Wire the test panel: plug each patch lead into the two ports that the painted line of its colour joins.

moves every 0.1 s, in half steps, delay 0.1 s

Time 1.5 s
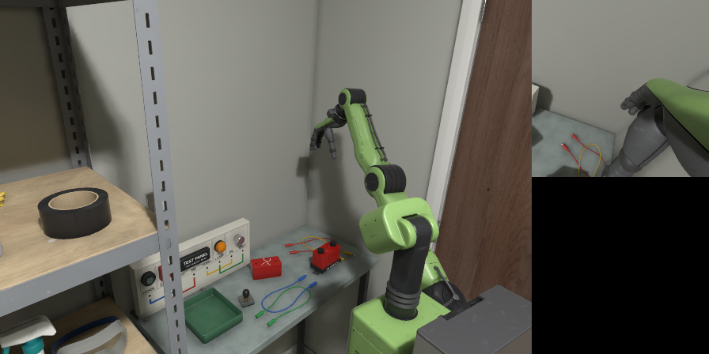C521 R554598562500600500449500586096t515488623i521606624m504606625r487607622e587597492

hold
R500498500
R500492500e500494500
R500486500e500486500
R500478500e500478500
R499472498e500472500
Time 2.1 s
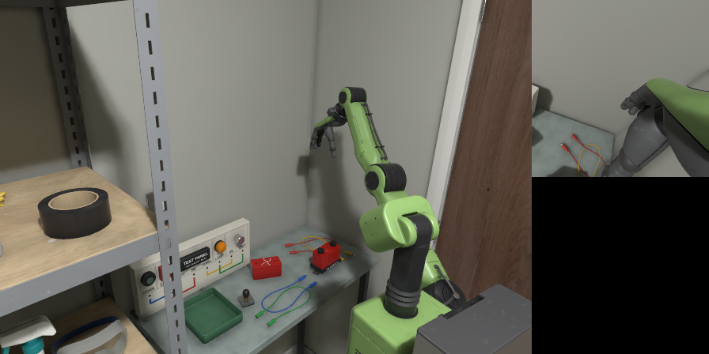C521 R554596562500600500449500586096t515488623i521606624m504606625r487607622e587596492

R500464500e500466500
R498458501e500460500
R498454501e500454500
R498448501e503450496
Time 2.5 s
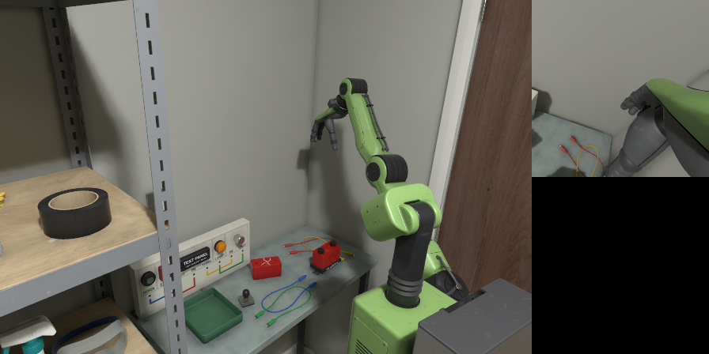C521 R554590562500600500449500586096t515488623i521606624m504606625r487607622e587589492

R500442500e503448494
R500444500e503450496
R498450501e502454499
R499452503e500454500
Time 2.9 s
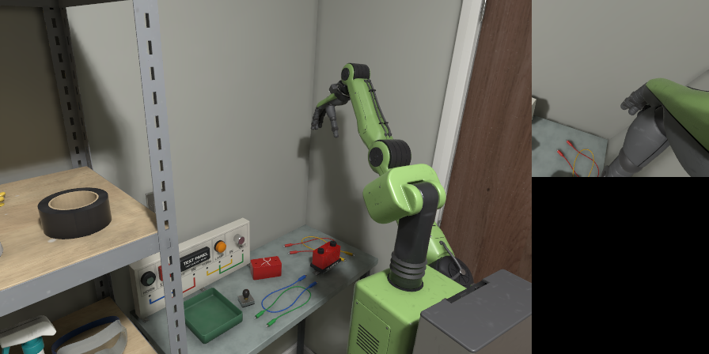C521 R554577562499600501449499586096t515488623i521606624m504606625r487607622e588578491

R499454503e500456500
R499450503e502454499
R498450501e501454497
R498450501e502454499
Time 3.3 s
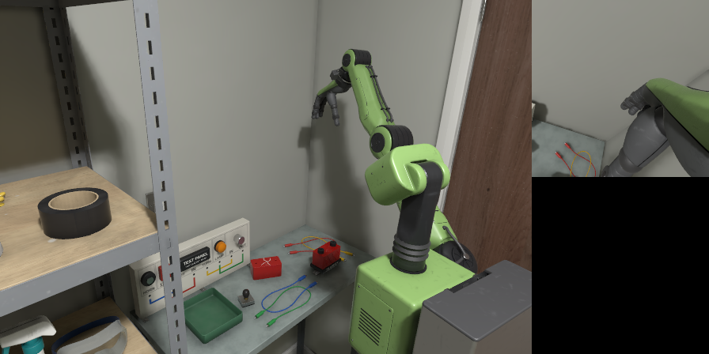C521 R554568562499600501449499586096t515488623i521606624m504606625r487607622e588568491

R498452501e500456500
R499452503e500454500
R499454503e500456500
R499454503e500454500
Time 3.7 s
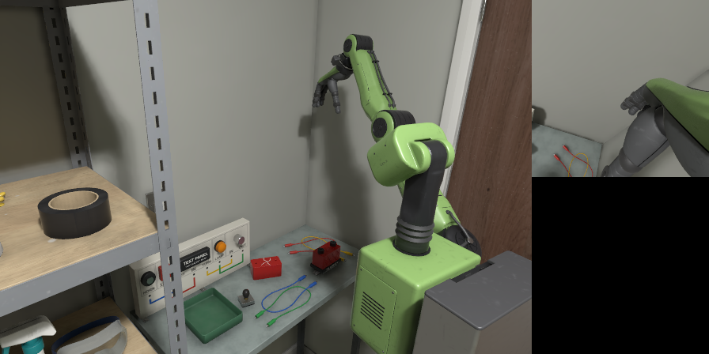C521 R554557562499600501449499586096t515488623i521606624m504606625r487607622e588558491

R499452503e500454500
R498450501e502454499
R498450501e502454499
R498450501e502454499
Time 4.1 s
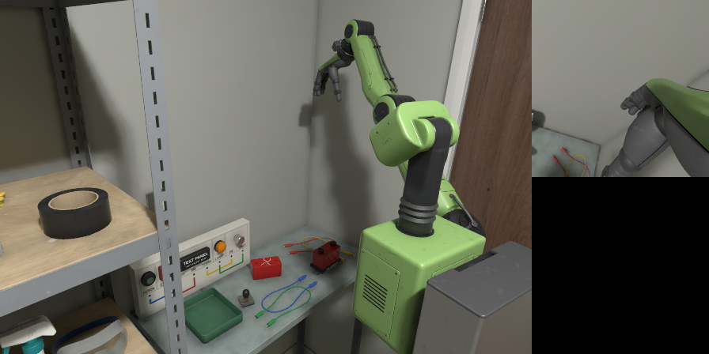C521 R554549562499600501449499586096t515488623i521606624m504606625r487607622e588548491

R499450503e502454499
R499450503e502454499
R499452503e500454500
R499452503e500456500
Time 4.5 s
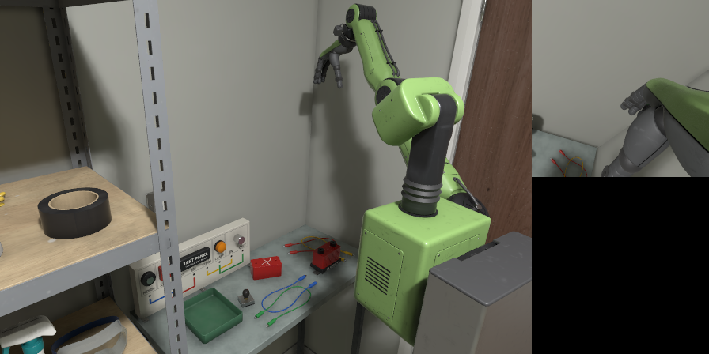C521 R554539562499600501449499586096t515488623i521606624m504606625r487607622e588538491

R499454503e500456500
R498452501e500454500
R498450501e502454499
R498450501e502454499
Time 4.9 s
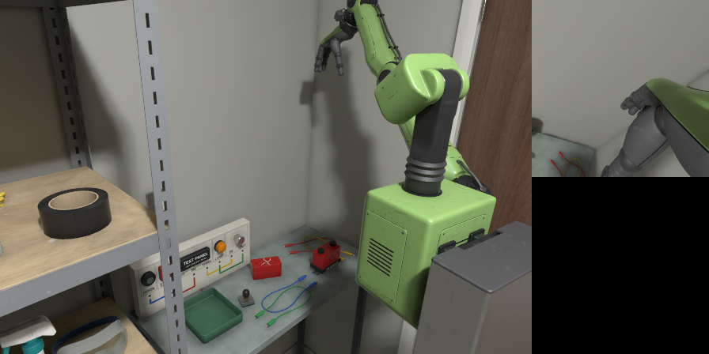C521 R554528562499600501449499586096t515488623i521606624m504606625r487607622e588528491

R499452503e500456500
R499452503e500456500
R499452503e502454499
R498452501e502454499
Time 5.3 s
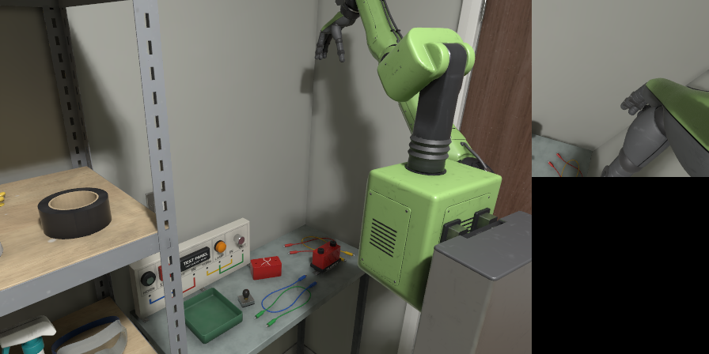C521 R554518562499600501449499586096t515488623i521606624m504606625r487607622e587518491

R500452500e500454500
R500456500e498456501
R499462503e497460504
R499470503e497468504
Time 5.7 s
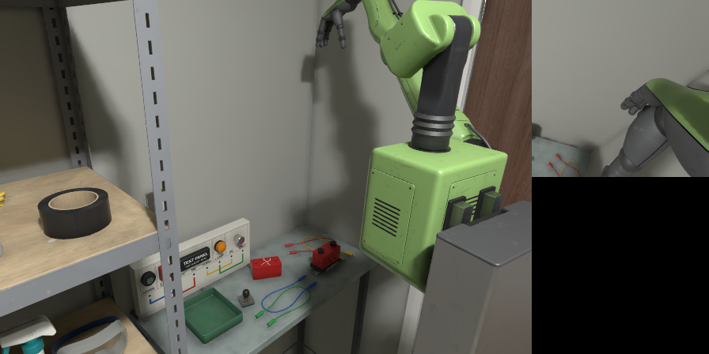C521 R554508562500600500449499586096t515488623i521606624m504606625r487607622e587508492

R498478501e498478501
R500486500e500486500
R499492498
R501496497
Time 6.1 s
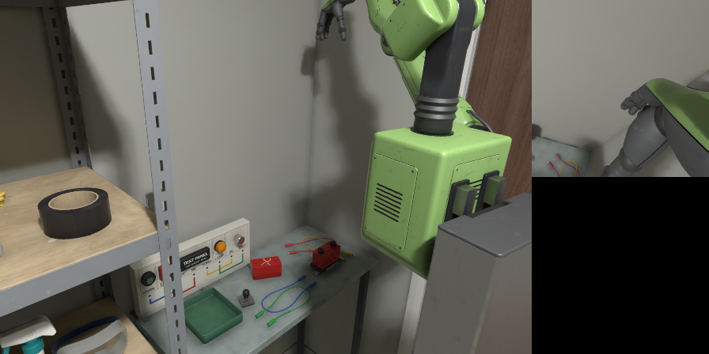C521 R554503562500600500449500586096t515488623i521606624m504606625r487607622e587503492

hold
hold
hold
Rm500498500
Ri498500500m500481499r500489501
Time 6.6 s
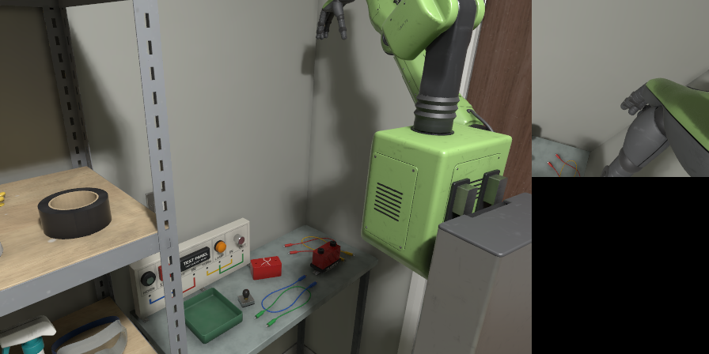C521 R554503562500600500449500586096t515488623i521606624m504606625r487607622e587502492

Ri496500500m500456485r500458494
Ri495500500m502446462r502437467
Rm502461457r503451448
Ri498500500m502484471r502480459
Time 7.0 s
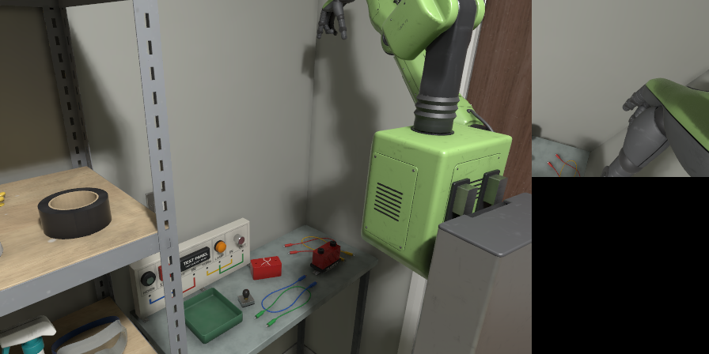C521 R554503562500600500449500586080t515488623i517606624m504559608r488560612e587502492

Rr501497481
Rm500499494r500499493
Rt500501500i500499500m500500495r500500495
R496512509501498497500t500509501i500491501
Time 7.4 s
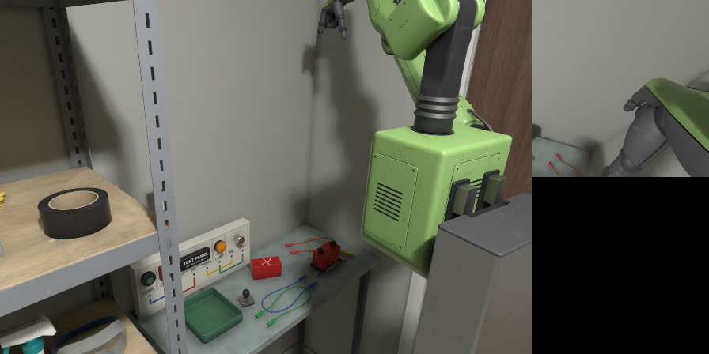C521 R554503562500600500449500586072t515488623i515605624m506543577r490539569e587502492

R493534524503494494500t500514501i500488501
R487558539508492489500t500514499i500485495
R487578548511492487500t500512493i500486489
R486594546511490487500t500513485i500487484
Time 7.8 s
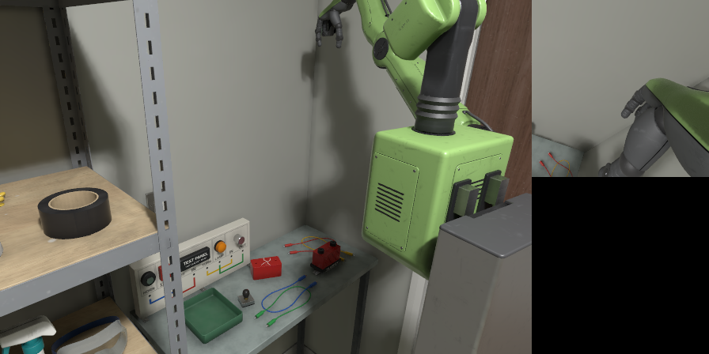C521 R553511568505600504445499584047t515504623i515588622m506544574r490540566e584511498

R491600539513490486500t501510485i501489488
R496606527515488485500t501511489i501490494
R503616514517488484500t501511496i501491499
R507624505518488483500t501509499i501495500
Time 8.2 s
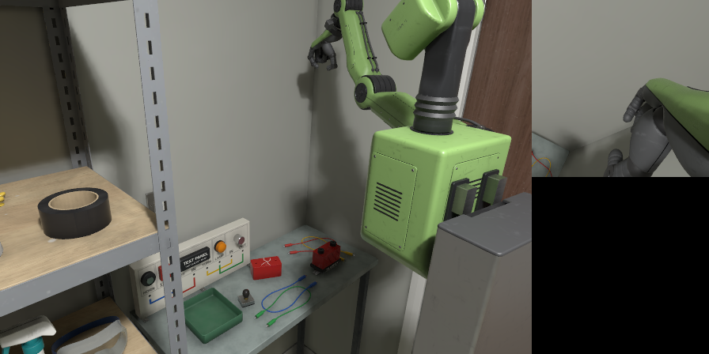C521 R551533576515598515439497579025t516519607i517572608m506544574r490540566e578539509

R511630494518488483500t501508500i501495500
R514630484517488484500t500498499i501497499r500500499
R520624469515488485500t500505497i502490496m500500497r500500498
R522620456514488484500t500501500i500498500m501500500r500501500
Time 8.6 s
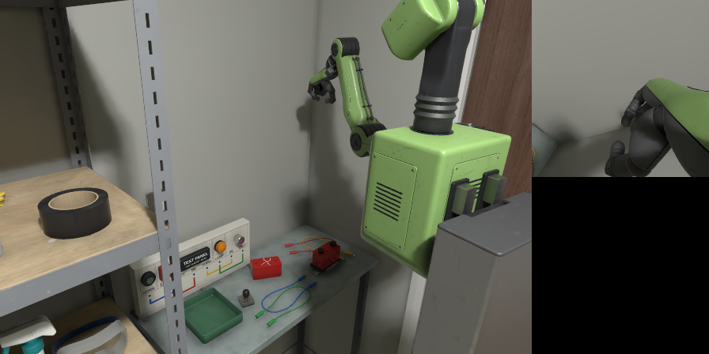C521 R554561575524592530431494572015t517525606i518566607m506544574r490540566e578573510

R526616447512488484500m500500501r500500501
R527614440509488484500t500501500i499499501m500500501r500500501
R529612435508488485500t501509496i502491496m500500498r500500497
R530608432506488486500t500501500i500501500m500500501r500501500
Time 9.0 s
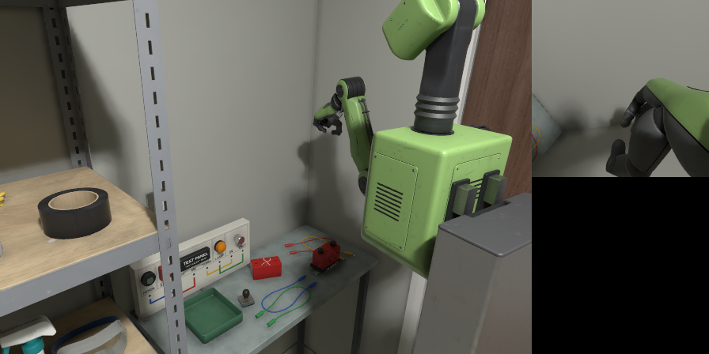C521 R560585563531586541424496565009t517529606i518562607m506544574r490540566e585602502

R533602426503488485500m500500501r500500501
R534598423499488485500
R535596420496488484500
R535594418493488483500
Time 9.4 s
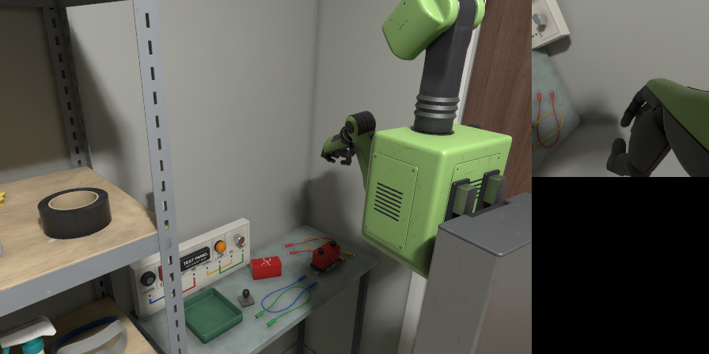C521 R567607548536581546419503558010t517529606i518564607m506543574r490540566e595623486

R537592417489490483500
R538592418487490484500
R540590418484490483500
R539586420480492484500
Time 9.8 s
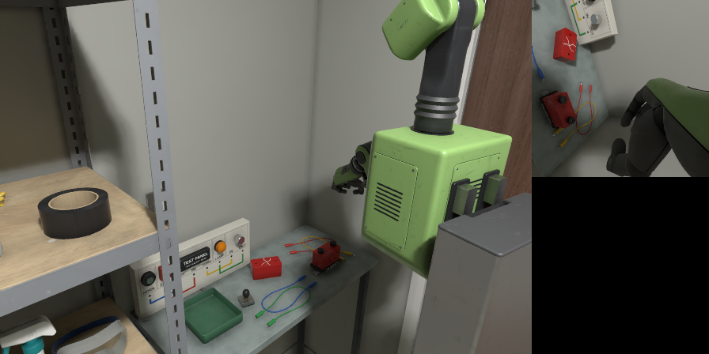C521 R576627530542579544415517550010t517529606i518565607m506543574r490540566e607636468

R537576428480494484500
R530564441482496487500
R522548456485496490500
R514534470489498492500
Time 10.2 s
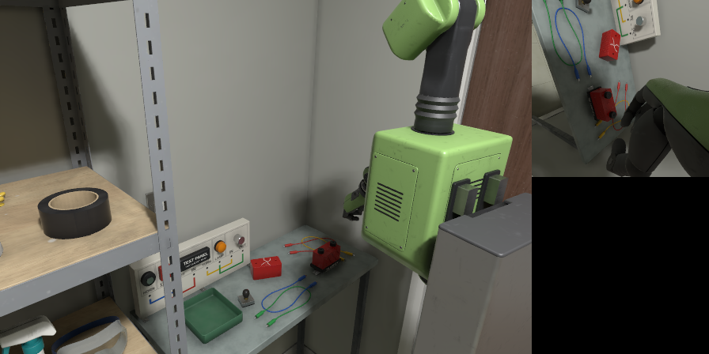C521 R583642515549580535416533543010t517529606i518565607m506543574r490540566e616641452

R506516486494500497500
hold
R500500500
hold
B500500501
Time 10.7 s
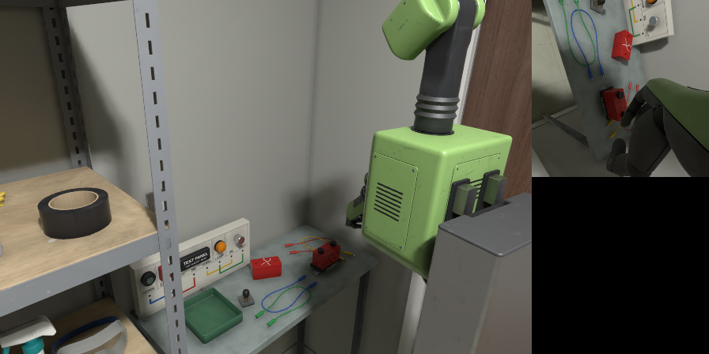C521 R585645512551580532417536541010t517529606i518565607m506543574r490540566e618642448

B501500507
B501500519
R496500502 B502500532
B503500544
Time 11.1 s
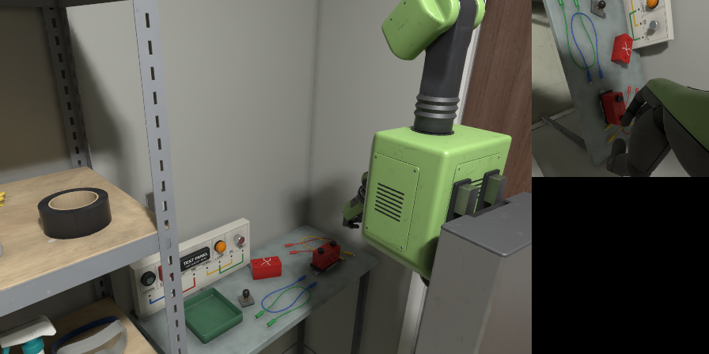C521 R581645513549580534415536539010t517529606i518565607m506543574r490540566e617642449

B505500554
B505500563
B505500570
R497500499500498500500 B506500576
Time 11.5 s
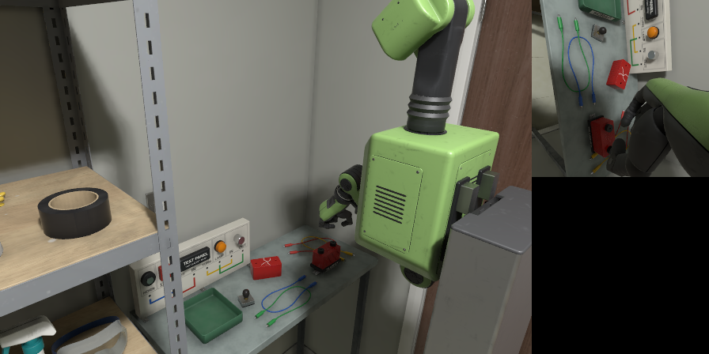C521 R560645513543580542410536524010t517529606i518565607m506543574r490540566e607642455

B506500578
B506500578
B506500577
B506500573
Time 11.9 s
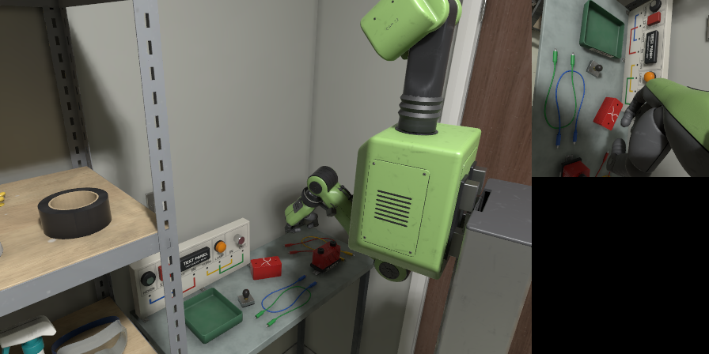C521 R535645508533580550407536505010t517529606i518565607m506543574r490540566e591642461

B505500568
B504500560
R502498499 B504500550
B503500539
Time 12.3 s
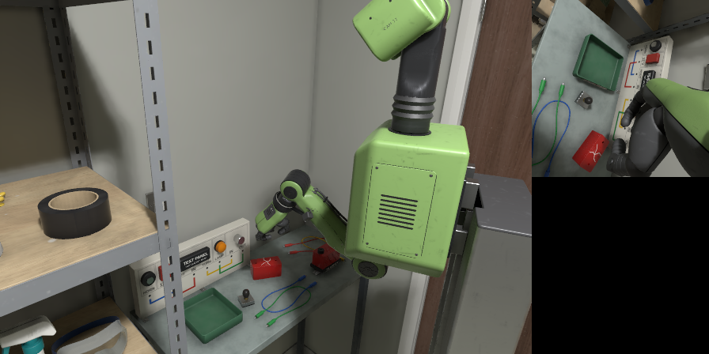C521 R510645497522580556408536484010t517529606i518565607m506543574r490540566e576642464

B502500527
R503500501 B501500515
R503500501500502500500
R503500501
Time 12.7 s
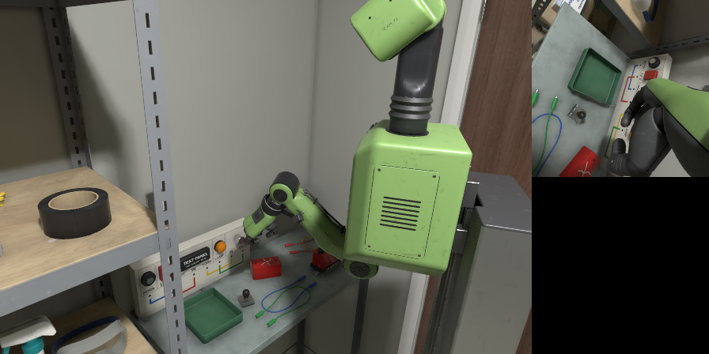C521 R502645493518580558410536478010t517529606i518565607m506543574r490540566e569642464

hold
hold
hold
R510514506498510505500
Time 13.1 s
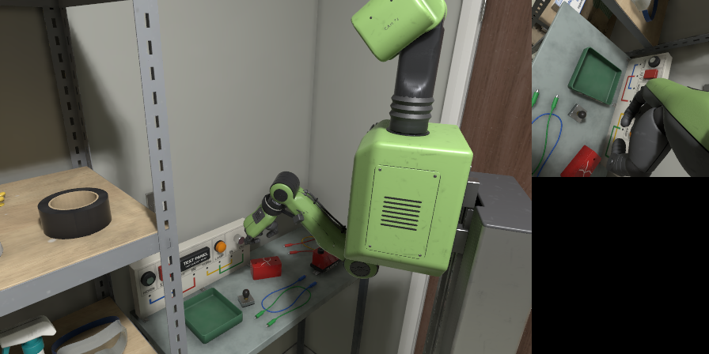C521 R503645493518580557409536478010t517529606i518565607m506543574r490540566e569642464

R521528514498522513500
R534542521496532518500
R541550526495538521500
R545556528493540524500
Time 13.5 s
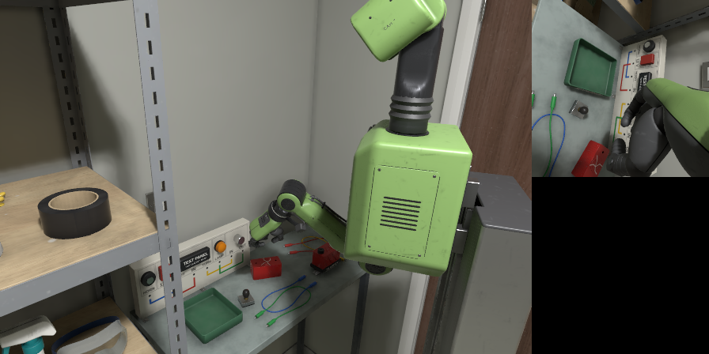C521 R508652496520583552404527495010t517529606i518565607m506543574r490540566e580641467

R546558530492540527500
R547556529489538526500
R547556529486536525500
R544554527483534527500
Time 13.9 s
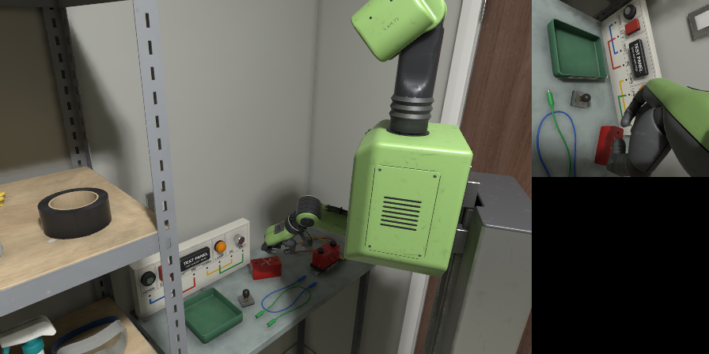C521 R516663501519589542402512518010t517529606i518565607m506543574r490540566e602633475

R544552527480532526500
R545550526477530526500
R545550526473528526500
R545548526468528526500
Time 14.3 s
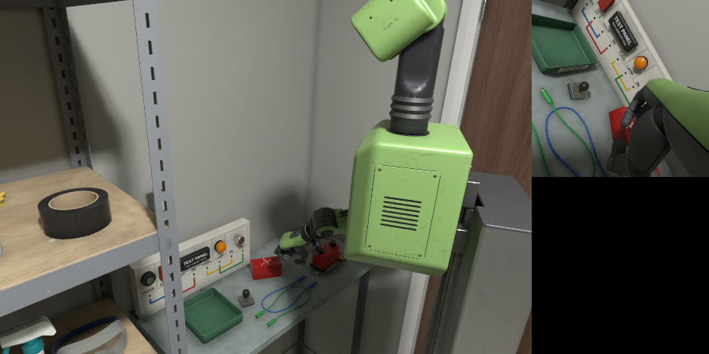C521 R527676507508597523410497543010t517529606i518565607m506543574r490540566e617619486

R545544526466530525500
R546542527463530524500
R546540527462530522500
R542530523466524518500
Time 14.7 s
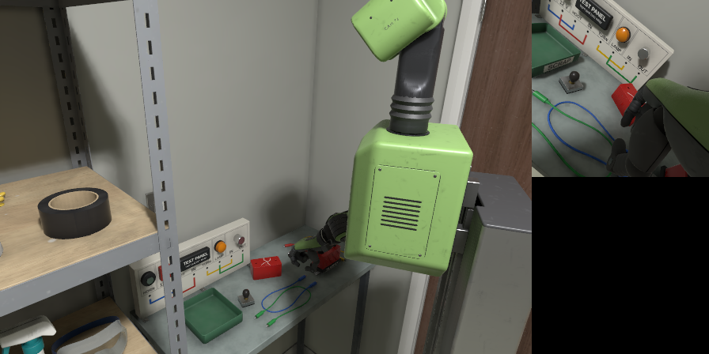C521 R535685511494600500420495560010t517529606i518565607m506543574r490540566e624604496

R532520517473518512500
R515508508486510508500
R504502503
hold
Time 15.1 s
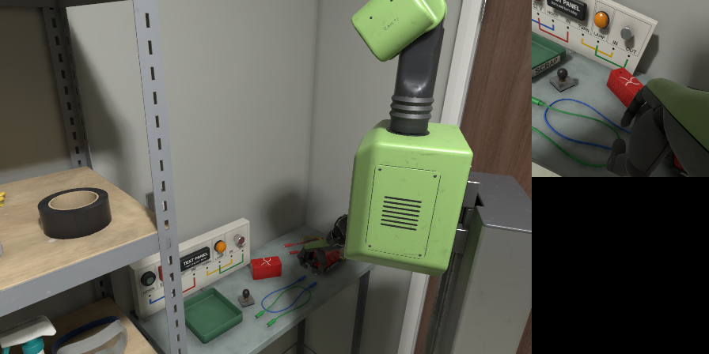C521 R542690514483597482429500570010t517529606i518565607m506543574r490540566e625597500

hold
hold
hold
B500500505
B500500517
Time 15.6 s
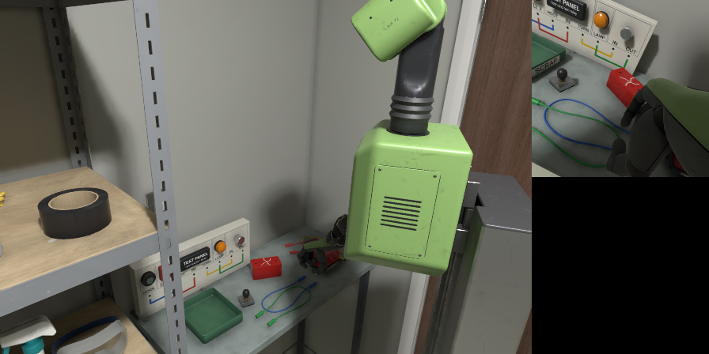C521 R542690514483597483429500570010t517529606i518565607m506543574r490540566e625597500

B500500534
R496500497 B500500550
B500500561
B500500567
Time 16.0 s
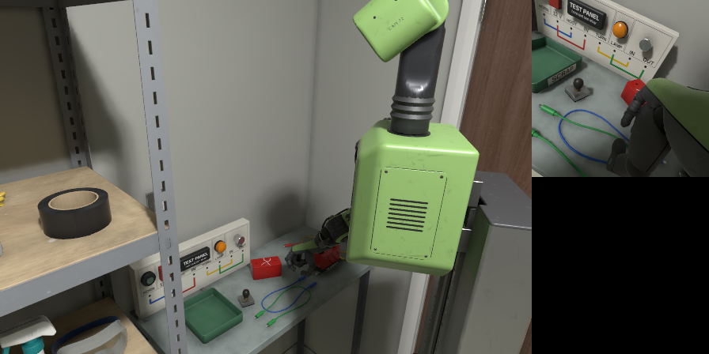C521 R529690510485597481422500562010t517529606i518565607m506543574r490540566e616597504

B500500568
B500500563
B500500552
B500500538
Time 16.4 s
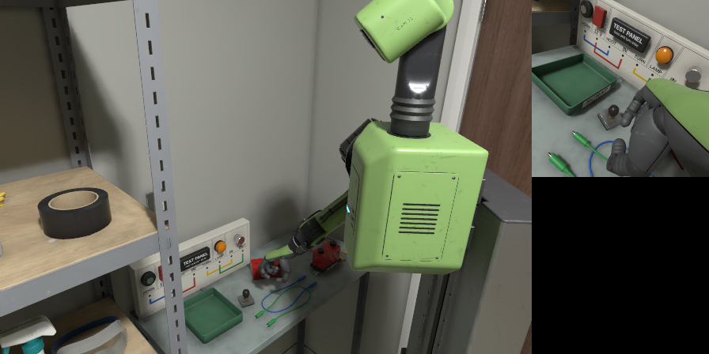C521 R509690499489597479411500546010t517529606i518565607m506543574r490540566e595597510

B500500521
R503498501
hold
R501500502
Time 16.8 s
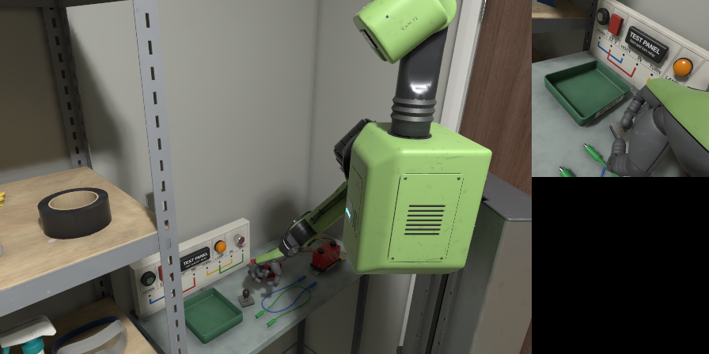C521 R503689495491597478409500541010t517529606i518565607m506543574r490540566e586597512

hold
hold
hold
R500504500
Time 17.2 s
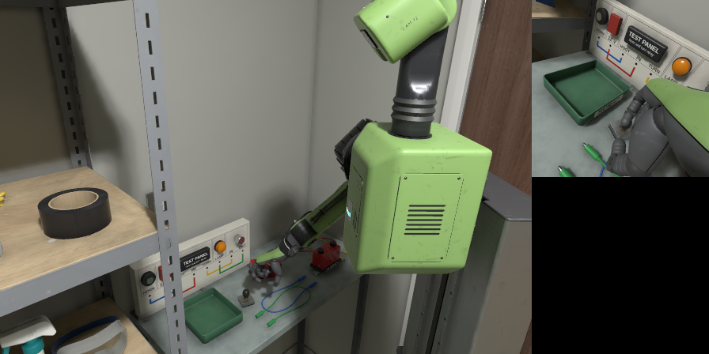C521 R504690495490597478409500541010t517529606i518565607m506543574r490540566e586597512

R500516500e500516500
R500534500e500534500
R500548500e503550496
R497556499e508558489
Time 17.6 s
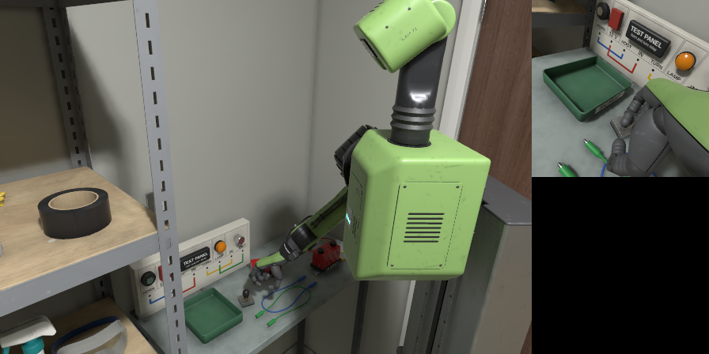C521 R504695495490597478409500541010t517529606i518565607m506543574r490540566e587601511

R499552498e505554493
R499546498e502546499
R500540500e497538504
R498530501e491526514
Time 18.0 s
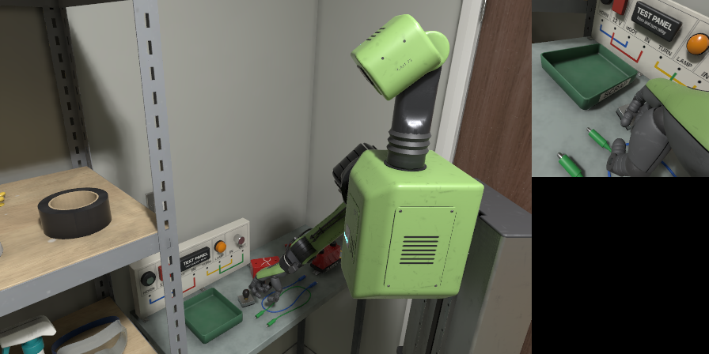C521 R504705495490597478409499541010t517529606i518565607m506543574r490540566e588612510

R498514501e492510511
hold
hold
hold
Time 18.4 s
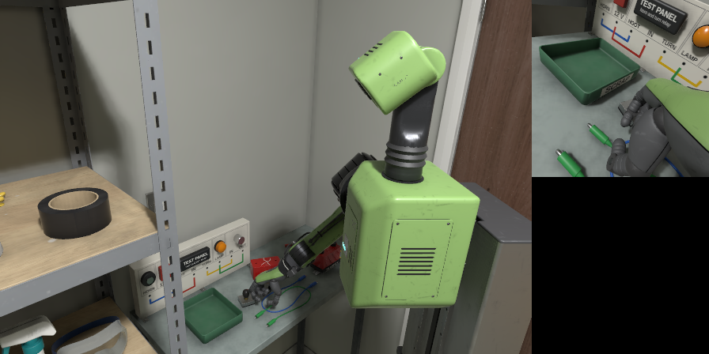C521 R503708496490597478409500541010t517529606i518565607m506543574r490540566e586616512

hold
R495508491503504501500
R489518483505510502500
R490526481506514499500
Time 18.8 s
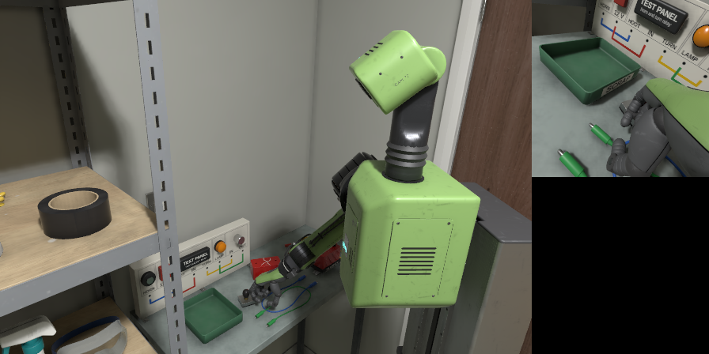C521 R503709494489597480410499543010t517529606i518565607m506543574r490540566e587618510

R492532484507514496500
R494530489504512495500
R496526493501510497500
R498518496499508498500
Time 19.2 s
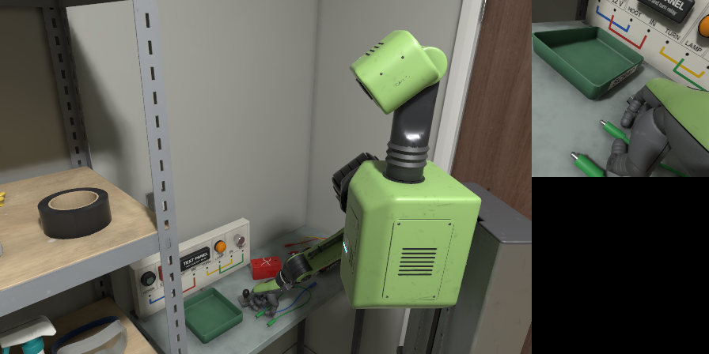C521 R502715492490598484414499551010t517529606i518565607m506543574r490540566e590630499

R500512500
R501508502500502500500
hold
Rt501499502
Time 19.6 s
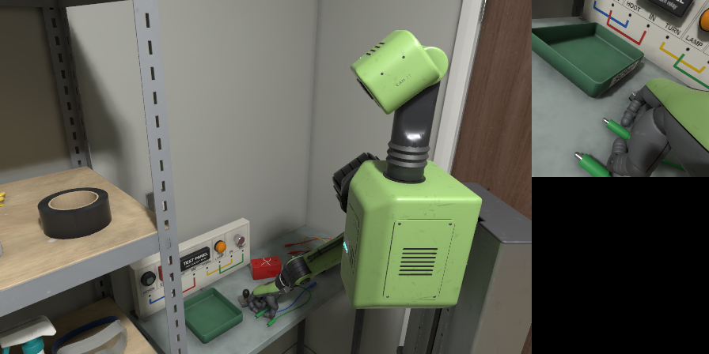C521 R501717491490598484416500554009t517530605i518565607m506543574r490540566e590633497

Ri500501501
Rt501503502i500497501
Rt500504501i500496501
Ri500496501
Ri500495501
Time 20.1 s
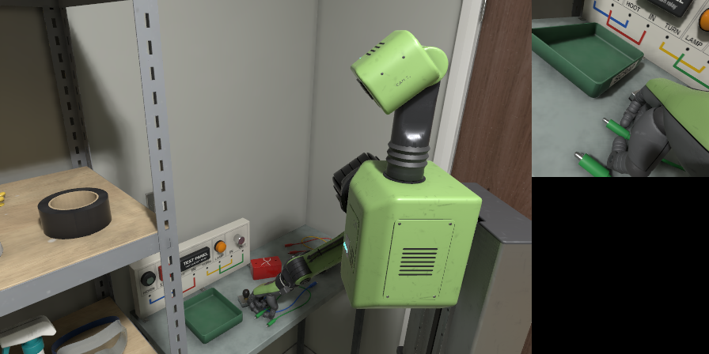C521 R501717491490598484416500554005t518532606i518562607m506543574r490540566e590633497

Rt500502501
Rt500502501i500496501
Rt500500499i500498499
Rt501507496i502492495m500500498r500500497
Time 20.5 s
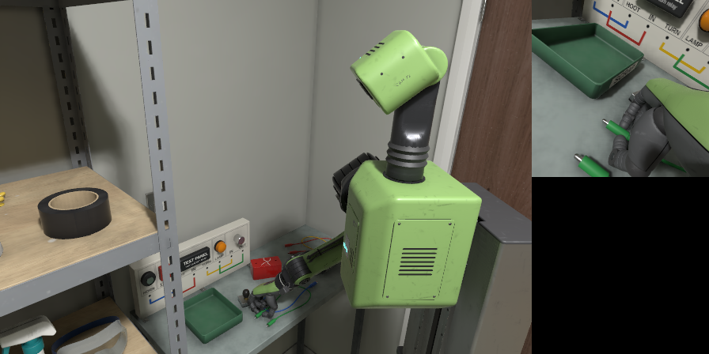C521 R501717491489598484416500554002t517534606i518558608m506543574r490540566e590633497

Rt502513493i503487492m500500497
Rt502514493i503487493m500500497r500500497
Rt502514494i503487494m500500497r500500497
Rm500500497r500500497
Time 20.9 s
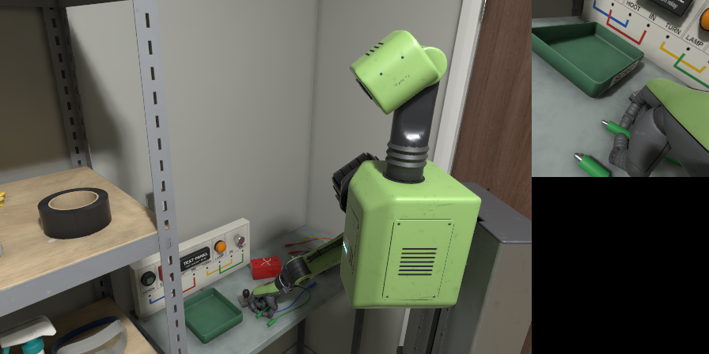C521 R501717491490598484416500554000t518536604i519556606m507544571r490540563e590633497

Rm500500497r500500497
Rt502514493i503487493m500500497r500501497
hold
R503502501m500500497r500501497
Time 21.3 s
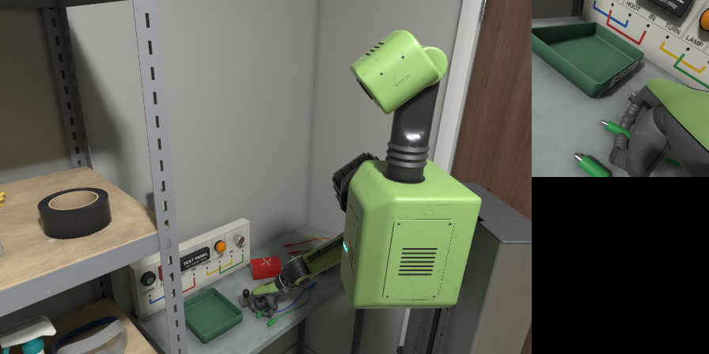C521 R501717491490598484416500554000t518536605i519556606m507544567r490541559e590633497

R507482501499500498500
R514462497495502498500
R524458494485518497500t501512494i502488493m500501498r500501499
R535470493478538493500t501508497i502492496
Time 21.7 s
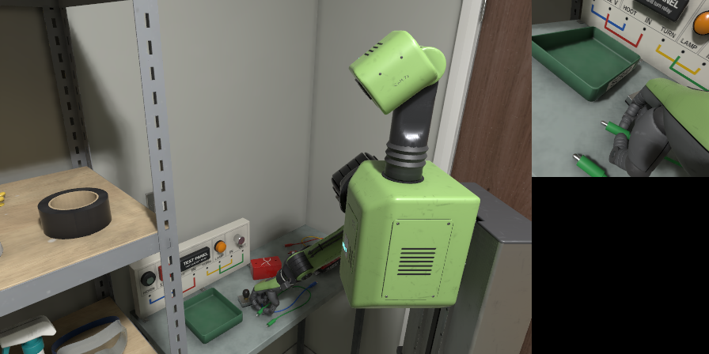C521 R503712491490598481417502555000t518536605i519556607m507544564r490542556e591629501

R536482499477554494500t501505498i500494497m500501498r500501499
R533490507479564495500
R525494521485568497500t502507497i500493496r500501500
R516496534494568497500t502510495i502491495
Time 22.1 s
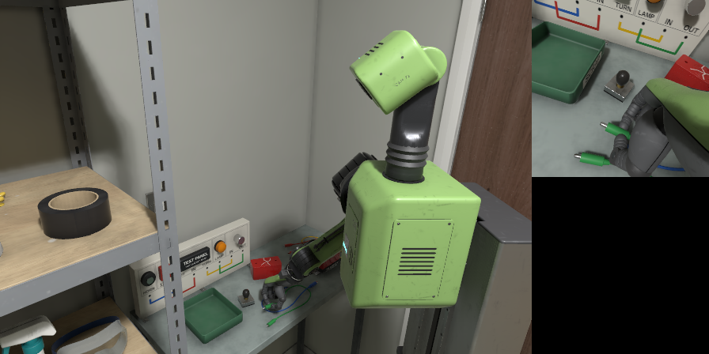C521 R510708491484594471446516583001t517535605i519556607m507545562r490543555e592622505

R502494555508568494500t502511494i502490494
R487490573520566491500t502513493i502488493
R471482586528564489500t503514493i503487492
R463474592530562488500t503514492i502486491
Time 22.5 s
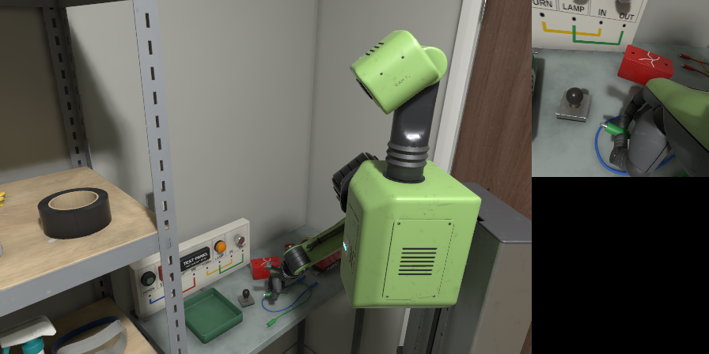C521 R509707505477597489493510599000t517536605i520556607m507545562r490543556e589626503

R464470590525564496500t503516492i502485491
R469472587522566507500
R477478580518562520500
R485486574516558530500
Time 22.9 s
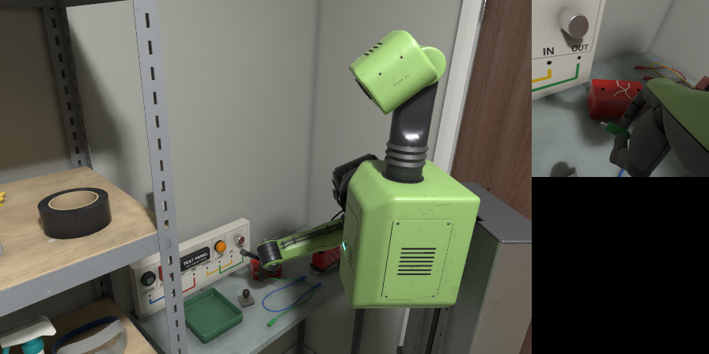C521 R502702524478596515539495592000t517536605i519556608m507545562r490543556e575636501

R492492566515550533500
R493494556512540532500
R492496545510526527500
R491498534506516520500t502512494i502488493
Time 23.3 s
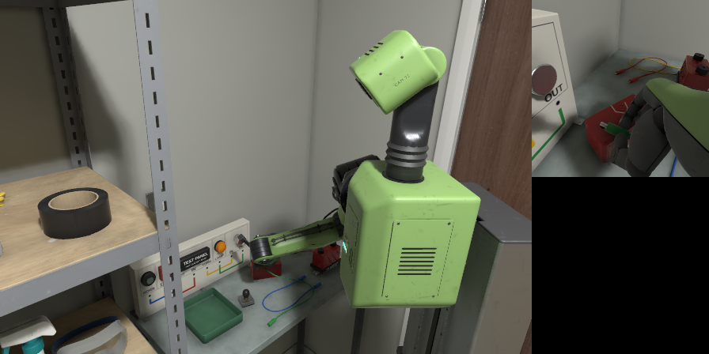C521 R499700538465587534568500573000t517536605i519556608m507545562r490543556e569636502

R494498519504508512500t502507497i502492496r500500499
Rt502506497
Rt503507497
Rr500500501
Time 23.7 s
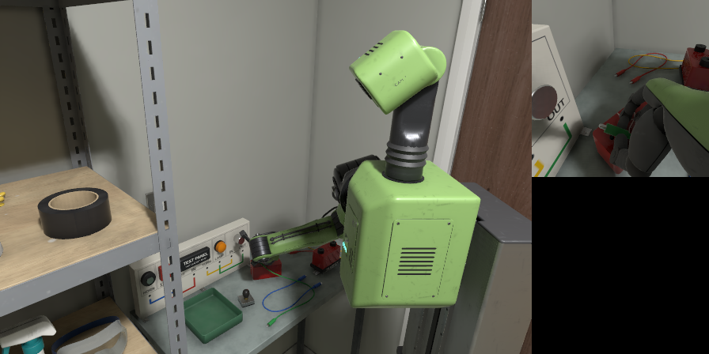C521 R498700541460584537572503569000t517536606i520556608m507545562r490543555e567636503

hold
hold
R485506515500506500500
R472512528498510501500
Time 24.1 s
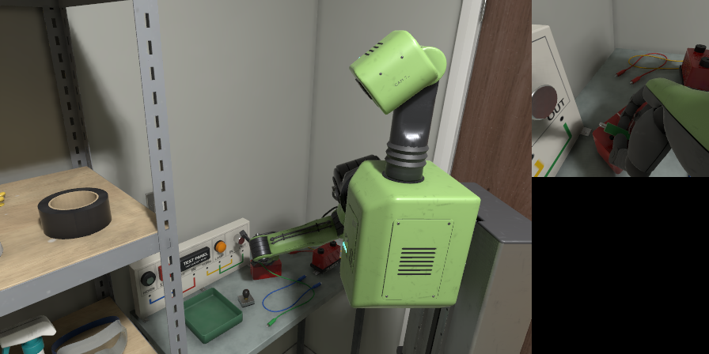C521 R498700542461584538572503569000t518535606i520556608m507545562r490543556e568636503

R464512530496510502500
R466510530496510502500
R471506527
R477502521
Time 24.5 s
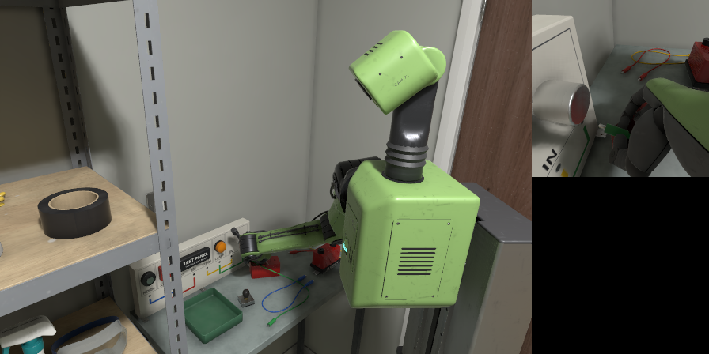C521 R491702549463584539577505563000t518535606i520556608m507545562r490543556e558639500

R485500515
R489500513501502502500
R490500510
R493500508500500500500
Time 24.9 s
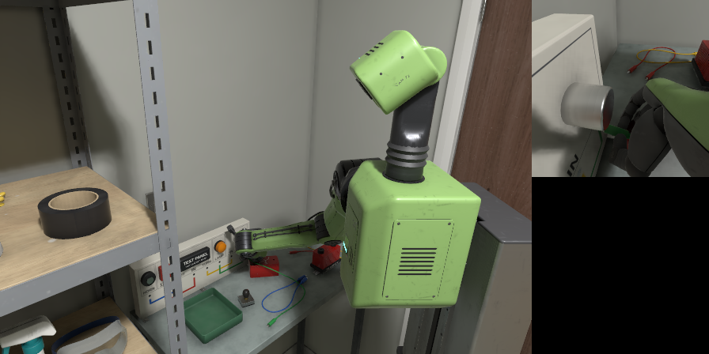C521 R487702552462584539578506562000t518535606i520556608m507545562r490543556e554640500

R495496507t503509496i501491495
R495494507t503511495i501489494
R494492506502500499500t504513494i501488492
R493488504t504514493i500486491
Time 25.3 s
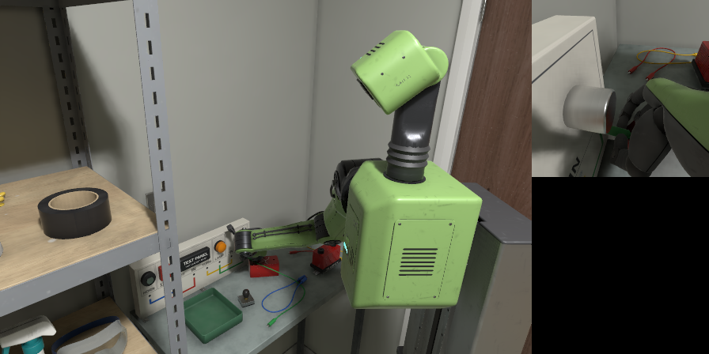C521 R488702552463584539578506562000t517536605i521556608m507545562r490543556e553639500

R493488504t505516491i501485490
R497490504502500499500t505517491
R498488501
R498488501502500499500
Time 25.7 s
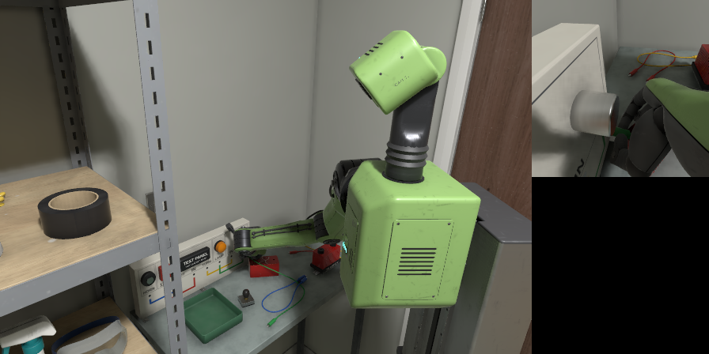C521 R487700552463584539578505563000t517536606i519556607m507545562r490543556e553639501

R497492504
hold
hold
R497496504
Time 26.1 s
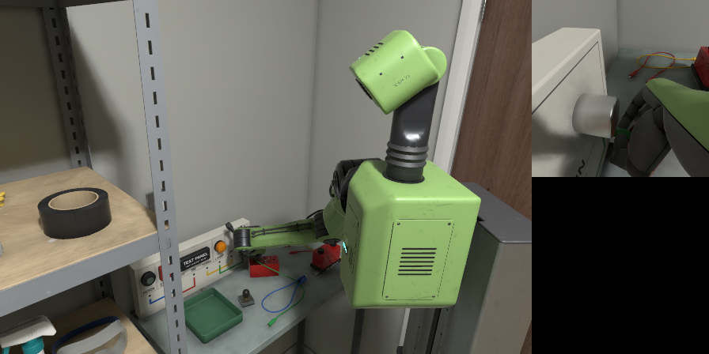C521 R487699552464584540578504563000t517536606i519556608m507545562r490543556e553639501

R496496505t505519488i504482488m500500501
R493494508t506523485i505480485
R490494510i505479485
R489496513
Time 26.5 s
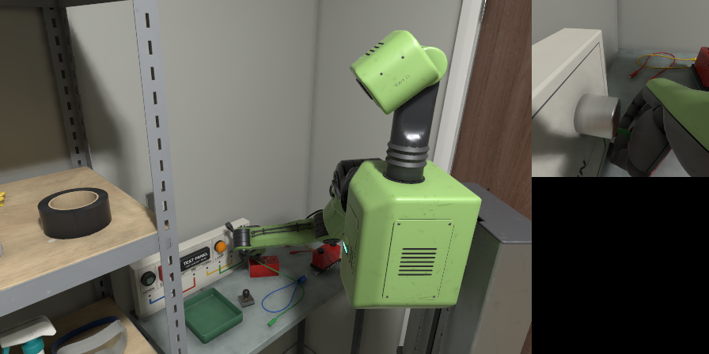C521 R487699553464584540578504563000t517536606i519556608m507545563r490543556e553639501

R487496514i505479484
R485494515
R483494516
R487496514
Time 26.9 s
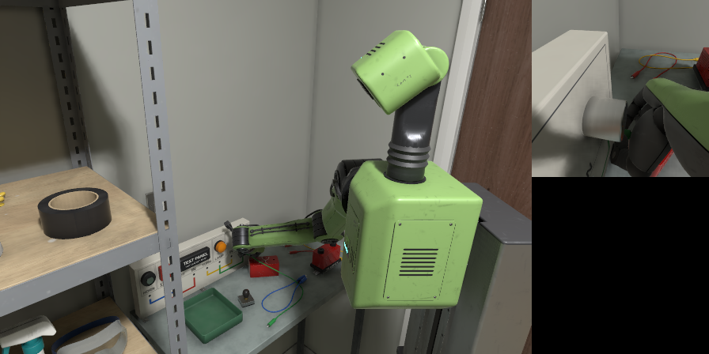C521 R486699554464584539578504563000t516536606i519556608m507545563r490543556e551639501

R488496511501498502500t504523485
hold
hold
R492498506t504518489i504483488
R497498504t502506497i502493497
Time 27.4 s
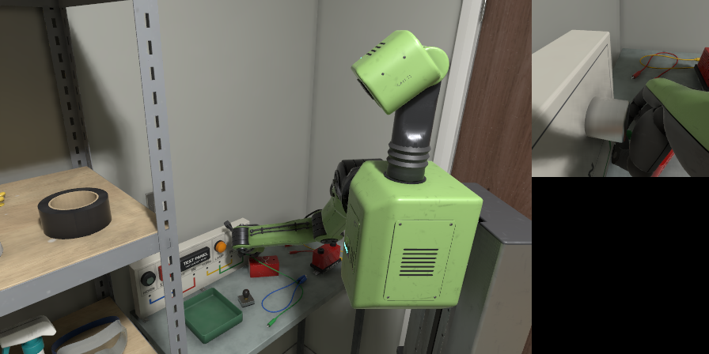C521 R485699554463584539578504563000t515536606i518556608m507545563r490543556e551639501

R500500500t500499500i500501500
R502500499t500498500i499502500
R503500496t500497500i499503500
R504500495t500496500i499504500
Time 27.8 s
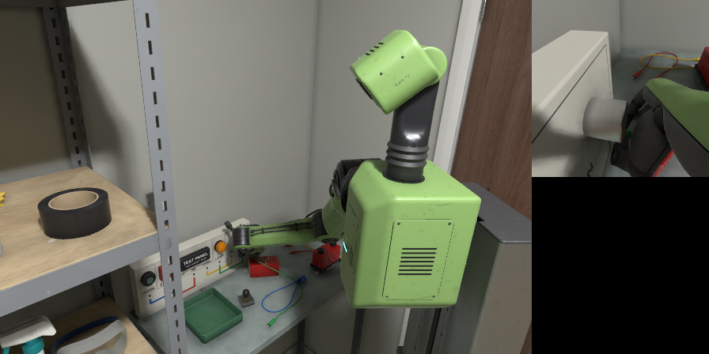C521 R486699554463584540577505563002t515535606i518558608m507545563r490543556e552638501

R506500494t501493502i499507499m500499505r500498504
R507498492501500497500t502497500m500498507r500497506
R508486482500492487500t502499500i500503500m500499507r500497507
R507474471498482476500m500500506r500499505
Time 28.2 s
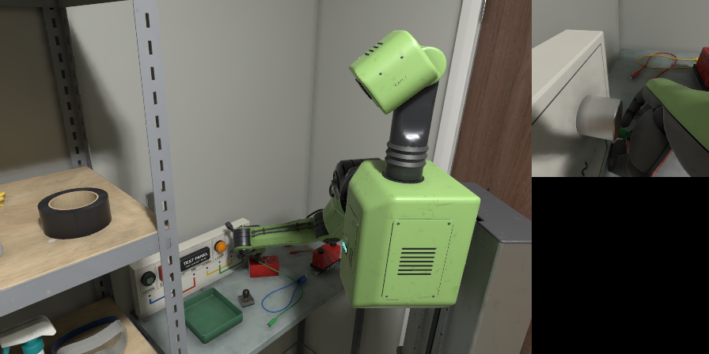C521 R486699553463584540577504563010t516529607i518564608m507544566r490542558e553638501

R506466465496470468500r500500504
R502464461494460460500i500499500
R501466459492454455500
R500468457492450452500m500500501
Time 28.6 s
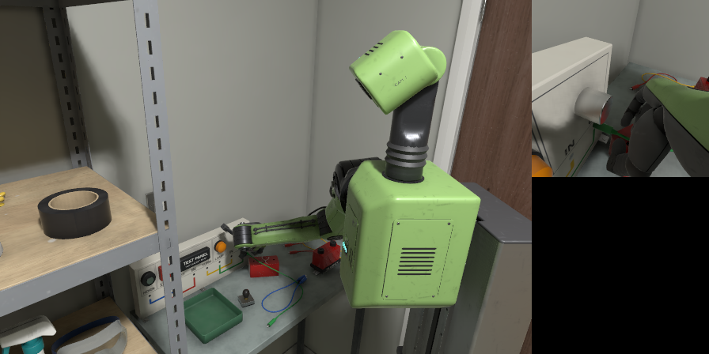C521 R488693545476592531562489578011t517529606i518565608m507543573r490540565e556637503

R502470456492448450500
R504472457492448450500
R507474458492448450500
R510476459492446450500
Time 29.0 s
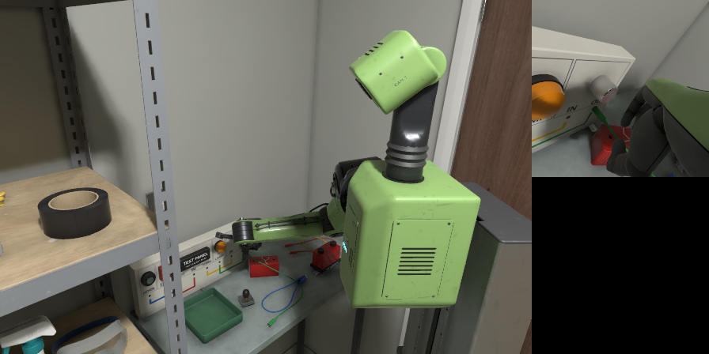C521 R490686536501598521523479595010t517529606i518565608m507543574r490540566e558635504

R511478460492446450500
R512480462492448450500
R512482464492448450500
R514484463492446450500
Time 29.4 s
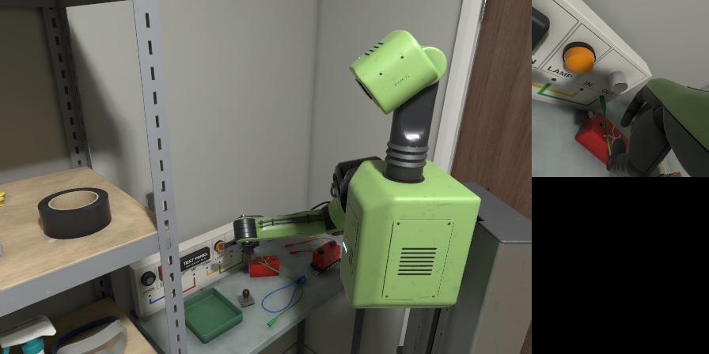C521 R493682529525595521483483597010t517529606i518565608m507543574r490540566e559634505

R515484465492446452500
R514486467492446452500
R515490469492444452500
R514492470492444452500
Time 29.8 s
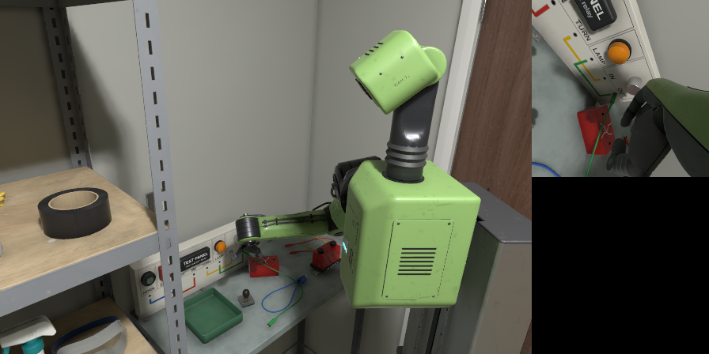C521 R497677521549581532440505580010t517529606i518565608m507543574r490540566e560635505

R512496471493444454500
R509498470492444455500
R509500470493442456500
R509502470493442456500
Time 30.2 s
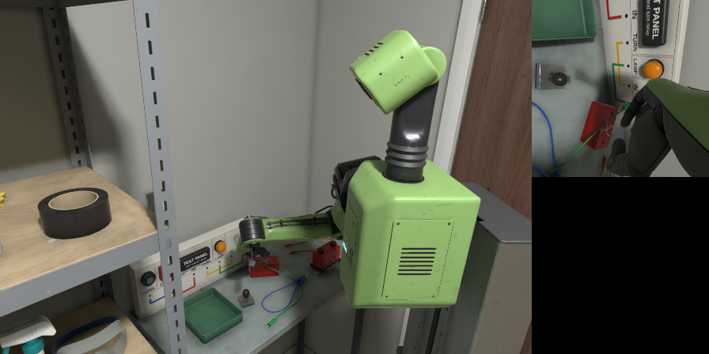C521 R501675515557564551419533548010t517529606i518565608m507543574r490540566e562637502

R507504471493442456500
R506504472495440457500
R505506470494440460500
R505506470494440460500
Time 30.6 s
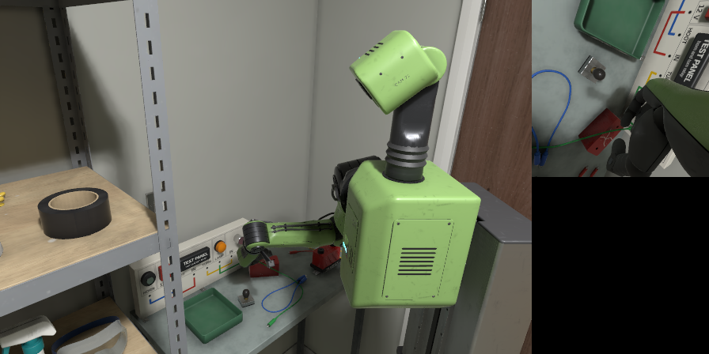C521 R502675510548550572421561510010t517529606i518565608m507543574r490540566e564640498

R505506470496438459500
R505506470497438461500
R505504468498438462500
R504504466498438462500
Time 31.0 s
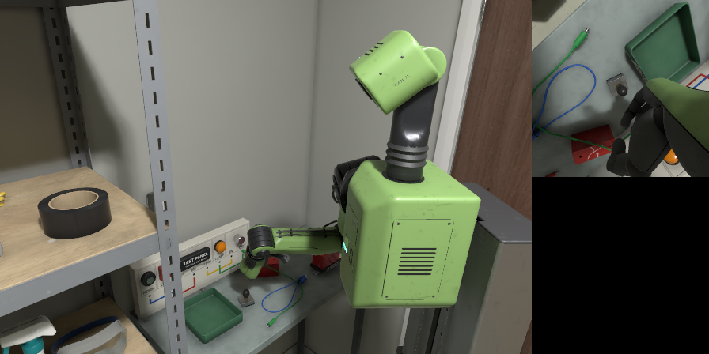C521 R502676505524541588445581477010t517529606i518565608m507543574r490540566e568644493

R506500465498436462500
R507498467499438464500
R509498470499444469500
R509496475500452475500
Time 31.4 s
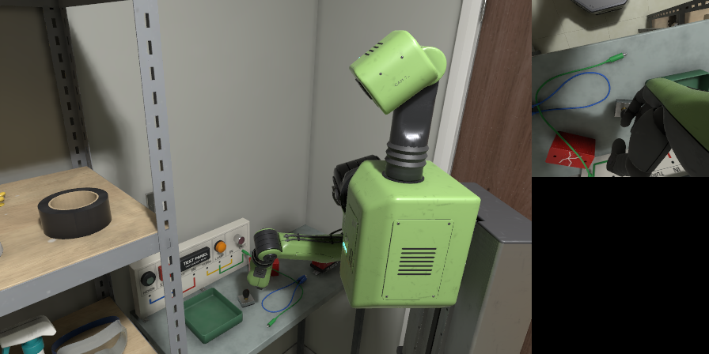C521 R502676498493540591484590459010t517529606i518565608m507543574r490540566e571648487

R507496483500464479500
R505498488501474486500
R502498492501486493500
hold
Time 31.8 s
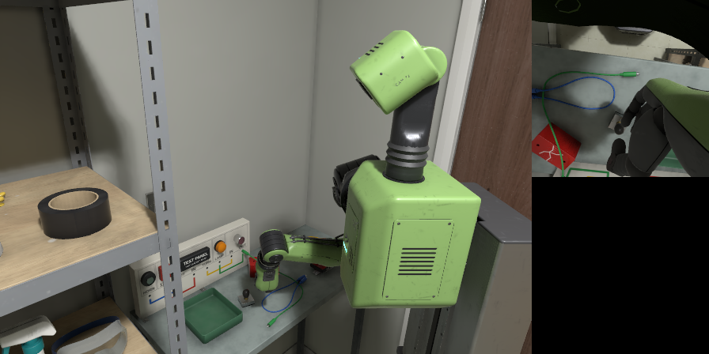C521 R503676494475542587508591459010t517529606i518565608m507543574r490540566e574649485

hold
hold
R498496501
R500484500e497484499
R500466500e500468500
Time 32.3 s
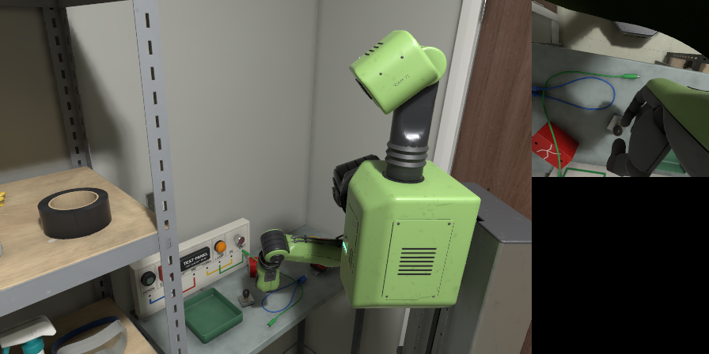C521 R503675493473542586512591459010t517529606i518565608m507543574r490540566e574649484

R500452500e498458501
R500448500e496458502
R500452500e498458501
R501456502e498458501
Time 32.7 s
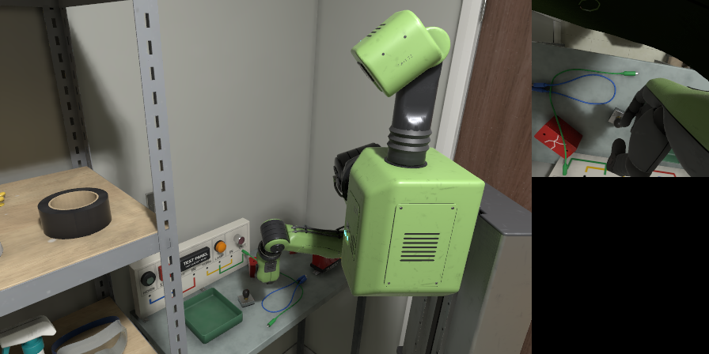C521 R503666493473542587511591460010t517529606i518565608m507543574r490540566e574641485

R501458502e500458500
R501460502e500458500
R500470500e504458498
R500486500e504474498
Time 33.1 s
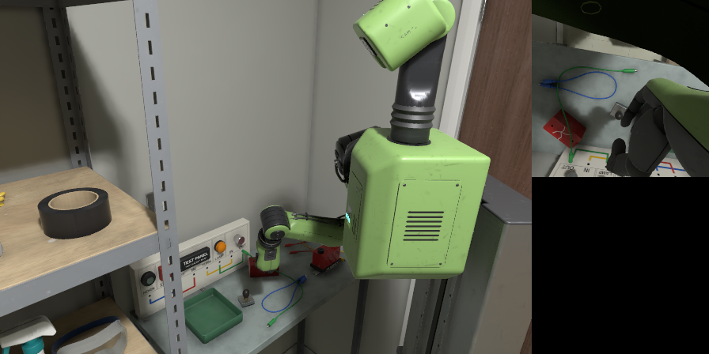C521 R503657493473542587512591460010t517529606i518565608m507543574r490540566e574632485

Re502492499
hold
hold
hold
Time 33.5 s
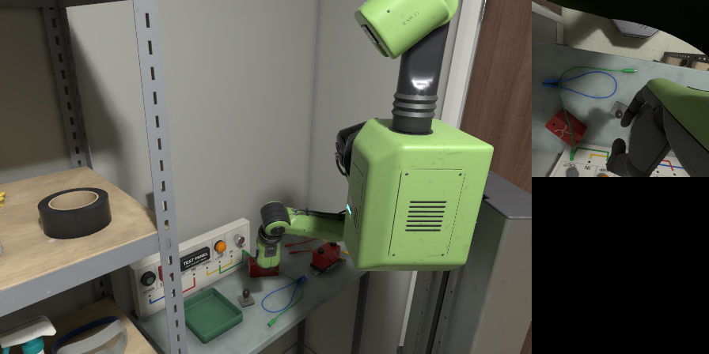C521 R503655493473542586512591459010t517529606i518565608m507543574r490540566e574629484

hold
B501500493
B503500479
B505500461
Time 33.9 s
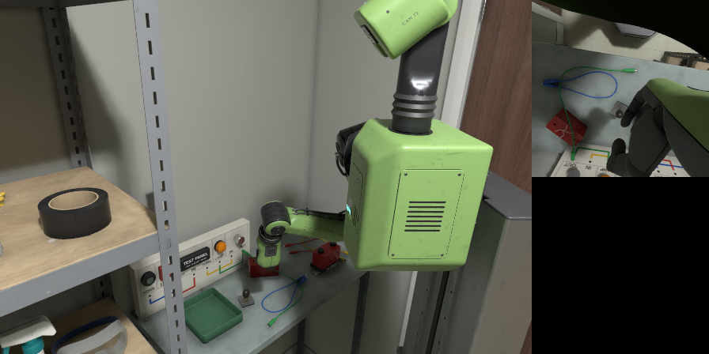C521 R504655494474542587511591459010t517529606i518565608m507543574r490540566e575629484

R501500502 B506500447
R503500501 B507500437
B509499431
B509499429
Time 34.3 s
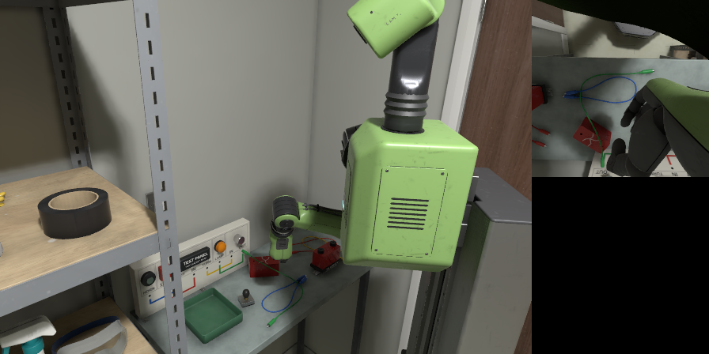C521 R515655503486542590505591458010t517529606i518565608m507543574r490540566e584629484

B508499433
B507500440
B506500452
B505500465
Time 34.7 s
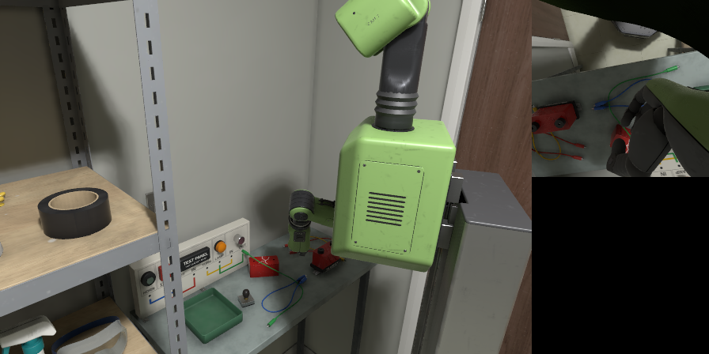C521 R533655513504542591497591458010t517529606i518565608m507543574r490540566e598629480

B502500482
R497498499
R497498499
hold
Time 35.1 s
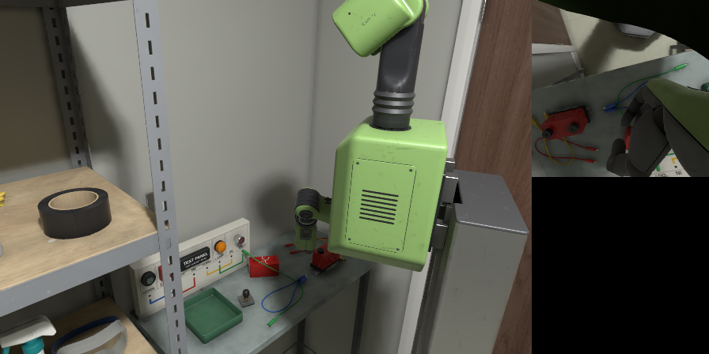C521 R540655515510542590494591458010t517529606i518565608m507543574r490540566e602629479

hold
R499504503499500498500t500499500i500501500
R498522508494500489500t499491500i499509499
R495546516491498480500t498485504i497515503
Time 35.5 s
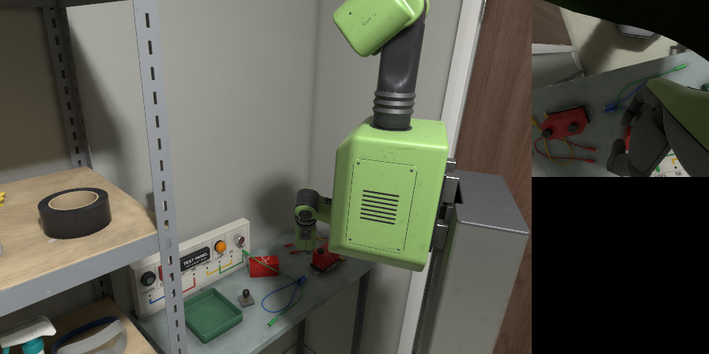C521 R539656516510543590496590458011t517528606i518566608m507543574r490540566e601629479

R489572522486492474500t498487503i498513503
R484590525481488474500
R480604526479484473500
R478612527477482474500
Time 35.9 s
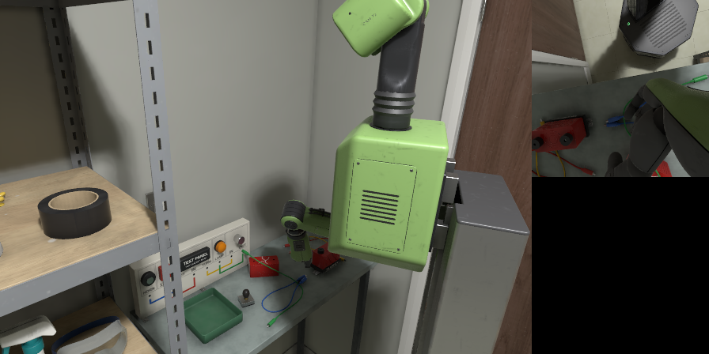C521 R538670520514549586512585450033t515514609i515580611m507543574r490540566e593633476

R484610529472484469500
R491602530470488464500
R497584524465492460500
R504564516461496457500
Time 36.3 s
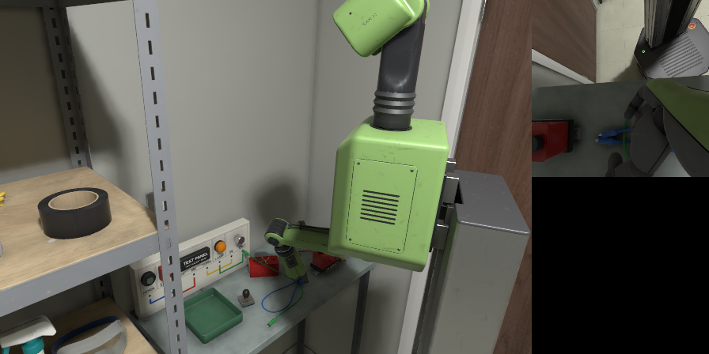C521 R535695527519563575539565435033t515514609i515580611m507543574r490540566e578637476

R507540505457498457500
R506522494453500459500
R503506485453502464500
R502496478457502471500
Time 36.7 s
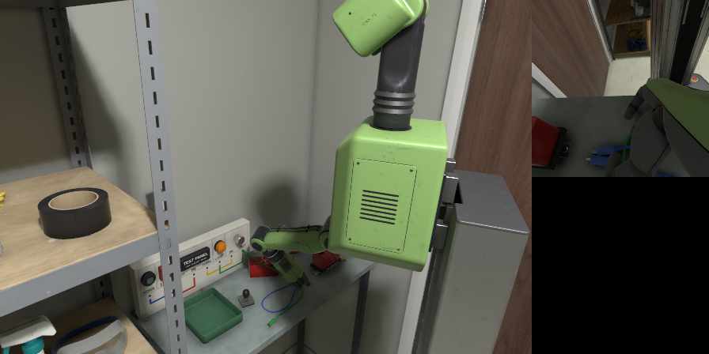C521 R537703527537574556554532422033t515514609i515580611m507543574r490540566e556634482

R502496478466500479500
R503502480476500488500
R502504487486500496500
R500502496495500498500
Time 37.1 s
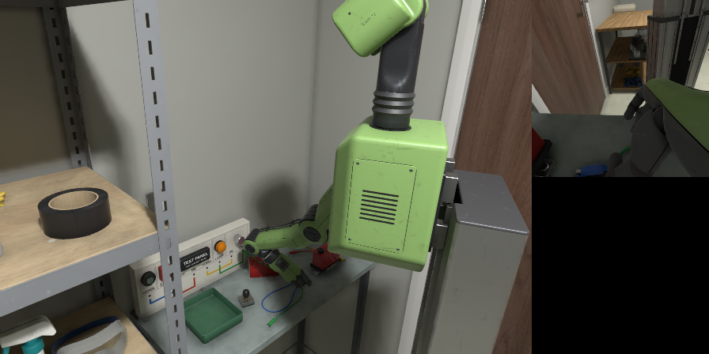C521 R538703522550579536557502418033t515514609i515580611m507543574r490540566e542628486

R500500500
hold
hold
R506506506497492504500
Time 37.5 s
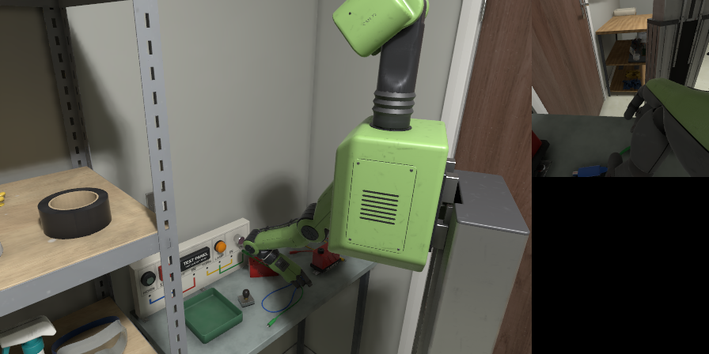C521 R538703522551579534557499418033t515514609i515580611m507543574r490540566e540628486

R513514511496484509500
R518520517492478511500
R520522521490476512500
R518524520490474512500
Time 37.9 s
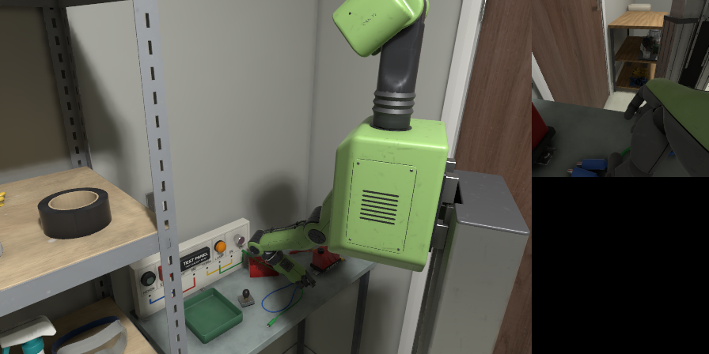C521 R540707525541584536566499425033t515514609i515580611m507543574r490540566e545630485

R514526518490476512500
R508524511493484508500
R504522503496492505500
R500516500497496504500
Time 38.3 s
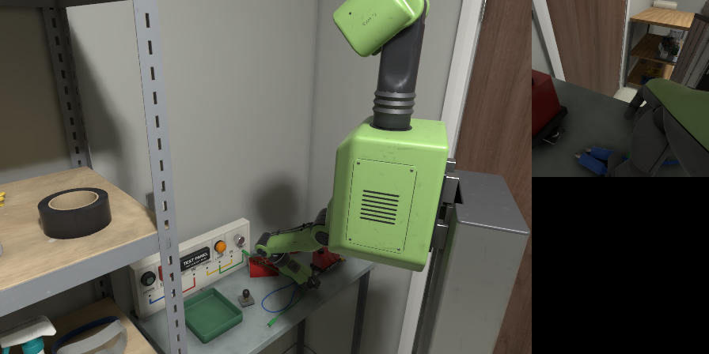C521 R542712528530588535576500435033t515514609i515580611m507543574r490540566e550631485

R499512498
R501508497
R504504495
R509502491
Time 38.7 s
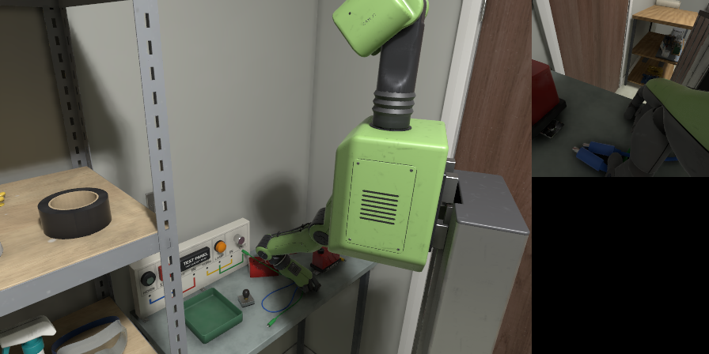C521 R542715528528589535577501436034t515513609i515580611m507543574r490540566e549631485

R515504485503502496500
R521504480504504495500
R523502479504502495500
R524500478504502495500
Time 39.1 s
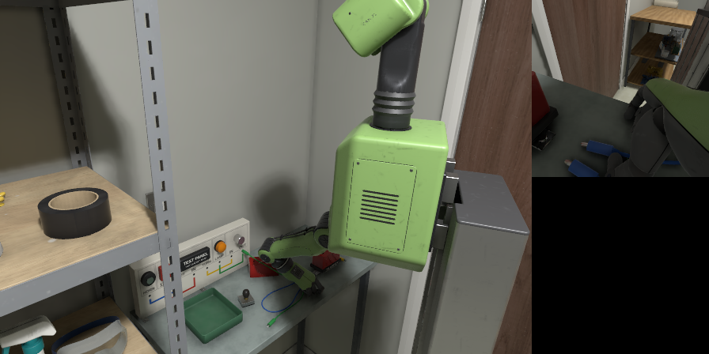C521 R546715524531588536576500435034t515513609i516580610m507543574r490540566e552632483

R523500479
R517500484504502498500
R510500490
R506500494
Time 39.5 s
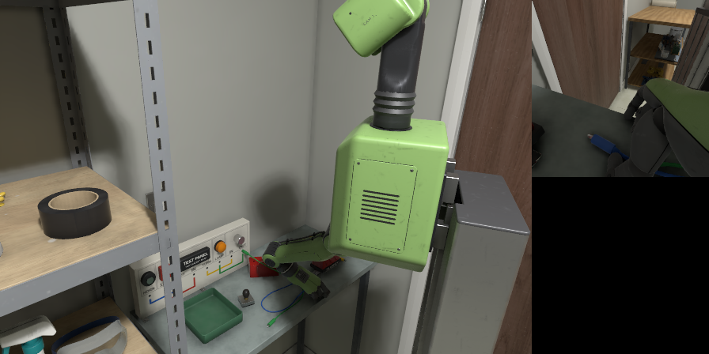C521 R550715521533587538575501434034t515513609i515580611m507543574r490540566e558635480

hold
R500500500500500500500i499501500
hold
Rt501502498i500498497
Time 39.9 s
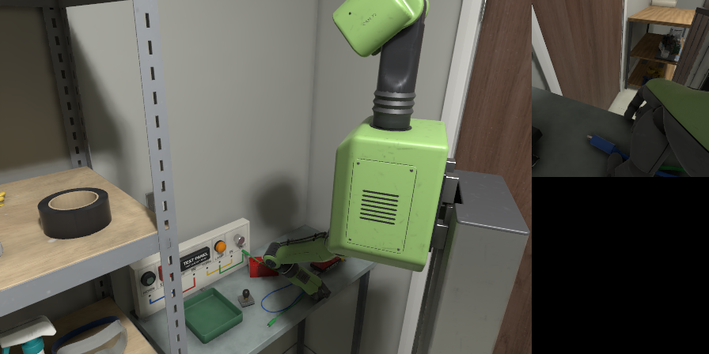C521 R550715520533586538575501434034t515513609i515580610m507543574r490540566e559635480

R498492501499500498500t502511497i502489497
R496482500497502495500t502512497i502488498
R491476500t501510499i501489500
R487476498497498499500t501507500i501495500
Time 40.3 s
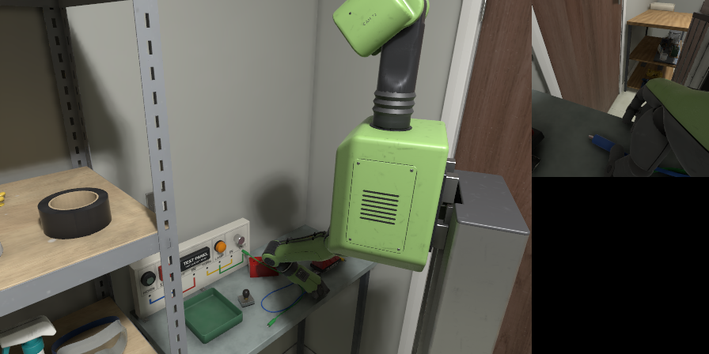C521 R550713520535586537575498433018t517524607i517569608m507543574r490540566e559635480

R483482498496496502500t499497500i500499499
R480488497497496504500t500502497i501492496m500500498r500500498
R478492496498496505500t500500499i500499500m499500500r500500501
R480496497498496505500t501503500r500500501
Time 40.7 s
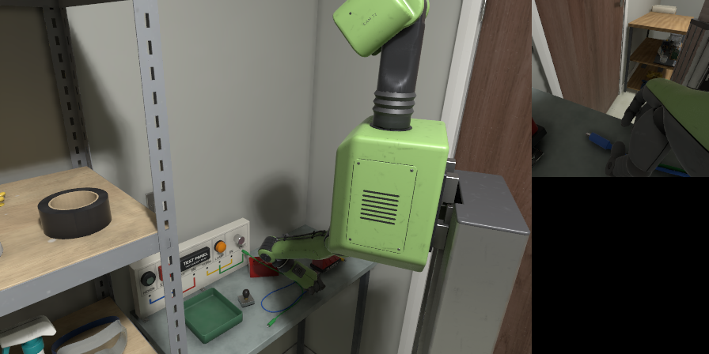C521 R546709520533587536576498435012t517527605i518563606m507543573r490540565e559635480

R487498498t500504500i500498500m500500501r500500501
R495500498499498503500t500500501i500501501
Rt500500501
hold
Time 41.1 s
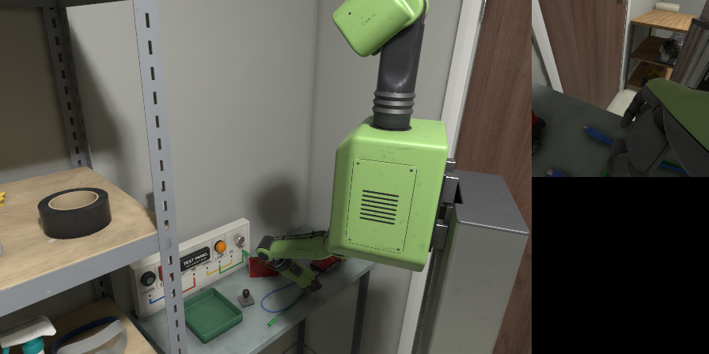C521 R543709519530588536578500437010t517529606i518564607m506543574r490540566e559635479

R501500502
R509502509501502497500
R519506519499502494500
R525514525497502495500
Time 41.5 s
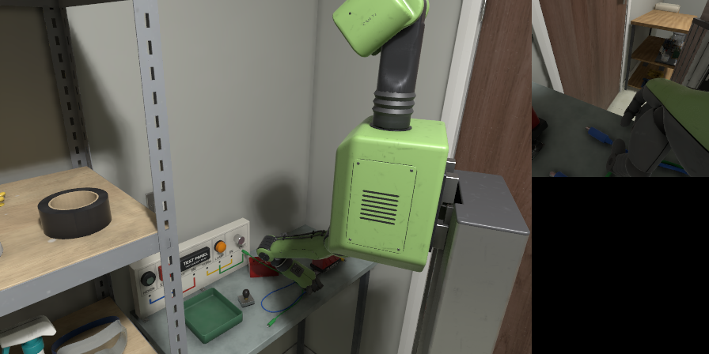C521 R545709520531588536577499436011t517529607i518565608m506543574r490540566e559635480

R526522527498502496500
R519526519500500500500
R510526510500498504500
R504520503501496506500
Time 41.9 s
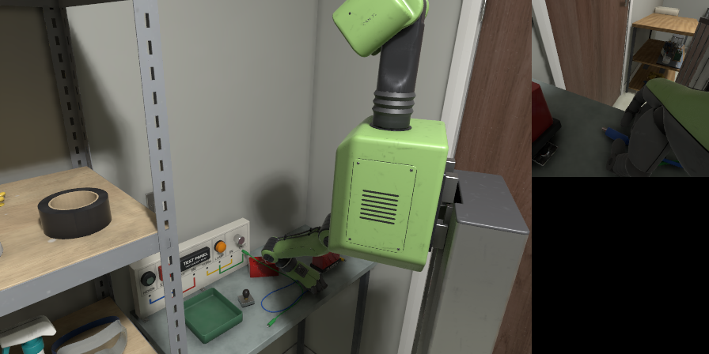C521 R550714525533588535577497436011t517529607i518565608m506543574r490540566e555633483

R500514500503498505500
R500510500502498504500
hold
hold
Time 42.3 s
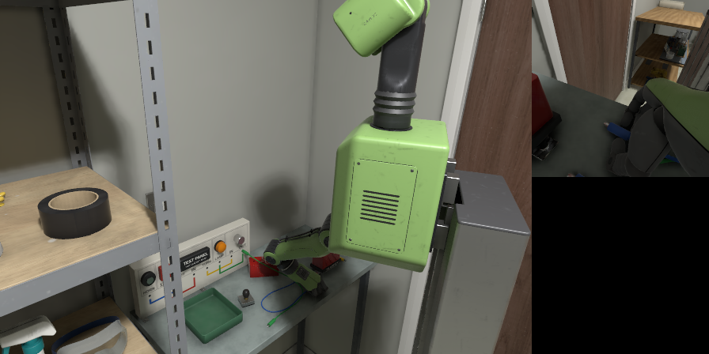C521 R550716526529588537578500437010t518529606i518565608m506543574r490540566e555633483

Rt499505500i500495500
hold
hold
Ri500496501
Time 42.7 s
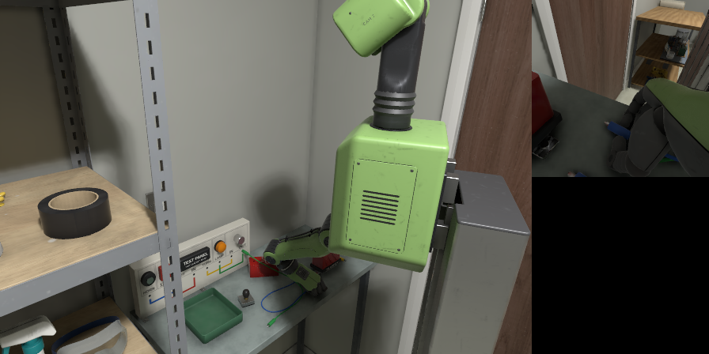C521 R549717526529588537578500438005t518533606i518561607m506543574r490540566e555633483

R504504498i500496501
Rt499502501i500496501
Rt500502498i501497498m500500499r500500499
Rt501509495i502492495m500500497r500500497
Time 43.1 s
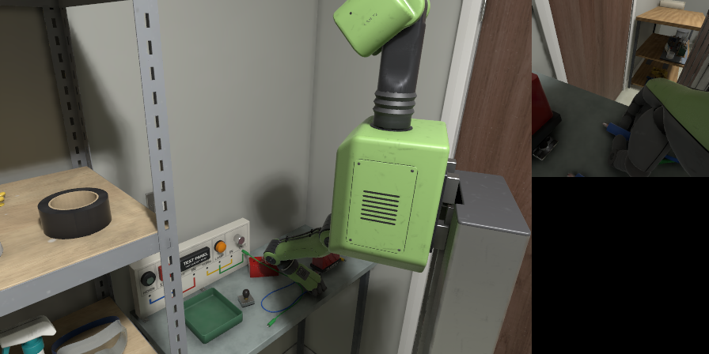C521 R550716526529588537578500438002t518534606i518558608m506543574r490540566e556633483

Rt502515492i503487492
Rm500500497r500500497
Rt502514493i503486493m500500497r500500497
Rm500500497
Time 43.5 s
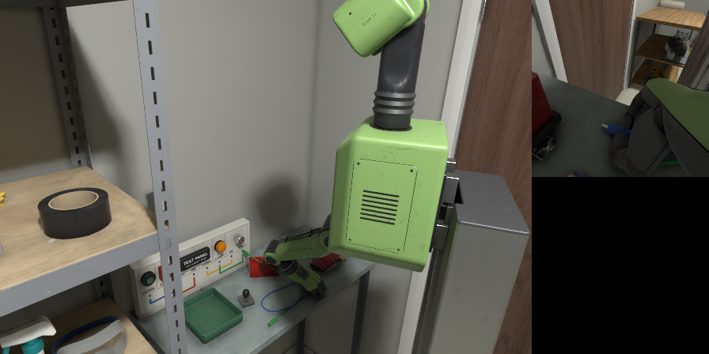C521 R550717526529588537578500438000t518536604i519557606m507543570r490540562e556633483

Rm500500497r500500497
Rm500500497
Rm500500497r500501497
R500498500504504500500
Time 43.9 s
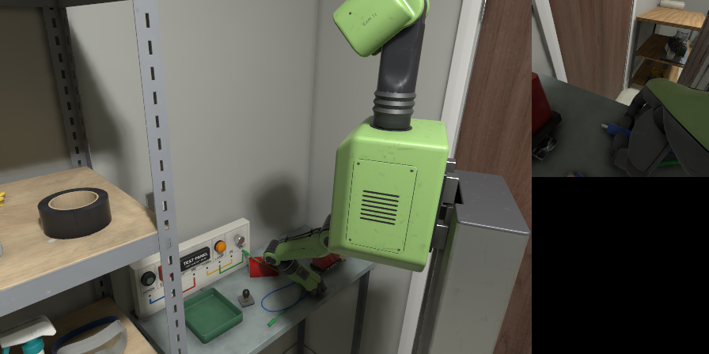C521 R550717526529588537578500438000t518536605i519557606m507544566r490540559e556633483

R499482498518512500500m500501497r500501498
R498464496530520502500t502513493i503487492r500501498
R501448493544526506500t501509496i502491495m500501498
R502436490552530513500t501508496r500501499
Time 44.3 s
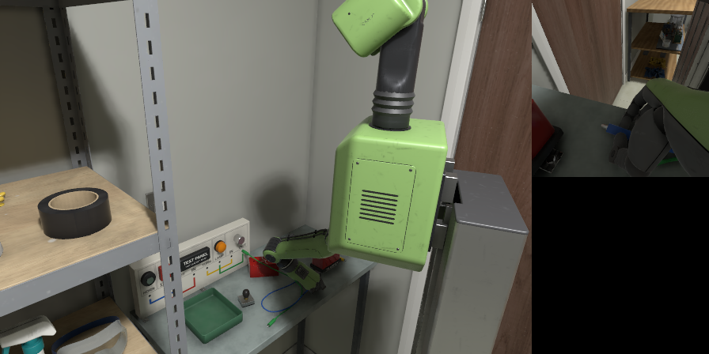C521 R549711526533582547571511431000t518536605i519557607m507545563r490542556e560635482

R502428487559532521500t501510495i502490494
R502422487561532529500t501512494i502488492r500501500
R503420485557530535500t502513493i503487491
R504418482555530539500t502514493i503486491
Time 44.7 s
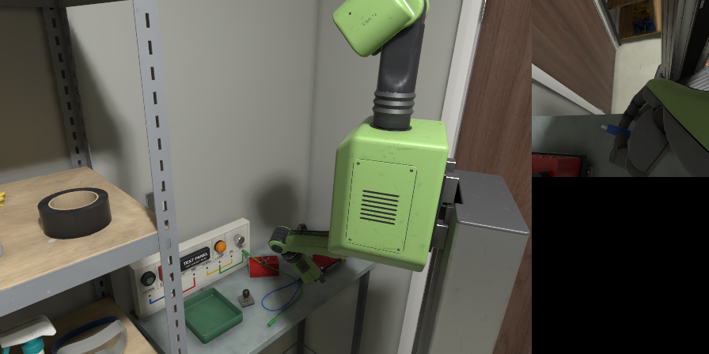C521 R550695524533563570549552430000t518536605i520557607m507545562r490543556e577636477

R506414481553534544500
R508410480550536546500
R511406478546536548500
R514404479542538548500
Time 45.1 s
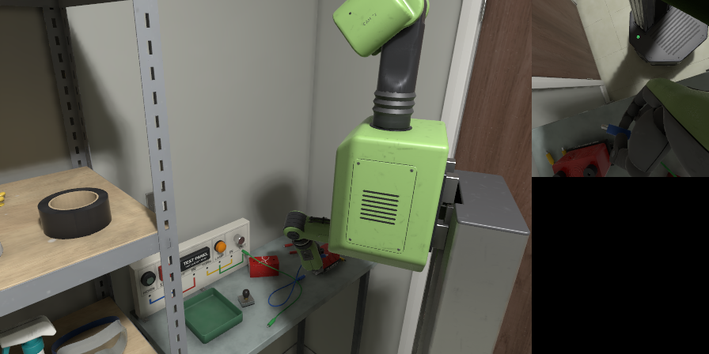C521 R551676520535545582510585449000t517536605i519557607m507545562r490543556e595632476

R515406481538540550500
R517412484535542549500
R520426491532546547500
R521446500527546538500
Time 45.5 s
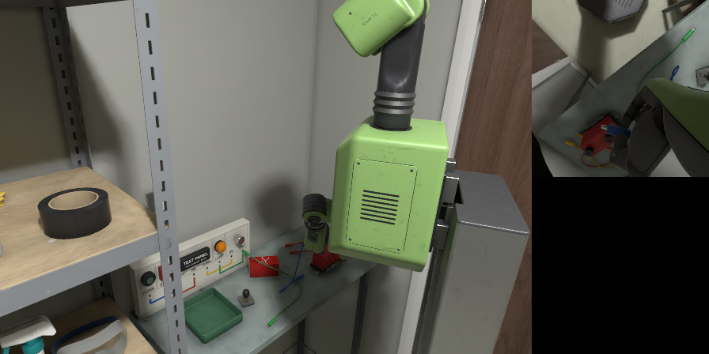C521 R555656516544537581466591477000t517536605i519557607m507545562r490543556e609623482

R520464508521540527500
R514480509514530518500
Rt503511495i503489493
Rt502506498i501493496r500500499
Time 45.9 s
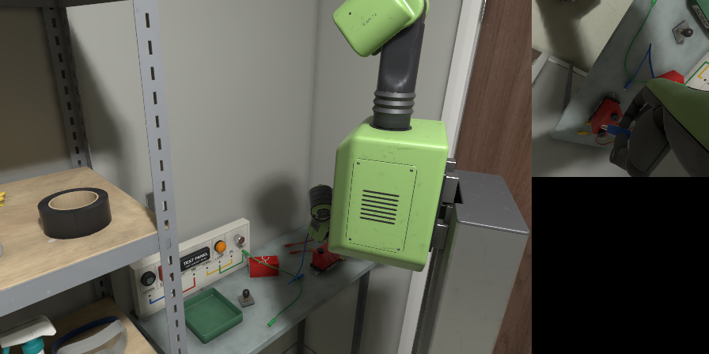C521 R559650516558536573446584500000t517536605i519557607m507545562r490543556e613615490

R500500500500500500500t502505498i501494496
Ri501494497
Rr500500501
hold
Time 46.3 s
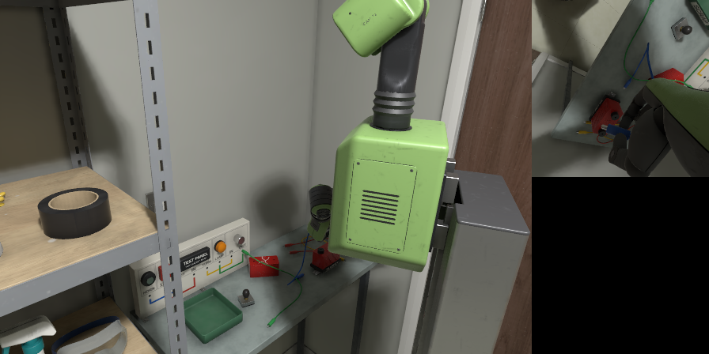C521 R559649516558536573446584501000t518536606i519557607m507545562r490543555e613614491

B500500502
B500500513
B500500530
R497498499 B500500548
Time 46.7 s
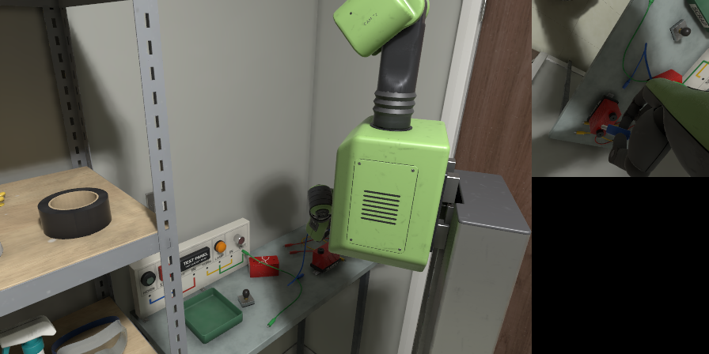C521 R556650516556536574446584500000t518536605i519557607m507545562r490543556e612614491

B500500560
B500500567
R497500499 B500500568
B500500563
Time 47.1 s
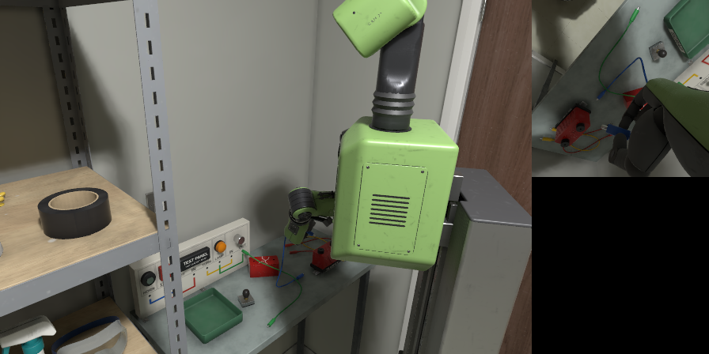C521 R539649513544536582447584491000t518536605i519557607m507545562r490543556e596615497

B500500553
R502500499 B500500540
B500500523
R503500501
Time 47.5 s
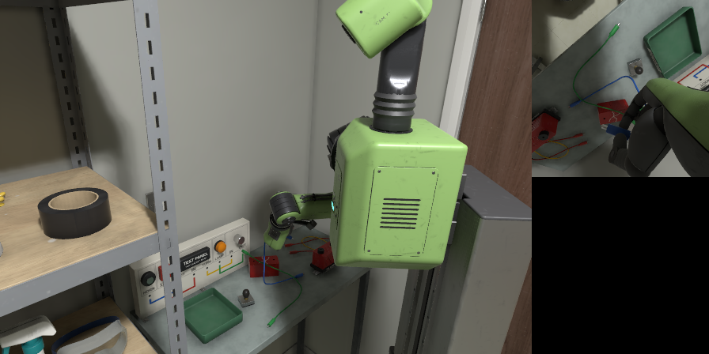C521 R519649506529536588449584482000t518536605i519557607m507545562r490543556e580615501

hold
hold
R502500499
hold
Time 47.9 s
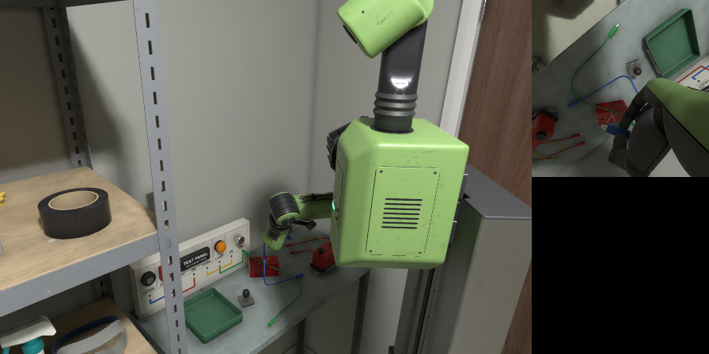C521 R520649506529536589449584482000t518536605i519557607m507545562r490543556e579615501

hold
hold
R494504494497512511500
R488508486493524522500
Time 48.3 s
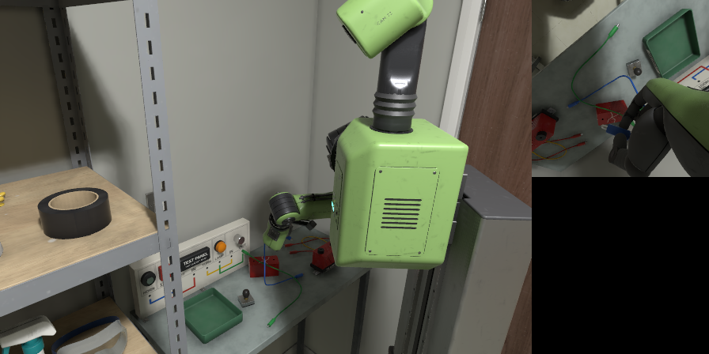C521 R520650506530537588448584482000t518536605i519557607m507545562r490543556e579614501

R480512479489534531500
R472514474487540539500
R467516463483546545500
R461516457480550547500i501493495
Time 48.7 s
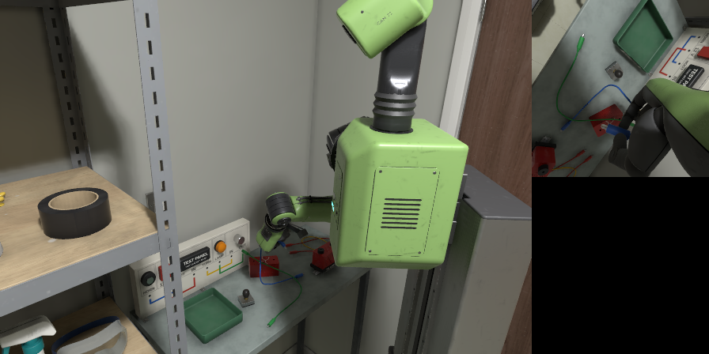C521 R516652502539549578429570491000t518536605i519557607m507545562r490543556e577618498

R458514450475550547500t502508497i502491494
R453512446474550548500t501509496i502490494
R448508441471548547500t502511495i503489493
R447506440468548546500t502513494i503487492
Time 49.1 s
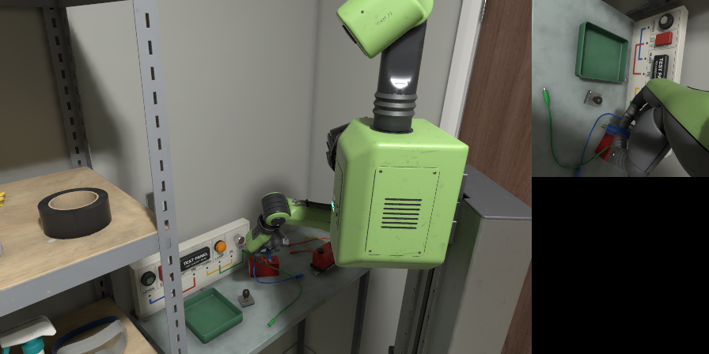C521 R506657489541578547409538515000t518536605i519557607m507545562r490543556e574625491

R445506439465548546500t502514493i501485490
R443506440463548545500t503514493i500485490
R443506444463550540500t503515492
R443510449460552535500
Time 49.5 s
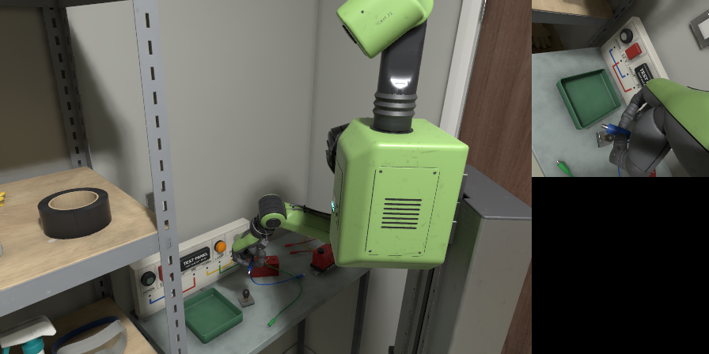C521 R493659475522597512410515541000t518536605i519556607m507545562r490543556e572631481

R443518453460554531500
R445526457458554527500
R444536459458556523500
R446544463457558516500
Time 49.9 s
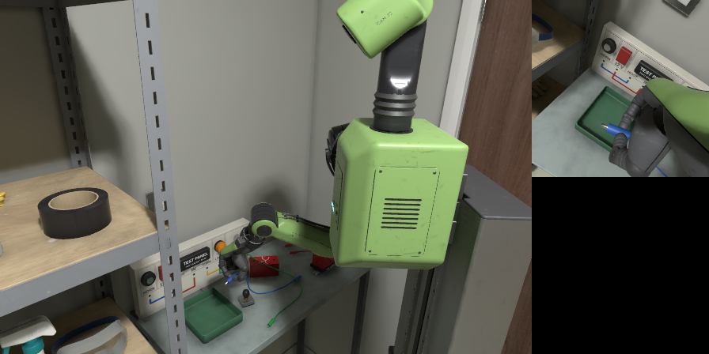C521 R480663464499598478430515569000t518536605i519556607m507545562r490543556e568637470

R447550465456560512500
R448554466458560511500
R449560477461562507500
R451562490463564506500
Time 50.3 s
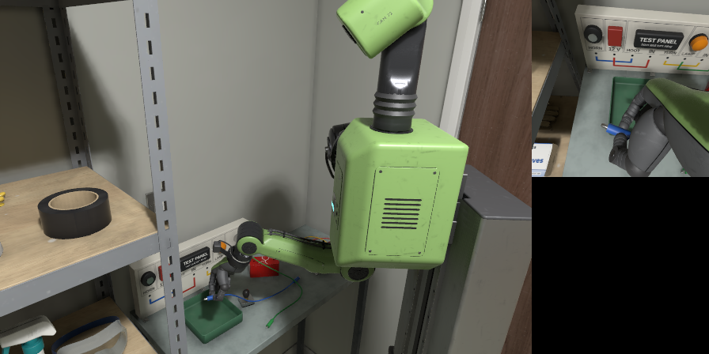C521 R470673456479587456458532585000t518536605i519556607m507545562r490543556e563640459

R452562512467566506500
R454562533473568505500
R457556559478570505500
R460552578481572508500
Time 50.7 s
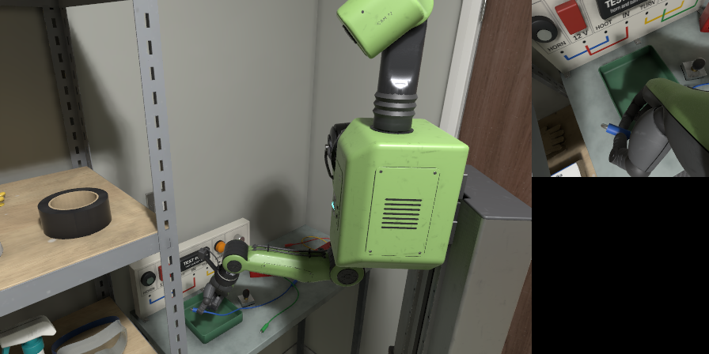C521 R457687459450574455504554584000t518536605i519556607m507545562r490543556e556641456

R466544593485572510500
R472538601488572511500
R479528597490564510500
R484518585492554511500
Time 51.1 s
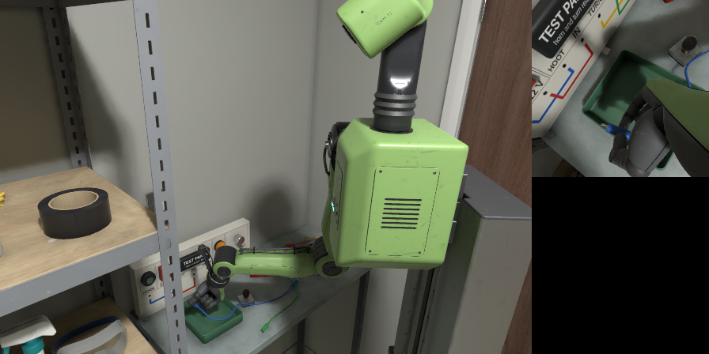C521 R449696479427565480539565565000t518536605i519556607m507545562r490543556e547640463

R490510566494542510500
R496508548497530506500
R499502528499516503500t503513494i503486492
Rt503509497i502490495r500500499
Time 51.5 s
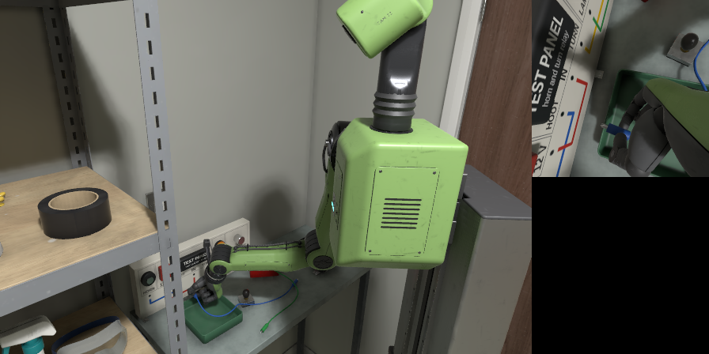C521 R446699492420560498551570550000t518536605i519556607m507545562r490543556e543638468

Rt502506499i501493496
Rt501506498
hold
R498502501
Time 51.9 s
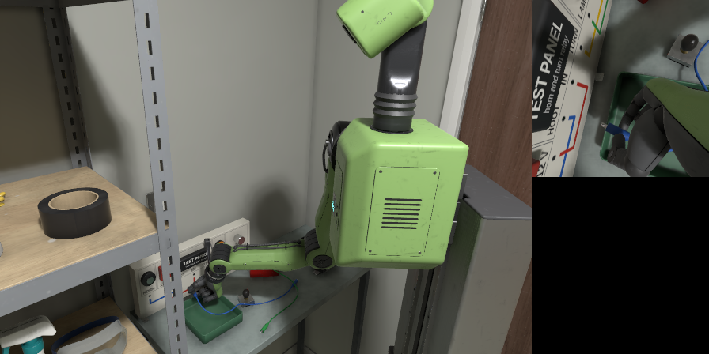C521 R446699493420560499552570550001t519535607i519556608m507545562r490543555e542638469

R485504510
R468508521502500499500
R460508528504498498500
R463506529503498496500
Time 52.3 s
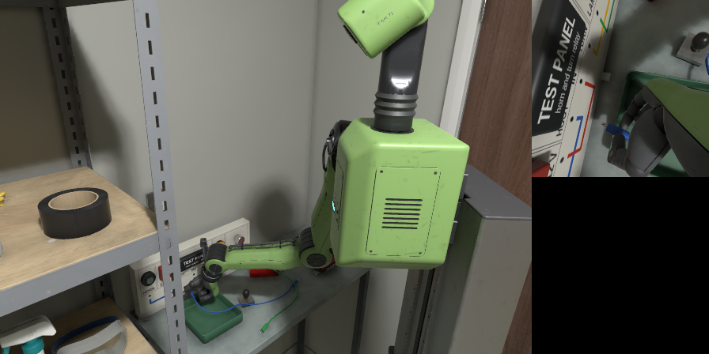C521 R443699495420560499552569550001t519535607i519556608m507545562r490543555e538637469

R471502527503500496500
R480500522
R486500516502500499500
R489500513
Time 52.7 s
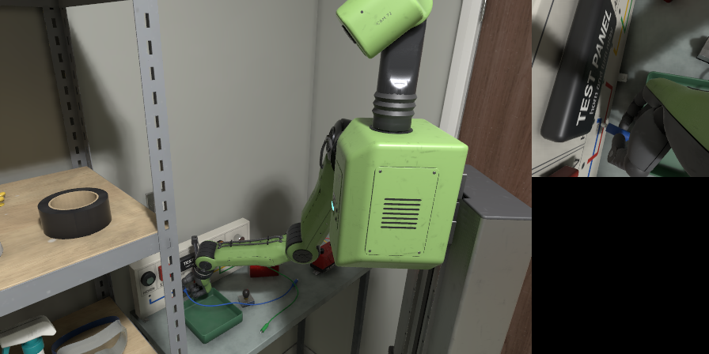C521 R437701500421562500553567552001t519535607i519556608m507545562r490543555e530635471

R490500510
R493500508502500499500
R497496506
R498494505502500499500t502509496i502491494r500500501
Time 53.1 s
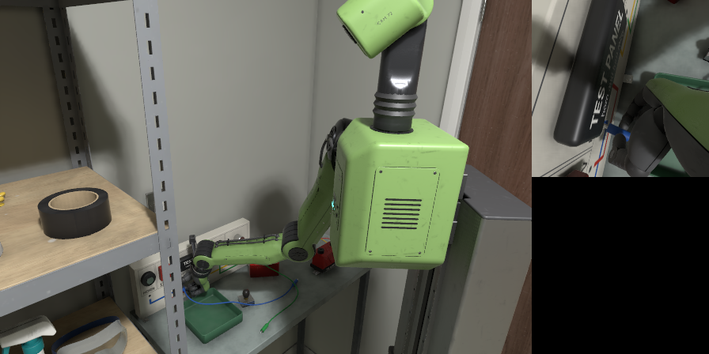C521 R435701503422562500553567552000t518535606i519557607m507545562r490543555e527634471

R499494507t502511495i502489493
R499494507502500499500t502512494i503488492
R498492505t502513493i503486491
R498492505502500499500t503515493i503485490
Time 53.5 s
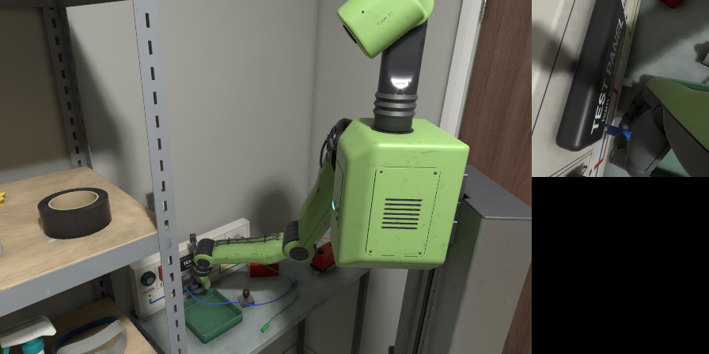C521 R436700504422563501554566553000t518536606i519557607m507545562r490543556e527634472

R502494504t503516492
R502492504i503484489
R500494504
R498496505
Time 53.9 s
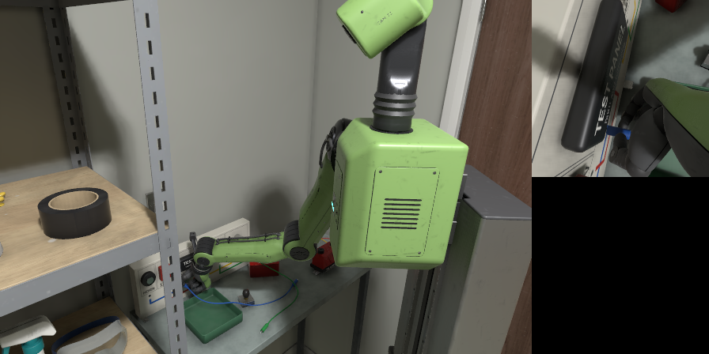C521 R436699504423564501555565553000t518536606i519557608m507545562r490543556e528634472

hold
R497496504
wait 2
R495496507502500499500t505520487i505480484
R492494511t505522486i505479483
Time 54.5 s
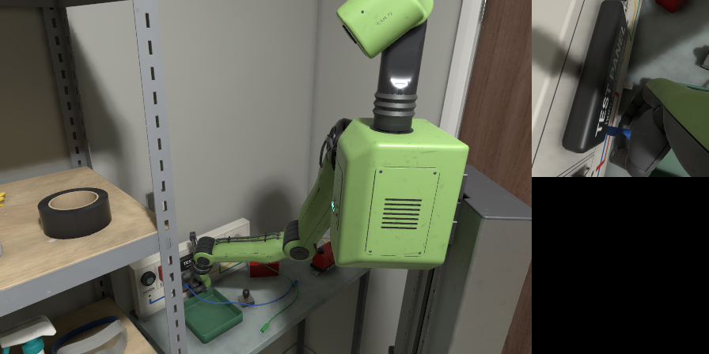C521 R436699504423564501555565553000t517536606i519557608m507545562r490543556e528634472

R489494513
R487496514
R485496515
R483496516t504523484i505478484
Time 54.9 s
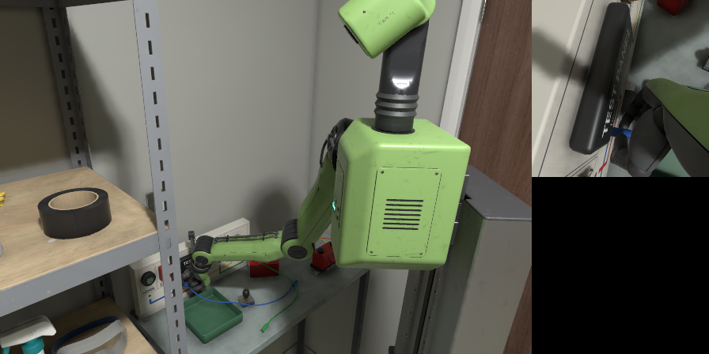C521 R435698505424565502555564554000t517536606i518557608m507545562r490543556e526633473

R485496515
hold
hold
hold
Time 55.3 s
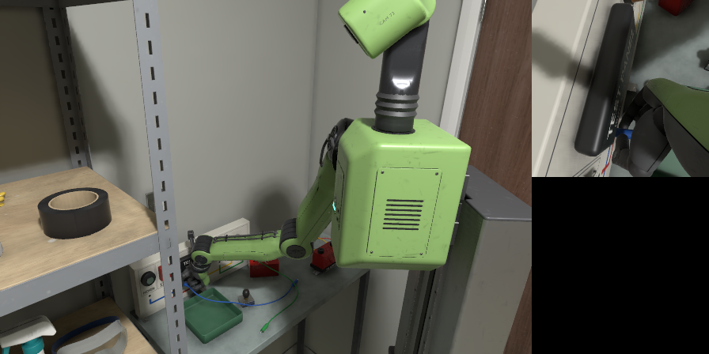C521 R435698506424565502555564554000t515537606i518557608m507545562r490543556e525633473

R488494511
R486492512
R486494512
R486496512501498502500
R484498513
R484500513
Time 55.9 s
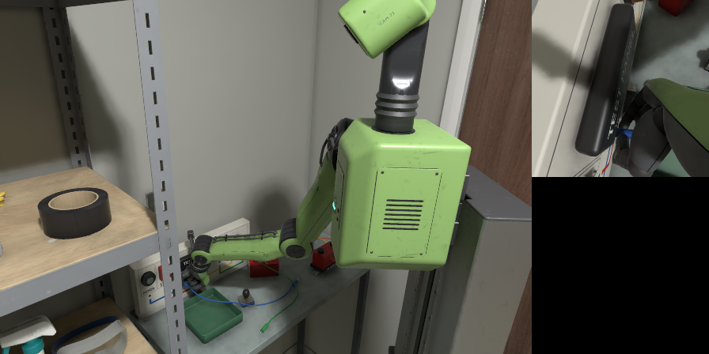C521 R435698506424565502556564554000t515537606i518557608m507545562r490543556e525633473

R484498513
R484496513
hold
hold
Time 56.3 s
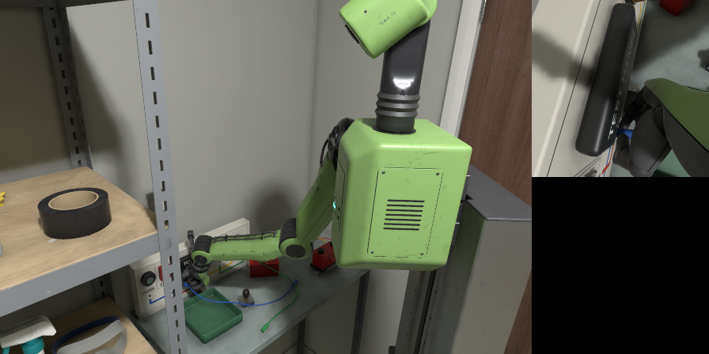C521 R435698506424565502555564554000t514537606i518557608m507545562r490543556e525633473

hold
hold
hold
R492498506t506521487i505479485m500500501
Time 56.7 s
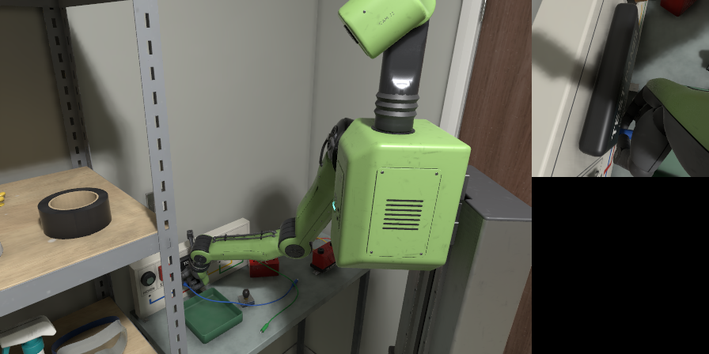C521 R434698506424565502555564554000t514537606i518557608m507545562r490543556e525632473

R496498500t505511493i503488492m500499505r500498504
R501500497t504500499i500500498m500498508r500499505
R503500494499500503500t504495501i500504499m500500506r500497507
R503500494i499505500m500500504r500498507
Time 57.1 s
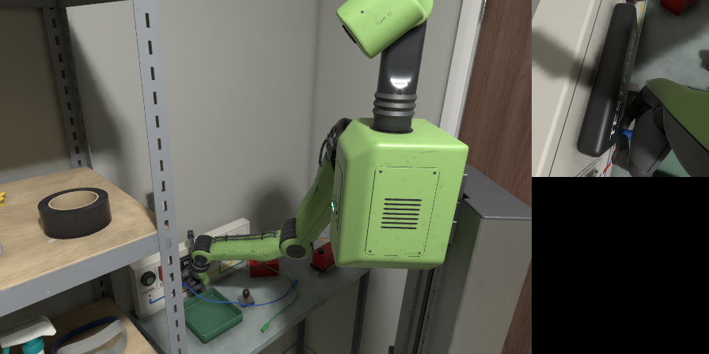C521 R435698506423564502555564554000t515536606i518557608m507543567r490542559e526633473

R505502493t502496501r500499505
R509502486498500501500t500499500i500501500m500500502
R515504481m500500502
R519504481498500501500m500500502
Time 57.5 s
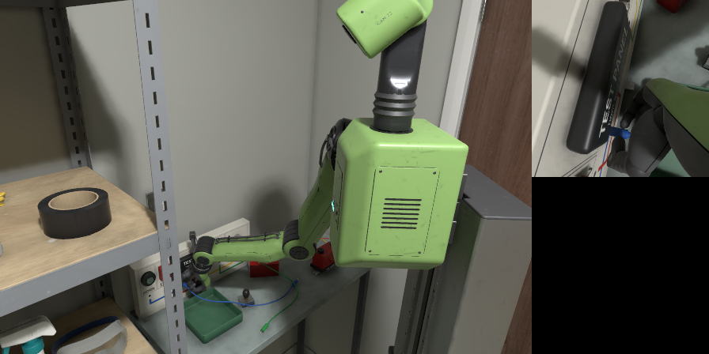C521 R436699504423563501554565553006t518532607i518562608m507543572r490540566e528634472

R519504481499500503500m500500502
R511502487
hold
R499500498500500500500
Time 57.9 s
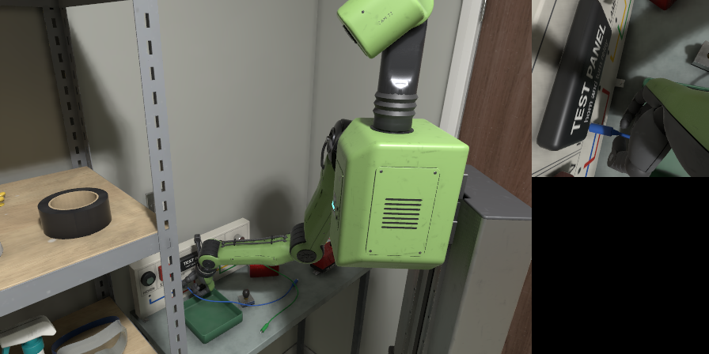C521 R439699501422562501553566552006t518532606i518562608m507543574r490540566e532635471

R499500498
Rt499504500i500496500
R500496500t500505500
R501492502t500504500i501495500
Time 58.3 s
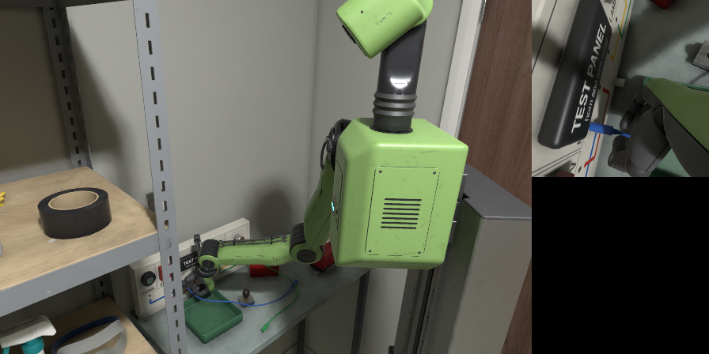C521 R439699501422563501553566552003t517534606i518560608m507543574r490540566e532635471

R501494502502500499500i500495500
Rt500501500i501495500
Rt500501500i501495500
Rt500502500i501495500
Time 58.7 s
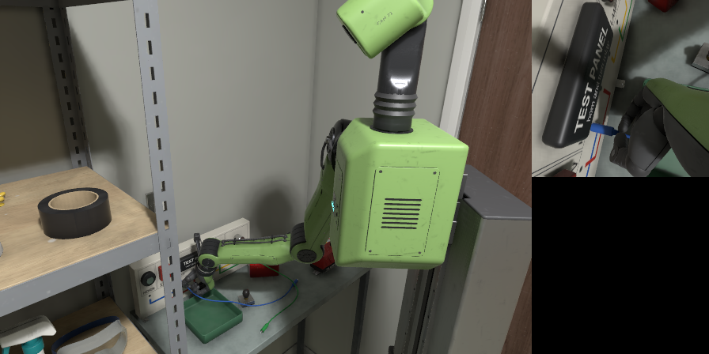C521 R439698501422563501554566553000t518537606i519554608m507543574r490540566e533635472

R498500501500500500500t500504500i500501500
R495500503
R493502504t500503498i500496498
R491502505t502508494i502488494m500500498r500500497
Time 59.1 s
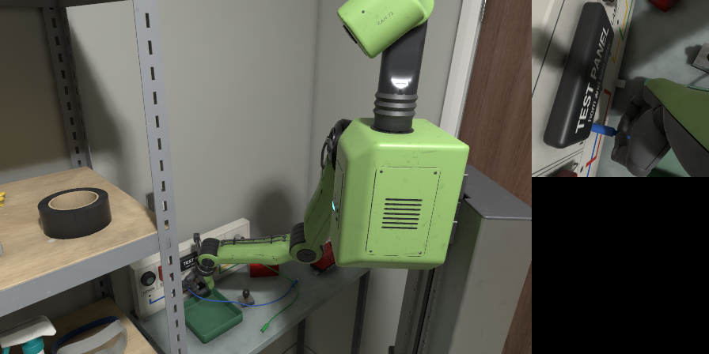C521 R439698501422563501554566553000t517539607i519555609m507543574r490540566e532635472

R490500507t503514490i504483489m500500497
R489496508502500499500t503517489i504482488m500500497r500500497
R487496509m500500497r500500497
Rm500500497
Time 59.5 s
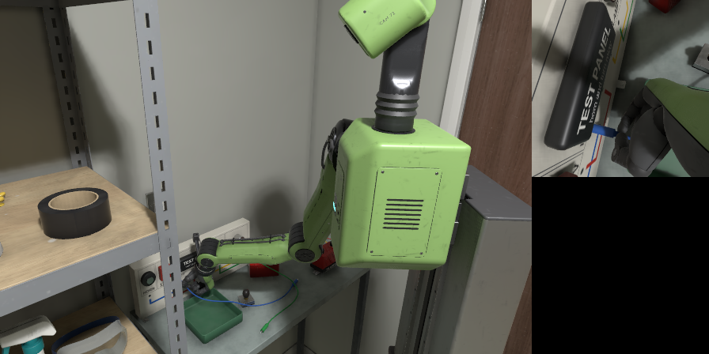C521 R439699502423564501555565553000t516538607i519554609m507544571r490540563e531635472

Rt504517489m500500497r500500497
Rm500500497r500501497
hold
Ri504482487m500500497r500501497
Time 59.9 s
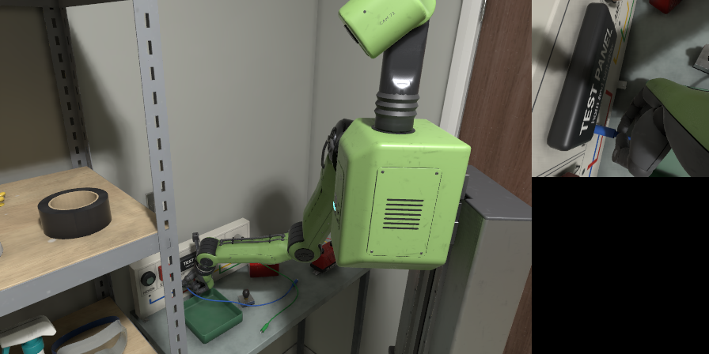C521 R439698502423564501555565553000t515538607i519554609m507544567r490541559e531635472

R489498506
Rm500500497r500501498
R487496509
R483496511m500501499r500501499
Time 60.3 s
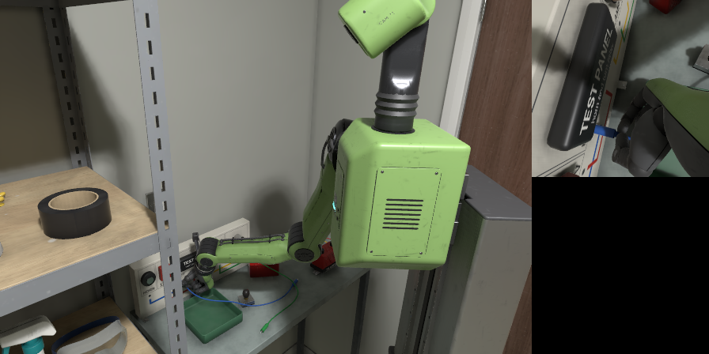C521 R439698502423564501555565553000t515538607i519554609m507544564r490542556e531635472

hold
hold
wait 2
R483496511
R482496514
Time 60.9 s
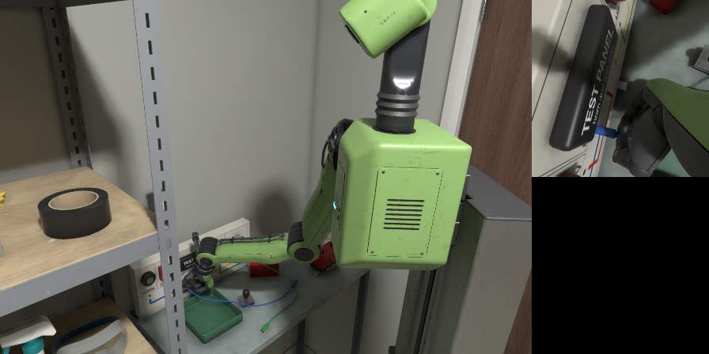C521 R439698502423564502555565553000t515538606i519554609m507545563r490543555e530635472

R479496516
hold
R479496516501498502500
hold
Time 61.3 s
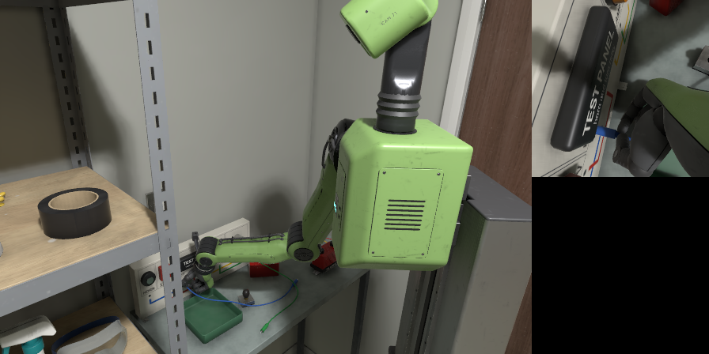C521 R439698503423564502555564553000t515538606i519554609m507545563r490543555e530634472

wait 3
R477496517
R475496520
R475496520501500502500
hold
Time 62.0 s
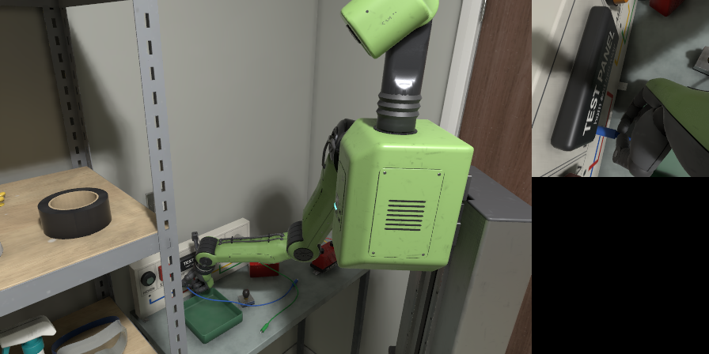C521 R439698503424565502555564553000t515538606i519554609m507545563r490543555e530634472

R475496520501498502500
hold
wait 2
R473494521
R471494522
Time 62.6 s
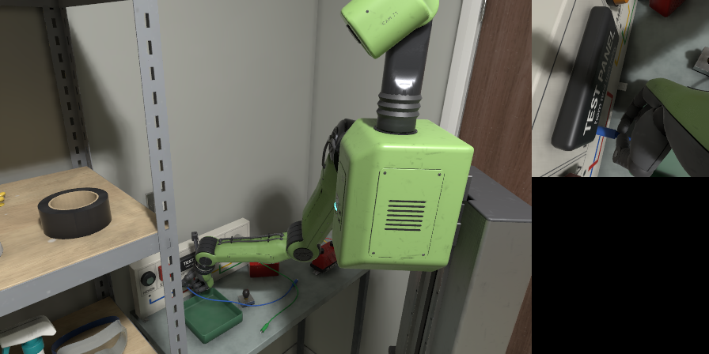C521 R439698503424565502556564553000t515538606i519554609m507545563r490543555e529634472

R468494526
hold
hold
hold
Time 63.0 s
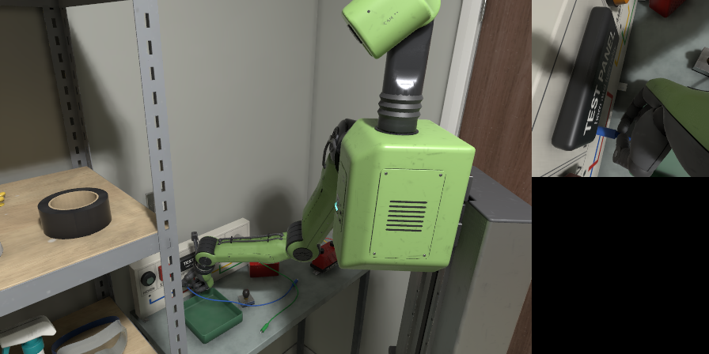C521 R439698503424565502556564553000t515538606i519554609m507545563r490543555e529634472

hold
R465494528
R463494529
R463492529502498504500
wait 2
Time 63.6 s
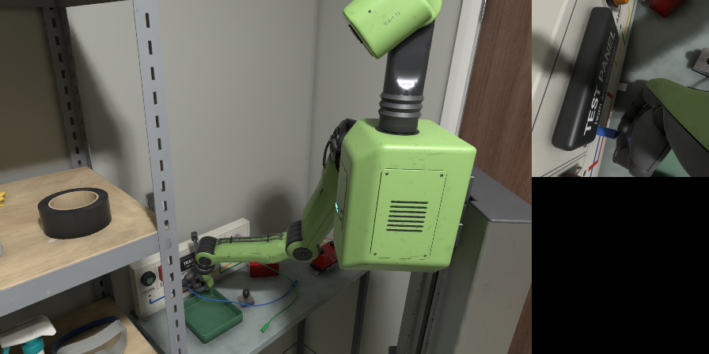C521 R439698503424565502556563553000t515538606i519554609m507545563r490543555e528634472

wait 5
R460492528
hold
R460490528
hold
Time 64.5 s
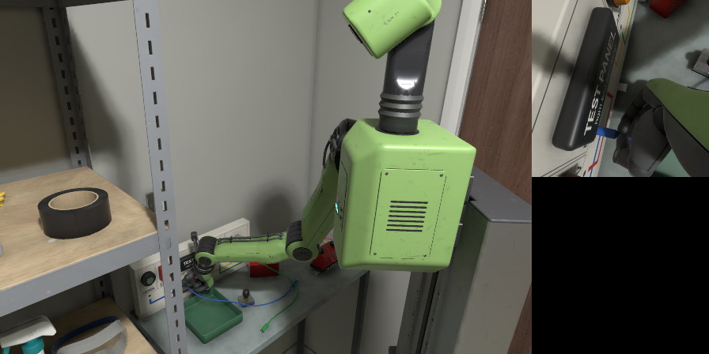C521 R439698503425566502556563553000t515538606i519554609m507545563r490543555e528634472

hold
hold
R460488528
hold
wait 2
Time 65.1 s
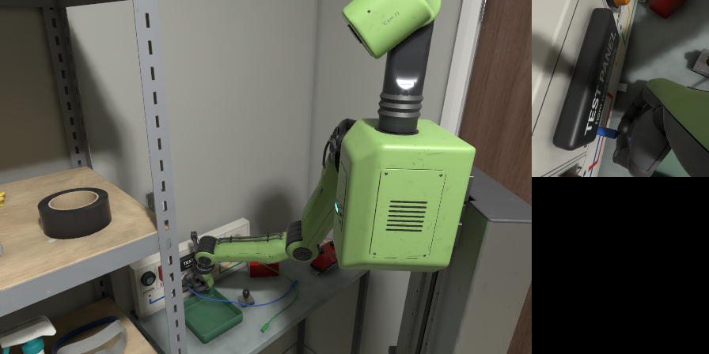C521 R439698503425566502556563553000t515538606i519554609m507545563r490543555e529634472

hold
R460488528
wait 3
R467492520t505515491i504484489r500500501
R475494513501500506500t504506497i502495495m499499504r500499505
R481498508498500505500t503495501i499507498m499498508r500498508
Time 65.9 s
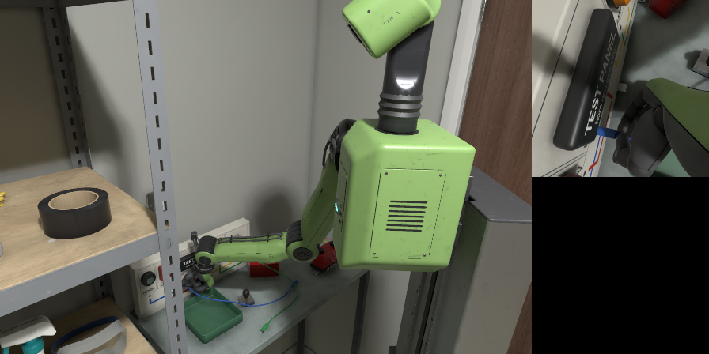C521 R439698503425566502556563553000t515538606i519554609m507545563r490543555e529634472

R488502502t503491501i499511499m500500507r500500507
R494502497499498503500t501489502i498511501m500500506r500499505
R509508486498498501500t500494500m500501503r500499503
R511502487i500501500m500500503
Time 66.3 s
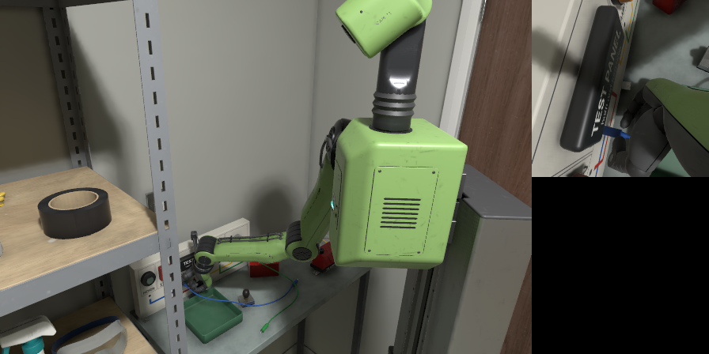C521 R437698504423563502555565553006t518532607i518562607m506543571r490542564e530635472

R510500490t500500499
R507500492
R507502492498500501500
R508500489
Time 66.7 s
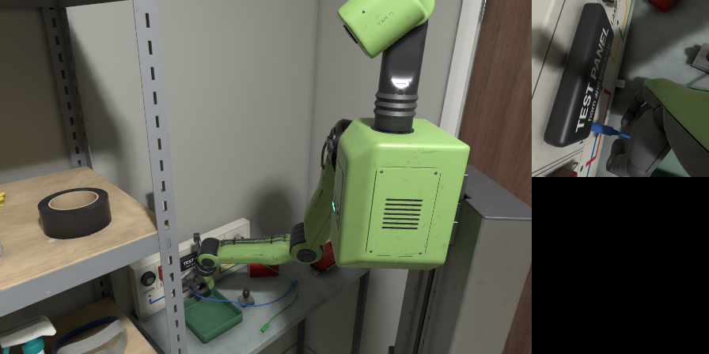C521 R439698501422563501554566553011t517529606i518565608m506543574r490540566e532635472

R510498485499500503500
R512496484
R511494487498500501500
R507496492
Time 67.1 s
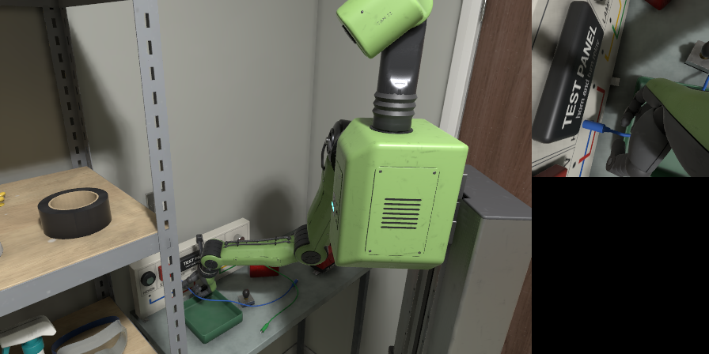C521 R441698498421562500553567552011t517529606i518565608m506543574r490540566e536636471

hold
hold
R494502506
R487504514502500499500
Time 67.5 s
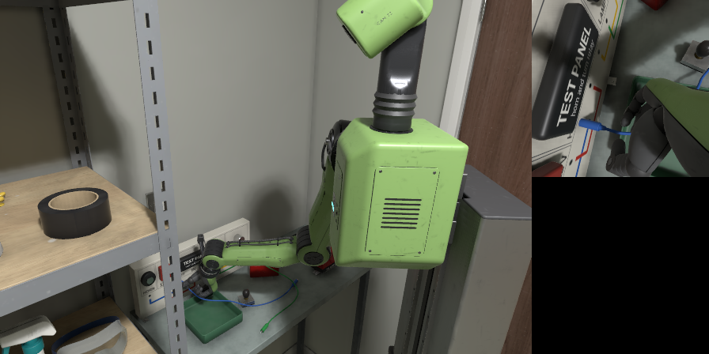C521 R442697497422562500553567552011t517529606i518565608m506543574r490540566e537637471

R482504521
R479504525502500499500
R480502522502500499500
R484500517501500497500
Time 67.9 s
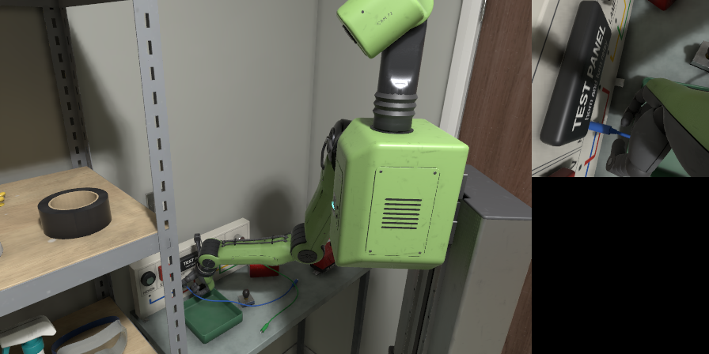C521 R439698501422562501553566553011t517529606i518565608m506543574r490540566e532635472

R489498513
R493498508502500499500
hold
hold
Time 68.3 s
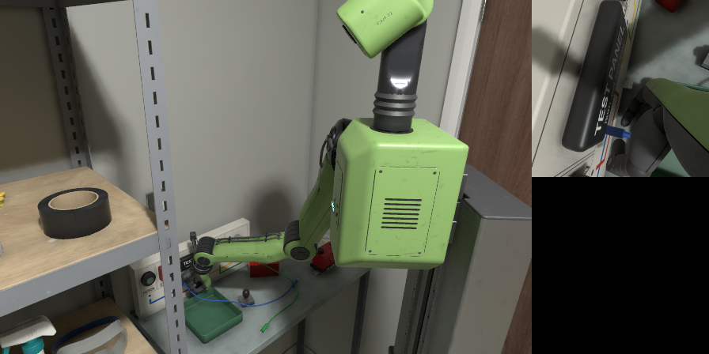C521 R436699504423563501554565553011t517529606i518565608m506543574r490540566e528634472

hold
Rt500505500i500495500
R500500500
Ri500495500
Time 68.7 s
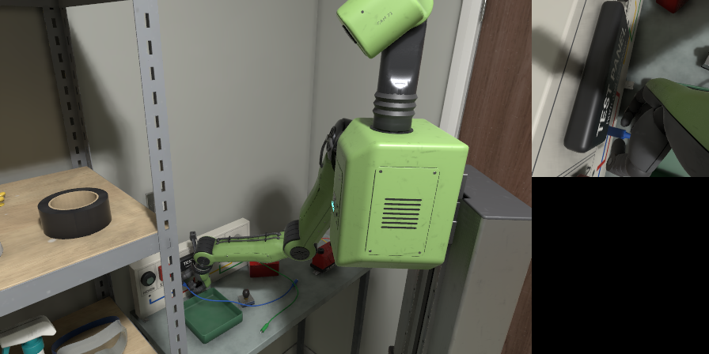C521 R436698504423563501554565553011t517529606i518565608m506543574r490540566e528634472

Ri501495500
Rt500501500i501495500
Rt500497500i501495500
Rt500500499i500499499
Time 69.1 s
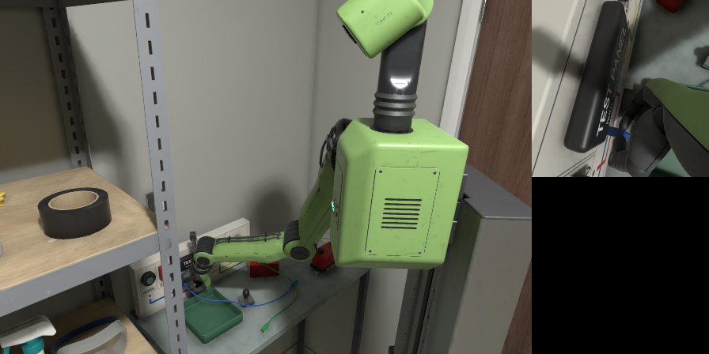C521 R436698504423563501554565553002t517533606i519558608m506543574r490540566e528634472

Rt500504499i500497498m500500498r500500499
Rt501507498i501495497m500500497r500500497
Ri501494497m500500497
Rt501506497m500500497r500500497
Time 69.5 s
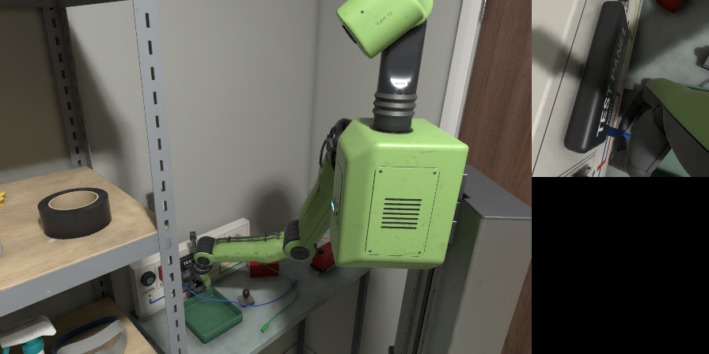C521 R436698504423563501554565553002t517533606i519556607m506543573r490540565e528634472

Ri501494497m500500497r500500497
Rm500500497
Rm500500497r500500497
hold
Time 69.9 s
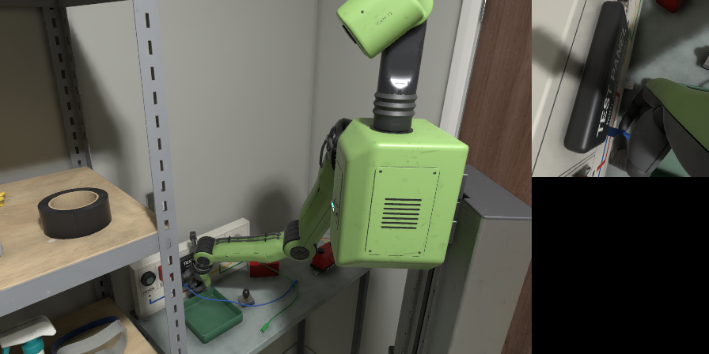C521 R436699504423563501554565553000t518534606i519556608m507544569r490540561e528634472

Rm500500497r500501497
hold
R501500497m500500497r500501498
R503500496
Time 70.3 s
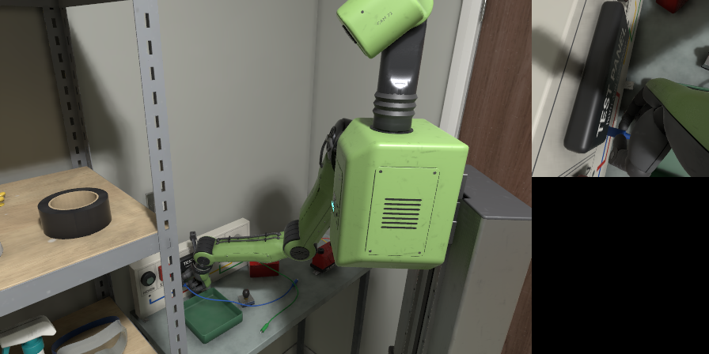C521 R436698504423563501554565553000t518535606i519556608m507544565r490541557e528634472

R504500495
R504500495500500500500m500501499r500502499
R506500494
hold
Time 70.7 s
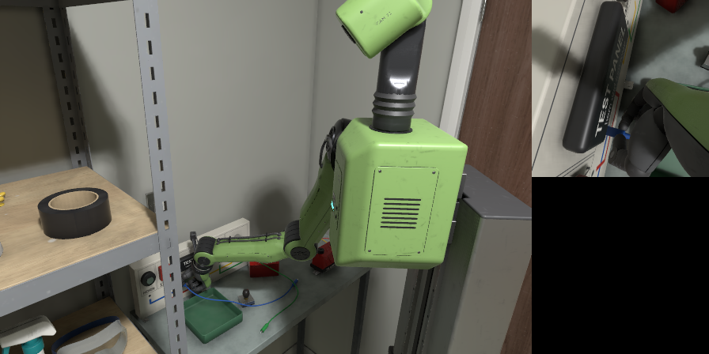C521 R436699504423563501554565553001t518534606i519556608m507544563r490542556e529634472

hold
hold
R503500496t500503499i501497499
Rt499500500i500499500
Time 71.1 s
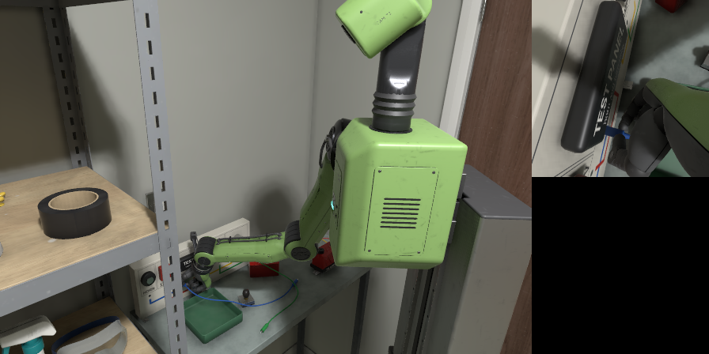C521 R436699504423563501554565553001t519534606i519556608m507545563r490544555e529634472

R502498499t500498500i500502500
R502498499t500497500i499503499
R503500496t500496500i499504500
R504500495t500495500i499507500m500499503r500499502
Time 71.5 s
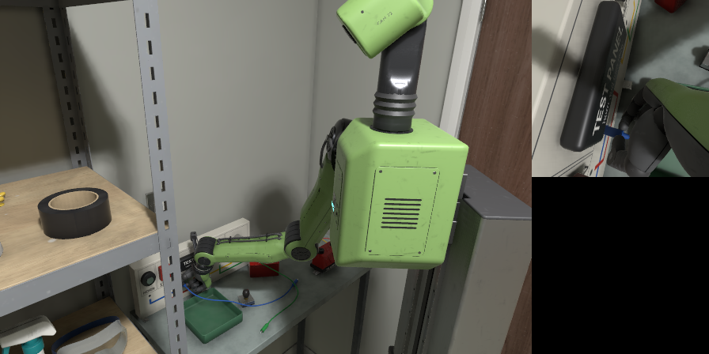C521 R436698504423563501554565553003t519533606i519558608m507545563r490544555e529634472

R508500494498500501500t499498500m500499506r500499505
R509498491499502503500m500500506r500499505
R517490482496508509500m500500506r500499505
R529484478496510514500m500500505r500499505
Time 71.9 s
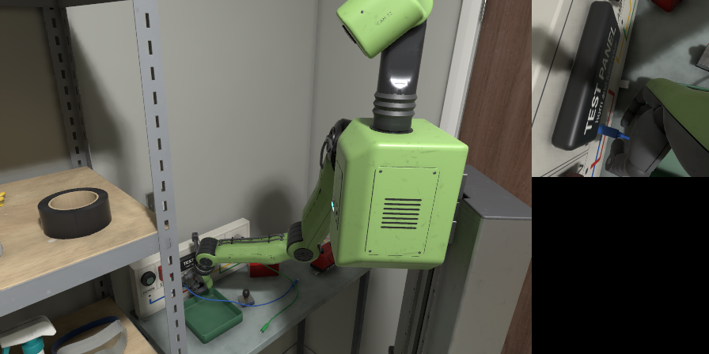C521 R438698502422563501554566553011t518529606i518565608m507544568r490542560e531635472

R541488487501496520500m500500504r500499504
R547498500511476521500r500499503
R550502505524456510500
R547502507533444498500
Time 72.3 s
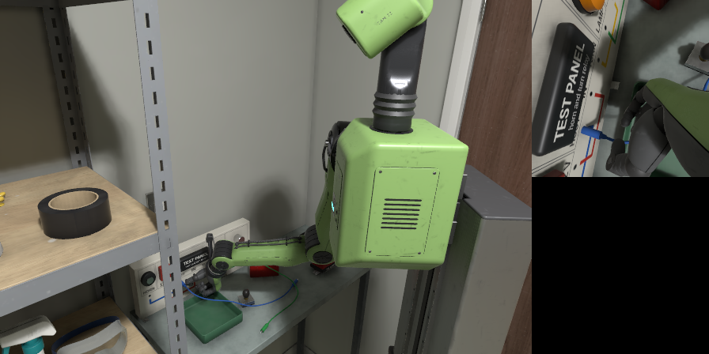C521 R445696500415552499543571556011t518529606i518565608m507544573r490541565e545637473

R542502507538440491500
R540502503541438487500
R541500501540440486500
R546502501542440485500
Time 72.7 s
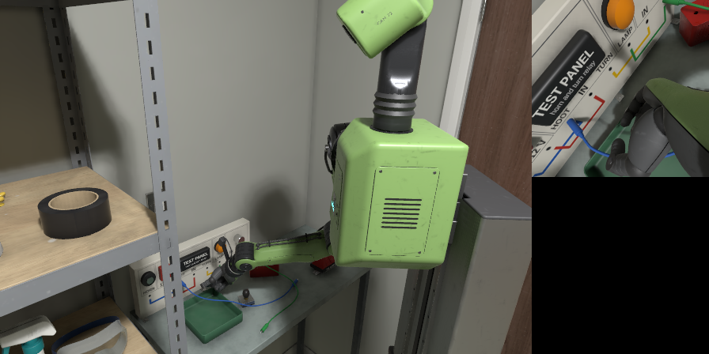C521 R455697500423560478515551585011t518529606i518565608m507544574r490541566e559635479

R546502498542440485500
R546502498542442485500
R546502498542442485500
R548502497542442485500
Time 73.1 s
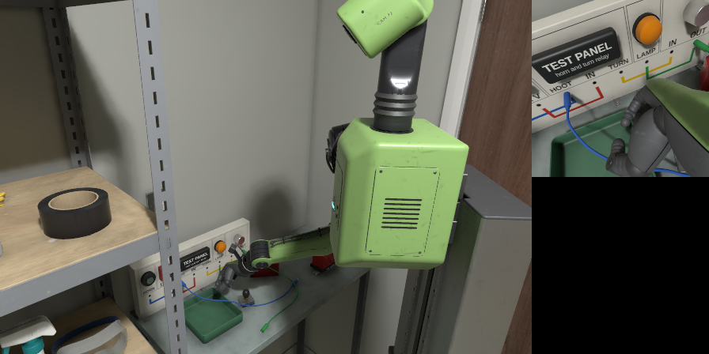C521 R466697500443576469479523595011t518529606i518565608m507544574r490541566e568631484

R550502496542440485500
R552502495542440485500
R554502496542440485500
R556502495541440487500
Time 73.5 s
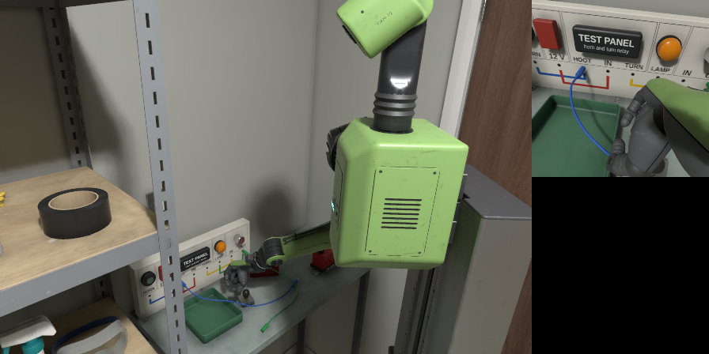C521 R477698500465590474440500580011t518529606i518565608m507544574r490541566e576625489

R560502493539440488500
R566504488536440490500
R584506478525442496500
R599510470509454500500
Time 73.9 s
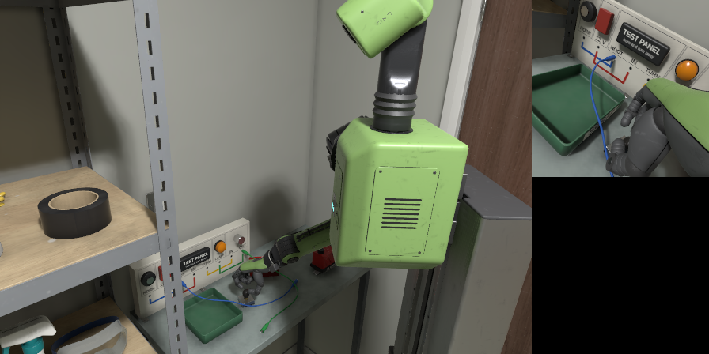C521 R491699499482598491411488544011t518529606i518565608m507544574r490541566e585618494

R600516467480486504500
R587520467455516506500
R561520474450532504500
R538522482458536502500
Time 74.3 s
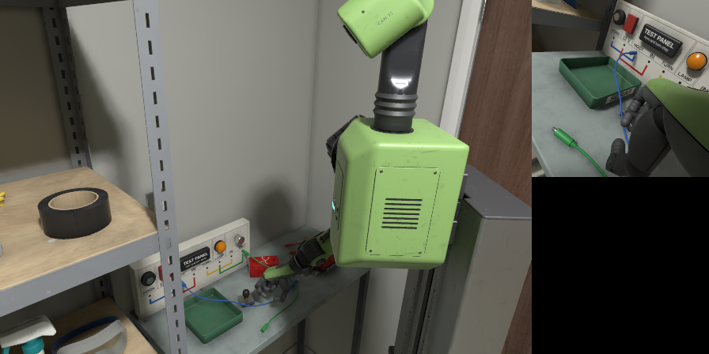C521 R510702492481596478406489533011t518529606i518565608m507544574r490541566e596610495

R519524490470532500500
R511524494483524498500
R504514498492514498500
R502504499
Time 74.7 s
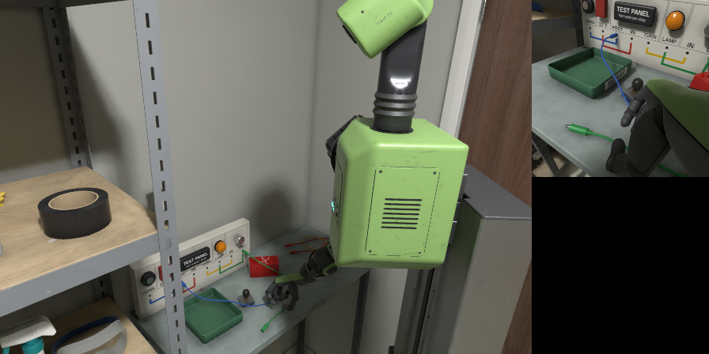C521 R515707489473588461416499555011t518529606i518565608m507544574r490541566e598612490

hold
hold
R490502490504498500500
R481504476509496500500
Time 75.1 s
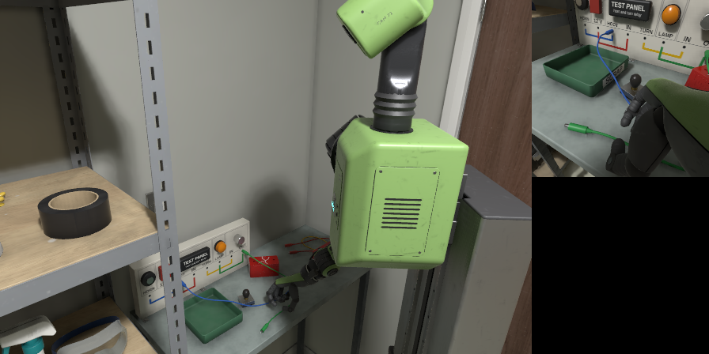C521 R516708488473588461418500557011t518529606i518565608m507544574r490541566e598613489

R472504469512496498500
R471506468512496496500
R471508468512496496500
R471510470512496496500
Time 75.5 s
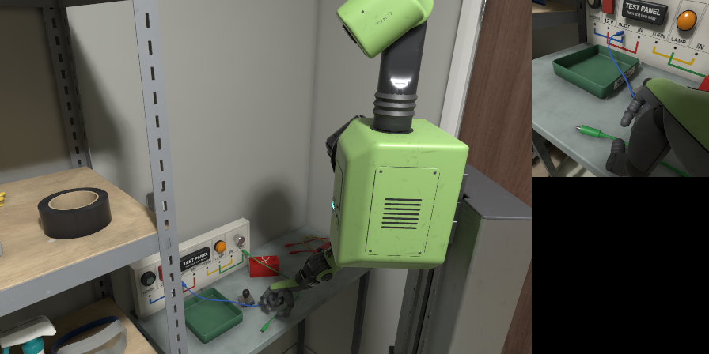C521 R511709483475591467416497554011t518529606i518565608m507544574r490541566e597617484

R474516473510498493500
R478522476507500492500
R486524482504502491500
R494524492502504492500
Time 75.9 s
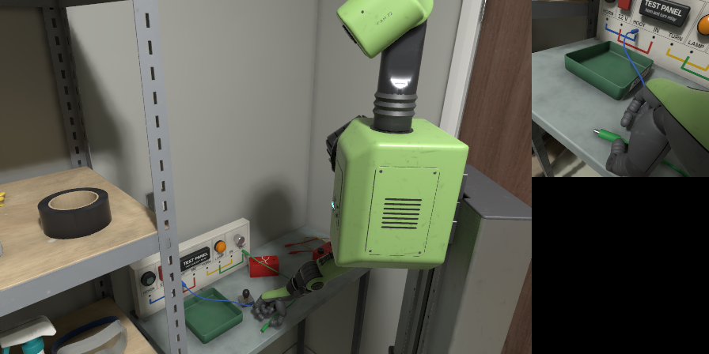C521 R505713477480594473415497553011t518529606i518565608m507544574r490541566e594624476

R500520500
R501514502501502497500
hold
hold
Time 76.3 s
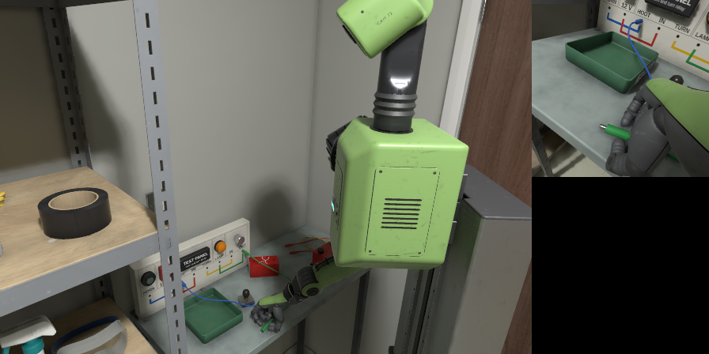C521 R505717477483595475416499555010t518529606i518565608m507544574r490541566e592627473

R500504500t499504500i500496500
Ri500495500
hold
Rt500502501i501495501
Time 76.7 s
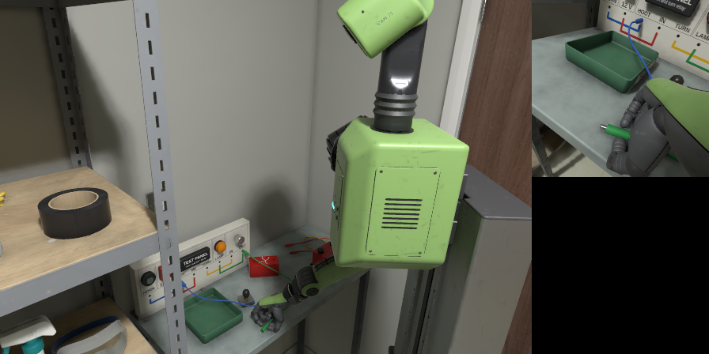C521 R505717476483595475416500555006t518532606i518562607m507544574r490541566e592627473

Rt500502501
Ri501495501
Rt500500499i500498498
Rt500507496i501492495m500500498r500500498
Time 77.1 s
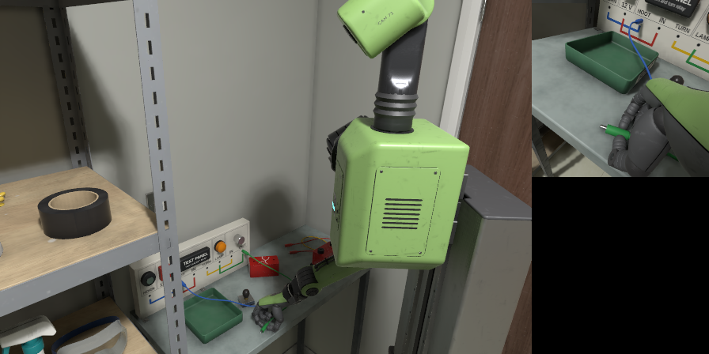C521 R504716477483595475416499555002t518534606i519557608m507544574r490541566e592627473

Rt501513493i502488492m500500497r500500497
Rt502515492i503487492m500500497r500500497
Rt501516492i502486492m500500497r500500497
Rm500500497r500500497
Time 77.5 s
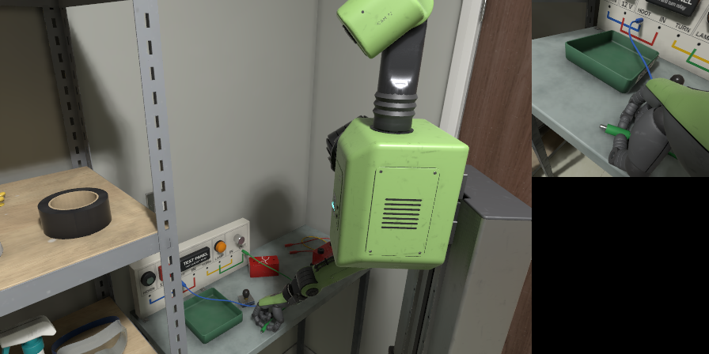C521 R505717476483595475416500555000t518535605i520556606m507544571r490541563e592627473

Rm500500497r500500497
Rt502515492m500500497r500501497
hold
R503500501497502499500m500500497r500501497
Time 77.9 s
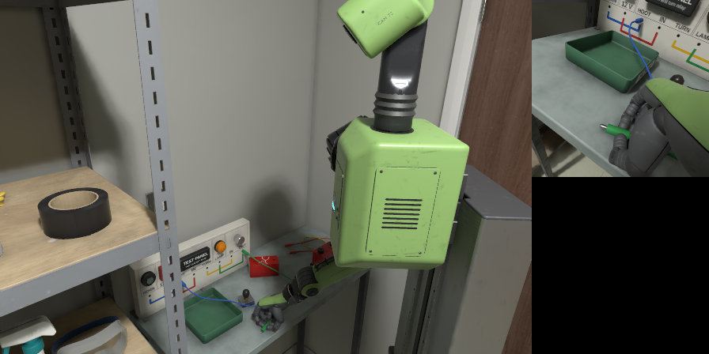C521 R505717476483595475416500555000t518535605i519556607m507544567r490541559e592627473

R505486497490512498500
R507470496481522499500t502514493i502487493m500501497r500501498
R499456507474536498500t501509496i501491496
R493452524471546497500t501507497i501493497r500501499
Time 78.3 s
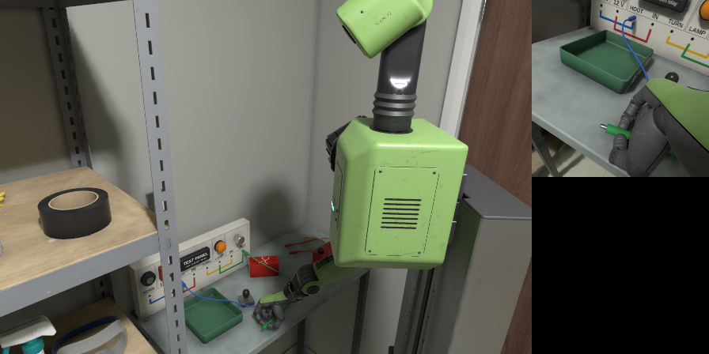C521 R505715476482594471420503560000t518535605i519556607m507544564r490542556e594625474

R481448544473554496500
R476448561476560497500t501509495i502491495
R472448571480564497500t501511494i502489494
R472452574484568500500t502513493i502488492
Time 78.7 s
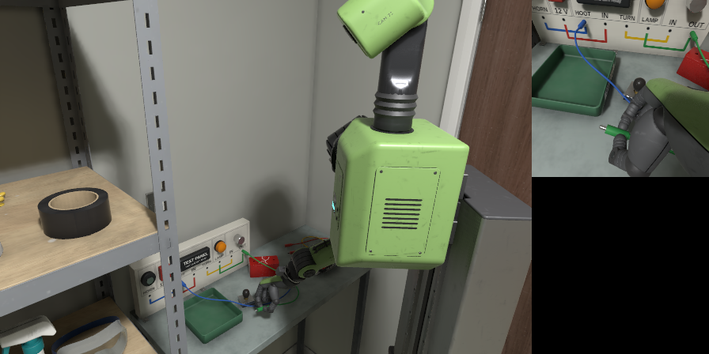C521 R503704482472588462445518582000t518535606i519556608m507545563r490543555e593620485

R468462576488572502500t502514492i501486491
R465474575491576505500t502516490i501485490
R462482573492576506500t502516491i503486491
R461488571493574508500
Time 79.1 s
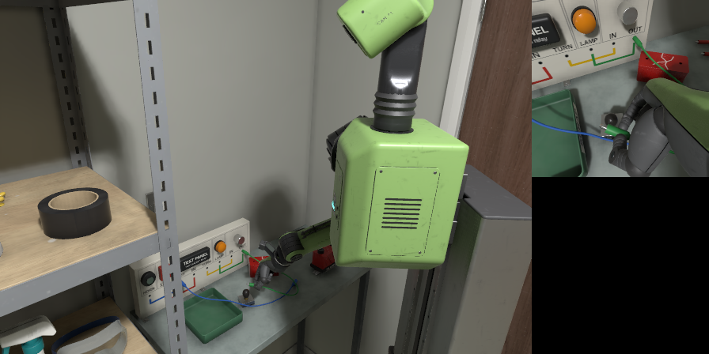C521 R496695498454584471491529595000t518535606i519555607m507545563r490543555e586618493

R457498564494574510500
R453510557492572511500
R451520544491564509500
R453524534491554505500
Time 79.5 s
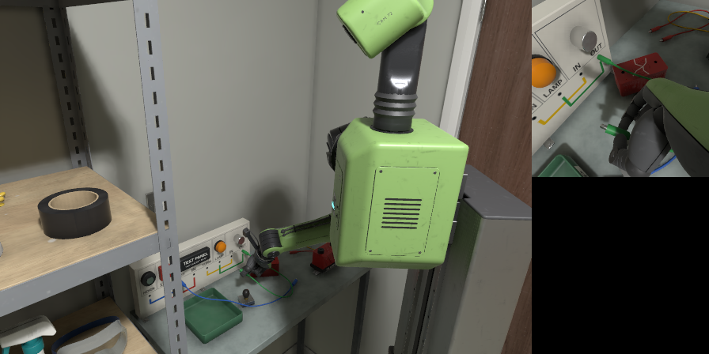C521 R485694515438579499545536581000t518535606i519555607m507545563r490543555e573625491

R464520526494542501500
R475512520496530500500
R489506513498516501500t502514492i503487492
Rt502509495i502491495
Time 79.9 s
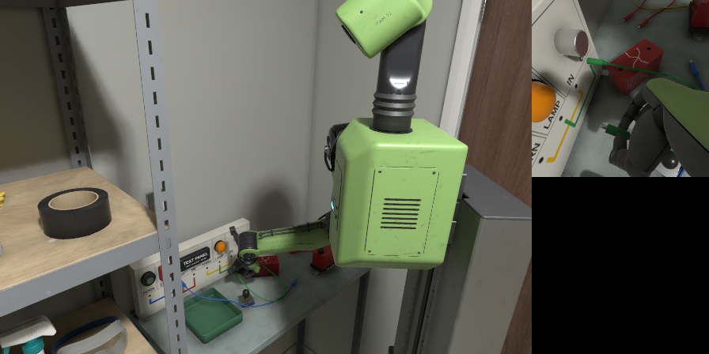C521 R477699521439578516568541561000t518535606i519555607m507545563r490543555e558631486

Rt501507497i501494497
hold
hold
hold
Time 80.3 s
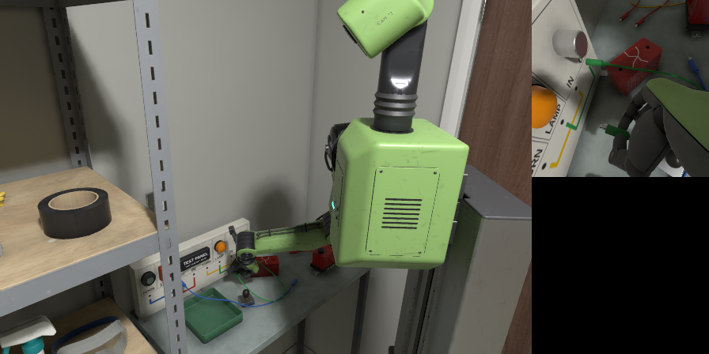C521 R477699522439577517569542559001t518535606i519556608m507545563r490543555e557631486

R486504512
R473508526
R464508530502502499500
R466508530
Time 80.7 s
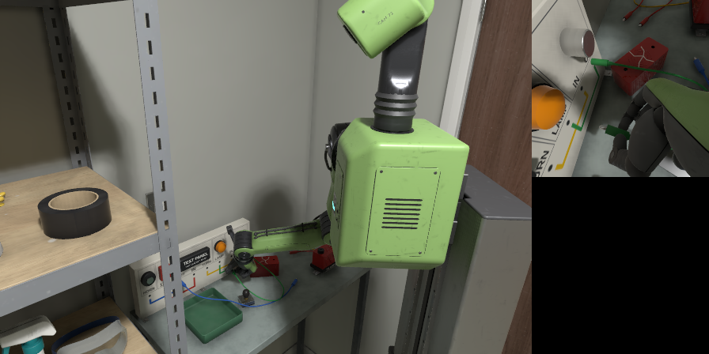C521 R474700525439577517569541559001t518535606i519556608m507545563r490543555e554631486

R472504524
R479502520
R486500516502500499500
R490498512
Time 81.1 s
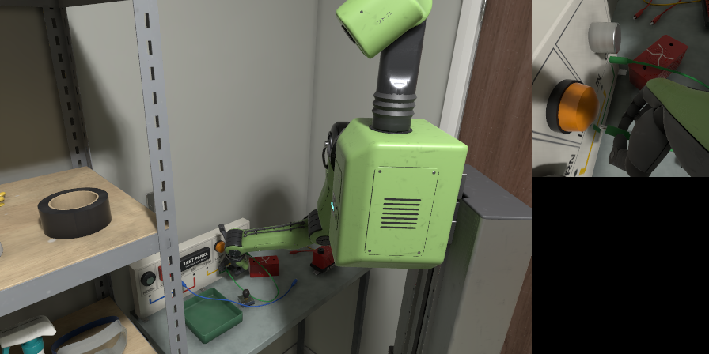C521 R468701530440578518570541559001t518535606i519556608m507545563r490543555e546631486

R491498509
R493498508
R497494506502500499500
R498490505t502508496i502493496
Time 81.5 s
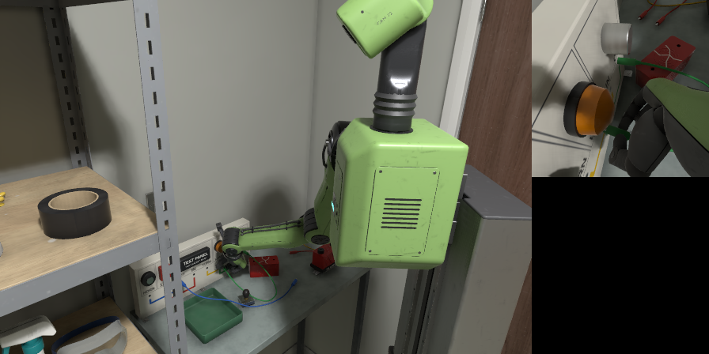C521 R466701532440578518570540559001t517535606i519556608m507545563r490543555e543630487

R500490504502500499500t502510495i502491495
R498490505501500497500t502511494i502489494
R497492506t503513493i502488493
Rt503515492i502486492
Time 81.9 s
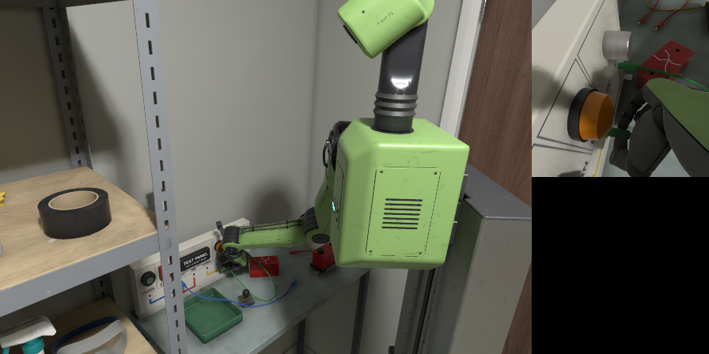C521 R467700533441578519570539559000t517535606i519556608m507545563r490543555e543630487

Rt504516490i503485490
hold
hold
R495498503
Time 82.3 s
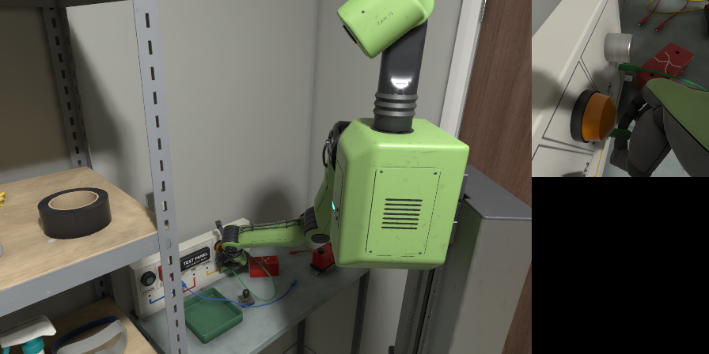C521 R467699533441579519571538560000t517535606i519556608m507545563r490543555e543630488

hold
hold
R499498498
R503500494
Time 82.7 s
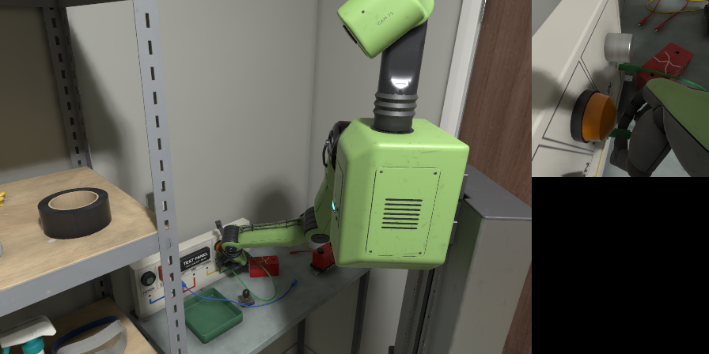C521 R467699533441579519571538560000t517535606i519556608m507545563r490543555e543630488

R509504486499500503500
R517504477
R524506469497500504500t503513493i502488493
R529508464t502509496i501492496
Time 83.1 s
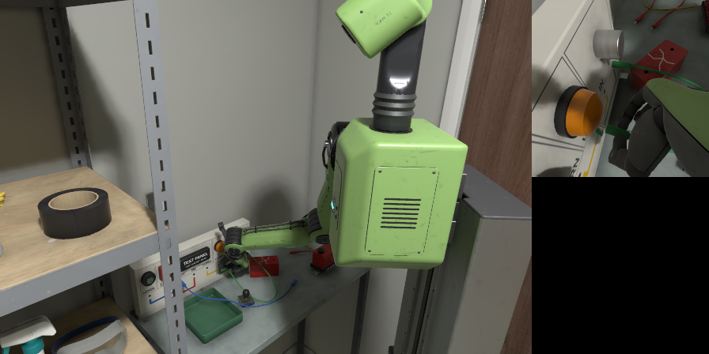C521 R469700530440578518570540559000t518535606i519556608m507545563r490543555e546630487

R527506465497500504500t501507497i501494497
R524504469497500504500
R521504475
R516502483498500501500
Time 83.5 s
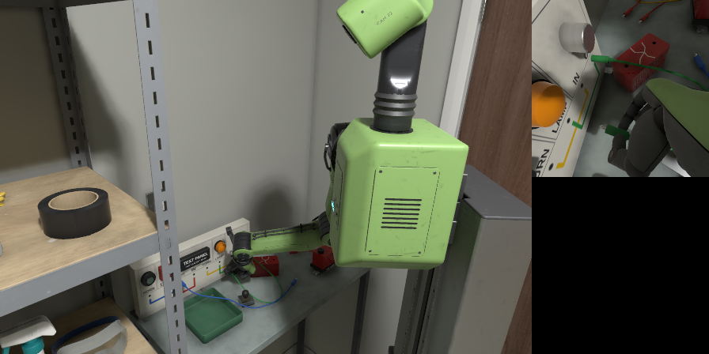C521 R475701523438577517569543558001t519535606i519556608m507545563r490543555e554631486

R508500489
hold
hold
hold
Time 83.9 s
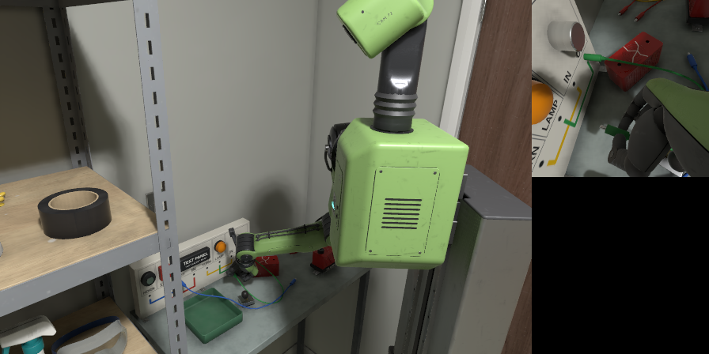C521 R476701521438577516569543558001t519535606i519556608m507545563r490543555e557632485

hold
R487498514502498499500
R474496528504496498500
R468496533504494498500
R470498532504496498500
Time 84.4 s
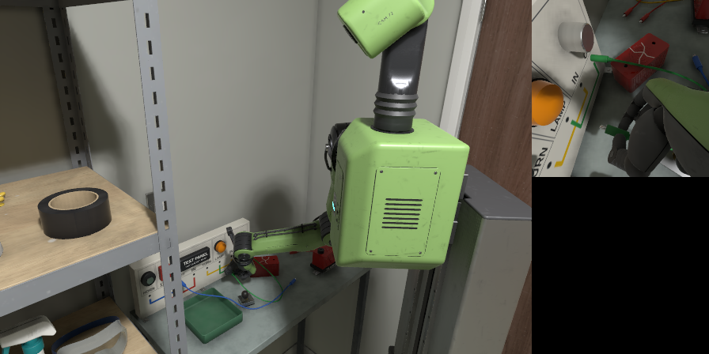C521 R474701524438577516568542560001t519535606i519556608m507545563r490543555e554631486

R477498528
R482498521503498501500
R486498516
R490498512502500499500
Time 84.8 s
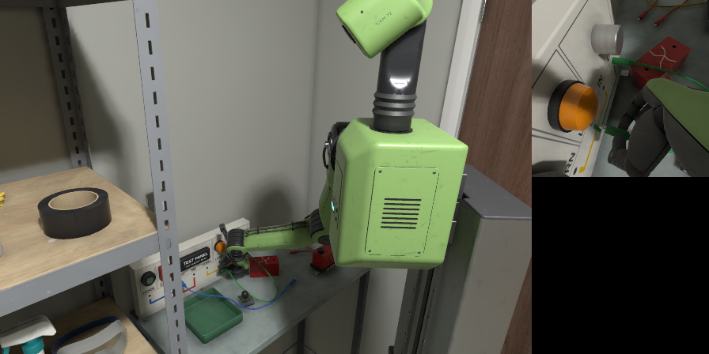C521 R468700530438577516567541562001t519535606i519556608m507545563r490543555e547631487

R491498509
R493500508
R497498506
R498494505t501508496i502492496
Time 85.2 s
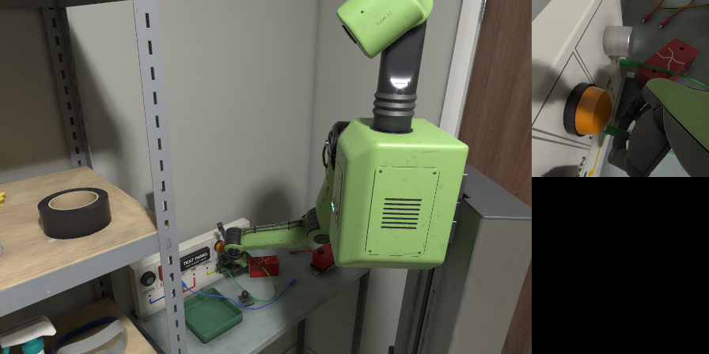C521 R466700532439577517567540562001t518535606i519556608m507545563r490543555e545630487

R498494505502500499500t501509495i502491494
R498494505t502511494i502489493
R496496505t502513493i502488492
R496496505t503514492i502486491
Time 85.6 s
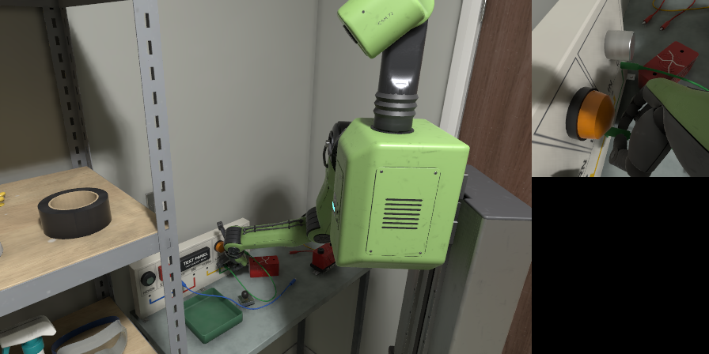C521 R467700533439578517568539563000t517535606i519556608m507545563r490543555e545630488

Rt503516491i502485490
hold
R495498503
hold
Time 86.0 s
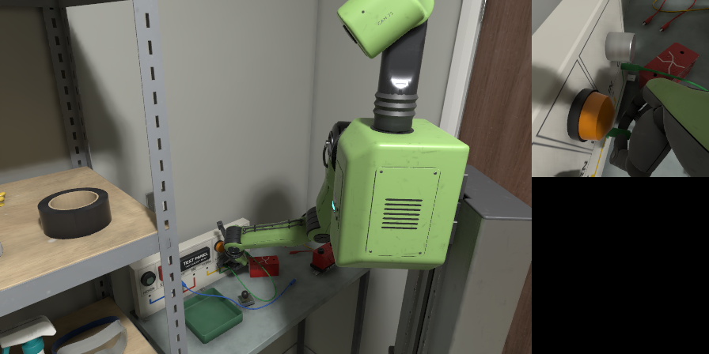C521 R467699533439578517568539563000t517535606i519556608m507545563r490543555e545630488

Rt504519489i504483488
R491496505500500500500t505522486i505480485
R489496508t505522485
R485494510t505523485i505478485
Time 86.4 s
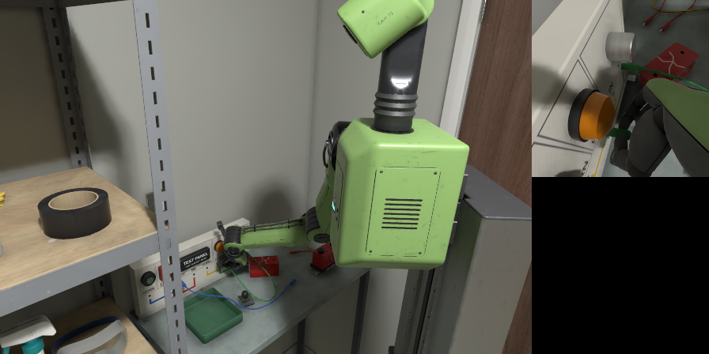C521 R467699533439578517568539563000t517535606i519556608m507545563r490543555e545630488

R482494512i505478484
R480494513
R481494515501500502500
R481494515
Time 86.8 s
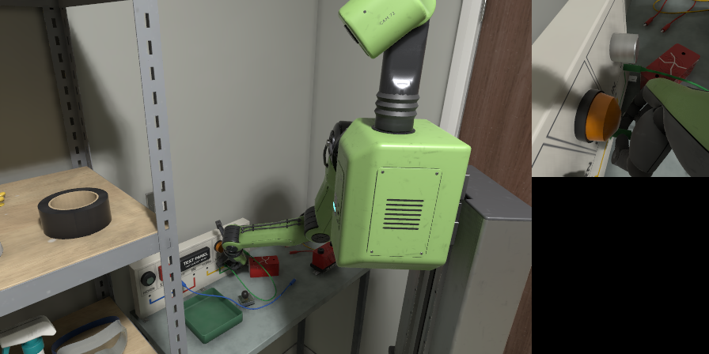C521 R466699534440578518568538562000t515536605i518556608m507545563r490543555e543630488

hold
hold
hold
R482496509
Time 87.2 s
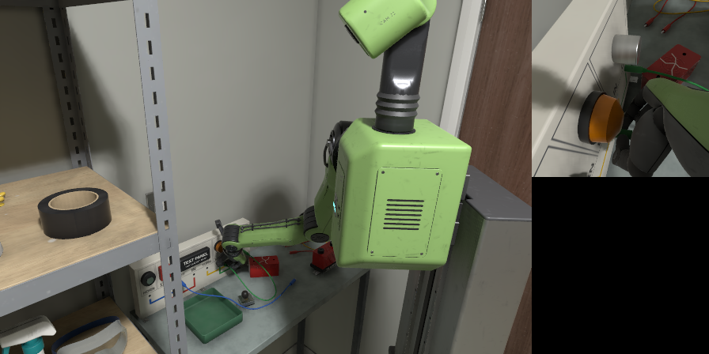C521 R466699535440578518568538562000t515536605i518556608m507545563r490543555e542629488

hold
hold
R483496507
R482496505
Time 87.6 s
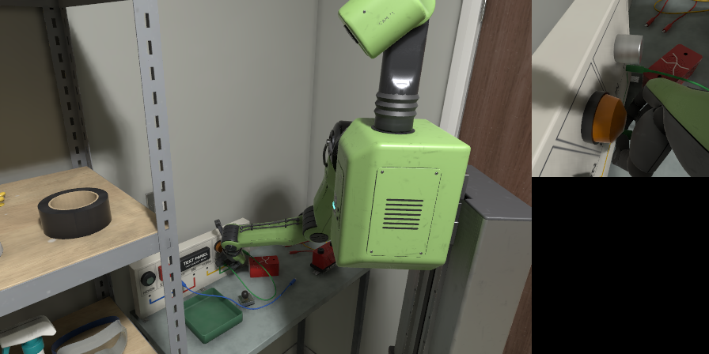C521 R465699535440578518568538562000t515536605i518556608m507545563r490543555e542629488

R481496503
R482496505
hold
hold
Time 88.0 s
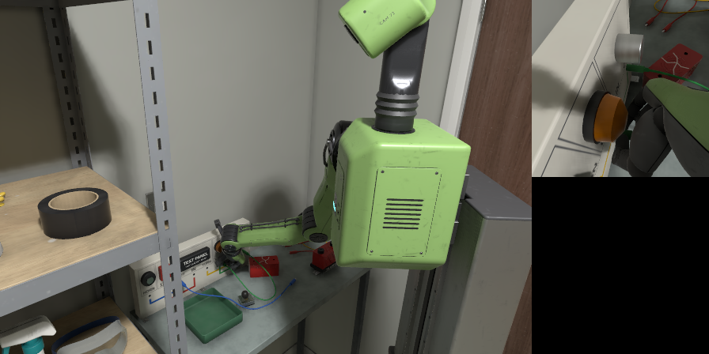C521 R465699535440578518568538562000t515536605i518556608m507545563r490543555e542629488

R480496506
hold
hold
hold
R488498504501498502500t503513493i503486492
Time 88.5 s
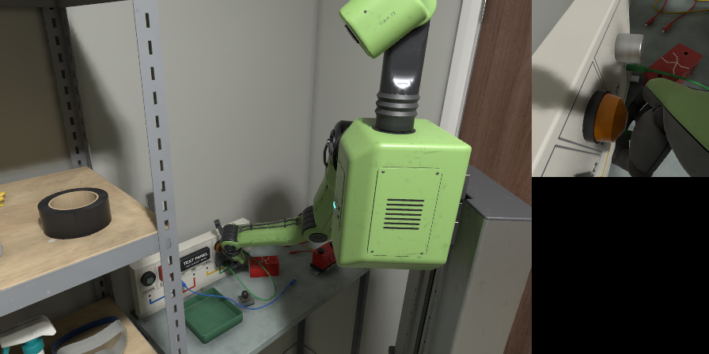C521 R465699535440578518569538562000t515536605i518556608m507545563r490543555e541629488

R494498501t500501499i500498499
R499500498t500499500i500501500
R503502496t500497500i500502500
R504504495t500496502i500503500
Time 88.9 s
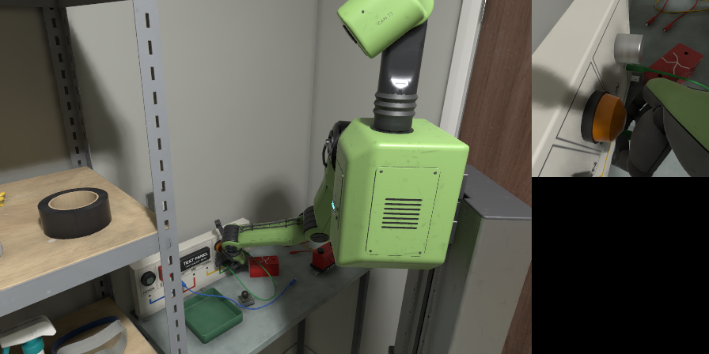C521 R465699535440578518568539563002t515535606i518558609m507545563r490543555e543629488

R506502494t500493501i499508500m500499502r500499502
R505500493t501494501i499507499m500499506r500498506
R507500492499498498500t502498499i499504499r500497507
R509496491502490492500m500500506r500498506
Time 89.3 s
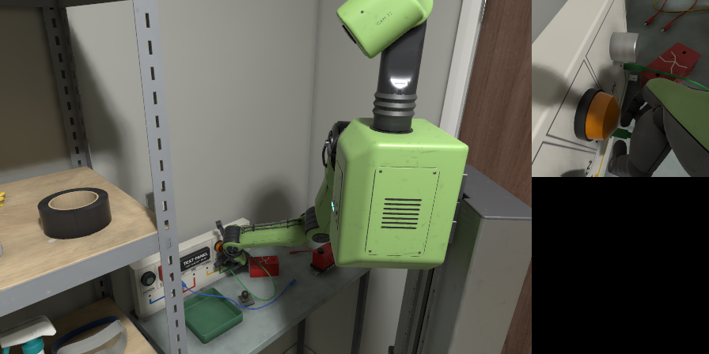C521 R466699534439578517568539563012t516528607i517565608m507544567r490541559e544630488

R511490492505478484500t501501500m499500506r500500505
R515484490507464476500r500500503
R519482485508454468500m500500503
R523478479507448467500i500499500r500500501
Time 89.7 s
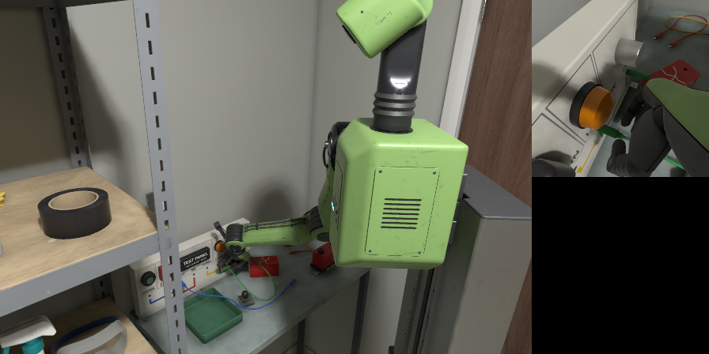C521 R469697531448585509558527577011t517529607i517566608m506544573r490540565e547629489

R527480474509442466500
R527480474509440466500
R524482473509440466500
R522484477508442464500
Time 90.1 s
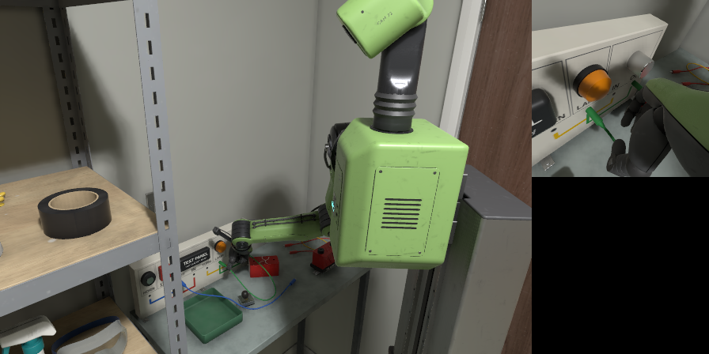C521 R476693526470595497526511596011t517529607i517565608m506544574r490540566e555628492

R518486483508446460500
R516484492506450452500
R512484496503456446500
R509484500499460444500
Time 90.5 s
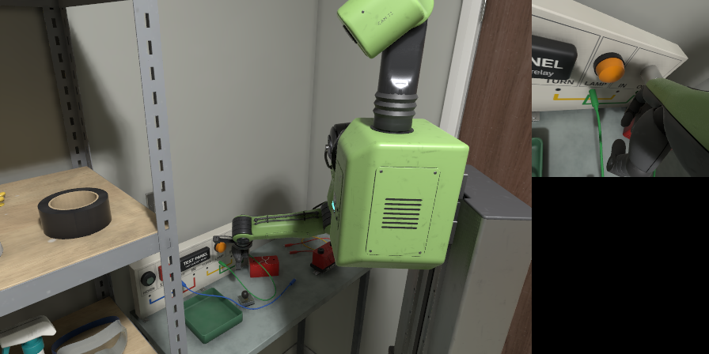C521 R481690523504600497489504599011t517529607i517565608m506544574r490540566e556627493

R511482499494462442500
R512482496490460442500
R514484492486460444500
R518488491482458449500
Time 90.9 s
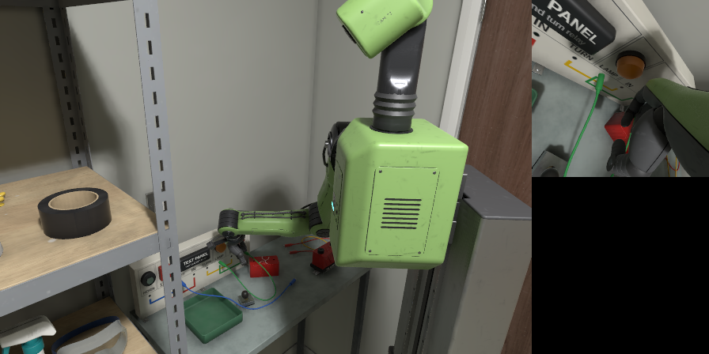C521 R484686523540592499468515593011t517529607i517565608m506544574r490540566e547628492

R518490488481454451500
R520494487477450453500
R522498486477448458500
R524502485477448460500
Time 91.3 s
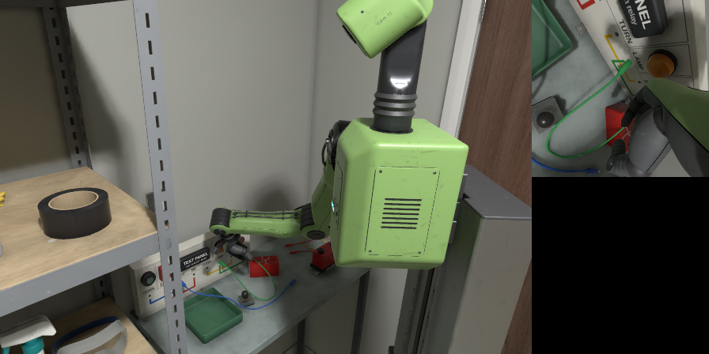C521 R490683520572569508448547572011t517529607i517565608m506544574r490540566e541628490

R526500484478446464500
R524498485480450470500
R520498487482458475500
R516498487487468480500
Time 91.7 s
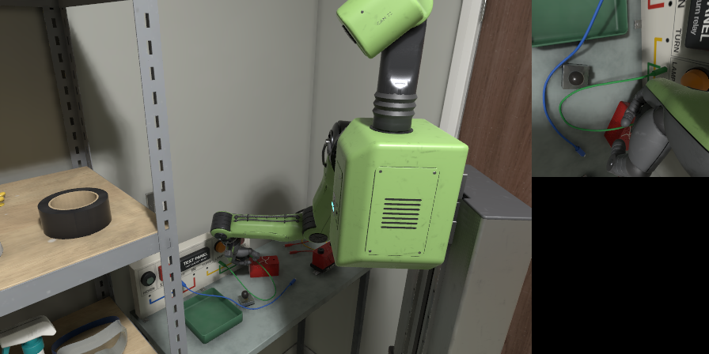C521 R496682518581552527441569542011t517529607i517565608m506544574r490540566e542630488

R510498490491478487500
R504498495496488493500
R502498499499496498500
hold
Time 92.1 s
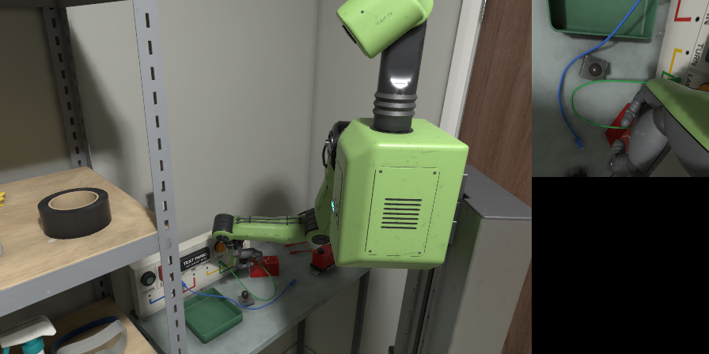C521 R498682517580547536442576529011t517529607i517565608m506544574r490540566e544630487

hold
B501500495
B504500482
B508500463
R501502502 B511499448
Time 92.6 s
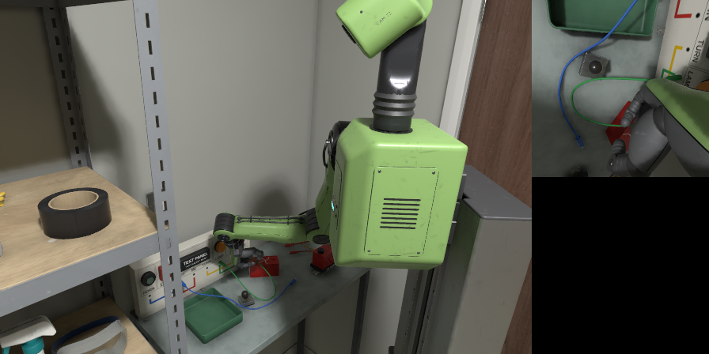C521 R499682518581548535442576530011t517529607i517565608m506544574r490540566e545630487

B512499440
B512499442
B510499451
B507500467
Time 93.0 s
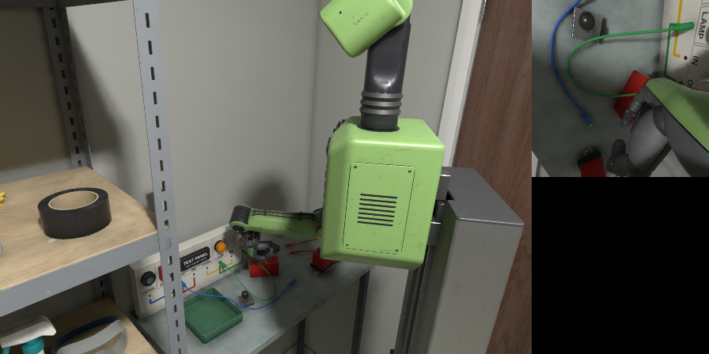C521 R513682528585547523448576538011t517529607i517565608m506544574r490540566e555630491

B503500486
R499498498
R499498498
hold
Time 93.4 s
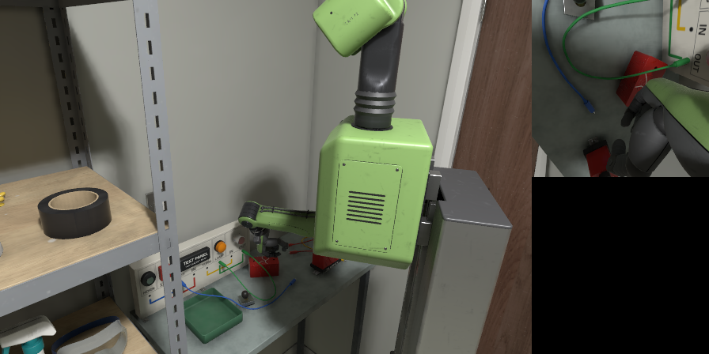C521 R521682532587547515451576542011t517529607i517565608m506544574r490540566e558630491

hold
hold
R502504499492490493500
R504508498483478484500
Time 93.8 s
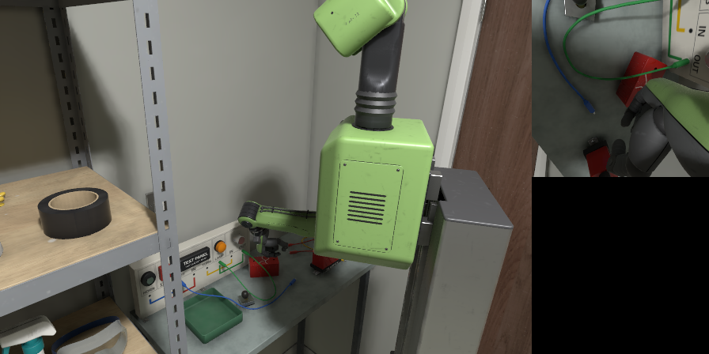C521 R521682532587548516451576542011t517529607i517565608m506544574r490540566e558630491

R505512497475466479500
R505516497470456478500
R504522495465448478500
R504528495464444479500
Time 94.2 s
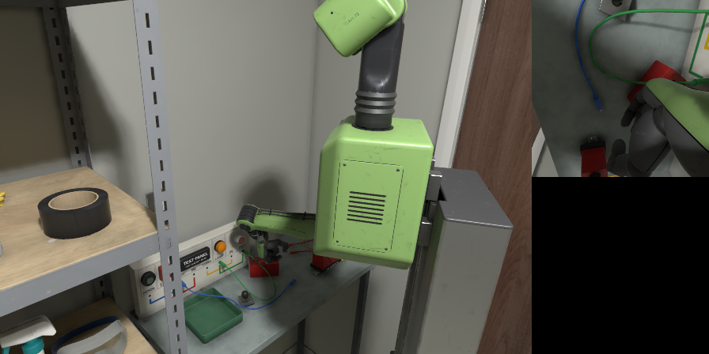C521 R522684532588540526454586522011t517529607i517565608m506544574r490540566e556631490

R505530497464440479500
R503532496465438480500
R503532496465440480500
R503530496465440480500
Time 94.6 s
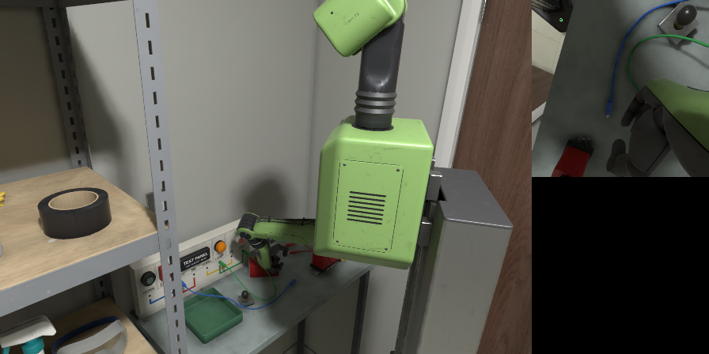C521 R522690532575537554471593476011t517529607i517565608m506544574r490540566e555633486

R504526495464440479500
R505524497462442475500
R505520497461444473500
R505516497458446472500
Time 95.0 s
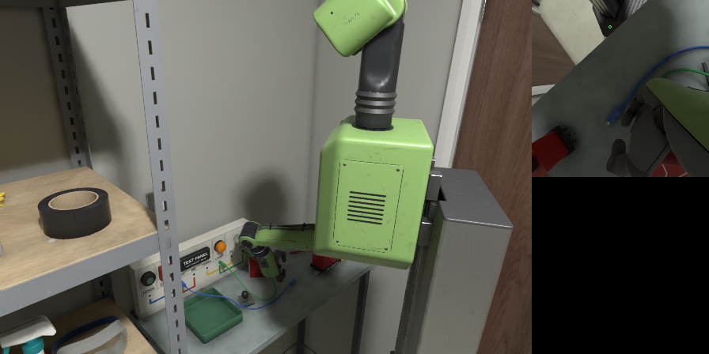C521 R523697532554544572503584446011t517529607i517565608m506544574r490540566e554634484

R504514495457448471500
R506512494455450472500
R507510492453452471500
R507510492451454472500
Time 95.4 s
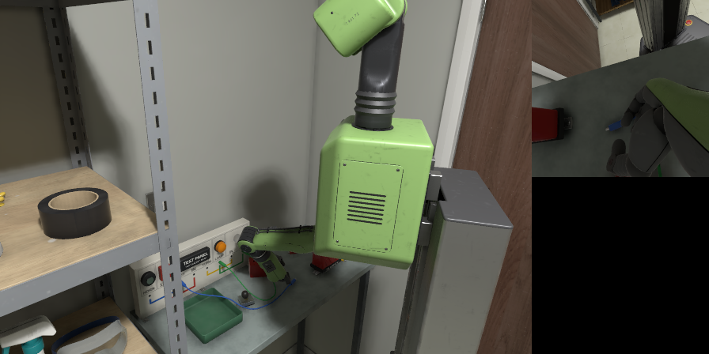C521 R523700531536558573543559432011t517529607i517565608m506544574r490540566e551635483

R507510487447456474500
R506510486448458475500
R508510485450464479500
R508510485458470484500
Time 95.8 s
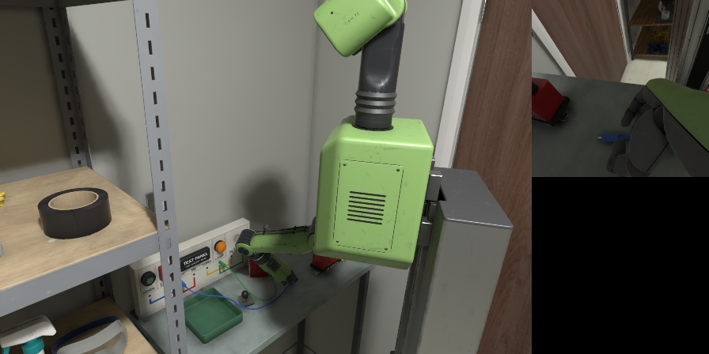C521 R524703528527577558573522436011t517529607i517565608m506544574r490540566e547634483

R507516487468478490500
R506518490479484495500
R503512494490492498500
R501504497
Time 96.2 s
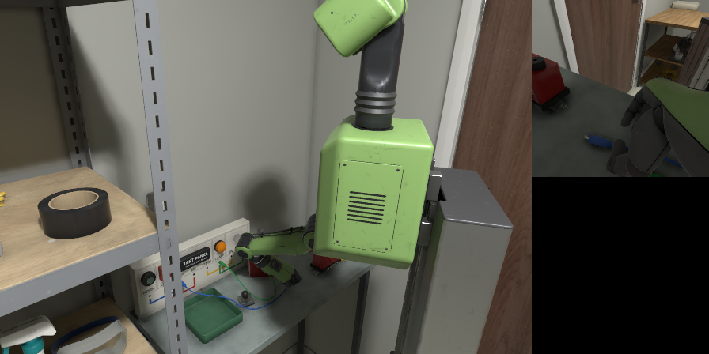C521 R526707525525587542585501447011t517529607i517565608m506544574r490540566e544634483

hold
hold
R507506512498504496500
R513516525496508493500
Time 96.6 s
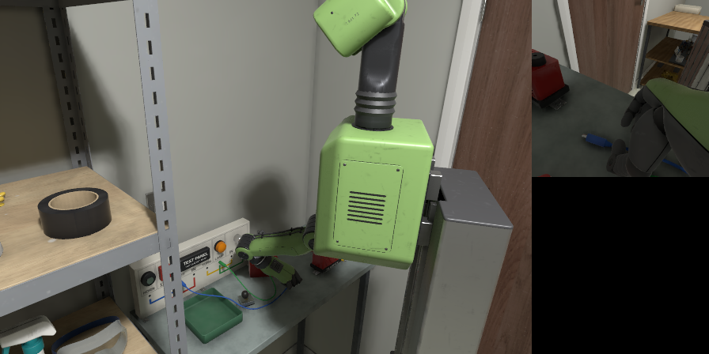C521 R526707525525588541585500448011t517529607i517565608m506544574r490540566e544634483

R516524530497510495500
R513530529497508499500
R510530519499504503500
R506526508501498506500
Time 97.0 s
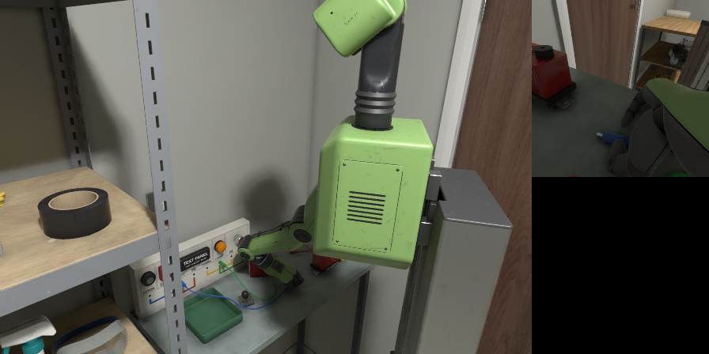C521 R529713531530588537582496443011t517529607i517565608m506544574r490540566e534630487

R503520501502496508500
R502514499
R500508500502498504500
hold
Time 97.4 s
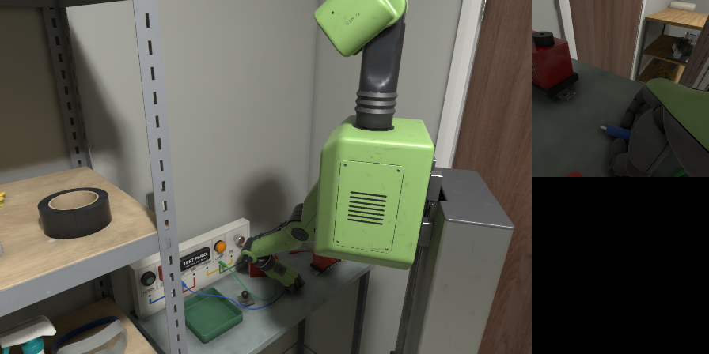C521 R529716531526588539583500444010t518529606i518565607m506544574r490540566e532629488

hold
hold
Rt500503501i500497501
Rt500504501i500496501
hold
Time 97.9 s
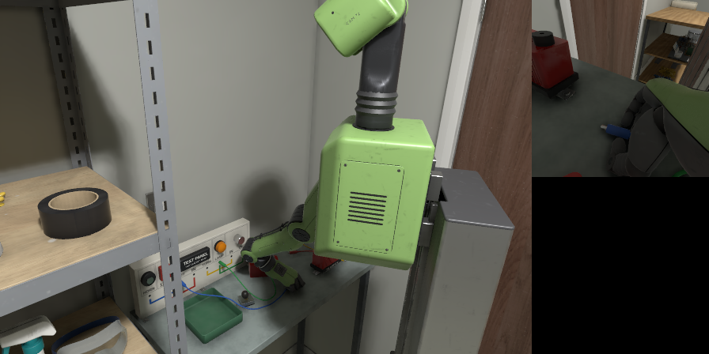C521 R529716532526588539583501445010t518530606i518564607m506544574r490540566e533629488

R503506501t499503500i500496501
Ri500496501
Rt499502500i500496501
Rt499502501i500496501
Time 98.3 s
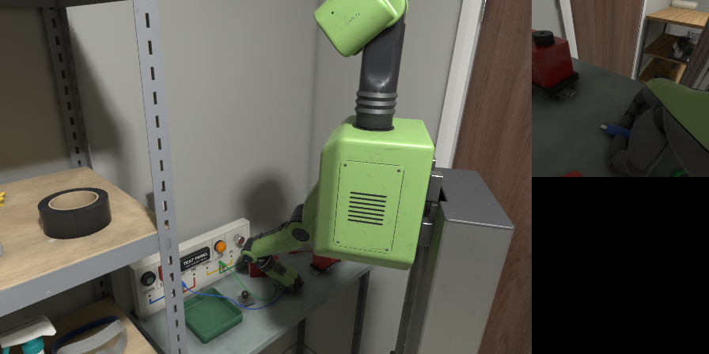C521 R529717532526588539583501444004t518533606i518560607m506544574r490540566e533629488

Rt499501500i500499500
Rt500508496i501493496m500500498r500500498
Rt501514492i503487492m500500497r500500497
Rt501516492i503486492m500500497r500500497
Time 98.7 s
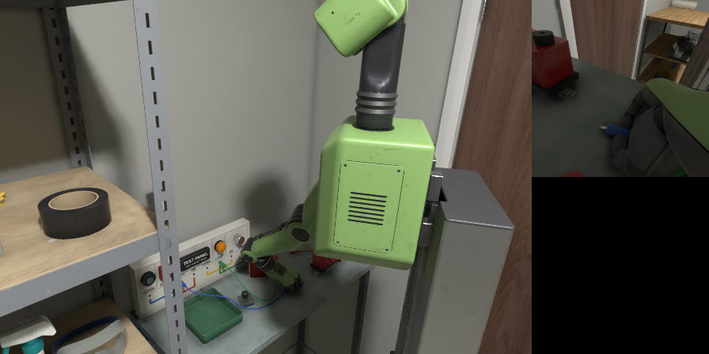C521 R529717532525588539583501445001t518535605i519557606m507544574r490540565e533629488

Ri503486493m500500497r500500497
Rm500500497r500500497
Rm500500497r500500497
Rm500500497r500500497
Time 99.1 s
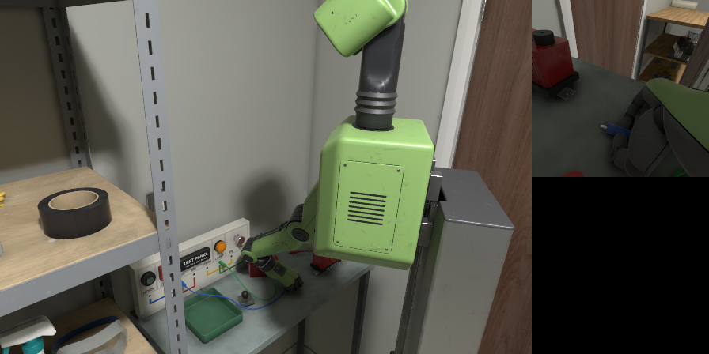C521 R529717532525588539583501445000t518536605i519557606m507544570r490540562e533629488

hold
Rm500500497r500501497
hold
Rm500500497
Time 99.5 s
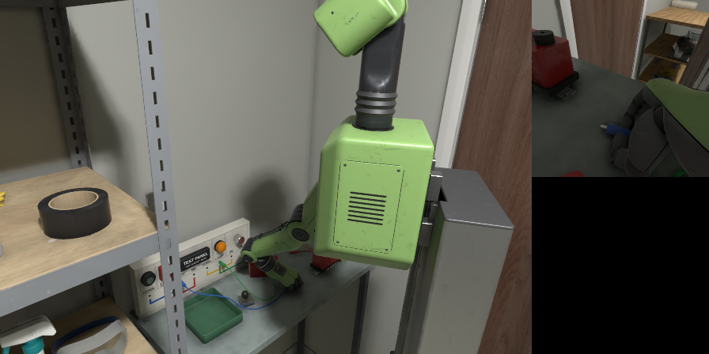C521 R529717532526588539583501444000t518536605i519557606m507544566r490541558e533629488

Rm500501498r500501499
hold
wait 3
R504492500507510496500
R504478500519524492500
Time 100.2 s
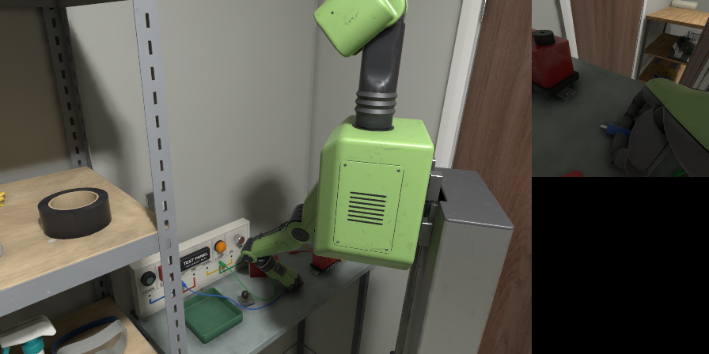C521 R529717532526588539583501444000t518536605i519557606m507545563r490542556e533629488

R503466496532534492500t501513493i502488493r500501500
R502462490541538492500t501508495i502492495m500501499r500501499
R500460479551540498500t501506496i500493496
R497460472556540504500
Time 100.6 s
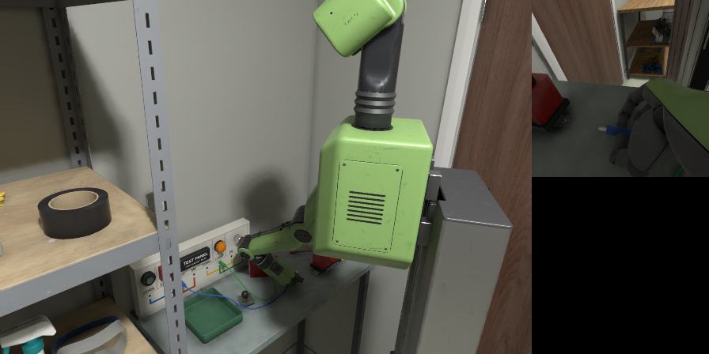C521 R530709531542575551567513427000t517536606i521557607m507545562r490543555e534630487

R493462465559538514500t501509496i500492496
R491460462559534525500t501511494i501491495r500500501
R489456454556530536500t501512493i502489494
R485450447550528543500t502514493i503488493
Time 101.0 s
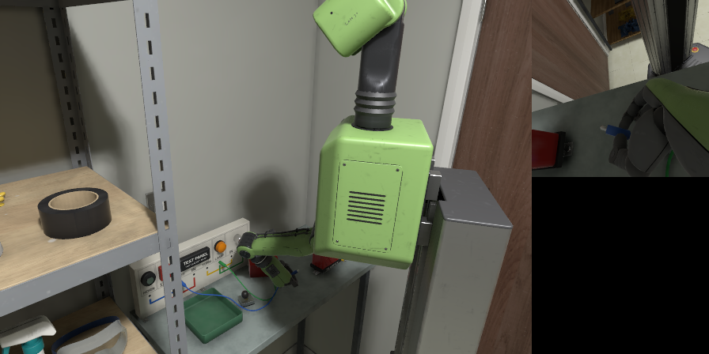C521 R529700524549556567542553426001t518536605i519556607m507546562r490543556e548635482

R481442440544528549500t502515492i503486492
R480436436537532553500
R479436434531538554500t502516491i503485491
R475436436525542555500
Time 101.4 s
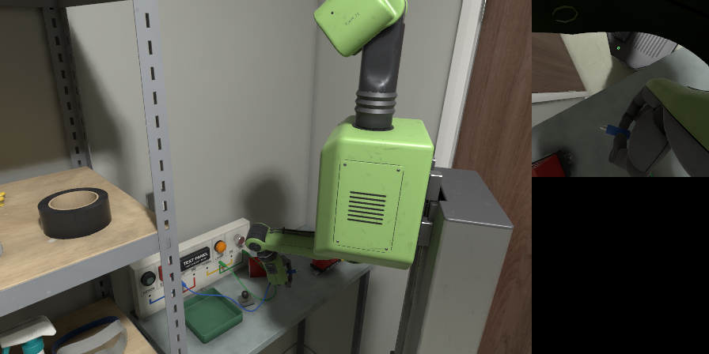C521 R525687511545551573501582442000t518536606i519556607m507546562r490543556e566637475

R472442438518548551500
R470450439512554548500
R467462443506558542500
R465472446500560538500t502514492i502486492
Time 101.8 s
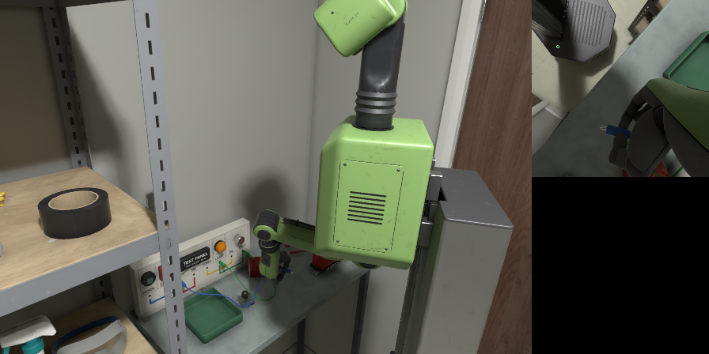C521 R520676497550560562452579461000t518536606i519557607m507546562r490543556e574638469

R461484448497564533500t502513493i502488493
R457492448494566531500t501508496i501492496r500500499
R452498448491568525500
R450502449487568523500t501510495i501491495
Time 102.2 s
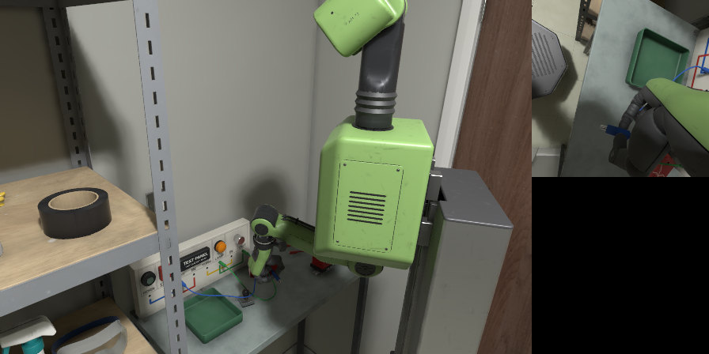C521 R511673485557575535423563489000t518536606i519556607m507546562r490543555e571640463

R448504453488568520500t502512494i502489494
R446504454487570518500t502513493i503488493
R443504458486570516500t502515492i502486491r500500501
R443504460485570515500t502517490i501485490
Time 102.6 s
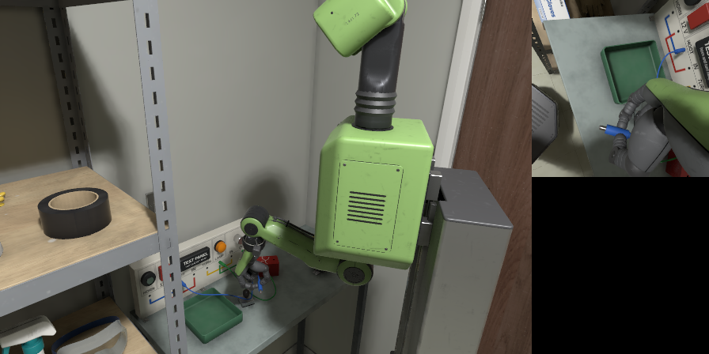C521 R500675474554584498419552525000t518536606i519556607m507546562r490543555e563642457

R444504464485570515500t502516491
R445504468485570515500
R445506473486570516500
R444510476485570519500
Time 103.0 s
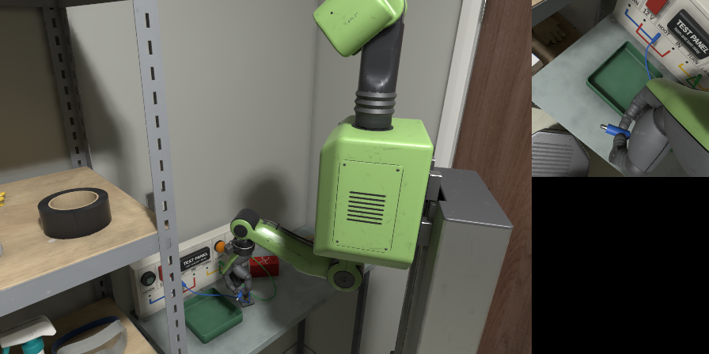C521 R487676465535587465435549558000t518536606i519556607m507546562r490543556e556642452

R446514479486568521500
R449516484485568524500
R449518489485568526500
R448520492483566527500
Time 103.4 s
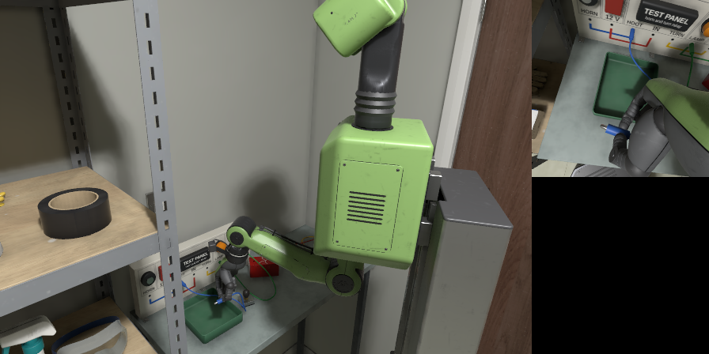C521 R474679460498585447463549579000t518536606i519556607m507546562r490543556e554642447

R446520497480564526500
R445522502478564527500
R441524509477564526500
R438526515474564523500
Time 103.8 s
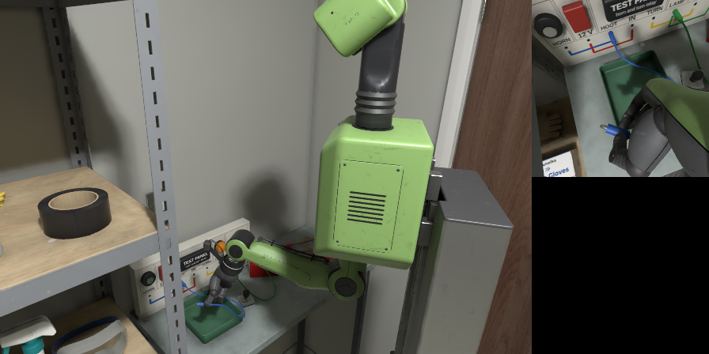C521 R463682460462574445489555583000t518536606i519556607m507546562r490543556e555642443

R430524522470564520500
R425526524468564517500
R420524529466564513500
R420522533465562512500
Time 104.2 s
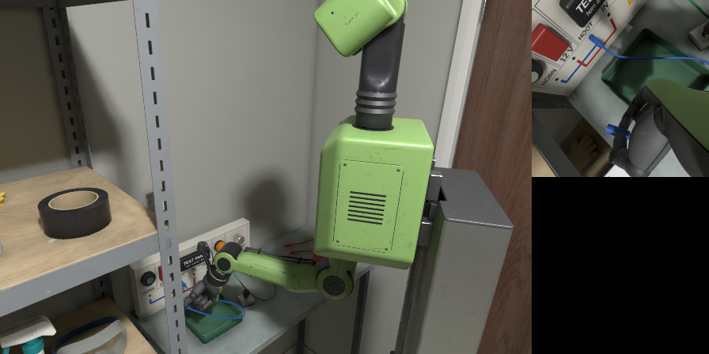C521 R444688464426554461519574565000t518536606i519556607m507546562r490543556e548642444

R431516532469556510500
R444510527473546510500
R459504522480536506500
R472500515486526503500t501513493i502488493r500500499
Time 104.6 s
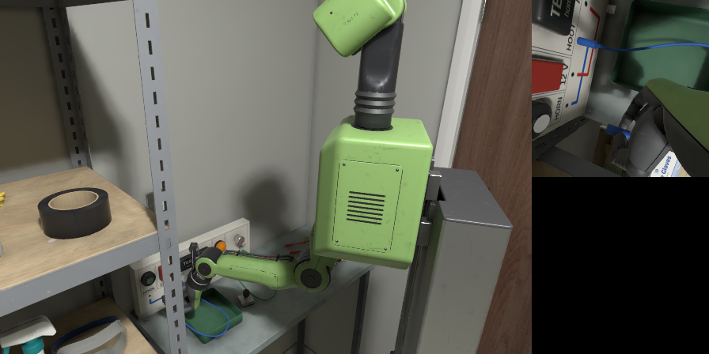C521 R429690471411541482533587538000t518536606i519556607m507546562r490543556e535640447

R485500510492514502500t500508496i501492496
Ri500493497
hold
hold
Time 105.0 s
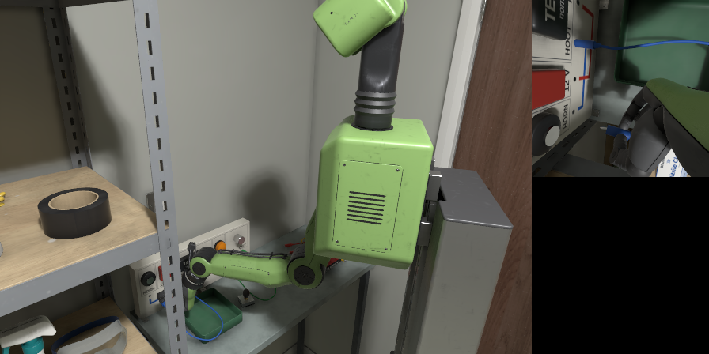C521 R426690473409540488535589530000t517536606i519556608m507546562r490543555e531639449

hold
R484508513501500497500
R468520526502500495500
R461526532502502495500t502509496i502492495r500500501
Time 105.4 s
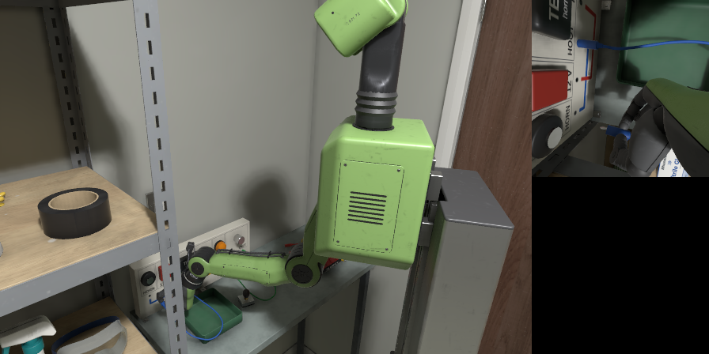C521 R424691475409540488536588531000t517536606i518556608m507546562r490543555e529638450

R465528532502502495500
R472524528502502495500t502511494i502490494
R483518523502502495500t502512493i502489493
R488512516t502511494i501490494
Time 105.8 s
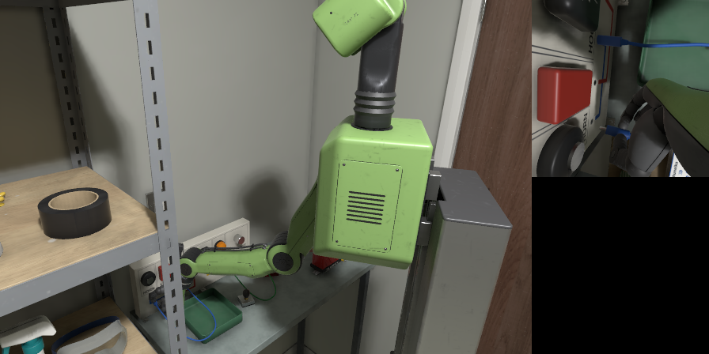C521 R417697481411544490539587531000t518536606i520556608m507546562r490543556e518633456

R489506513501500497500t501508496i500493496r500500499
R491504509
R493500508
R498500508
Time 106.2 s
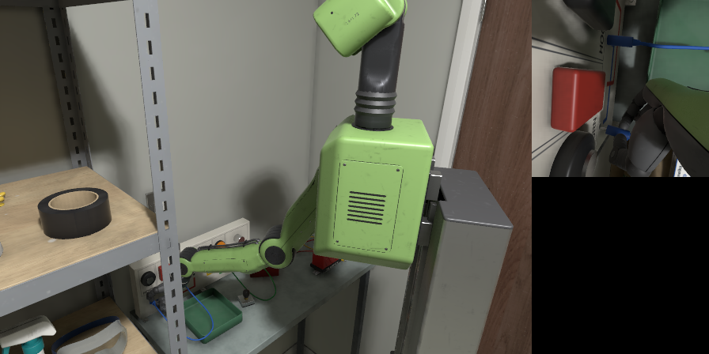C521 R415699483412546490541586531001t518536606i519556607m507546562r490543555e513630458

R500496509502500499500
R502494508
R501494506t502510495i502491495r500500501
R499496507t501511494i502489494
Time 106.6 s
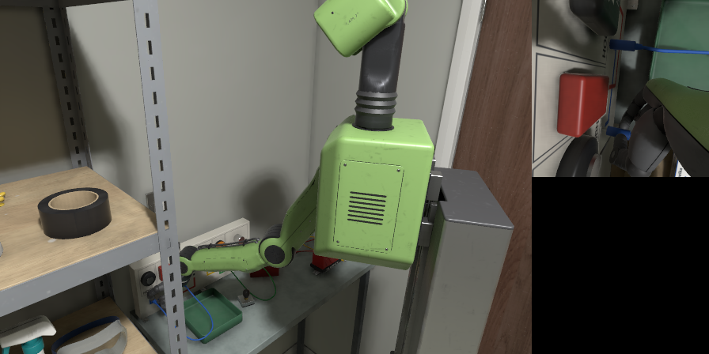C521 R416698484412546491541585532001t517536606i519557608m507546562r490543555e513630459

R497498506t502513493i503488493
Rt502514492i503486492
R497498504500500500500t503516491i503485491
Rt503517490i504484490
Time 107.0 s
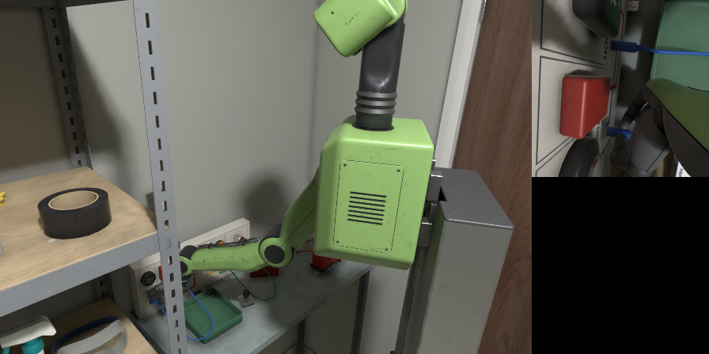C521 R416698485412547491542585532000t517536606i518557608m507546562r490543556e513630459

hold
Rt503519488i504482488m500499501
R495496507t504523485i505479485
R491494509t504523484i505478484
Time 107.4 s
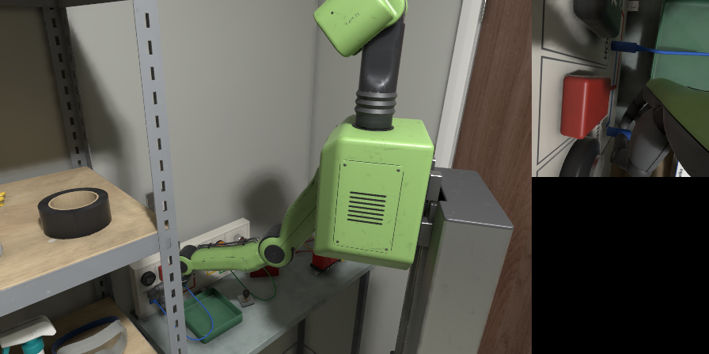C521 R416698485412547491542585532000t517536606i518557608m507545563r490543556e513630459

R489492513502500499500
R487490514
R486490516
R485492515
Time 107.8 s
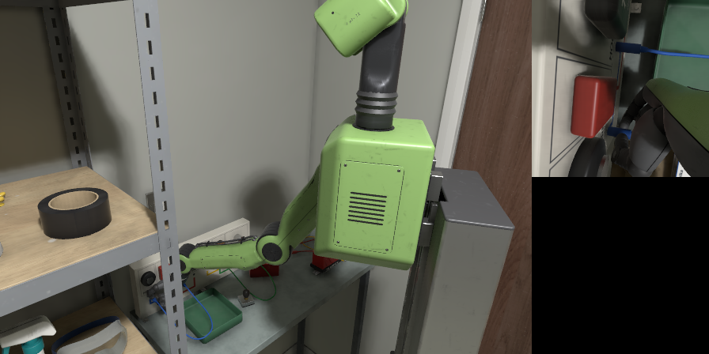C521 R415698486413548491543584533000t516537606i518557608m507545563r490543556e511629460

R487488514t505523484i506477483
R487486514
R487486514501500502500
R487486514
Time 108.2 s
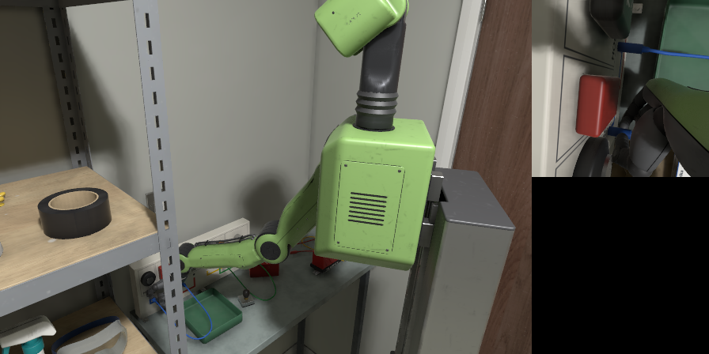C521 R414698486413549491544584532000t516537606i518558609m507545563r490543556e510628461

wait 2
R491490509t505521486i505478484
R494494506t504510494i503489492m500499505r500498504
R498498501500500504500t502497499i500502497m500501507r500497507
R500502500t502491502i499507499m500499509r500499506
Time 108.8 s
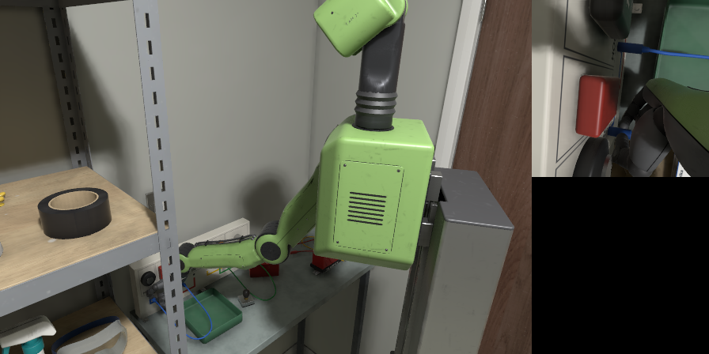C521 R414698486413548491543584532000t516537606i519558609m507544564r490542557e510628460

R504502498t501490502i497508499m499499507r500499507
R507502492t500493501i498506501r500500506
R506500490t500498499i499501500r500500506
R508500489t500501499
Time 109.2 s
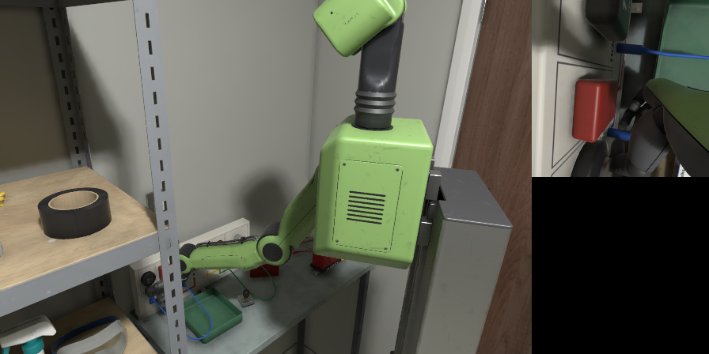C521 R415698486412547491542585532012t518528607i518566607m506543574r490540566e512629460

R512488489503496501500i500499500
R523472488505490502500r500500499
R539452488509484500500
R553434492513480500500r500500497
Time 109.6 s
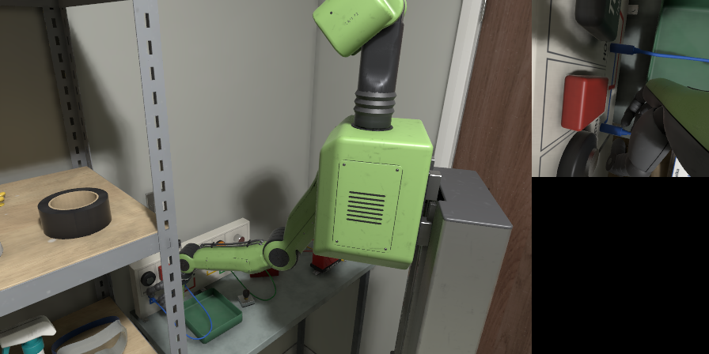C521 R417696484412547489541585534011t518529606i518565608m506543574r490541569e517632458

R565418506521472498500
R575410521530464493500
R577414543538458486500
R575426560545452478500
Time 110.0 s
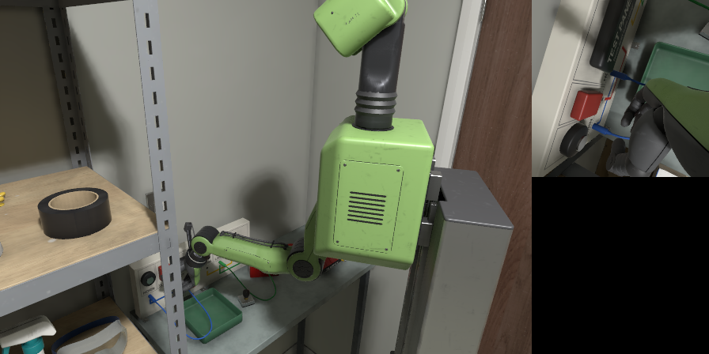C521 R431679484417552479534577555010t518529606i518565608m506543574r490541566e533639457

R574446567546450471500
R575462564543450466500
R576462562542450464500
R577456559541450462500
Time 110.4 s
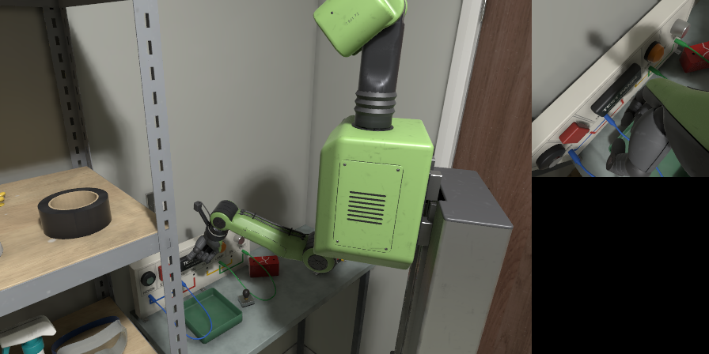C521 R448667497438574473520548585010t518529606i518565608m506543574r490541566e542639468

R576450562540450460500
R574448567539454459500
R572450580538458457500
R568454589537462455500
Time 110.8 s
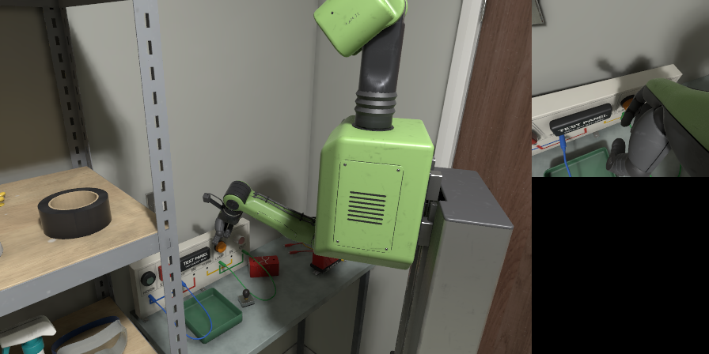C521 R464659509467592480499521598010t518529606i518565608m506543574r490541566e550635483

R565454592535464452500
R564452590532464449500
R565448588529466444500
R564448582524466444500
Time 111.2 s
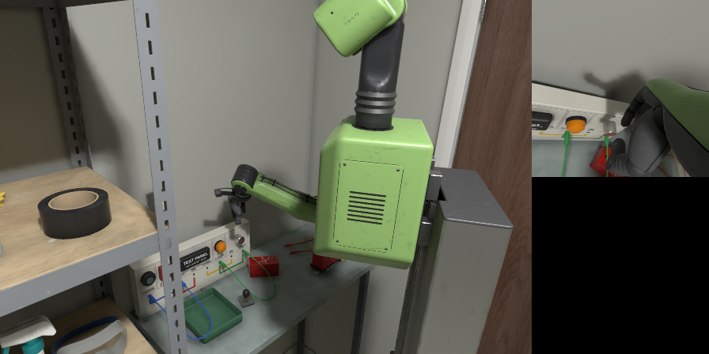C521 R479650528503600502474499597010t518529606i518565608m506543574r490541566e555626498

R554454567519472451500
R539466547512480464500
R520482525505490479500
R508494507
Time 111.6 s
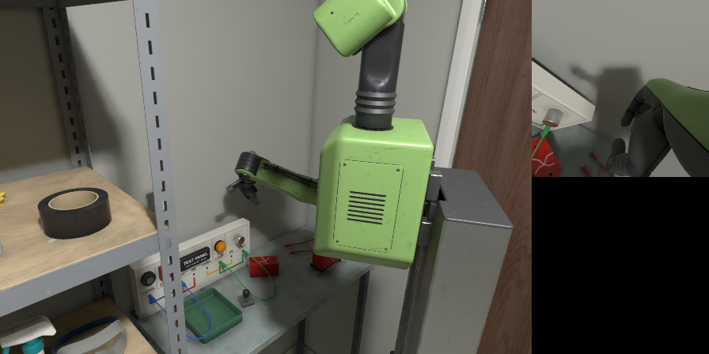C521 R493639545536591522453498588010t518529606i518565608m506543574r490541566e558617508

hold
hold
B500500499
B500500491
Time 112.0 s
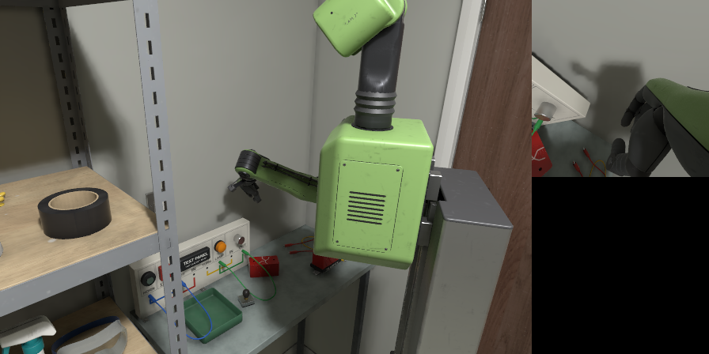C521 R495638547541588524450499587010t518529606i518565608m506543574r490541566e558617509

B500500476
R503500501500500500500 B500500458
B500500445
B500500436
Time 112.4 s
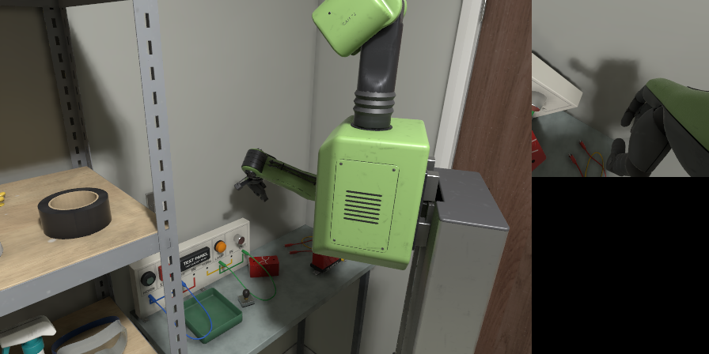C521 R504638551543588522456499590010t518529606i518565608m506543574r490541566e565616509

B500500431
R500500500 B500500431
B500500437
B500500448
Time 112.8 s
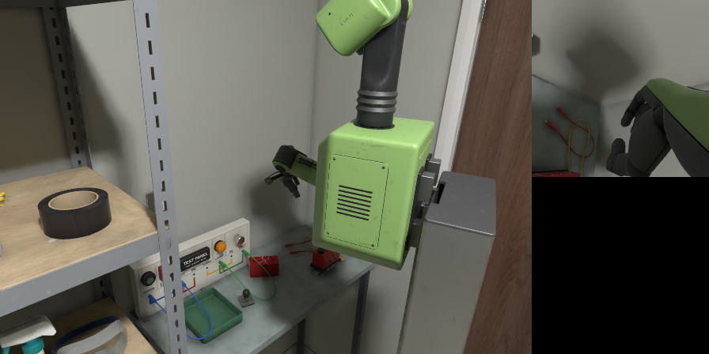C521 R531638558546588514472499596010t518529606i518565608m506543574r490541566e586616506

B500500462
B500500478
R497498499
R495498498
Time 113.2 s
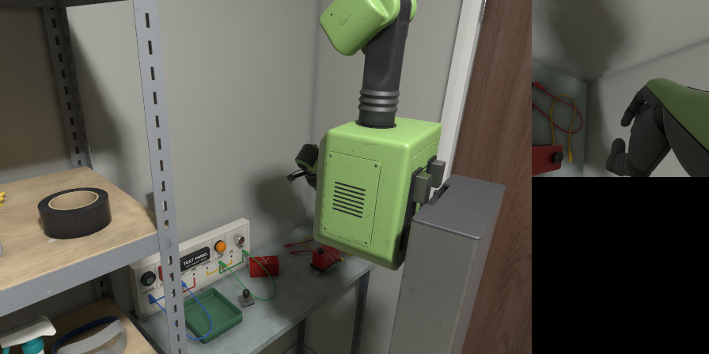C521 R554638561547588507487499599010t518529606i518565608m506543574r490541566e598616502

hold
hold
hold
hold
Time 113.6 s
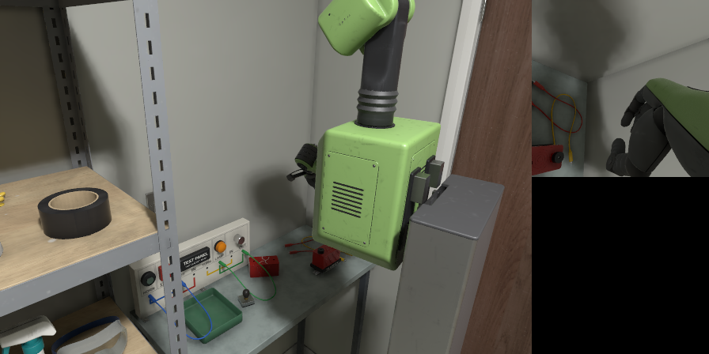C521 R554638561547588507487499599010t518529606i518565608m506543574r490541566e598617502

R500502500
R499514498e500514500
R499530498e500530500
R500544500e500542500
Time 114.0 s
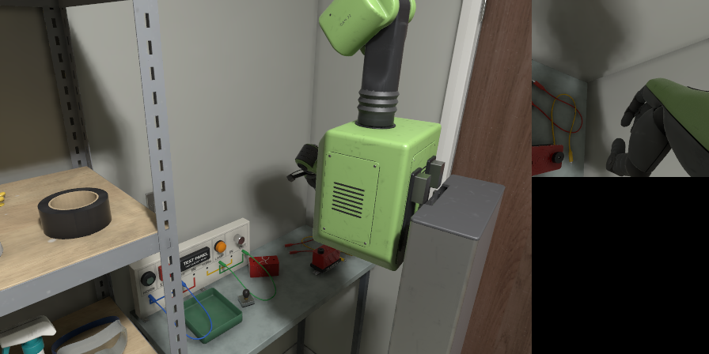C521 R554638561547588507486499599010t518529606i518565608m506543574r490541566e598618502

R498552501e501546497
R498554501e501548497
R497548499e499546498
R499546498e500546500
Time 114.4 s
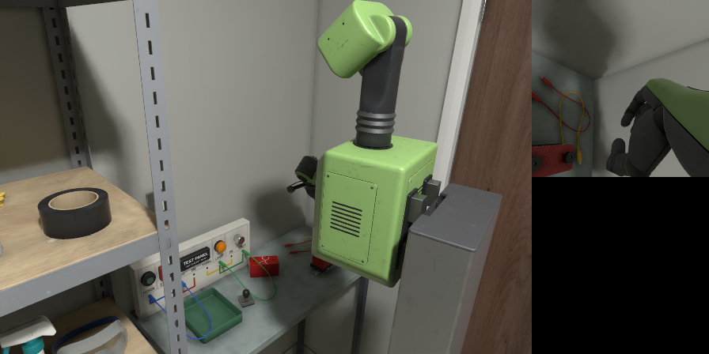C521 R554650561547588507486500599010t518529606i518565608m506543574r490541566e598627502

R499544498e500544500
R500544500e500544500
R498538501e499542503
R498526501e497534504
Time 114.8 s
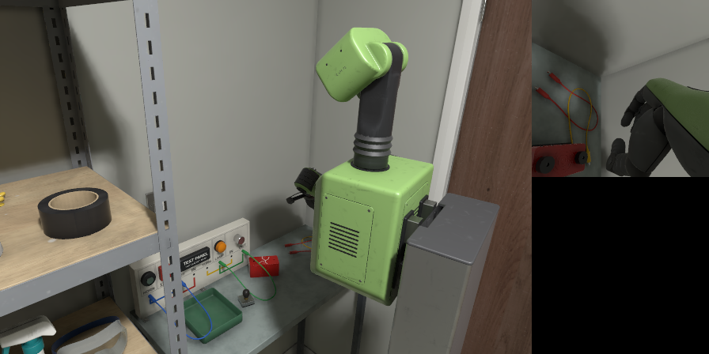C521 R554659561547588507486500599010t518529606i518565608m506543574r490541566e598637502

hold
hold
hold
hold
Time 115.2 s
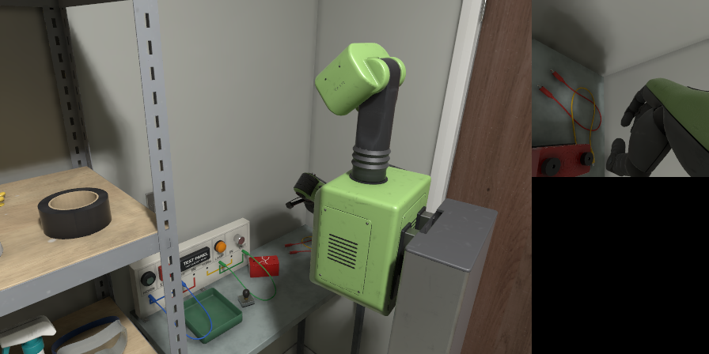C521 R553662561547588507487499599010t518529606i518565608m506543574r490541566e598642502

hold
R494516514499500503500
R485532531496500505500
R477550546495500507500
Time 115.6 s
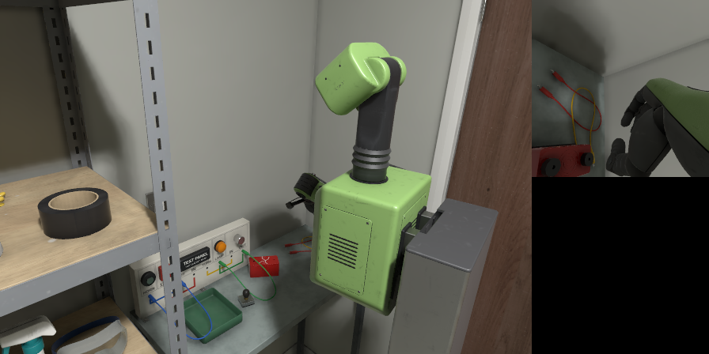C521 R553664562546588507487499599010t518529606i518565608m506543574r490541566e597642502

R473562555494498510500
R472572562494498510500
R470576566493498513500
R468576572496498514500
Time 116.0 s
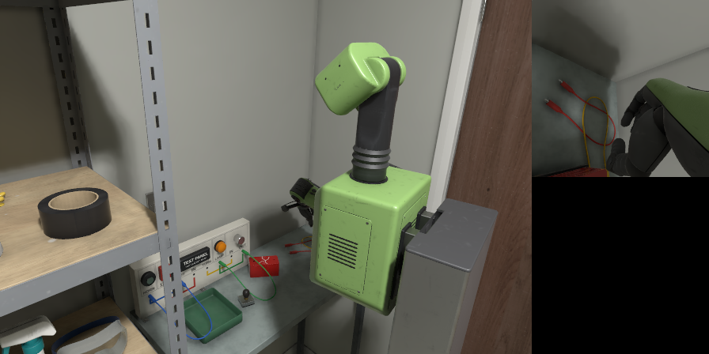C521 R548676573541591502486504599010t518529606i518565608m506543574r490541566e589644502

R467574574497498515500
R468572572500498516500
R469570564502496517500
R473564551504494516500
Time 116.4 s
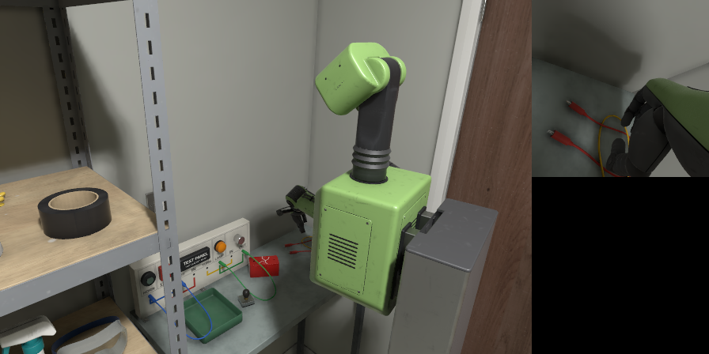C521 R541692588531595499485506599010t518529606i518565608m506543574r490541566e575643506

R479556536506494515500
R486546521506494511500
R494536510506496508500
R497520504
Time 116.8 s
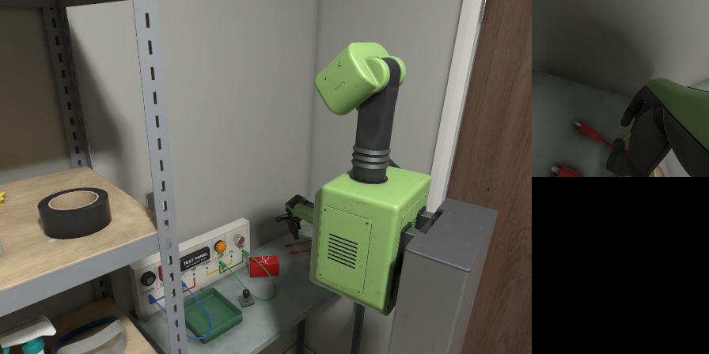C521 R536705597522597502480502598010t518529606i518565608m506543574r490541566e565639509

hold
hold
R499500498500500500500
hold
R492508498497498499500
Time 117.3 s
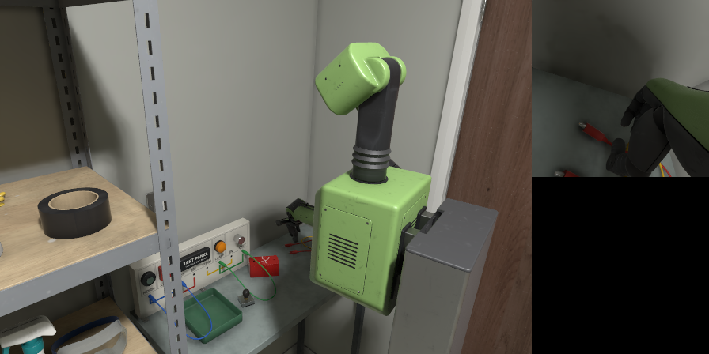C521 R535708597520598504479500598010t518529606i518565608m506543574r490541566e564639509

R486518494496496500500
R481526494494494501500
R485530497
R490526498499494503500
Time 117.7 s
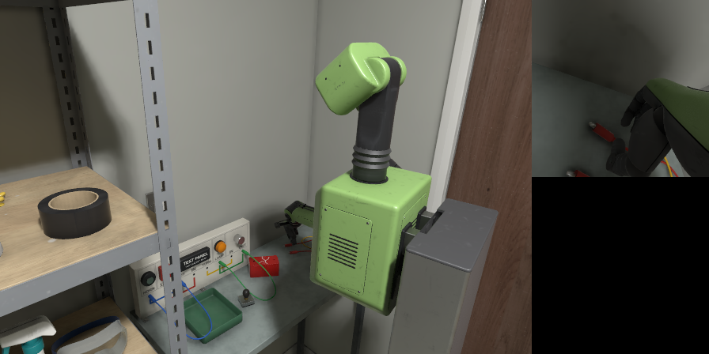C521 R533711596520598502477503597010t518529606i518565608m506543574r490541566e560637510

R496524497504494503500
R499518498505496504500
R500512500505496504500
hold
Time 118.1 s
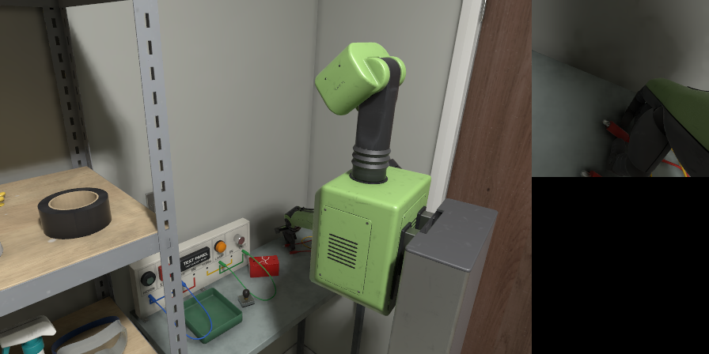C521 R531716596518598503473502596010t518529606i518565608m506543574r490541566e557635511

R499504498
R499504498500500500500
R501504497
Ri500501501
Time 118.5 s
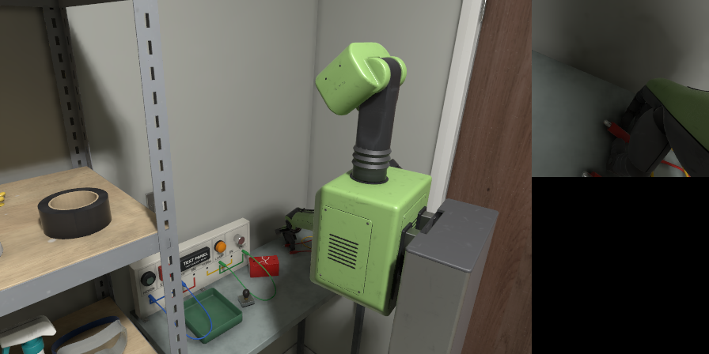C521 R531716596517598505472499596010t517529606i518564607m506543574r490541566e557636511

hold
Rt500503500i500497501
Rt500505500i500496501
Ri500496501
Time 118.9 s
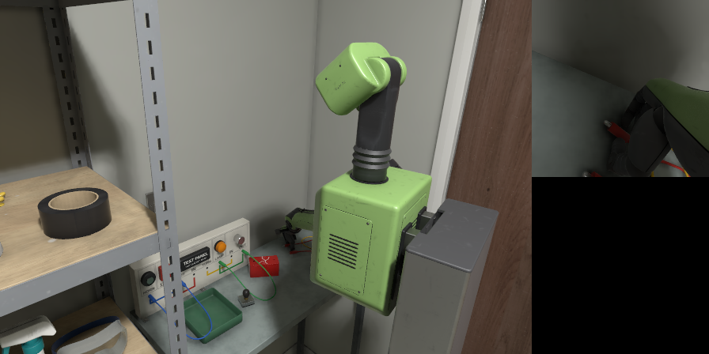C521 R531716596516598506472499596008t517531606i518564607m506543574r490541566e557636510

Ri500496501
Ri500496501
Rt500501500i500496500
Rt500502500i500498500
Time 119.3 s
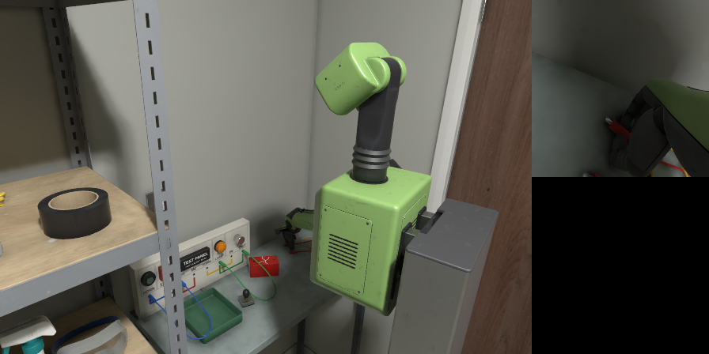C521 R531716596516598506472499596002t517534606i518559608m506543574r490541566e557636510

Rt500500499m500501499r500500499
Rm500500497r500500497
Rt500501499i500498499
Rm500500497r500500497
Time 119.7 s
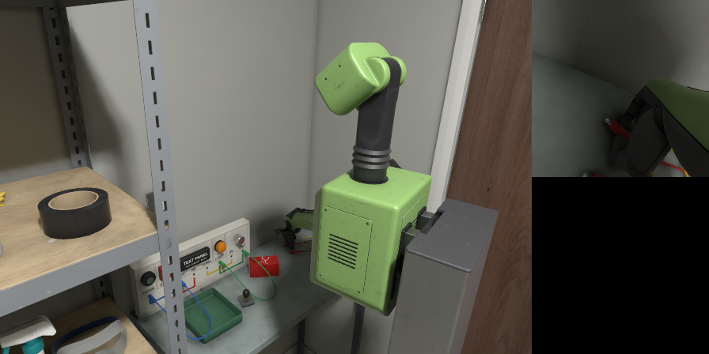C521 R531716596516598506472499596002t517534606i518559607m506543573r490541565e557636510

Ri500498500r500500497
Rm500501498r500501498
R503504496497502499500
R504504498497512506500m500500499
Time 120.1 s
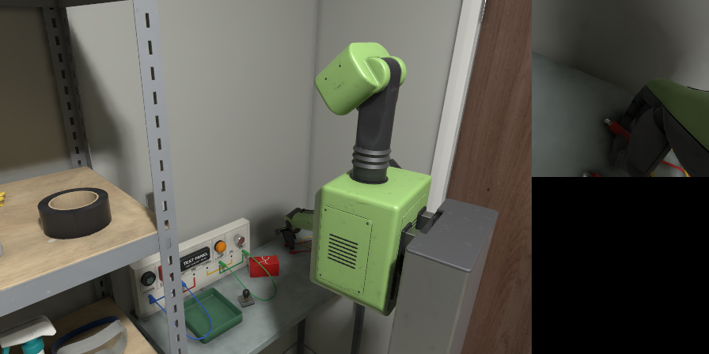C521 R531716596516598506472499596002t517534606i518558607m506544569r490541561e557636510

R504504498496524514500
R504504498495534521500
R505504497497540524500t501502499
R505504497499542528500
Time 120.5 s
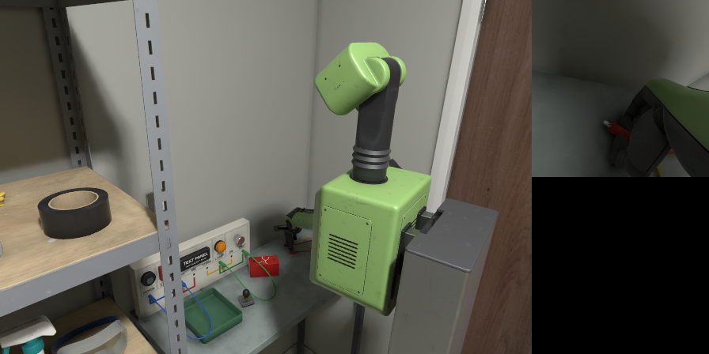C521 R530717596505600501491499600002t517534606i519557607m506544569r490542561e557635511

R505504497500540530500
R504504498503540530500
R504504498505538531500
R503504496507534535500
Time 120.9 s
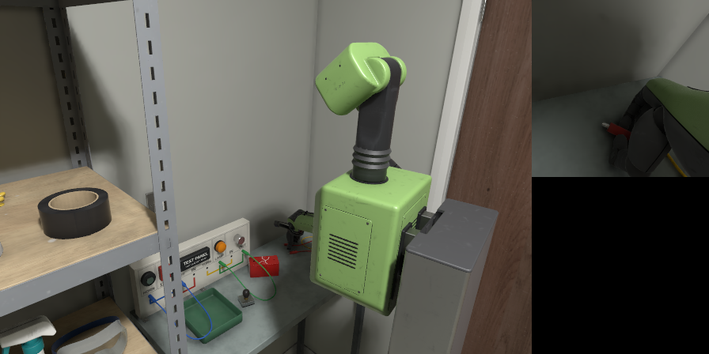C521 R530717596484599504520499598001t517534605i518558607m506544569r490542561e561639508

R503504496511530537500
R504504495512524535500
R503504496512516530500
R502504499508508519500
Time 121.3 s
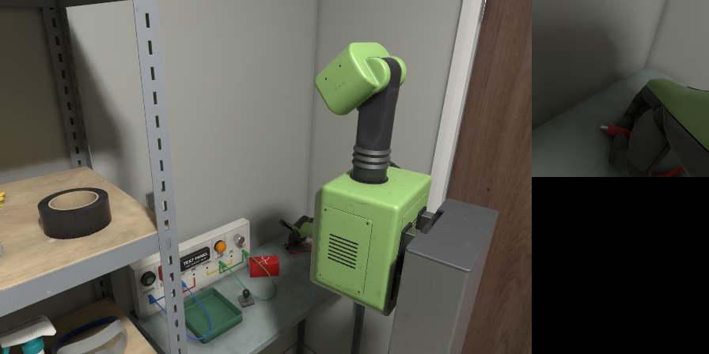C521 R530717596462591516538499592001t518535605i518558607m506544569r490542561e568645504

R502504499502504508500
hold
hold
Rt500503499i500497499
R502500499500500500500t501508497i502492497r500500499
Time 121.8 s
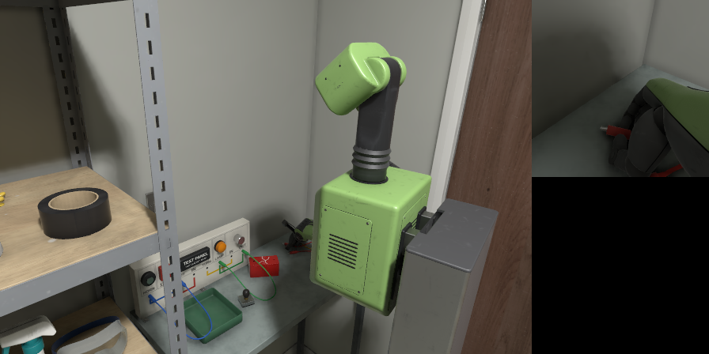C521 R529717596457588519541500591001t518534605i518558607m506544569r490542561e570646502

R502478504508496502500t502514493i503487493m500500498r500500498
R503450510520490508500t502514493m500500497r500501497
R500430509531484520500t501509496i502492496
R499420503537478535500t501506497i501495497m500500497r500501497
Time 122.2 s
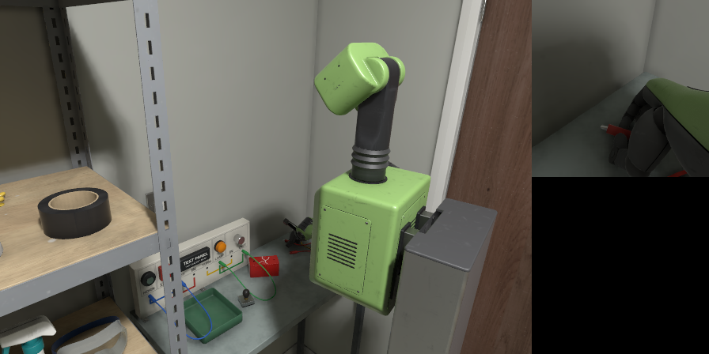C521 R530712597454586524537495593000t518536606i519556607m506544567r490542559e575647501

R498412496539472547500t501507497i501494497
R499404489535466554500t501509495i501492495m500501498
R502394483532462551500t501511494i502490494
R504384478527460547500t501512493i502489493
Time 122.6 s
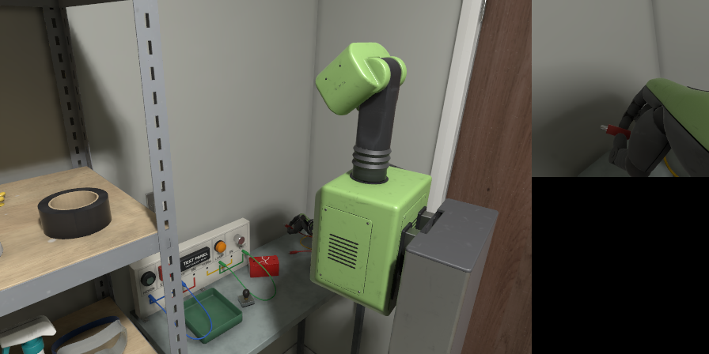C521 R528692597426559532524479595000t518536606i519557607m506544564r490543556e592647498

R506380474523458542500t502514492i503487492
R507382471520458537500t502515491i503486491
R506382469518456534500
R506382465515456533500t502516491i503485491
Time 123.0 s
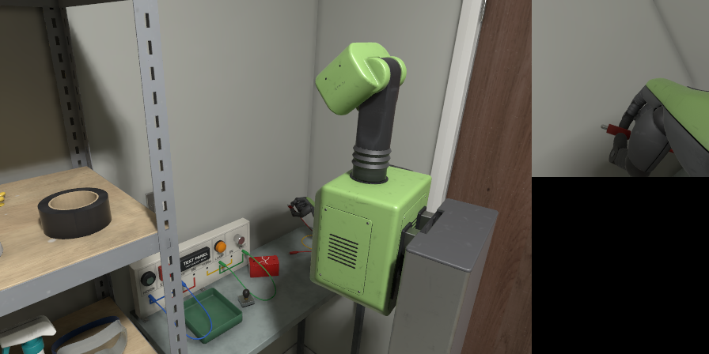C521 R529666591405528513503466594000t518536605i519557607m506545563r490543556e604640501

R508384464514456531500
R509382461513456529500
R508382460512456527500
R508382460511456526500
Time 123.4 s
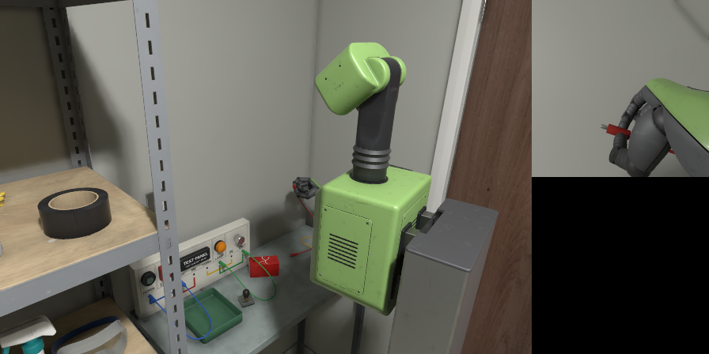C521 R530640583402507484482455588000t518536606i519556607m506545563r490543556e608631506

R510382459512458523500
R513384457513458520500
R515404460513464516500
R513428466508472511500
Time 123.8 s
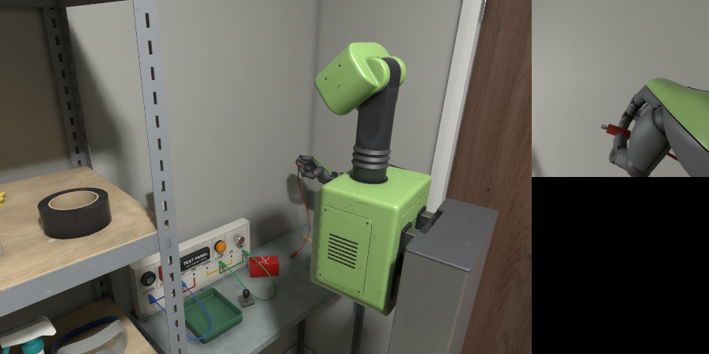C521 R533615573411494454465444575000t518536606i519556607m506545563r490543556e609623512

R508460480504484507500
R502486492502494504500t502512494i502489494m500501499
Rt501507497i501493497r500501499
hold
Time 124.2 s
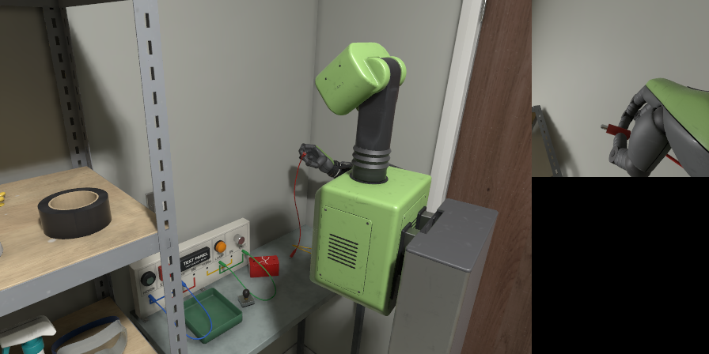C521 R535605568419491442459438567000t518536606i520556607m506545563r490543556e609619514

hold
hold
hold
hold
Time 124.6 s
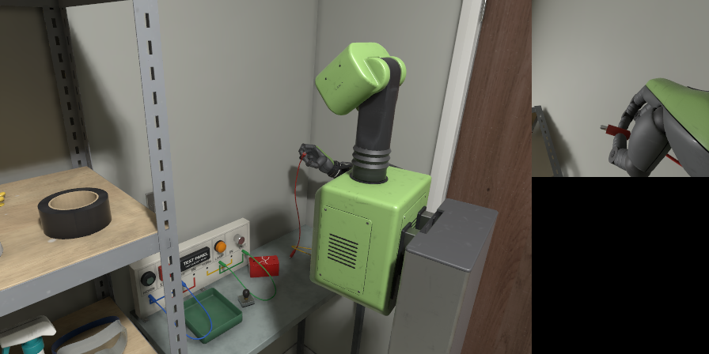C521 R535605568419491442459438567001t518536606i519557608m506546562r490544555e609620514

hold
R500478487501490502500
R501458472505480504500
R501444459508474507500
R501442452508470507500t501508496i501492496
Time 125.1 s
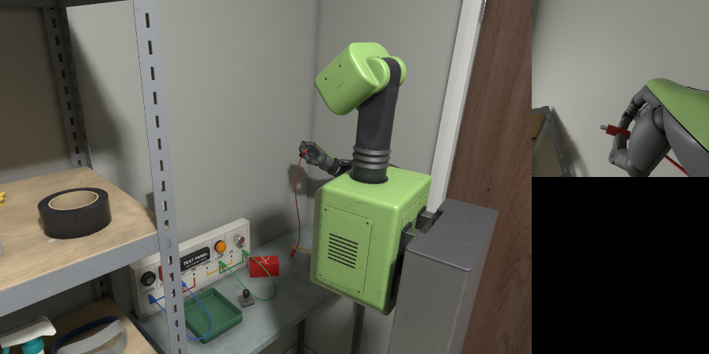C521 R535601565423491437455437563001t518536606i519557608m506546562r490544555e609618515

R501446452506470506500i501493496
R501454454505472504500
R502460456505474504500t501509495i502492495
R502462456506476503500t501507496i501493496
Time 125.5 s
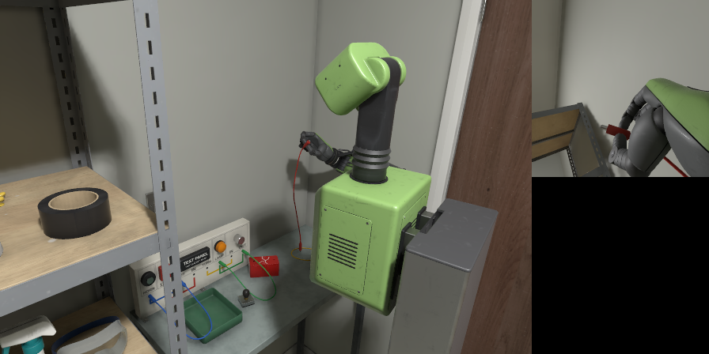C521 R536589555439491422446432550001t518536606i519557608m506546562r490544555e608615516

R500462450506472503500
R502460440508468502500
R505460429510462502500
R509460423511460499500
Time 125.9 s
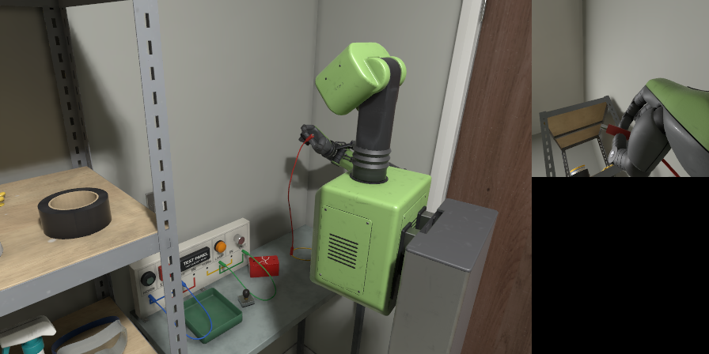C521 R537581543456494410439428534001t518535606i519556607m506546562r490544555e607614518

R511466426510460497500
R513476434509464495500
R512486446507470496500
R509494457506478494500
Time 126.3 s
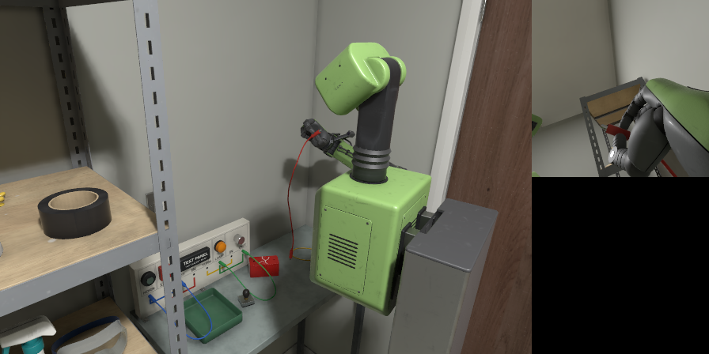C521 R541575528484501401431428510001t518535606i519556607m506546562r490544555e607612519

R508500464503482494500
R508506468502482492500
R508522468497482490500
R506540469492482486500
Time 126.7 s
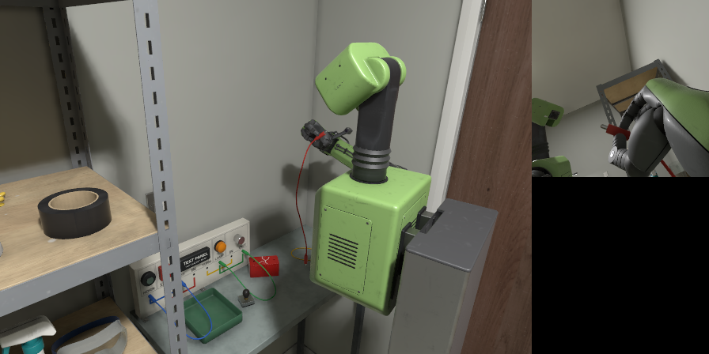C521 R543575519499505400428431497001t518535606i519556607m506546562r490544555e607612518

R501554481486488482500
R496560493484496483500
R495554498484502486500e516520483
R494544501485506490500
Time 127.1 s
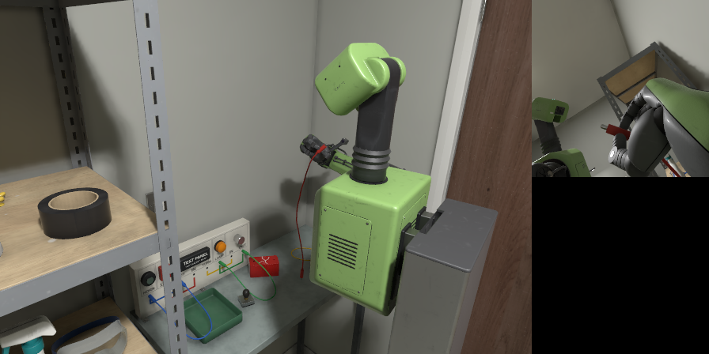C521 R544585515508496400420440496001t518535606i519556607m506546562r490544555e609617515

R496534500489506492500t500509496
R497530499492504493500t500508497
R496526500492504493500
R495526498492504493500
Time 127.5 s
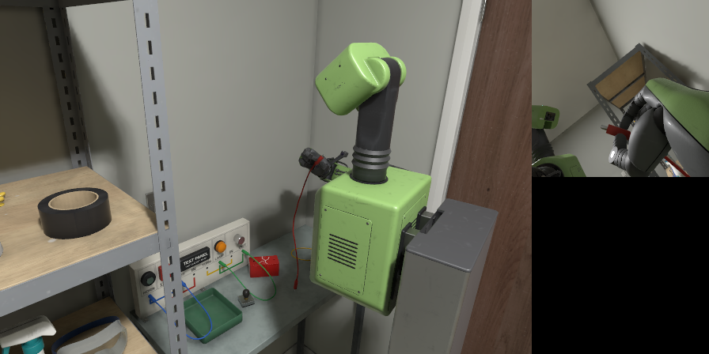C521 R543593515504486401417445504001t518535606i519556607m506546562r490544555e612620512

R494528497490504494500
R493530495490504494500
R491536491486506491500
R486546487480508488500
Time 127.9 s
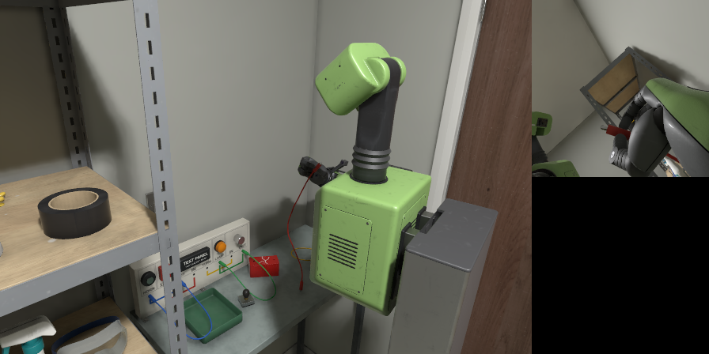C521 R542599515500478402414450511001t518535606i519556607m506546562r490544555e613623510

R476568472468510483500
R469586455456514478500
R466600441445518473500t501509495
R469604433438524469500t502511494i502491495
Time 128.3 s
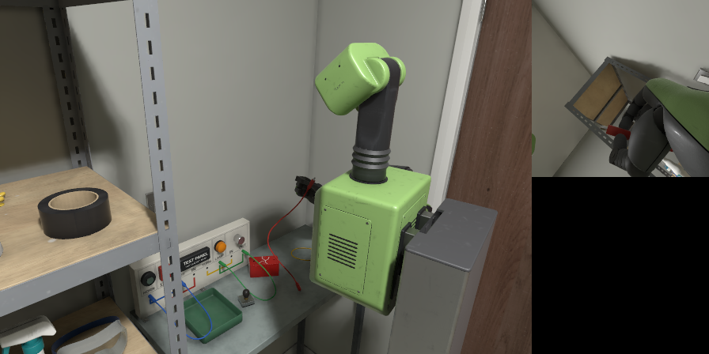C521 R536612510489457410410465527001t518535606i519556607m506546562r490544555e617631500

R478604433439528467500t502512493i502490494
R486600440445530466500t502513493i502488493
R493580454456526469500t502515492i503487492
R495554469469518476500t502516491i502485491
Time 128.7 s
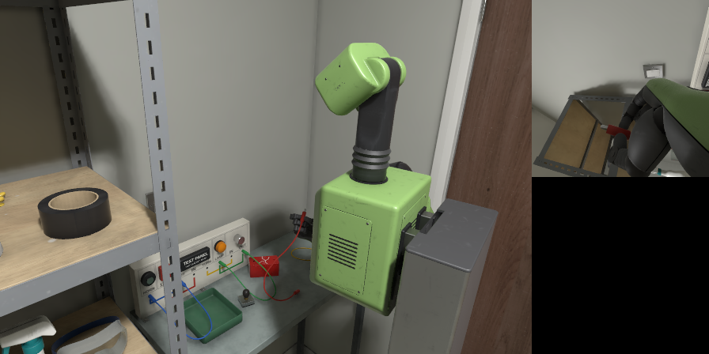C521 R531630499465430437413499550000t518536606i519556607m506546562r490544555e626643474

R497528486484510486500
Rt502514492i502487492
Rt502510495i502491495
Rt501507497i500494497
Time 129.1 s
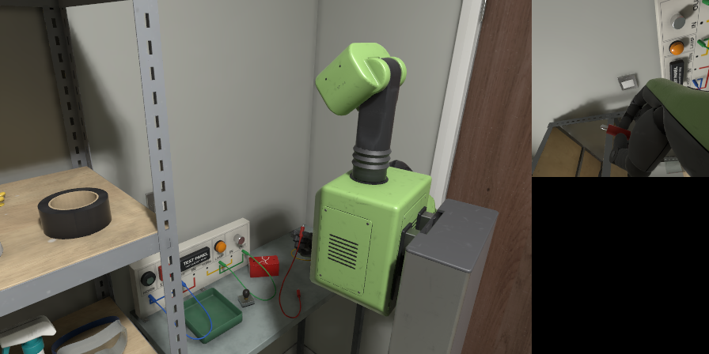C521 R530640494448426457421521557000t518536606i519556607m506546562r490544555e630643464

hold
hold
hold
R499498498
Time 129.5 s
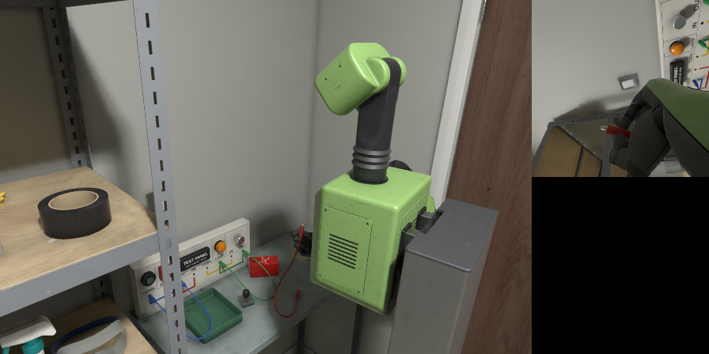C521 R529640494449426456421521557001t518536606i519557608m506546562r490544555e630643464

hold
hold
R500500500
hold
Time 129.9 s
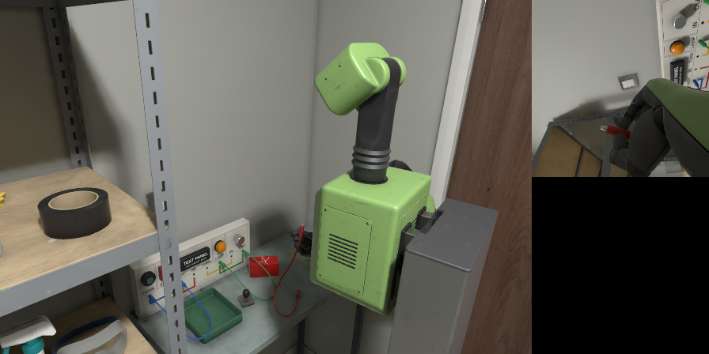C521 R529640494449426456421521557001t518536606i519557608m506546562r490544555e630643464

hold
B500500501
B500500509
B500500525
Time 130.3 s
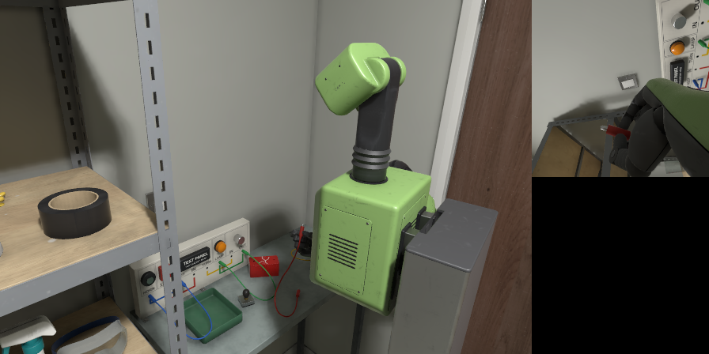C521 R529640494449426456421521557001t518536606i519557608m506546562r490544555e630643464

B500500543
B500500557
B500500564
B500500567
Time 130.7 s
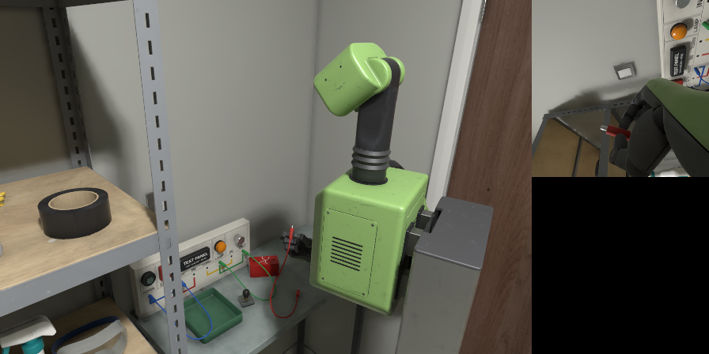C521 R520640490454426451415521548001t518536606i519557608m506546562r490544555e623643472

R499498498 B500500565
B500500557
B500500544
B500500528
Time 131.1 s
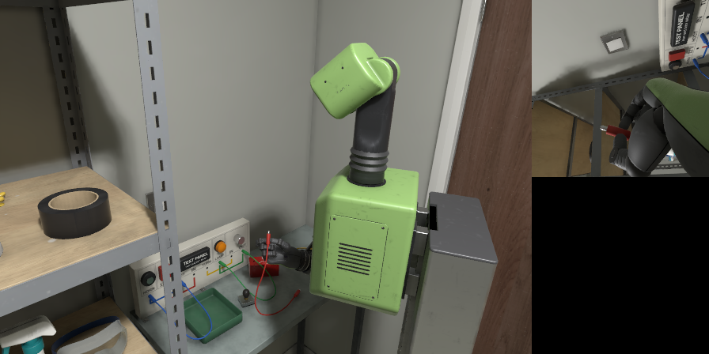C521 R503639480464426443407521531001t518536606i519557608m506546562r490544555e608643482

R503500501 B500500512
hold
hold
R500500500
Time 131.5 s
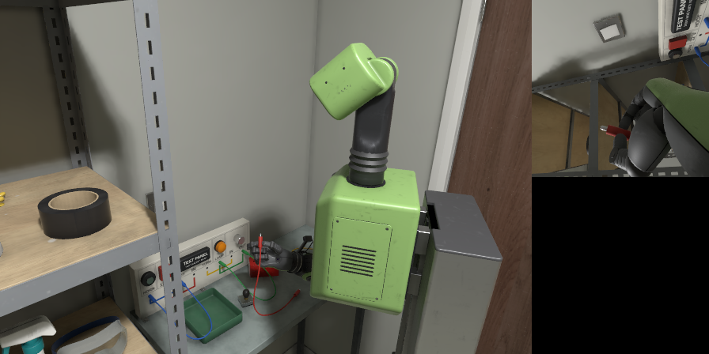C521 R500640477467426441406521526001t518536606i519557608m506546562r490544555e604643485

hold
hold
hold
R487518505501508488500
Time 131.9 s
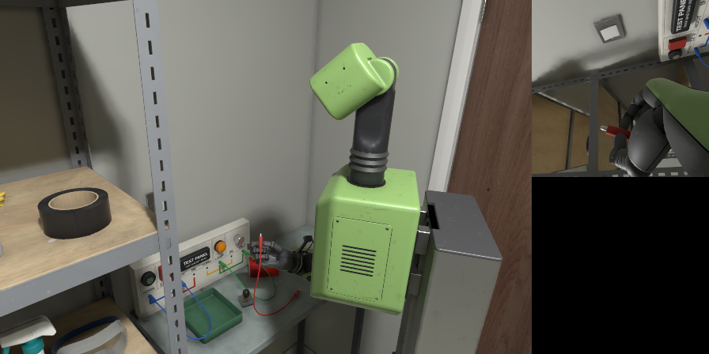C521 R500640477467426441406521527001t518536606i519557608m506546562r490544555e604643485

R472536511498516476500
R457552514497526465500
R447562515497532456500t502509495i502492495
R441566518495536453500i502492496
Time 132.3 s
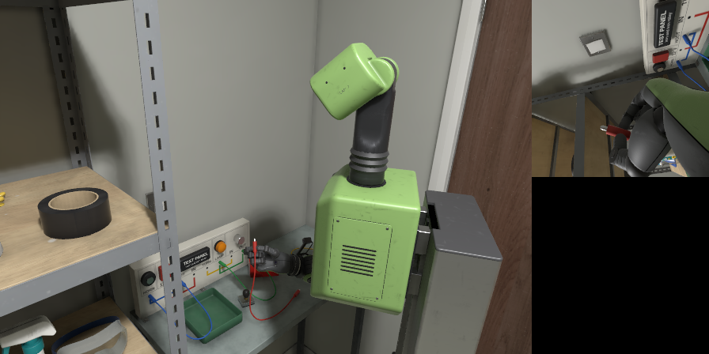C521 R495645479454430445411532533001t518536606i519557608m506546562r490544555e605644482

R442564519492538452500t502510495i502491495
R443562521492538452500t502512494i502489494
R447560524492536452500t502513493i502488493
R449560527492534452500t502515491i499486491
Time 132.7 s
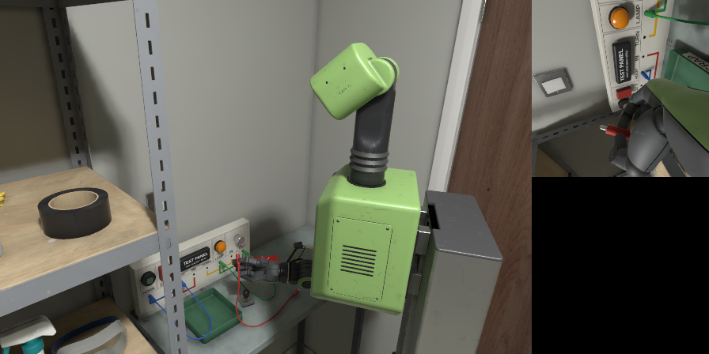C521 R480661485418453467443562554000t518536606i522556608m506546562r490544555e602650472

R452562530493530449500t503517490i499485490
R455568531492528447500i503486491
R458570532491524446500
R460570531490522442500
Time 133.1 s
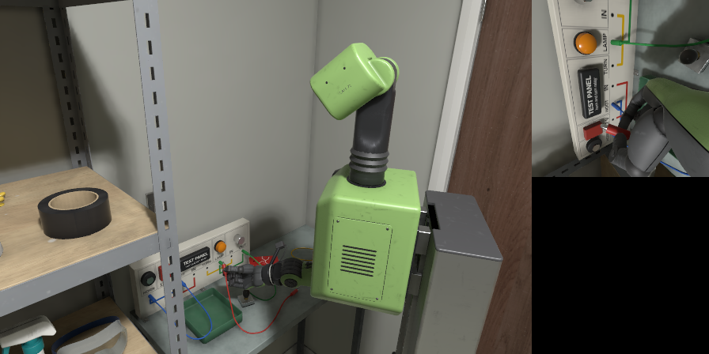C521 R469676492402485490482579559000t518536606i519556607m506546562r490544555e591659464

R463568529489518440500
R468564524488514439500
R470554520486510440500
R474538516486506444500
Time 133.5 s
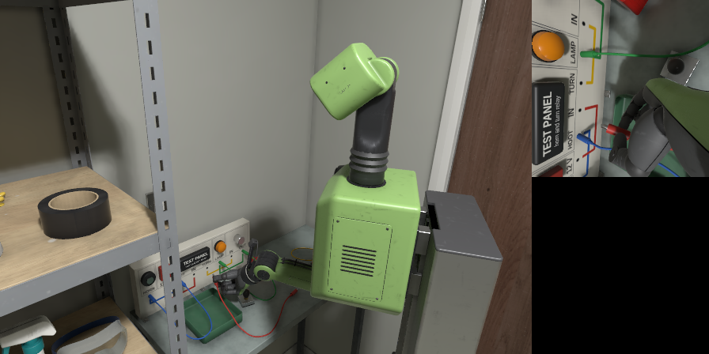C521 R461691498404527502524582552000t518536606i519556607m506546562r490544555e571665462

R478524514488504452500
R480512513489502463500
R482504514493502474500t502514492i502487492
R491500509497502486500t502513493i502488493
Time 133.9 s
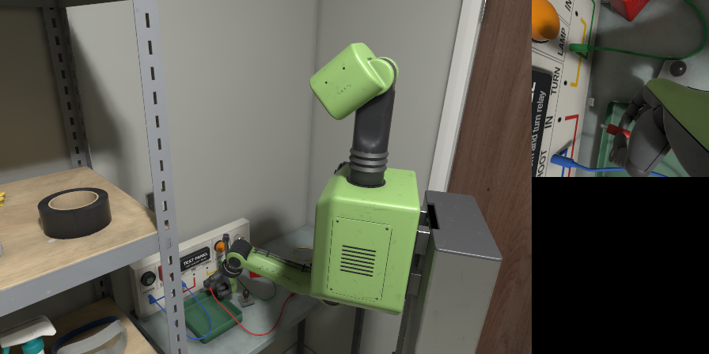C521 R457699501419558501553573544000t518536606i519556607m506546562r490544555e550665465

R497500504t502508496i501492496
Rt501507497i500493497
Ri500493496
hold
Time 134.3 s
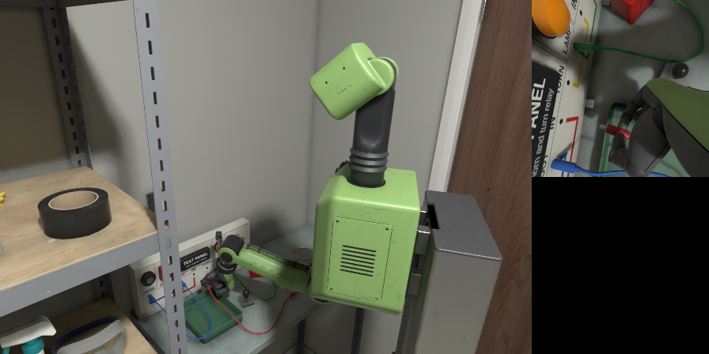C521 R456699502422563501557570542000t519536606i519556608m506546562r490544555e546665466

hold
R498502501500500500500
hold
hold
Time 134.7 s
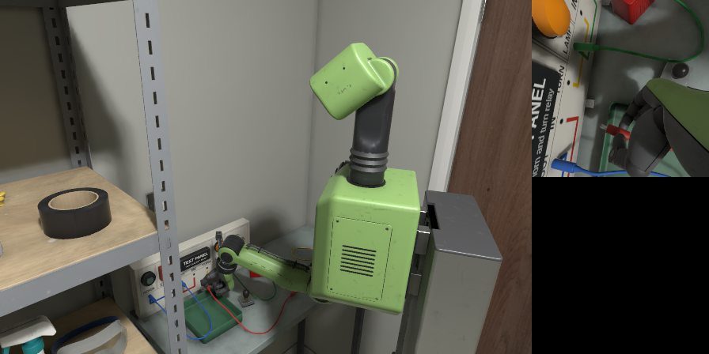C521 R455699502422563501557570542001t519536606i519556608m506546562r490544555e546665466

R500500500
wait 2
R486502512503498501500
R475506525505494502500
R467506531506494503500
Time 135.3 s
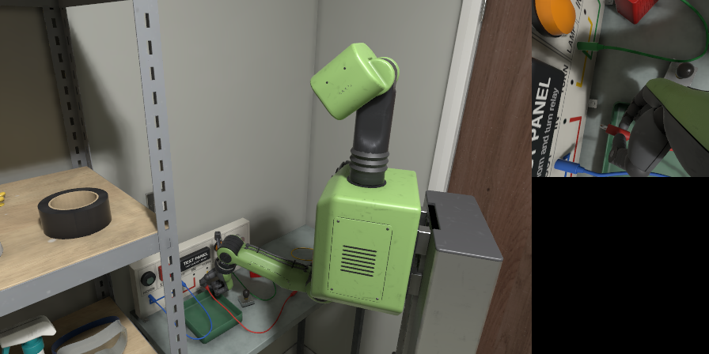C521 R453699504422563501556570544001t519536606i519556608m506546562r490544555e545664467

R470504532505496502500
R474500528504498500500
R481500519
R487500514502498499500
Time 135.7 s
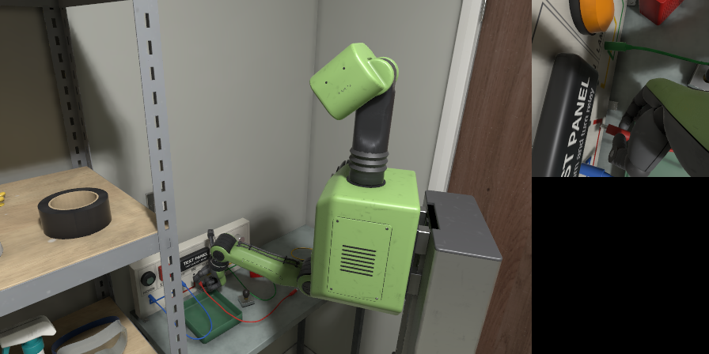C521 R447700510422562501555569548001t519536606i519556608m506546562r490544555e540663470

R490500512
R492500511
R493500508
R497496506500500500500
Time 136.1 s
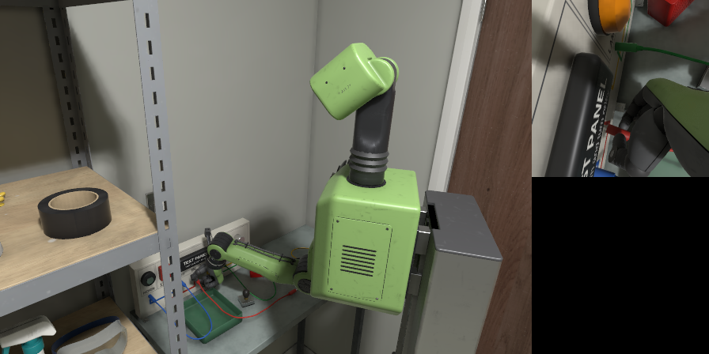C521 R445701512422563501555568549000t518536606i519557608m506546562r490544555e537661472

R499492507t502509495i502492495
R499492507502500499500t502511494i502490494r500499501
R499494507t502513493i502489493
R501494506t502514492i502487492
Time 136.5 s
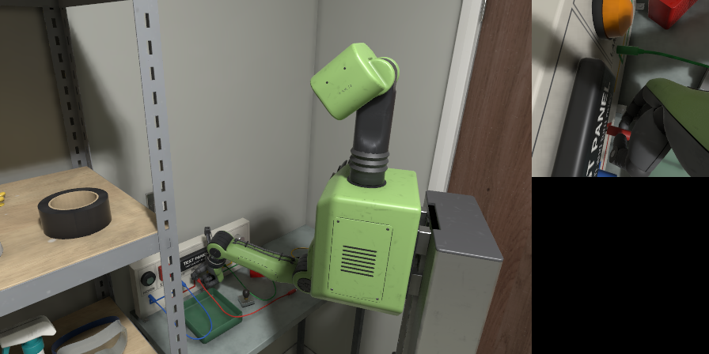C521 R445700513422563501555567549000t517536606i519557607m506546562r490543556e536661473

R501492506t503516491i503486491
R499494507i503485490
R497494506t504516490
hold
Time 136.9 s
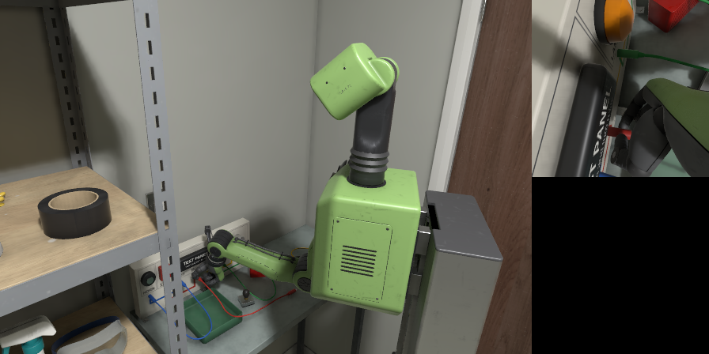C521 R446699514423563501556567549000t516536606i519557607m506546562r490543556e537661473

R497496504500500500500
hold
hold
R493496508t505522486i504481486
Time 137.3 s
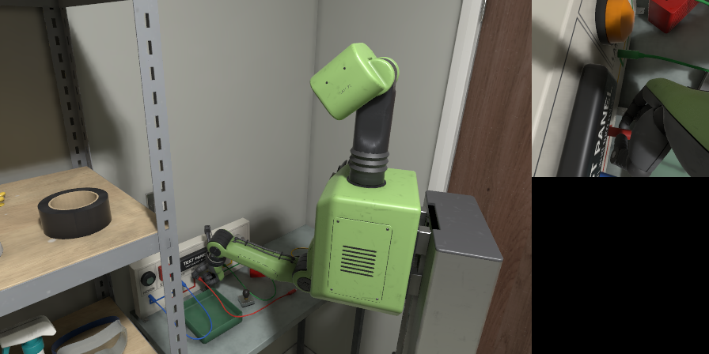C521 R446699514423564501556567549000t517536606i519557607m506546562r490543556e536661473

R490494510t505523484i505480485
R489492513i505479485
R487492514501500502500t505523484i505478484
R483492516
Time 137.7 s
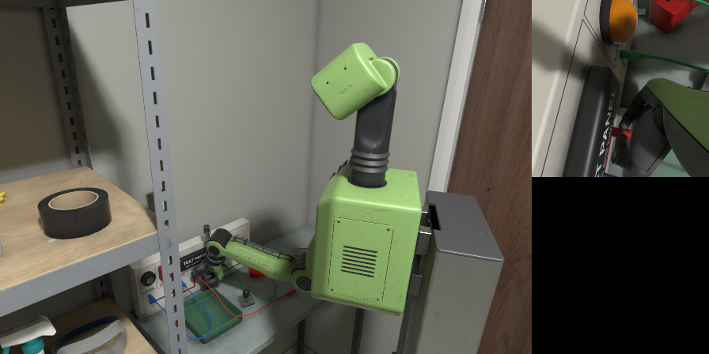C521 R445699514423564502556566549000t515537606i518557608m506546562r490543556e535660474

R482492517501500502500
hold
R482490514
hold
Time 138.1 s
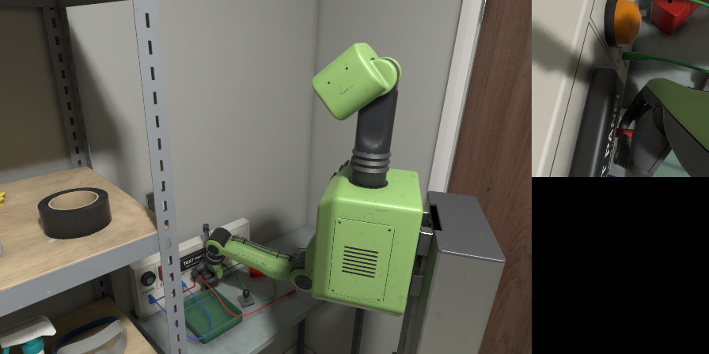C521 R445698515424564502557566549000t513537605i518557608m506546562r490543556e534660474

hold
R483492511
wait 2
R482492509
R481494508
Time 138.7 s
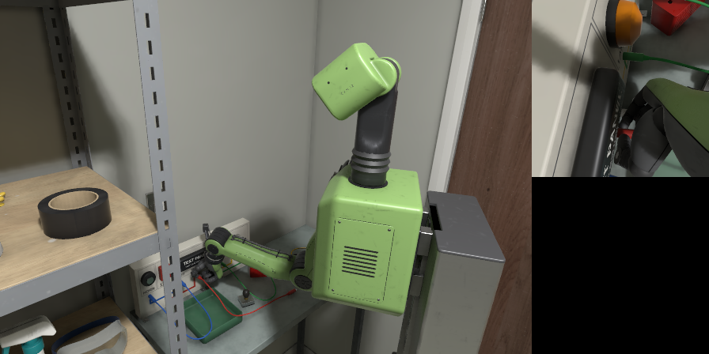C521 R445698515424565502557566549000t513537605i518557608m506546562r490543556e534660474

R480494509
R479494507
R479496507
R477496508
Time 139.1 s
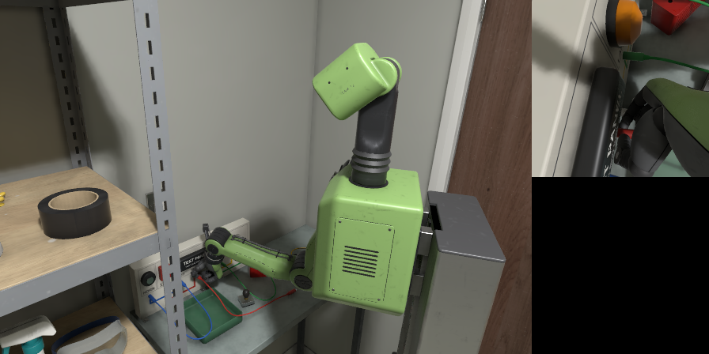C521 R445698515424564502557566549000t513538605i518558608m506546562r490543556e534660474

hold
R482494505
R482494505502500504500
hold
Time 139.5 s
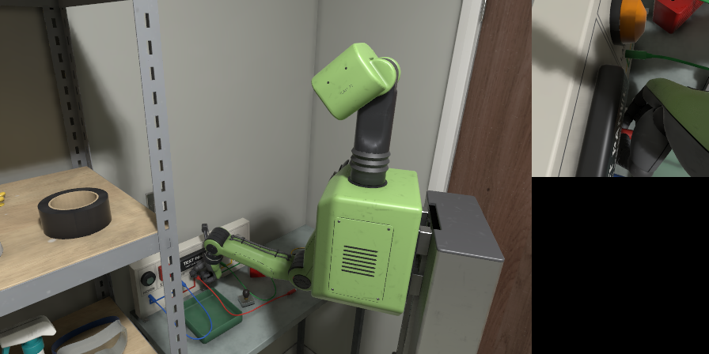C521 R444698516423564502557566549000t514538605i518558608m506546562r490543556e533660474

hold
R490496503501498502500t505517490i504481488
R496498500t502506497i502493497
R502500499t500499500i500501500
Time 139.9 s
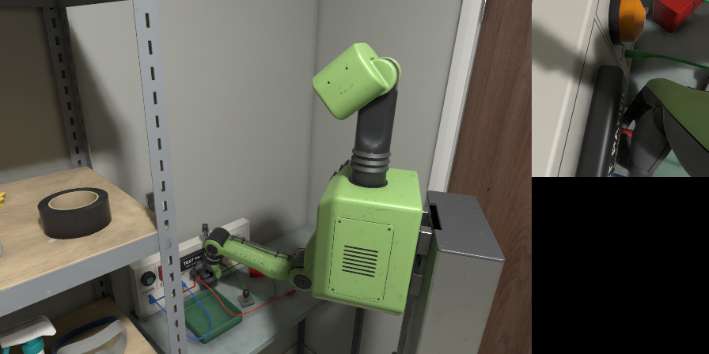C521 R444698515423564502556567549000t514538605i518558608m506546562r490543556e534660474

R506502499t499498500i499502500
R505502497t499497501i499503500
R506502494t499496500i499504500
R508502494t501493501i499506499m500499505r500498504
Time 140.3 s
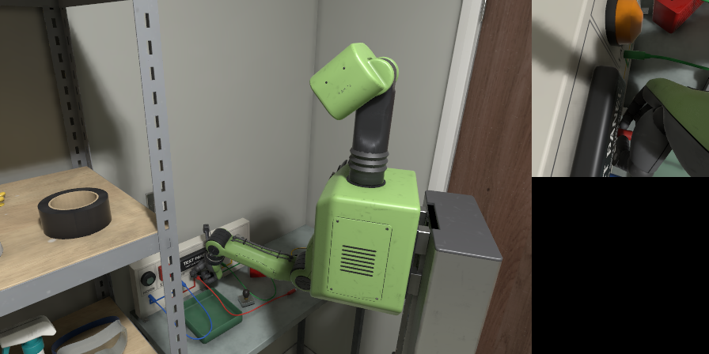C521 R444699515422563502555567550003t514535606i518560609m506546562r490543556e535660474

R509498491500498500500t503494501i500504499m500499506r500497506
R518484483502490495500t503498500m500500506r500498506
R532470474505480488500m500500506r500500505
R551456468510468481500m500499505r500500504
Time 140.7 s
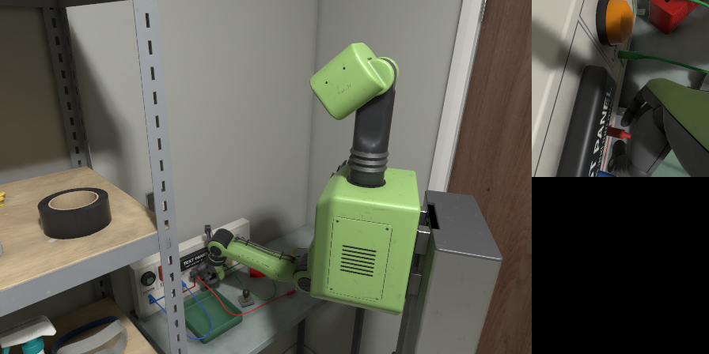C521 R447698513423564500555566552012t516528607i518565608m506545568r490540562e537661473

R565450465512458476500t501500500m500499504
R571452471515450469500
R570460483518446466500
R562472497518444466500m500500501
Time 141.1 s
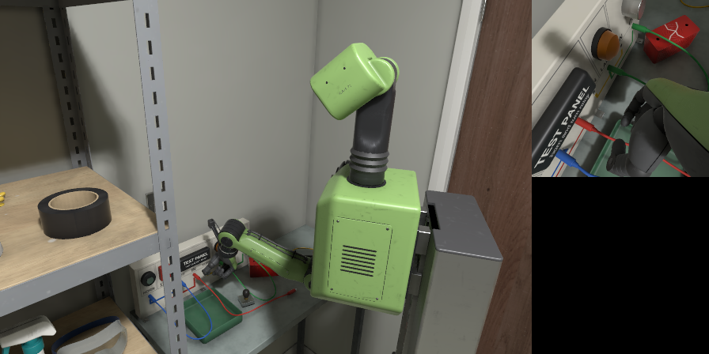C521 R460688506438577486547551572011t517529606i518565608m506544573r490540566e545663474

R551484511517442464500
R543494520517442464500
R534500525514442463500
R530506522512442464500
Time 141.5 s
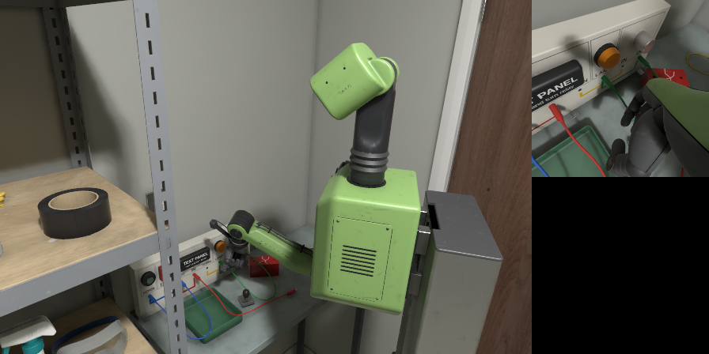C521 R473685507468592478523530592011t517529606i518565608m506543574r490540566e550661479

R527508517508440464500
R528510510506440465500
R526510506504440466500
R527510504503440467500
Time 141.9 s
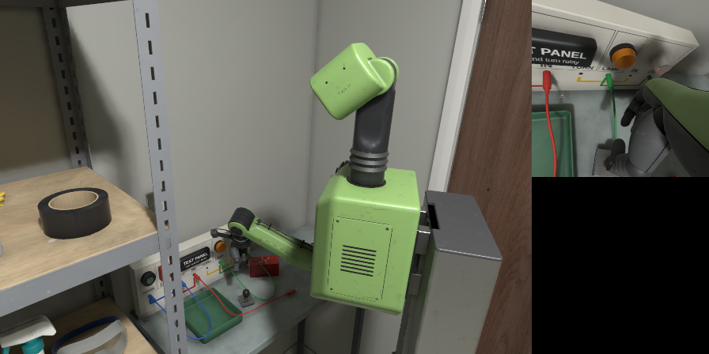C521 R481687511503597478487522597011t517529606i518565608m506543574r490540566e551659483

R528508501501438468500
R530506500501438468500
R530504500501438468500
R530502505502438470500
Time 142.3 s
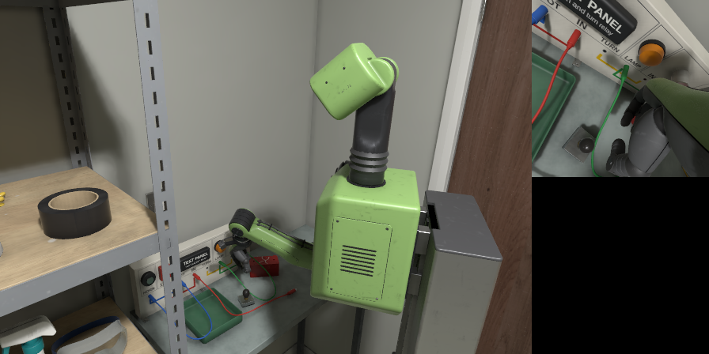C521 R488688512535593488452528583011t517529606i518565608m506543574r490540566e552659484

R531500506503436471500
R533496507503436471500
R536494508505438470500
R537492510505438470500
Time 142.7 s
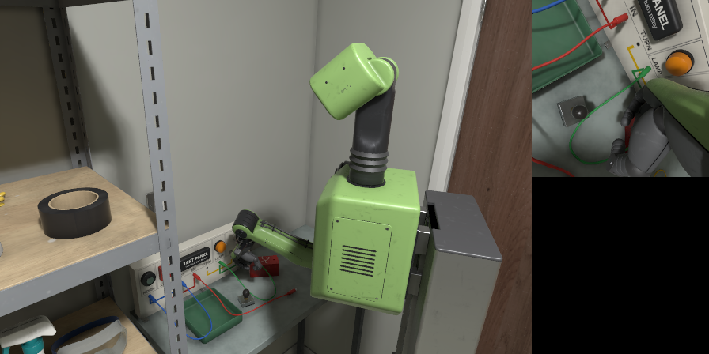C521 R495688514553584508429539559011t517529606i518565608m506543574r490540566e555659484

R537492510505438470500
R533494507504446473500
R530494505503454476500
R523496501501466481500
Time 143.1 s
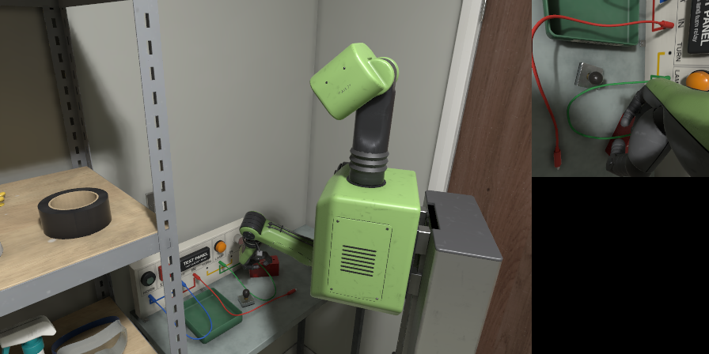C521 R503686517559570540420555522011t517529606i518565608m506543574r490540566e562659485

R516496500501476486500
R507498501500488491500
R503500501
R500500500500500500500
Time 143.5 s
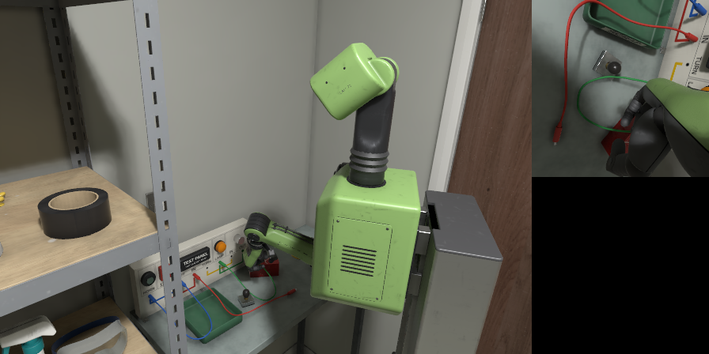C521 R507685518558563552424564508011t518529606i518565608m506543574r490540566e565658485

hold
hold
R500492500e500492500
R500476500e500476500
R500460500e500462500
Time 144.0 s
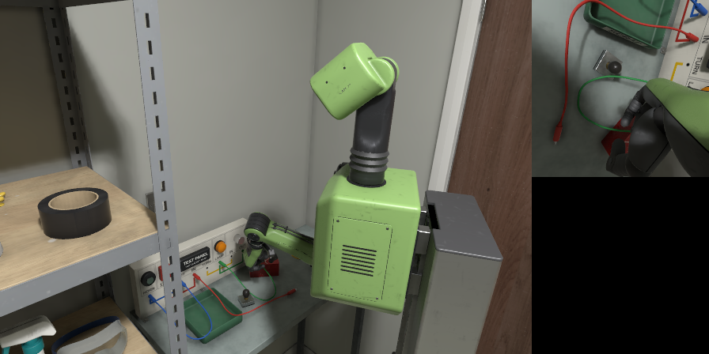C521 R507684518558563552424564508011t518529606i518565608m506543574r490540566e565658485

R500450500e498456501
R500446500e496454502
R500448500e498454501
R500452500e498454501
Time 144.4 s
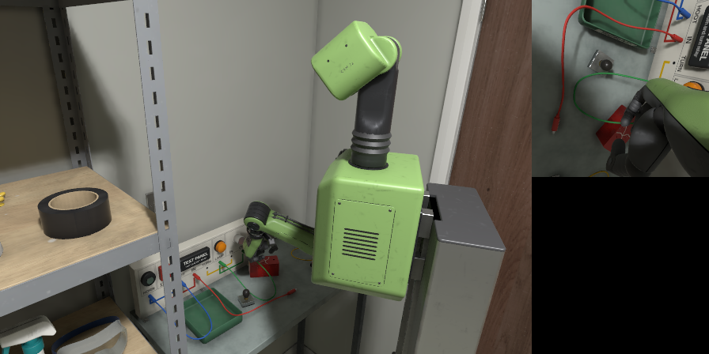C521 R507676518558563552424564508011t518529606i518565608m506543574r490540566e564649486

R500454500e500456500
R500456500e500456500
R500460500e502456499
R500470500e505458497
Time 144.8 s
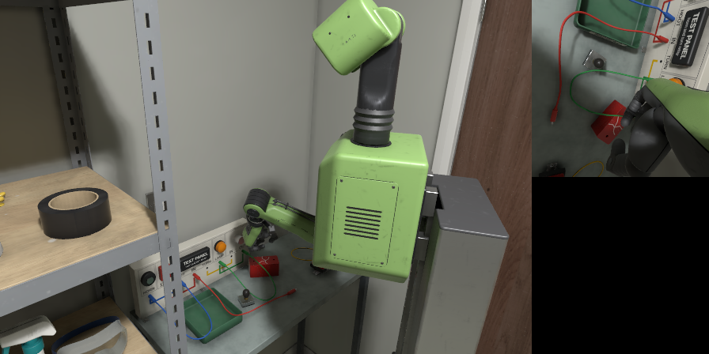C521 R507664518558563552424564508011t518529606i518565608m506543574r490540566e564639486

R502484499e505474497
hold
hold
R498498501
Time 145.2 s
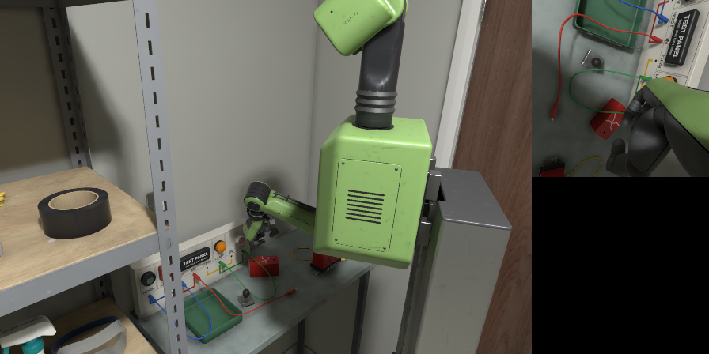C521 R507660518558563552424564508011t517529606i518565608m506543574r490540566e565633485

hold
hold
B500500494
B500500484
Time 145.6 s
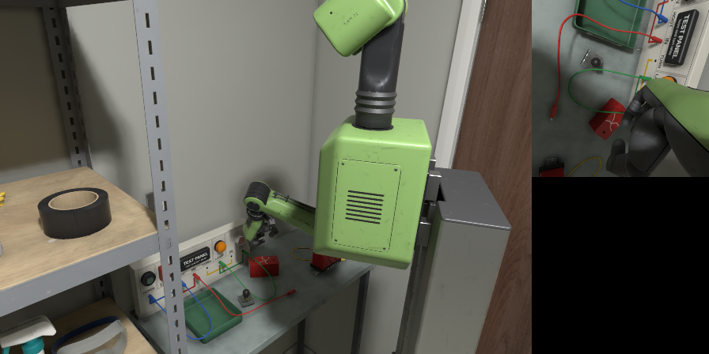C521 R507660518558563552424564508011t518529606i518565608m506543574r490540566e565633485

B500500477
B500500481
hold
hold
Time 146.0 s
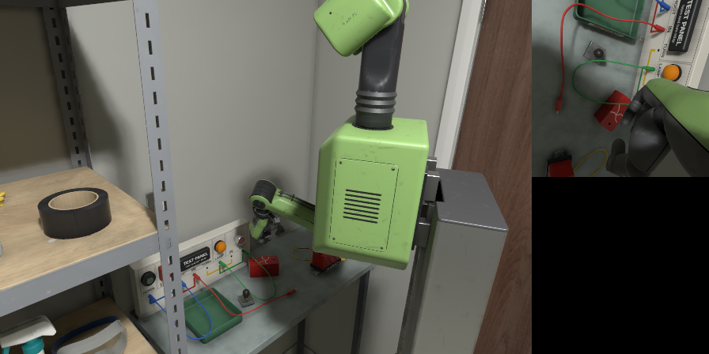C521 R512660521560563549424564511011t518529606i518565608m506543574r490540566e569633485

hold
hold
hold
hold
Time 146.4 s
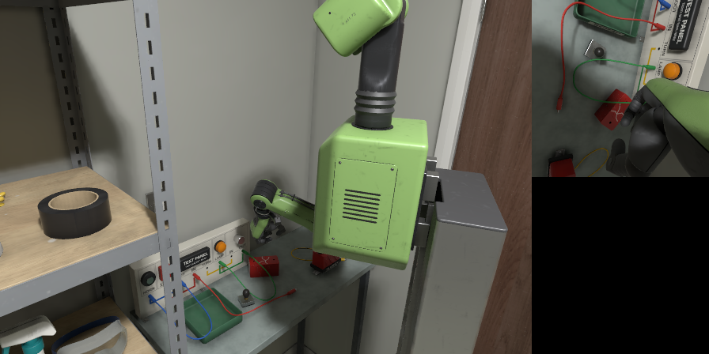C521 R513660521561563549424564512011t518529606i518565608m506543574r490540566e569633485

R502510499495490491500
R502522499490480481500
R501534497485470472500
R503544496480464467500
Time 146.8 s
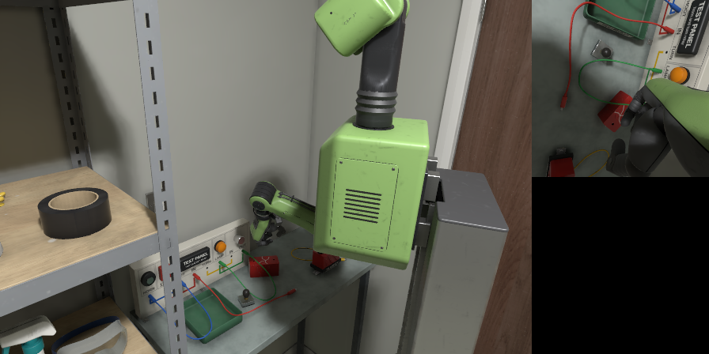C521 R513662521561560551428569504011t518529606i518565608m506543574r490540566e568634484

R502550495477456465500
R503554494475452466500
R502558492473448467500
R502558492471448468500
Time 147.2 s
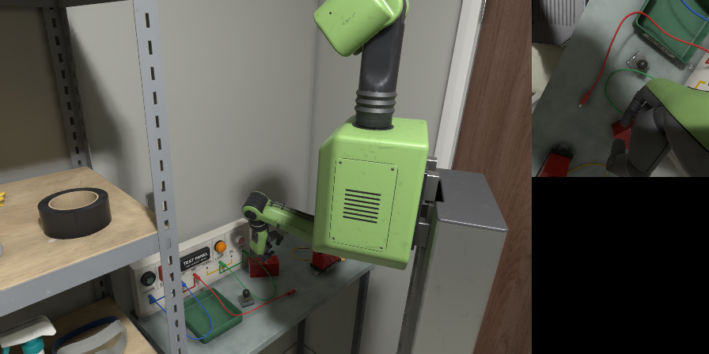C521 R514671521559555559447582477011t517529606i518565608m506543574r490540566e563636480

R503556494470448469500
R504554495468448470500
R505552497466448470500
R505548497464450471500
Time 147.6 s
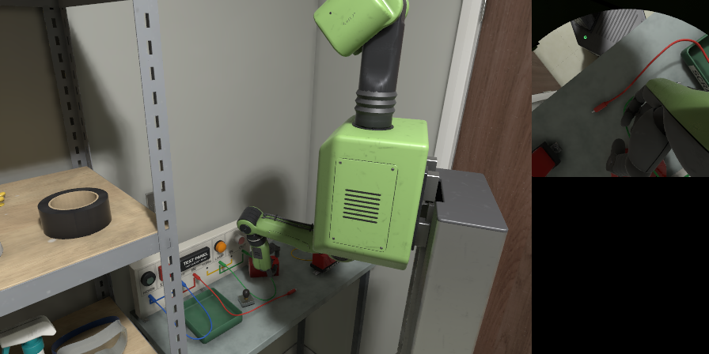C521 R515684520546556569488581442011t518529606i518565608m506543574r490540566e558637476

R507544496462452471500
R507542496460454472500
R508538494458456472500
R509534491455458474500
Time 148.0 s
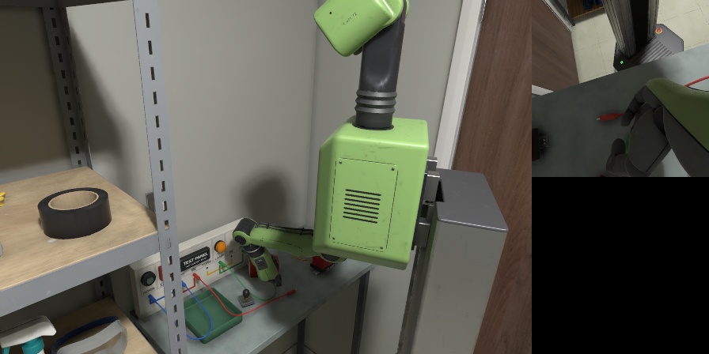C521 R516695519535566566528560425011t517529606i518565608m506543574r490540566e551637476

R510532488453458475500
R512530484449462477500
R514526484453468480500
R513522482460474485500
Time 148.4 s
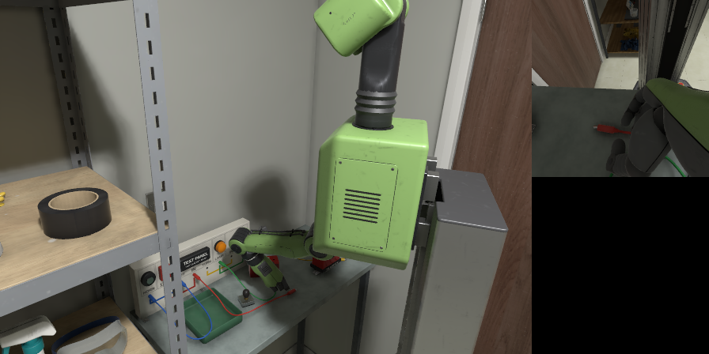C521 R518702516531581550559525423011t518529606i518565608m506544574r490540566e543636477

R514520484470480491500
R515516485478486493500
R509508491
R503502496
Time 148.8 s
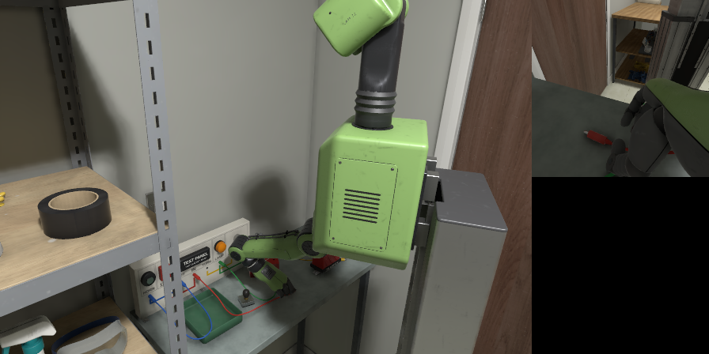C521 R521707513532588536571503430011t518529606i518565608m506544574r490540566e539635477

hold
hold
R510506510497502495500
R520514521497504490500
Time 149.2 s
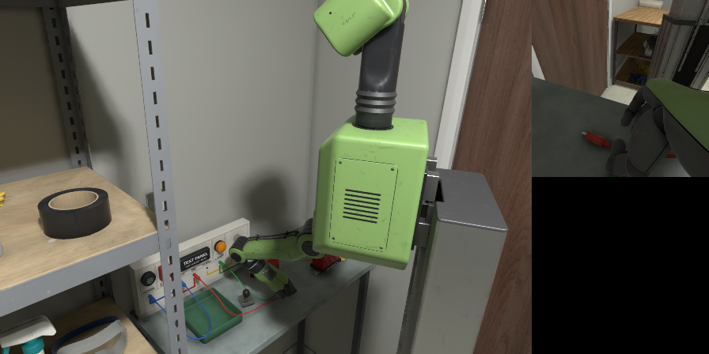C521 R522708512532588534572500431011t517529606i518565608m506543574r490540566e539635477

R524524528498506492500
R522532524498504496500
R516530517499500503500
R509526509501498506500
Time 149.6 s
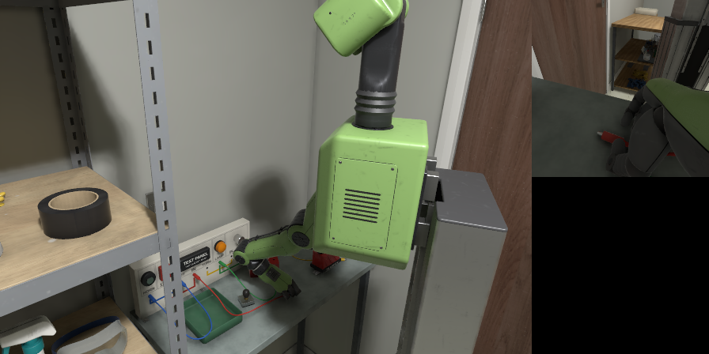C521 R527713517538587531570495429011t518529606i518565608m506544574r490540566e533630482

R505520504504498507500
R501516502503498505500
R500510500502498504500
hold
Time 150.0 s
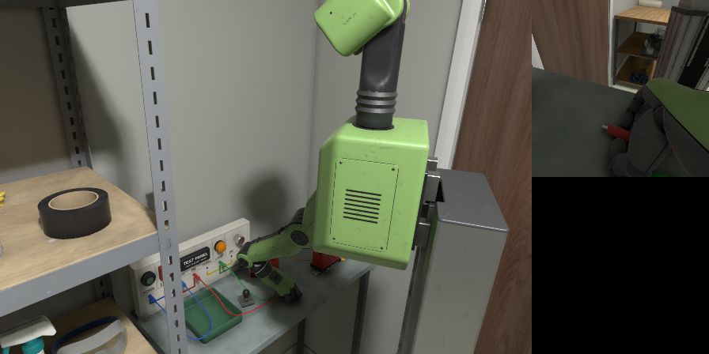C521 R528716518534588533571499430010t518529606i518565607m506544574r490540566e532630483

hold
Rt499500501i499500501
Rt499503501i500497501
Rt499504501i500496501
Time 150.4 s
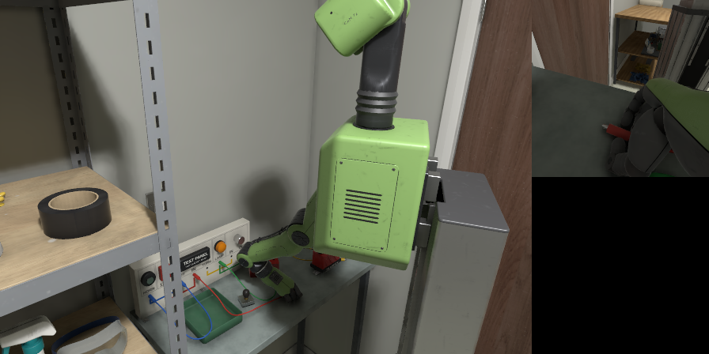C521 R528717518533588534571500430010t518529606i518565607m506544574r490540566e533630483

Ri500496501
Ri500496501
Rt499502501i500496501
Rt499502500i500496500
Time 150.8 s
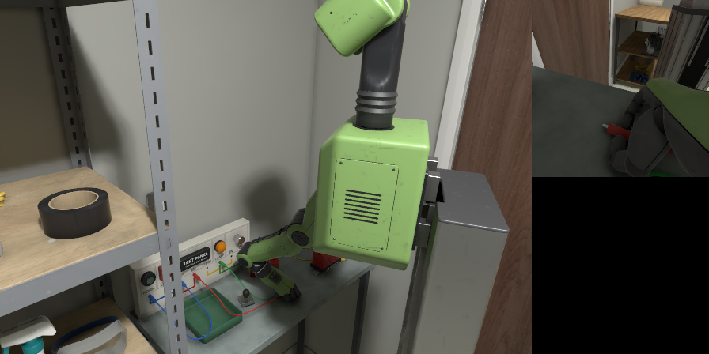C521 R527716518533588534571500430004t519533606i518561607m506544574r490540566e533630483

Rt499503500i500496500
Rt499501500i500501500
Rt499504498i500495498m500500499r500500499
Rt500511495i502489495m500500497r500500497
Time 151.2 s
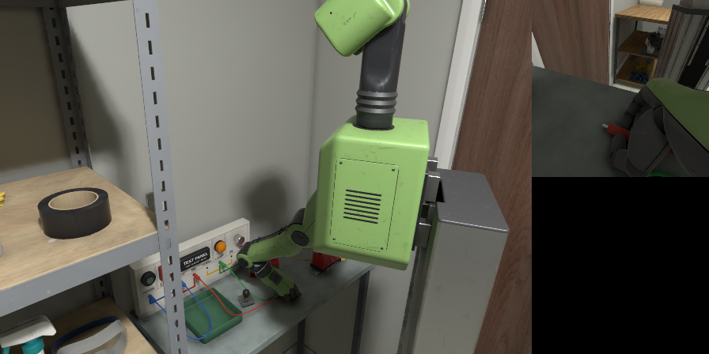C521 R527717518533588534571500430002t519534606i519559607m506544574r490540566e533630483

Rt501515492i503485492
Rt501515492m500500497r500500497
Rm500500497r500500497
Ri503486492m500500497
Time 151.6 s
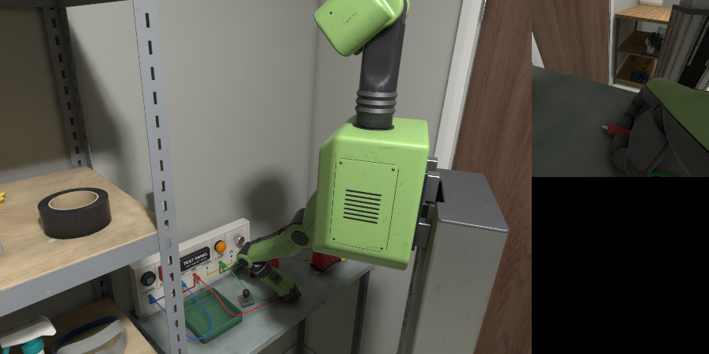C521 R527717518533588534571500430000t519536605i519557606m506544571r490540562e533630483

R502504499m500500497r500500497
R502502499502502499500
R504490500512510496500m500500497r500501497
R507476501520520491500
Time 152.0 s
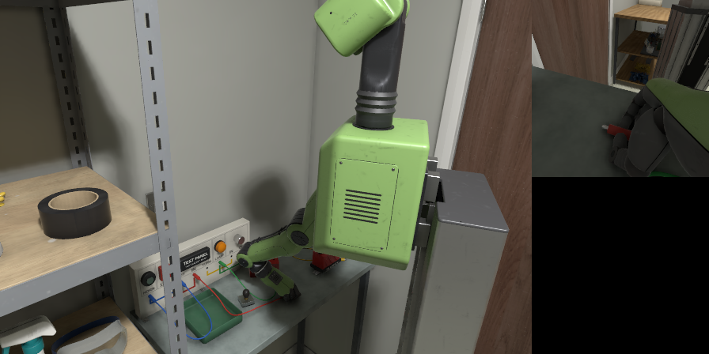C521 R528716518534588534570501429000t518536605i519557607m506544567r490540559e532630483

R508464498533530489500t501513493i503487493m500500497
R501460493543538491500t501509496i502491496m500500497r500501499
R494464485550542496500t500506497i501493496m500501498
R488468482555546500500t501508496i502491495r500501499
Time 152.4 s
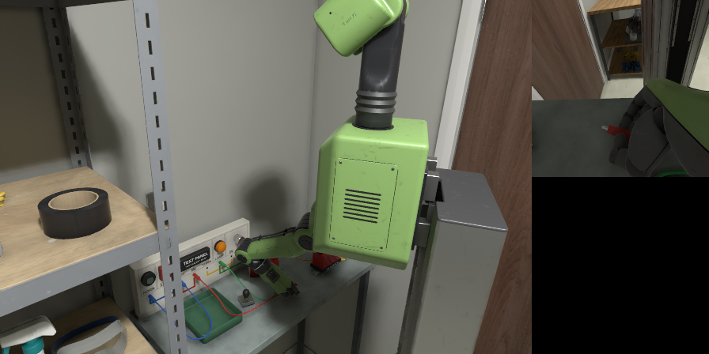C521 R529709518548575546552517417000t518536606i519557607m506544563r490542557e537632481

R485472481557546508500t501510495i502490494r500501499
R482474480556544516500t501512494i502488493
R485472476555542523500t502514492i503487491
R489466472552540529500t502515491i501485490
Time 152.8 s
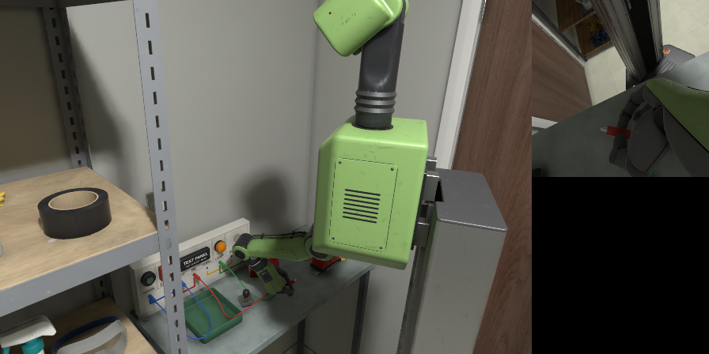C521 R526702514560558555521555419000t517536606i523557608m506545563r490543556e545636477

R490456464548540535500t503517490i499485491
R488448456544542540500i503485491
R483442448537544544500
R479438443532548547500
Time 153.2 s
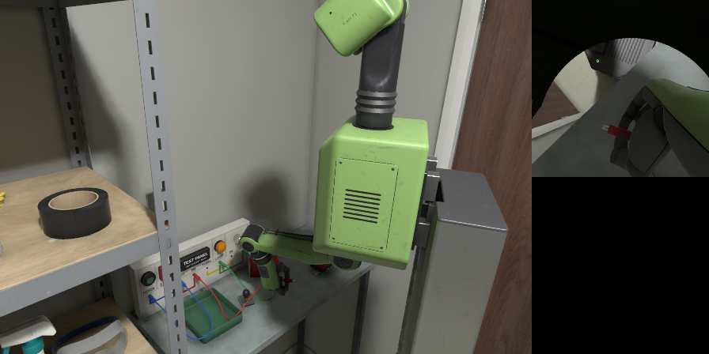C521 R523692506561556556481579442000t517536606i519556607m506545563r490543555e560639470

R471440441524552544500
R464444442516556543500
R458450443510560540500
R456458447503562535500
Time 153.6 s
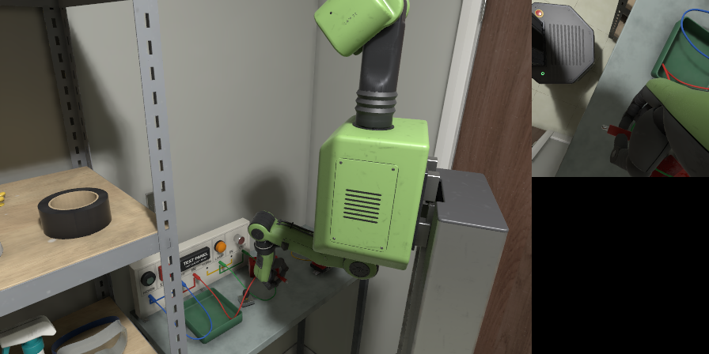C521 R518682494560566544442575467000t517536606i519556607m506545563r490543555e568641462

R451470451498566530500t502514492i503486492
R447480456495568525500t502510495i502490495m500501499r500501500
R445490461491570521500t502508496i502492496
R444498462489570517500t502510495i502490495
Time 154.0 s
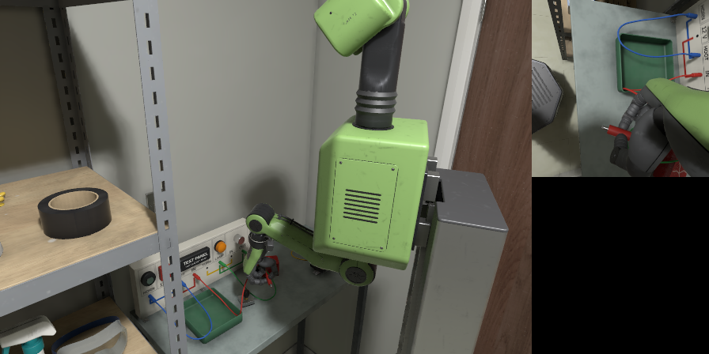C521 R508675482558580516419559501000t517536606i519556608m506545563r490543555e565642457

R443504465487570514500t502512494i502489493
R442508468486572512500t502513493i502487492m500500501
R444510471488572511500t502515492i502486491
R443510474488570511500t502517490i503484489
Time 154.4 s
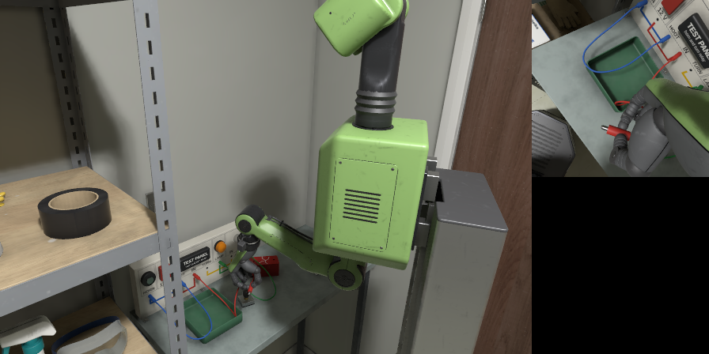C521 R494676472546586476426552543000t517536606i519556608m506546562r490544555e557642453

R444510476487570514500i503484490
R442512481488572516500
R443514487488572516500
R444516493489570517500
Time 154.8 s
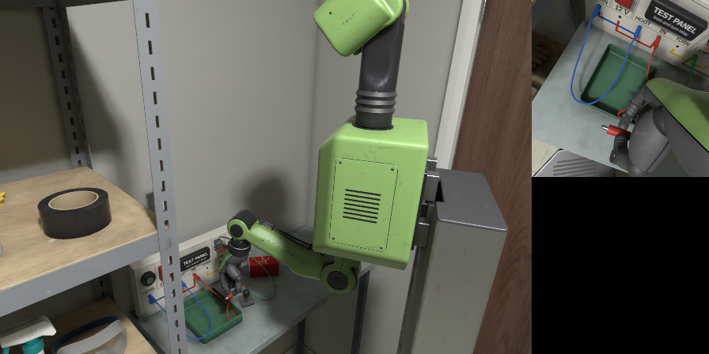C521 R480678467518585451452551571000t517536606i519556608m506546563r490544555e552642449

R445516500488568520500
R446516504487568523500
R445516511487568523500
R446516518485568524500
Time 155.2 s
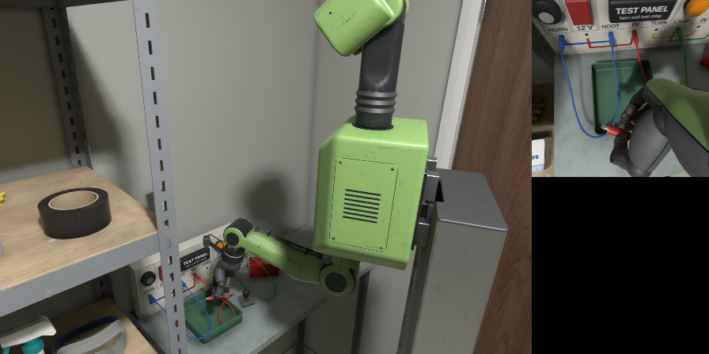C521 R467682467478580444484554583000t517536606i520556608m506546563r490544555e551642447

R446518522484568525500
R445520525481568524500
R447520528479566525500
R449520532476566524500
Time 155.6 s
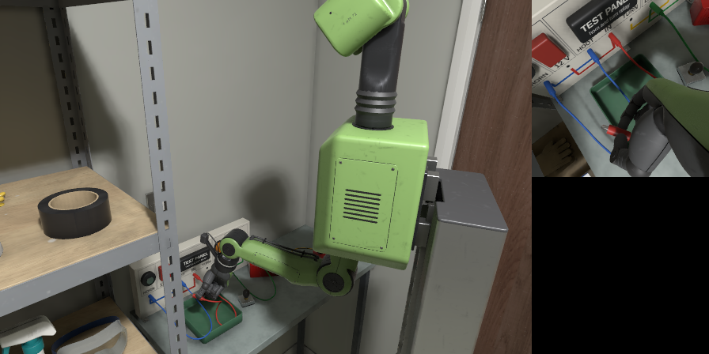C521 R455685471444568453510563577000t517536606i520556608m506546563r490544555e549642446

R450522534474566523500
R452522533473562521500
R457518530474554519500
R464514526477546517500
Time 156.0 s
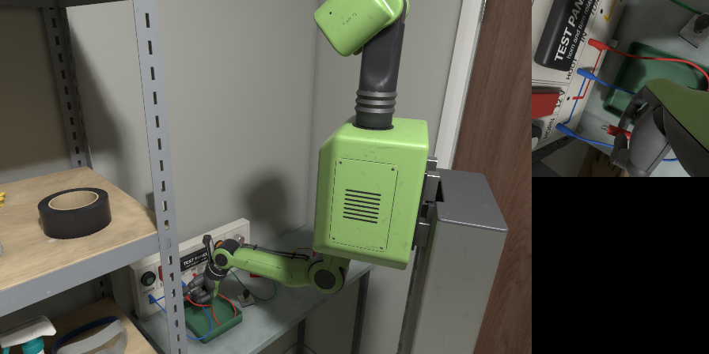C521 R442689479414547478531581550000t517536606i520556608m506546563r490544555e544641448

R473512521482536514500t502514492i502486491
R483508516487526509500t501510495i501490494m500500499
R493504508493514504500t501507497i501492496
hold
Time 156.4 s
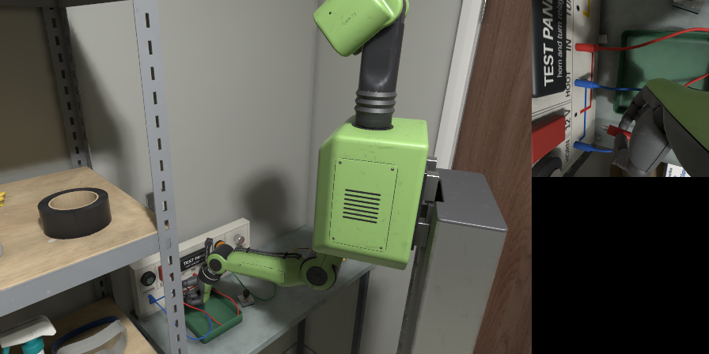C521 R436691483407537494534589532000t517536606i519556608m506546562r490544555e539640450

R500500500500500500500
Ri501492495
R498500501
R483510511501500497500
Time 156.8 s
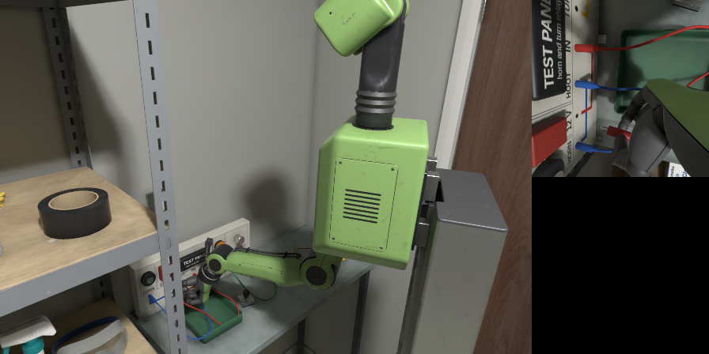C521 R436691484407537495534589531000t517536606i519556608m506546562r490544555e539640450

R469518523
R462524531502502495500
R465526532
R471522527500502496500t501509496m500500501
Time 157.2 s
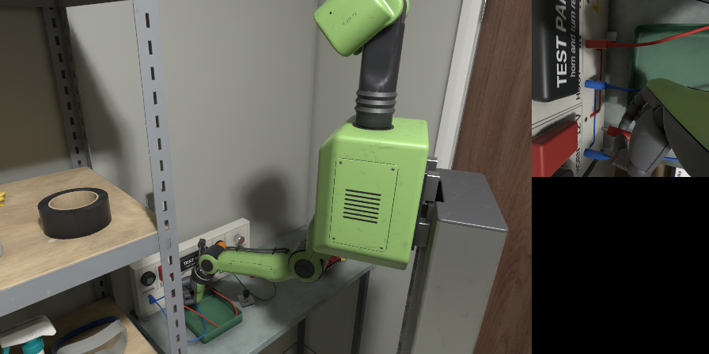C521 R430695488408539496536588532000t517536606i518556608m506546562r490544555e532637454

R481518519
R485512515501500497500
R488506511t502510495i502490495
R490502510t502512494i502489494
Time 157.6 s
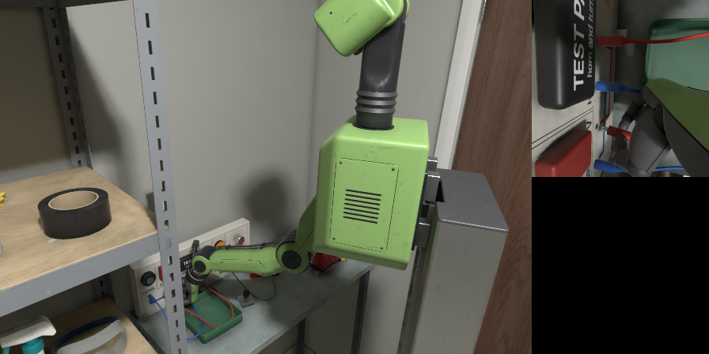C521 R426699492409541496538587531000t517536606i518556608m506546563r490544555e524634459

R490500510t502513492i503487492
R494496510501500497500t502515492i503486491
R500494509t503517490i504484489
R503492510502498499500
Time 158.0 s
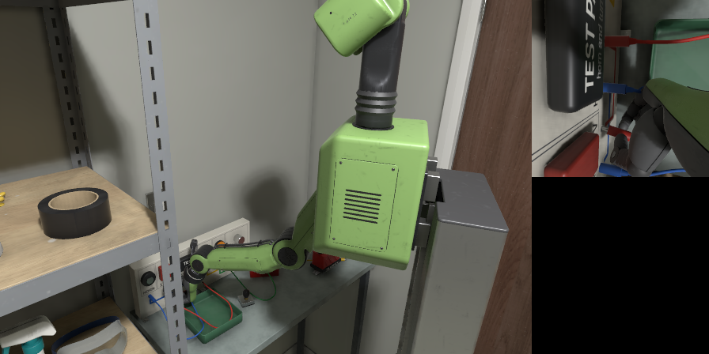C521 R425699494409542497539586531000t517536606i518556608m506546563r490544555e522633460

R501492511
R498494510502498499500i504483489
R498494508
hold
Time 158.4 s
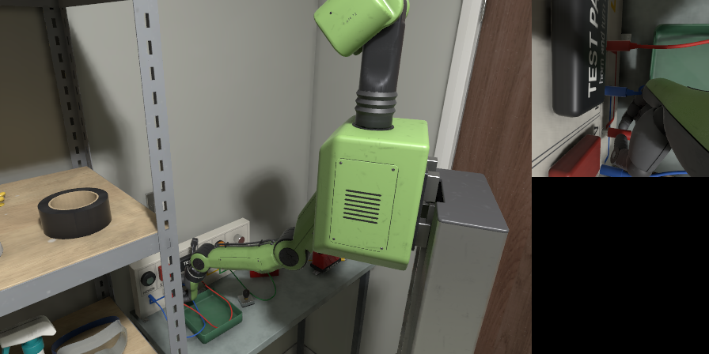C521 R425699494410543497540586532000t516536606i518557609m506546563r490544555e523633461

hold
R499496503
R504496498
R508498489500498500500
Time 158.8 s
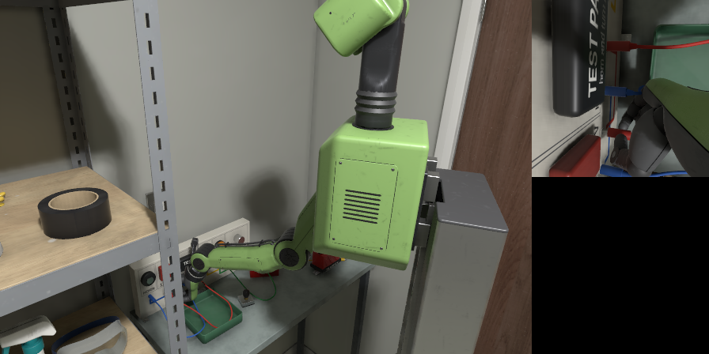C521 R426698494409542497539586532000t517536607i518556609m506546563r490544555e523633461

R515500481498498501500
R521500471497498504500
R526504464497500504500t502516491i503485490
R525504462497500504500t501512494i502489493m500500499
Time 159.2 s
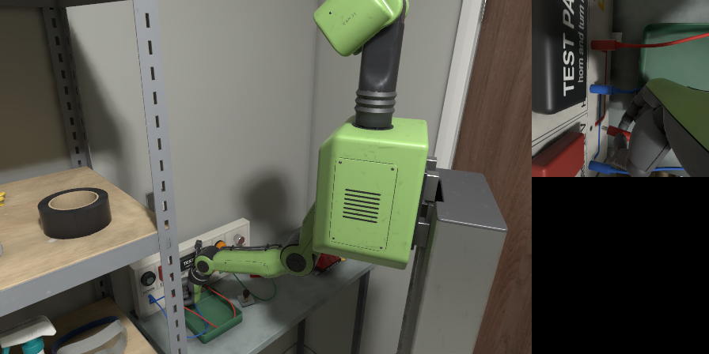C521 R429698490409541496538587531000t518536606i518556609m506546563r490544555e527635458

R524504464497500504500t501509496i502491495
R522502473496500502500
R516500480498500501500
R508500489m500500501
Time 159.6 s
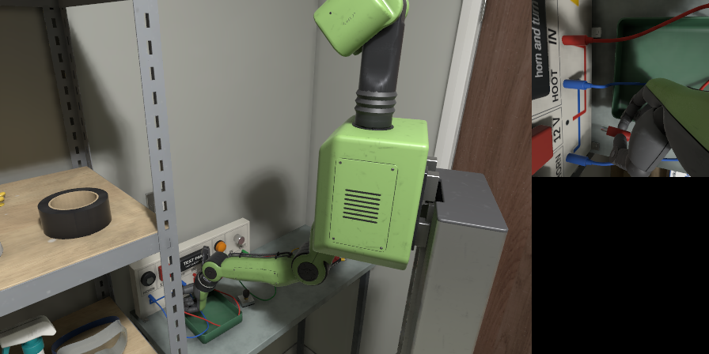C521 R434699484408539495536589529000t518536607i519556609m506546562r490544555e534638452

R502500495
R501500497500500500500
hold
hold
R500500500
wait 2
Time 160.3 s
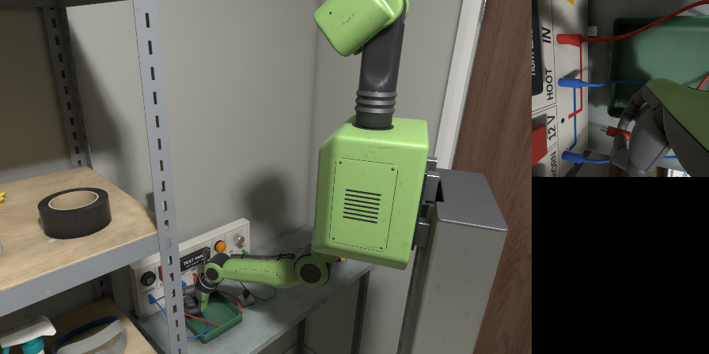C521 R435699482408539495536589529000t518536607i520556609m506546563r490544555e535639451

hold
R487500514501502497500
R474498528499502494500
R467498536499504494500
R469500535499502494500
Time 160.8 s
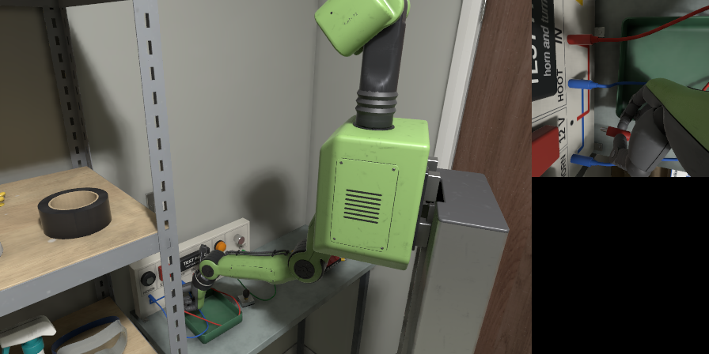C521 R431699486409541496538588528000t517536607i520556609m506546563r490544555e532637454

R475498529502502495500
R481498524
R488498516501500497500
R490498512
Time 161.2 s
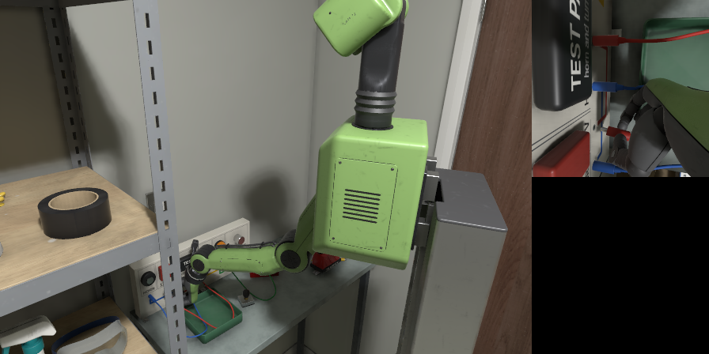C521 R426699492410544497541587528000t517536607i520556609m506546563r490544555e524634459

R491500509
R491500509502500499500t501510495i501490494
R496498509t501512494i501489493
R499496507t502513493i502487492
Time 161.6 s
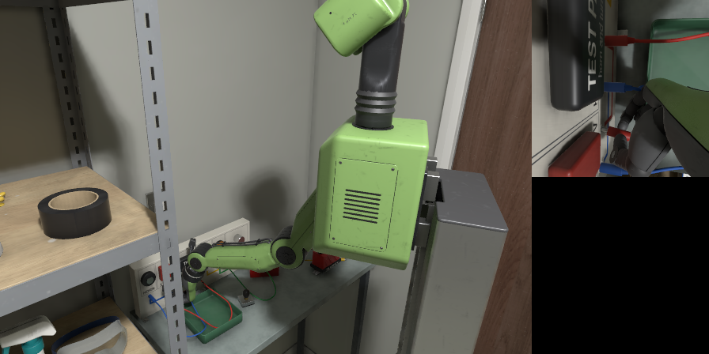C521 R425699493411545497542586528000t517536607i519556609m506546563r490544555e521632461

R501496506t503515491i503486491
R502498508t503517490i504484490
R502498508t503518489i504483489
R502496508i504483488
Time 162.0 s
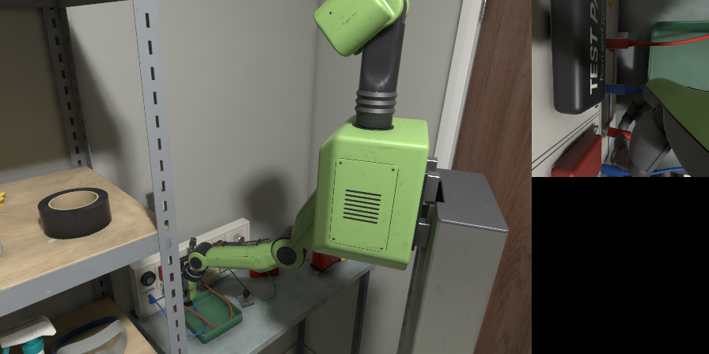C521 R425699494411545498542586529000t516536607i518556609m506546563r490544555e521632461

R500496509501500497500
hold
hold
hold
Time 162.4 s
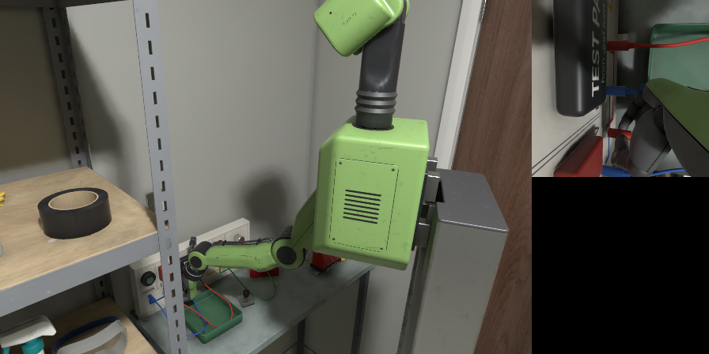C521 R425699494411545498543586528000t516536607i518556609m506546563r490544555e521632461

R499498507
hold
R499498507502498499500
hold
hold
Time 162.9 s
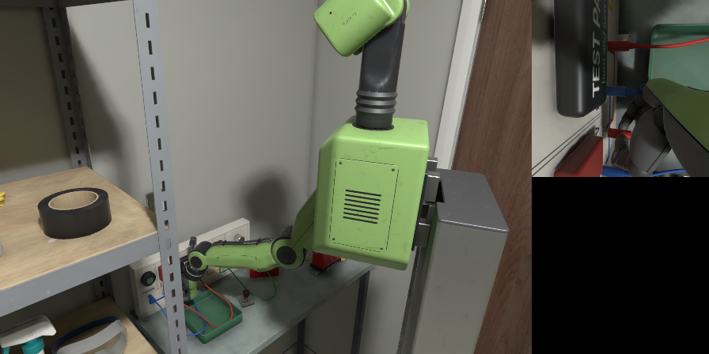C521 R425699495411545498543586529000t515536607i518556609m506546563r490544555e521632461

hold
R501498502
R505498497500500500500
R510500488498500501500
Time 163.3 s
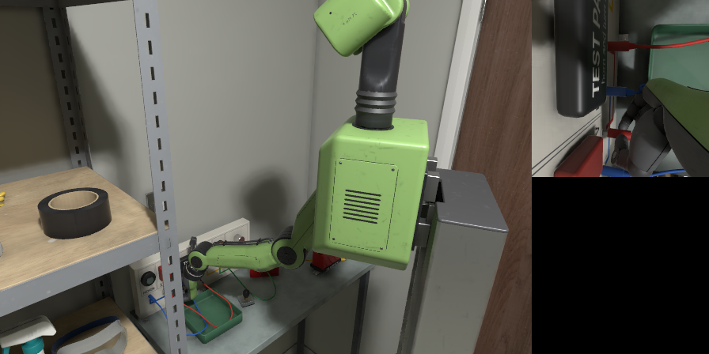C521 R425698494411545498543586529000t516536607i518556609m506546563r490544555e521632461

R515502481
R521504471497498504500t503516490i503484489
R525504462t502512494i502488493m500500499
R527504461497500504500t502509496i502491495
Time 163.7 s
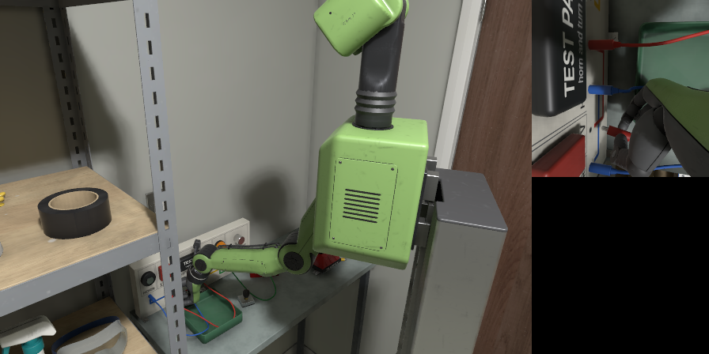C521 R428699491410544497541587528000t517536607i519556609m506546563r490544555e526635458

R524504464497500504500
R520502474496500502500t502509495i496492495
R515500481
R508500489499500503500
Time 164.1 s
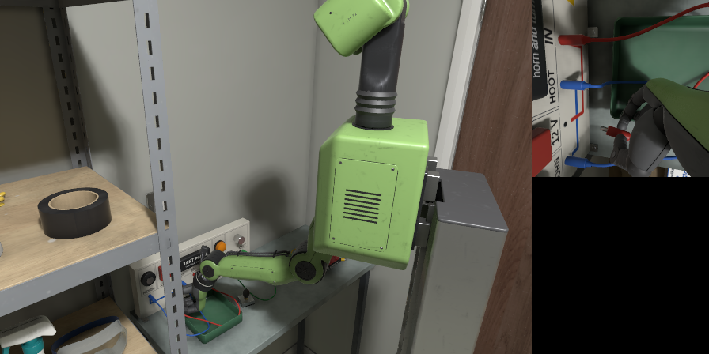C521 R433699484409542496539588526000t517536607i520556609m506546562r490544555e533638453

hold
hold
hold
R487496514502498499500
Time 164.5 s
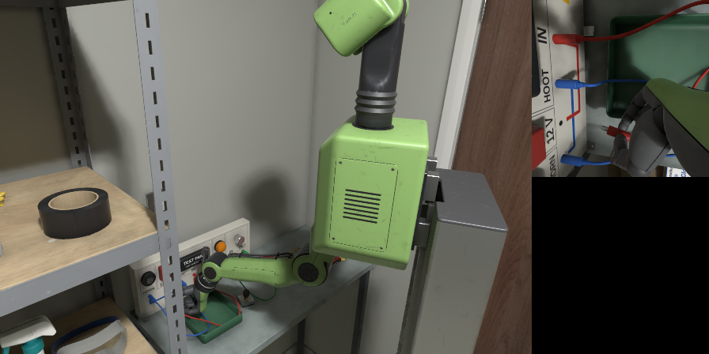C521 R434699482409541496538589526000t517536607i518556609m506546562r490544555e534638451

R477494528504498500500
R470494537506498499500t500509495i502490494m500500501
R471496536506498499500
R475496529
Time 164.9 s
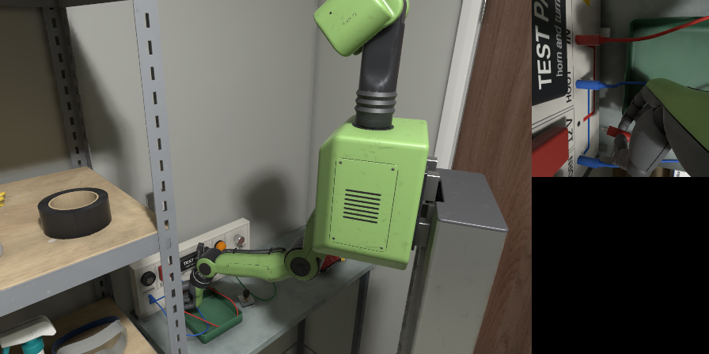C521 R429698488409541496538588529000t517536607i518556609m506545562r490544555e530637455

R483498523504500498500
R486498516
R489498513502500499500
R491500509t499509496
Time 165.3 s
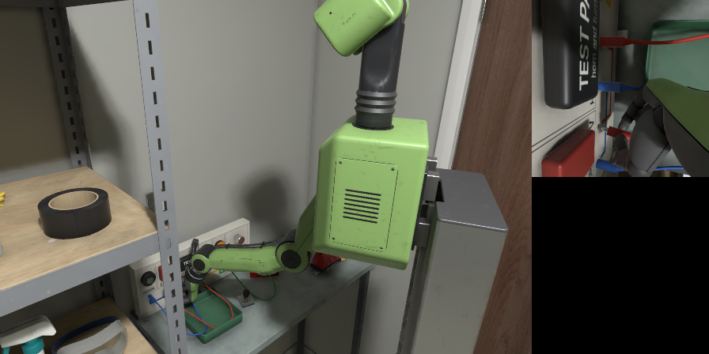C521 R426698492409542497539587531000t516536607i518556609m506545563r490544555e524634459

R493500508t502509495i502491494
R498500508502500499500t503511494i502490493
R499498507t503513493i502488492
R499496507t503514492i503486491
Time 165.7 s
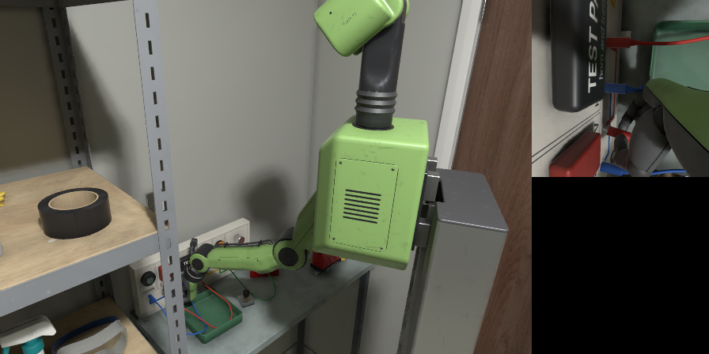C521 R425698494409542497539586531000t517536607i518556609m506546563r490544555e522633460

R499496507502500499500t503516491i502485490
R498492508502498499500t503518489i500483488
R502494508
R499496507
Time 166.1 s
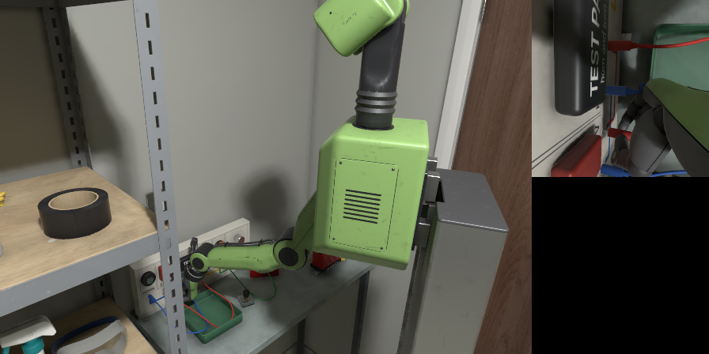C521 R425698495410543497540586532000t516536607i518557609m506546563r490544555e522633461

hold
hold
hold
hold
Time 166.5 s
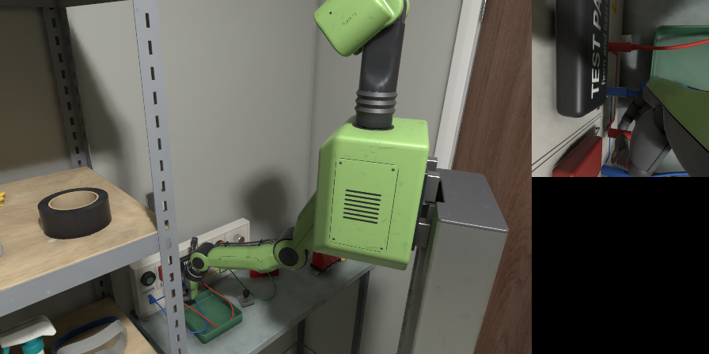C521 R425698495410543497540586532000t516536607i518557609m506546563r490544555e523633461

R498498505
hold
hold
hold
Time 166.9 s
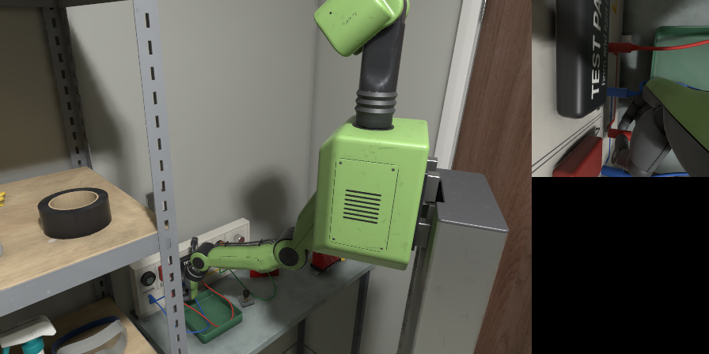C521 R426698495410543497540586532000t515536607i518557609m506546563r490544555e523633461

hold
R495496507
R490492512502498499500t505523484i505478483
R489490513t506524483i506477482
R485490515i506477481
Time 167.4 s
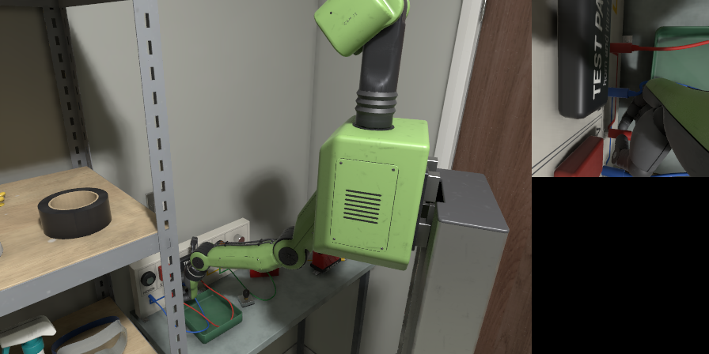C521 R425698495410543497540586532000t515536607i518557609m506546563r490544555e522632461

R483490518502500499500t506525483
R481488519
hold
R481488515
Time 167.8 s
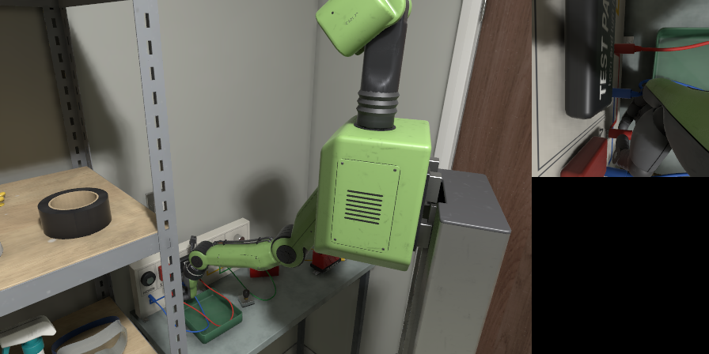C521 R425698496410544498542585532000t515537606i518557609m506546563r490544555e521632462

R482488512
R481488510
R479488511
hold
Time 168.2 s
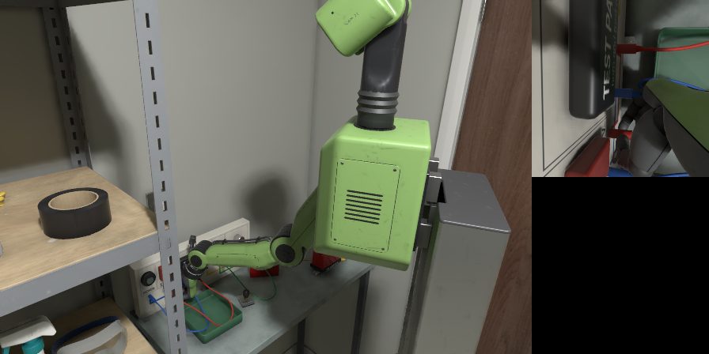C521 R425698496411545498542585531000t515537606i518557609m506546563r490544555e520631462

hold
hold
R486492508504496503500t506522485i505478483m500499501r500499501
R492494502t504511493i502489491m500499505r500498504
R497498499t503498499i500503497m500500507r500499507
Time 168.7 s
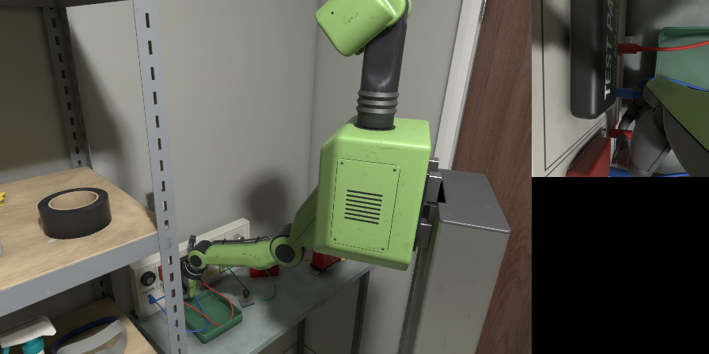C521 R424698496410544498541586531000t515537607i518557609m506545563r490543556e520631462

R501500497500498500500t502492501i499508499m500499509r500498509
R503502496t502491501i499509499r500498508
R501502493i499507500r500499506
R502500492t500499500i499504500m500500502r500500504
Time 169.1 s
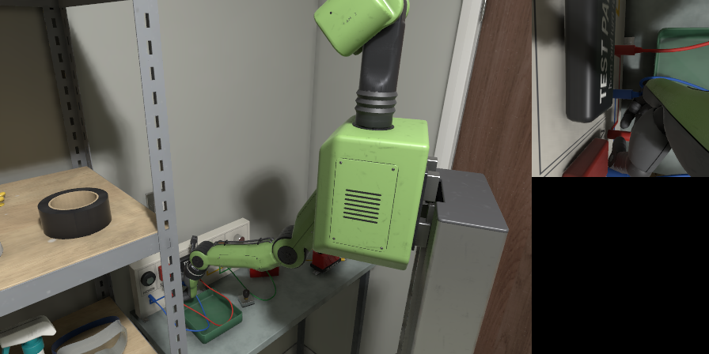C521 R425698496410543498540586531006t517532607i518562608m506544572r490541564e522632462

R506500490t500501499i500502500m500500501
R515496485498494492500
R525488480498490483500r499500500
R536472478495492478500i500498500r500500499
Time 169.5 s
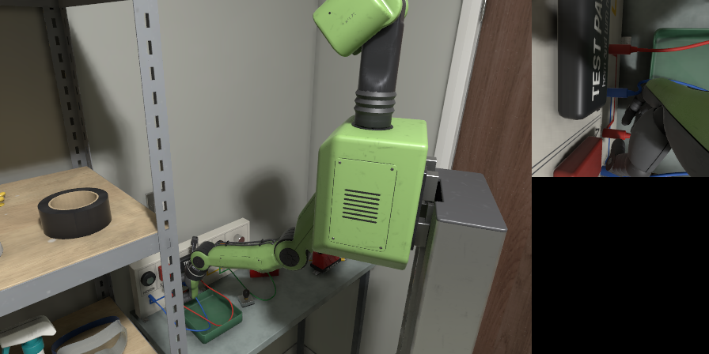C521 R427698495411545496542585532012t518529606i517568607m506543574r490540569e524633461

R542456480490498473500r500500498
R549446485484510470500i500498500r500500498
R550440496482520466500
R547434525486522462500r500500499
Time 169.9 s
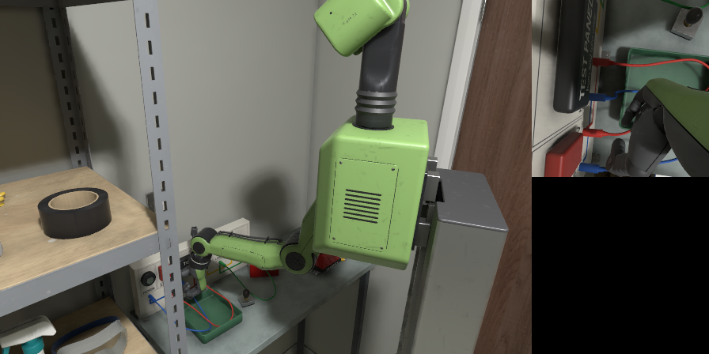C521 R436690491421561492557578526011t518529606i517566607m506543574r490540567e527635459

R539426552494520463500
R532436551496518466500
R526452536494514472500
R516474517
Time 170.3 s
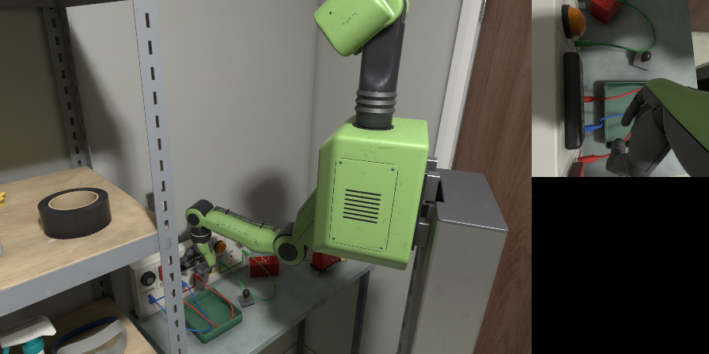C521 R445678497436577497576564513011t518529606i517566607m506543574r490540566e522631466

R506490506499502494500
hold
hold
B500500499
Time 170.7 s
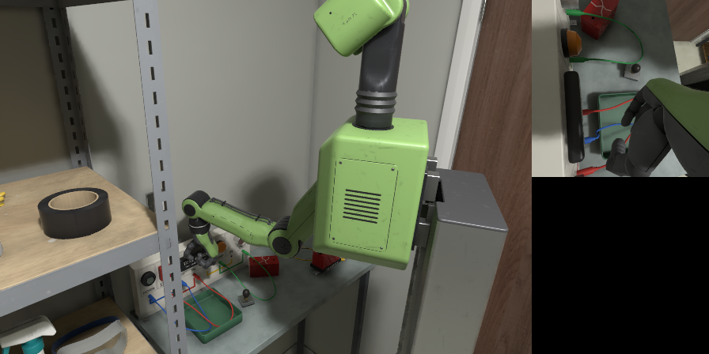C521 R448673500444583498583556508011t518529606i517566607m506543574r490540566e519629469

B500500491
B500500477
B500500460
R503500501 B500500447
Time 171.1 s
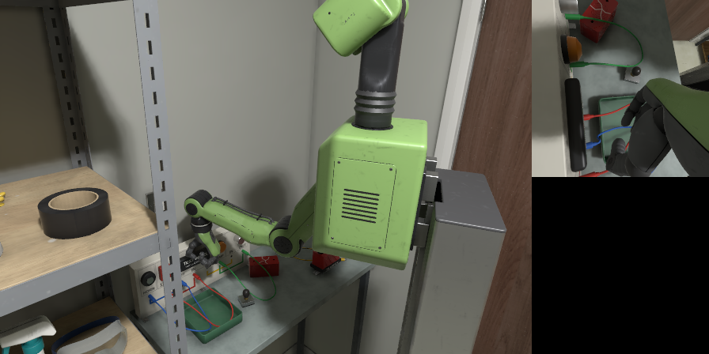C521 R450674503444583500583556506011t518529606i517566607m506543574r490540566e521629470

R504500503 B500500437
B500500430
B500500429
B500500432
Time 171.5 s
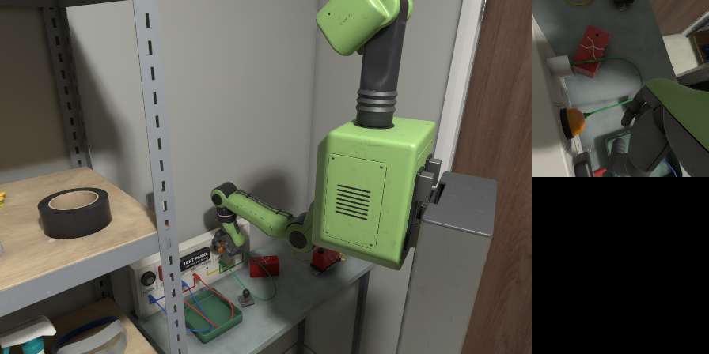C521 R471674522445583510583556491011t518529606i517566607m506543574r490540566e534629476

B500500438
B500500448
B500500462
B500500477
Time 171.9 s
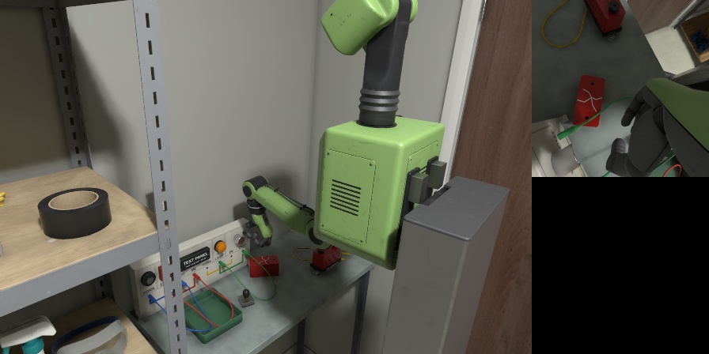C521 R492674535447583519580556477011t518529606i517566607m506543574r490540566e548629480

R497500499
hold
hold
R500500500
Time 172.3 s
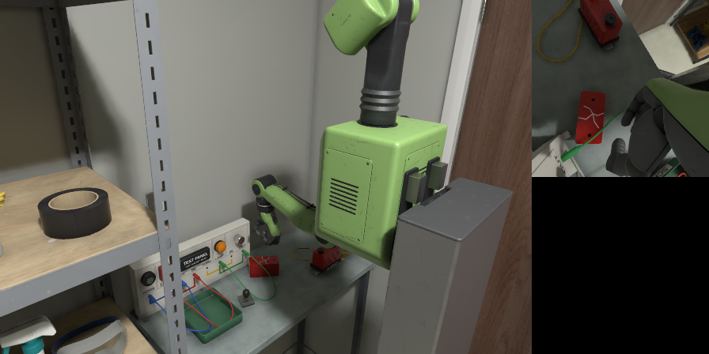C521 R500674539448583522578556473011t518529606i517566607m506543574r490540566e551629480

hold
hold
R515492519499504494500
R531484540498510488500
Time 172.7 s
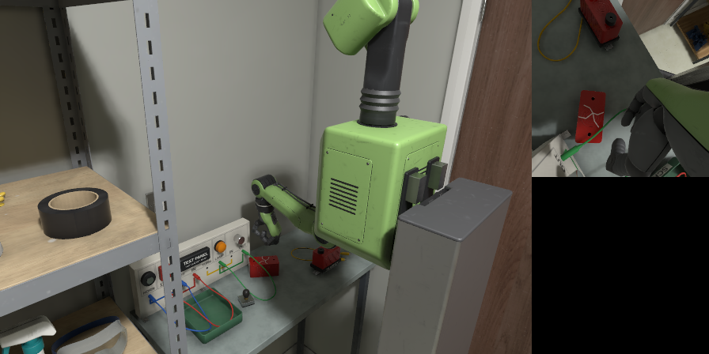C521 R500674539448583522578556473011t518529606i517566607m506543574r490540566e551629480

R542478562498514483500
R554478576497518481500
R566474585499522480500
R574474588500524482500
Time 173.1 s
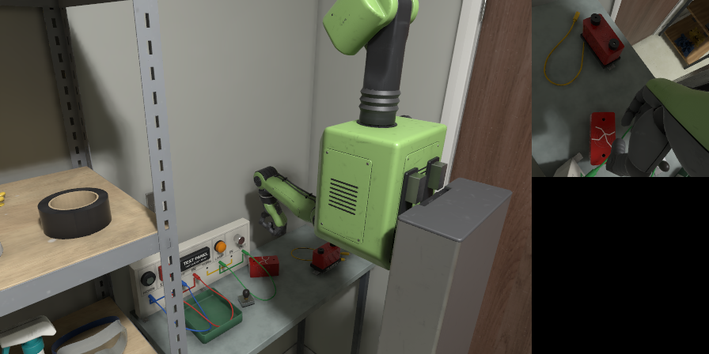C521 R508670551460588524581547464011t518529606i517566607m506543574r490540566e551623491

R581470584498526483500
R584468577496526484500
R579470567495524487500
R568478555498522492500
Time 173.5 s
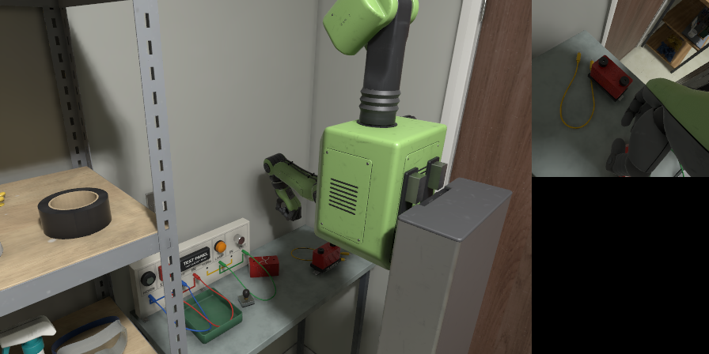C521 R525664569477593528578535448011t518529606i517566607m506543574r490540566e552610505

R550484543502518495500
R534490530504512498500
R517494516502506499500
hold
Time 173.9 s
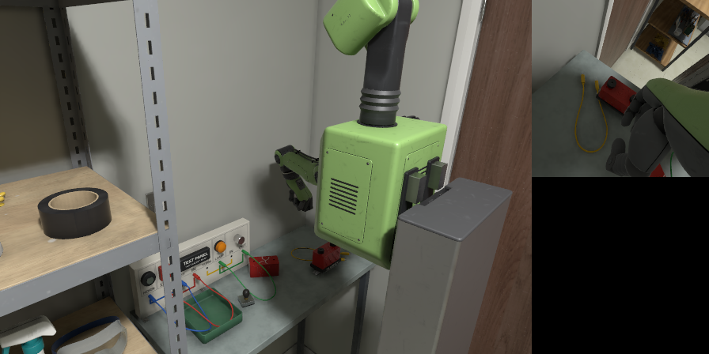C521 R537661579484594531572532438011t518529606i517566607m506543574r490540566e554600513

hold
hold
R499500498
R502502499500498500500
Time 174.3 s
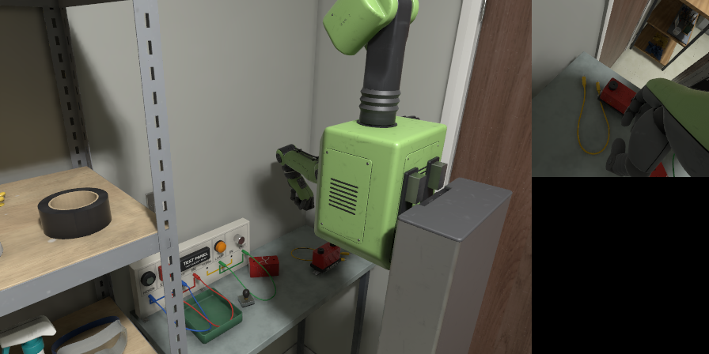C521 R538660580484594531571532438011t518529606i517566607m506543574r490540566e554599514

R514512501498484501500
R531526506497468499500
R547540511496454500500
R557548513495442498500
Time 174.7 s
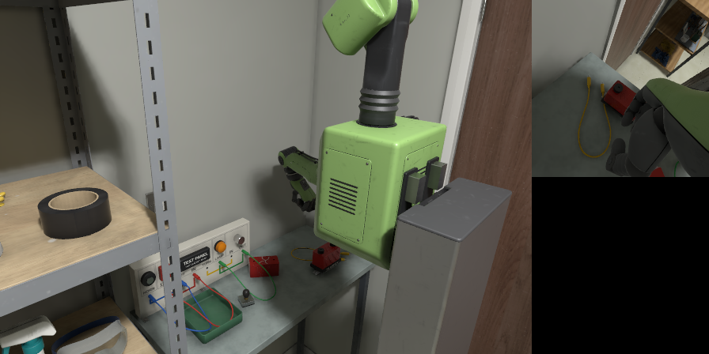C521 R539662580482594529576532443011t518529606i517566607m506543574r490540566e557602513

R564554514496432497500
R566554513497428495500
R566552510495426491500
R566550508496426488500
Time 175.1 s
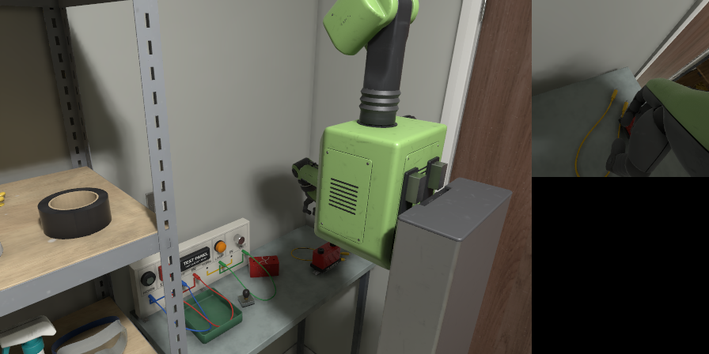C521 R553674582473595513595528487011t518529606i517566607m506543574r490540566e568609510

R565550504498426488500
R564548502499428485500
R565546499500428482500
R565544499499428480500
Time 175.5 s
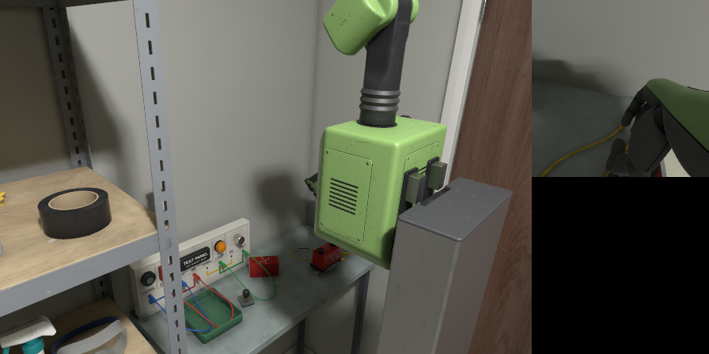C521 R568685583480598497590520538011t518529606i517566607m506543574r490540566e579616506

R563542496499428478500
R564540493500430475500
R563540491500430475500
R562536489500432475500
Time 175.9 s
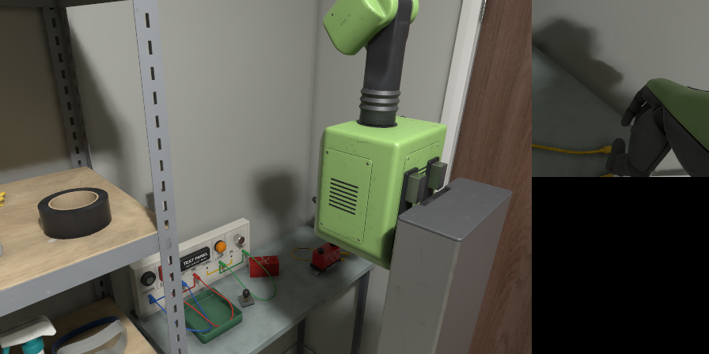C521 R580693582496600491566509575011t518529606i517566607m506543574r490540566e591621500

R550530487501446477500
R536518490500462484500
R518510495500480491500
R506504499501492497500
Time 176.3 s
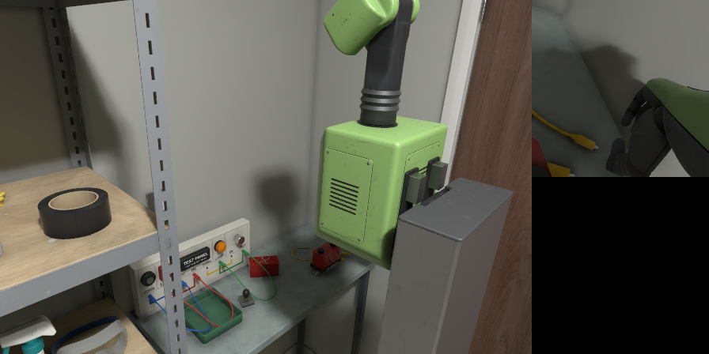C521 R594701580519598495525500597011t518529606i517566607m506543574r490540566e600623494

R500500500
hold
R500500500
R500510500e500510500
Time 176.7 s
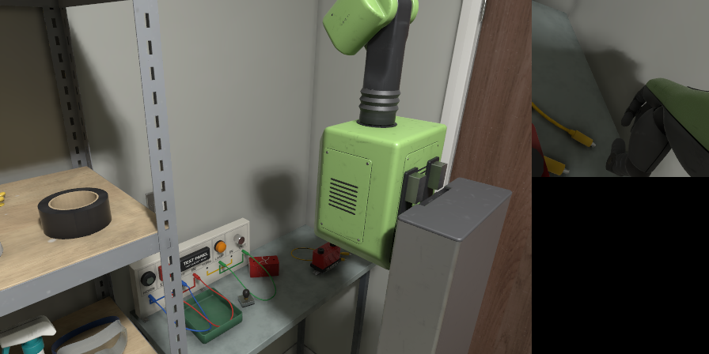C521 R595701580520598496522500598011t518529606i517566607m506543574r490540566e601623494

R499524498e500524500
R499532498e500534500
R498528501e500530500
R498516501e500518500
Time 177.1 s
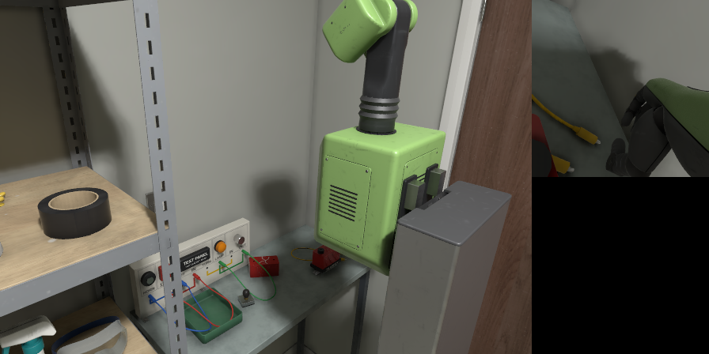C521 R595705580520598496522500598011t518529606i517566607m506543574r490540566e601627494

hold
hold
R493508499501494502500
R482518500502488504500
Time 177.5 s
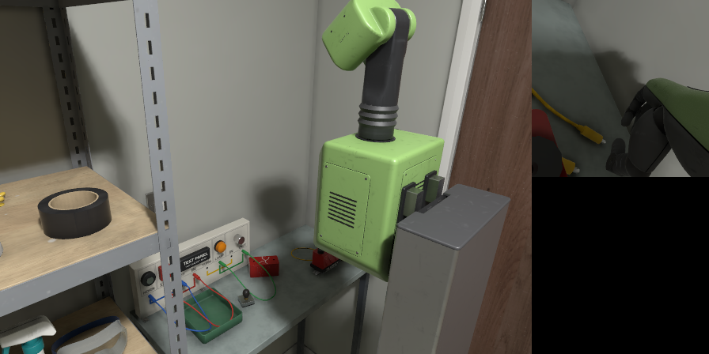C521 R594707580520598496522500598011t518529606i517566607m506543574r490540566e601629494

R480528501502486504500
R485532501500488504500
R489528501
R496522500499498503500
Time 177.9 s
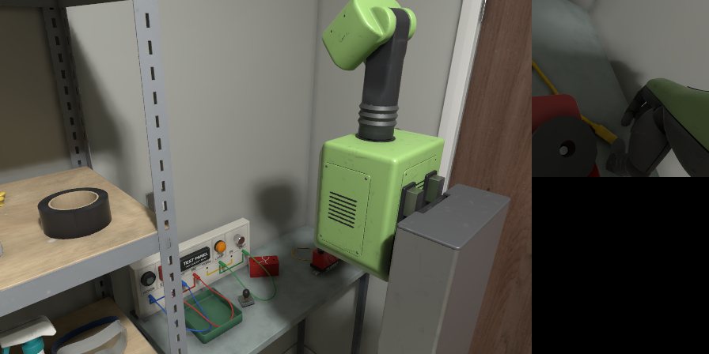C521 R591713580518598498513499599011t518529606i517566607m506543574r490540566e597630494

R498516501499500503500
R499512498499502503500
R500506500
hold
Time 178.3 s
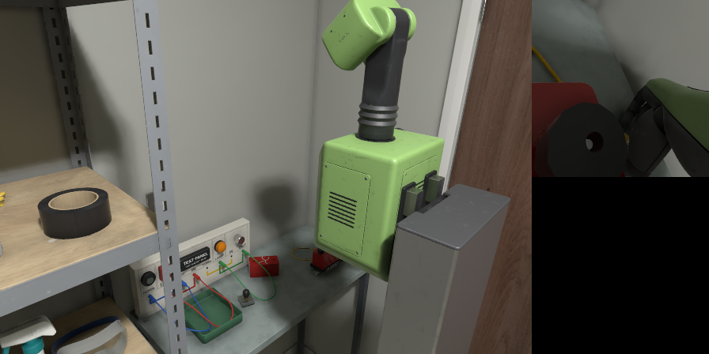C521 R590716581516599498513500599011t518529606i517566607m506543574r490540566e593629496

Ri500500501
hold
Rt500503499i500497500m500500499r500500499
Rt500509497i501492498m500500497r500500497
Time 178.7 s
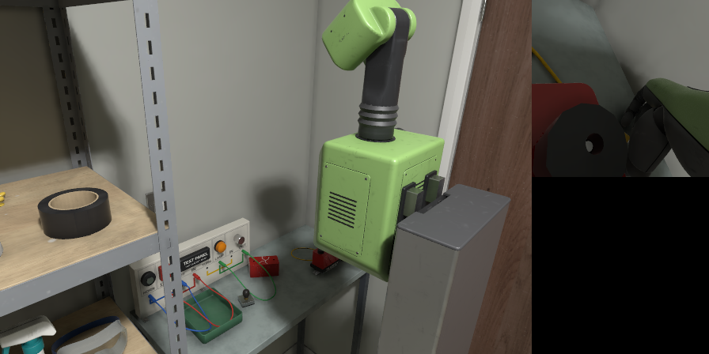C521 R590717581515599498513500599010t518529606i518565607m506543574r490540566e593629496

Rt501515494i502487495m500500497
Rt502515493i503487493m500500497r500500497
Ri502489495m500500497r500500497
Rt501509496i502490495m500500497
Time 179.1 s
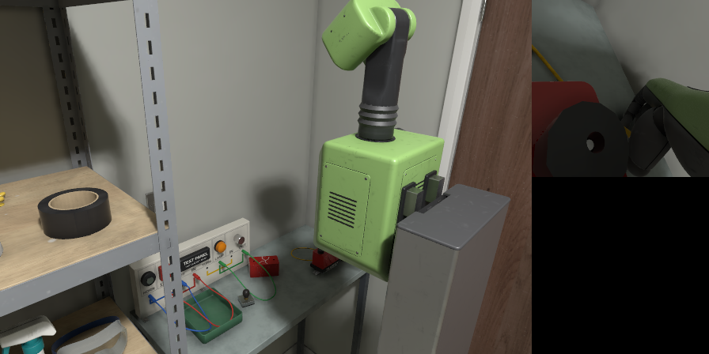C521 R590717581515599498513500599000t518537603i519559605m506543571r490540563e593629496

Rt501510495i502488494m500500497r500500497
R500500500i502488494m500500497
Rt501512494i500486493m500500497r500501497
Rt502513494m500500497
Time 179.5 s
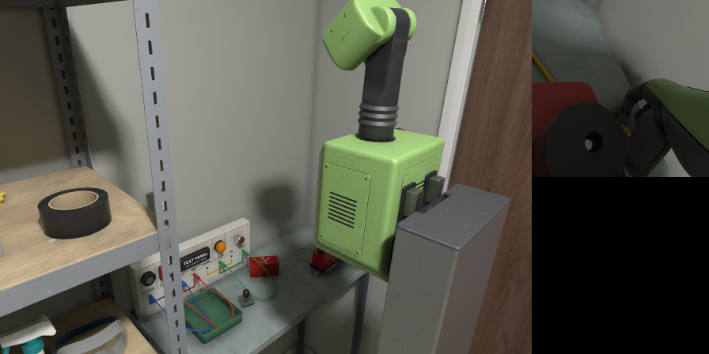C521 R590717581515599498513500599000t518538604i524558606m506544567r490540559e593629496

hold
Rm500501498r500501498
hold
hold
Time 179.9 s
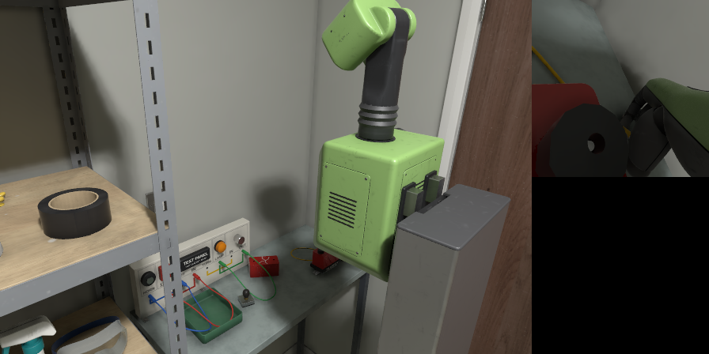C521 R590716581515599498513500599000t518538604i518559607m506544564r490542557e593629496

hold
R501476506501504497500
R501448511502508495500
R502418512503510494500t502512494i503487492r500501500
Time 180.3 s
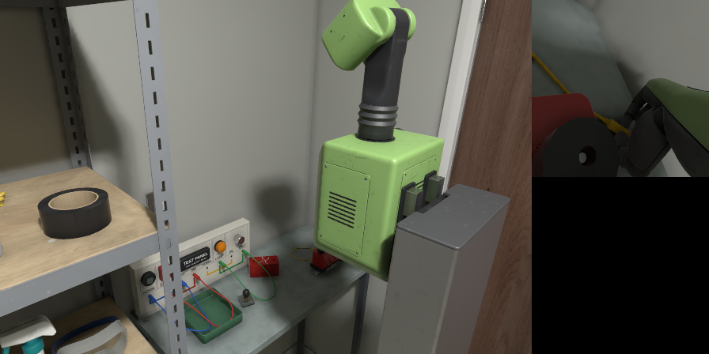C521 R590713581516599498515500599000t518538605i518558607m506545563r490542556e594629496

R499400507505512493500t501507497i502491495m500501499r500501499
R498382505509512491500t500505498i501493496
R498376501510512490500t501507497i502492495
R497374499511512492500t501509495i502490494
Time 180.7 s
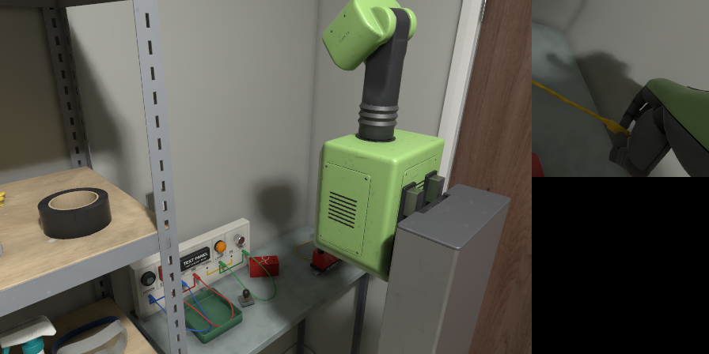C521 R591691583522598501523494597000t518537605i518558607m506545562r490543555e605627494

R498374496514512492500t501511494i502489493r500500501
R498372496514512492500t501512493i502487492
R500374496514512492500t501514492i503486491
R500372496517514493500t501513493
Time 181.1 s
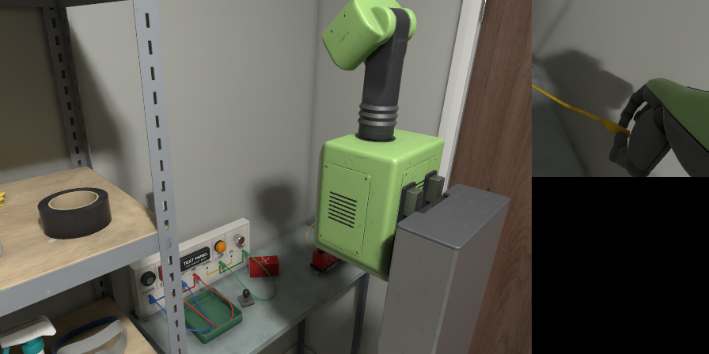C521 R591667583527596508530484594000t518538605i520558607m506545562r490543556e615621496

R501372493518514495500t503514493i499486491
R497374490520510496500
R495378487523506497500
R495396487521504498500
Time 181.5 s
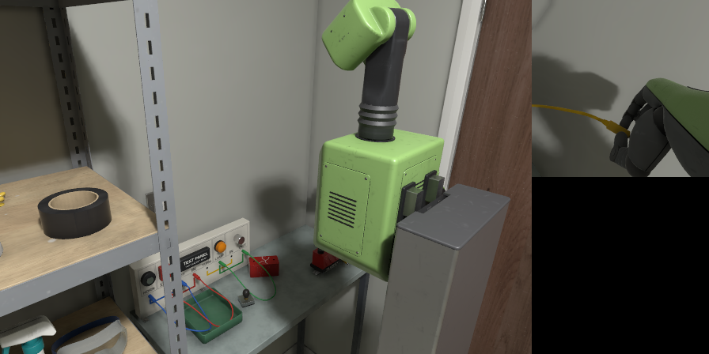C521 R590637581532592521537468587000t518538605i518558607m506545562r490543556e621611501

R499418489517502498500
R500454496510500497500
hold
hold
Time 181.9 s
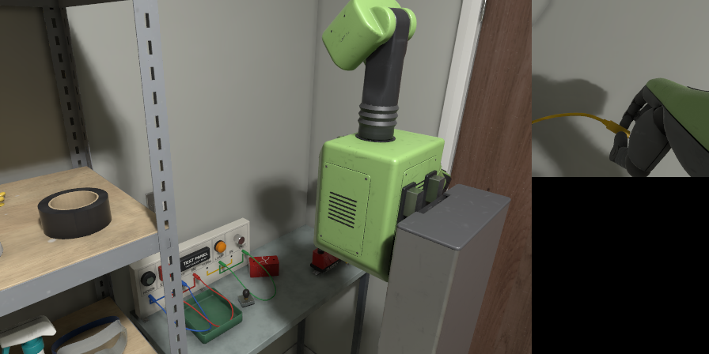C521 R590622580534589530538458582000t518538605i518558607m506545562r490543556e625603504

Rt502513494i503487492
Rt501508497i502490495r500500499
Rt500505498i501493496
hold
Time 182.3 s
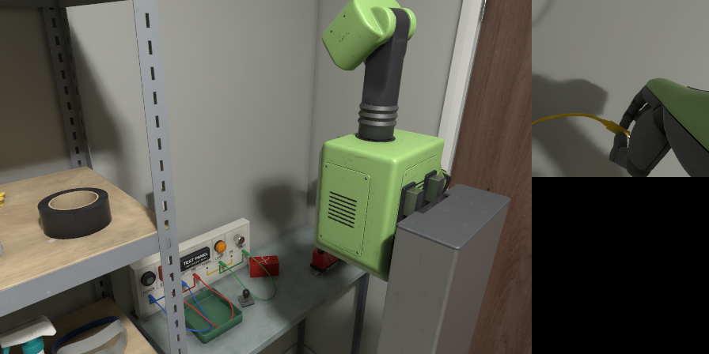C521 R590622580534589530538458583000t518537606i518558608m506545562r490543555e625603504

hold
Rr500500501
R500496500
R503476496505500497500
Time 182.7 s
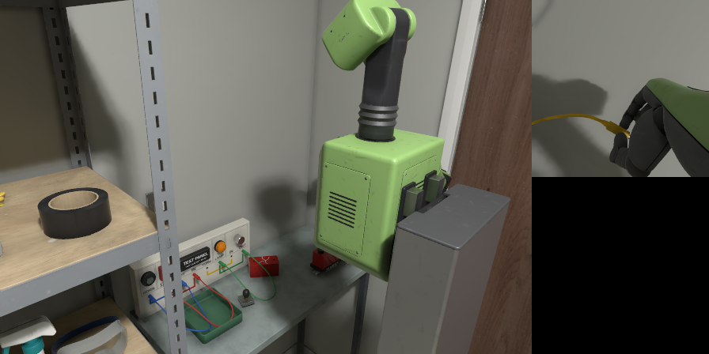C521 R590623580534589530538458583000t518537606i518558607m506545562r490543555e625603504

R505450493512500496500
R509422491516502492500
R511400492519502490500
R500386491523502497500
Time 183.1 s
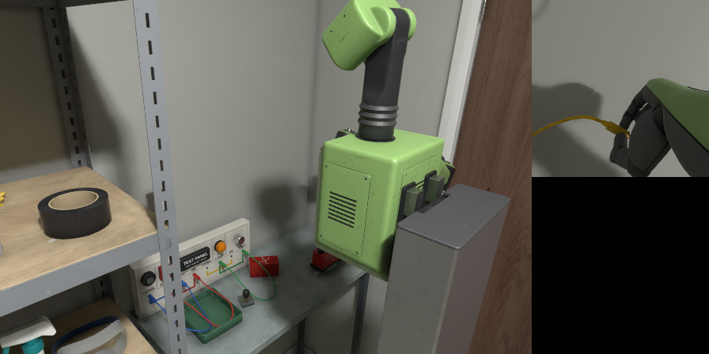C521 R592610579538585537536449578000t518537606i518558607m506545562r490543556e628597505

R481388490525500509500
R443426492521496534500
R409474494514490556500t501508496i502491494m500500501
R410502498508488550500t501509495i502490493
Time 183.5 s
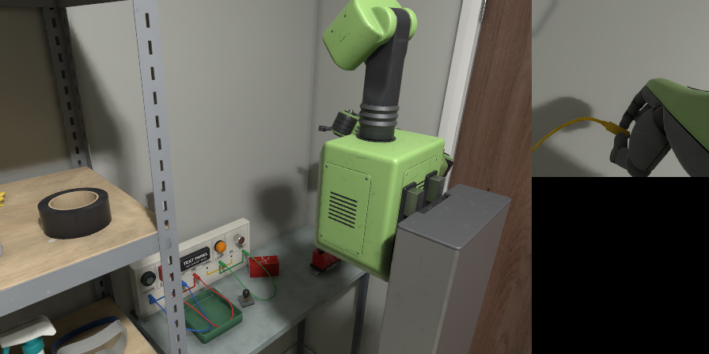C521 R584591578525583551544444570000t517537606i518558607m506545562r490543556e626591509

R435508501503492535500t502511494i503488492
R439512501500494534500t502510495
R423518500498494542500t501505498i501493495m500500499r500500499
R406534503490498549500t501506498i498492495
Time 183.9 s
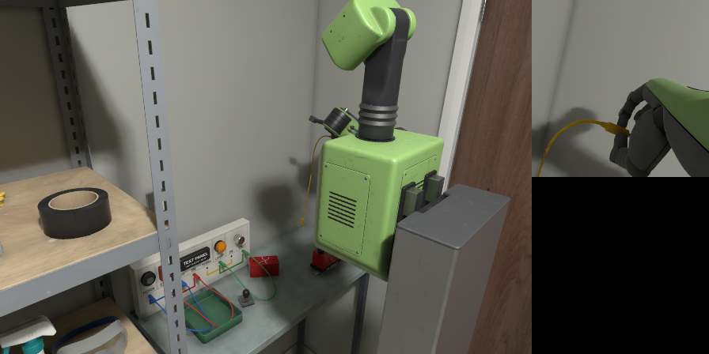C521 R567593578496585553555458572000t518537605i522558607m506545563r490543556e614603511

R395550504482502551500
R408554502480504543500t501509496i501491494
R433552497483506532500t502511495i502490494m500500501r500500501
R458542493486506521500t502510495
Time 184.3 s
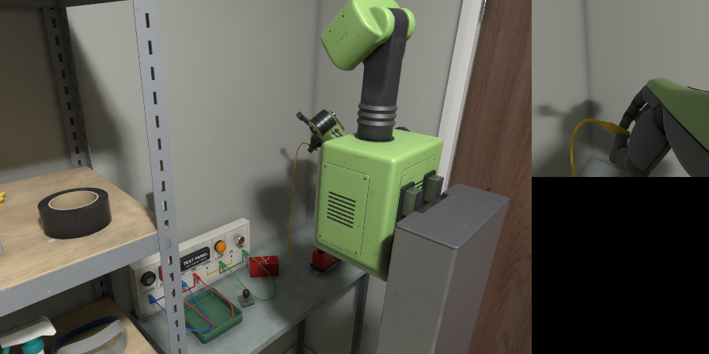C521 R546603578469585543566487574000t518537606i518558607m506545562r490543555e594615510

R471534493490504515500t501506498i501493496
R476530493493504513500
R477532492494504510500
R481530490494504510500t501506497
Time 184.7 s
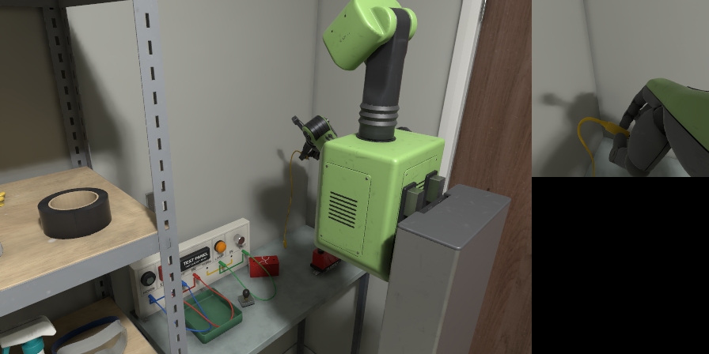C521 R540611576461584538569500572000t518537606i518558607m506545563r490543556e587619508

R484532488494506510500
R491542480494506510500
R497554470494508510500
R513570452491512509500
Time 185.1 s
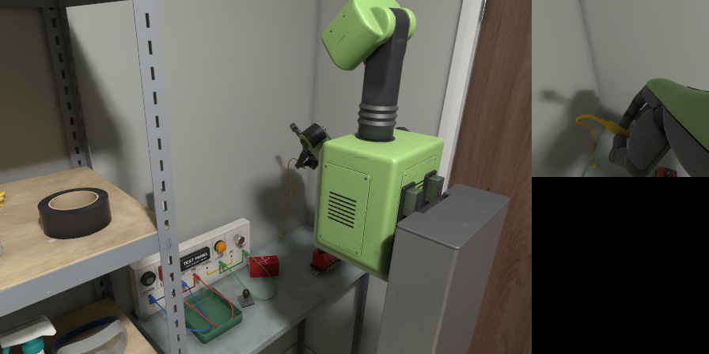C521 R537619573456583536572508569000t519537606i518558607m506545563r490543556e586623504

R529586435489516506500
R537592421486516503500
R535592413484516504500
R518592411479514507500t500508496i502492495
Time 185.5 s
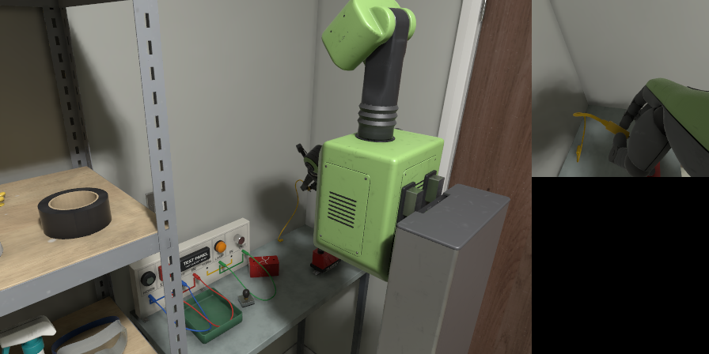C521 R543637558457584534579516559000t519537606i518558607m506545563r490543556e595631494

R500596411475514509500t500510495i502490494
R482598415471516513500t501512494i503489493
R469598417469518514500t501508496i502492495m500500499r500500499
R463598422466520513500t500506497i499493495
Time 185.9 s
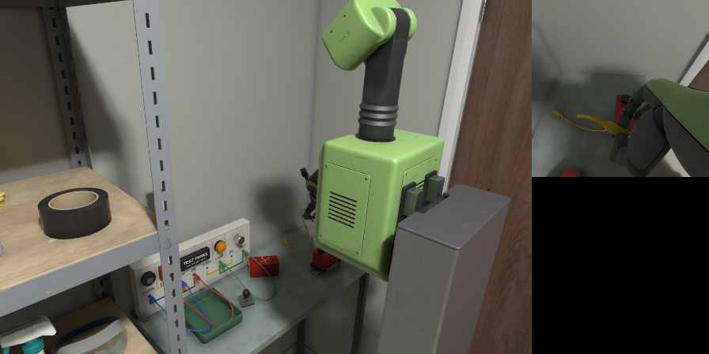C521 R542658539454585524583533545000t518538606i523558607m506545563r490543556e598639479

R460600424464522510500i497493495
R458604430463526506500t501507497i500492495
R457606432460528501500t502509496i502491495r500500501
R456606435460530497500t502510495i503489494m500500501
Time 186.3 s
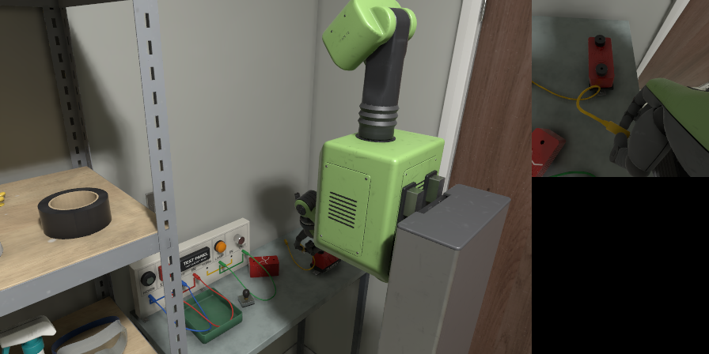C521 R534680523451587509586547519000t518537606i518558607m506545562r490543555e588646465

R454604434460530492500t502512493i503488492
R454604434458532484500t501513493i501486491
R453598437458534477500t502515491i497486490
R464580449464530471500
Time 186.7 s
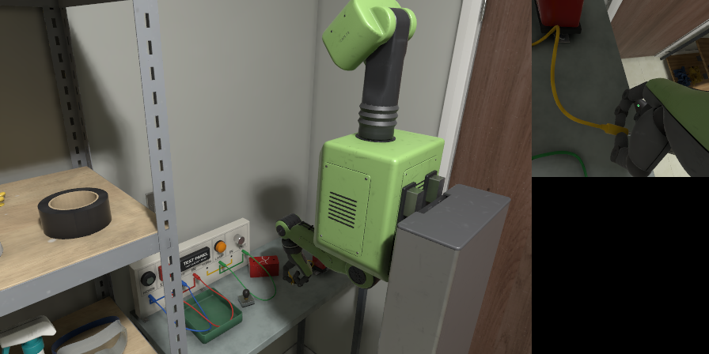C521 R525703508459591493591539484000t517538605i523558607m506545563r490543556e572647460

R477560465470526469500t504514492
R487542475476520468500
R495526482480516472500
R500514487487512475500
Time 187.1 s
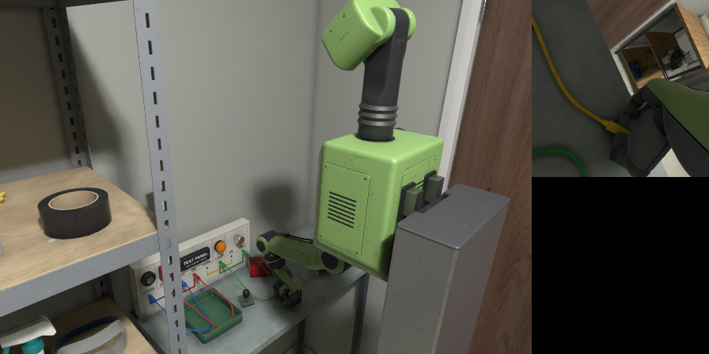C521 R520715501478595479591513462000t518538605i520558607m506545563r490543556e555642468

R502506487491510482500t502510495i501488492m500500499r500500499
R502504490494506489500t502508497i501491494
Rt502509496i500489493
Rt503511495i500487492
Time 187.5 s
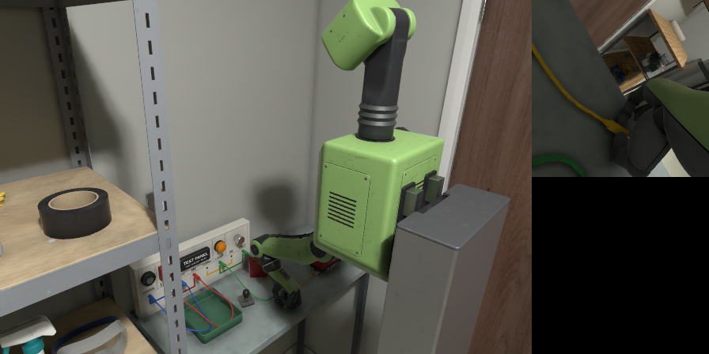C521 R521716499487596475590500456000t518537605i521558607m506545562r490543555e548637474

Rt503513493i502486491
Rt503515492i503485490
R501502497r500500501
hold
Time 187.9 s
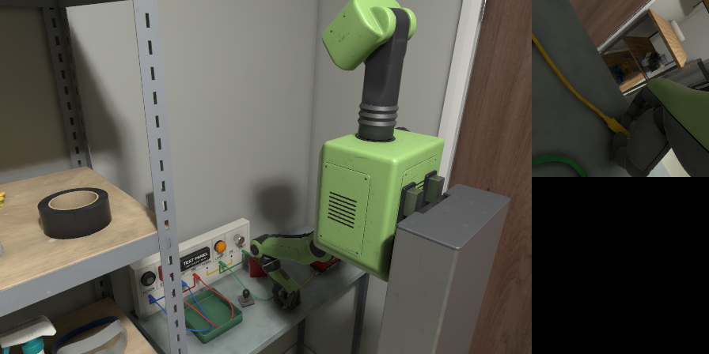C521 R521716499487596475590500456000t519537605i518558607m506545562r490543555e547637474

hold
hold
hold
Rt501512494i501487492
R501502497t500505498i500495497
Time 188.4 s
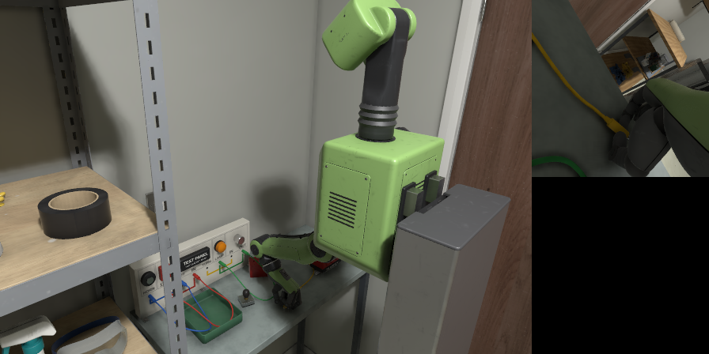C521 R521716499488596475590500456000t519537605i520558607m506545562r490543556e547637474

R501500497t500499500i499500500
R501496497497500499500t500498500i499502500
R499494498496500497500t501497501i500503500
R498494501t500496500i500504500
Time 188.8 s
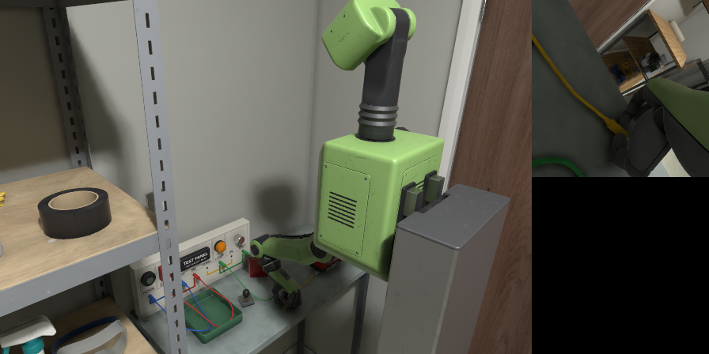C521 R521716498488596474590499456002t519535606i520559607m506545562r490543556e548637474

R500492500497500499500t500495501i499504500m500499505r500498504
R500492500t499496500m500498507r500497506
R498494501505500504500i499502500m500499508r500498507
R498496501510500510500t499499500i499501500m500500506r500499505
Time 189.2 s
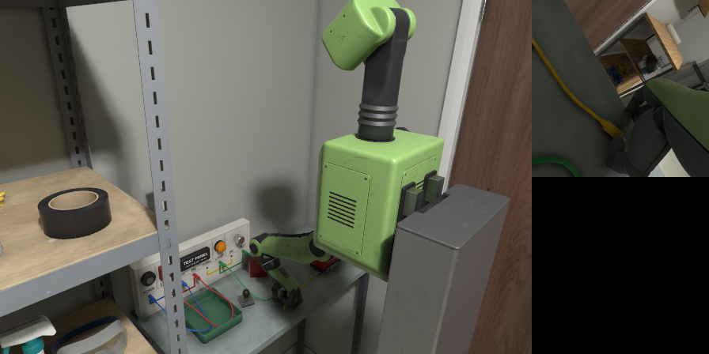C521 R521714498489596473590498456009t519530606i519564607m506544567r490541560e547636474

R498492501515498519500m500500505r500500504
R498482505521494527500
R503464514525486534500
R509448525529478537500
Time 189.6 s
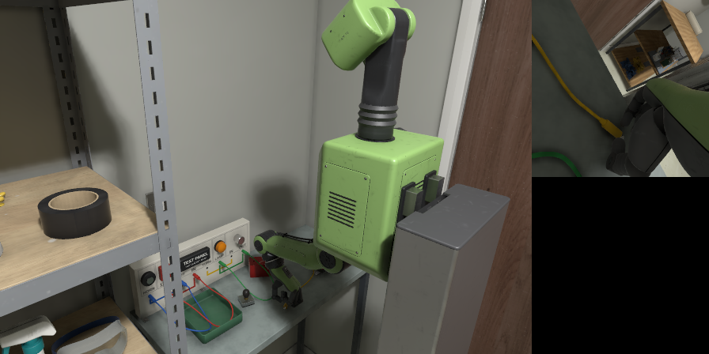C521 R520712499477596483590514458010t518530606i518565607m506544574r490540566e555642466

R520432542532470535500
R529422555536464529500
R538418563535462520500
R546418566535464511500
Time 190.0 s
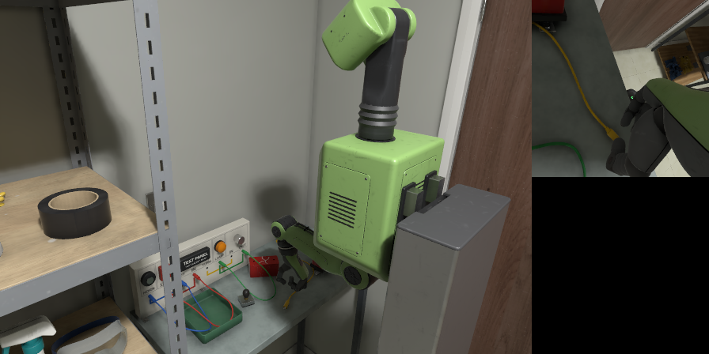C521 R523698508456590497589543484010t518530606i518565607m506544574r490540566e571647459

R552422568536468504500
R553426569533468498500
R551432575529468491500
R550436582526468484500
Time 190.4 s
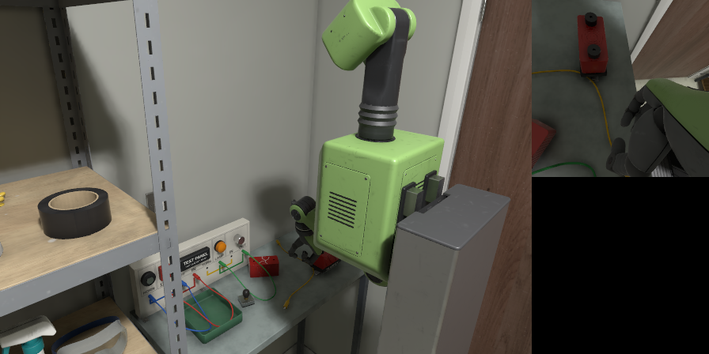C521 R534681523452587507587547519010t518530606i518565607m506544574r490540566e585646464

R550438585523470479500
R550442580520472478500
R544450561516478480500
R534460538512484484500
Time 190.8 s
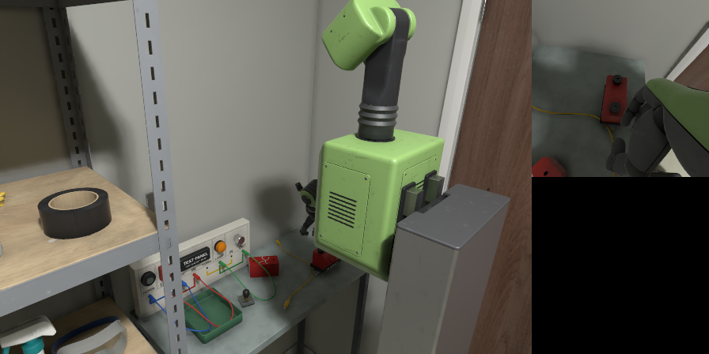C521 R543670538460591512585532542010t518530606i518565607m506544574r490540566e595640477

R521476518
R507490505503498496500
hold
hold
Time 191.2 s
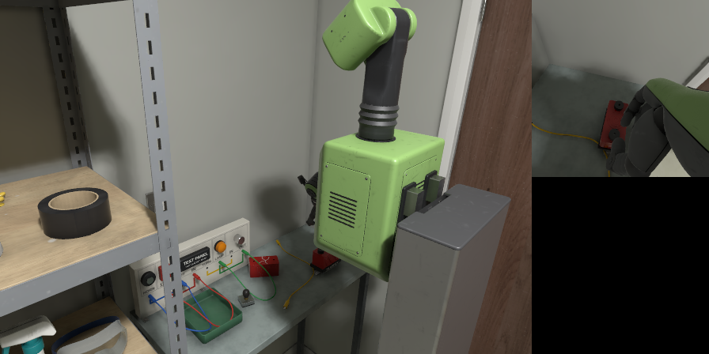C521 R549663545467593515582521553010t518530606i518565607m506544574r490540566e599637481

R500502500500500500500 B500500501
B500500507
B500500520
B500500535
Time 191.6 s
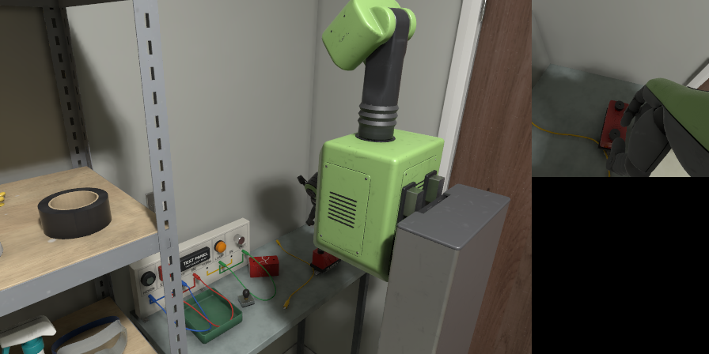C521 R549663545467593515582521553010t518530606i518565607m506544574r490540566e599637481

R496500500 B500500549
B500500559
B500500568
R499498498 B500500573
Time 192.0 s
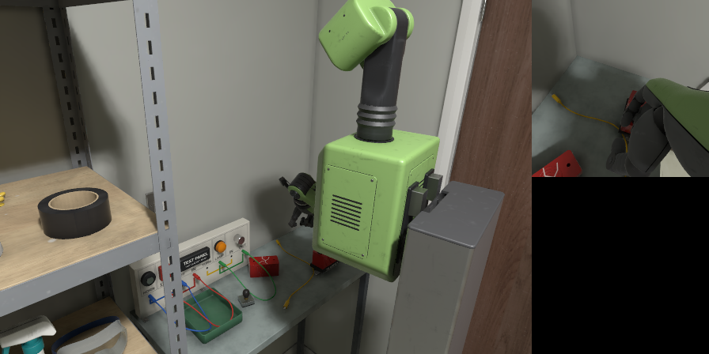C521 R529663543465593510574521564010t518530606i518565607m506544574r490540566e587638486

B500500575
B500500574
B500500571
B500500564
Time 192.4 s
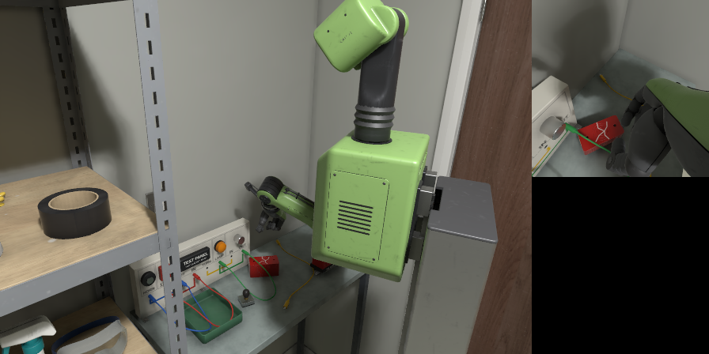C521 R499663532464593502559521578010t518530606i518565607m506544574r490540566e569638489

B500500555
B500500543
B500500530
R503500501 B500500515
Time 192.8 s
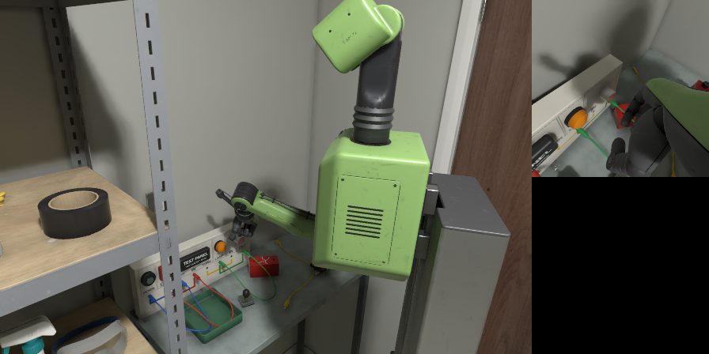C521 R480663521464593497546521586010t518530606i518565607m506544574r490540566e554638490

hold
hold
hold
hold
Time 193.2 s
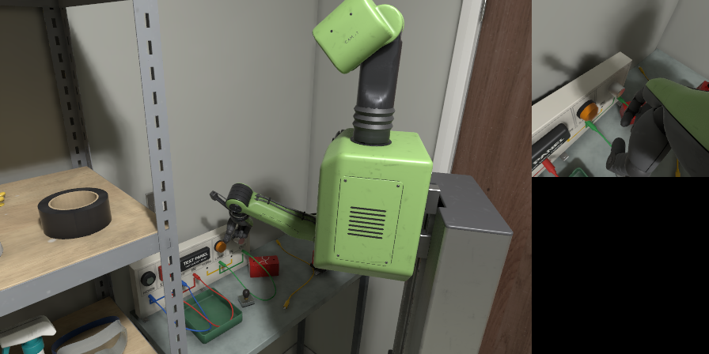C521 R476663518464593495542521588010t518530606i518565607m506544574r490540566e552637490

hold
R511504521504508498500
R524510544507516496500
R536516567512524496500
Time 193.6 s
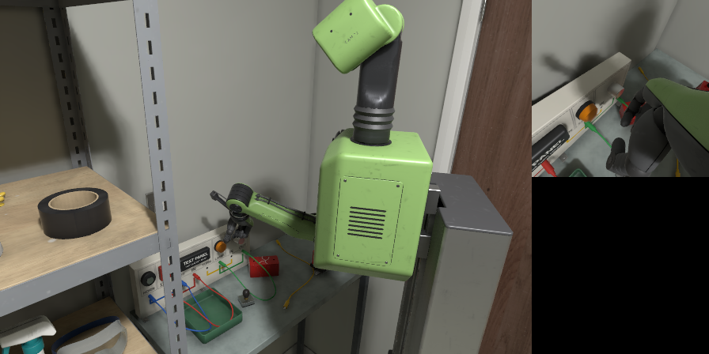C521 R476663520465593497544520587010t518530606i518565607m506544574r490540566e552637490

R543520581513530495500
R550520594515534494500
R555522600516536496500
R561522601517538498500
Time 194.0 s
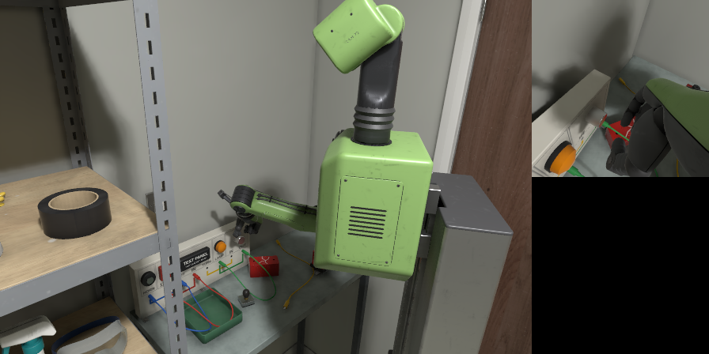C521 R485667537469594512562511578010t518530606i518565607m506544574r490540566e556632498

R563520600517538498500
R564518599517536498500
R566516598518536500500
R568514598517536502500
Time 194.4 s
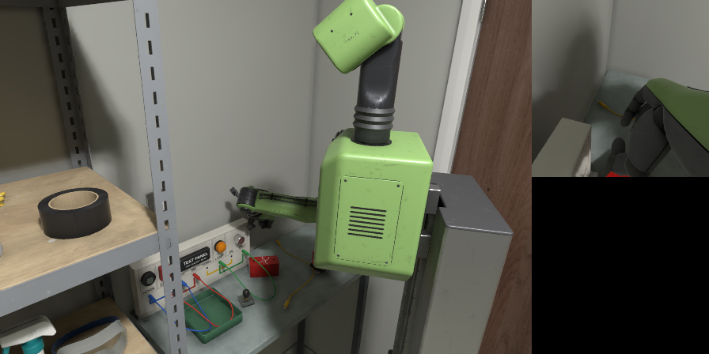C521 R498672559476592531581501559010t518530606i518565607m506544574r490540566e558627505

R570514597518536504500
R572512593519534506500
R572510588517532507500
R561508572514526506500
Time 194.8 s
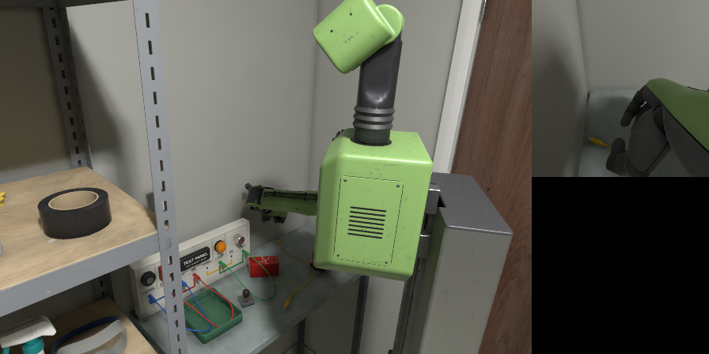C521 R513675581484587548594498535010t518530606i518565607m506544574r490540566e558622510

R545504551510520506500
R525500525506510503500
hold
hold
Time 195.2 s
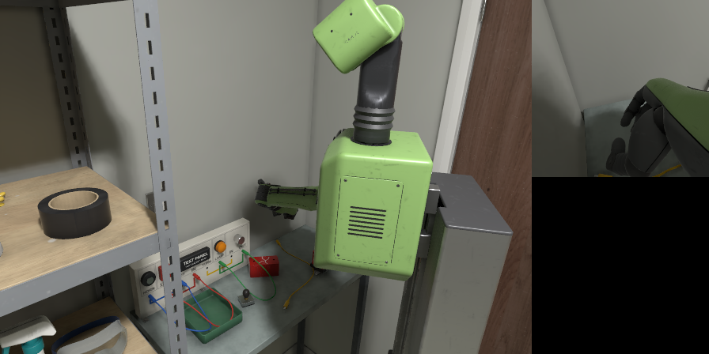C521 R523676593488582556598500521010t518530606i518565607m506544574r490540566e556619512

hold
hold
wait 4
R499502498
R499514498e500514500
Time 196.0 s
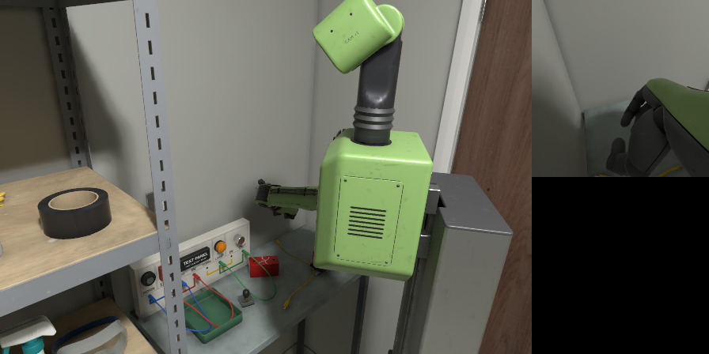C521 R523676593488582556598500521010t518530606i518565607m506544574r490540566e556619512

R500528500e498530501
R498542501e498542501
R498550501e497546499
R497556499e496548497
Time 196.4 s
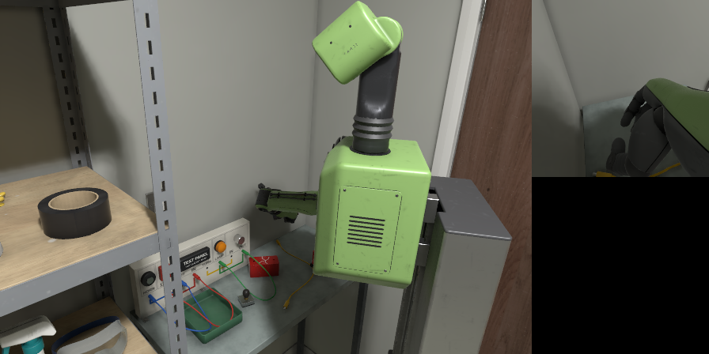C521 R523681592488582556598500521010t518530606i518565607m506544574r490540566e556624512

R500552500e497546499
R500546500e500544500
R500544500e500544500
R498546501e498546501
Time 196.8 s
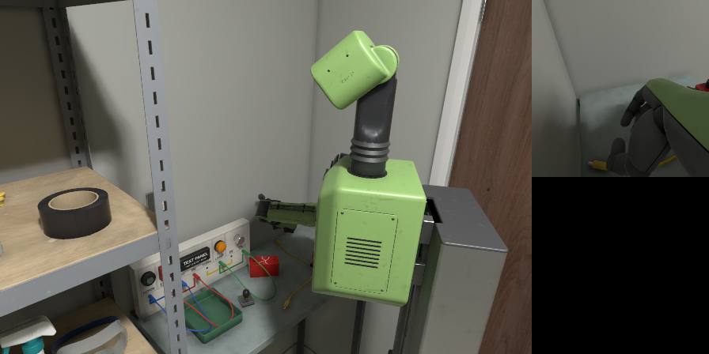C521 R523692593488582556598500521010t518530606i518565607m506544574r490540566e556634512

R498546501e497544499
R497546499e500544500
R499542498e500544500
R500532500e502542504
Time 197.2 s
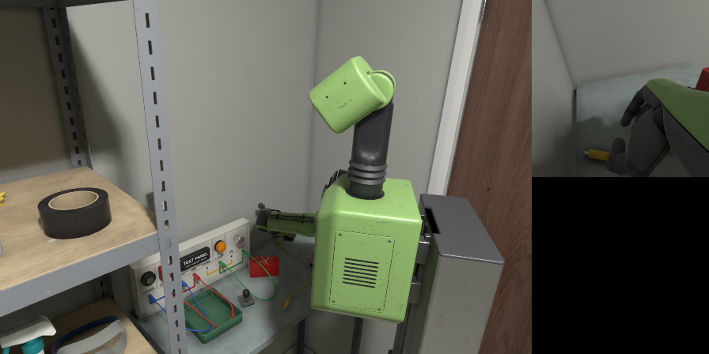C521 R523703593487582556598501521010t518530606i518565607m506544574r490540566e556644512

R500516500e501524502
hold
hold
hold
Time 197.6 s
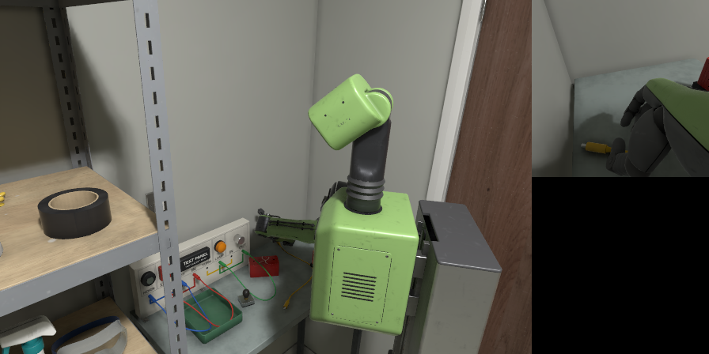C521 R523707593488582556598500521010t518530606i518565607m506544574r490540566e556650512

hold
R500502500
R497506506497494499500
R491510521493482495500
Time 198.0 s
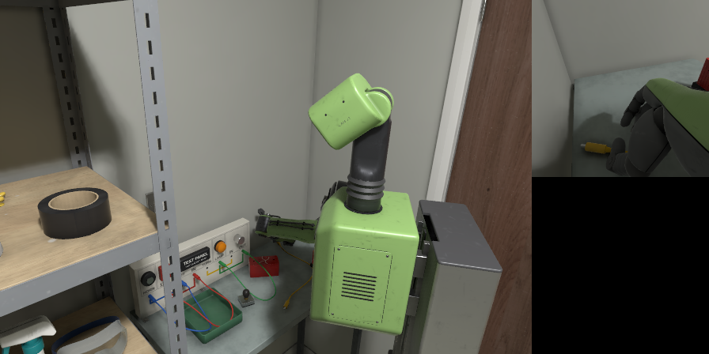C521 R523707593488582556598500521010t518530606i518565607m506544574r490540566e556650512

R486518530487472493500
R486528533486468491500
R487532527488472495500
R492530518493482499500
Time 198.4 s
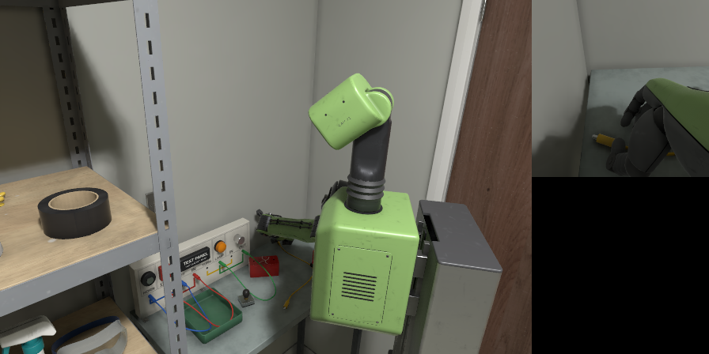C521 R521712598483587547592498538010t518530606i518565607m506544574r490540566e552649513

R497524506496490502500
R498518501498494501500
R500510500498498501500
R502508499t499499501i499500501
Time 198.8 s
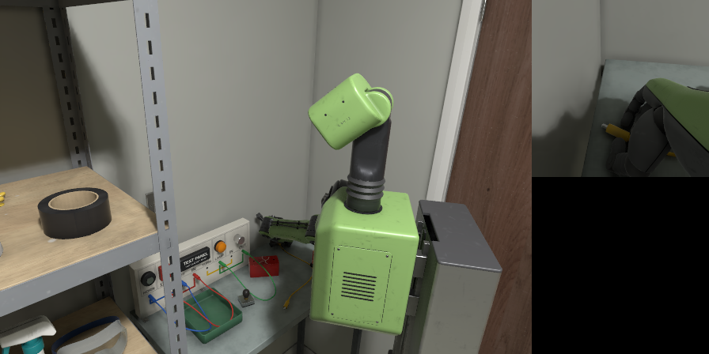C521 R519717600478588541588500547009t518530606i518565607m506544574r490540566e549649513

hold
Rt499498501
hold
Rt500504501i500496501
Rt500504501
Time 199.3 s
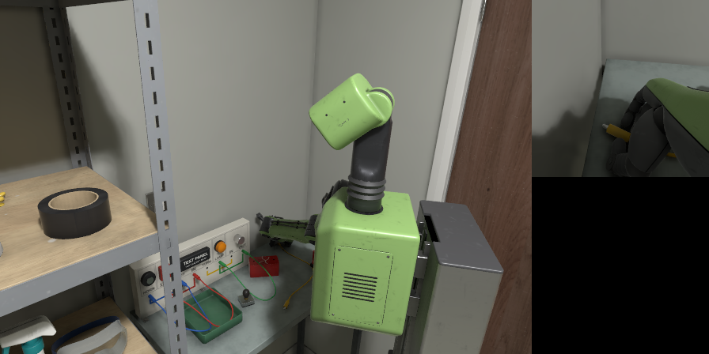C521 R519716600478588541588500547010t518529606i518564607m506544574r490540566e549649513

Ri501496501
Rt499503500i500495500
hold
Rt499502500i500496500
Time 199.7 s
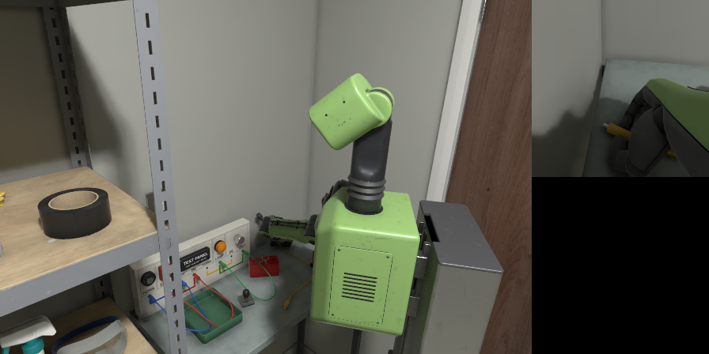C521 R519716600478588541588500547004t518533606i518559607m506544574r490540566e549649513

Rt500501499i501498499
Rt500507496i501493496m500500498r500500498
Rt501513493i502488493m500500497r500500497
Rt501514493i502487493m500500497r500500497
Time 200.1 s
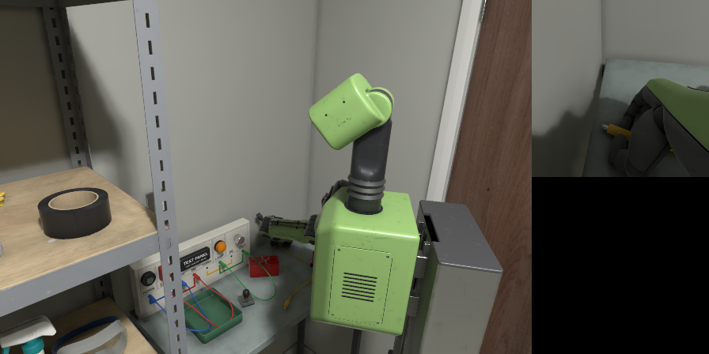C521 R519717600478589541588500547000t518535604i519557606m507544573r490540565e548649513

R501506497t502515493i503486493m500500497r500500497
Rm500500497r500500497
Rm500500497r500500497
Rm500500497r500501497
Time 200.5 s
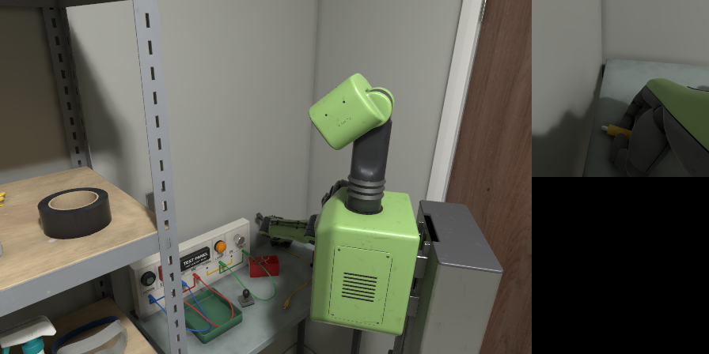C521 R519717600478588541588500547000t518536605i519557607m507544569r490540561e548649513

hold
R503498496502500499500m500500497r500501497
R503482494504496495500
R506462486509494491500
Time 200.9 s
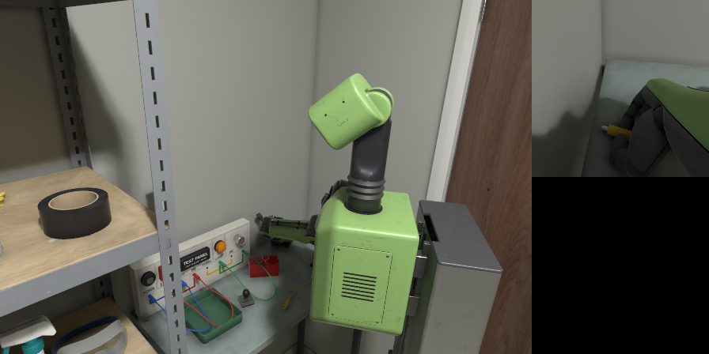C521 R519716600479588542588499548000t518536605i519556607m507544565r490542557e549649513

R507446471511490487500t501511495i502489494m500501498r500501499
R509438452514486484500t501508496i502491495
R511436435513482482500t501510495i502490494r500501499
R511434424514480479500t502512494i503488493
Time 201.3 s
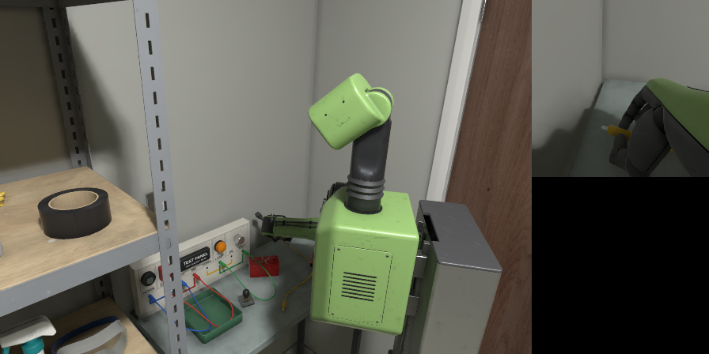C521 R521705593484586548583485554000t518536605i519556607m507545563r490543556e563648513

R510432417512478480500t502513493i503487492
R507432412512476480500t502515492i503486491
R508436409511478483500
R515450406508484485500t502516491i503484490
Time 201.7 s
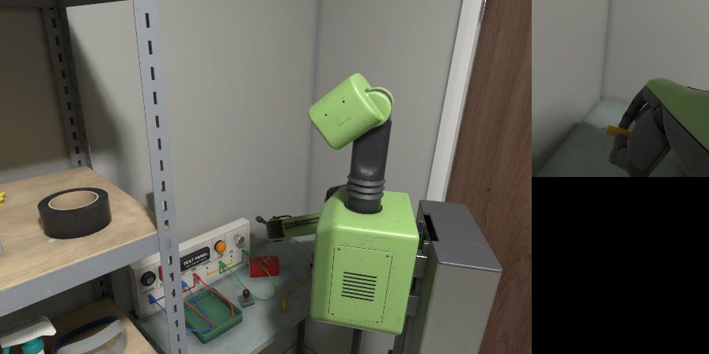C521 R523692577487584553571470564000t518536605i519556607m507545563r490543555e579637517

R526470400501488486500i503484490
R534494398494490489500
R538516401489492497500
R533526414485496501500
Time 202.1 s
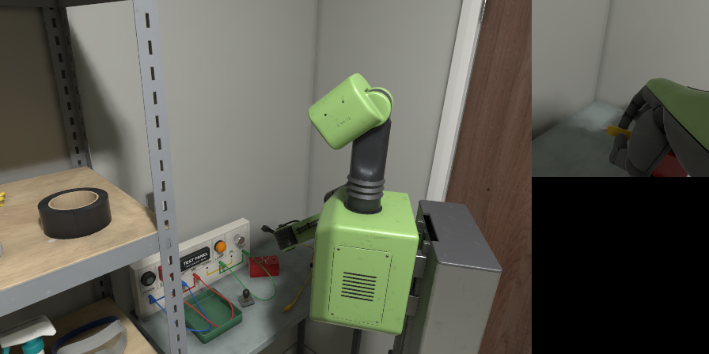C521 R529685554489585552560463571000t518536606i519556608m507545563r490543555e586628519

R523526433486500503500
R511520458488500504500
R503510480t502512494i502487492
Rt502507497i501492495m500501499r500501500
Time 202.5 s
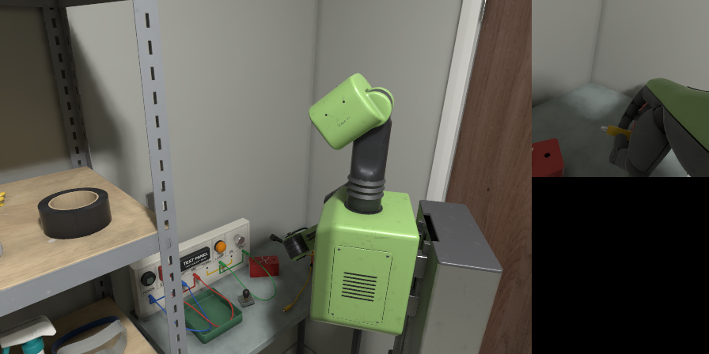C521 R534690541487589544559471575000t518536606i519556608m507545563r490543555e591629516

hold
Ri501492496
hold
R500496500
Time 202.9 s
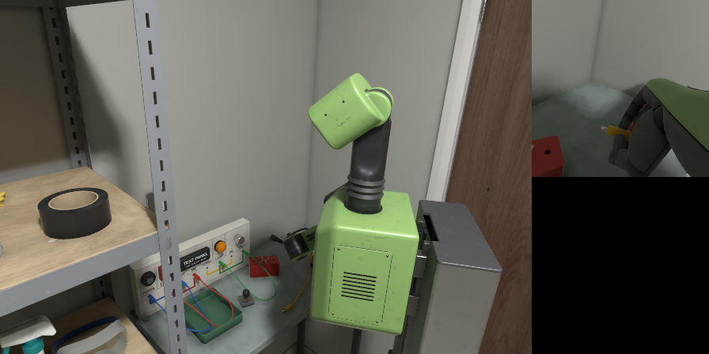C521 R534690541487589544559472575001t518535606i519556608m507546562r490544555e592629516

R500482500e500484500
R500464500e500466500
R500452500e500454500
R502452499e500454500
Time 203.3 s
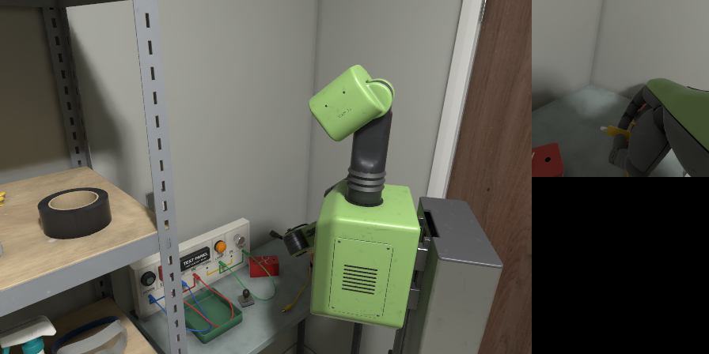C521 R534686541487589544559471575001t518535606i519556608m507546562r490544555e591626516

R503458501e502458499
R501474502e502472499
hold
hold
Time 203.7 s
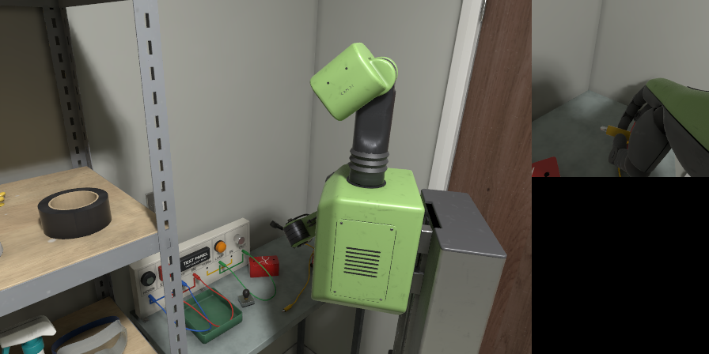C521 R534677541487589544560472575001t518535606i519556608m507546562r490544555e592617516

hold
hold
B500500501
B500500509
B500500525
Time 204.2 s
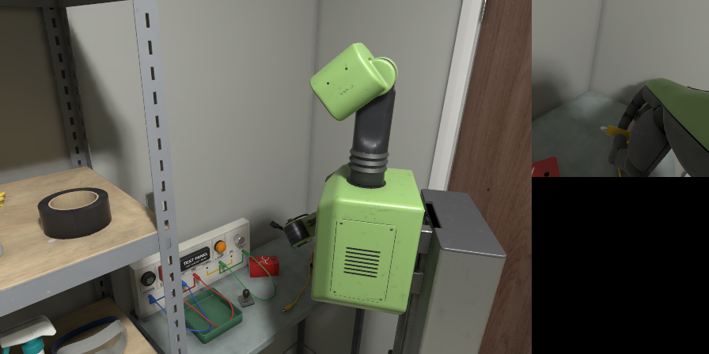C521 R534678541487589544559472575001t518535606i519556608m507546562r490544555e592617516

B500500544
B500500557
R495498498 B500500563
B500500561
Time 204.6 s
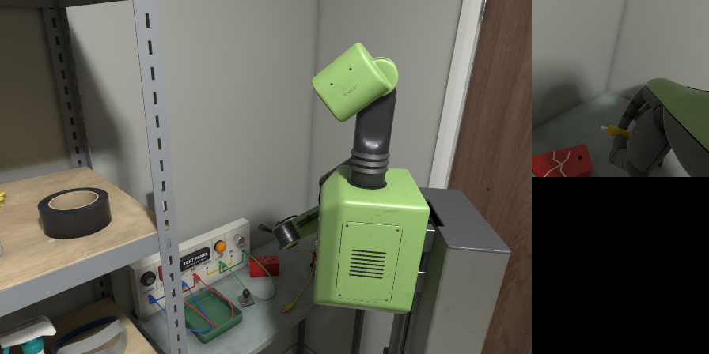C521 R518678537482589542551472581001t518535606i519556608m507546562r490544555e579617518

B500500554
B500500539
B500500521
R504502500
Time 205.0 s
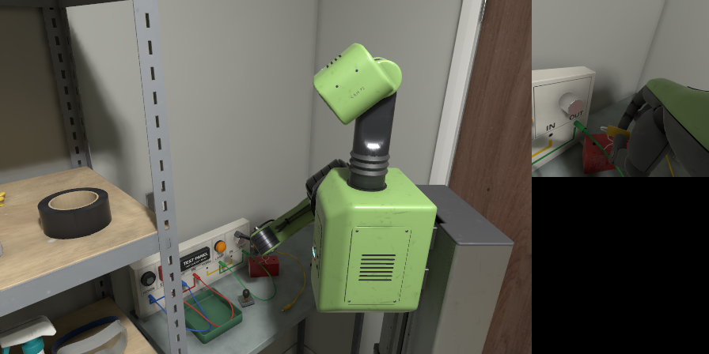C521 R497677529475589539537472588001t518535606i519556608m507546562r490544555e560617520

hold
hold
hold
hold
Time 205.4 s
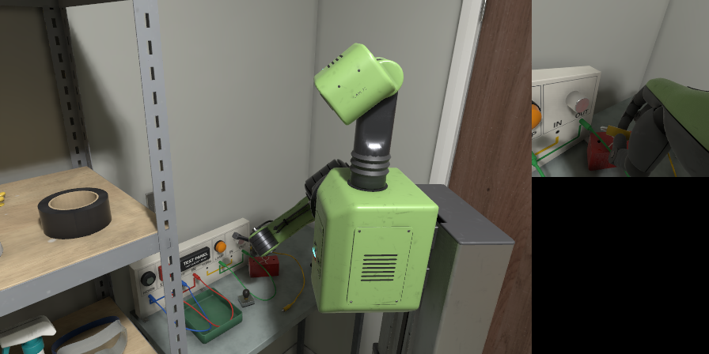C521 R496678528475589539536472589001t518535606i519556608m507546562r490544555e559617520

R501512493495508507500
R500530491489518517500
R489552501485528526500t502507497i501492495m500499501
R475568513485532531500
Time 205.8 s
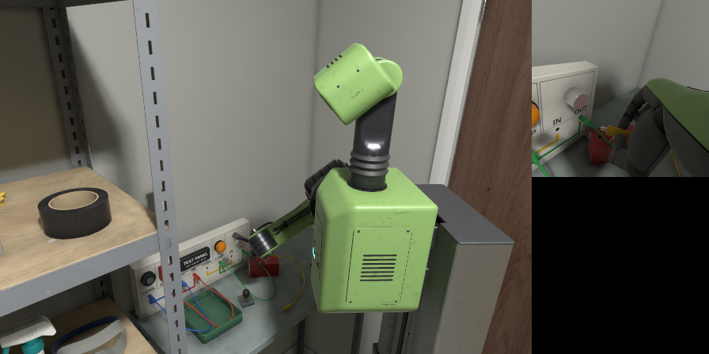C521 R496681527472589537543477587001t518535606i519556608m507546562r490544555e560621518

R467572520485532531500t502508497i501491495
R467566520487528527500t502510496i502490494r500499501
R474550514491522521500t502512495i502489493
R481534510494516514500t503514493i503487491
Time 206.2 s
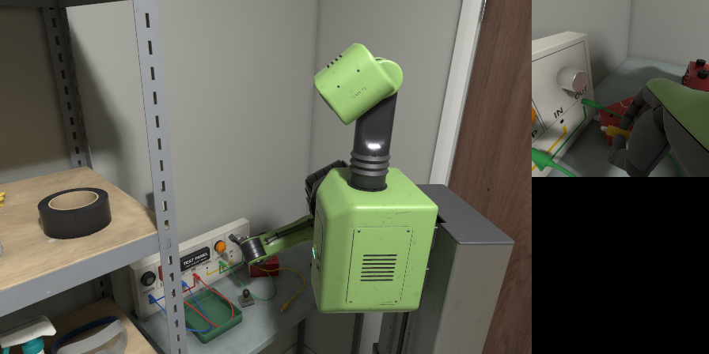C521 R490695531462585535565498576000t519535606i519556608m507545563r490544555e560634509

R489518506497508506500t502512494
R498506501499504503500t502508496i498491494m500501499r500501499
Ri501492495
hold
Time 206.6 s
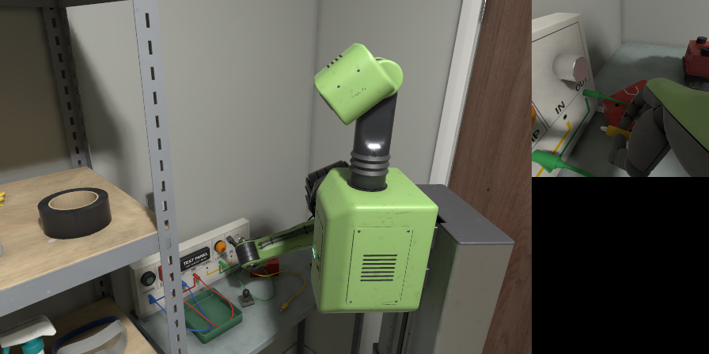C521 R487700532459584536570504571000t518535606i519556608m507545563r490543556e558639506

hold
hold
R487502514502502499500
R474504528501504497500
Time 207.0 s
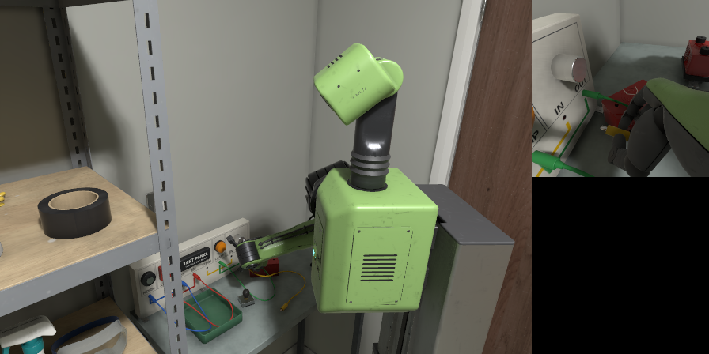C521 R487700532459584536571505571001t519535606i519556608m507546562r490544555e558638506

R468506533501504497500
R470504532502504499500
R474502528
R480500522
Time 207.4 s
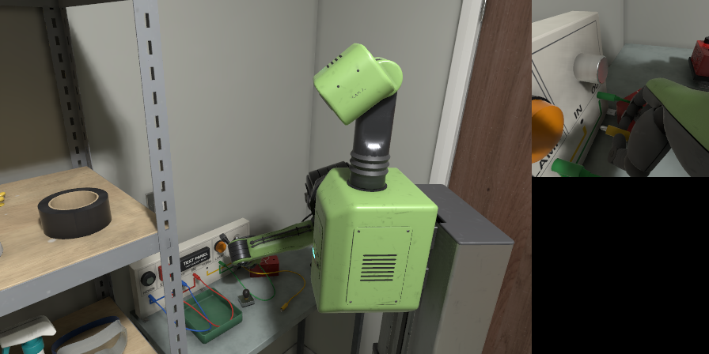C521 R482701538461584538572503569001t519535606i519556608m507546562r490544555e552641505

R486500516
R489498513
R491498509
R492498506
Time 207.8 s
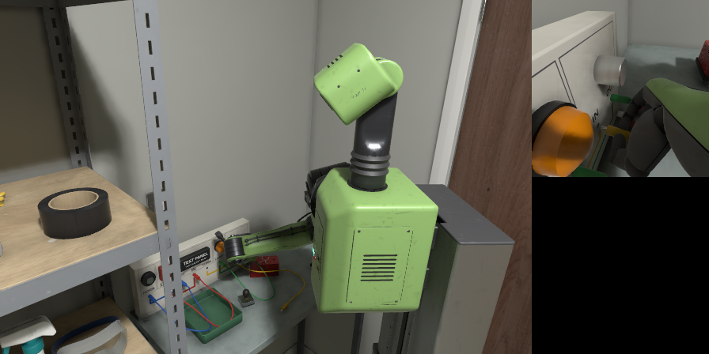C521 R478701542461584538573503568001t519535606i519556608m507546562r490544555e548642505

R494496506500500500500m500499501
R494494506502500499500t503510496i502490494r500499501
R494492506501500497500t503512495i502488493
R491492505t504513493i502486491
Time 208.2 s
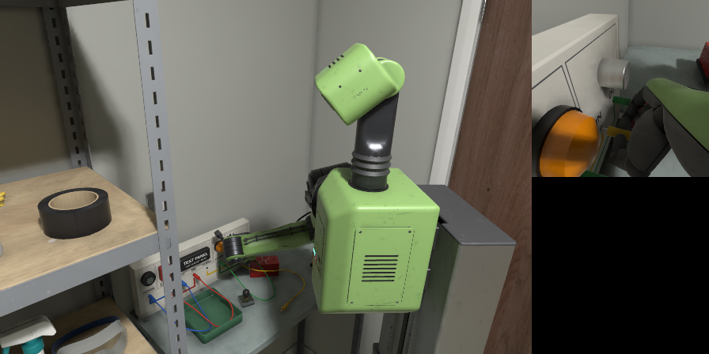C521 R478701543461584539573502568000t518535606i519556608m507545562r490544555e547642505

R491494505t504515492i501485489
R494498506t504517491i503484489
R496498505500500500500
hold
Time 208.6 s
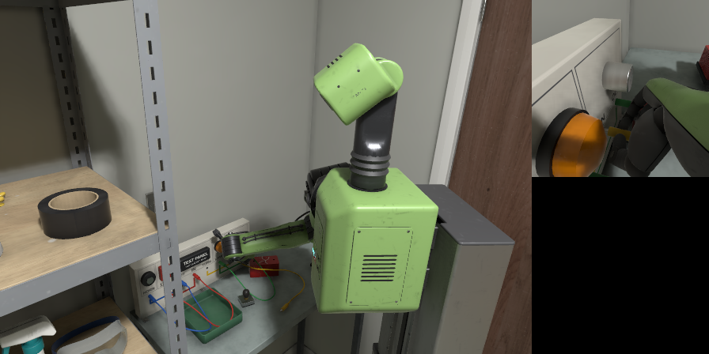C521 R477699544462584539573501568000t518535606i519556608m507545563r490543556e547641505

hold
hold
R494500506t504520488i504482487
R489498508t505523485i505480484
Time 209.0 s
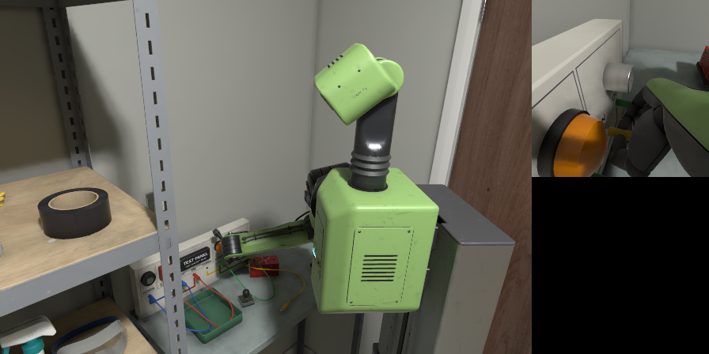C521 R477699544463584539573501568000t518535606i519556608m507545563r490543556e547641505

R487498509i505479484
R483498511t505523485
R482498514
R481498515
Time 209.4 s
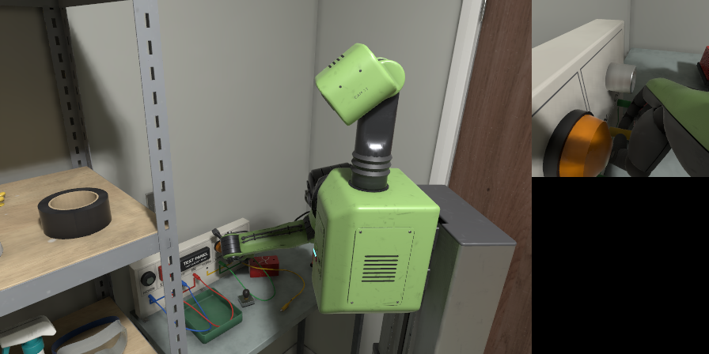C521 R476699544463584539573501568000t517535606i519556608m507545563r490543556e546642505

R485498510t503523485
R482498509
R481498508499498503500
hold
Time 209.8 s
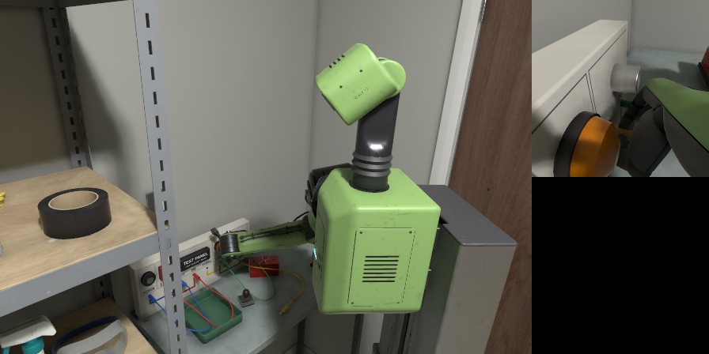C521 R475699545463584539573501568000t516536606i518556608m507545563r490543556e544642505

R482498505
R480498504
hold
hold
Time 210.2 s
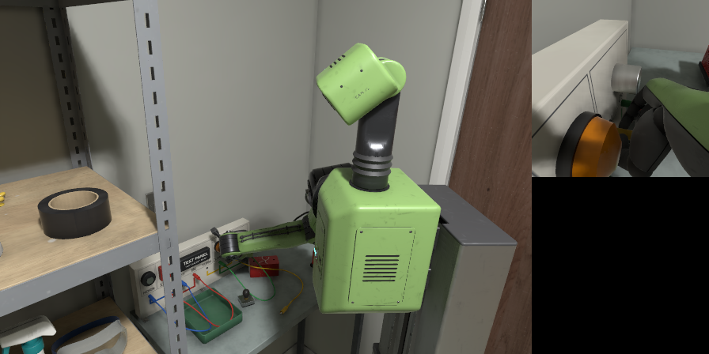C521 R475699545462584539573502568000t516537606i518557608m507545563r490543556e544642505

hold
R488500504t503512494i503487493
R494500501t500499500i500499500
R500502500t500498500i500501500
R504502500t500497501i500502500
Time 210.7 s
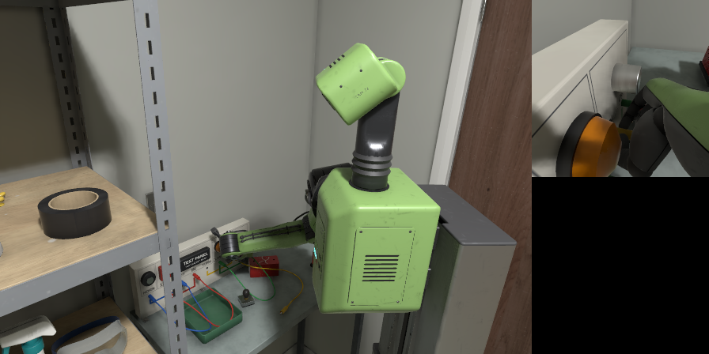C521 R475699545462584539573502568000t515537606i518558609m507545563r490543556e545642505

R506502499501500497500t500496501i500503500
R507502496t500493500i499507500m500499503r500499502
R508500494t501493500i499506499m500499506r500499505
R509498491t502498500m500500506r500499505
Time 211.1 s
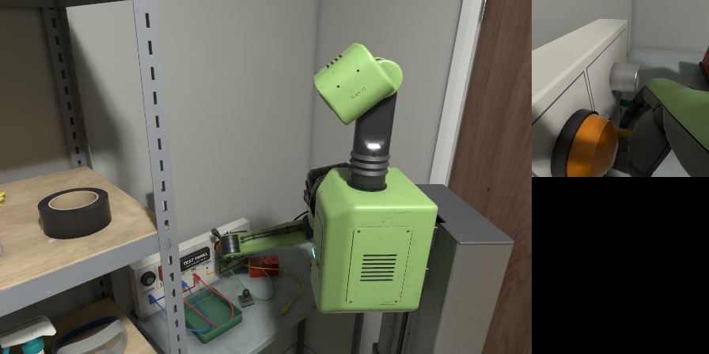C521 R475699545462584539573501568007t515531606i518562609m507544564r490543557e546641505

R516490483501492497500i500500499m500500506r500499506
R526482472502484492500i500499500m500500505r500499505
R534478466502480487500m500500504
R534478466502482487500
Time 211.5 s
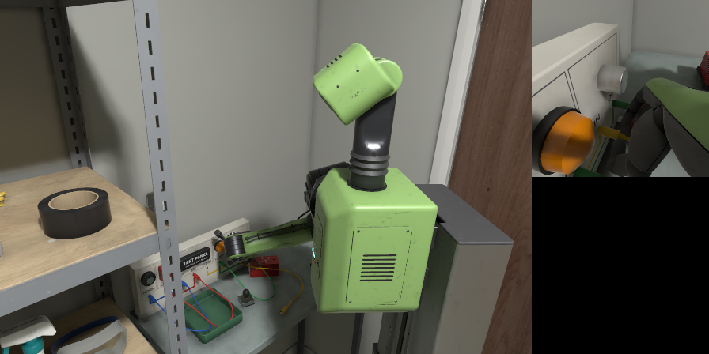C521 R478698542462584538570499571011t517529606i517565607m507544571r490541563e550639507

R522484477501488493500
hold
hold
Rr500500501
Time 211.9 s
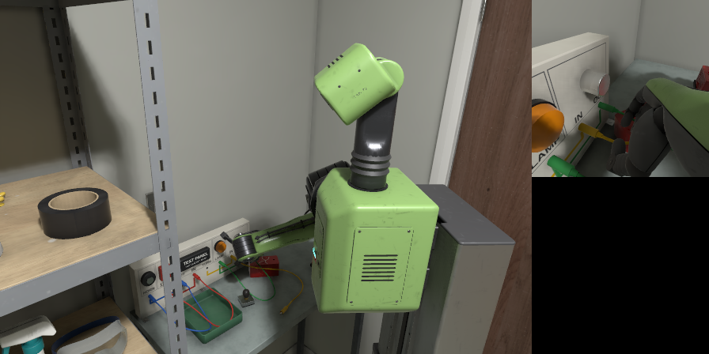C521 R484694536464586536562494578010t517529606i517565608m507544574r490541565e555635509

R500500500500500500500
R500492500e500492500
R500476500e500478500
R499460498e500464500
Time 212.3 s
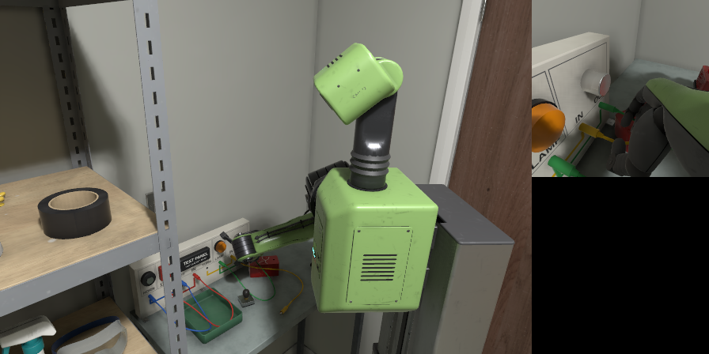C521 R484694536464586536562493578010t517529606i517565608m507544574r490541566e555635509

R500448500e499454503
R500444500e499450503
R503448501e499452503
R503454501e500454500
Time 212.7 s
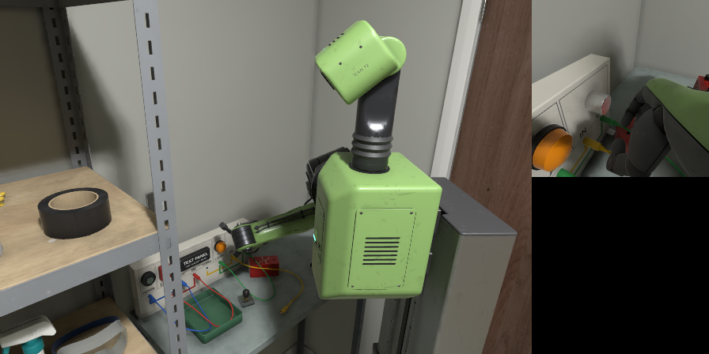C521 R484685536464586536562493578010t517529606i517565608m507544574r490541566e555626509

R501454502e500456500
R500454500e500456500
R500456500e499456498
R500466500e500462496
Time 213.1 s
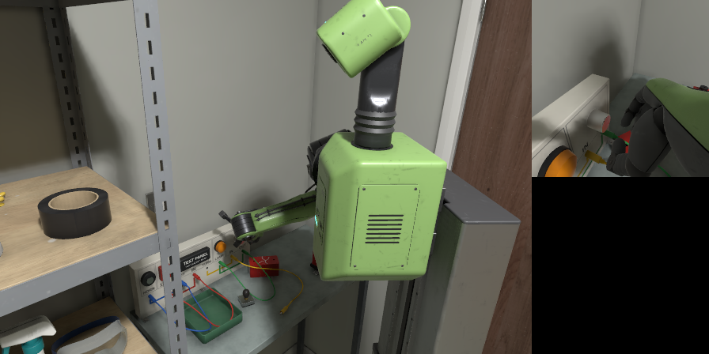C521 R484674536464586536562493578010t517529606i517565608m507544574r490541566e555616509

R500482500e501478497
hold
hold
hold
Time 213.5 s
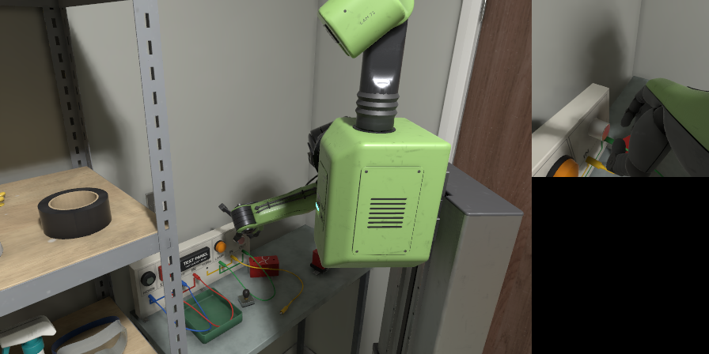C521 R484669536464586536562494578010t517529606i517565608m507544574r490541566e555611509

hold
R504512491496486497500
R508528485492472498500
R508538482488458499500
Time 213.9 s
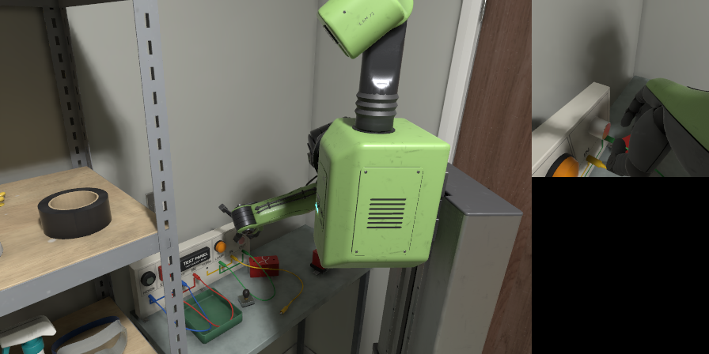C521 R484670536463587533559494581010t517529606i517565608m507544574r490541566e556610509

R505544479485448501500
R504544478482442505500
R502540474479440507500
R503534471476440506500
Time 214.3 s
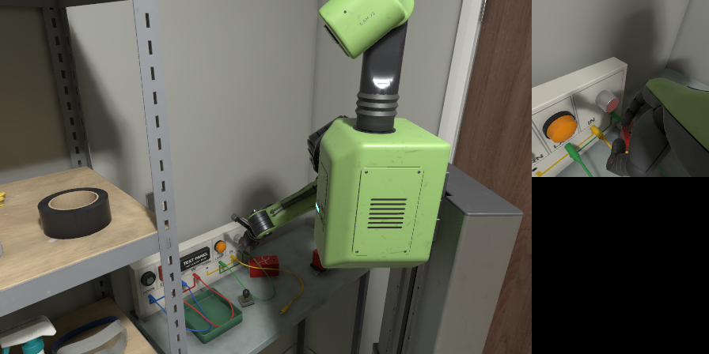C521 R485678532456589514532502595010t517529606i517565608m507544574r490541566e563601514

R506528469475442504500
R513524466472442503500
R521520464471442502500
R532516467473442501500
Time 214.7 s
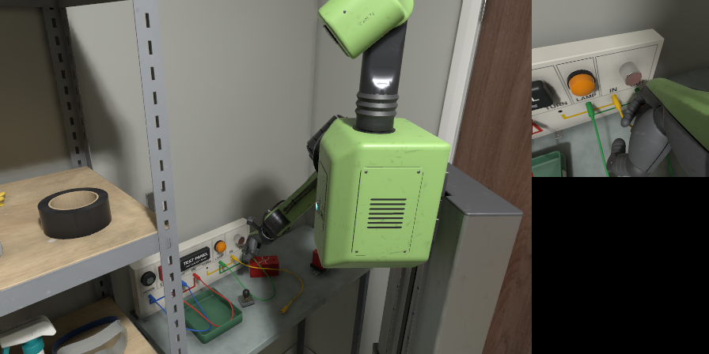C521 R486686523456586473484521596010t517529606i517565608m507544574r490541566e564589520

R542512468478440501500
R557512472482436505500
R571512476490434510500
R581518482500438518500
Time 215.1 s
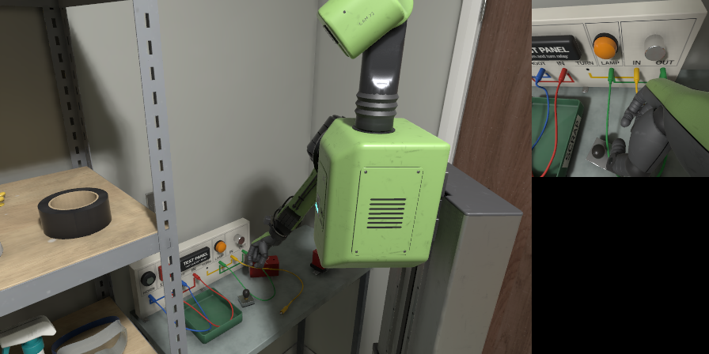C521 R496689516474579444444535575010t517529606i517565608m507544574r490541566e564583522

R586522486510444524500
R584532487519452526500
R577540486525460525500
R564548484526472523500
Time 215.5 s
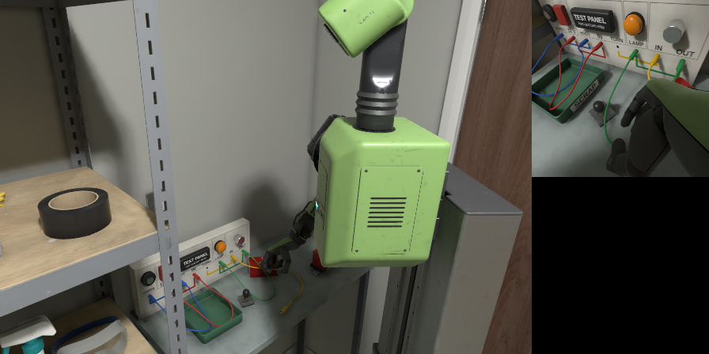C521 R512693513486579440417524550010t517529606i517565608m507544574r490541566e574589516

R550552483526484518500
R534548484519498510500
R518540488511504503500
R506522494507504501500
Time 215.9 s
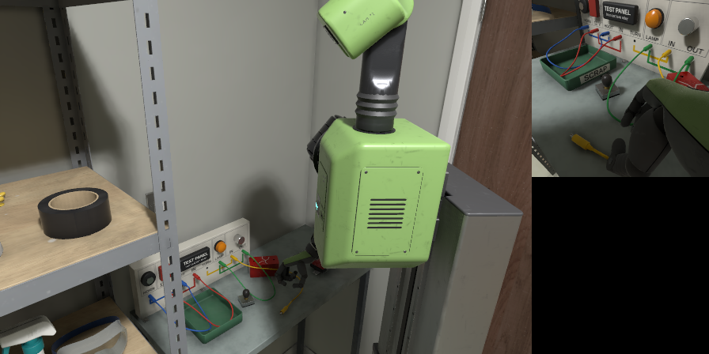C521 R525704510483586452407502537010t517529606i517565608m507544574r490541566e583600505

R501508497502502499500
hold
hold
hold
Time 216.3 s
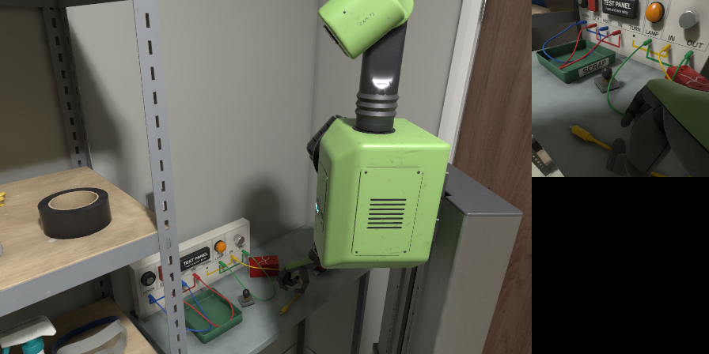C521 R526708509481588455408500539010t517529606i517565608m507544574r490541566e584603503

hold
R500498500
hold
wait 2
R494502485
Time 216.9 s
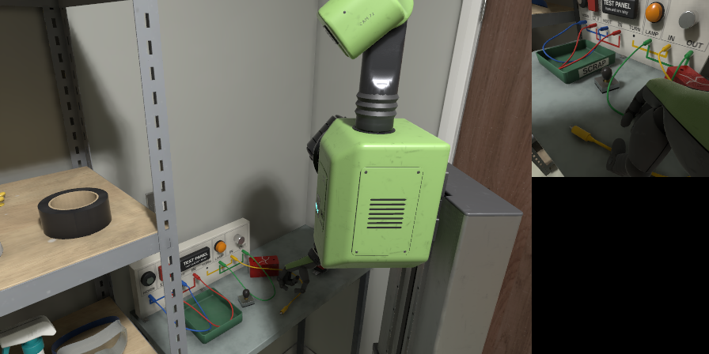C521 R526708509481588455408500539010t517529606i517565608m507544574r490541566e584602503

R486506469501500502500
R483510459502502504500
R481512456501504502500
R482518458501508502500
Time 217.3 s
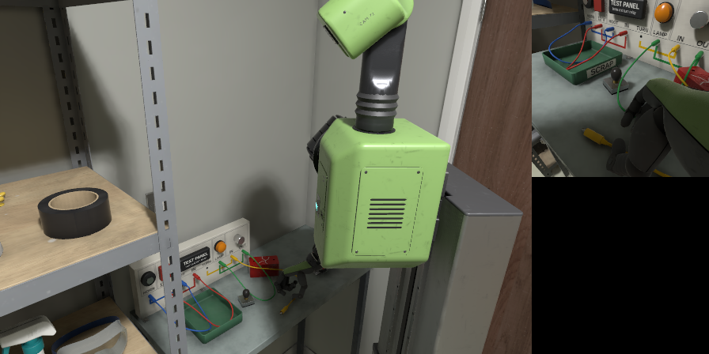C521 R524709503480588456408499540010t517529606i517565608m507544574r490541566e585604501

R483524464502510499500
R490528476504510498500
R496526488501510497500
R498522496501508497500
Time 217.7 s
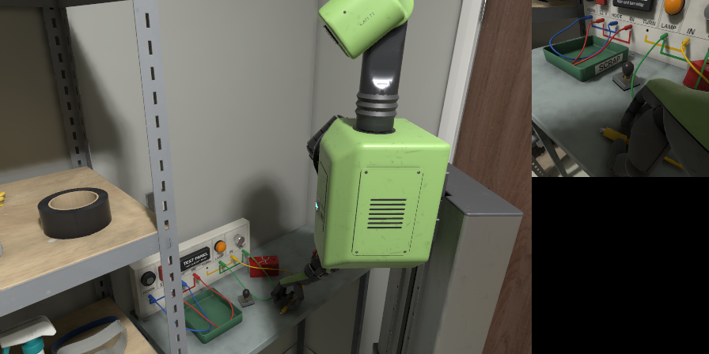C521 R521715496478588458411499546010t517529606i517565608m507544574r490541566e586610494

R500516500501506497500
R500508500
Ri500501501
hold
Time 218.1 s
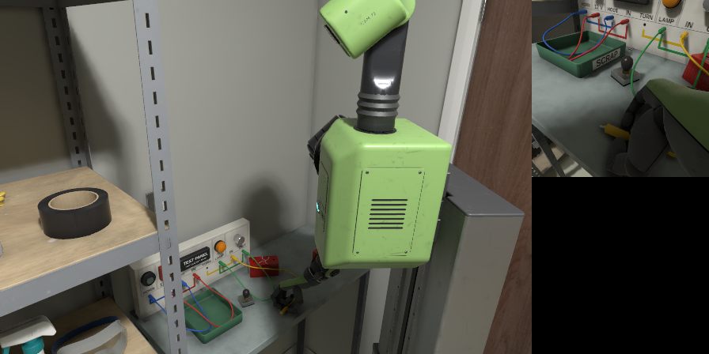C521 R520717496477588459413500549010t518530605i518564607m507544574r490541566e586612492

Rt499499502
Ri499501502
Rt499503502i500498502
Rt499504501i500496501
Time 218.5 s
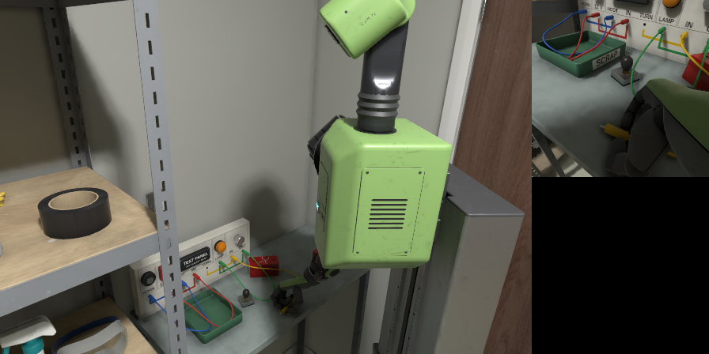C521 R520717496477588459413500549009t518530606i518564607m507544574r490541566e586612492

hold
Rt499503501i500496501
Ri500496501
Rt498502501
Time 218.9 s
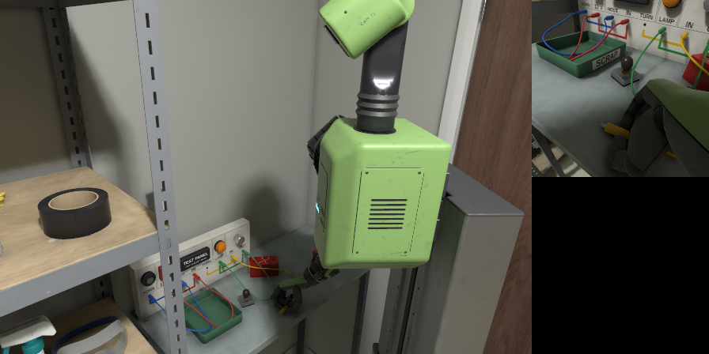C521 R520717496477588459413500549004t519533606i518560607m507544574r490541566e586612492

Rt499500501
Rt499504498i501496498m500500499r500500499
Rt500510495i502490495m500500497r500500497
Rt501516492i503485492
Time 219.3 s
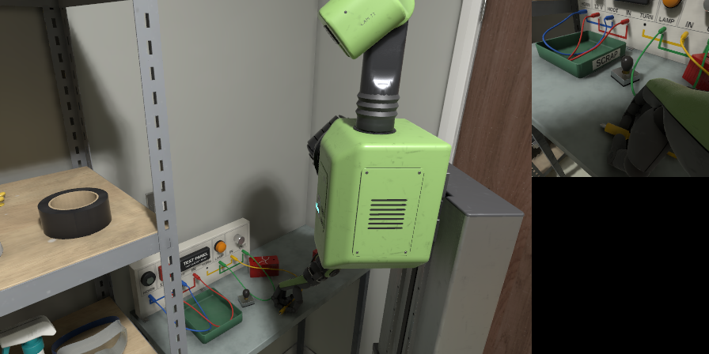C521 R520717496477588459413500549001t519535605i519557606m507544573r490541566e586612492

Rm500500497r500500497
Rm500500497r500500497
Rt501515492m500500497
Rm500500497r500500497
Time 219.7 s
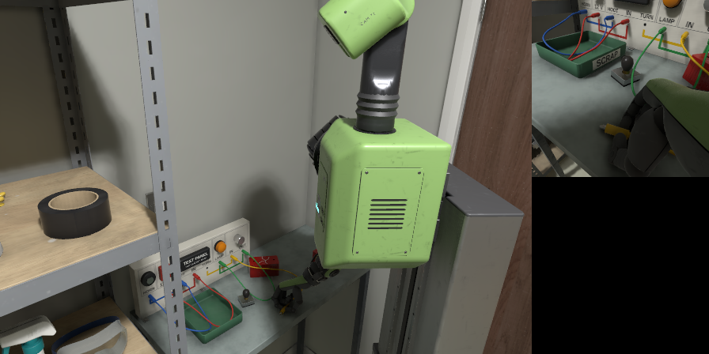C521 R520717496477588460413500549000t519535605i519557606m507544569r490541561e585613492

hold
R504502503m500500497r500501497
R500486509500502491500
R495466516499504480500m500500497r500501498
R488444516499508473500
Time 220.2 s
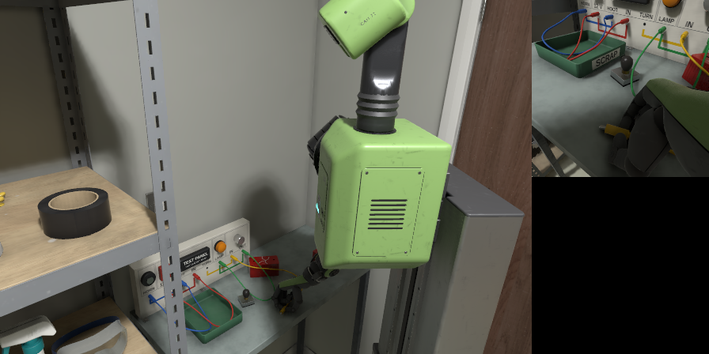C521 R520716497479589460413502550000t519536605i519557607m507544565r490542558e586611493

R485434510504510469500m500501498r500501498
R480430506509514466500
R479428507516518466500
R473430510522522473500
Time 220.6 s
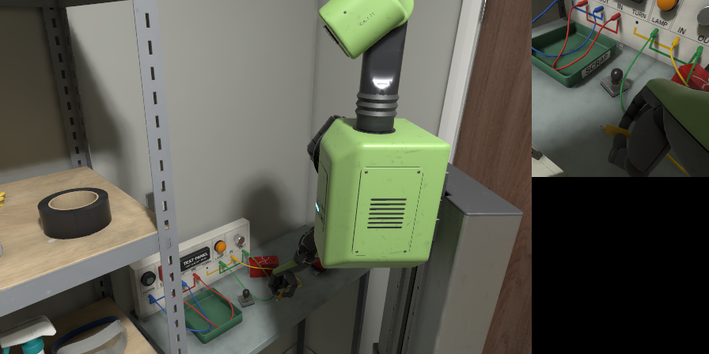C521 R518705499494592462418517555000t519536605i519556607m507545563r490543556e583596508

R474430514527526479500
R475426518530532484500
R478422518532538492500
R480416522534544500500
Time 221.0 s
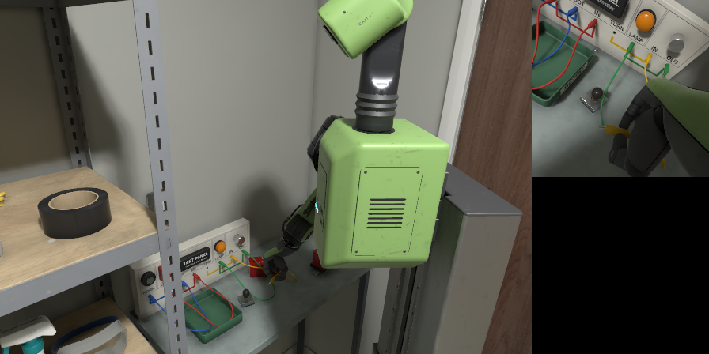C521 R512688503507598480436520574000t518536605i519556607m507545562r490543555e571584520

R486410525535550506500
R496410527533554514500
R502416526531556520500
R507434521524550519500
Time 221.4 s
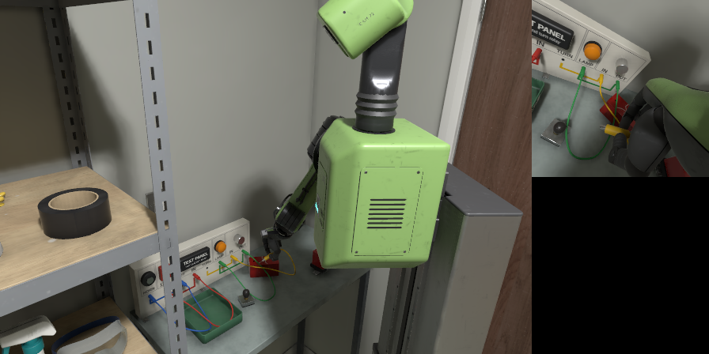C521 R509669508499600503466497594000t518536605i519556607m507545562r490543555e561578524

R510454515517538516500
R507476510509520509500
hold
hold
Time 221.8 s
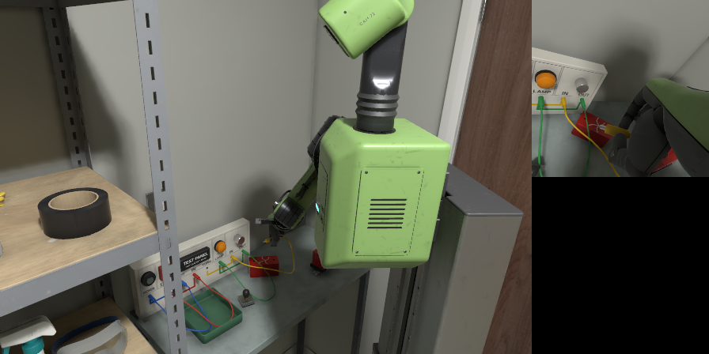C521 R510659512491598517494482598000t518536605i519556607m507545562r490543555e561580524

hold
hold
R502500499
B499500505
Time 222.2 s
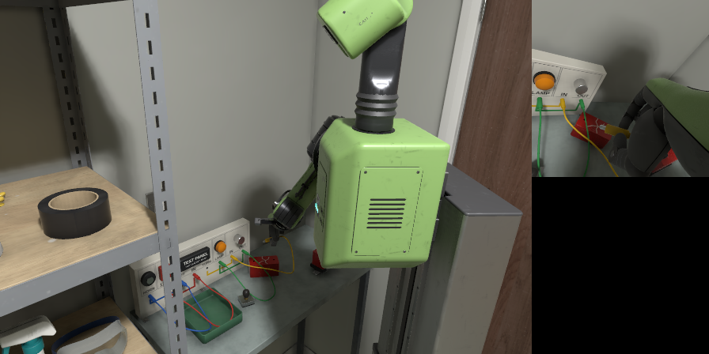C521 R510659512491598517494482598000t518536605i519556607m507545562r490543555e561580524

B495500519
B490500538
R499498498 B487499553
Rt501513493i503488492 B486499557
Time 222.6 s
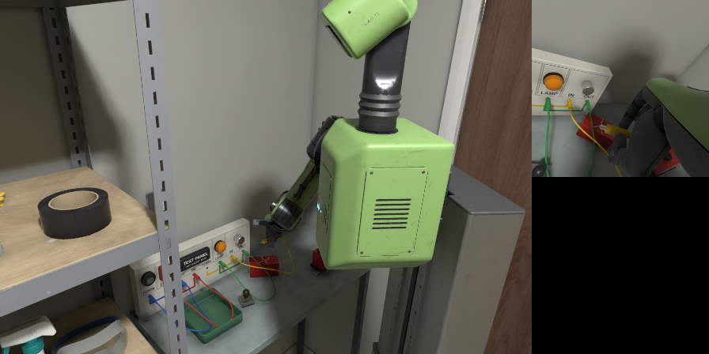C521 R506659510490598517489482598000t518536605i519556607m507545562r490543555e557580524

R499500498t501508496i502491495r500501500 B487499552
Rt500505498i501494497 B490500538
B495500518
R501500502
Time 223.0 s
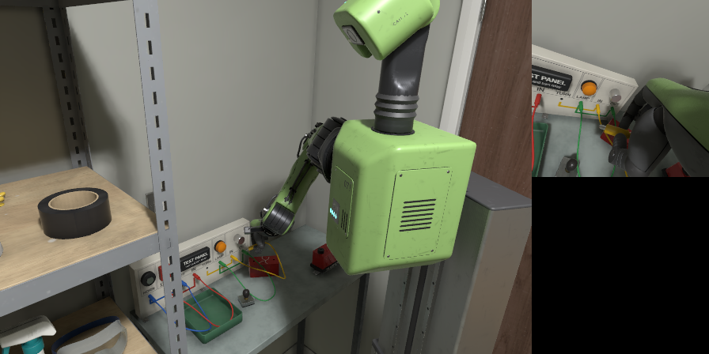C521 R496659501488598515474482595000t518535606i519556607m507545562r490544555e544581522

hold
hold
hold
hold
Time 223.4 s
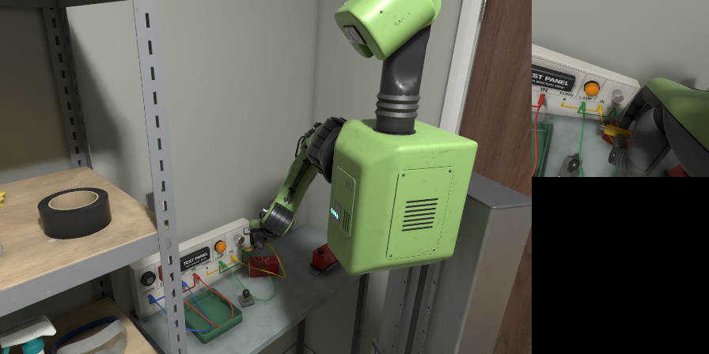C521 R496659500487598515474482595001t518535606i519556607m507545562r490544555e544580522

Rt501508497i502493496
hold
R500502500
R500514500e500514500
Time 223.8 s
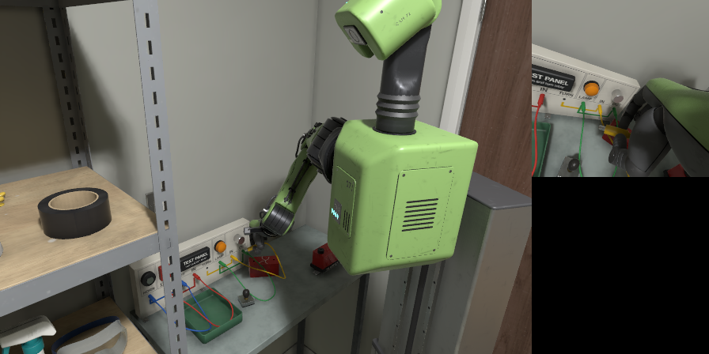C521 R496659500487598515474482595000t518535606i520557607m507545562r490544555e544580522

R500530500e500530500
R501544497e504544498
R501554497e508554498
R500554500e508554498
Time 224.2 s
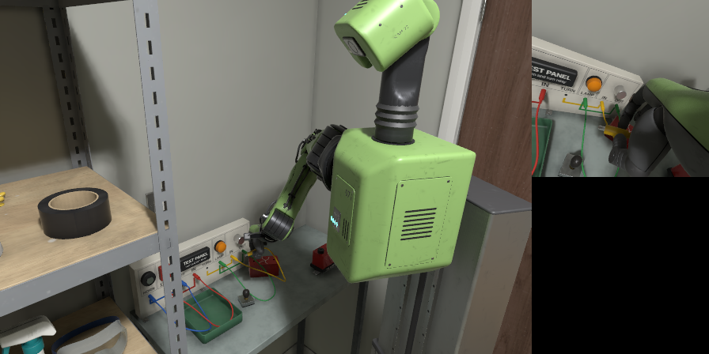C521 R496665501488598515473482595000t518535606i520557607m507545562r490544555e544586522

R500548500e504548498
R501548497e502546499
R501546497e502546499
R501546497e500544500
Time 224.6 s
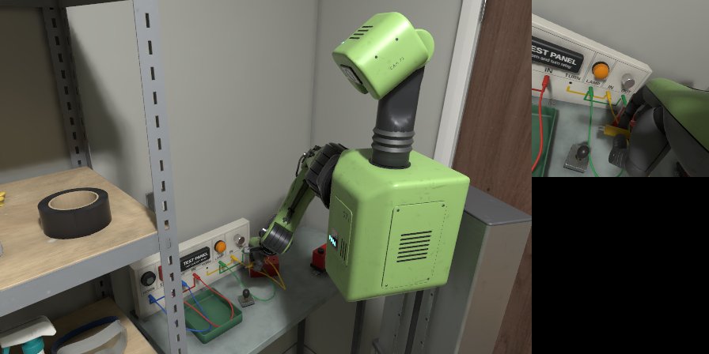C521 R496676501488598514474483595000t518535606i520557607m507545562r490544555e545597522

R501538497e494540501
R501526497e490528503
hold
R500500500
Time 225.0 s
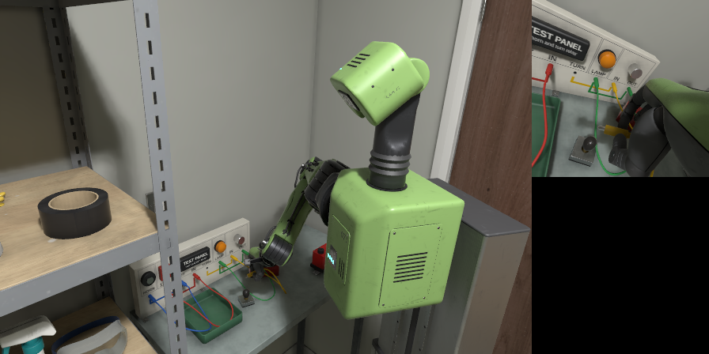C521 R496684500487598515473482595000t518535606i520557607m507545562r490544555e544605522

hold
hold
R481500499497510511500
R462500497492522523500
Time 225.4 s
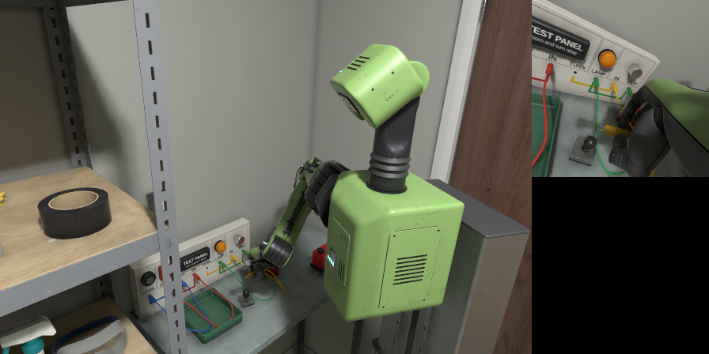C521 R496684500487598515474482595000t518535606i520557607m507545562r490544555e543605522

R449504502489534531500
R445510511489544535500t502508496i500492496
R449522523489554535500
R453536532490560532500t503510495i501490495
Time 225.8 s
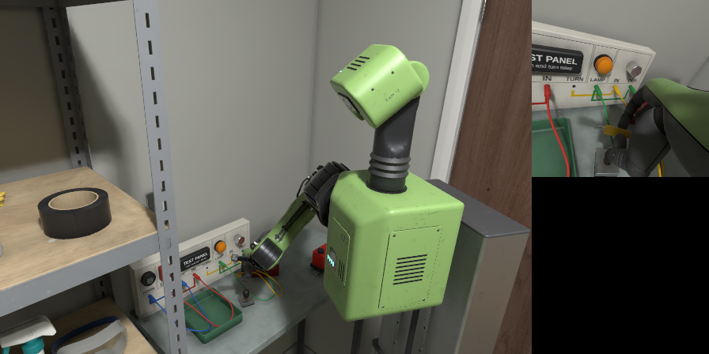C521 R485685501471595513500486599000t518535606i520557607m507545562r490544555e548617518

R453542534492564532500t502512494i502489494
R452542533493564529500t502514493i503488492
R457538530494560523500t502515492i503486491
R464534526498552517500t502516491i504485490
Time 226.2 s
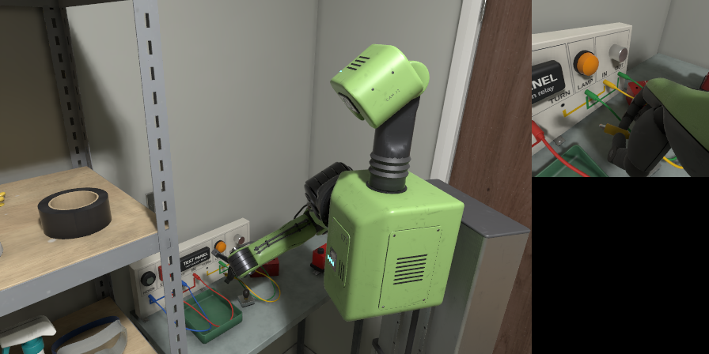C521 R475693508458588524546498589000t520536606i518556608m507545562r490544555e546637506

R472526520498538513500t501514492i503486491
R482518512499526507500t501510495i502490494
R490508507500514504500t501507497i502493496
hold
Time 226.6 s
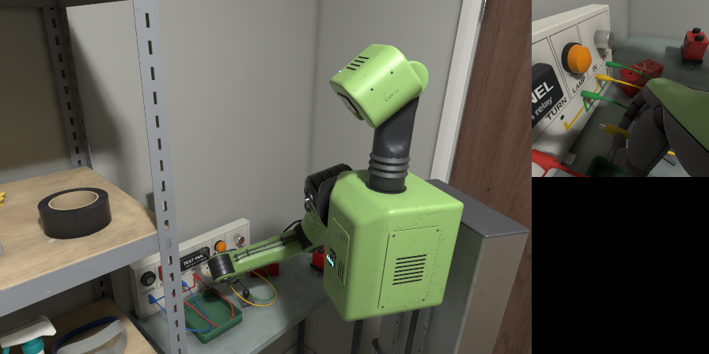C521 R468699513459584535571505571000t520536606i519556608m507545562r490544555e538645497

R500500500500500500500
hold
R498500501
R488502511500502500500
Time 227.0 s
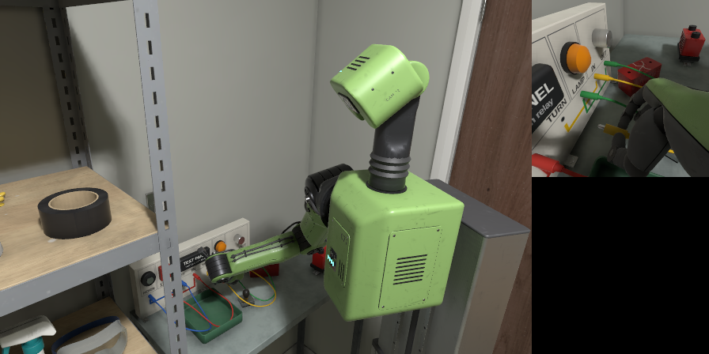C521 R468699513459584536572505569000t520536606i520557608m507545562r490544555e537646497

R476504524502504499500
R469506530i500492495
R470506529502502499500
R475504525
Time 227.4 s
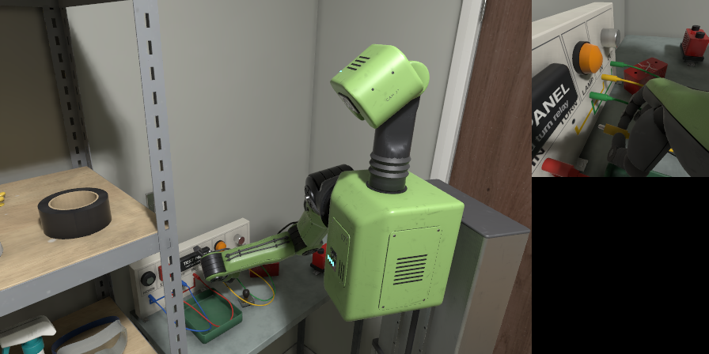C521 R463700517460584537573504568000t520536606i519557608m507545562r490544555e533646496

R481500519
R485498515
R490498512
R494500510
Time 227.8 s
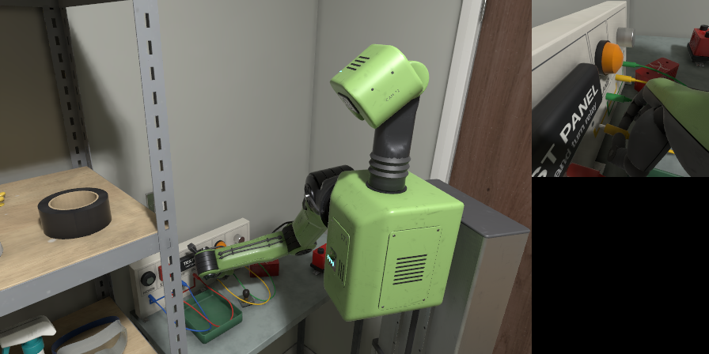C521 R459701522461584538574504567000t520536606i518557608m507545562r490544555e529646496

R493498508
R494496506501500497500
R495492503i502491495
R495492503t501509496i502490494
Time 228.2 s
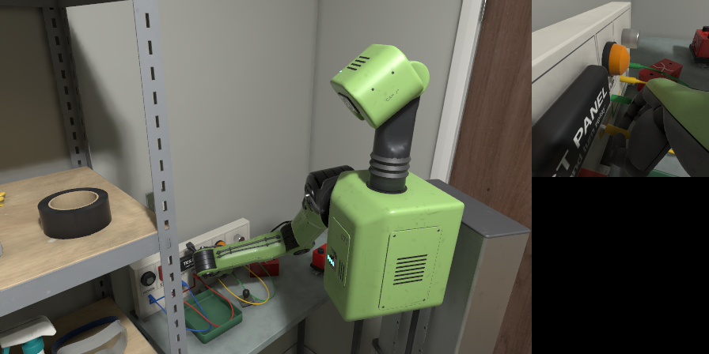C521 R458701524462584538574503567000t519536606i518557608m507545562r490544555e528646496

R496492505t501511494i502488492
R496494505502500499500t502513493i503487491
R496496505t502514492i501485489
R494498501500500500500t504516491i500483487
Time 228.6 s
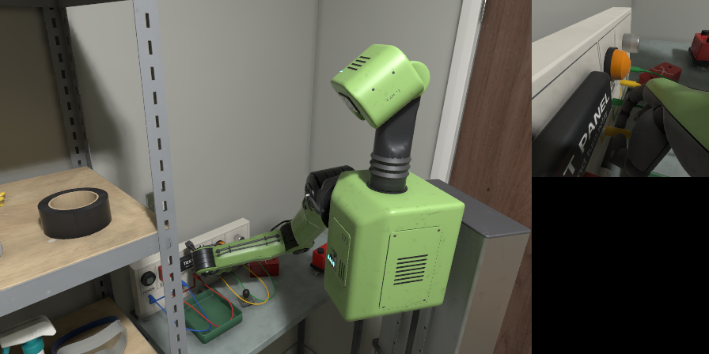C521 R458699524462584539574502567000t518536606i523557608m507545562r490544555e528645496

Ri502483488
Ri503484489
hold
hold
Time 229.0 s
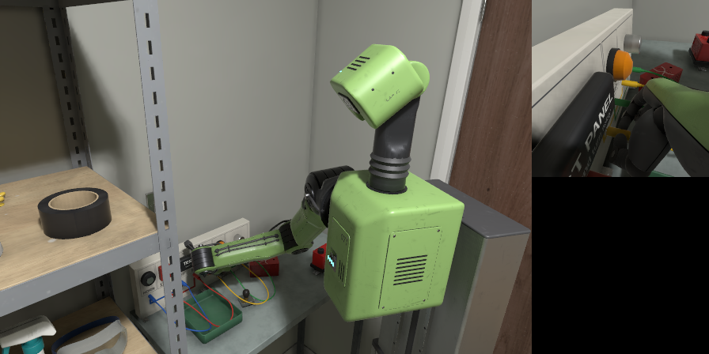C521 R457699524462584539574502567000t518536606i519557608m507545562r490544555e527645496

R496500505t505519489i504481486r500499500
R492500506t505522486i505479483
R490500510i505478483
R488500511t505523485
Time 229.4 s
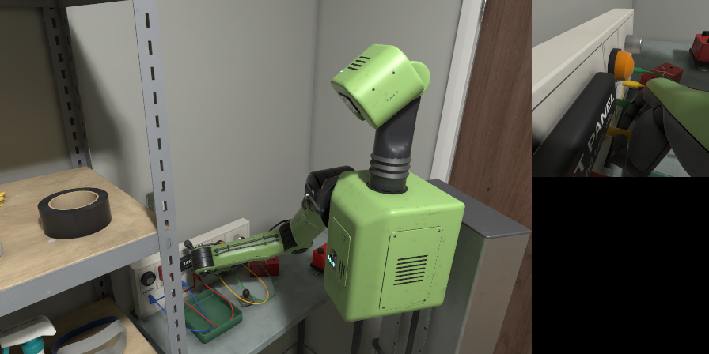C521 R457699524462584539574502567000t517536606i518557608m507545562r490543555e527645496

R486500512
R484498513
R483498511
R482500509499500503500
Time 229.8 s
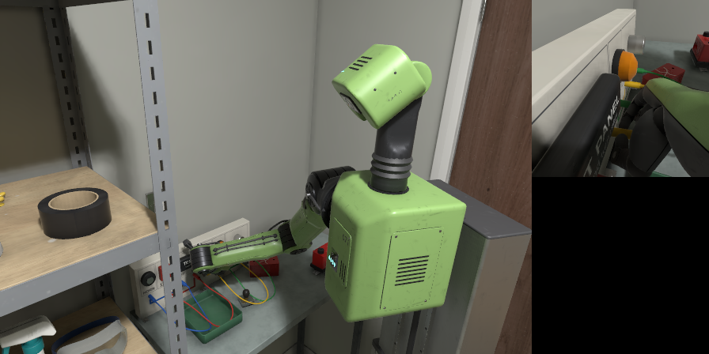C521 R456699525463584539574502567000t516536606i518557608m507545562r490543555e526645496

R483500507t505523485i505478484
R483500507
hold
R482500505
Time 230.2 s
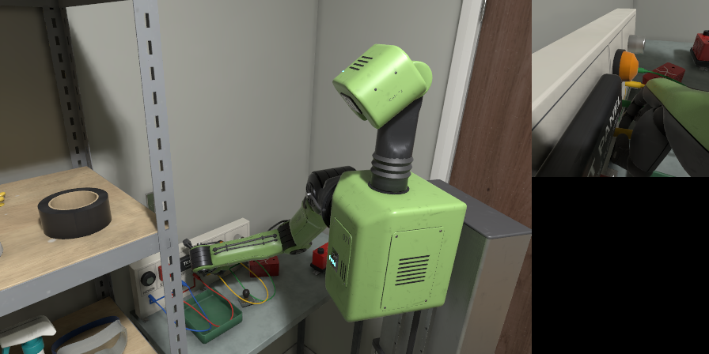C521 R456699525462584539574503567000t515537606i518557608m507545562r490543555e525645496

R484500504
hold
hold
R491500500t505520487i505479485m500500501r500500501
R497502499t504509494i503489492m500499505r500499505
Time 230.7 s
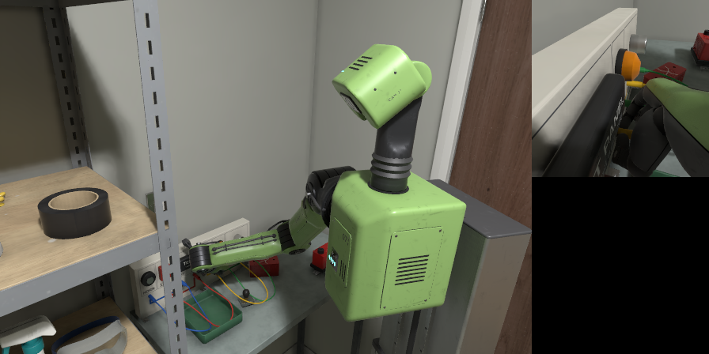C521 R455699526462584539575503567000t515537606i518558609m507545562r490543555e525645496

R504502498t502496499i500502497m500499506r500498508
R505500497t502492501i499507499m499498508r500500507
R505500497t501490502i497508500m499499507r500499505
R507500496499500498500t500494502i497506501m500500505r500499503
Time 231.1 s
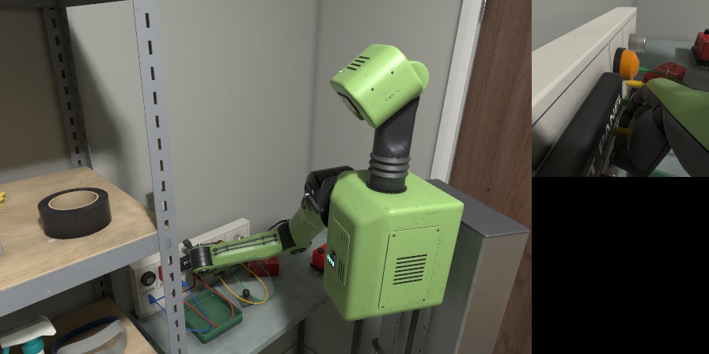C521 R455699525462584539574503567003t517534605i519561607m507543569r490541563e526645496

R508500494t500498500i499502500r500499502
R509498491500498500500t500501500i500499500
R516492483502492499500
R523482474503486496500
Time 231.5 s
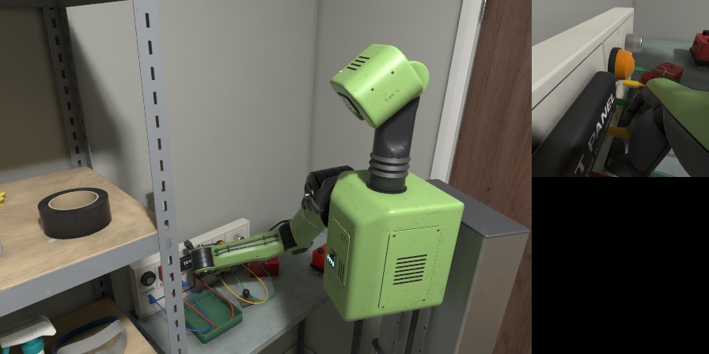C521 R457699524462584539574502567011t518528607i517566608m507543574r490540566e527645496

R530470463503480496500
R533462455502476499500
R531454443501472502500
R530446432499466503500
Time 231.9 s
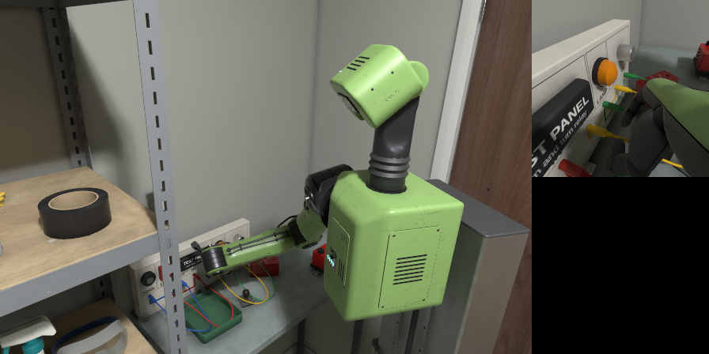C521 R463693517458584535564500577010t518529607i518565608m507543574r490540566e535642501

R523440420496464505500
R516440412490464507500
R508450417487470509500
R503462428485478510500
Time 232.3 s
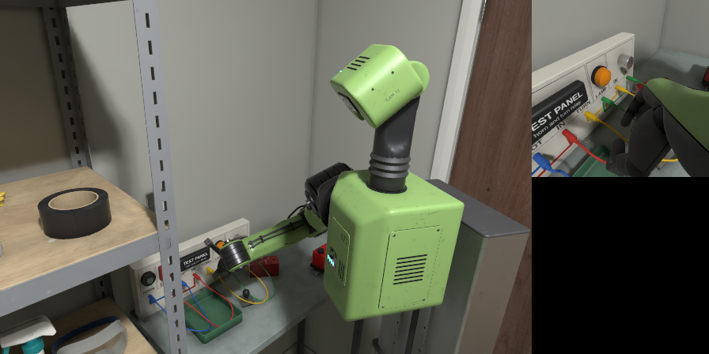C521 R467682502449583523545503589010t518529607i518565608m507543574r490540566e542636507

R499476444487486509500
R498486458489490508500
R498492476
R500498491
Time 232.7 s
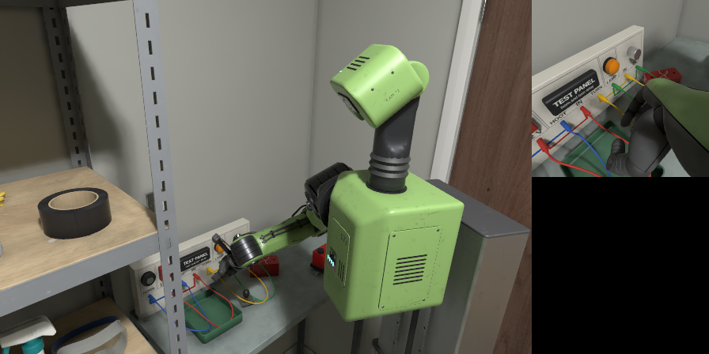C521 R468675487440580506530516594010t518529607i518565608m507543574r490540566e544636506

hold
R500502500500500500500
R499502503
R500508521505504497500
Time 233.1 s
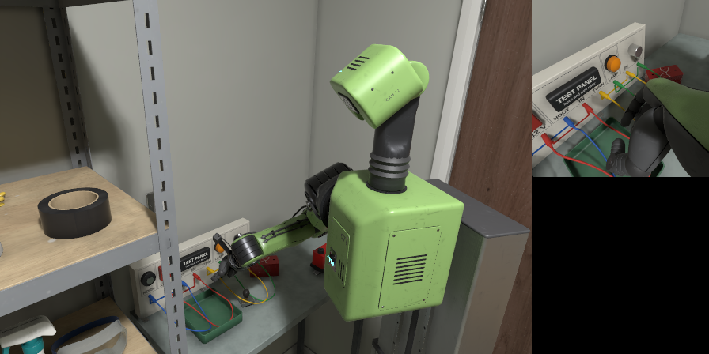C521 R468674486440580504529517594010t518529607i518565608m507543574r490540566e544636506

R500518543511510492500
R498532564514518488500
R495542580514524488500
R488554588512532489500
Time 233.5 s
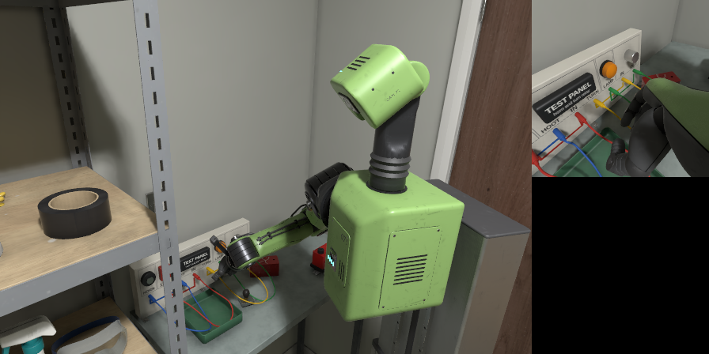C521 R468678494445582514537509593010t518529607i518565608m507543574r490540566e543635507

R481560587509536491500
R478554573504534495500
R477544555502528499500
R480532538500522500500
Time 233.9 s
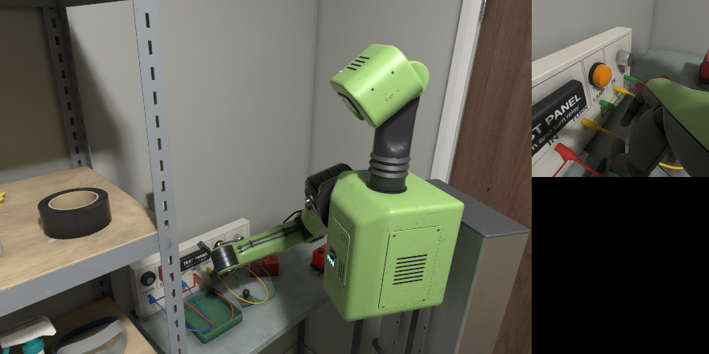C521 R465689511455584530556500583010t518529607i518565608m507543574r490540566e538640503

R485520526500516500500
R491510514
hold
R500500500
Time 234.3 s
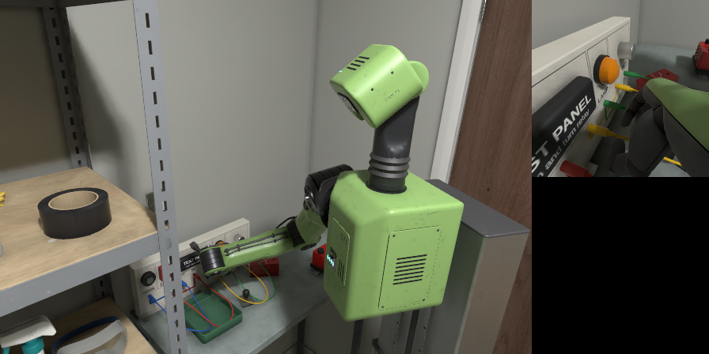C521 R461696519460584536567500574010t518529607i518565608m507543574r490540566e533643499

hold
R498500501500502500500
R495502507501504502500
R490508512499508503500
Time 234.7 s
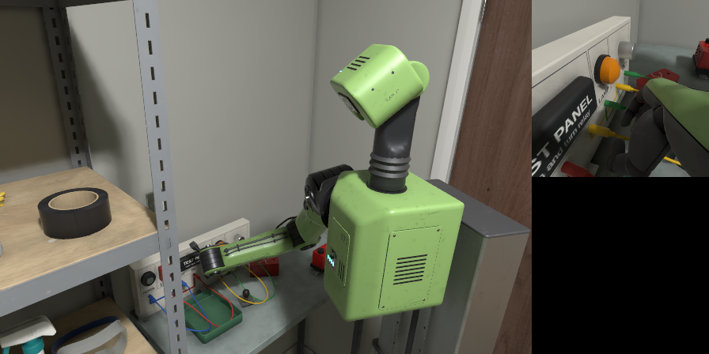C521 R461696520460584537568500573010t518529607i518565608m507543574r490540566e533643499

R484512517498510501500
R482514521498512501500
R484512517498510501500
R488508511
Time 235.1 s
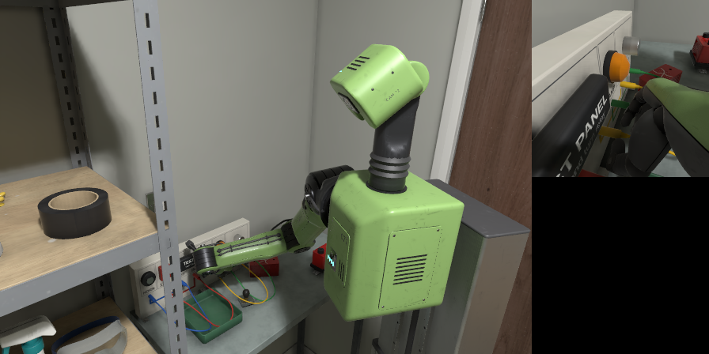C521 R458698524462584539573502568010t518529607i518565608m507543574r490540566e529645497

R494502506
hold
hold
R502498499501500502500t500504500i500495500
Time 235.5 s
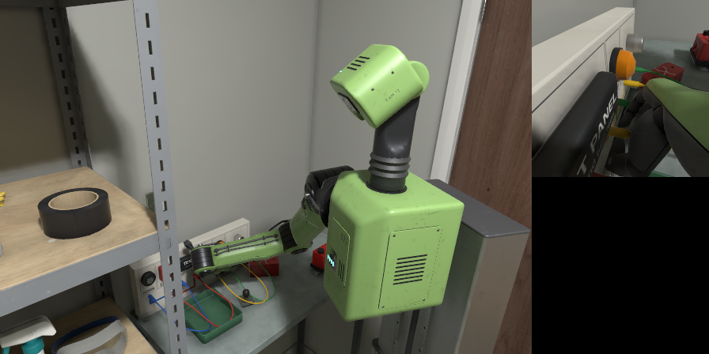C521 R457699525462584539574502567010t518529607i518565608m507543574r490540566e527645496

hold
Ri501495500
Rt500502500i501495500
R498500501t500502500i501495500
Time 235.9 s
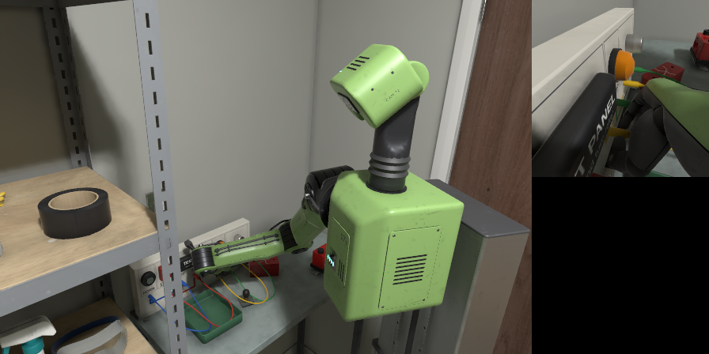C521 R457699525461584539574503567004t518533607i518560608m507543574r490540566e527645496

Rt500502500i500497500
R495500503t500502498i500496498
R494500506t501511493i502488492m500500498r500500498
R492500506t503519487i505481486m500500497r500500497
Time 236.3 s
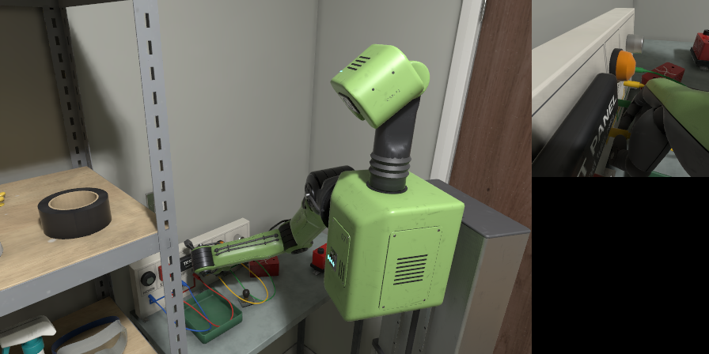C521 R456699525462584539574502567001t517534607i518557608m507543574r490540566e527645496

R490498507t504523485i505478484m500500497r500500497
R488498507t504522486i504478484m500500497r500500497
R488500507m500500497r500500497
R489502508t504522485i505477483m500500497r500500497
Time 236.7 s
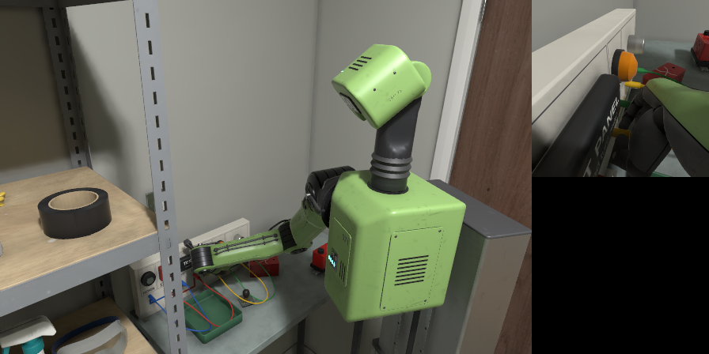C521 R456699525462584539574502567000t516536605i518557608m507543570r490541562e526645496

Rm500500497r500501497
R491500509
Rm500500497r500501497
hold
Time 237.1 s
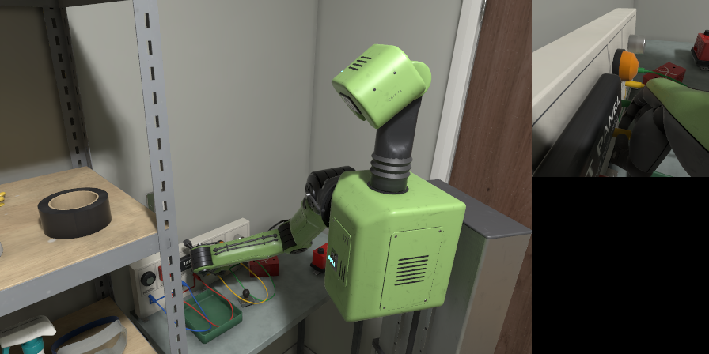C521 R456699526462584539574502567000t516536605i518557608m507543566r490541558e526645496

R489500508
Rt505522485m500501498r500501499
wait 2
R492500506t503512493i503487492
R496500505t500499500i500499500m500499501r500499500
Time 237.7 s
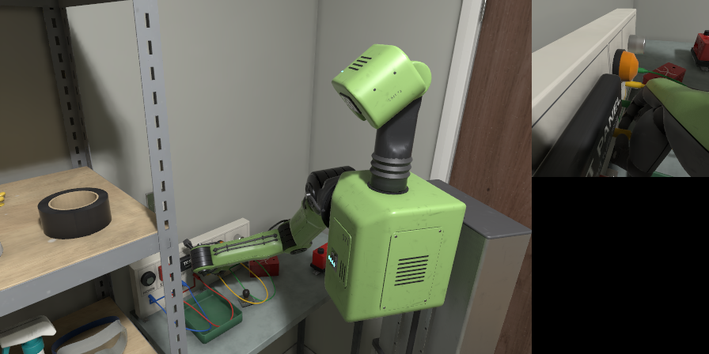C521 R456699526462584539574502567000t516536606i518557609m507544563r490543556e526645496

R499502503t500498500i500501500
R500502500t500497500i500503500
R502502499t500496500i499504500
R503502496t501493501i499508500m500500503r500500503
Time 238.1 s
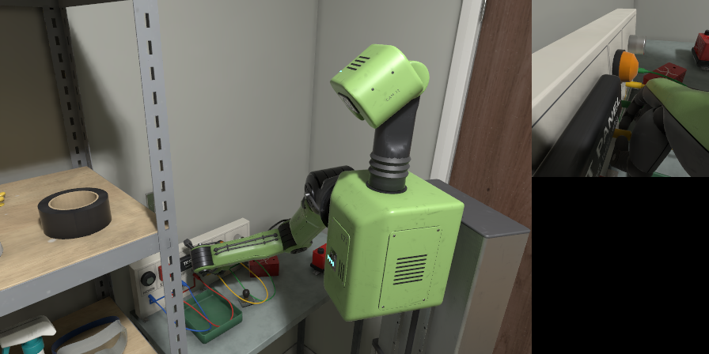C521 R456699526461583539574502567003t515533605i518559608m507544564r490542556e526645496

R504500495t501495501m500500506r500499505
R504500495t502499500i500503499m500500506r500499507
R504500495t501501500m500500506r500499506
R507498492r500499504
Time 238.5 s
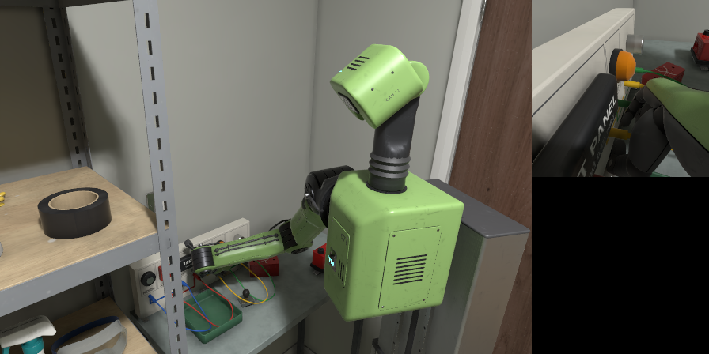C521 R457699525462583539574502567012t517528606i517565608m507543569r490541561e527645496

R514490484502494499500m499500503r500500502
R523482474501486497500r500500501
R530472463503480496500r500500501
R535462454502476499500
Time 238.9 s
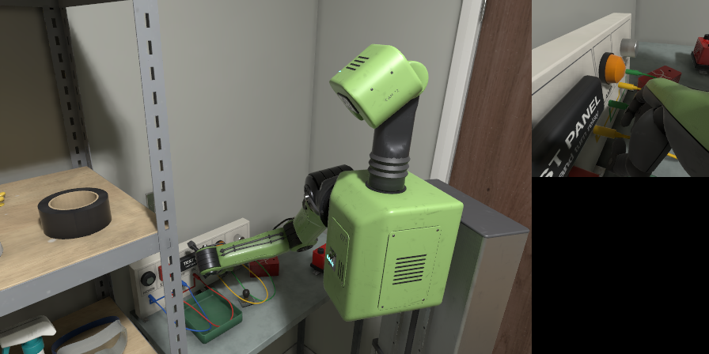C521 R460696521460584537569501572010t517529606i518565608m506543574r490540565e531644498

R532452442501470502500
R530446432498466501500
R521442421496464505500
R516440415491464509500
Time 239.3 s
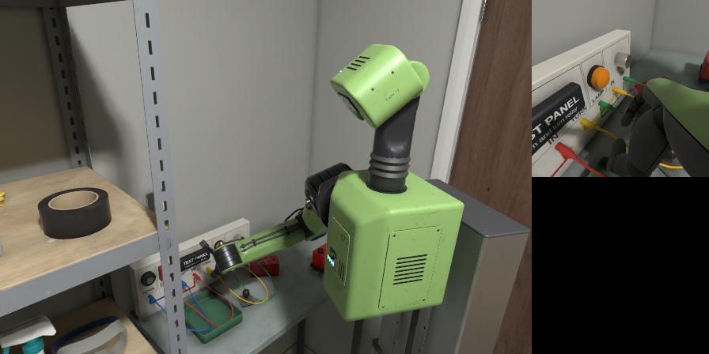C521 R467686507452583527551501586010t517529606i518565608m506543574r490540566e540638504

R508450417488470511500
R502462427485478510500
R500476441487486509500
R500484457489490506500
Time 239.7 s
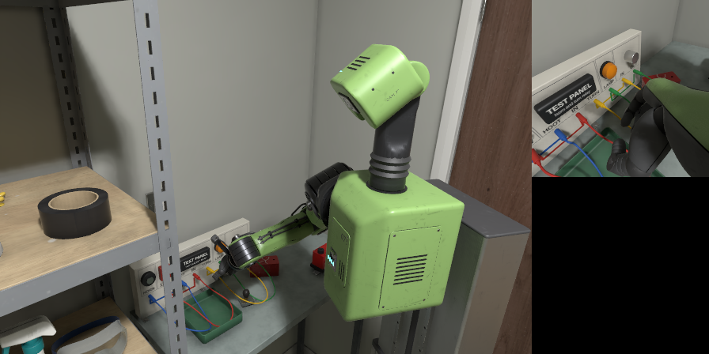C521 R468676492442581511534511593010t517529606i518565608m506543574r490540566e544635507

R499492478495494503500
hold
hold
hold
hold
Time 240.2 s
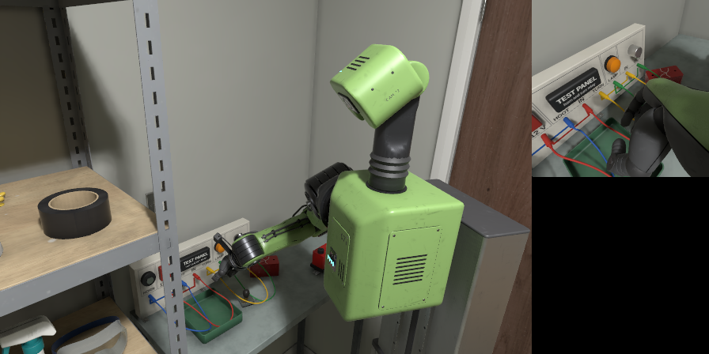C521 R468674486440580505529516594010t517529606i518565608m506543574r490540566e544636507

R499502498
hold
R500502500
hold
R500500500
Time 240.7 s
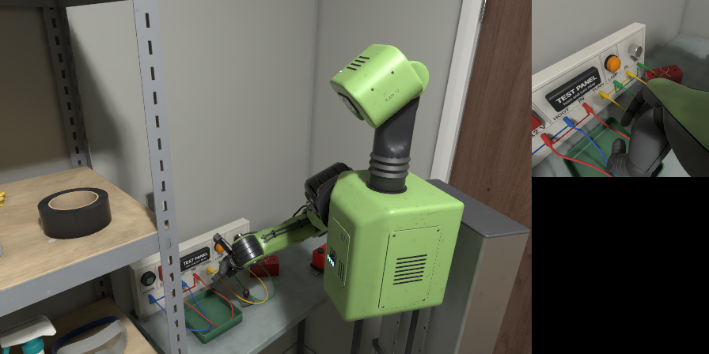C521 R468675486440580504529517594010t517529606i518565608m506543574r490540566e544636506

hold
hold
hold
hold
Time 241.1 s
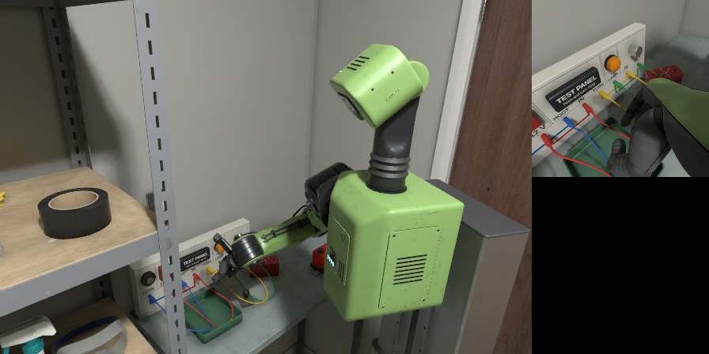C521 R468674486440580504529517594010t517529606i518565608m506543574r490540566e544636506

hold
hold
hold
hold
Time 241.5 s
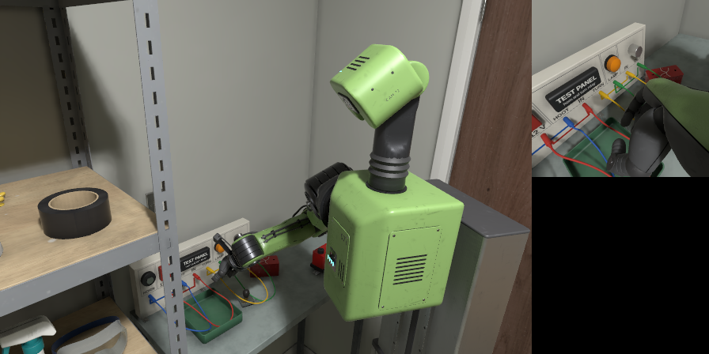C521 R468674486440580504529517594010t517529606i518565608m506543574r490540566e544636506

done
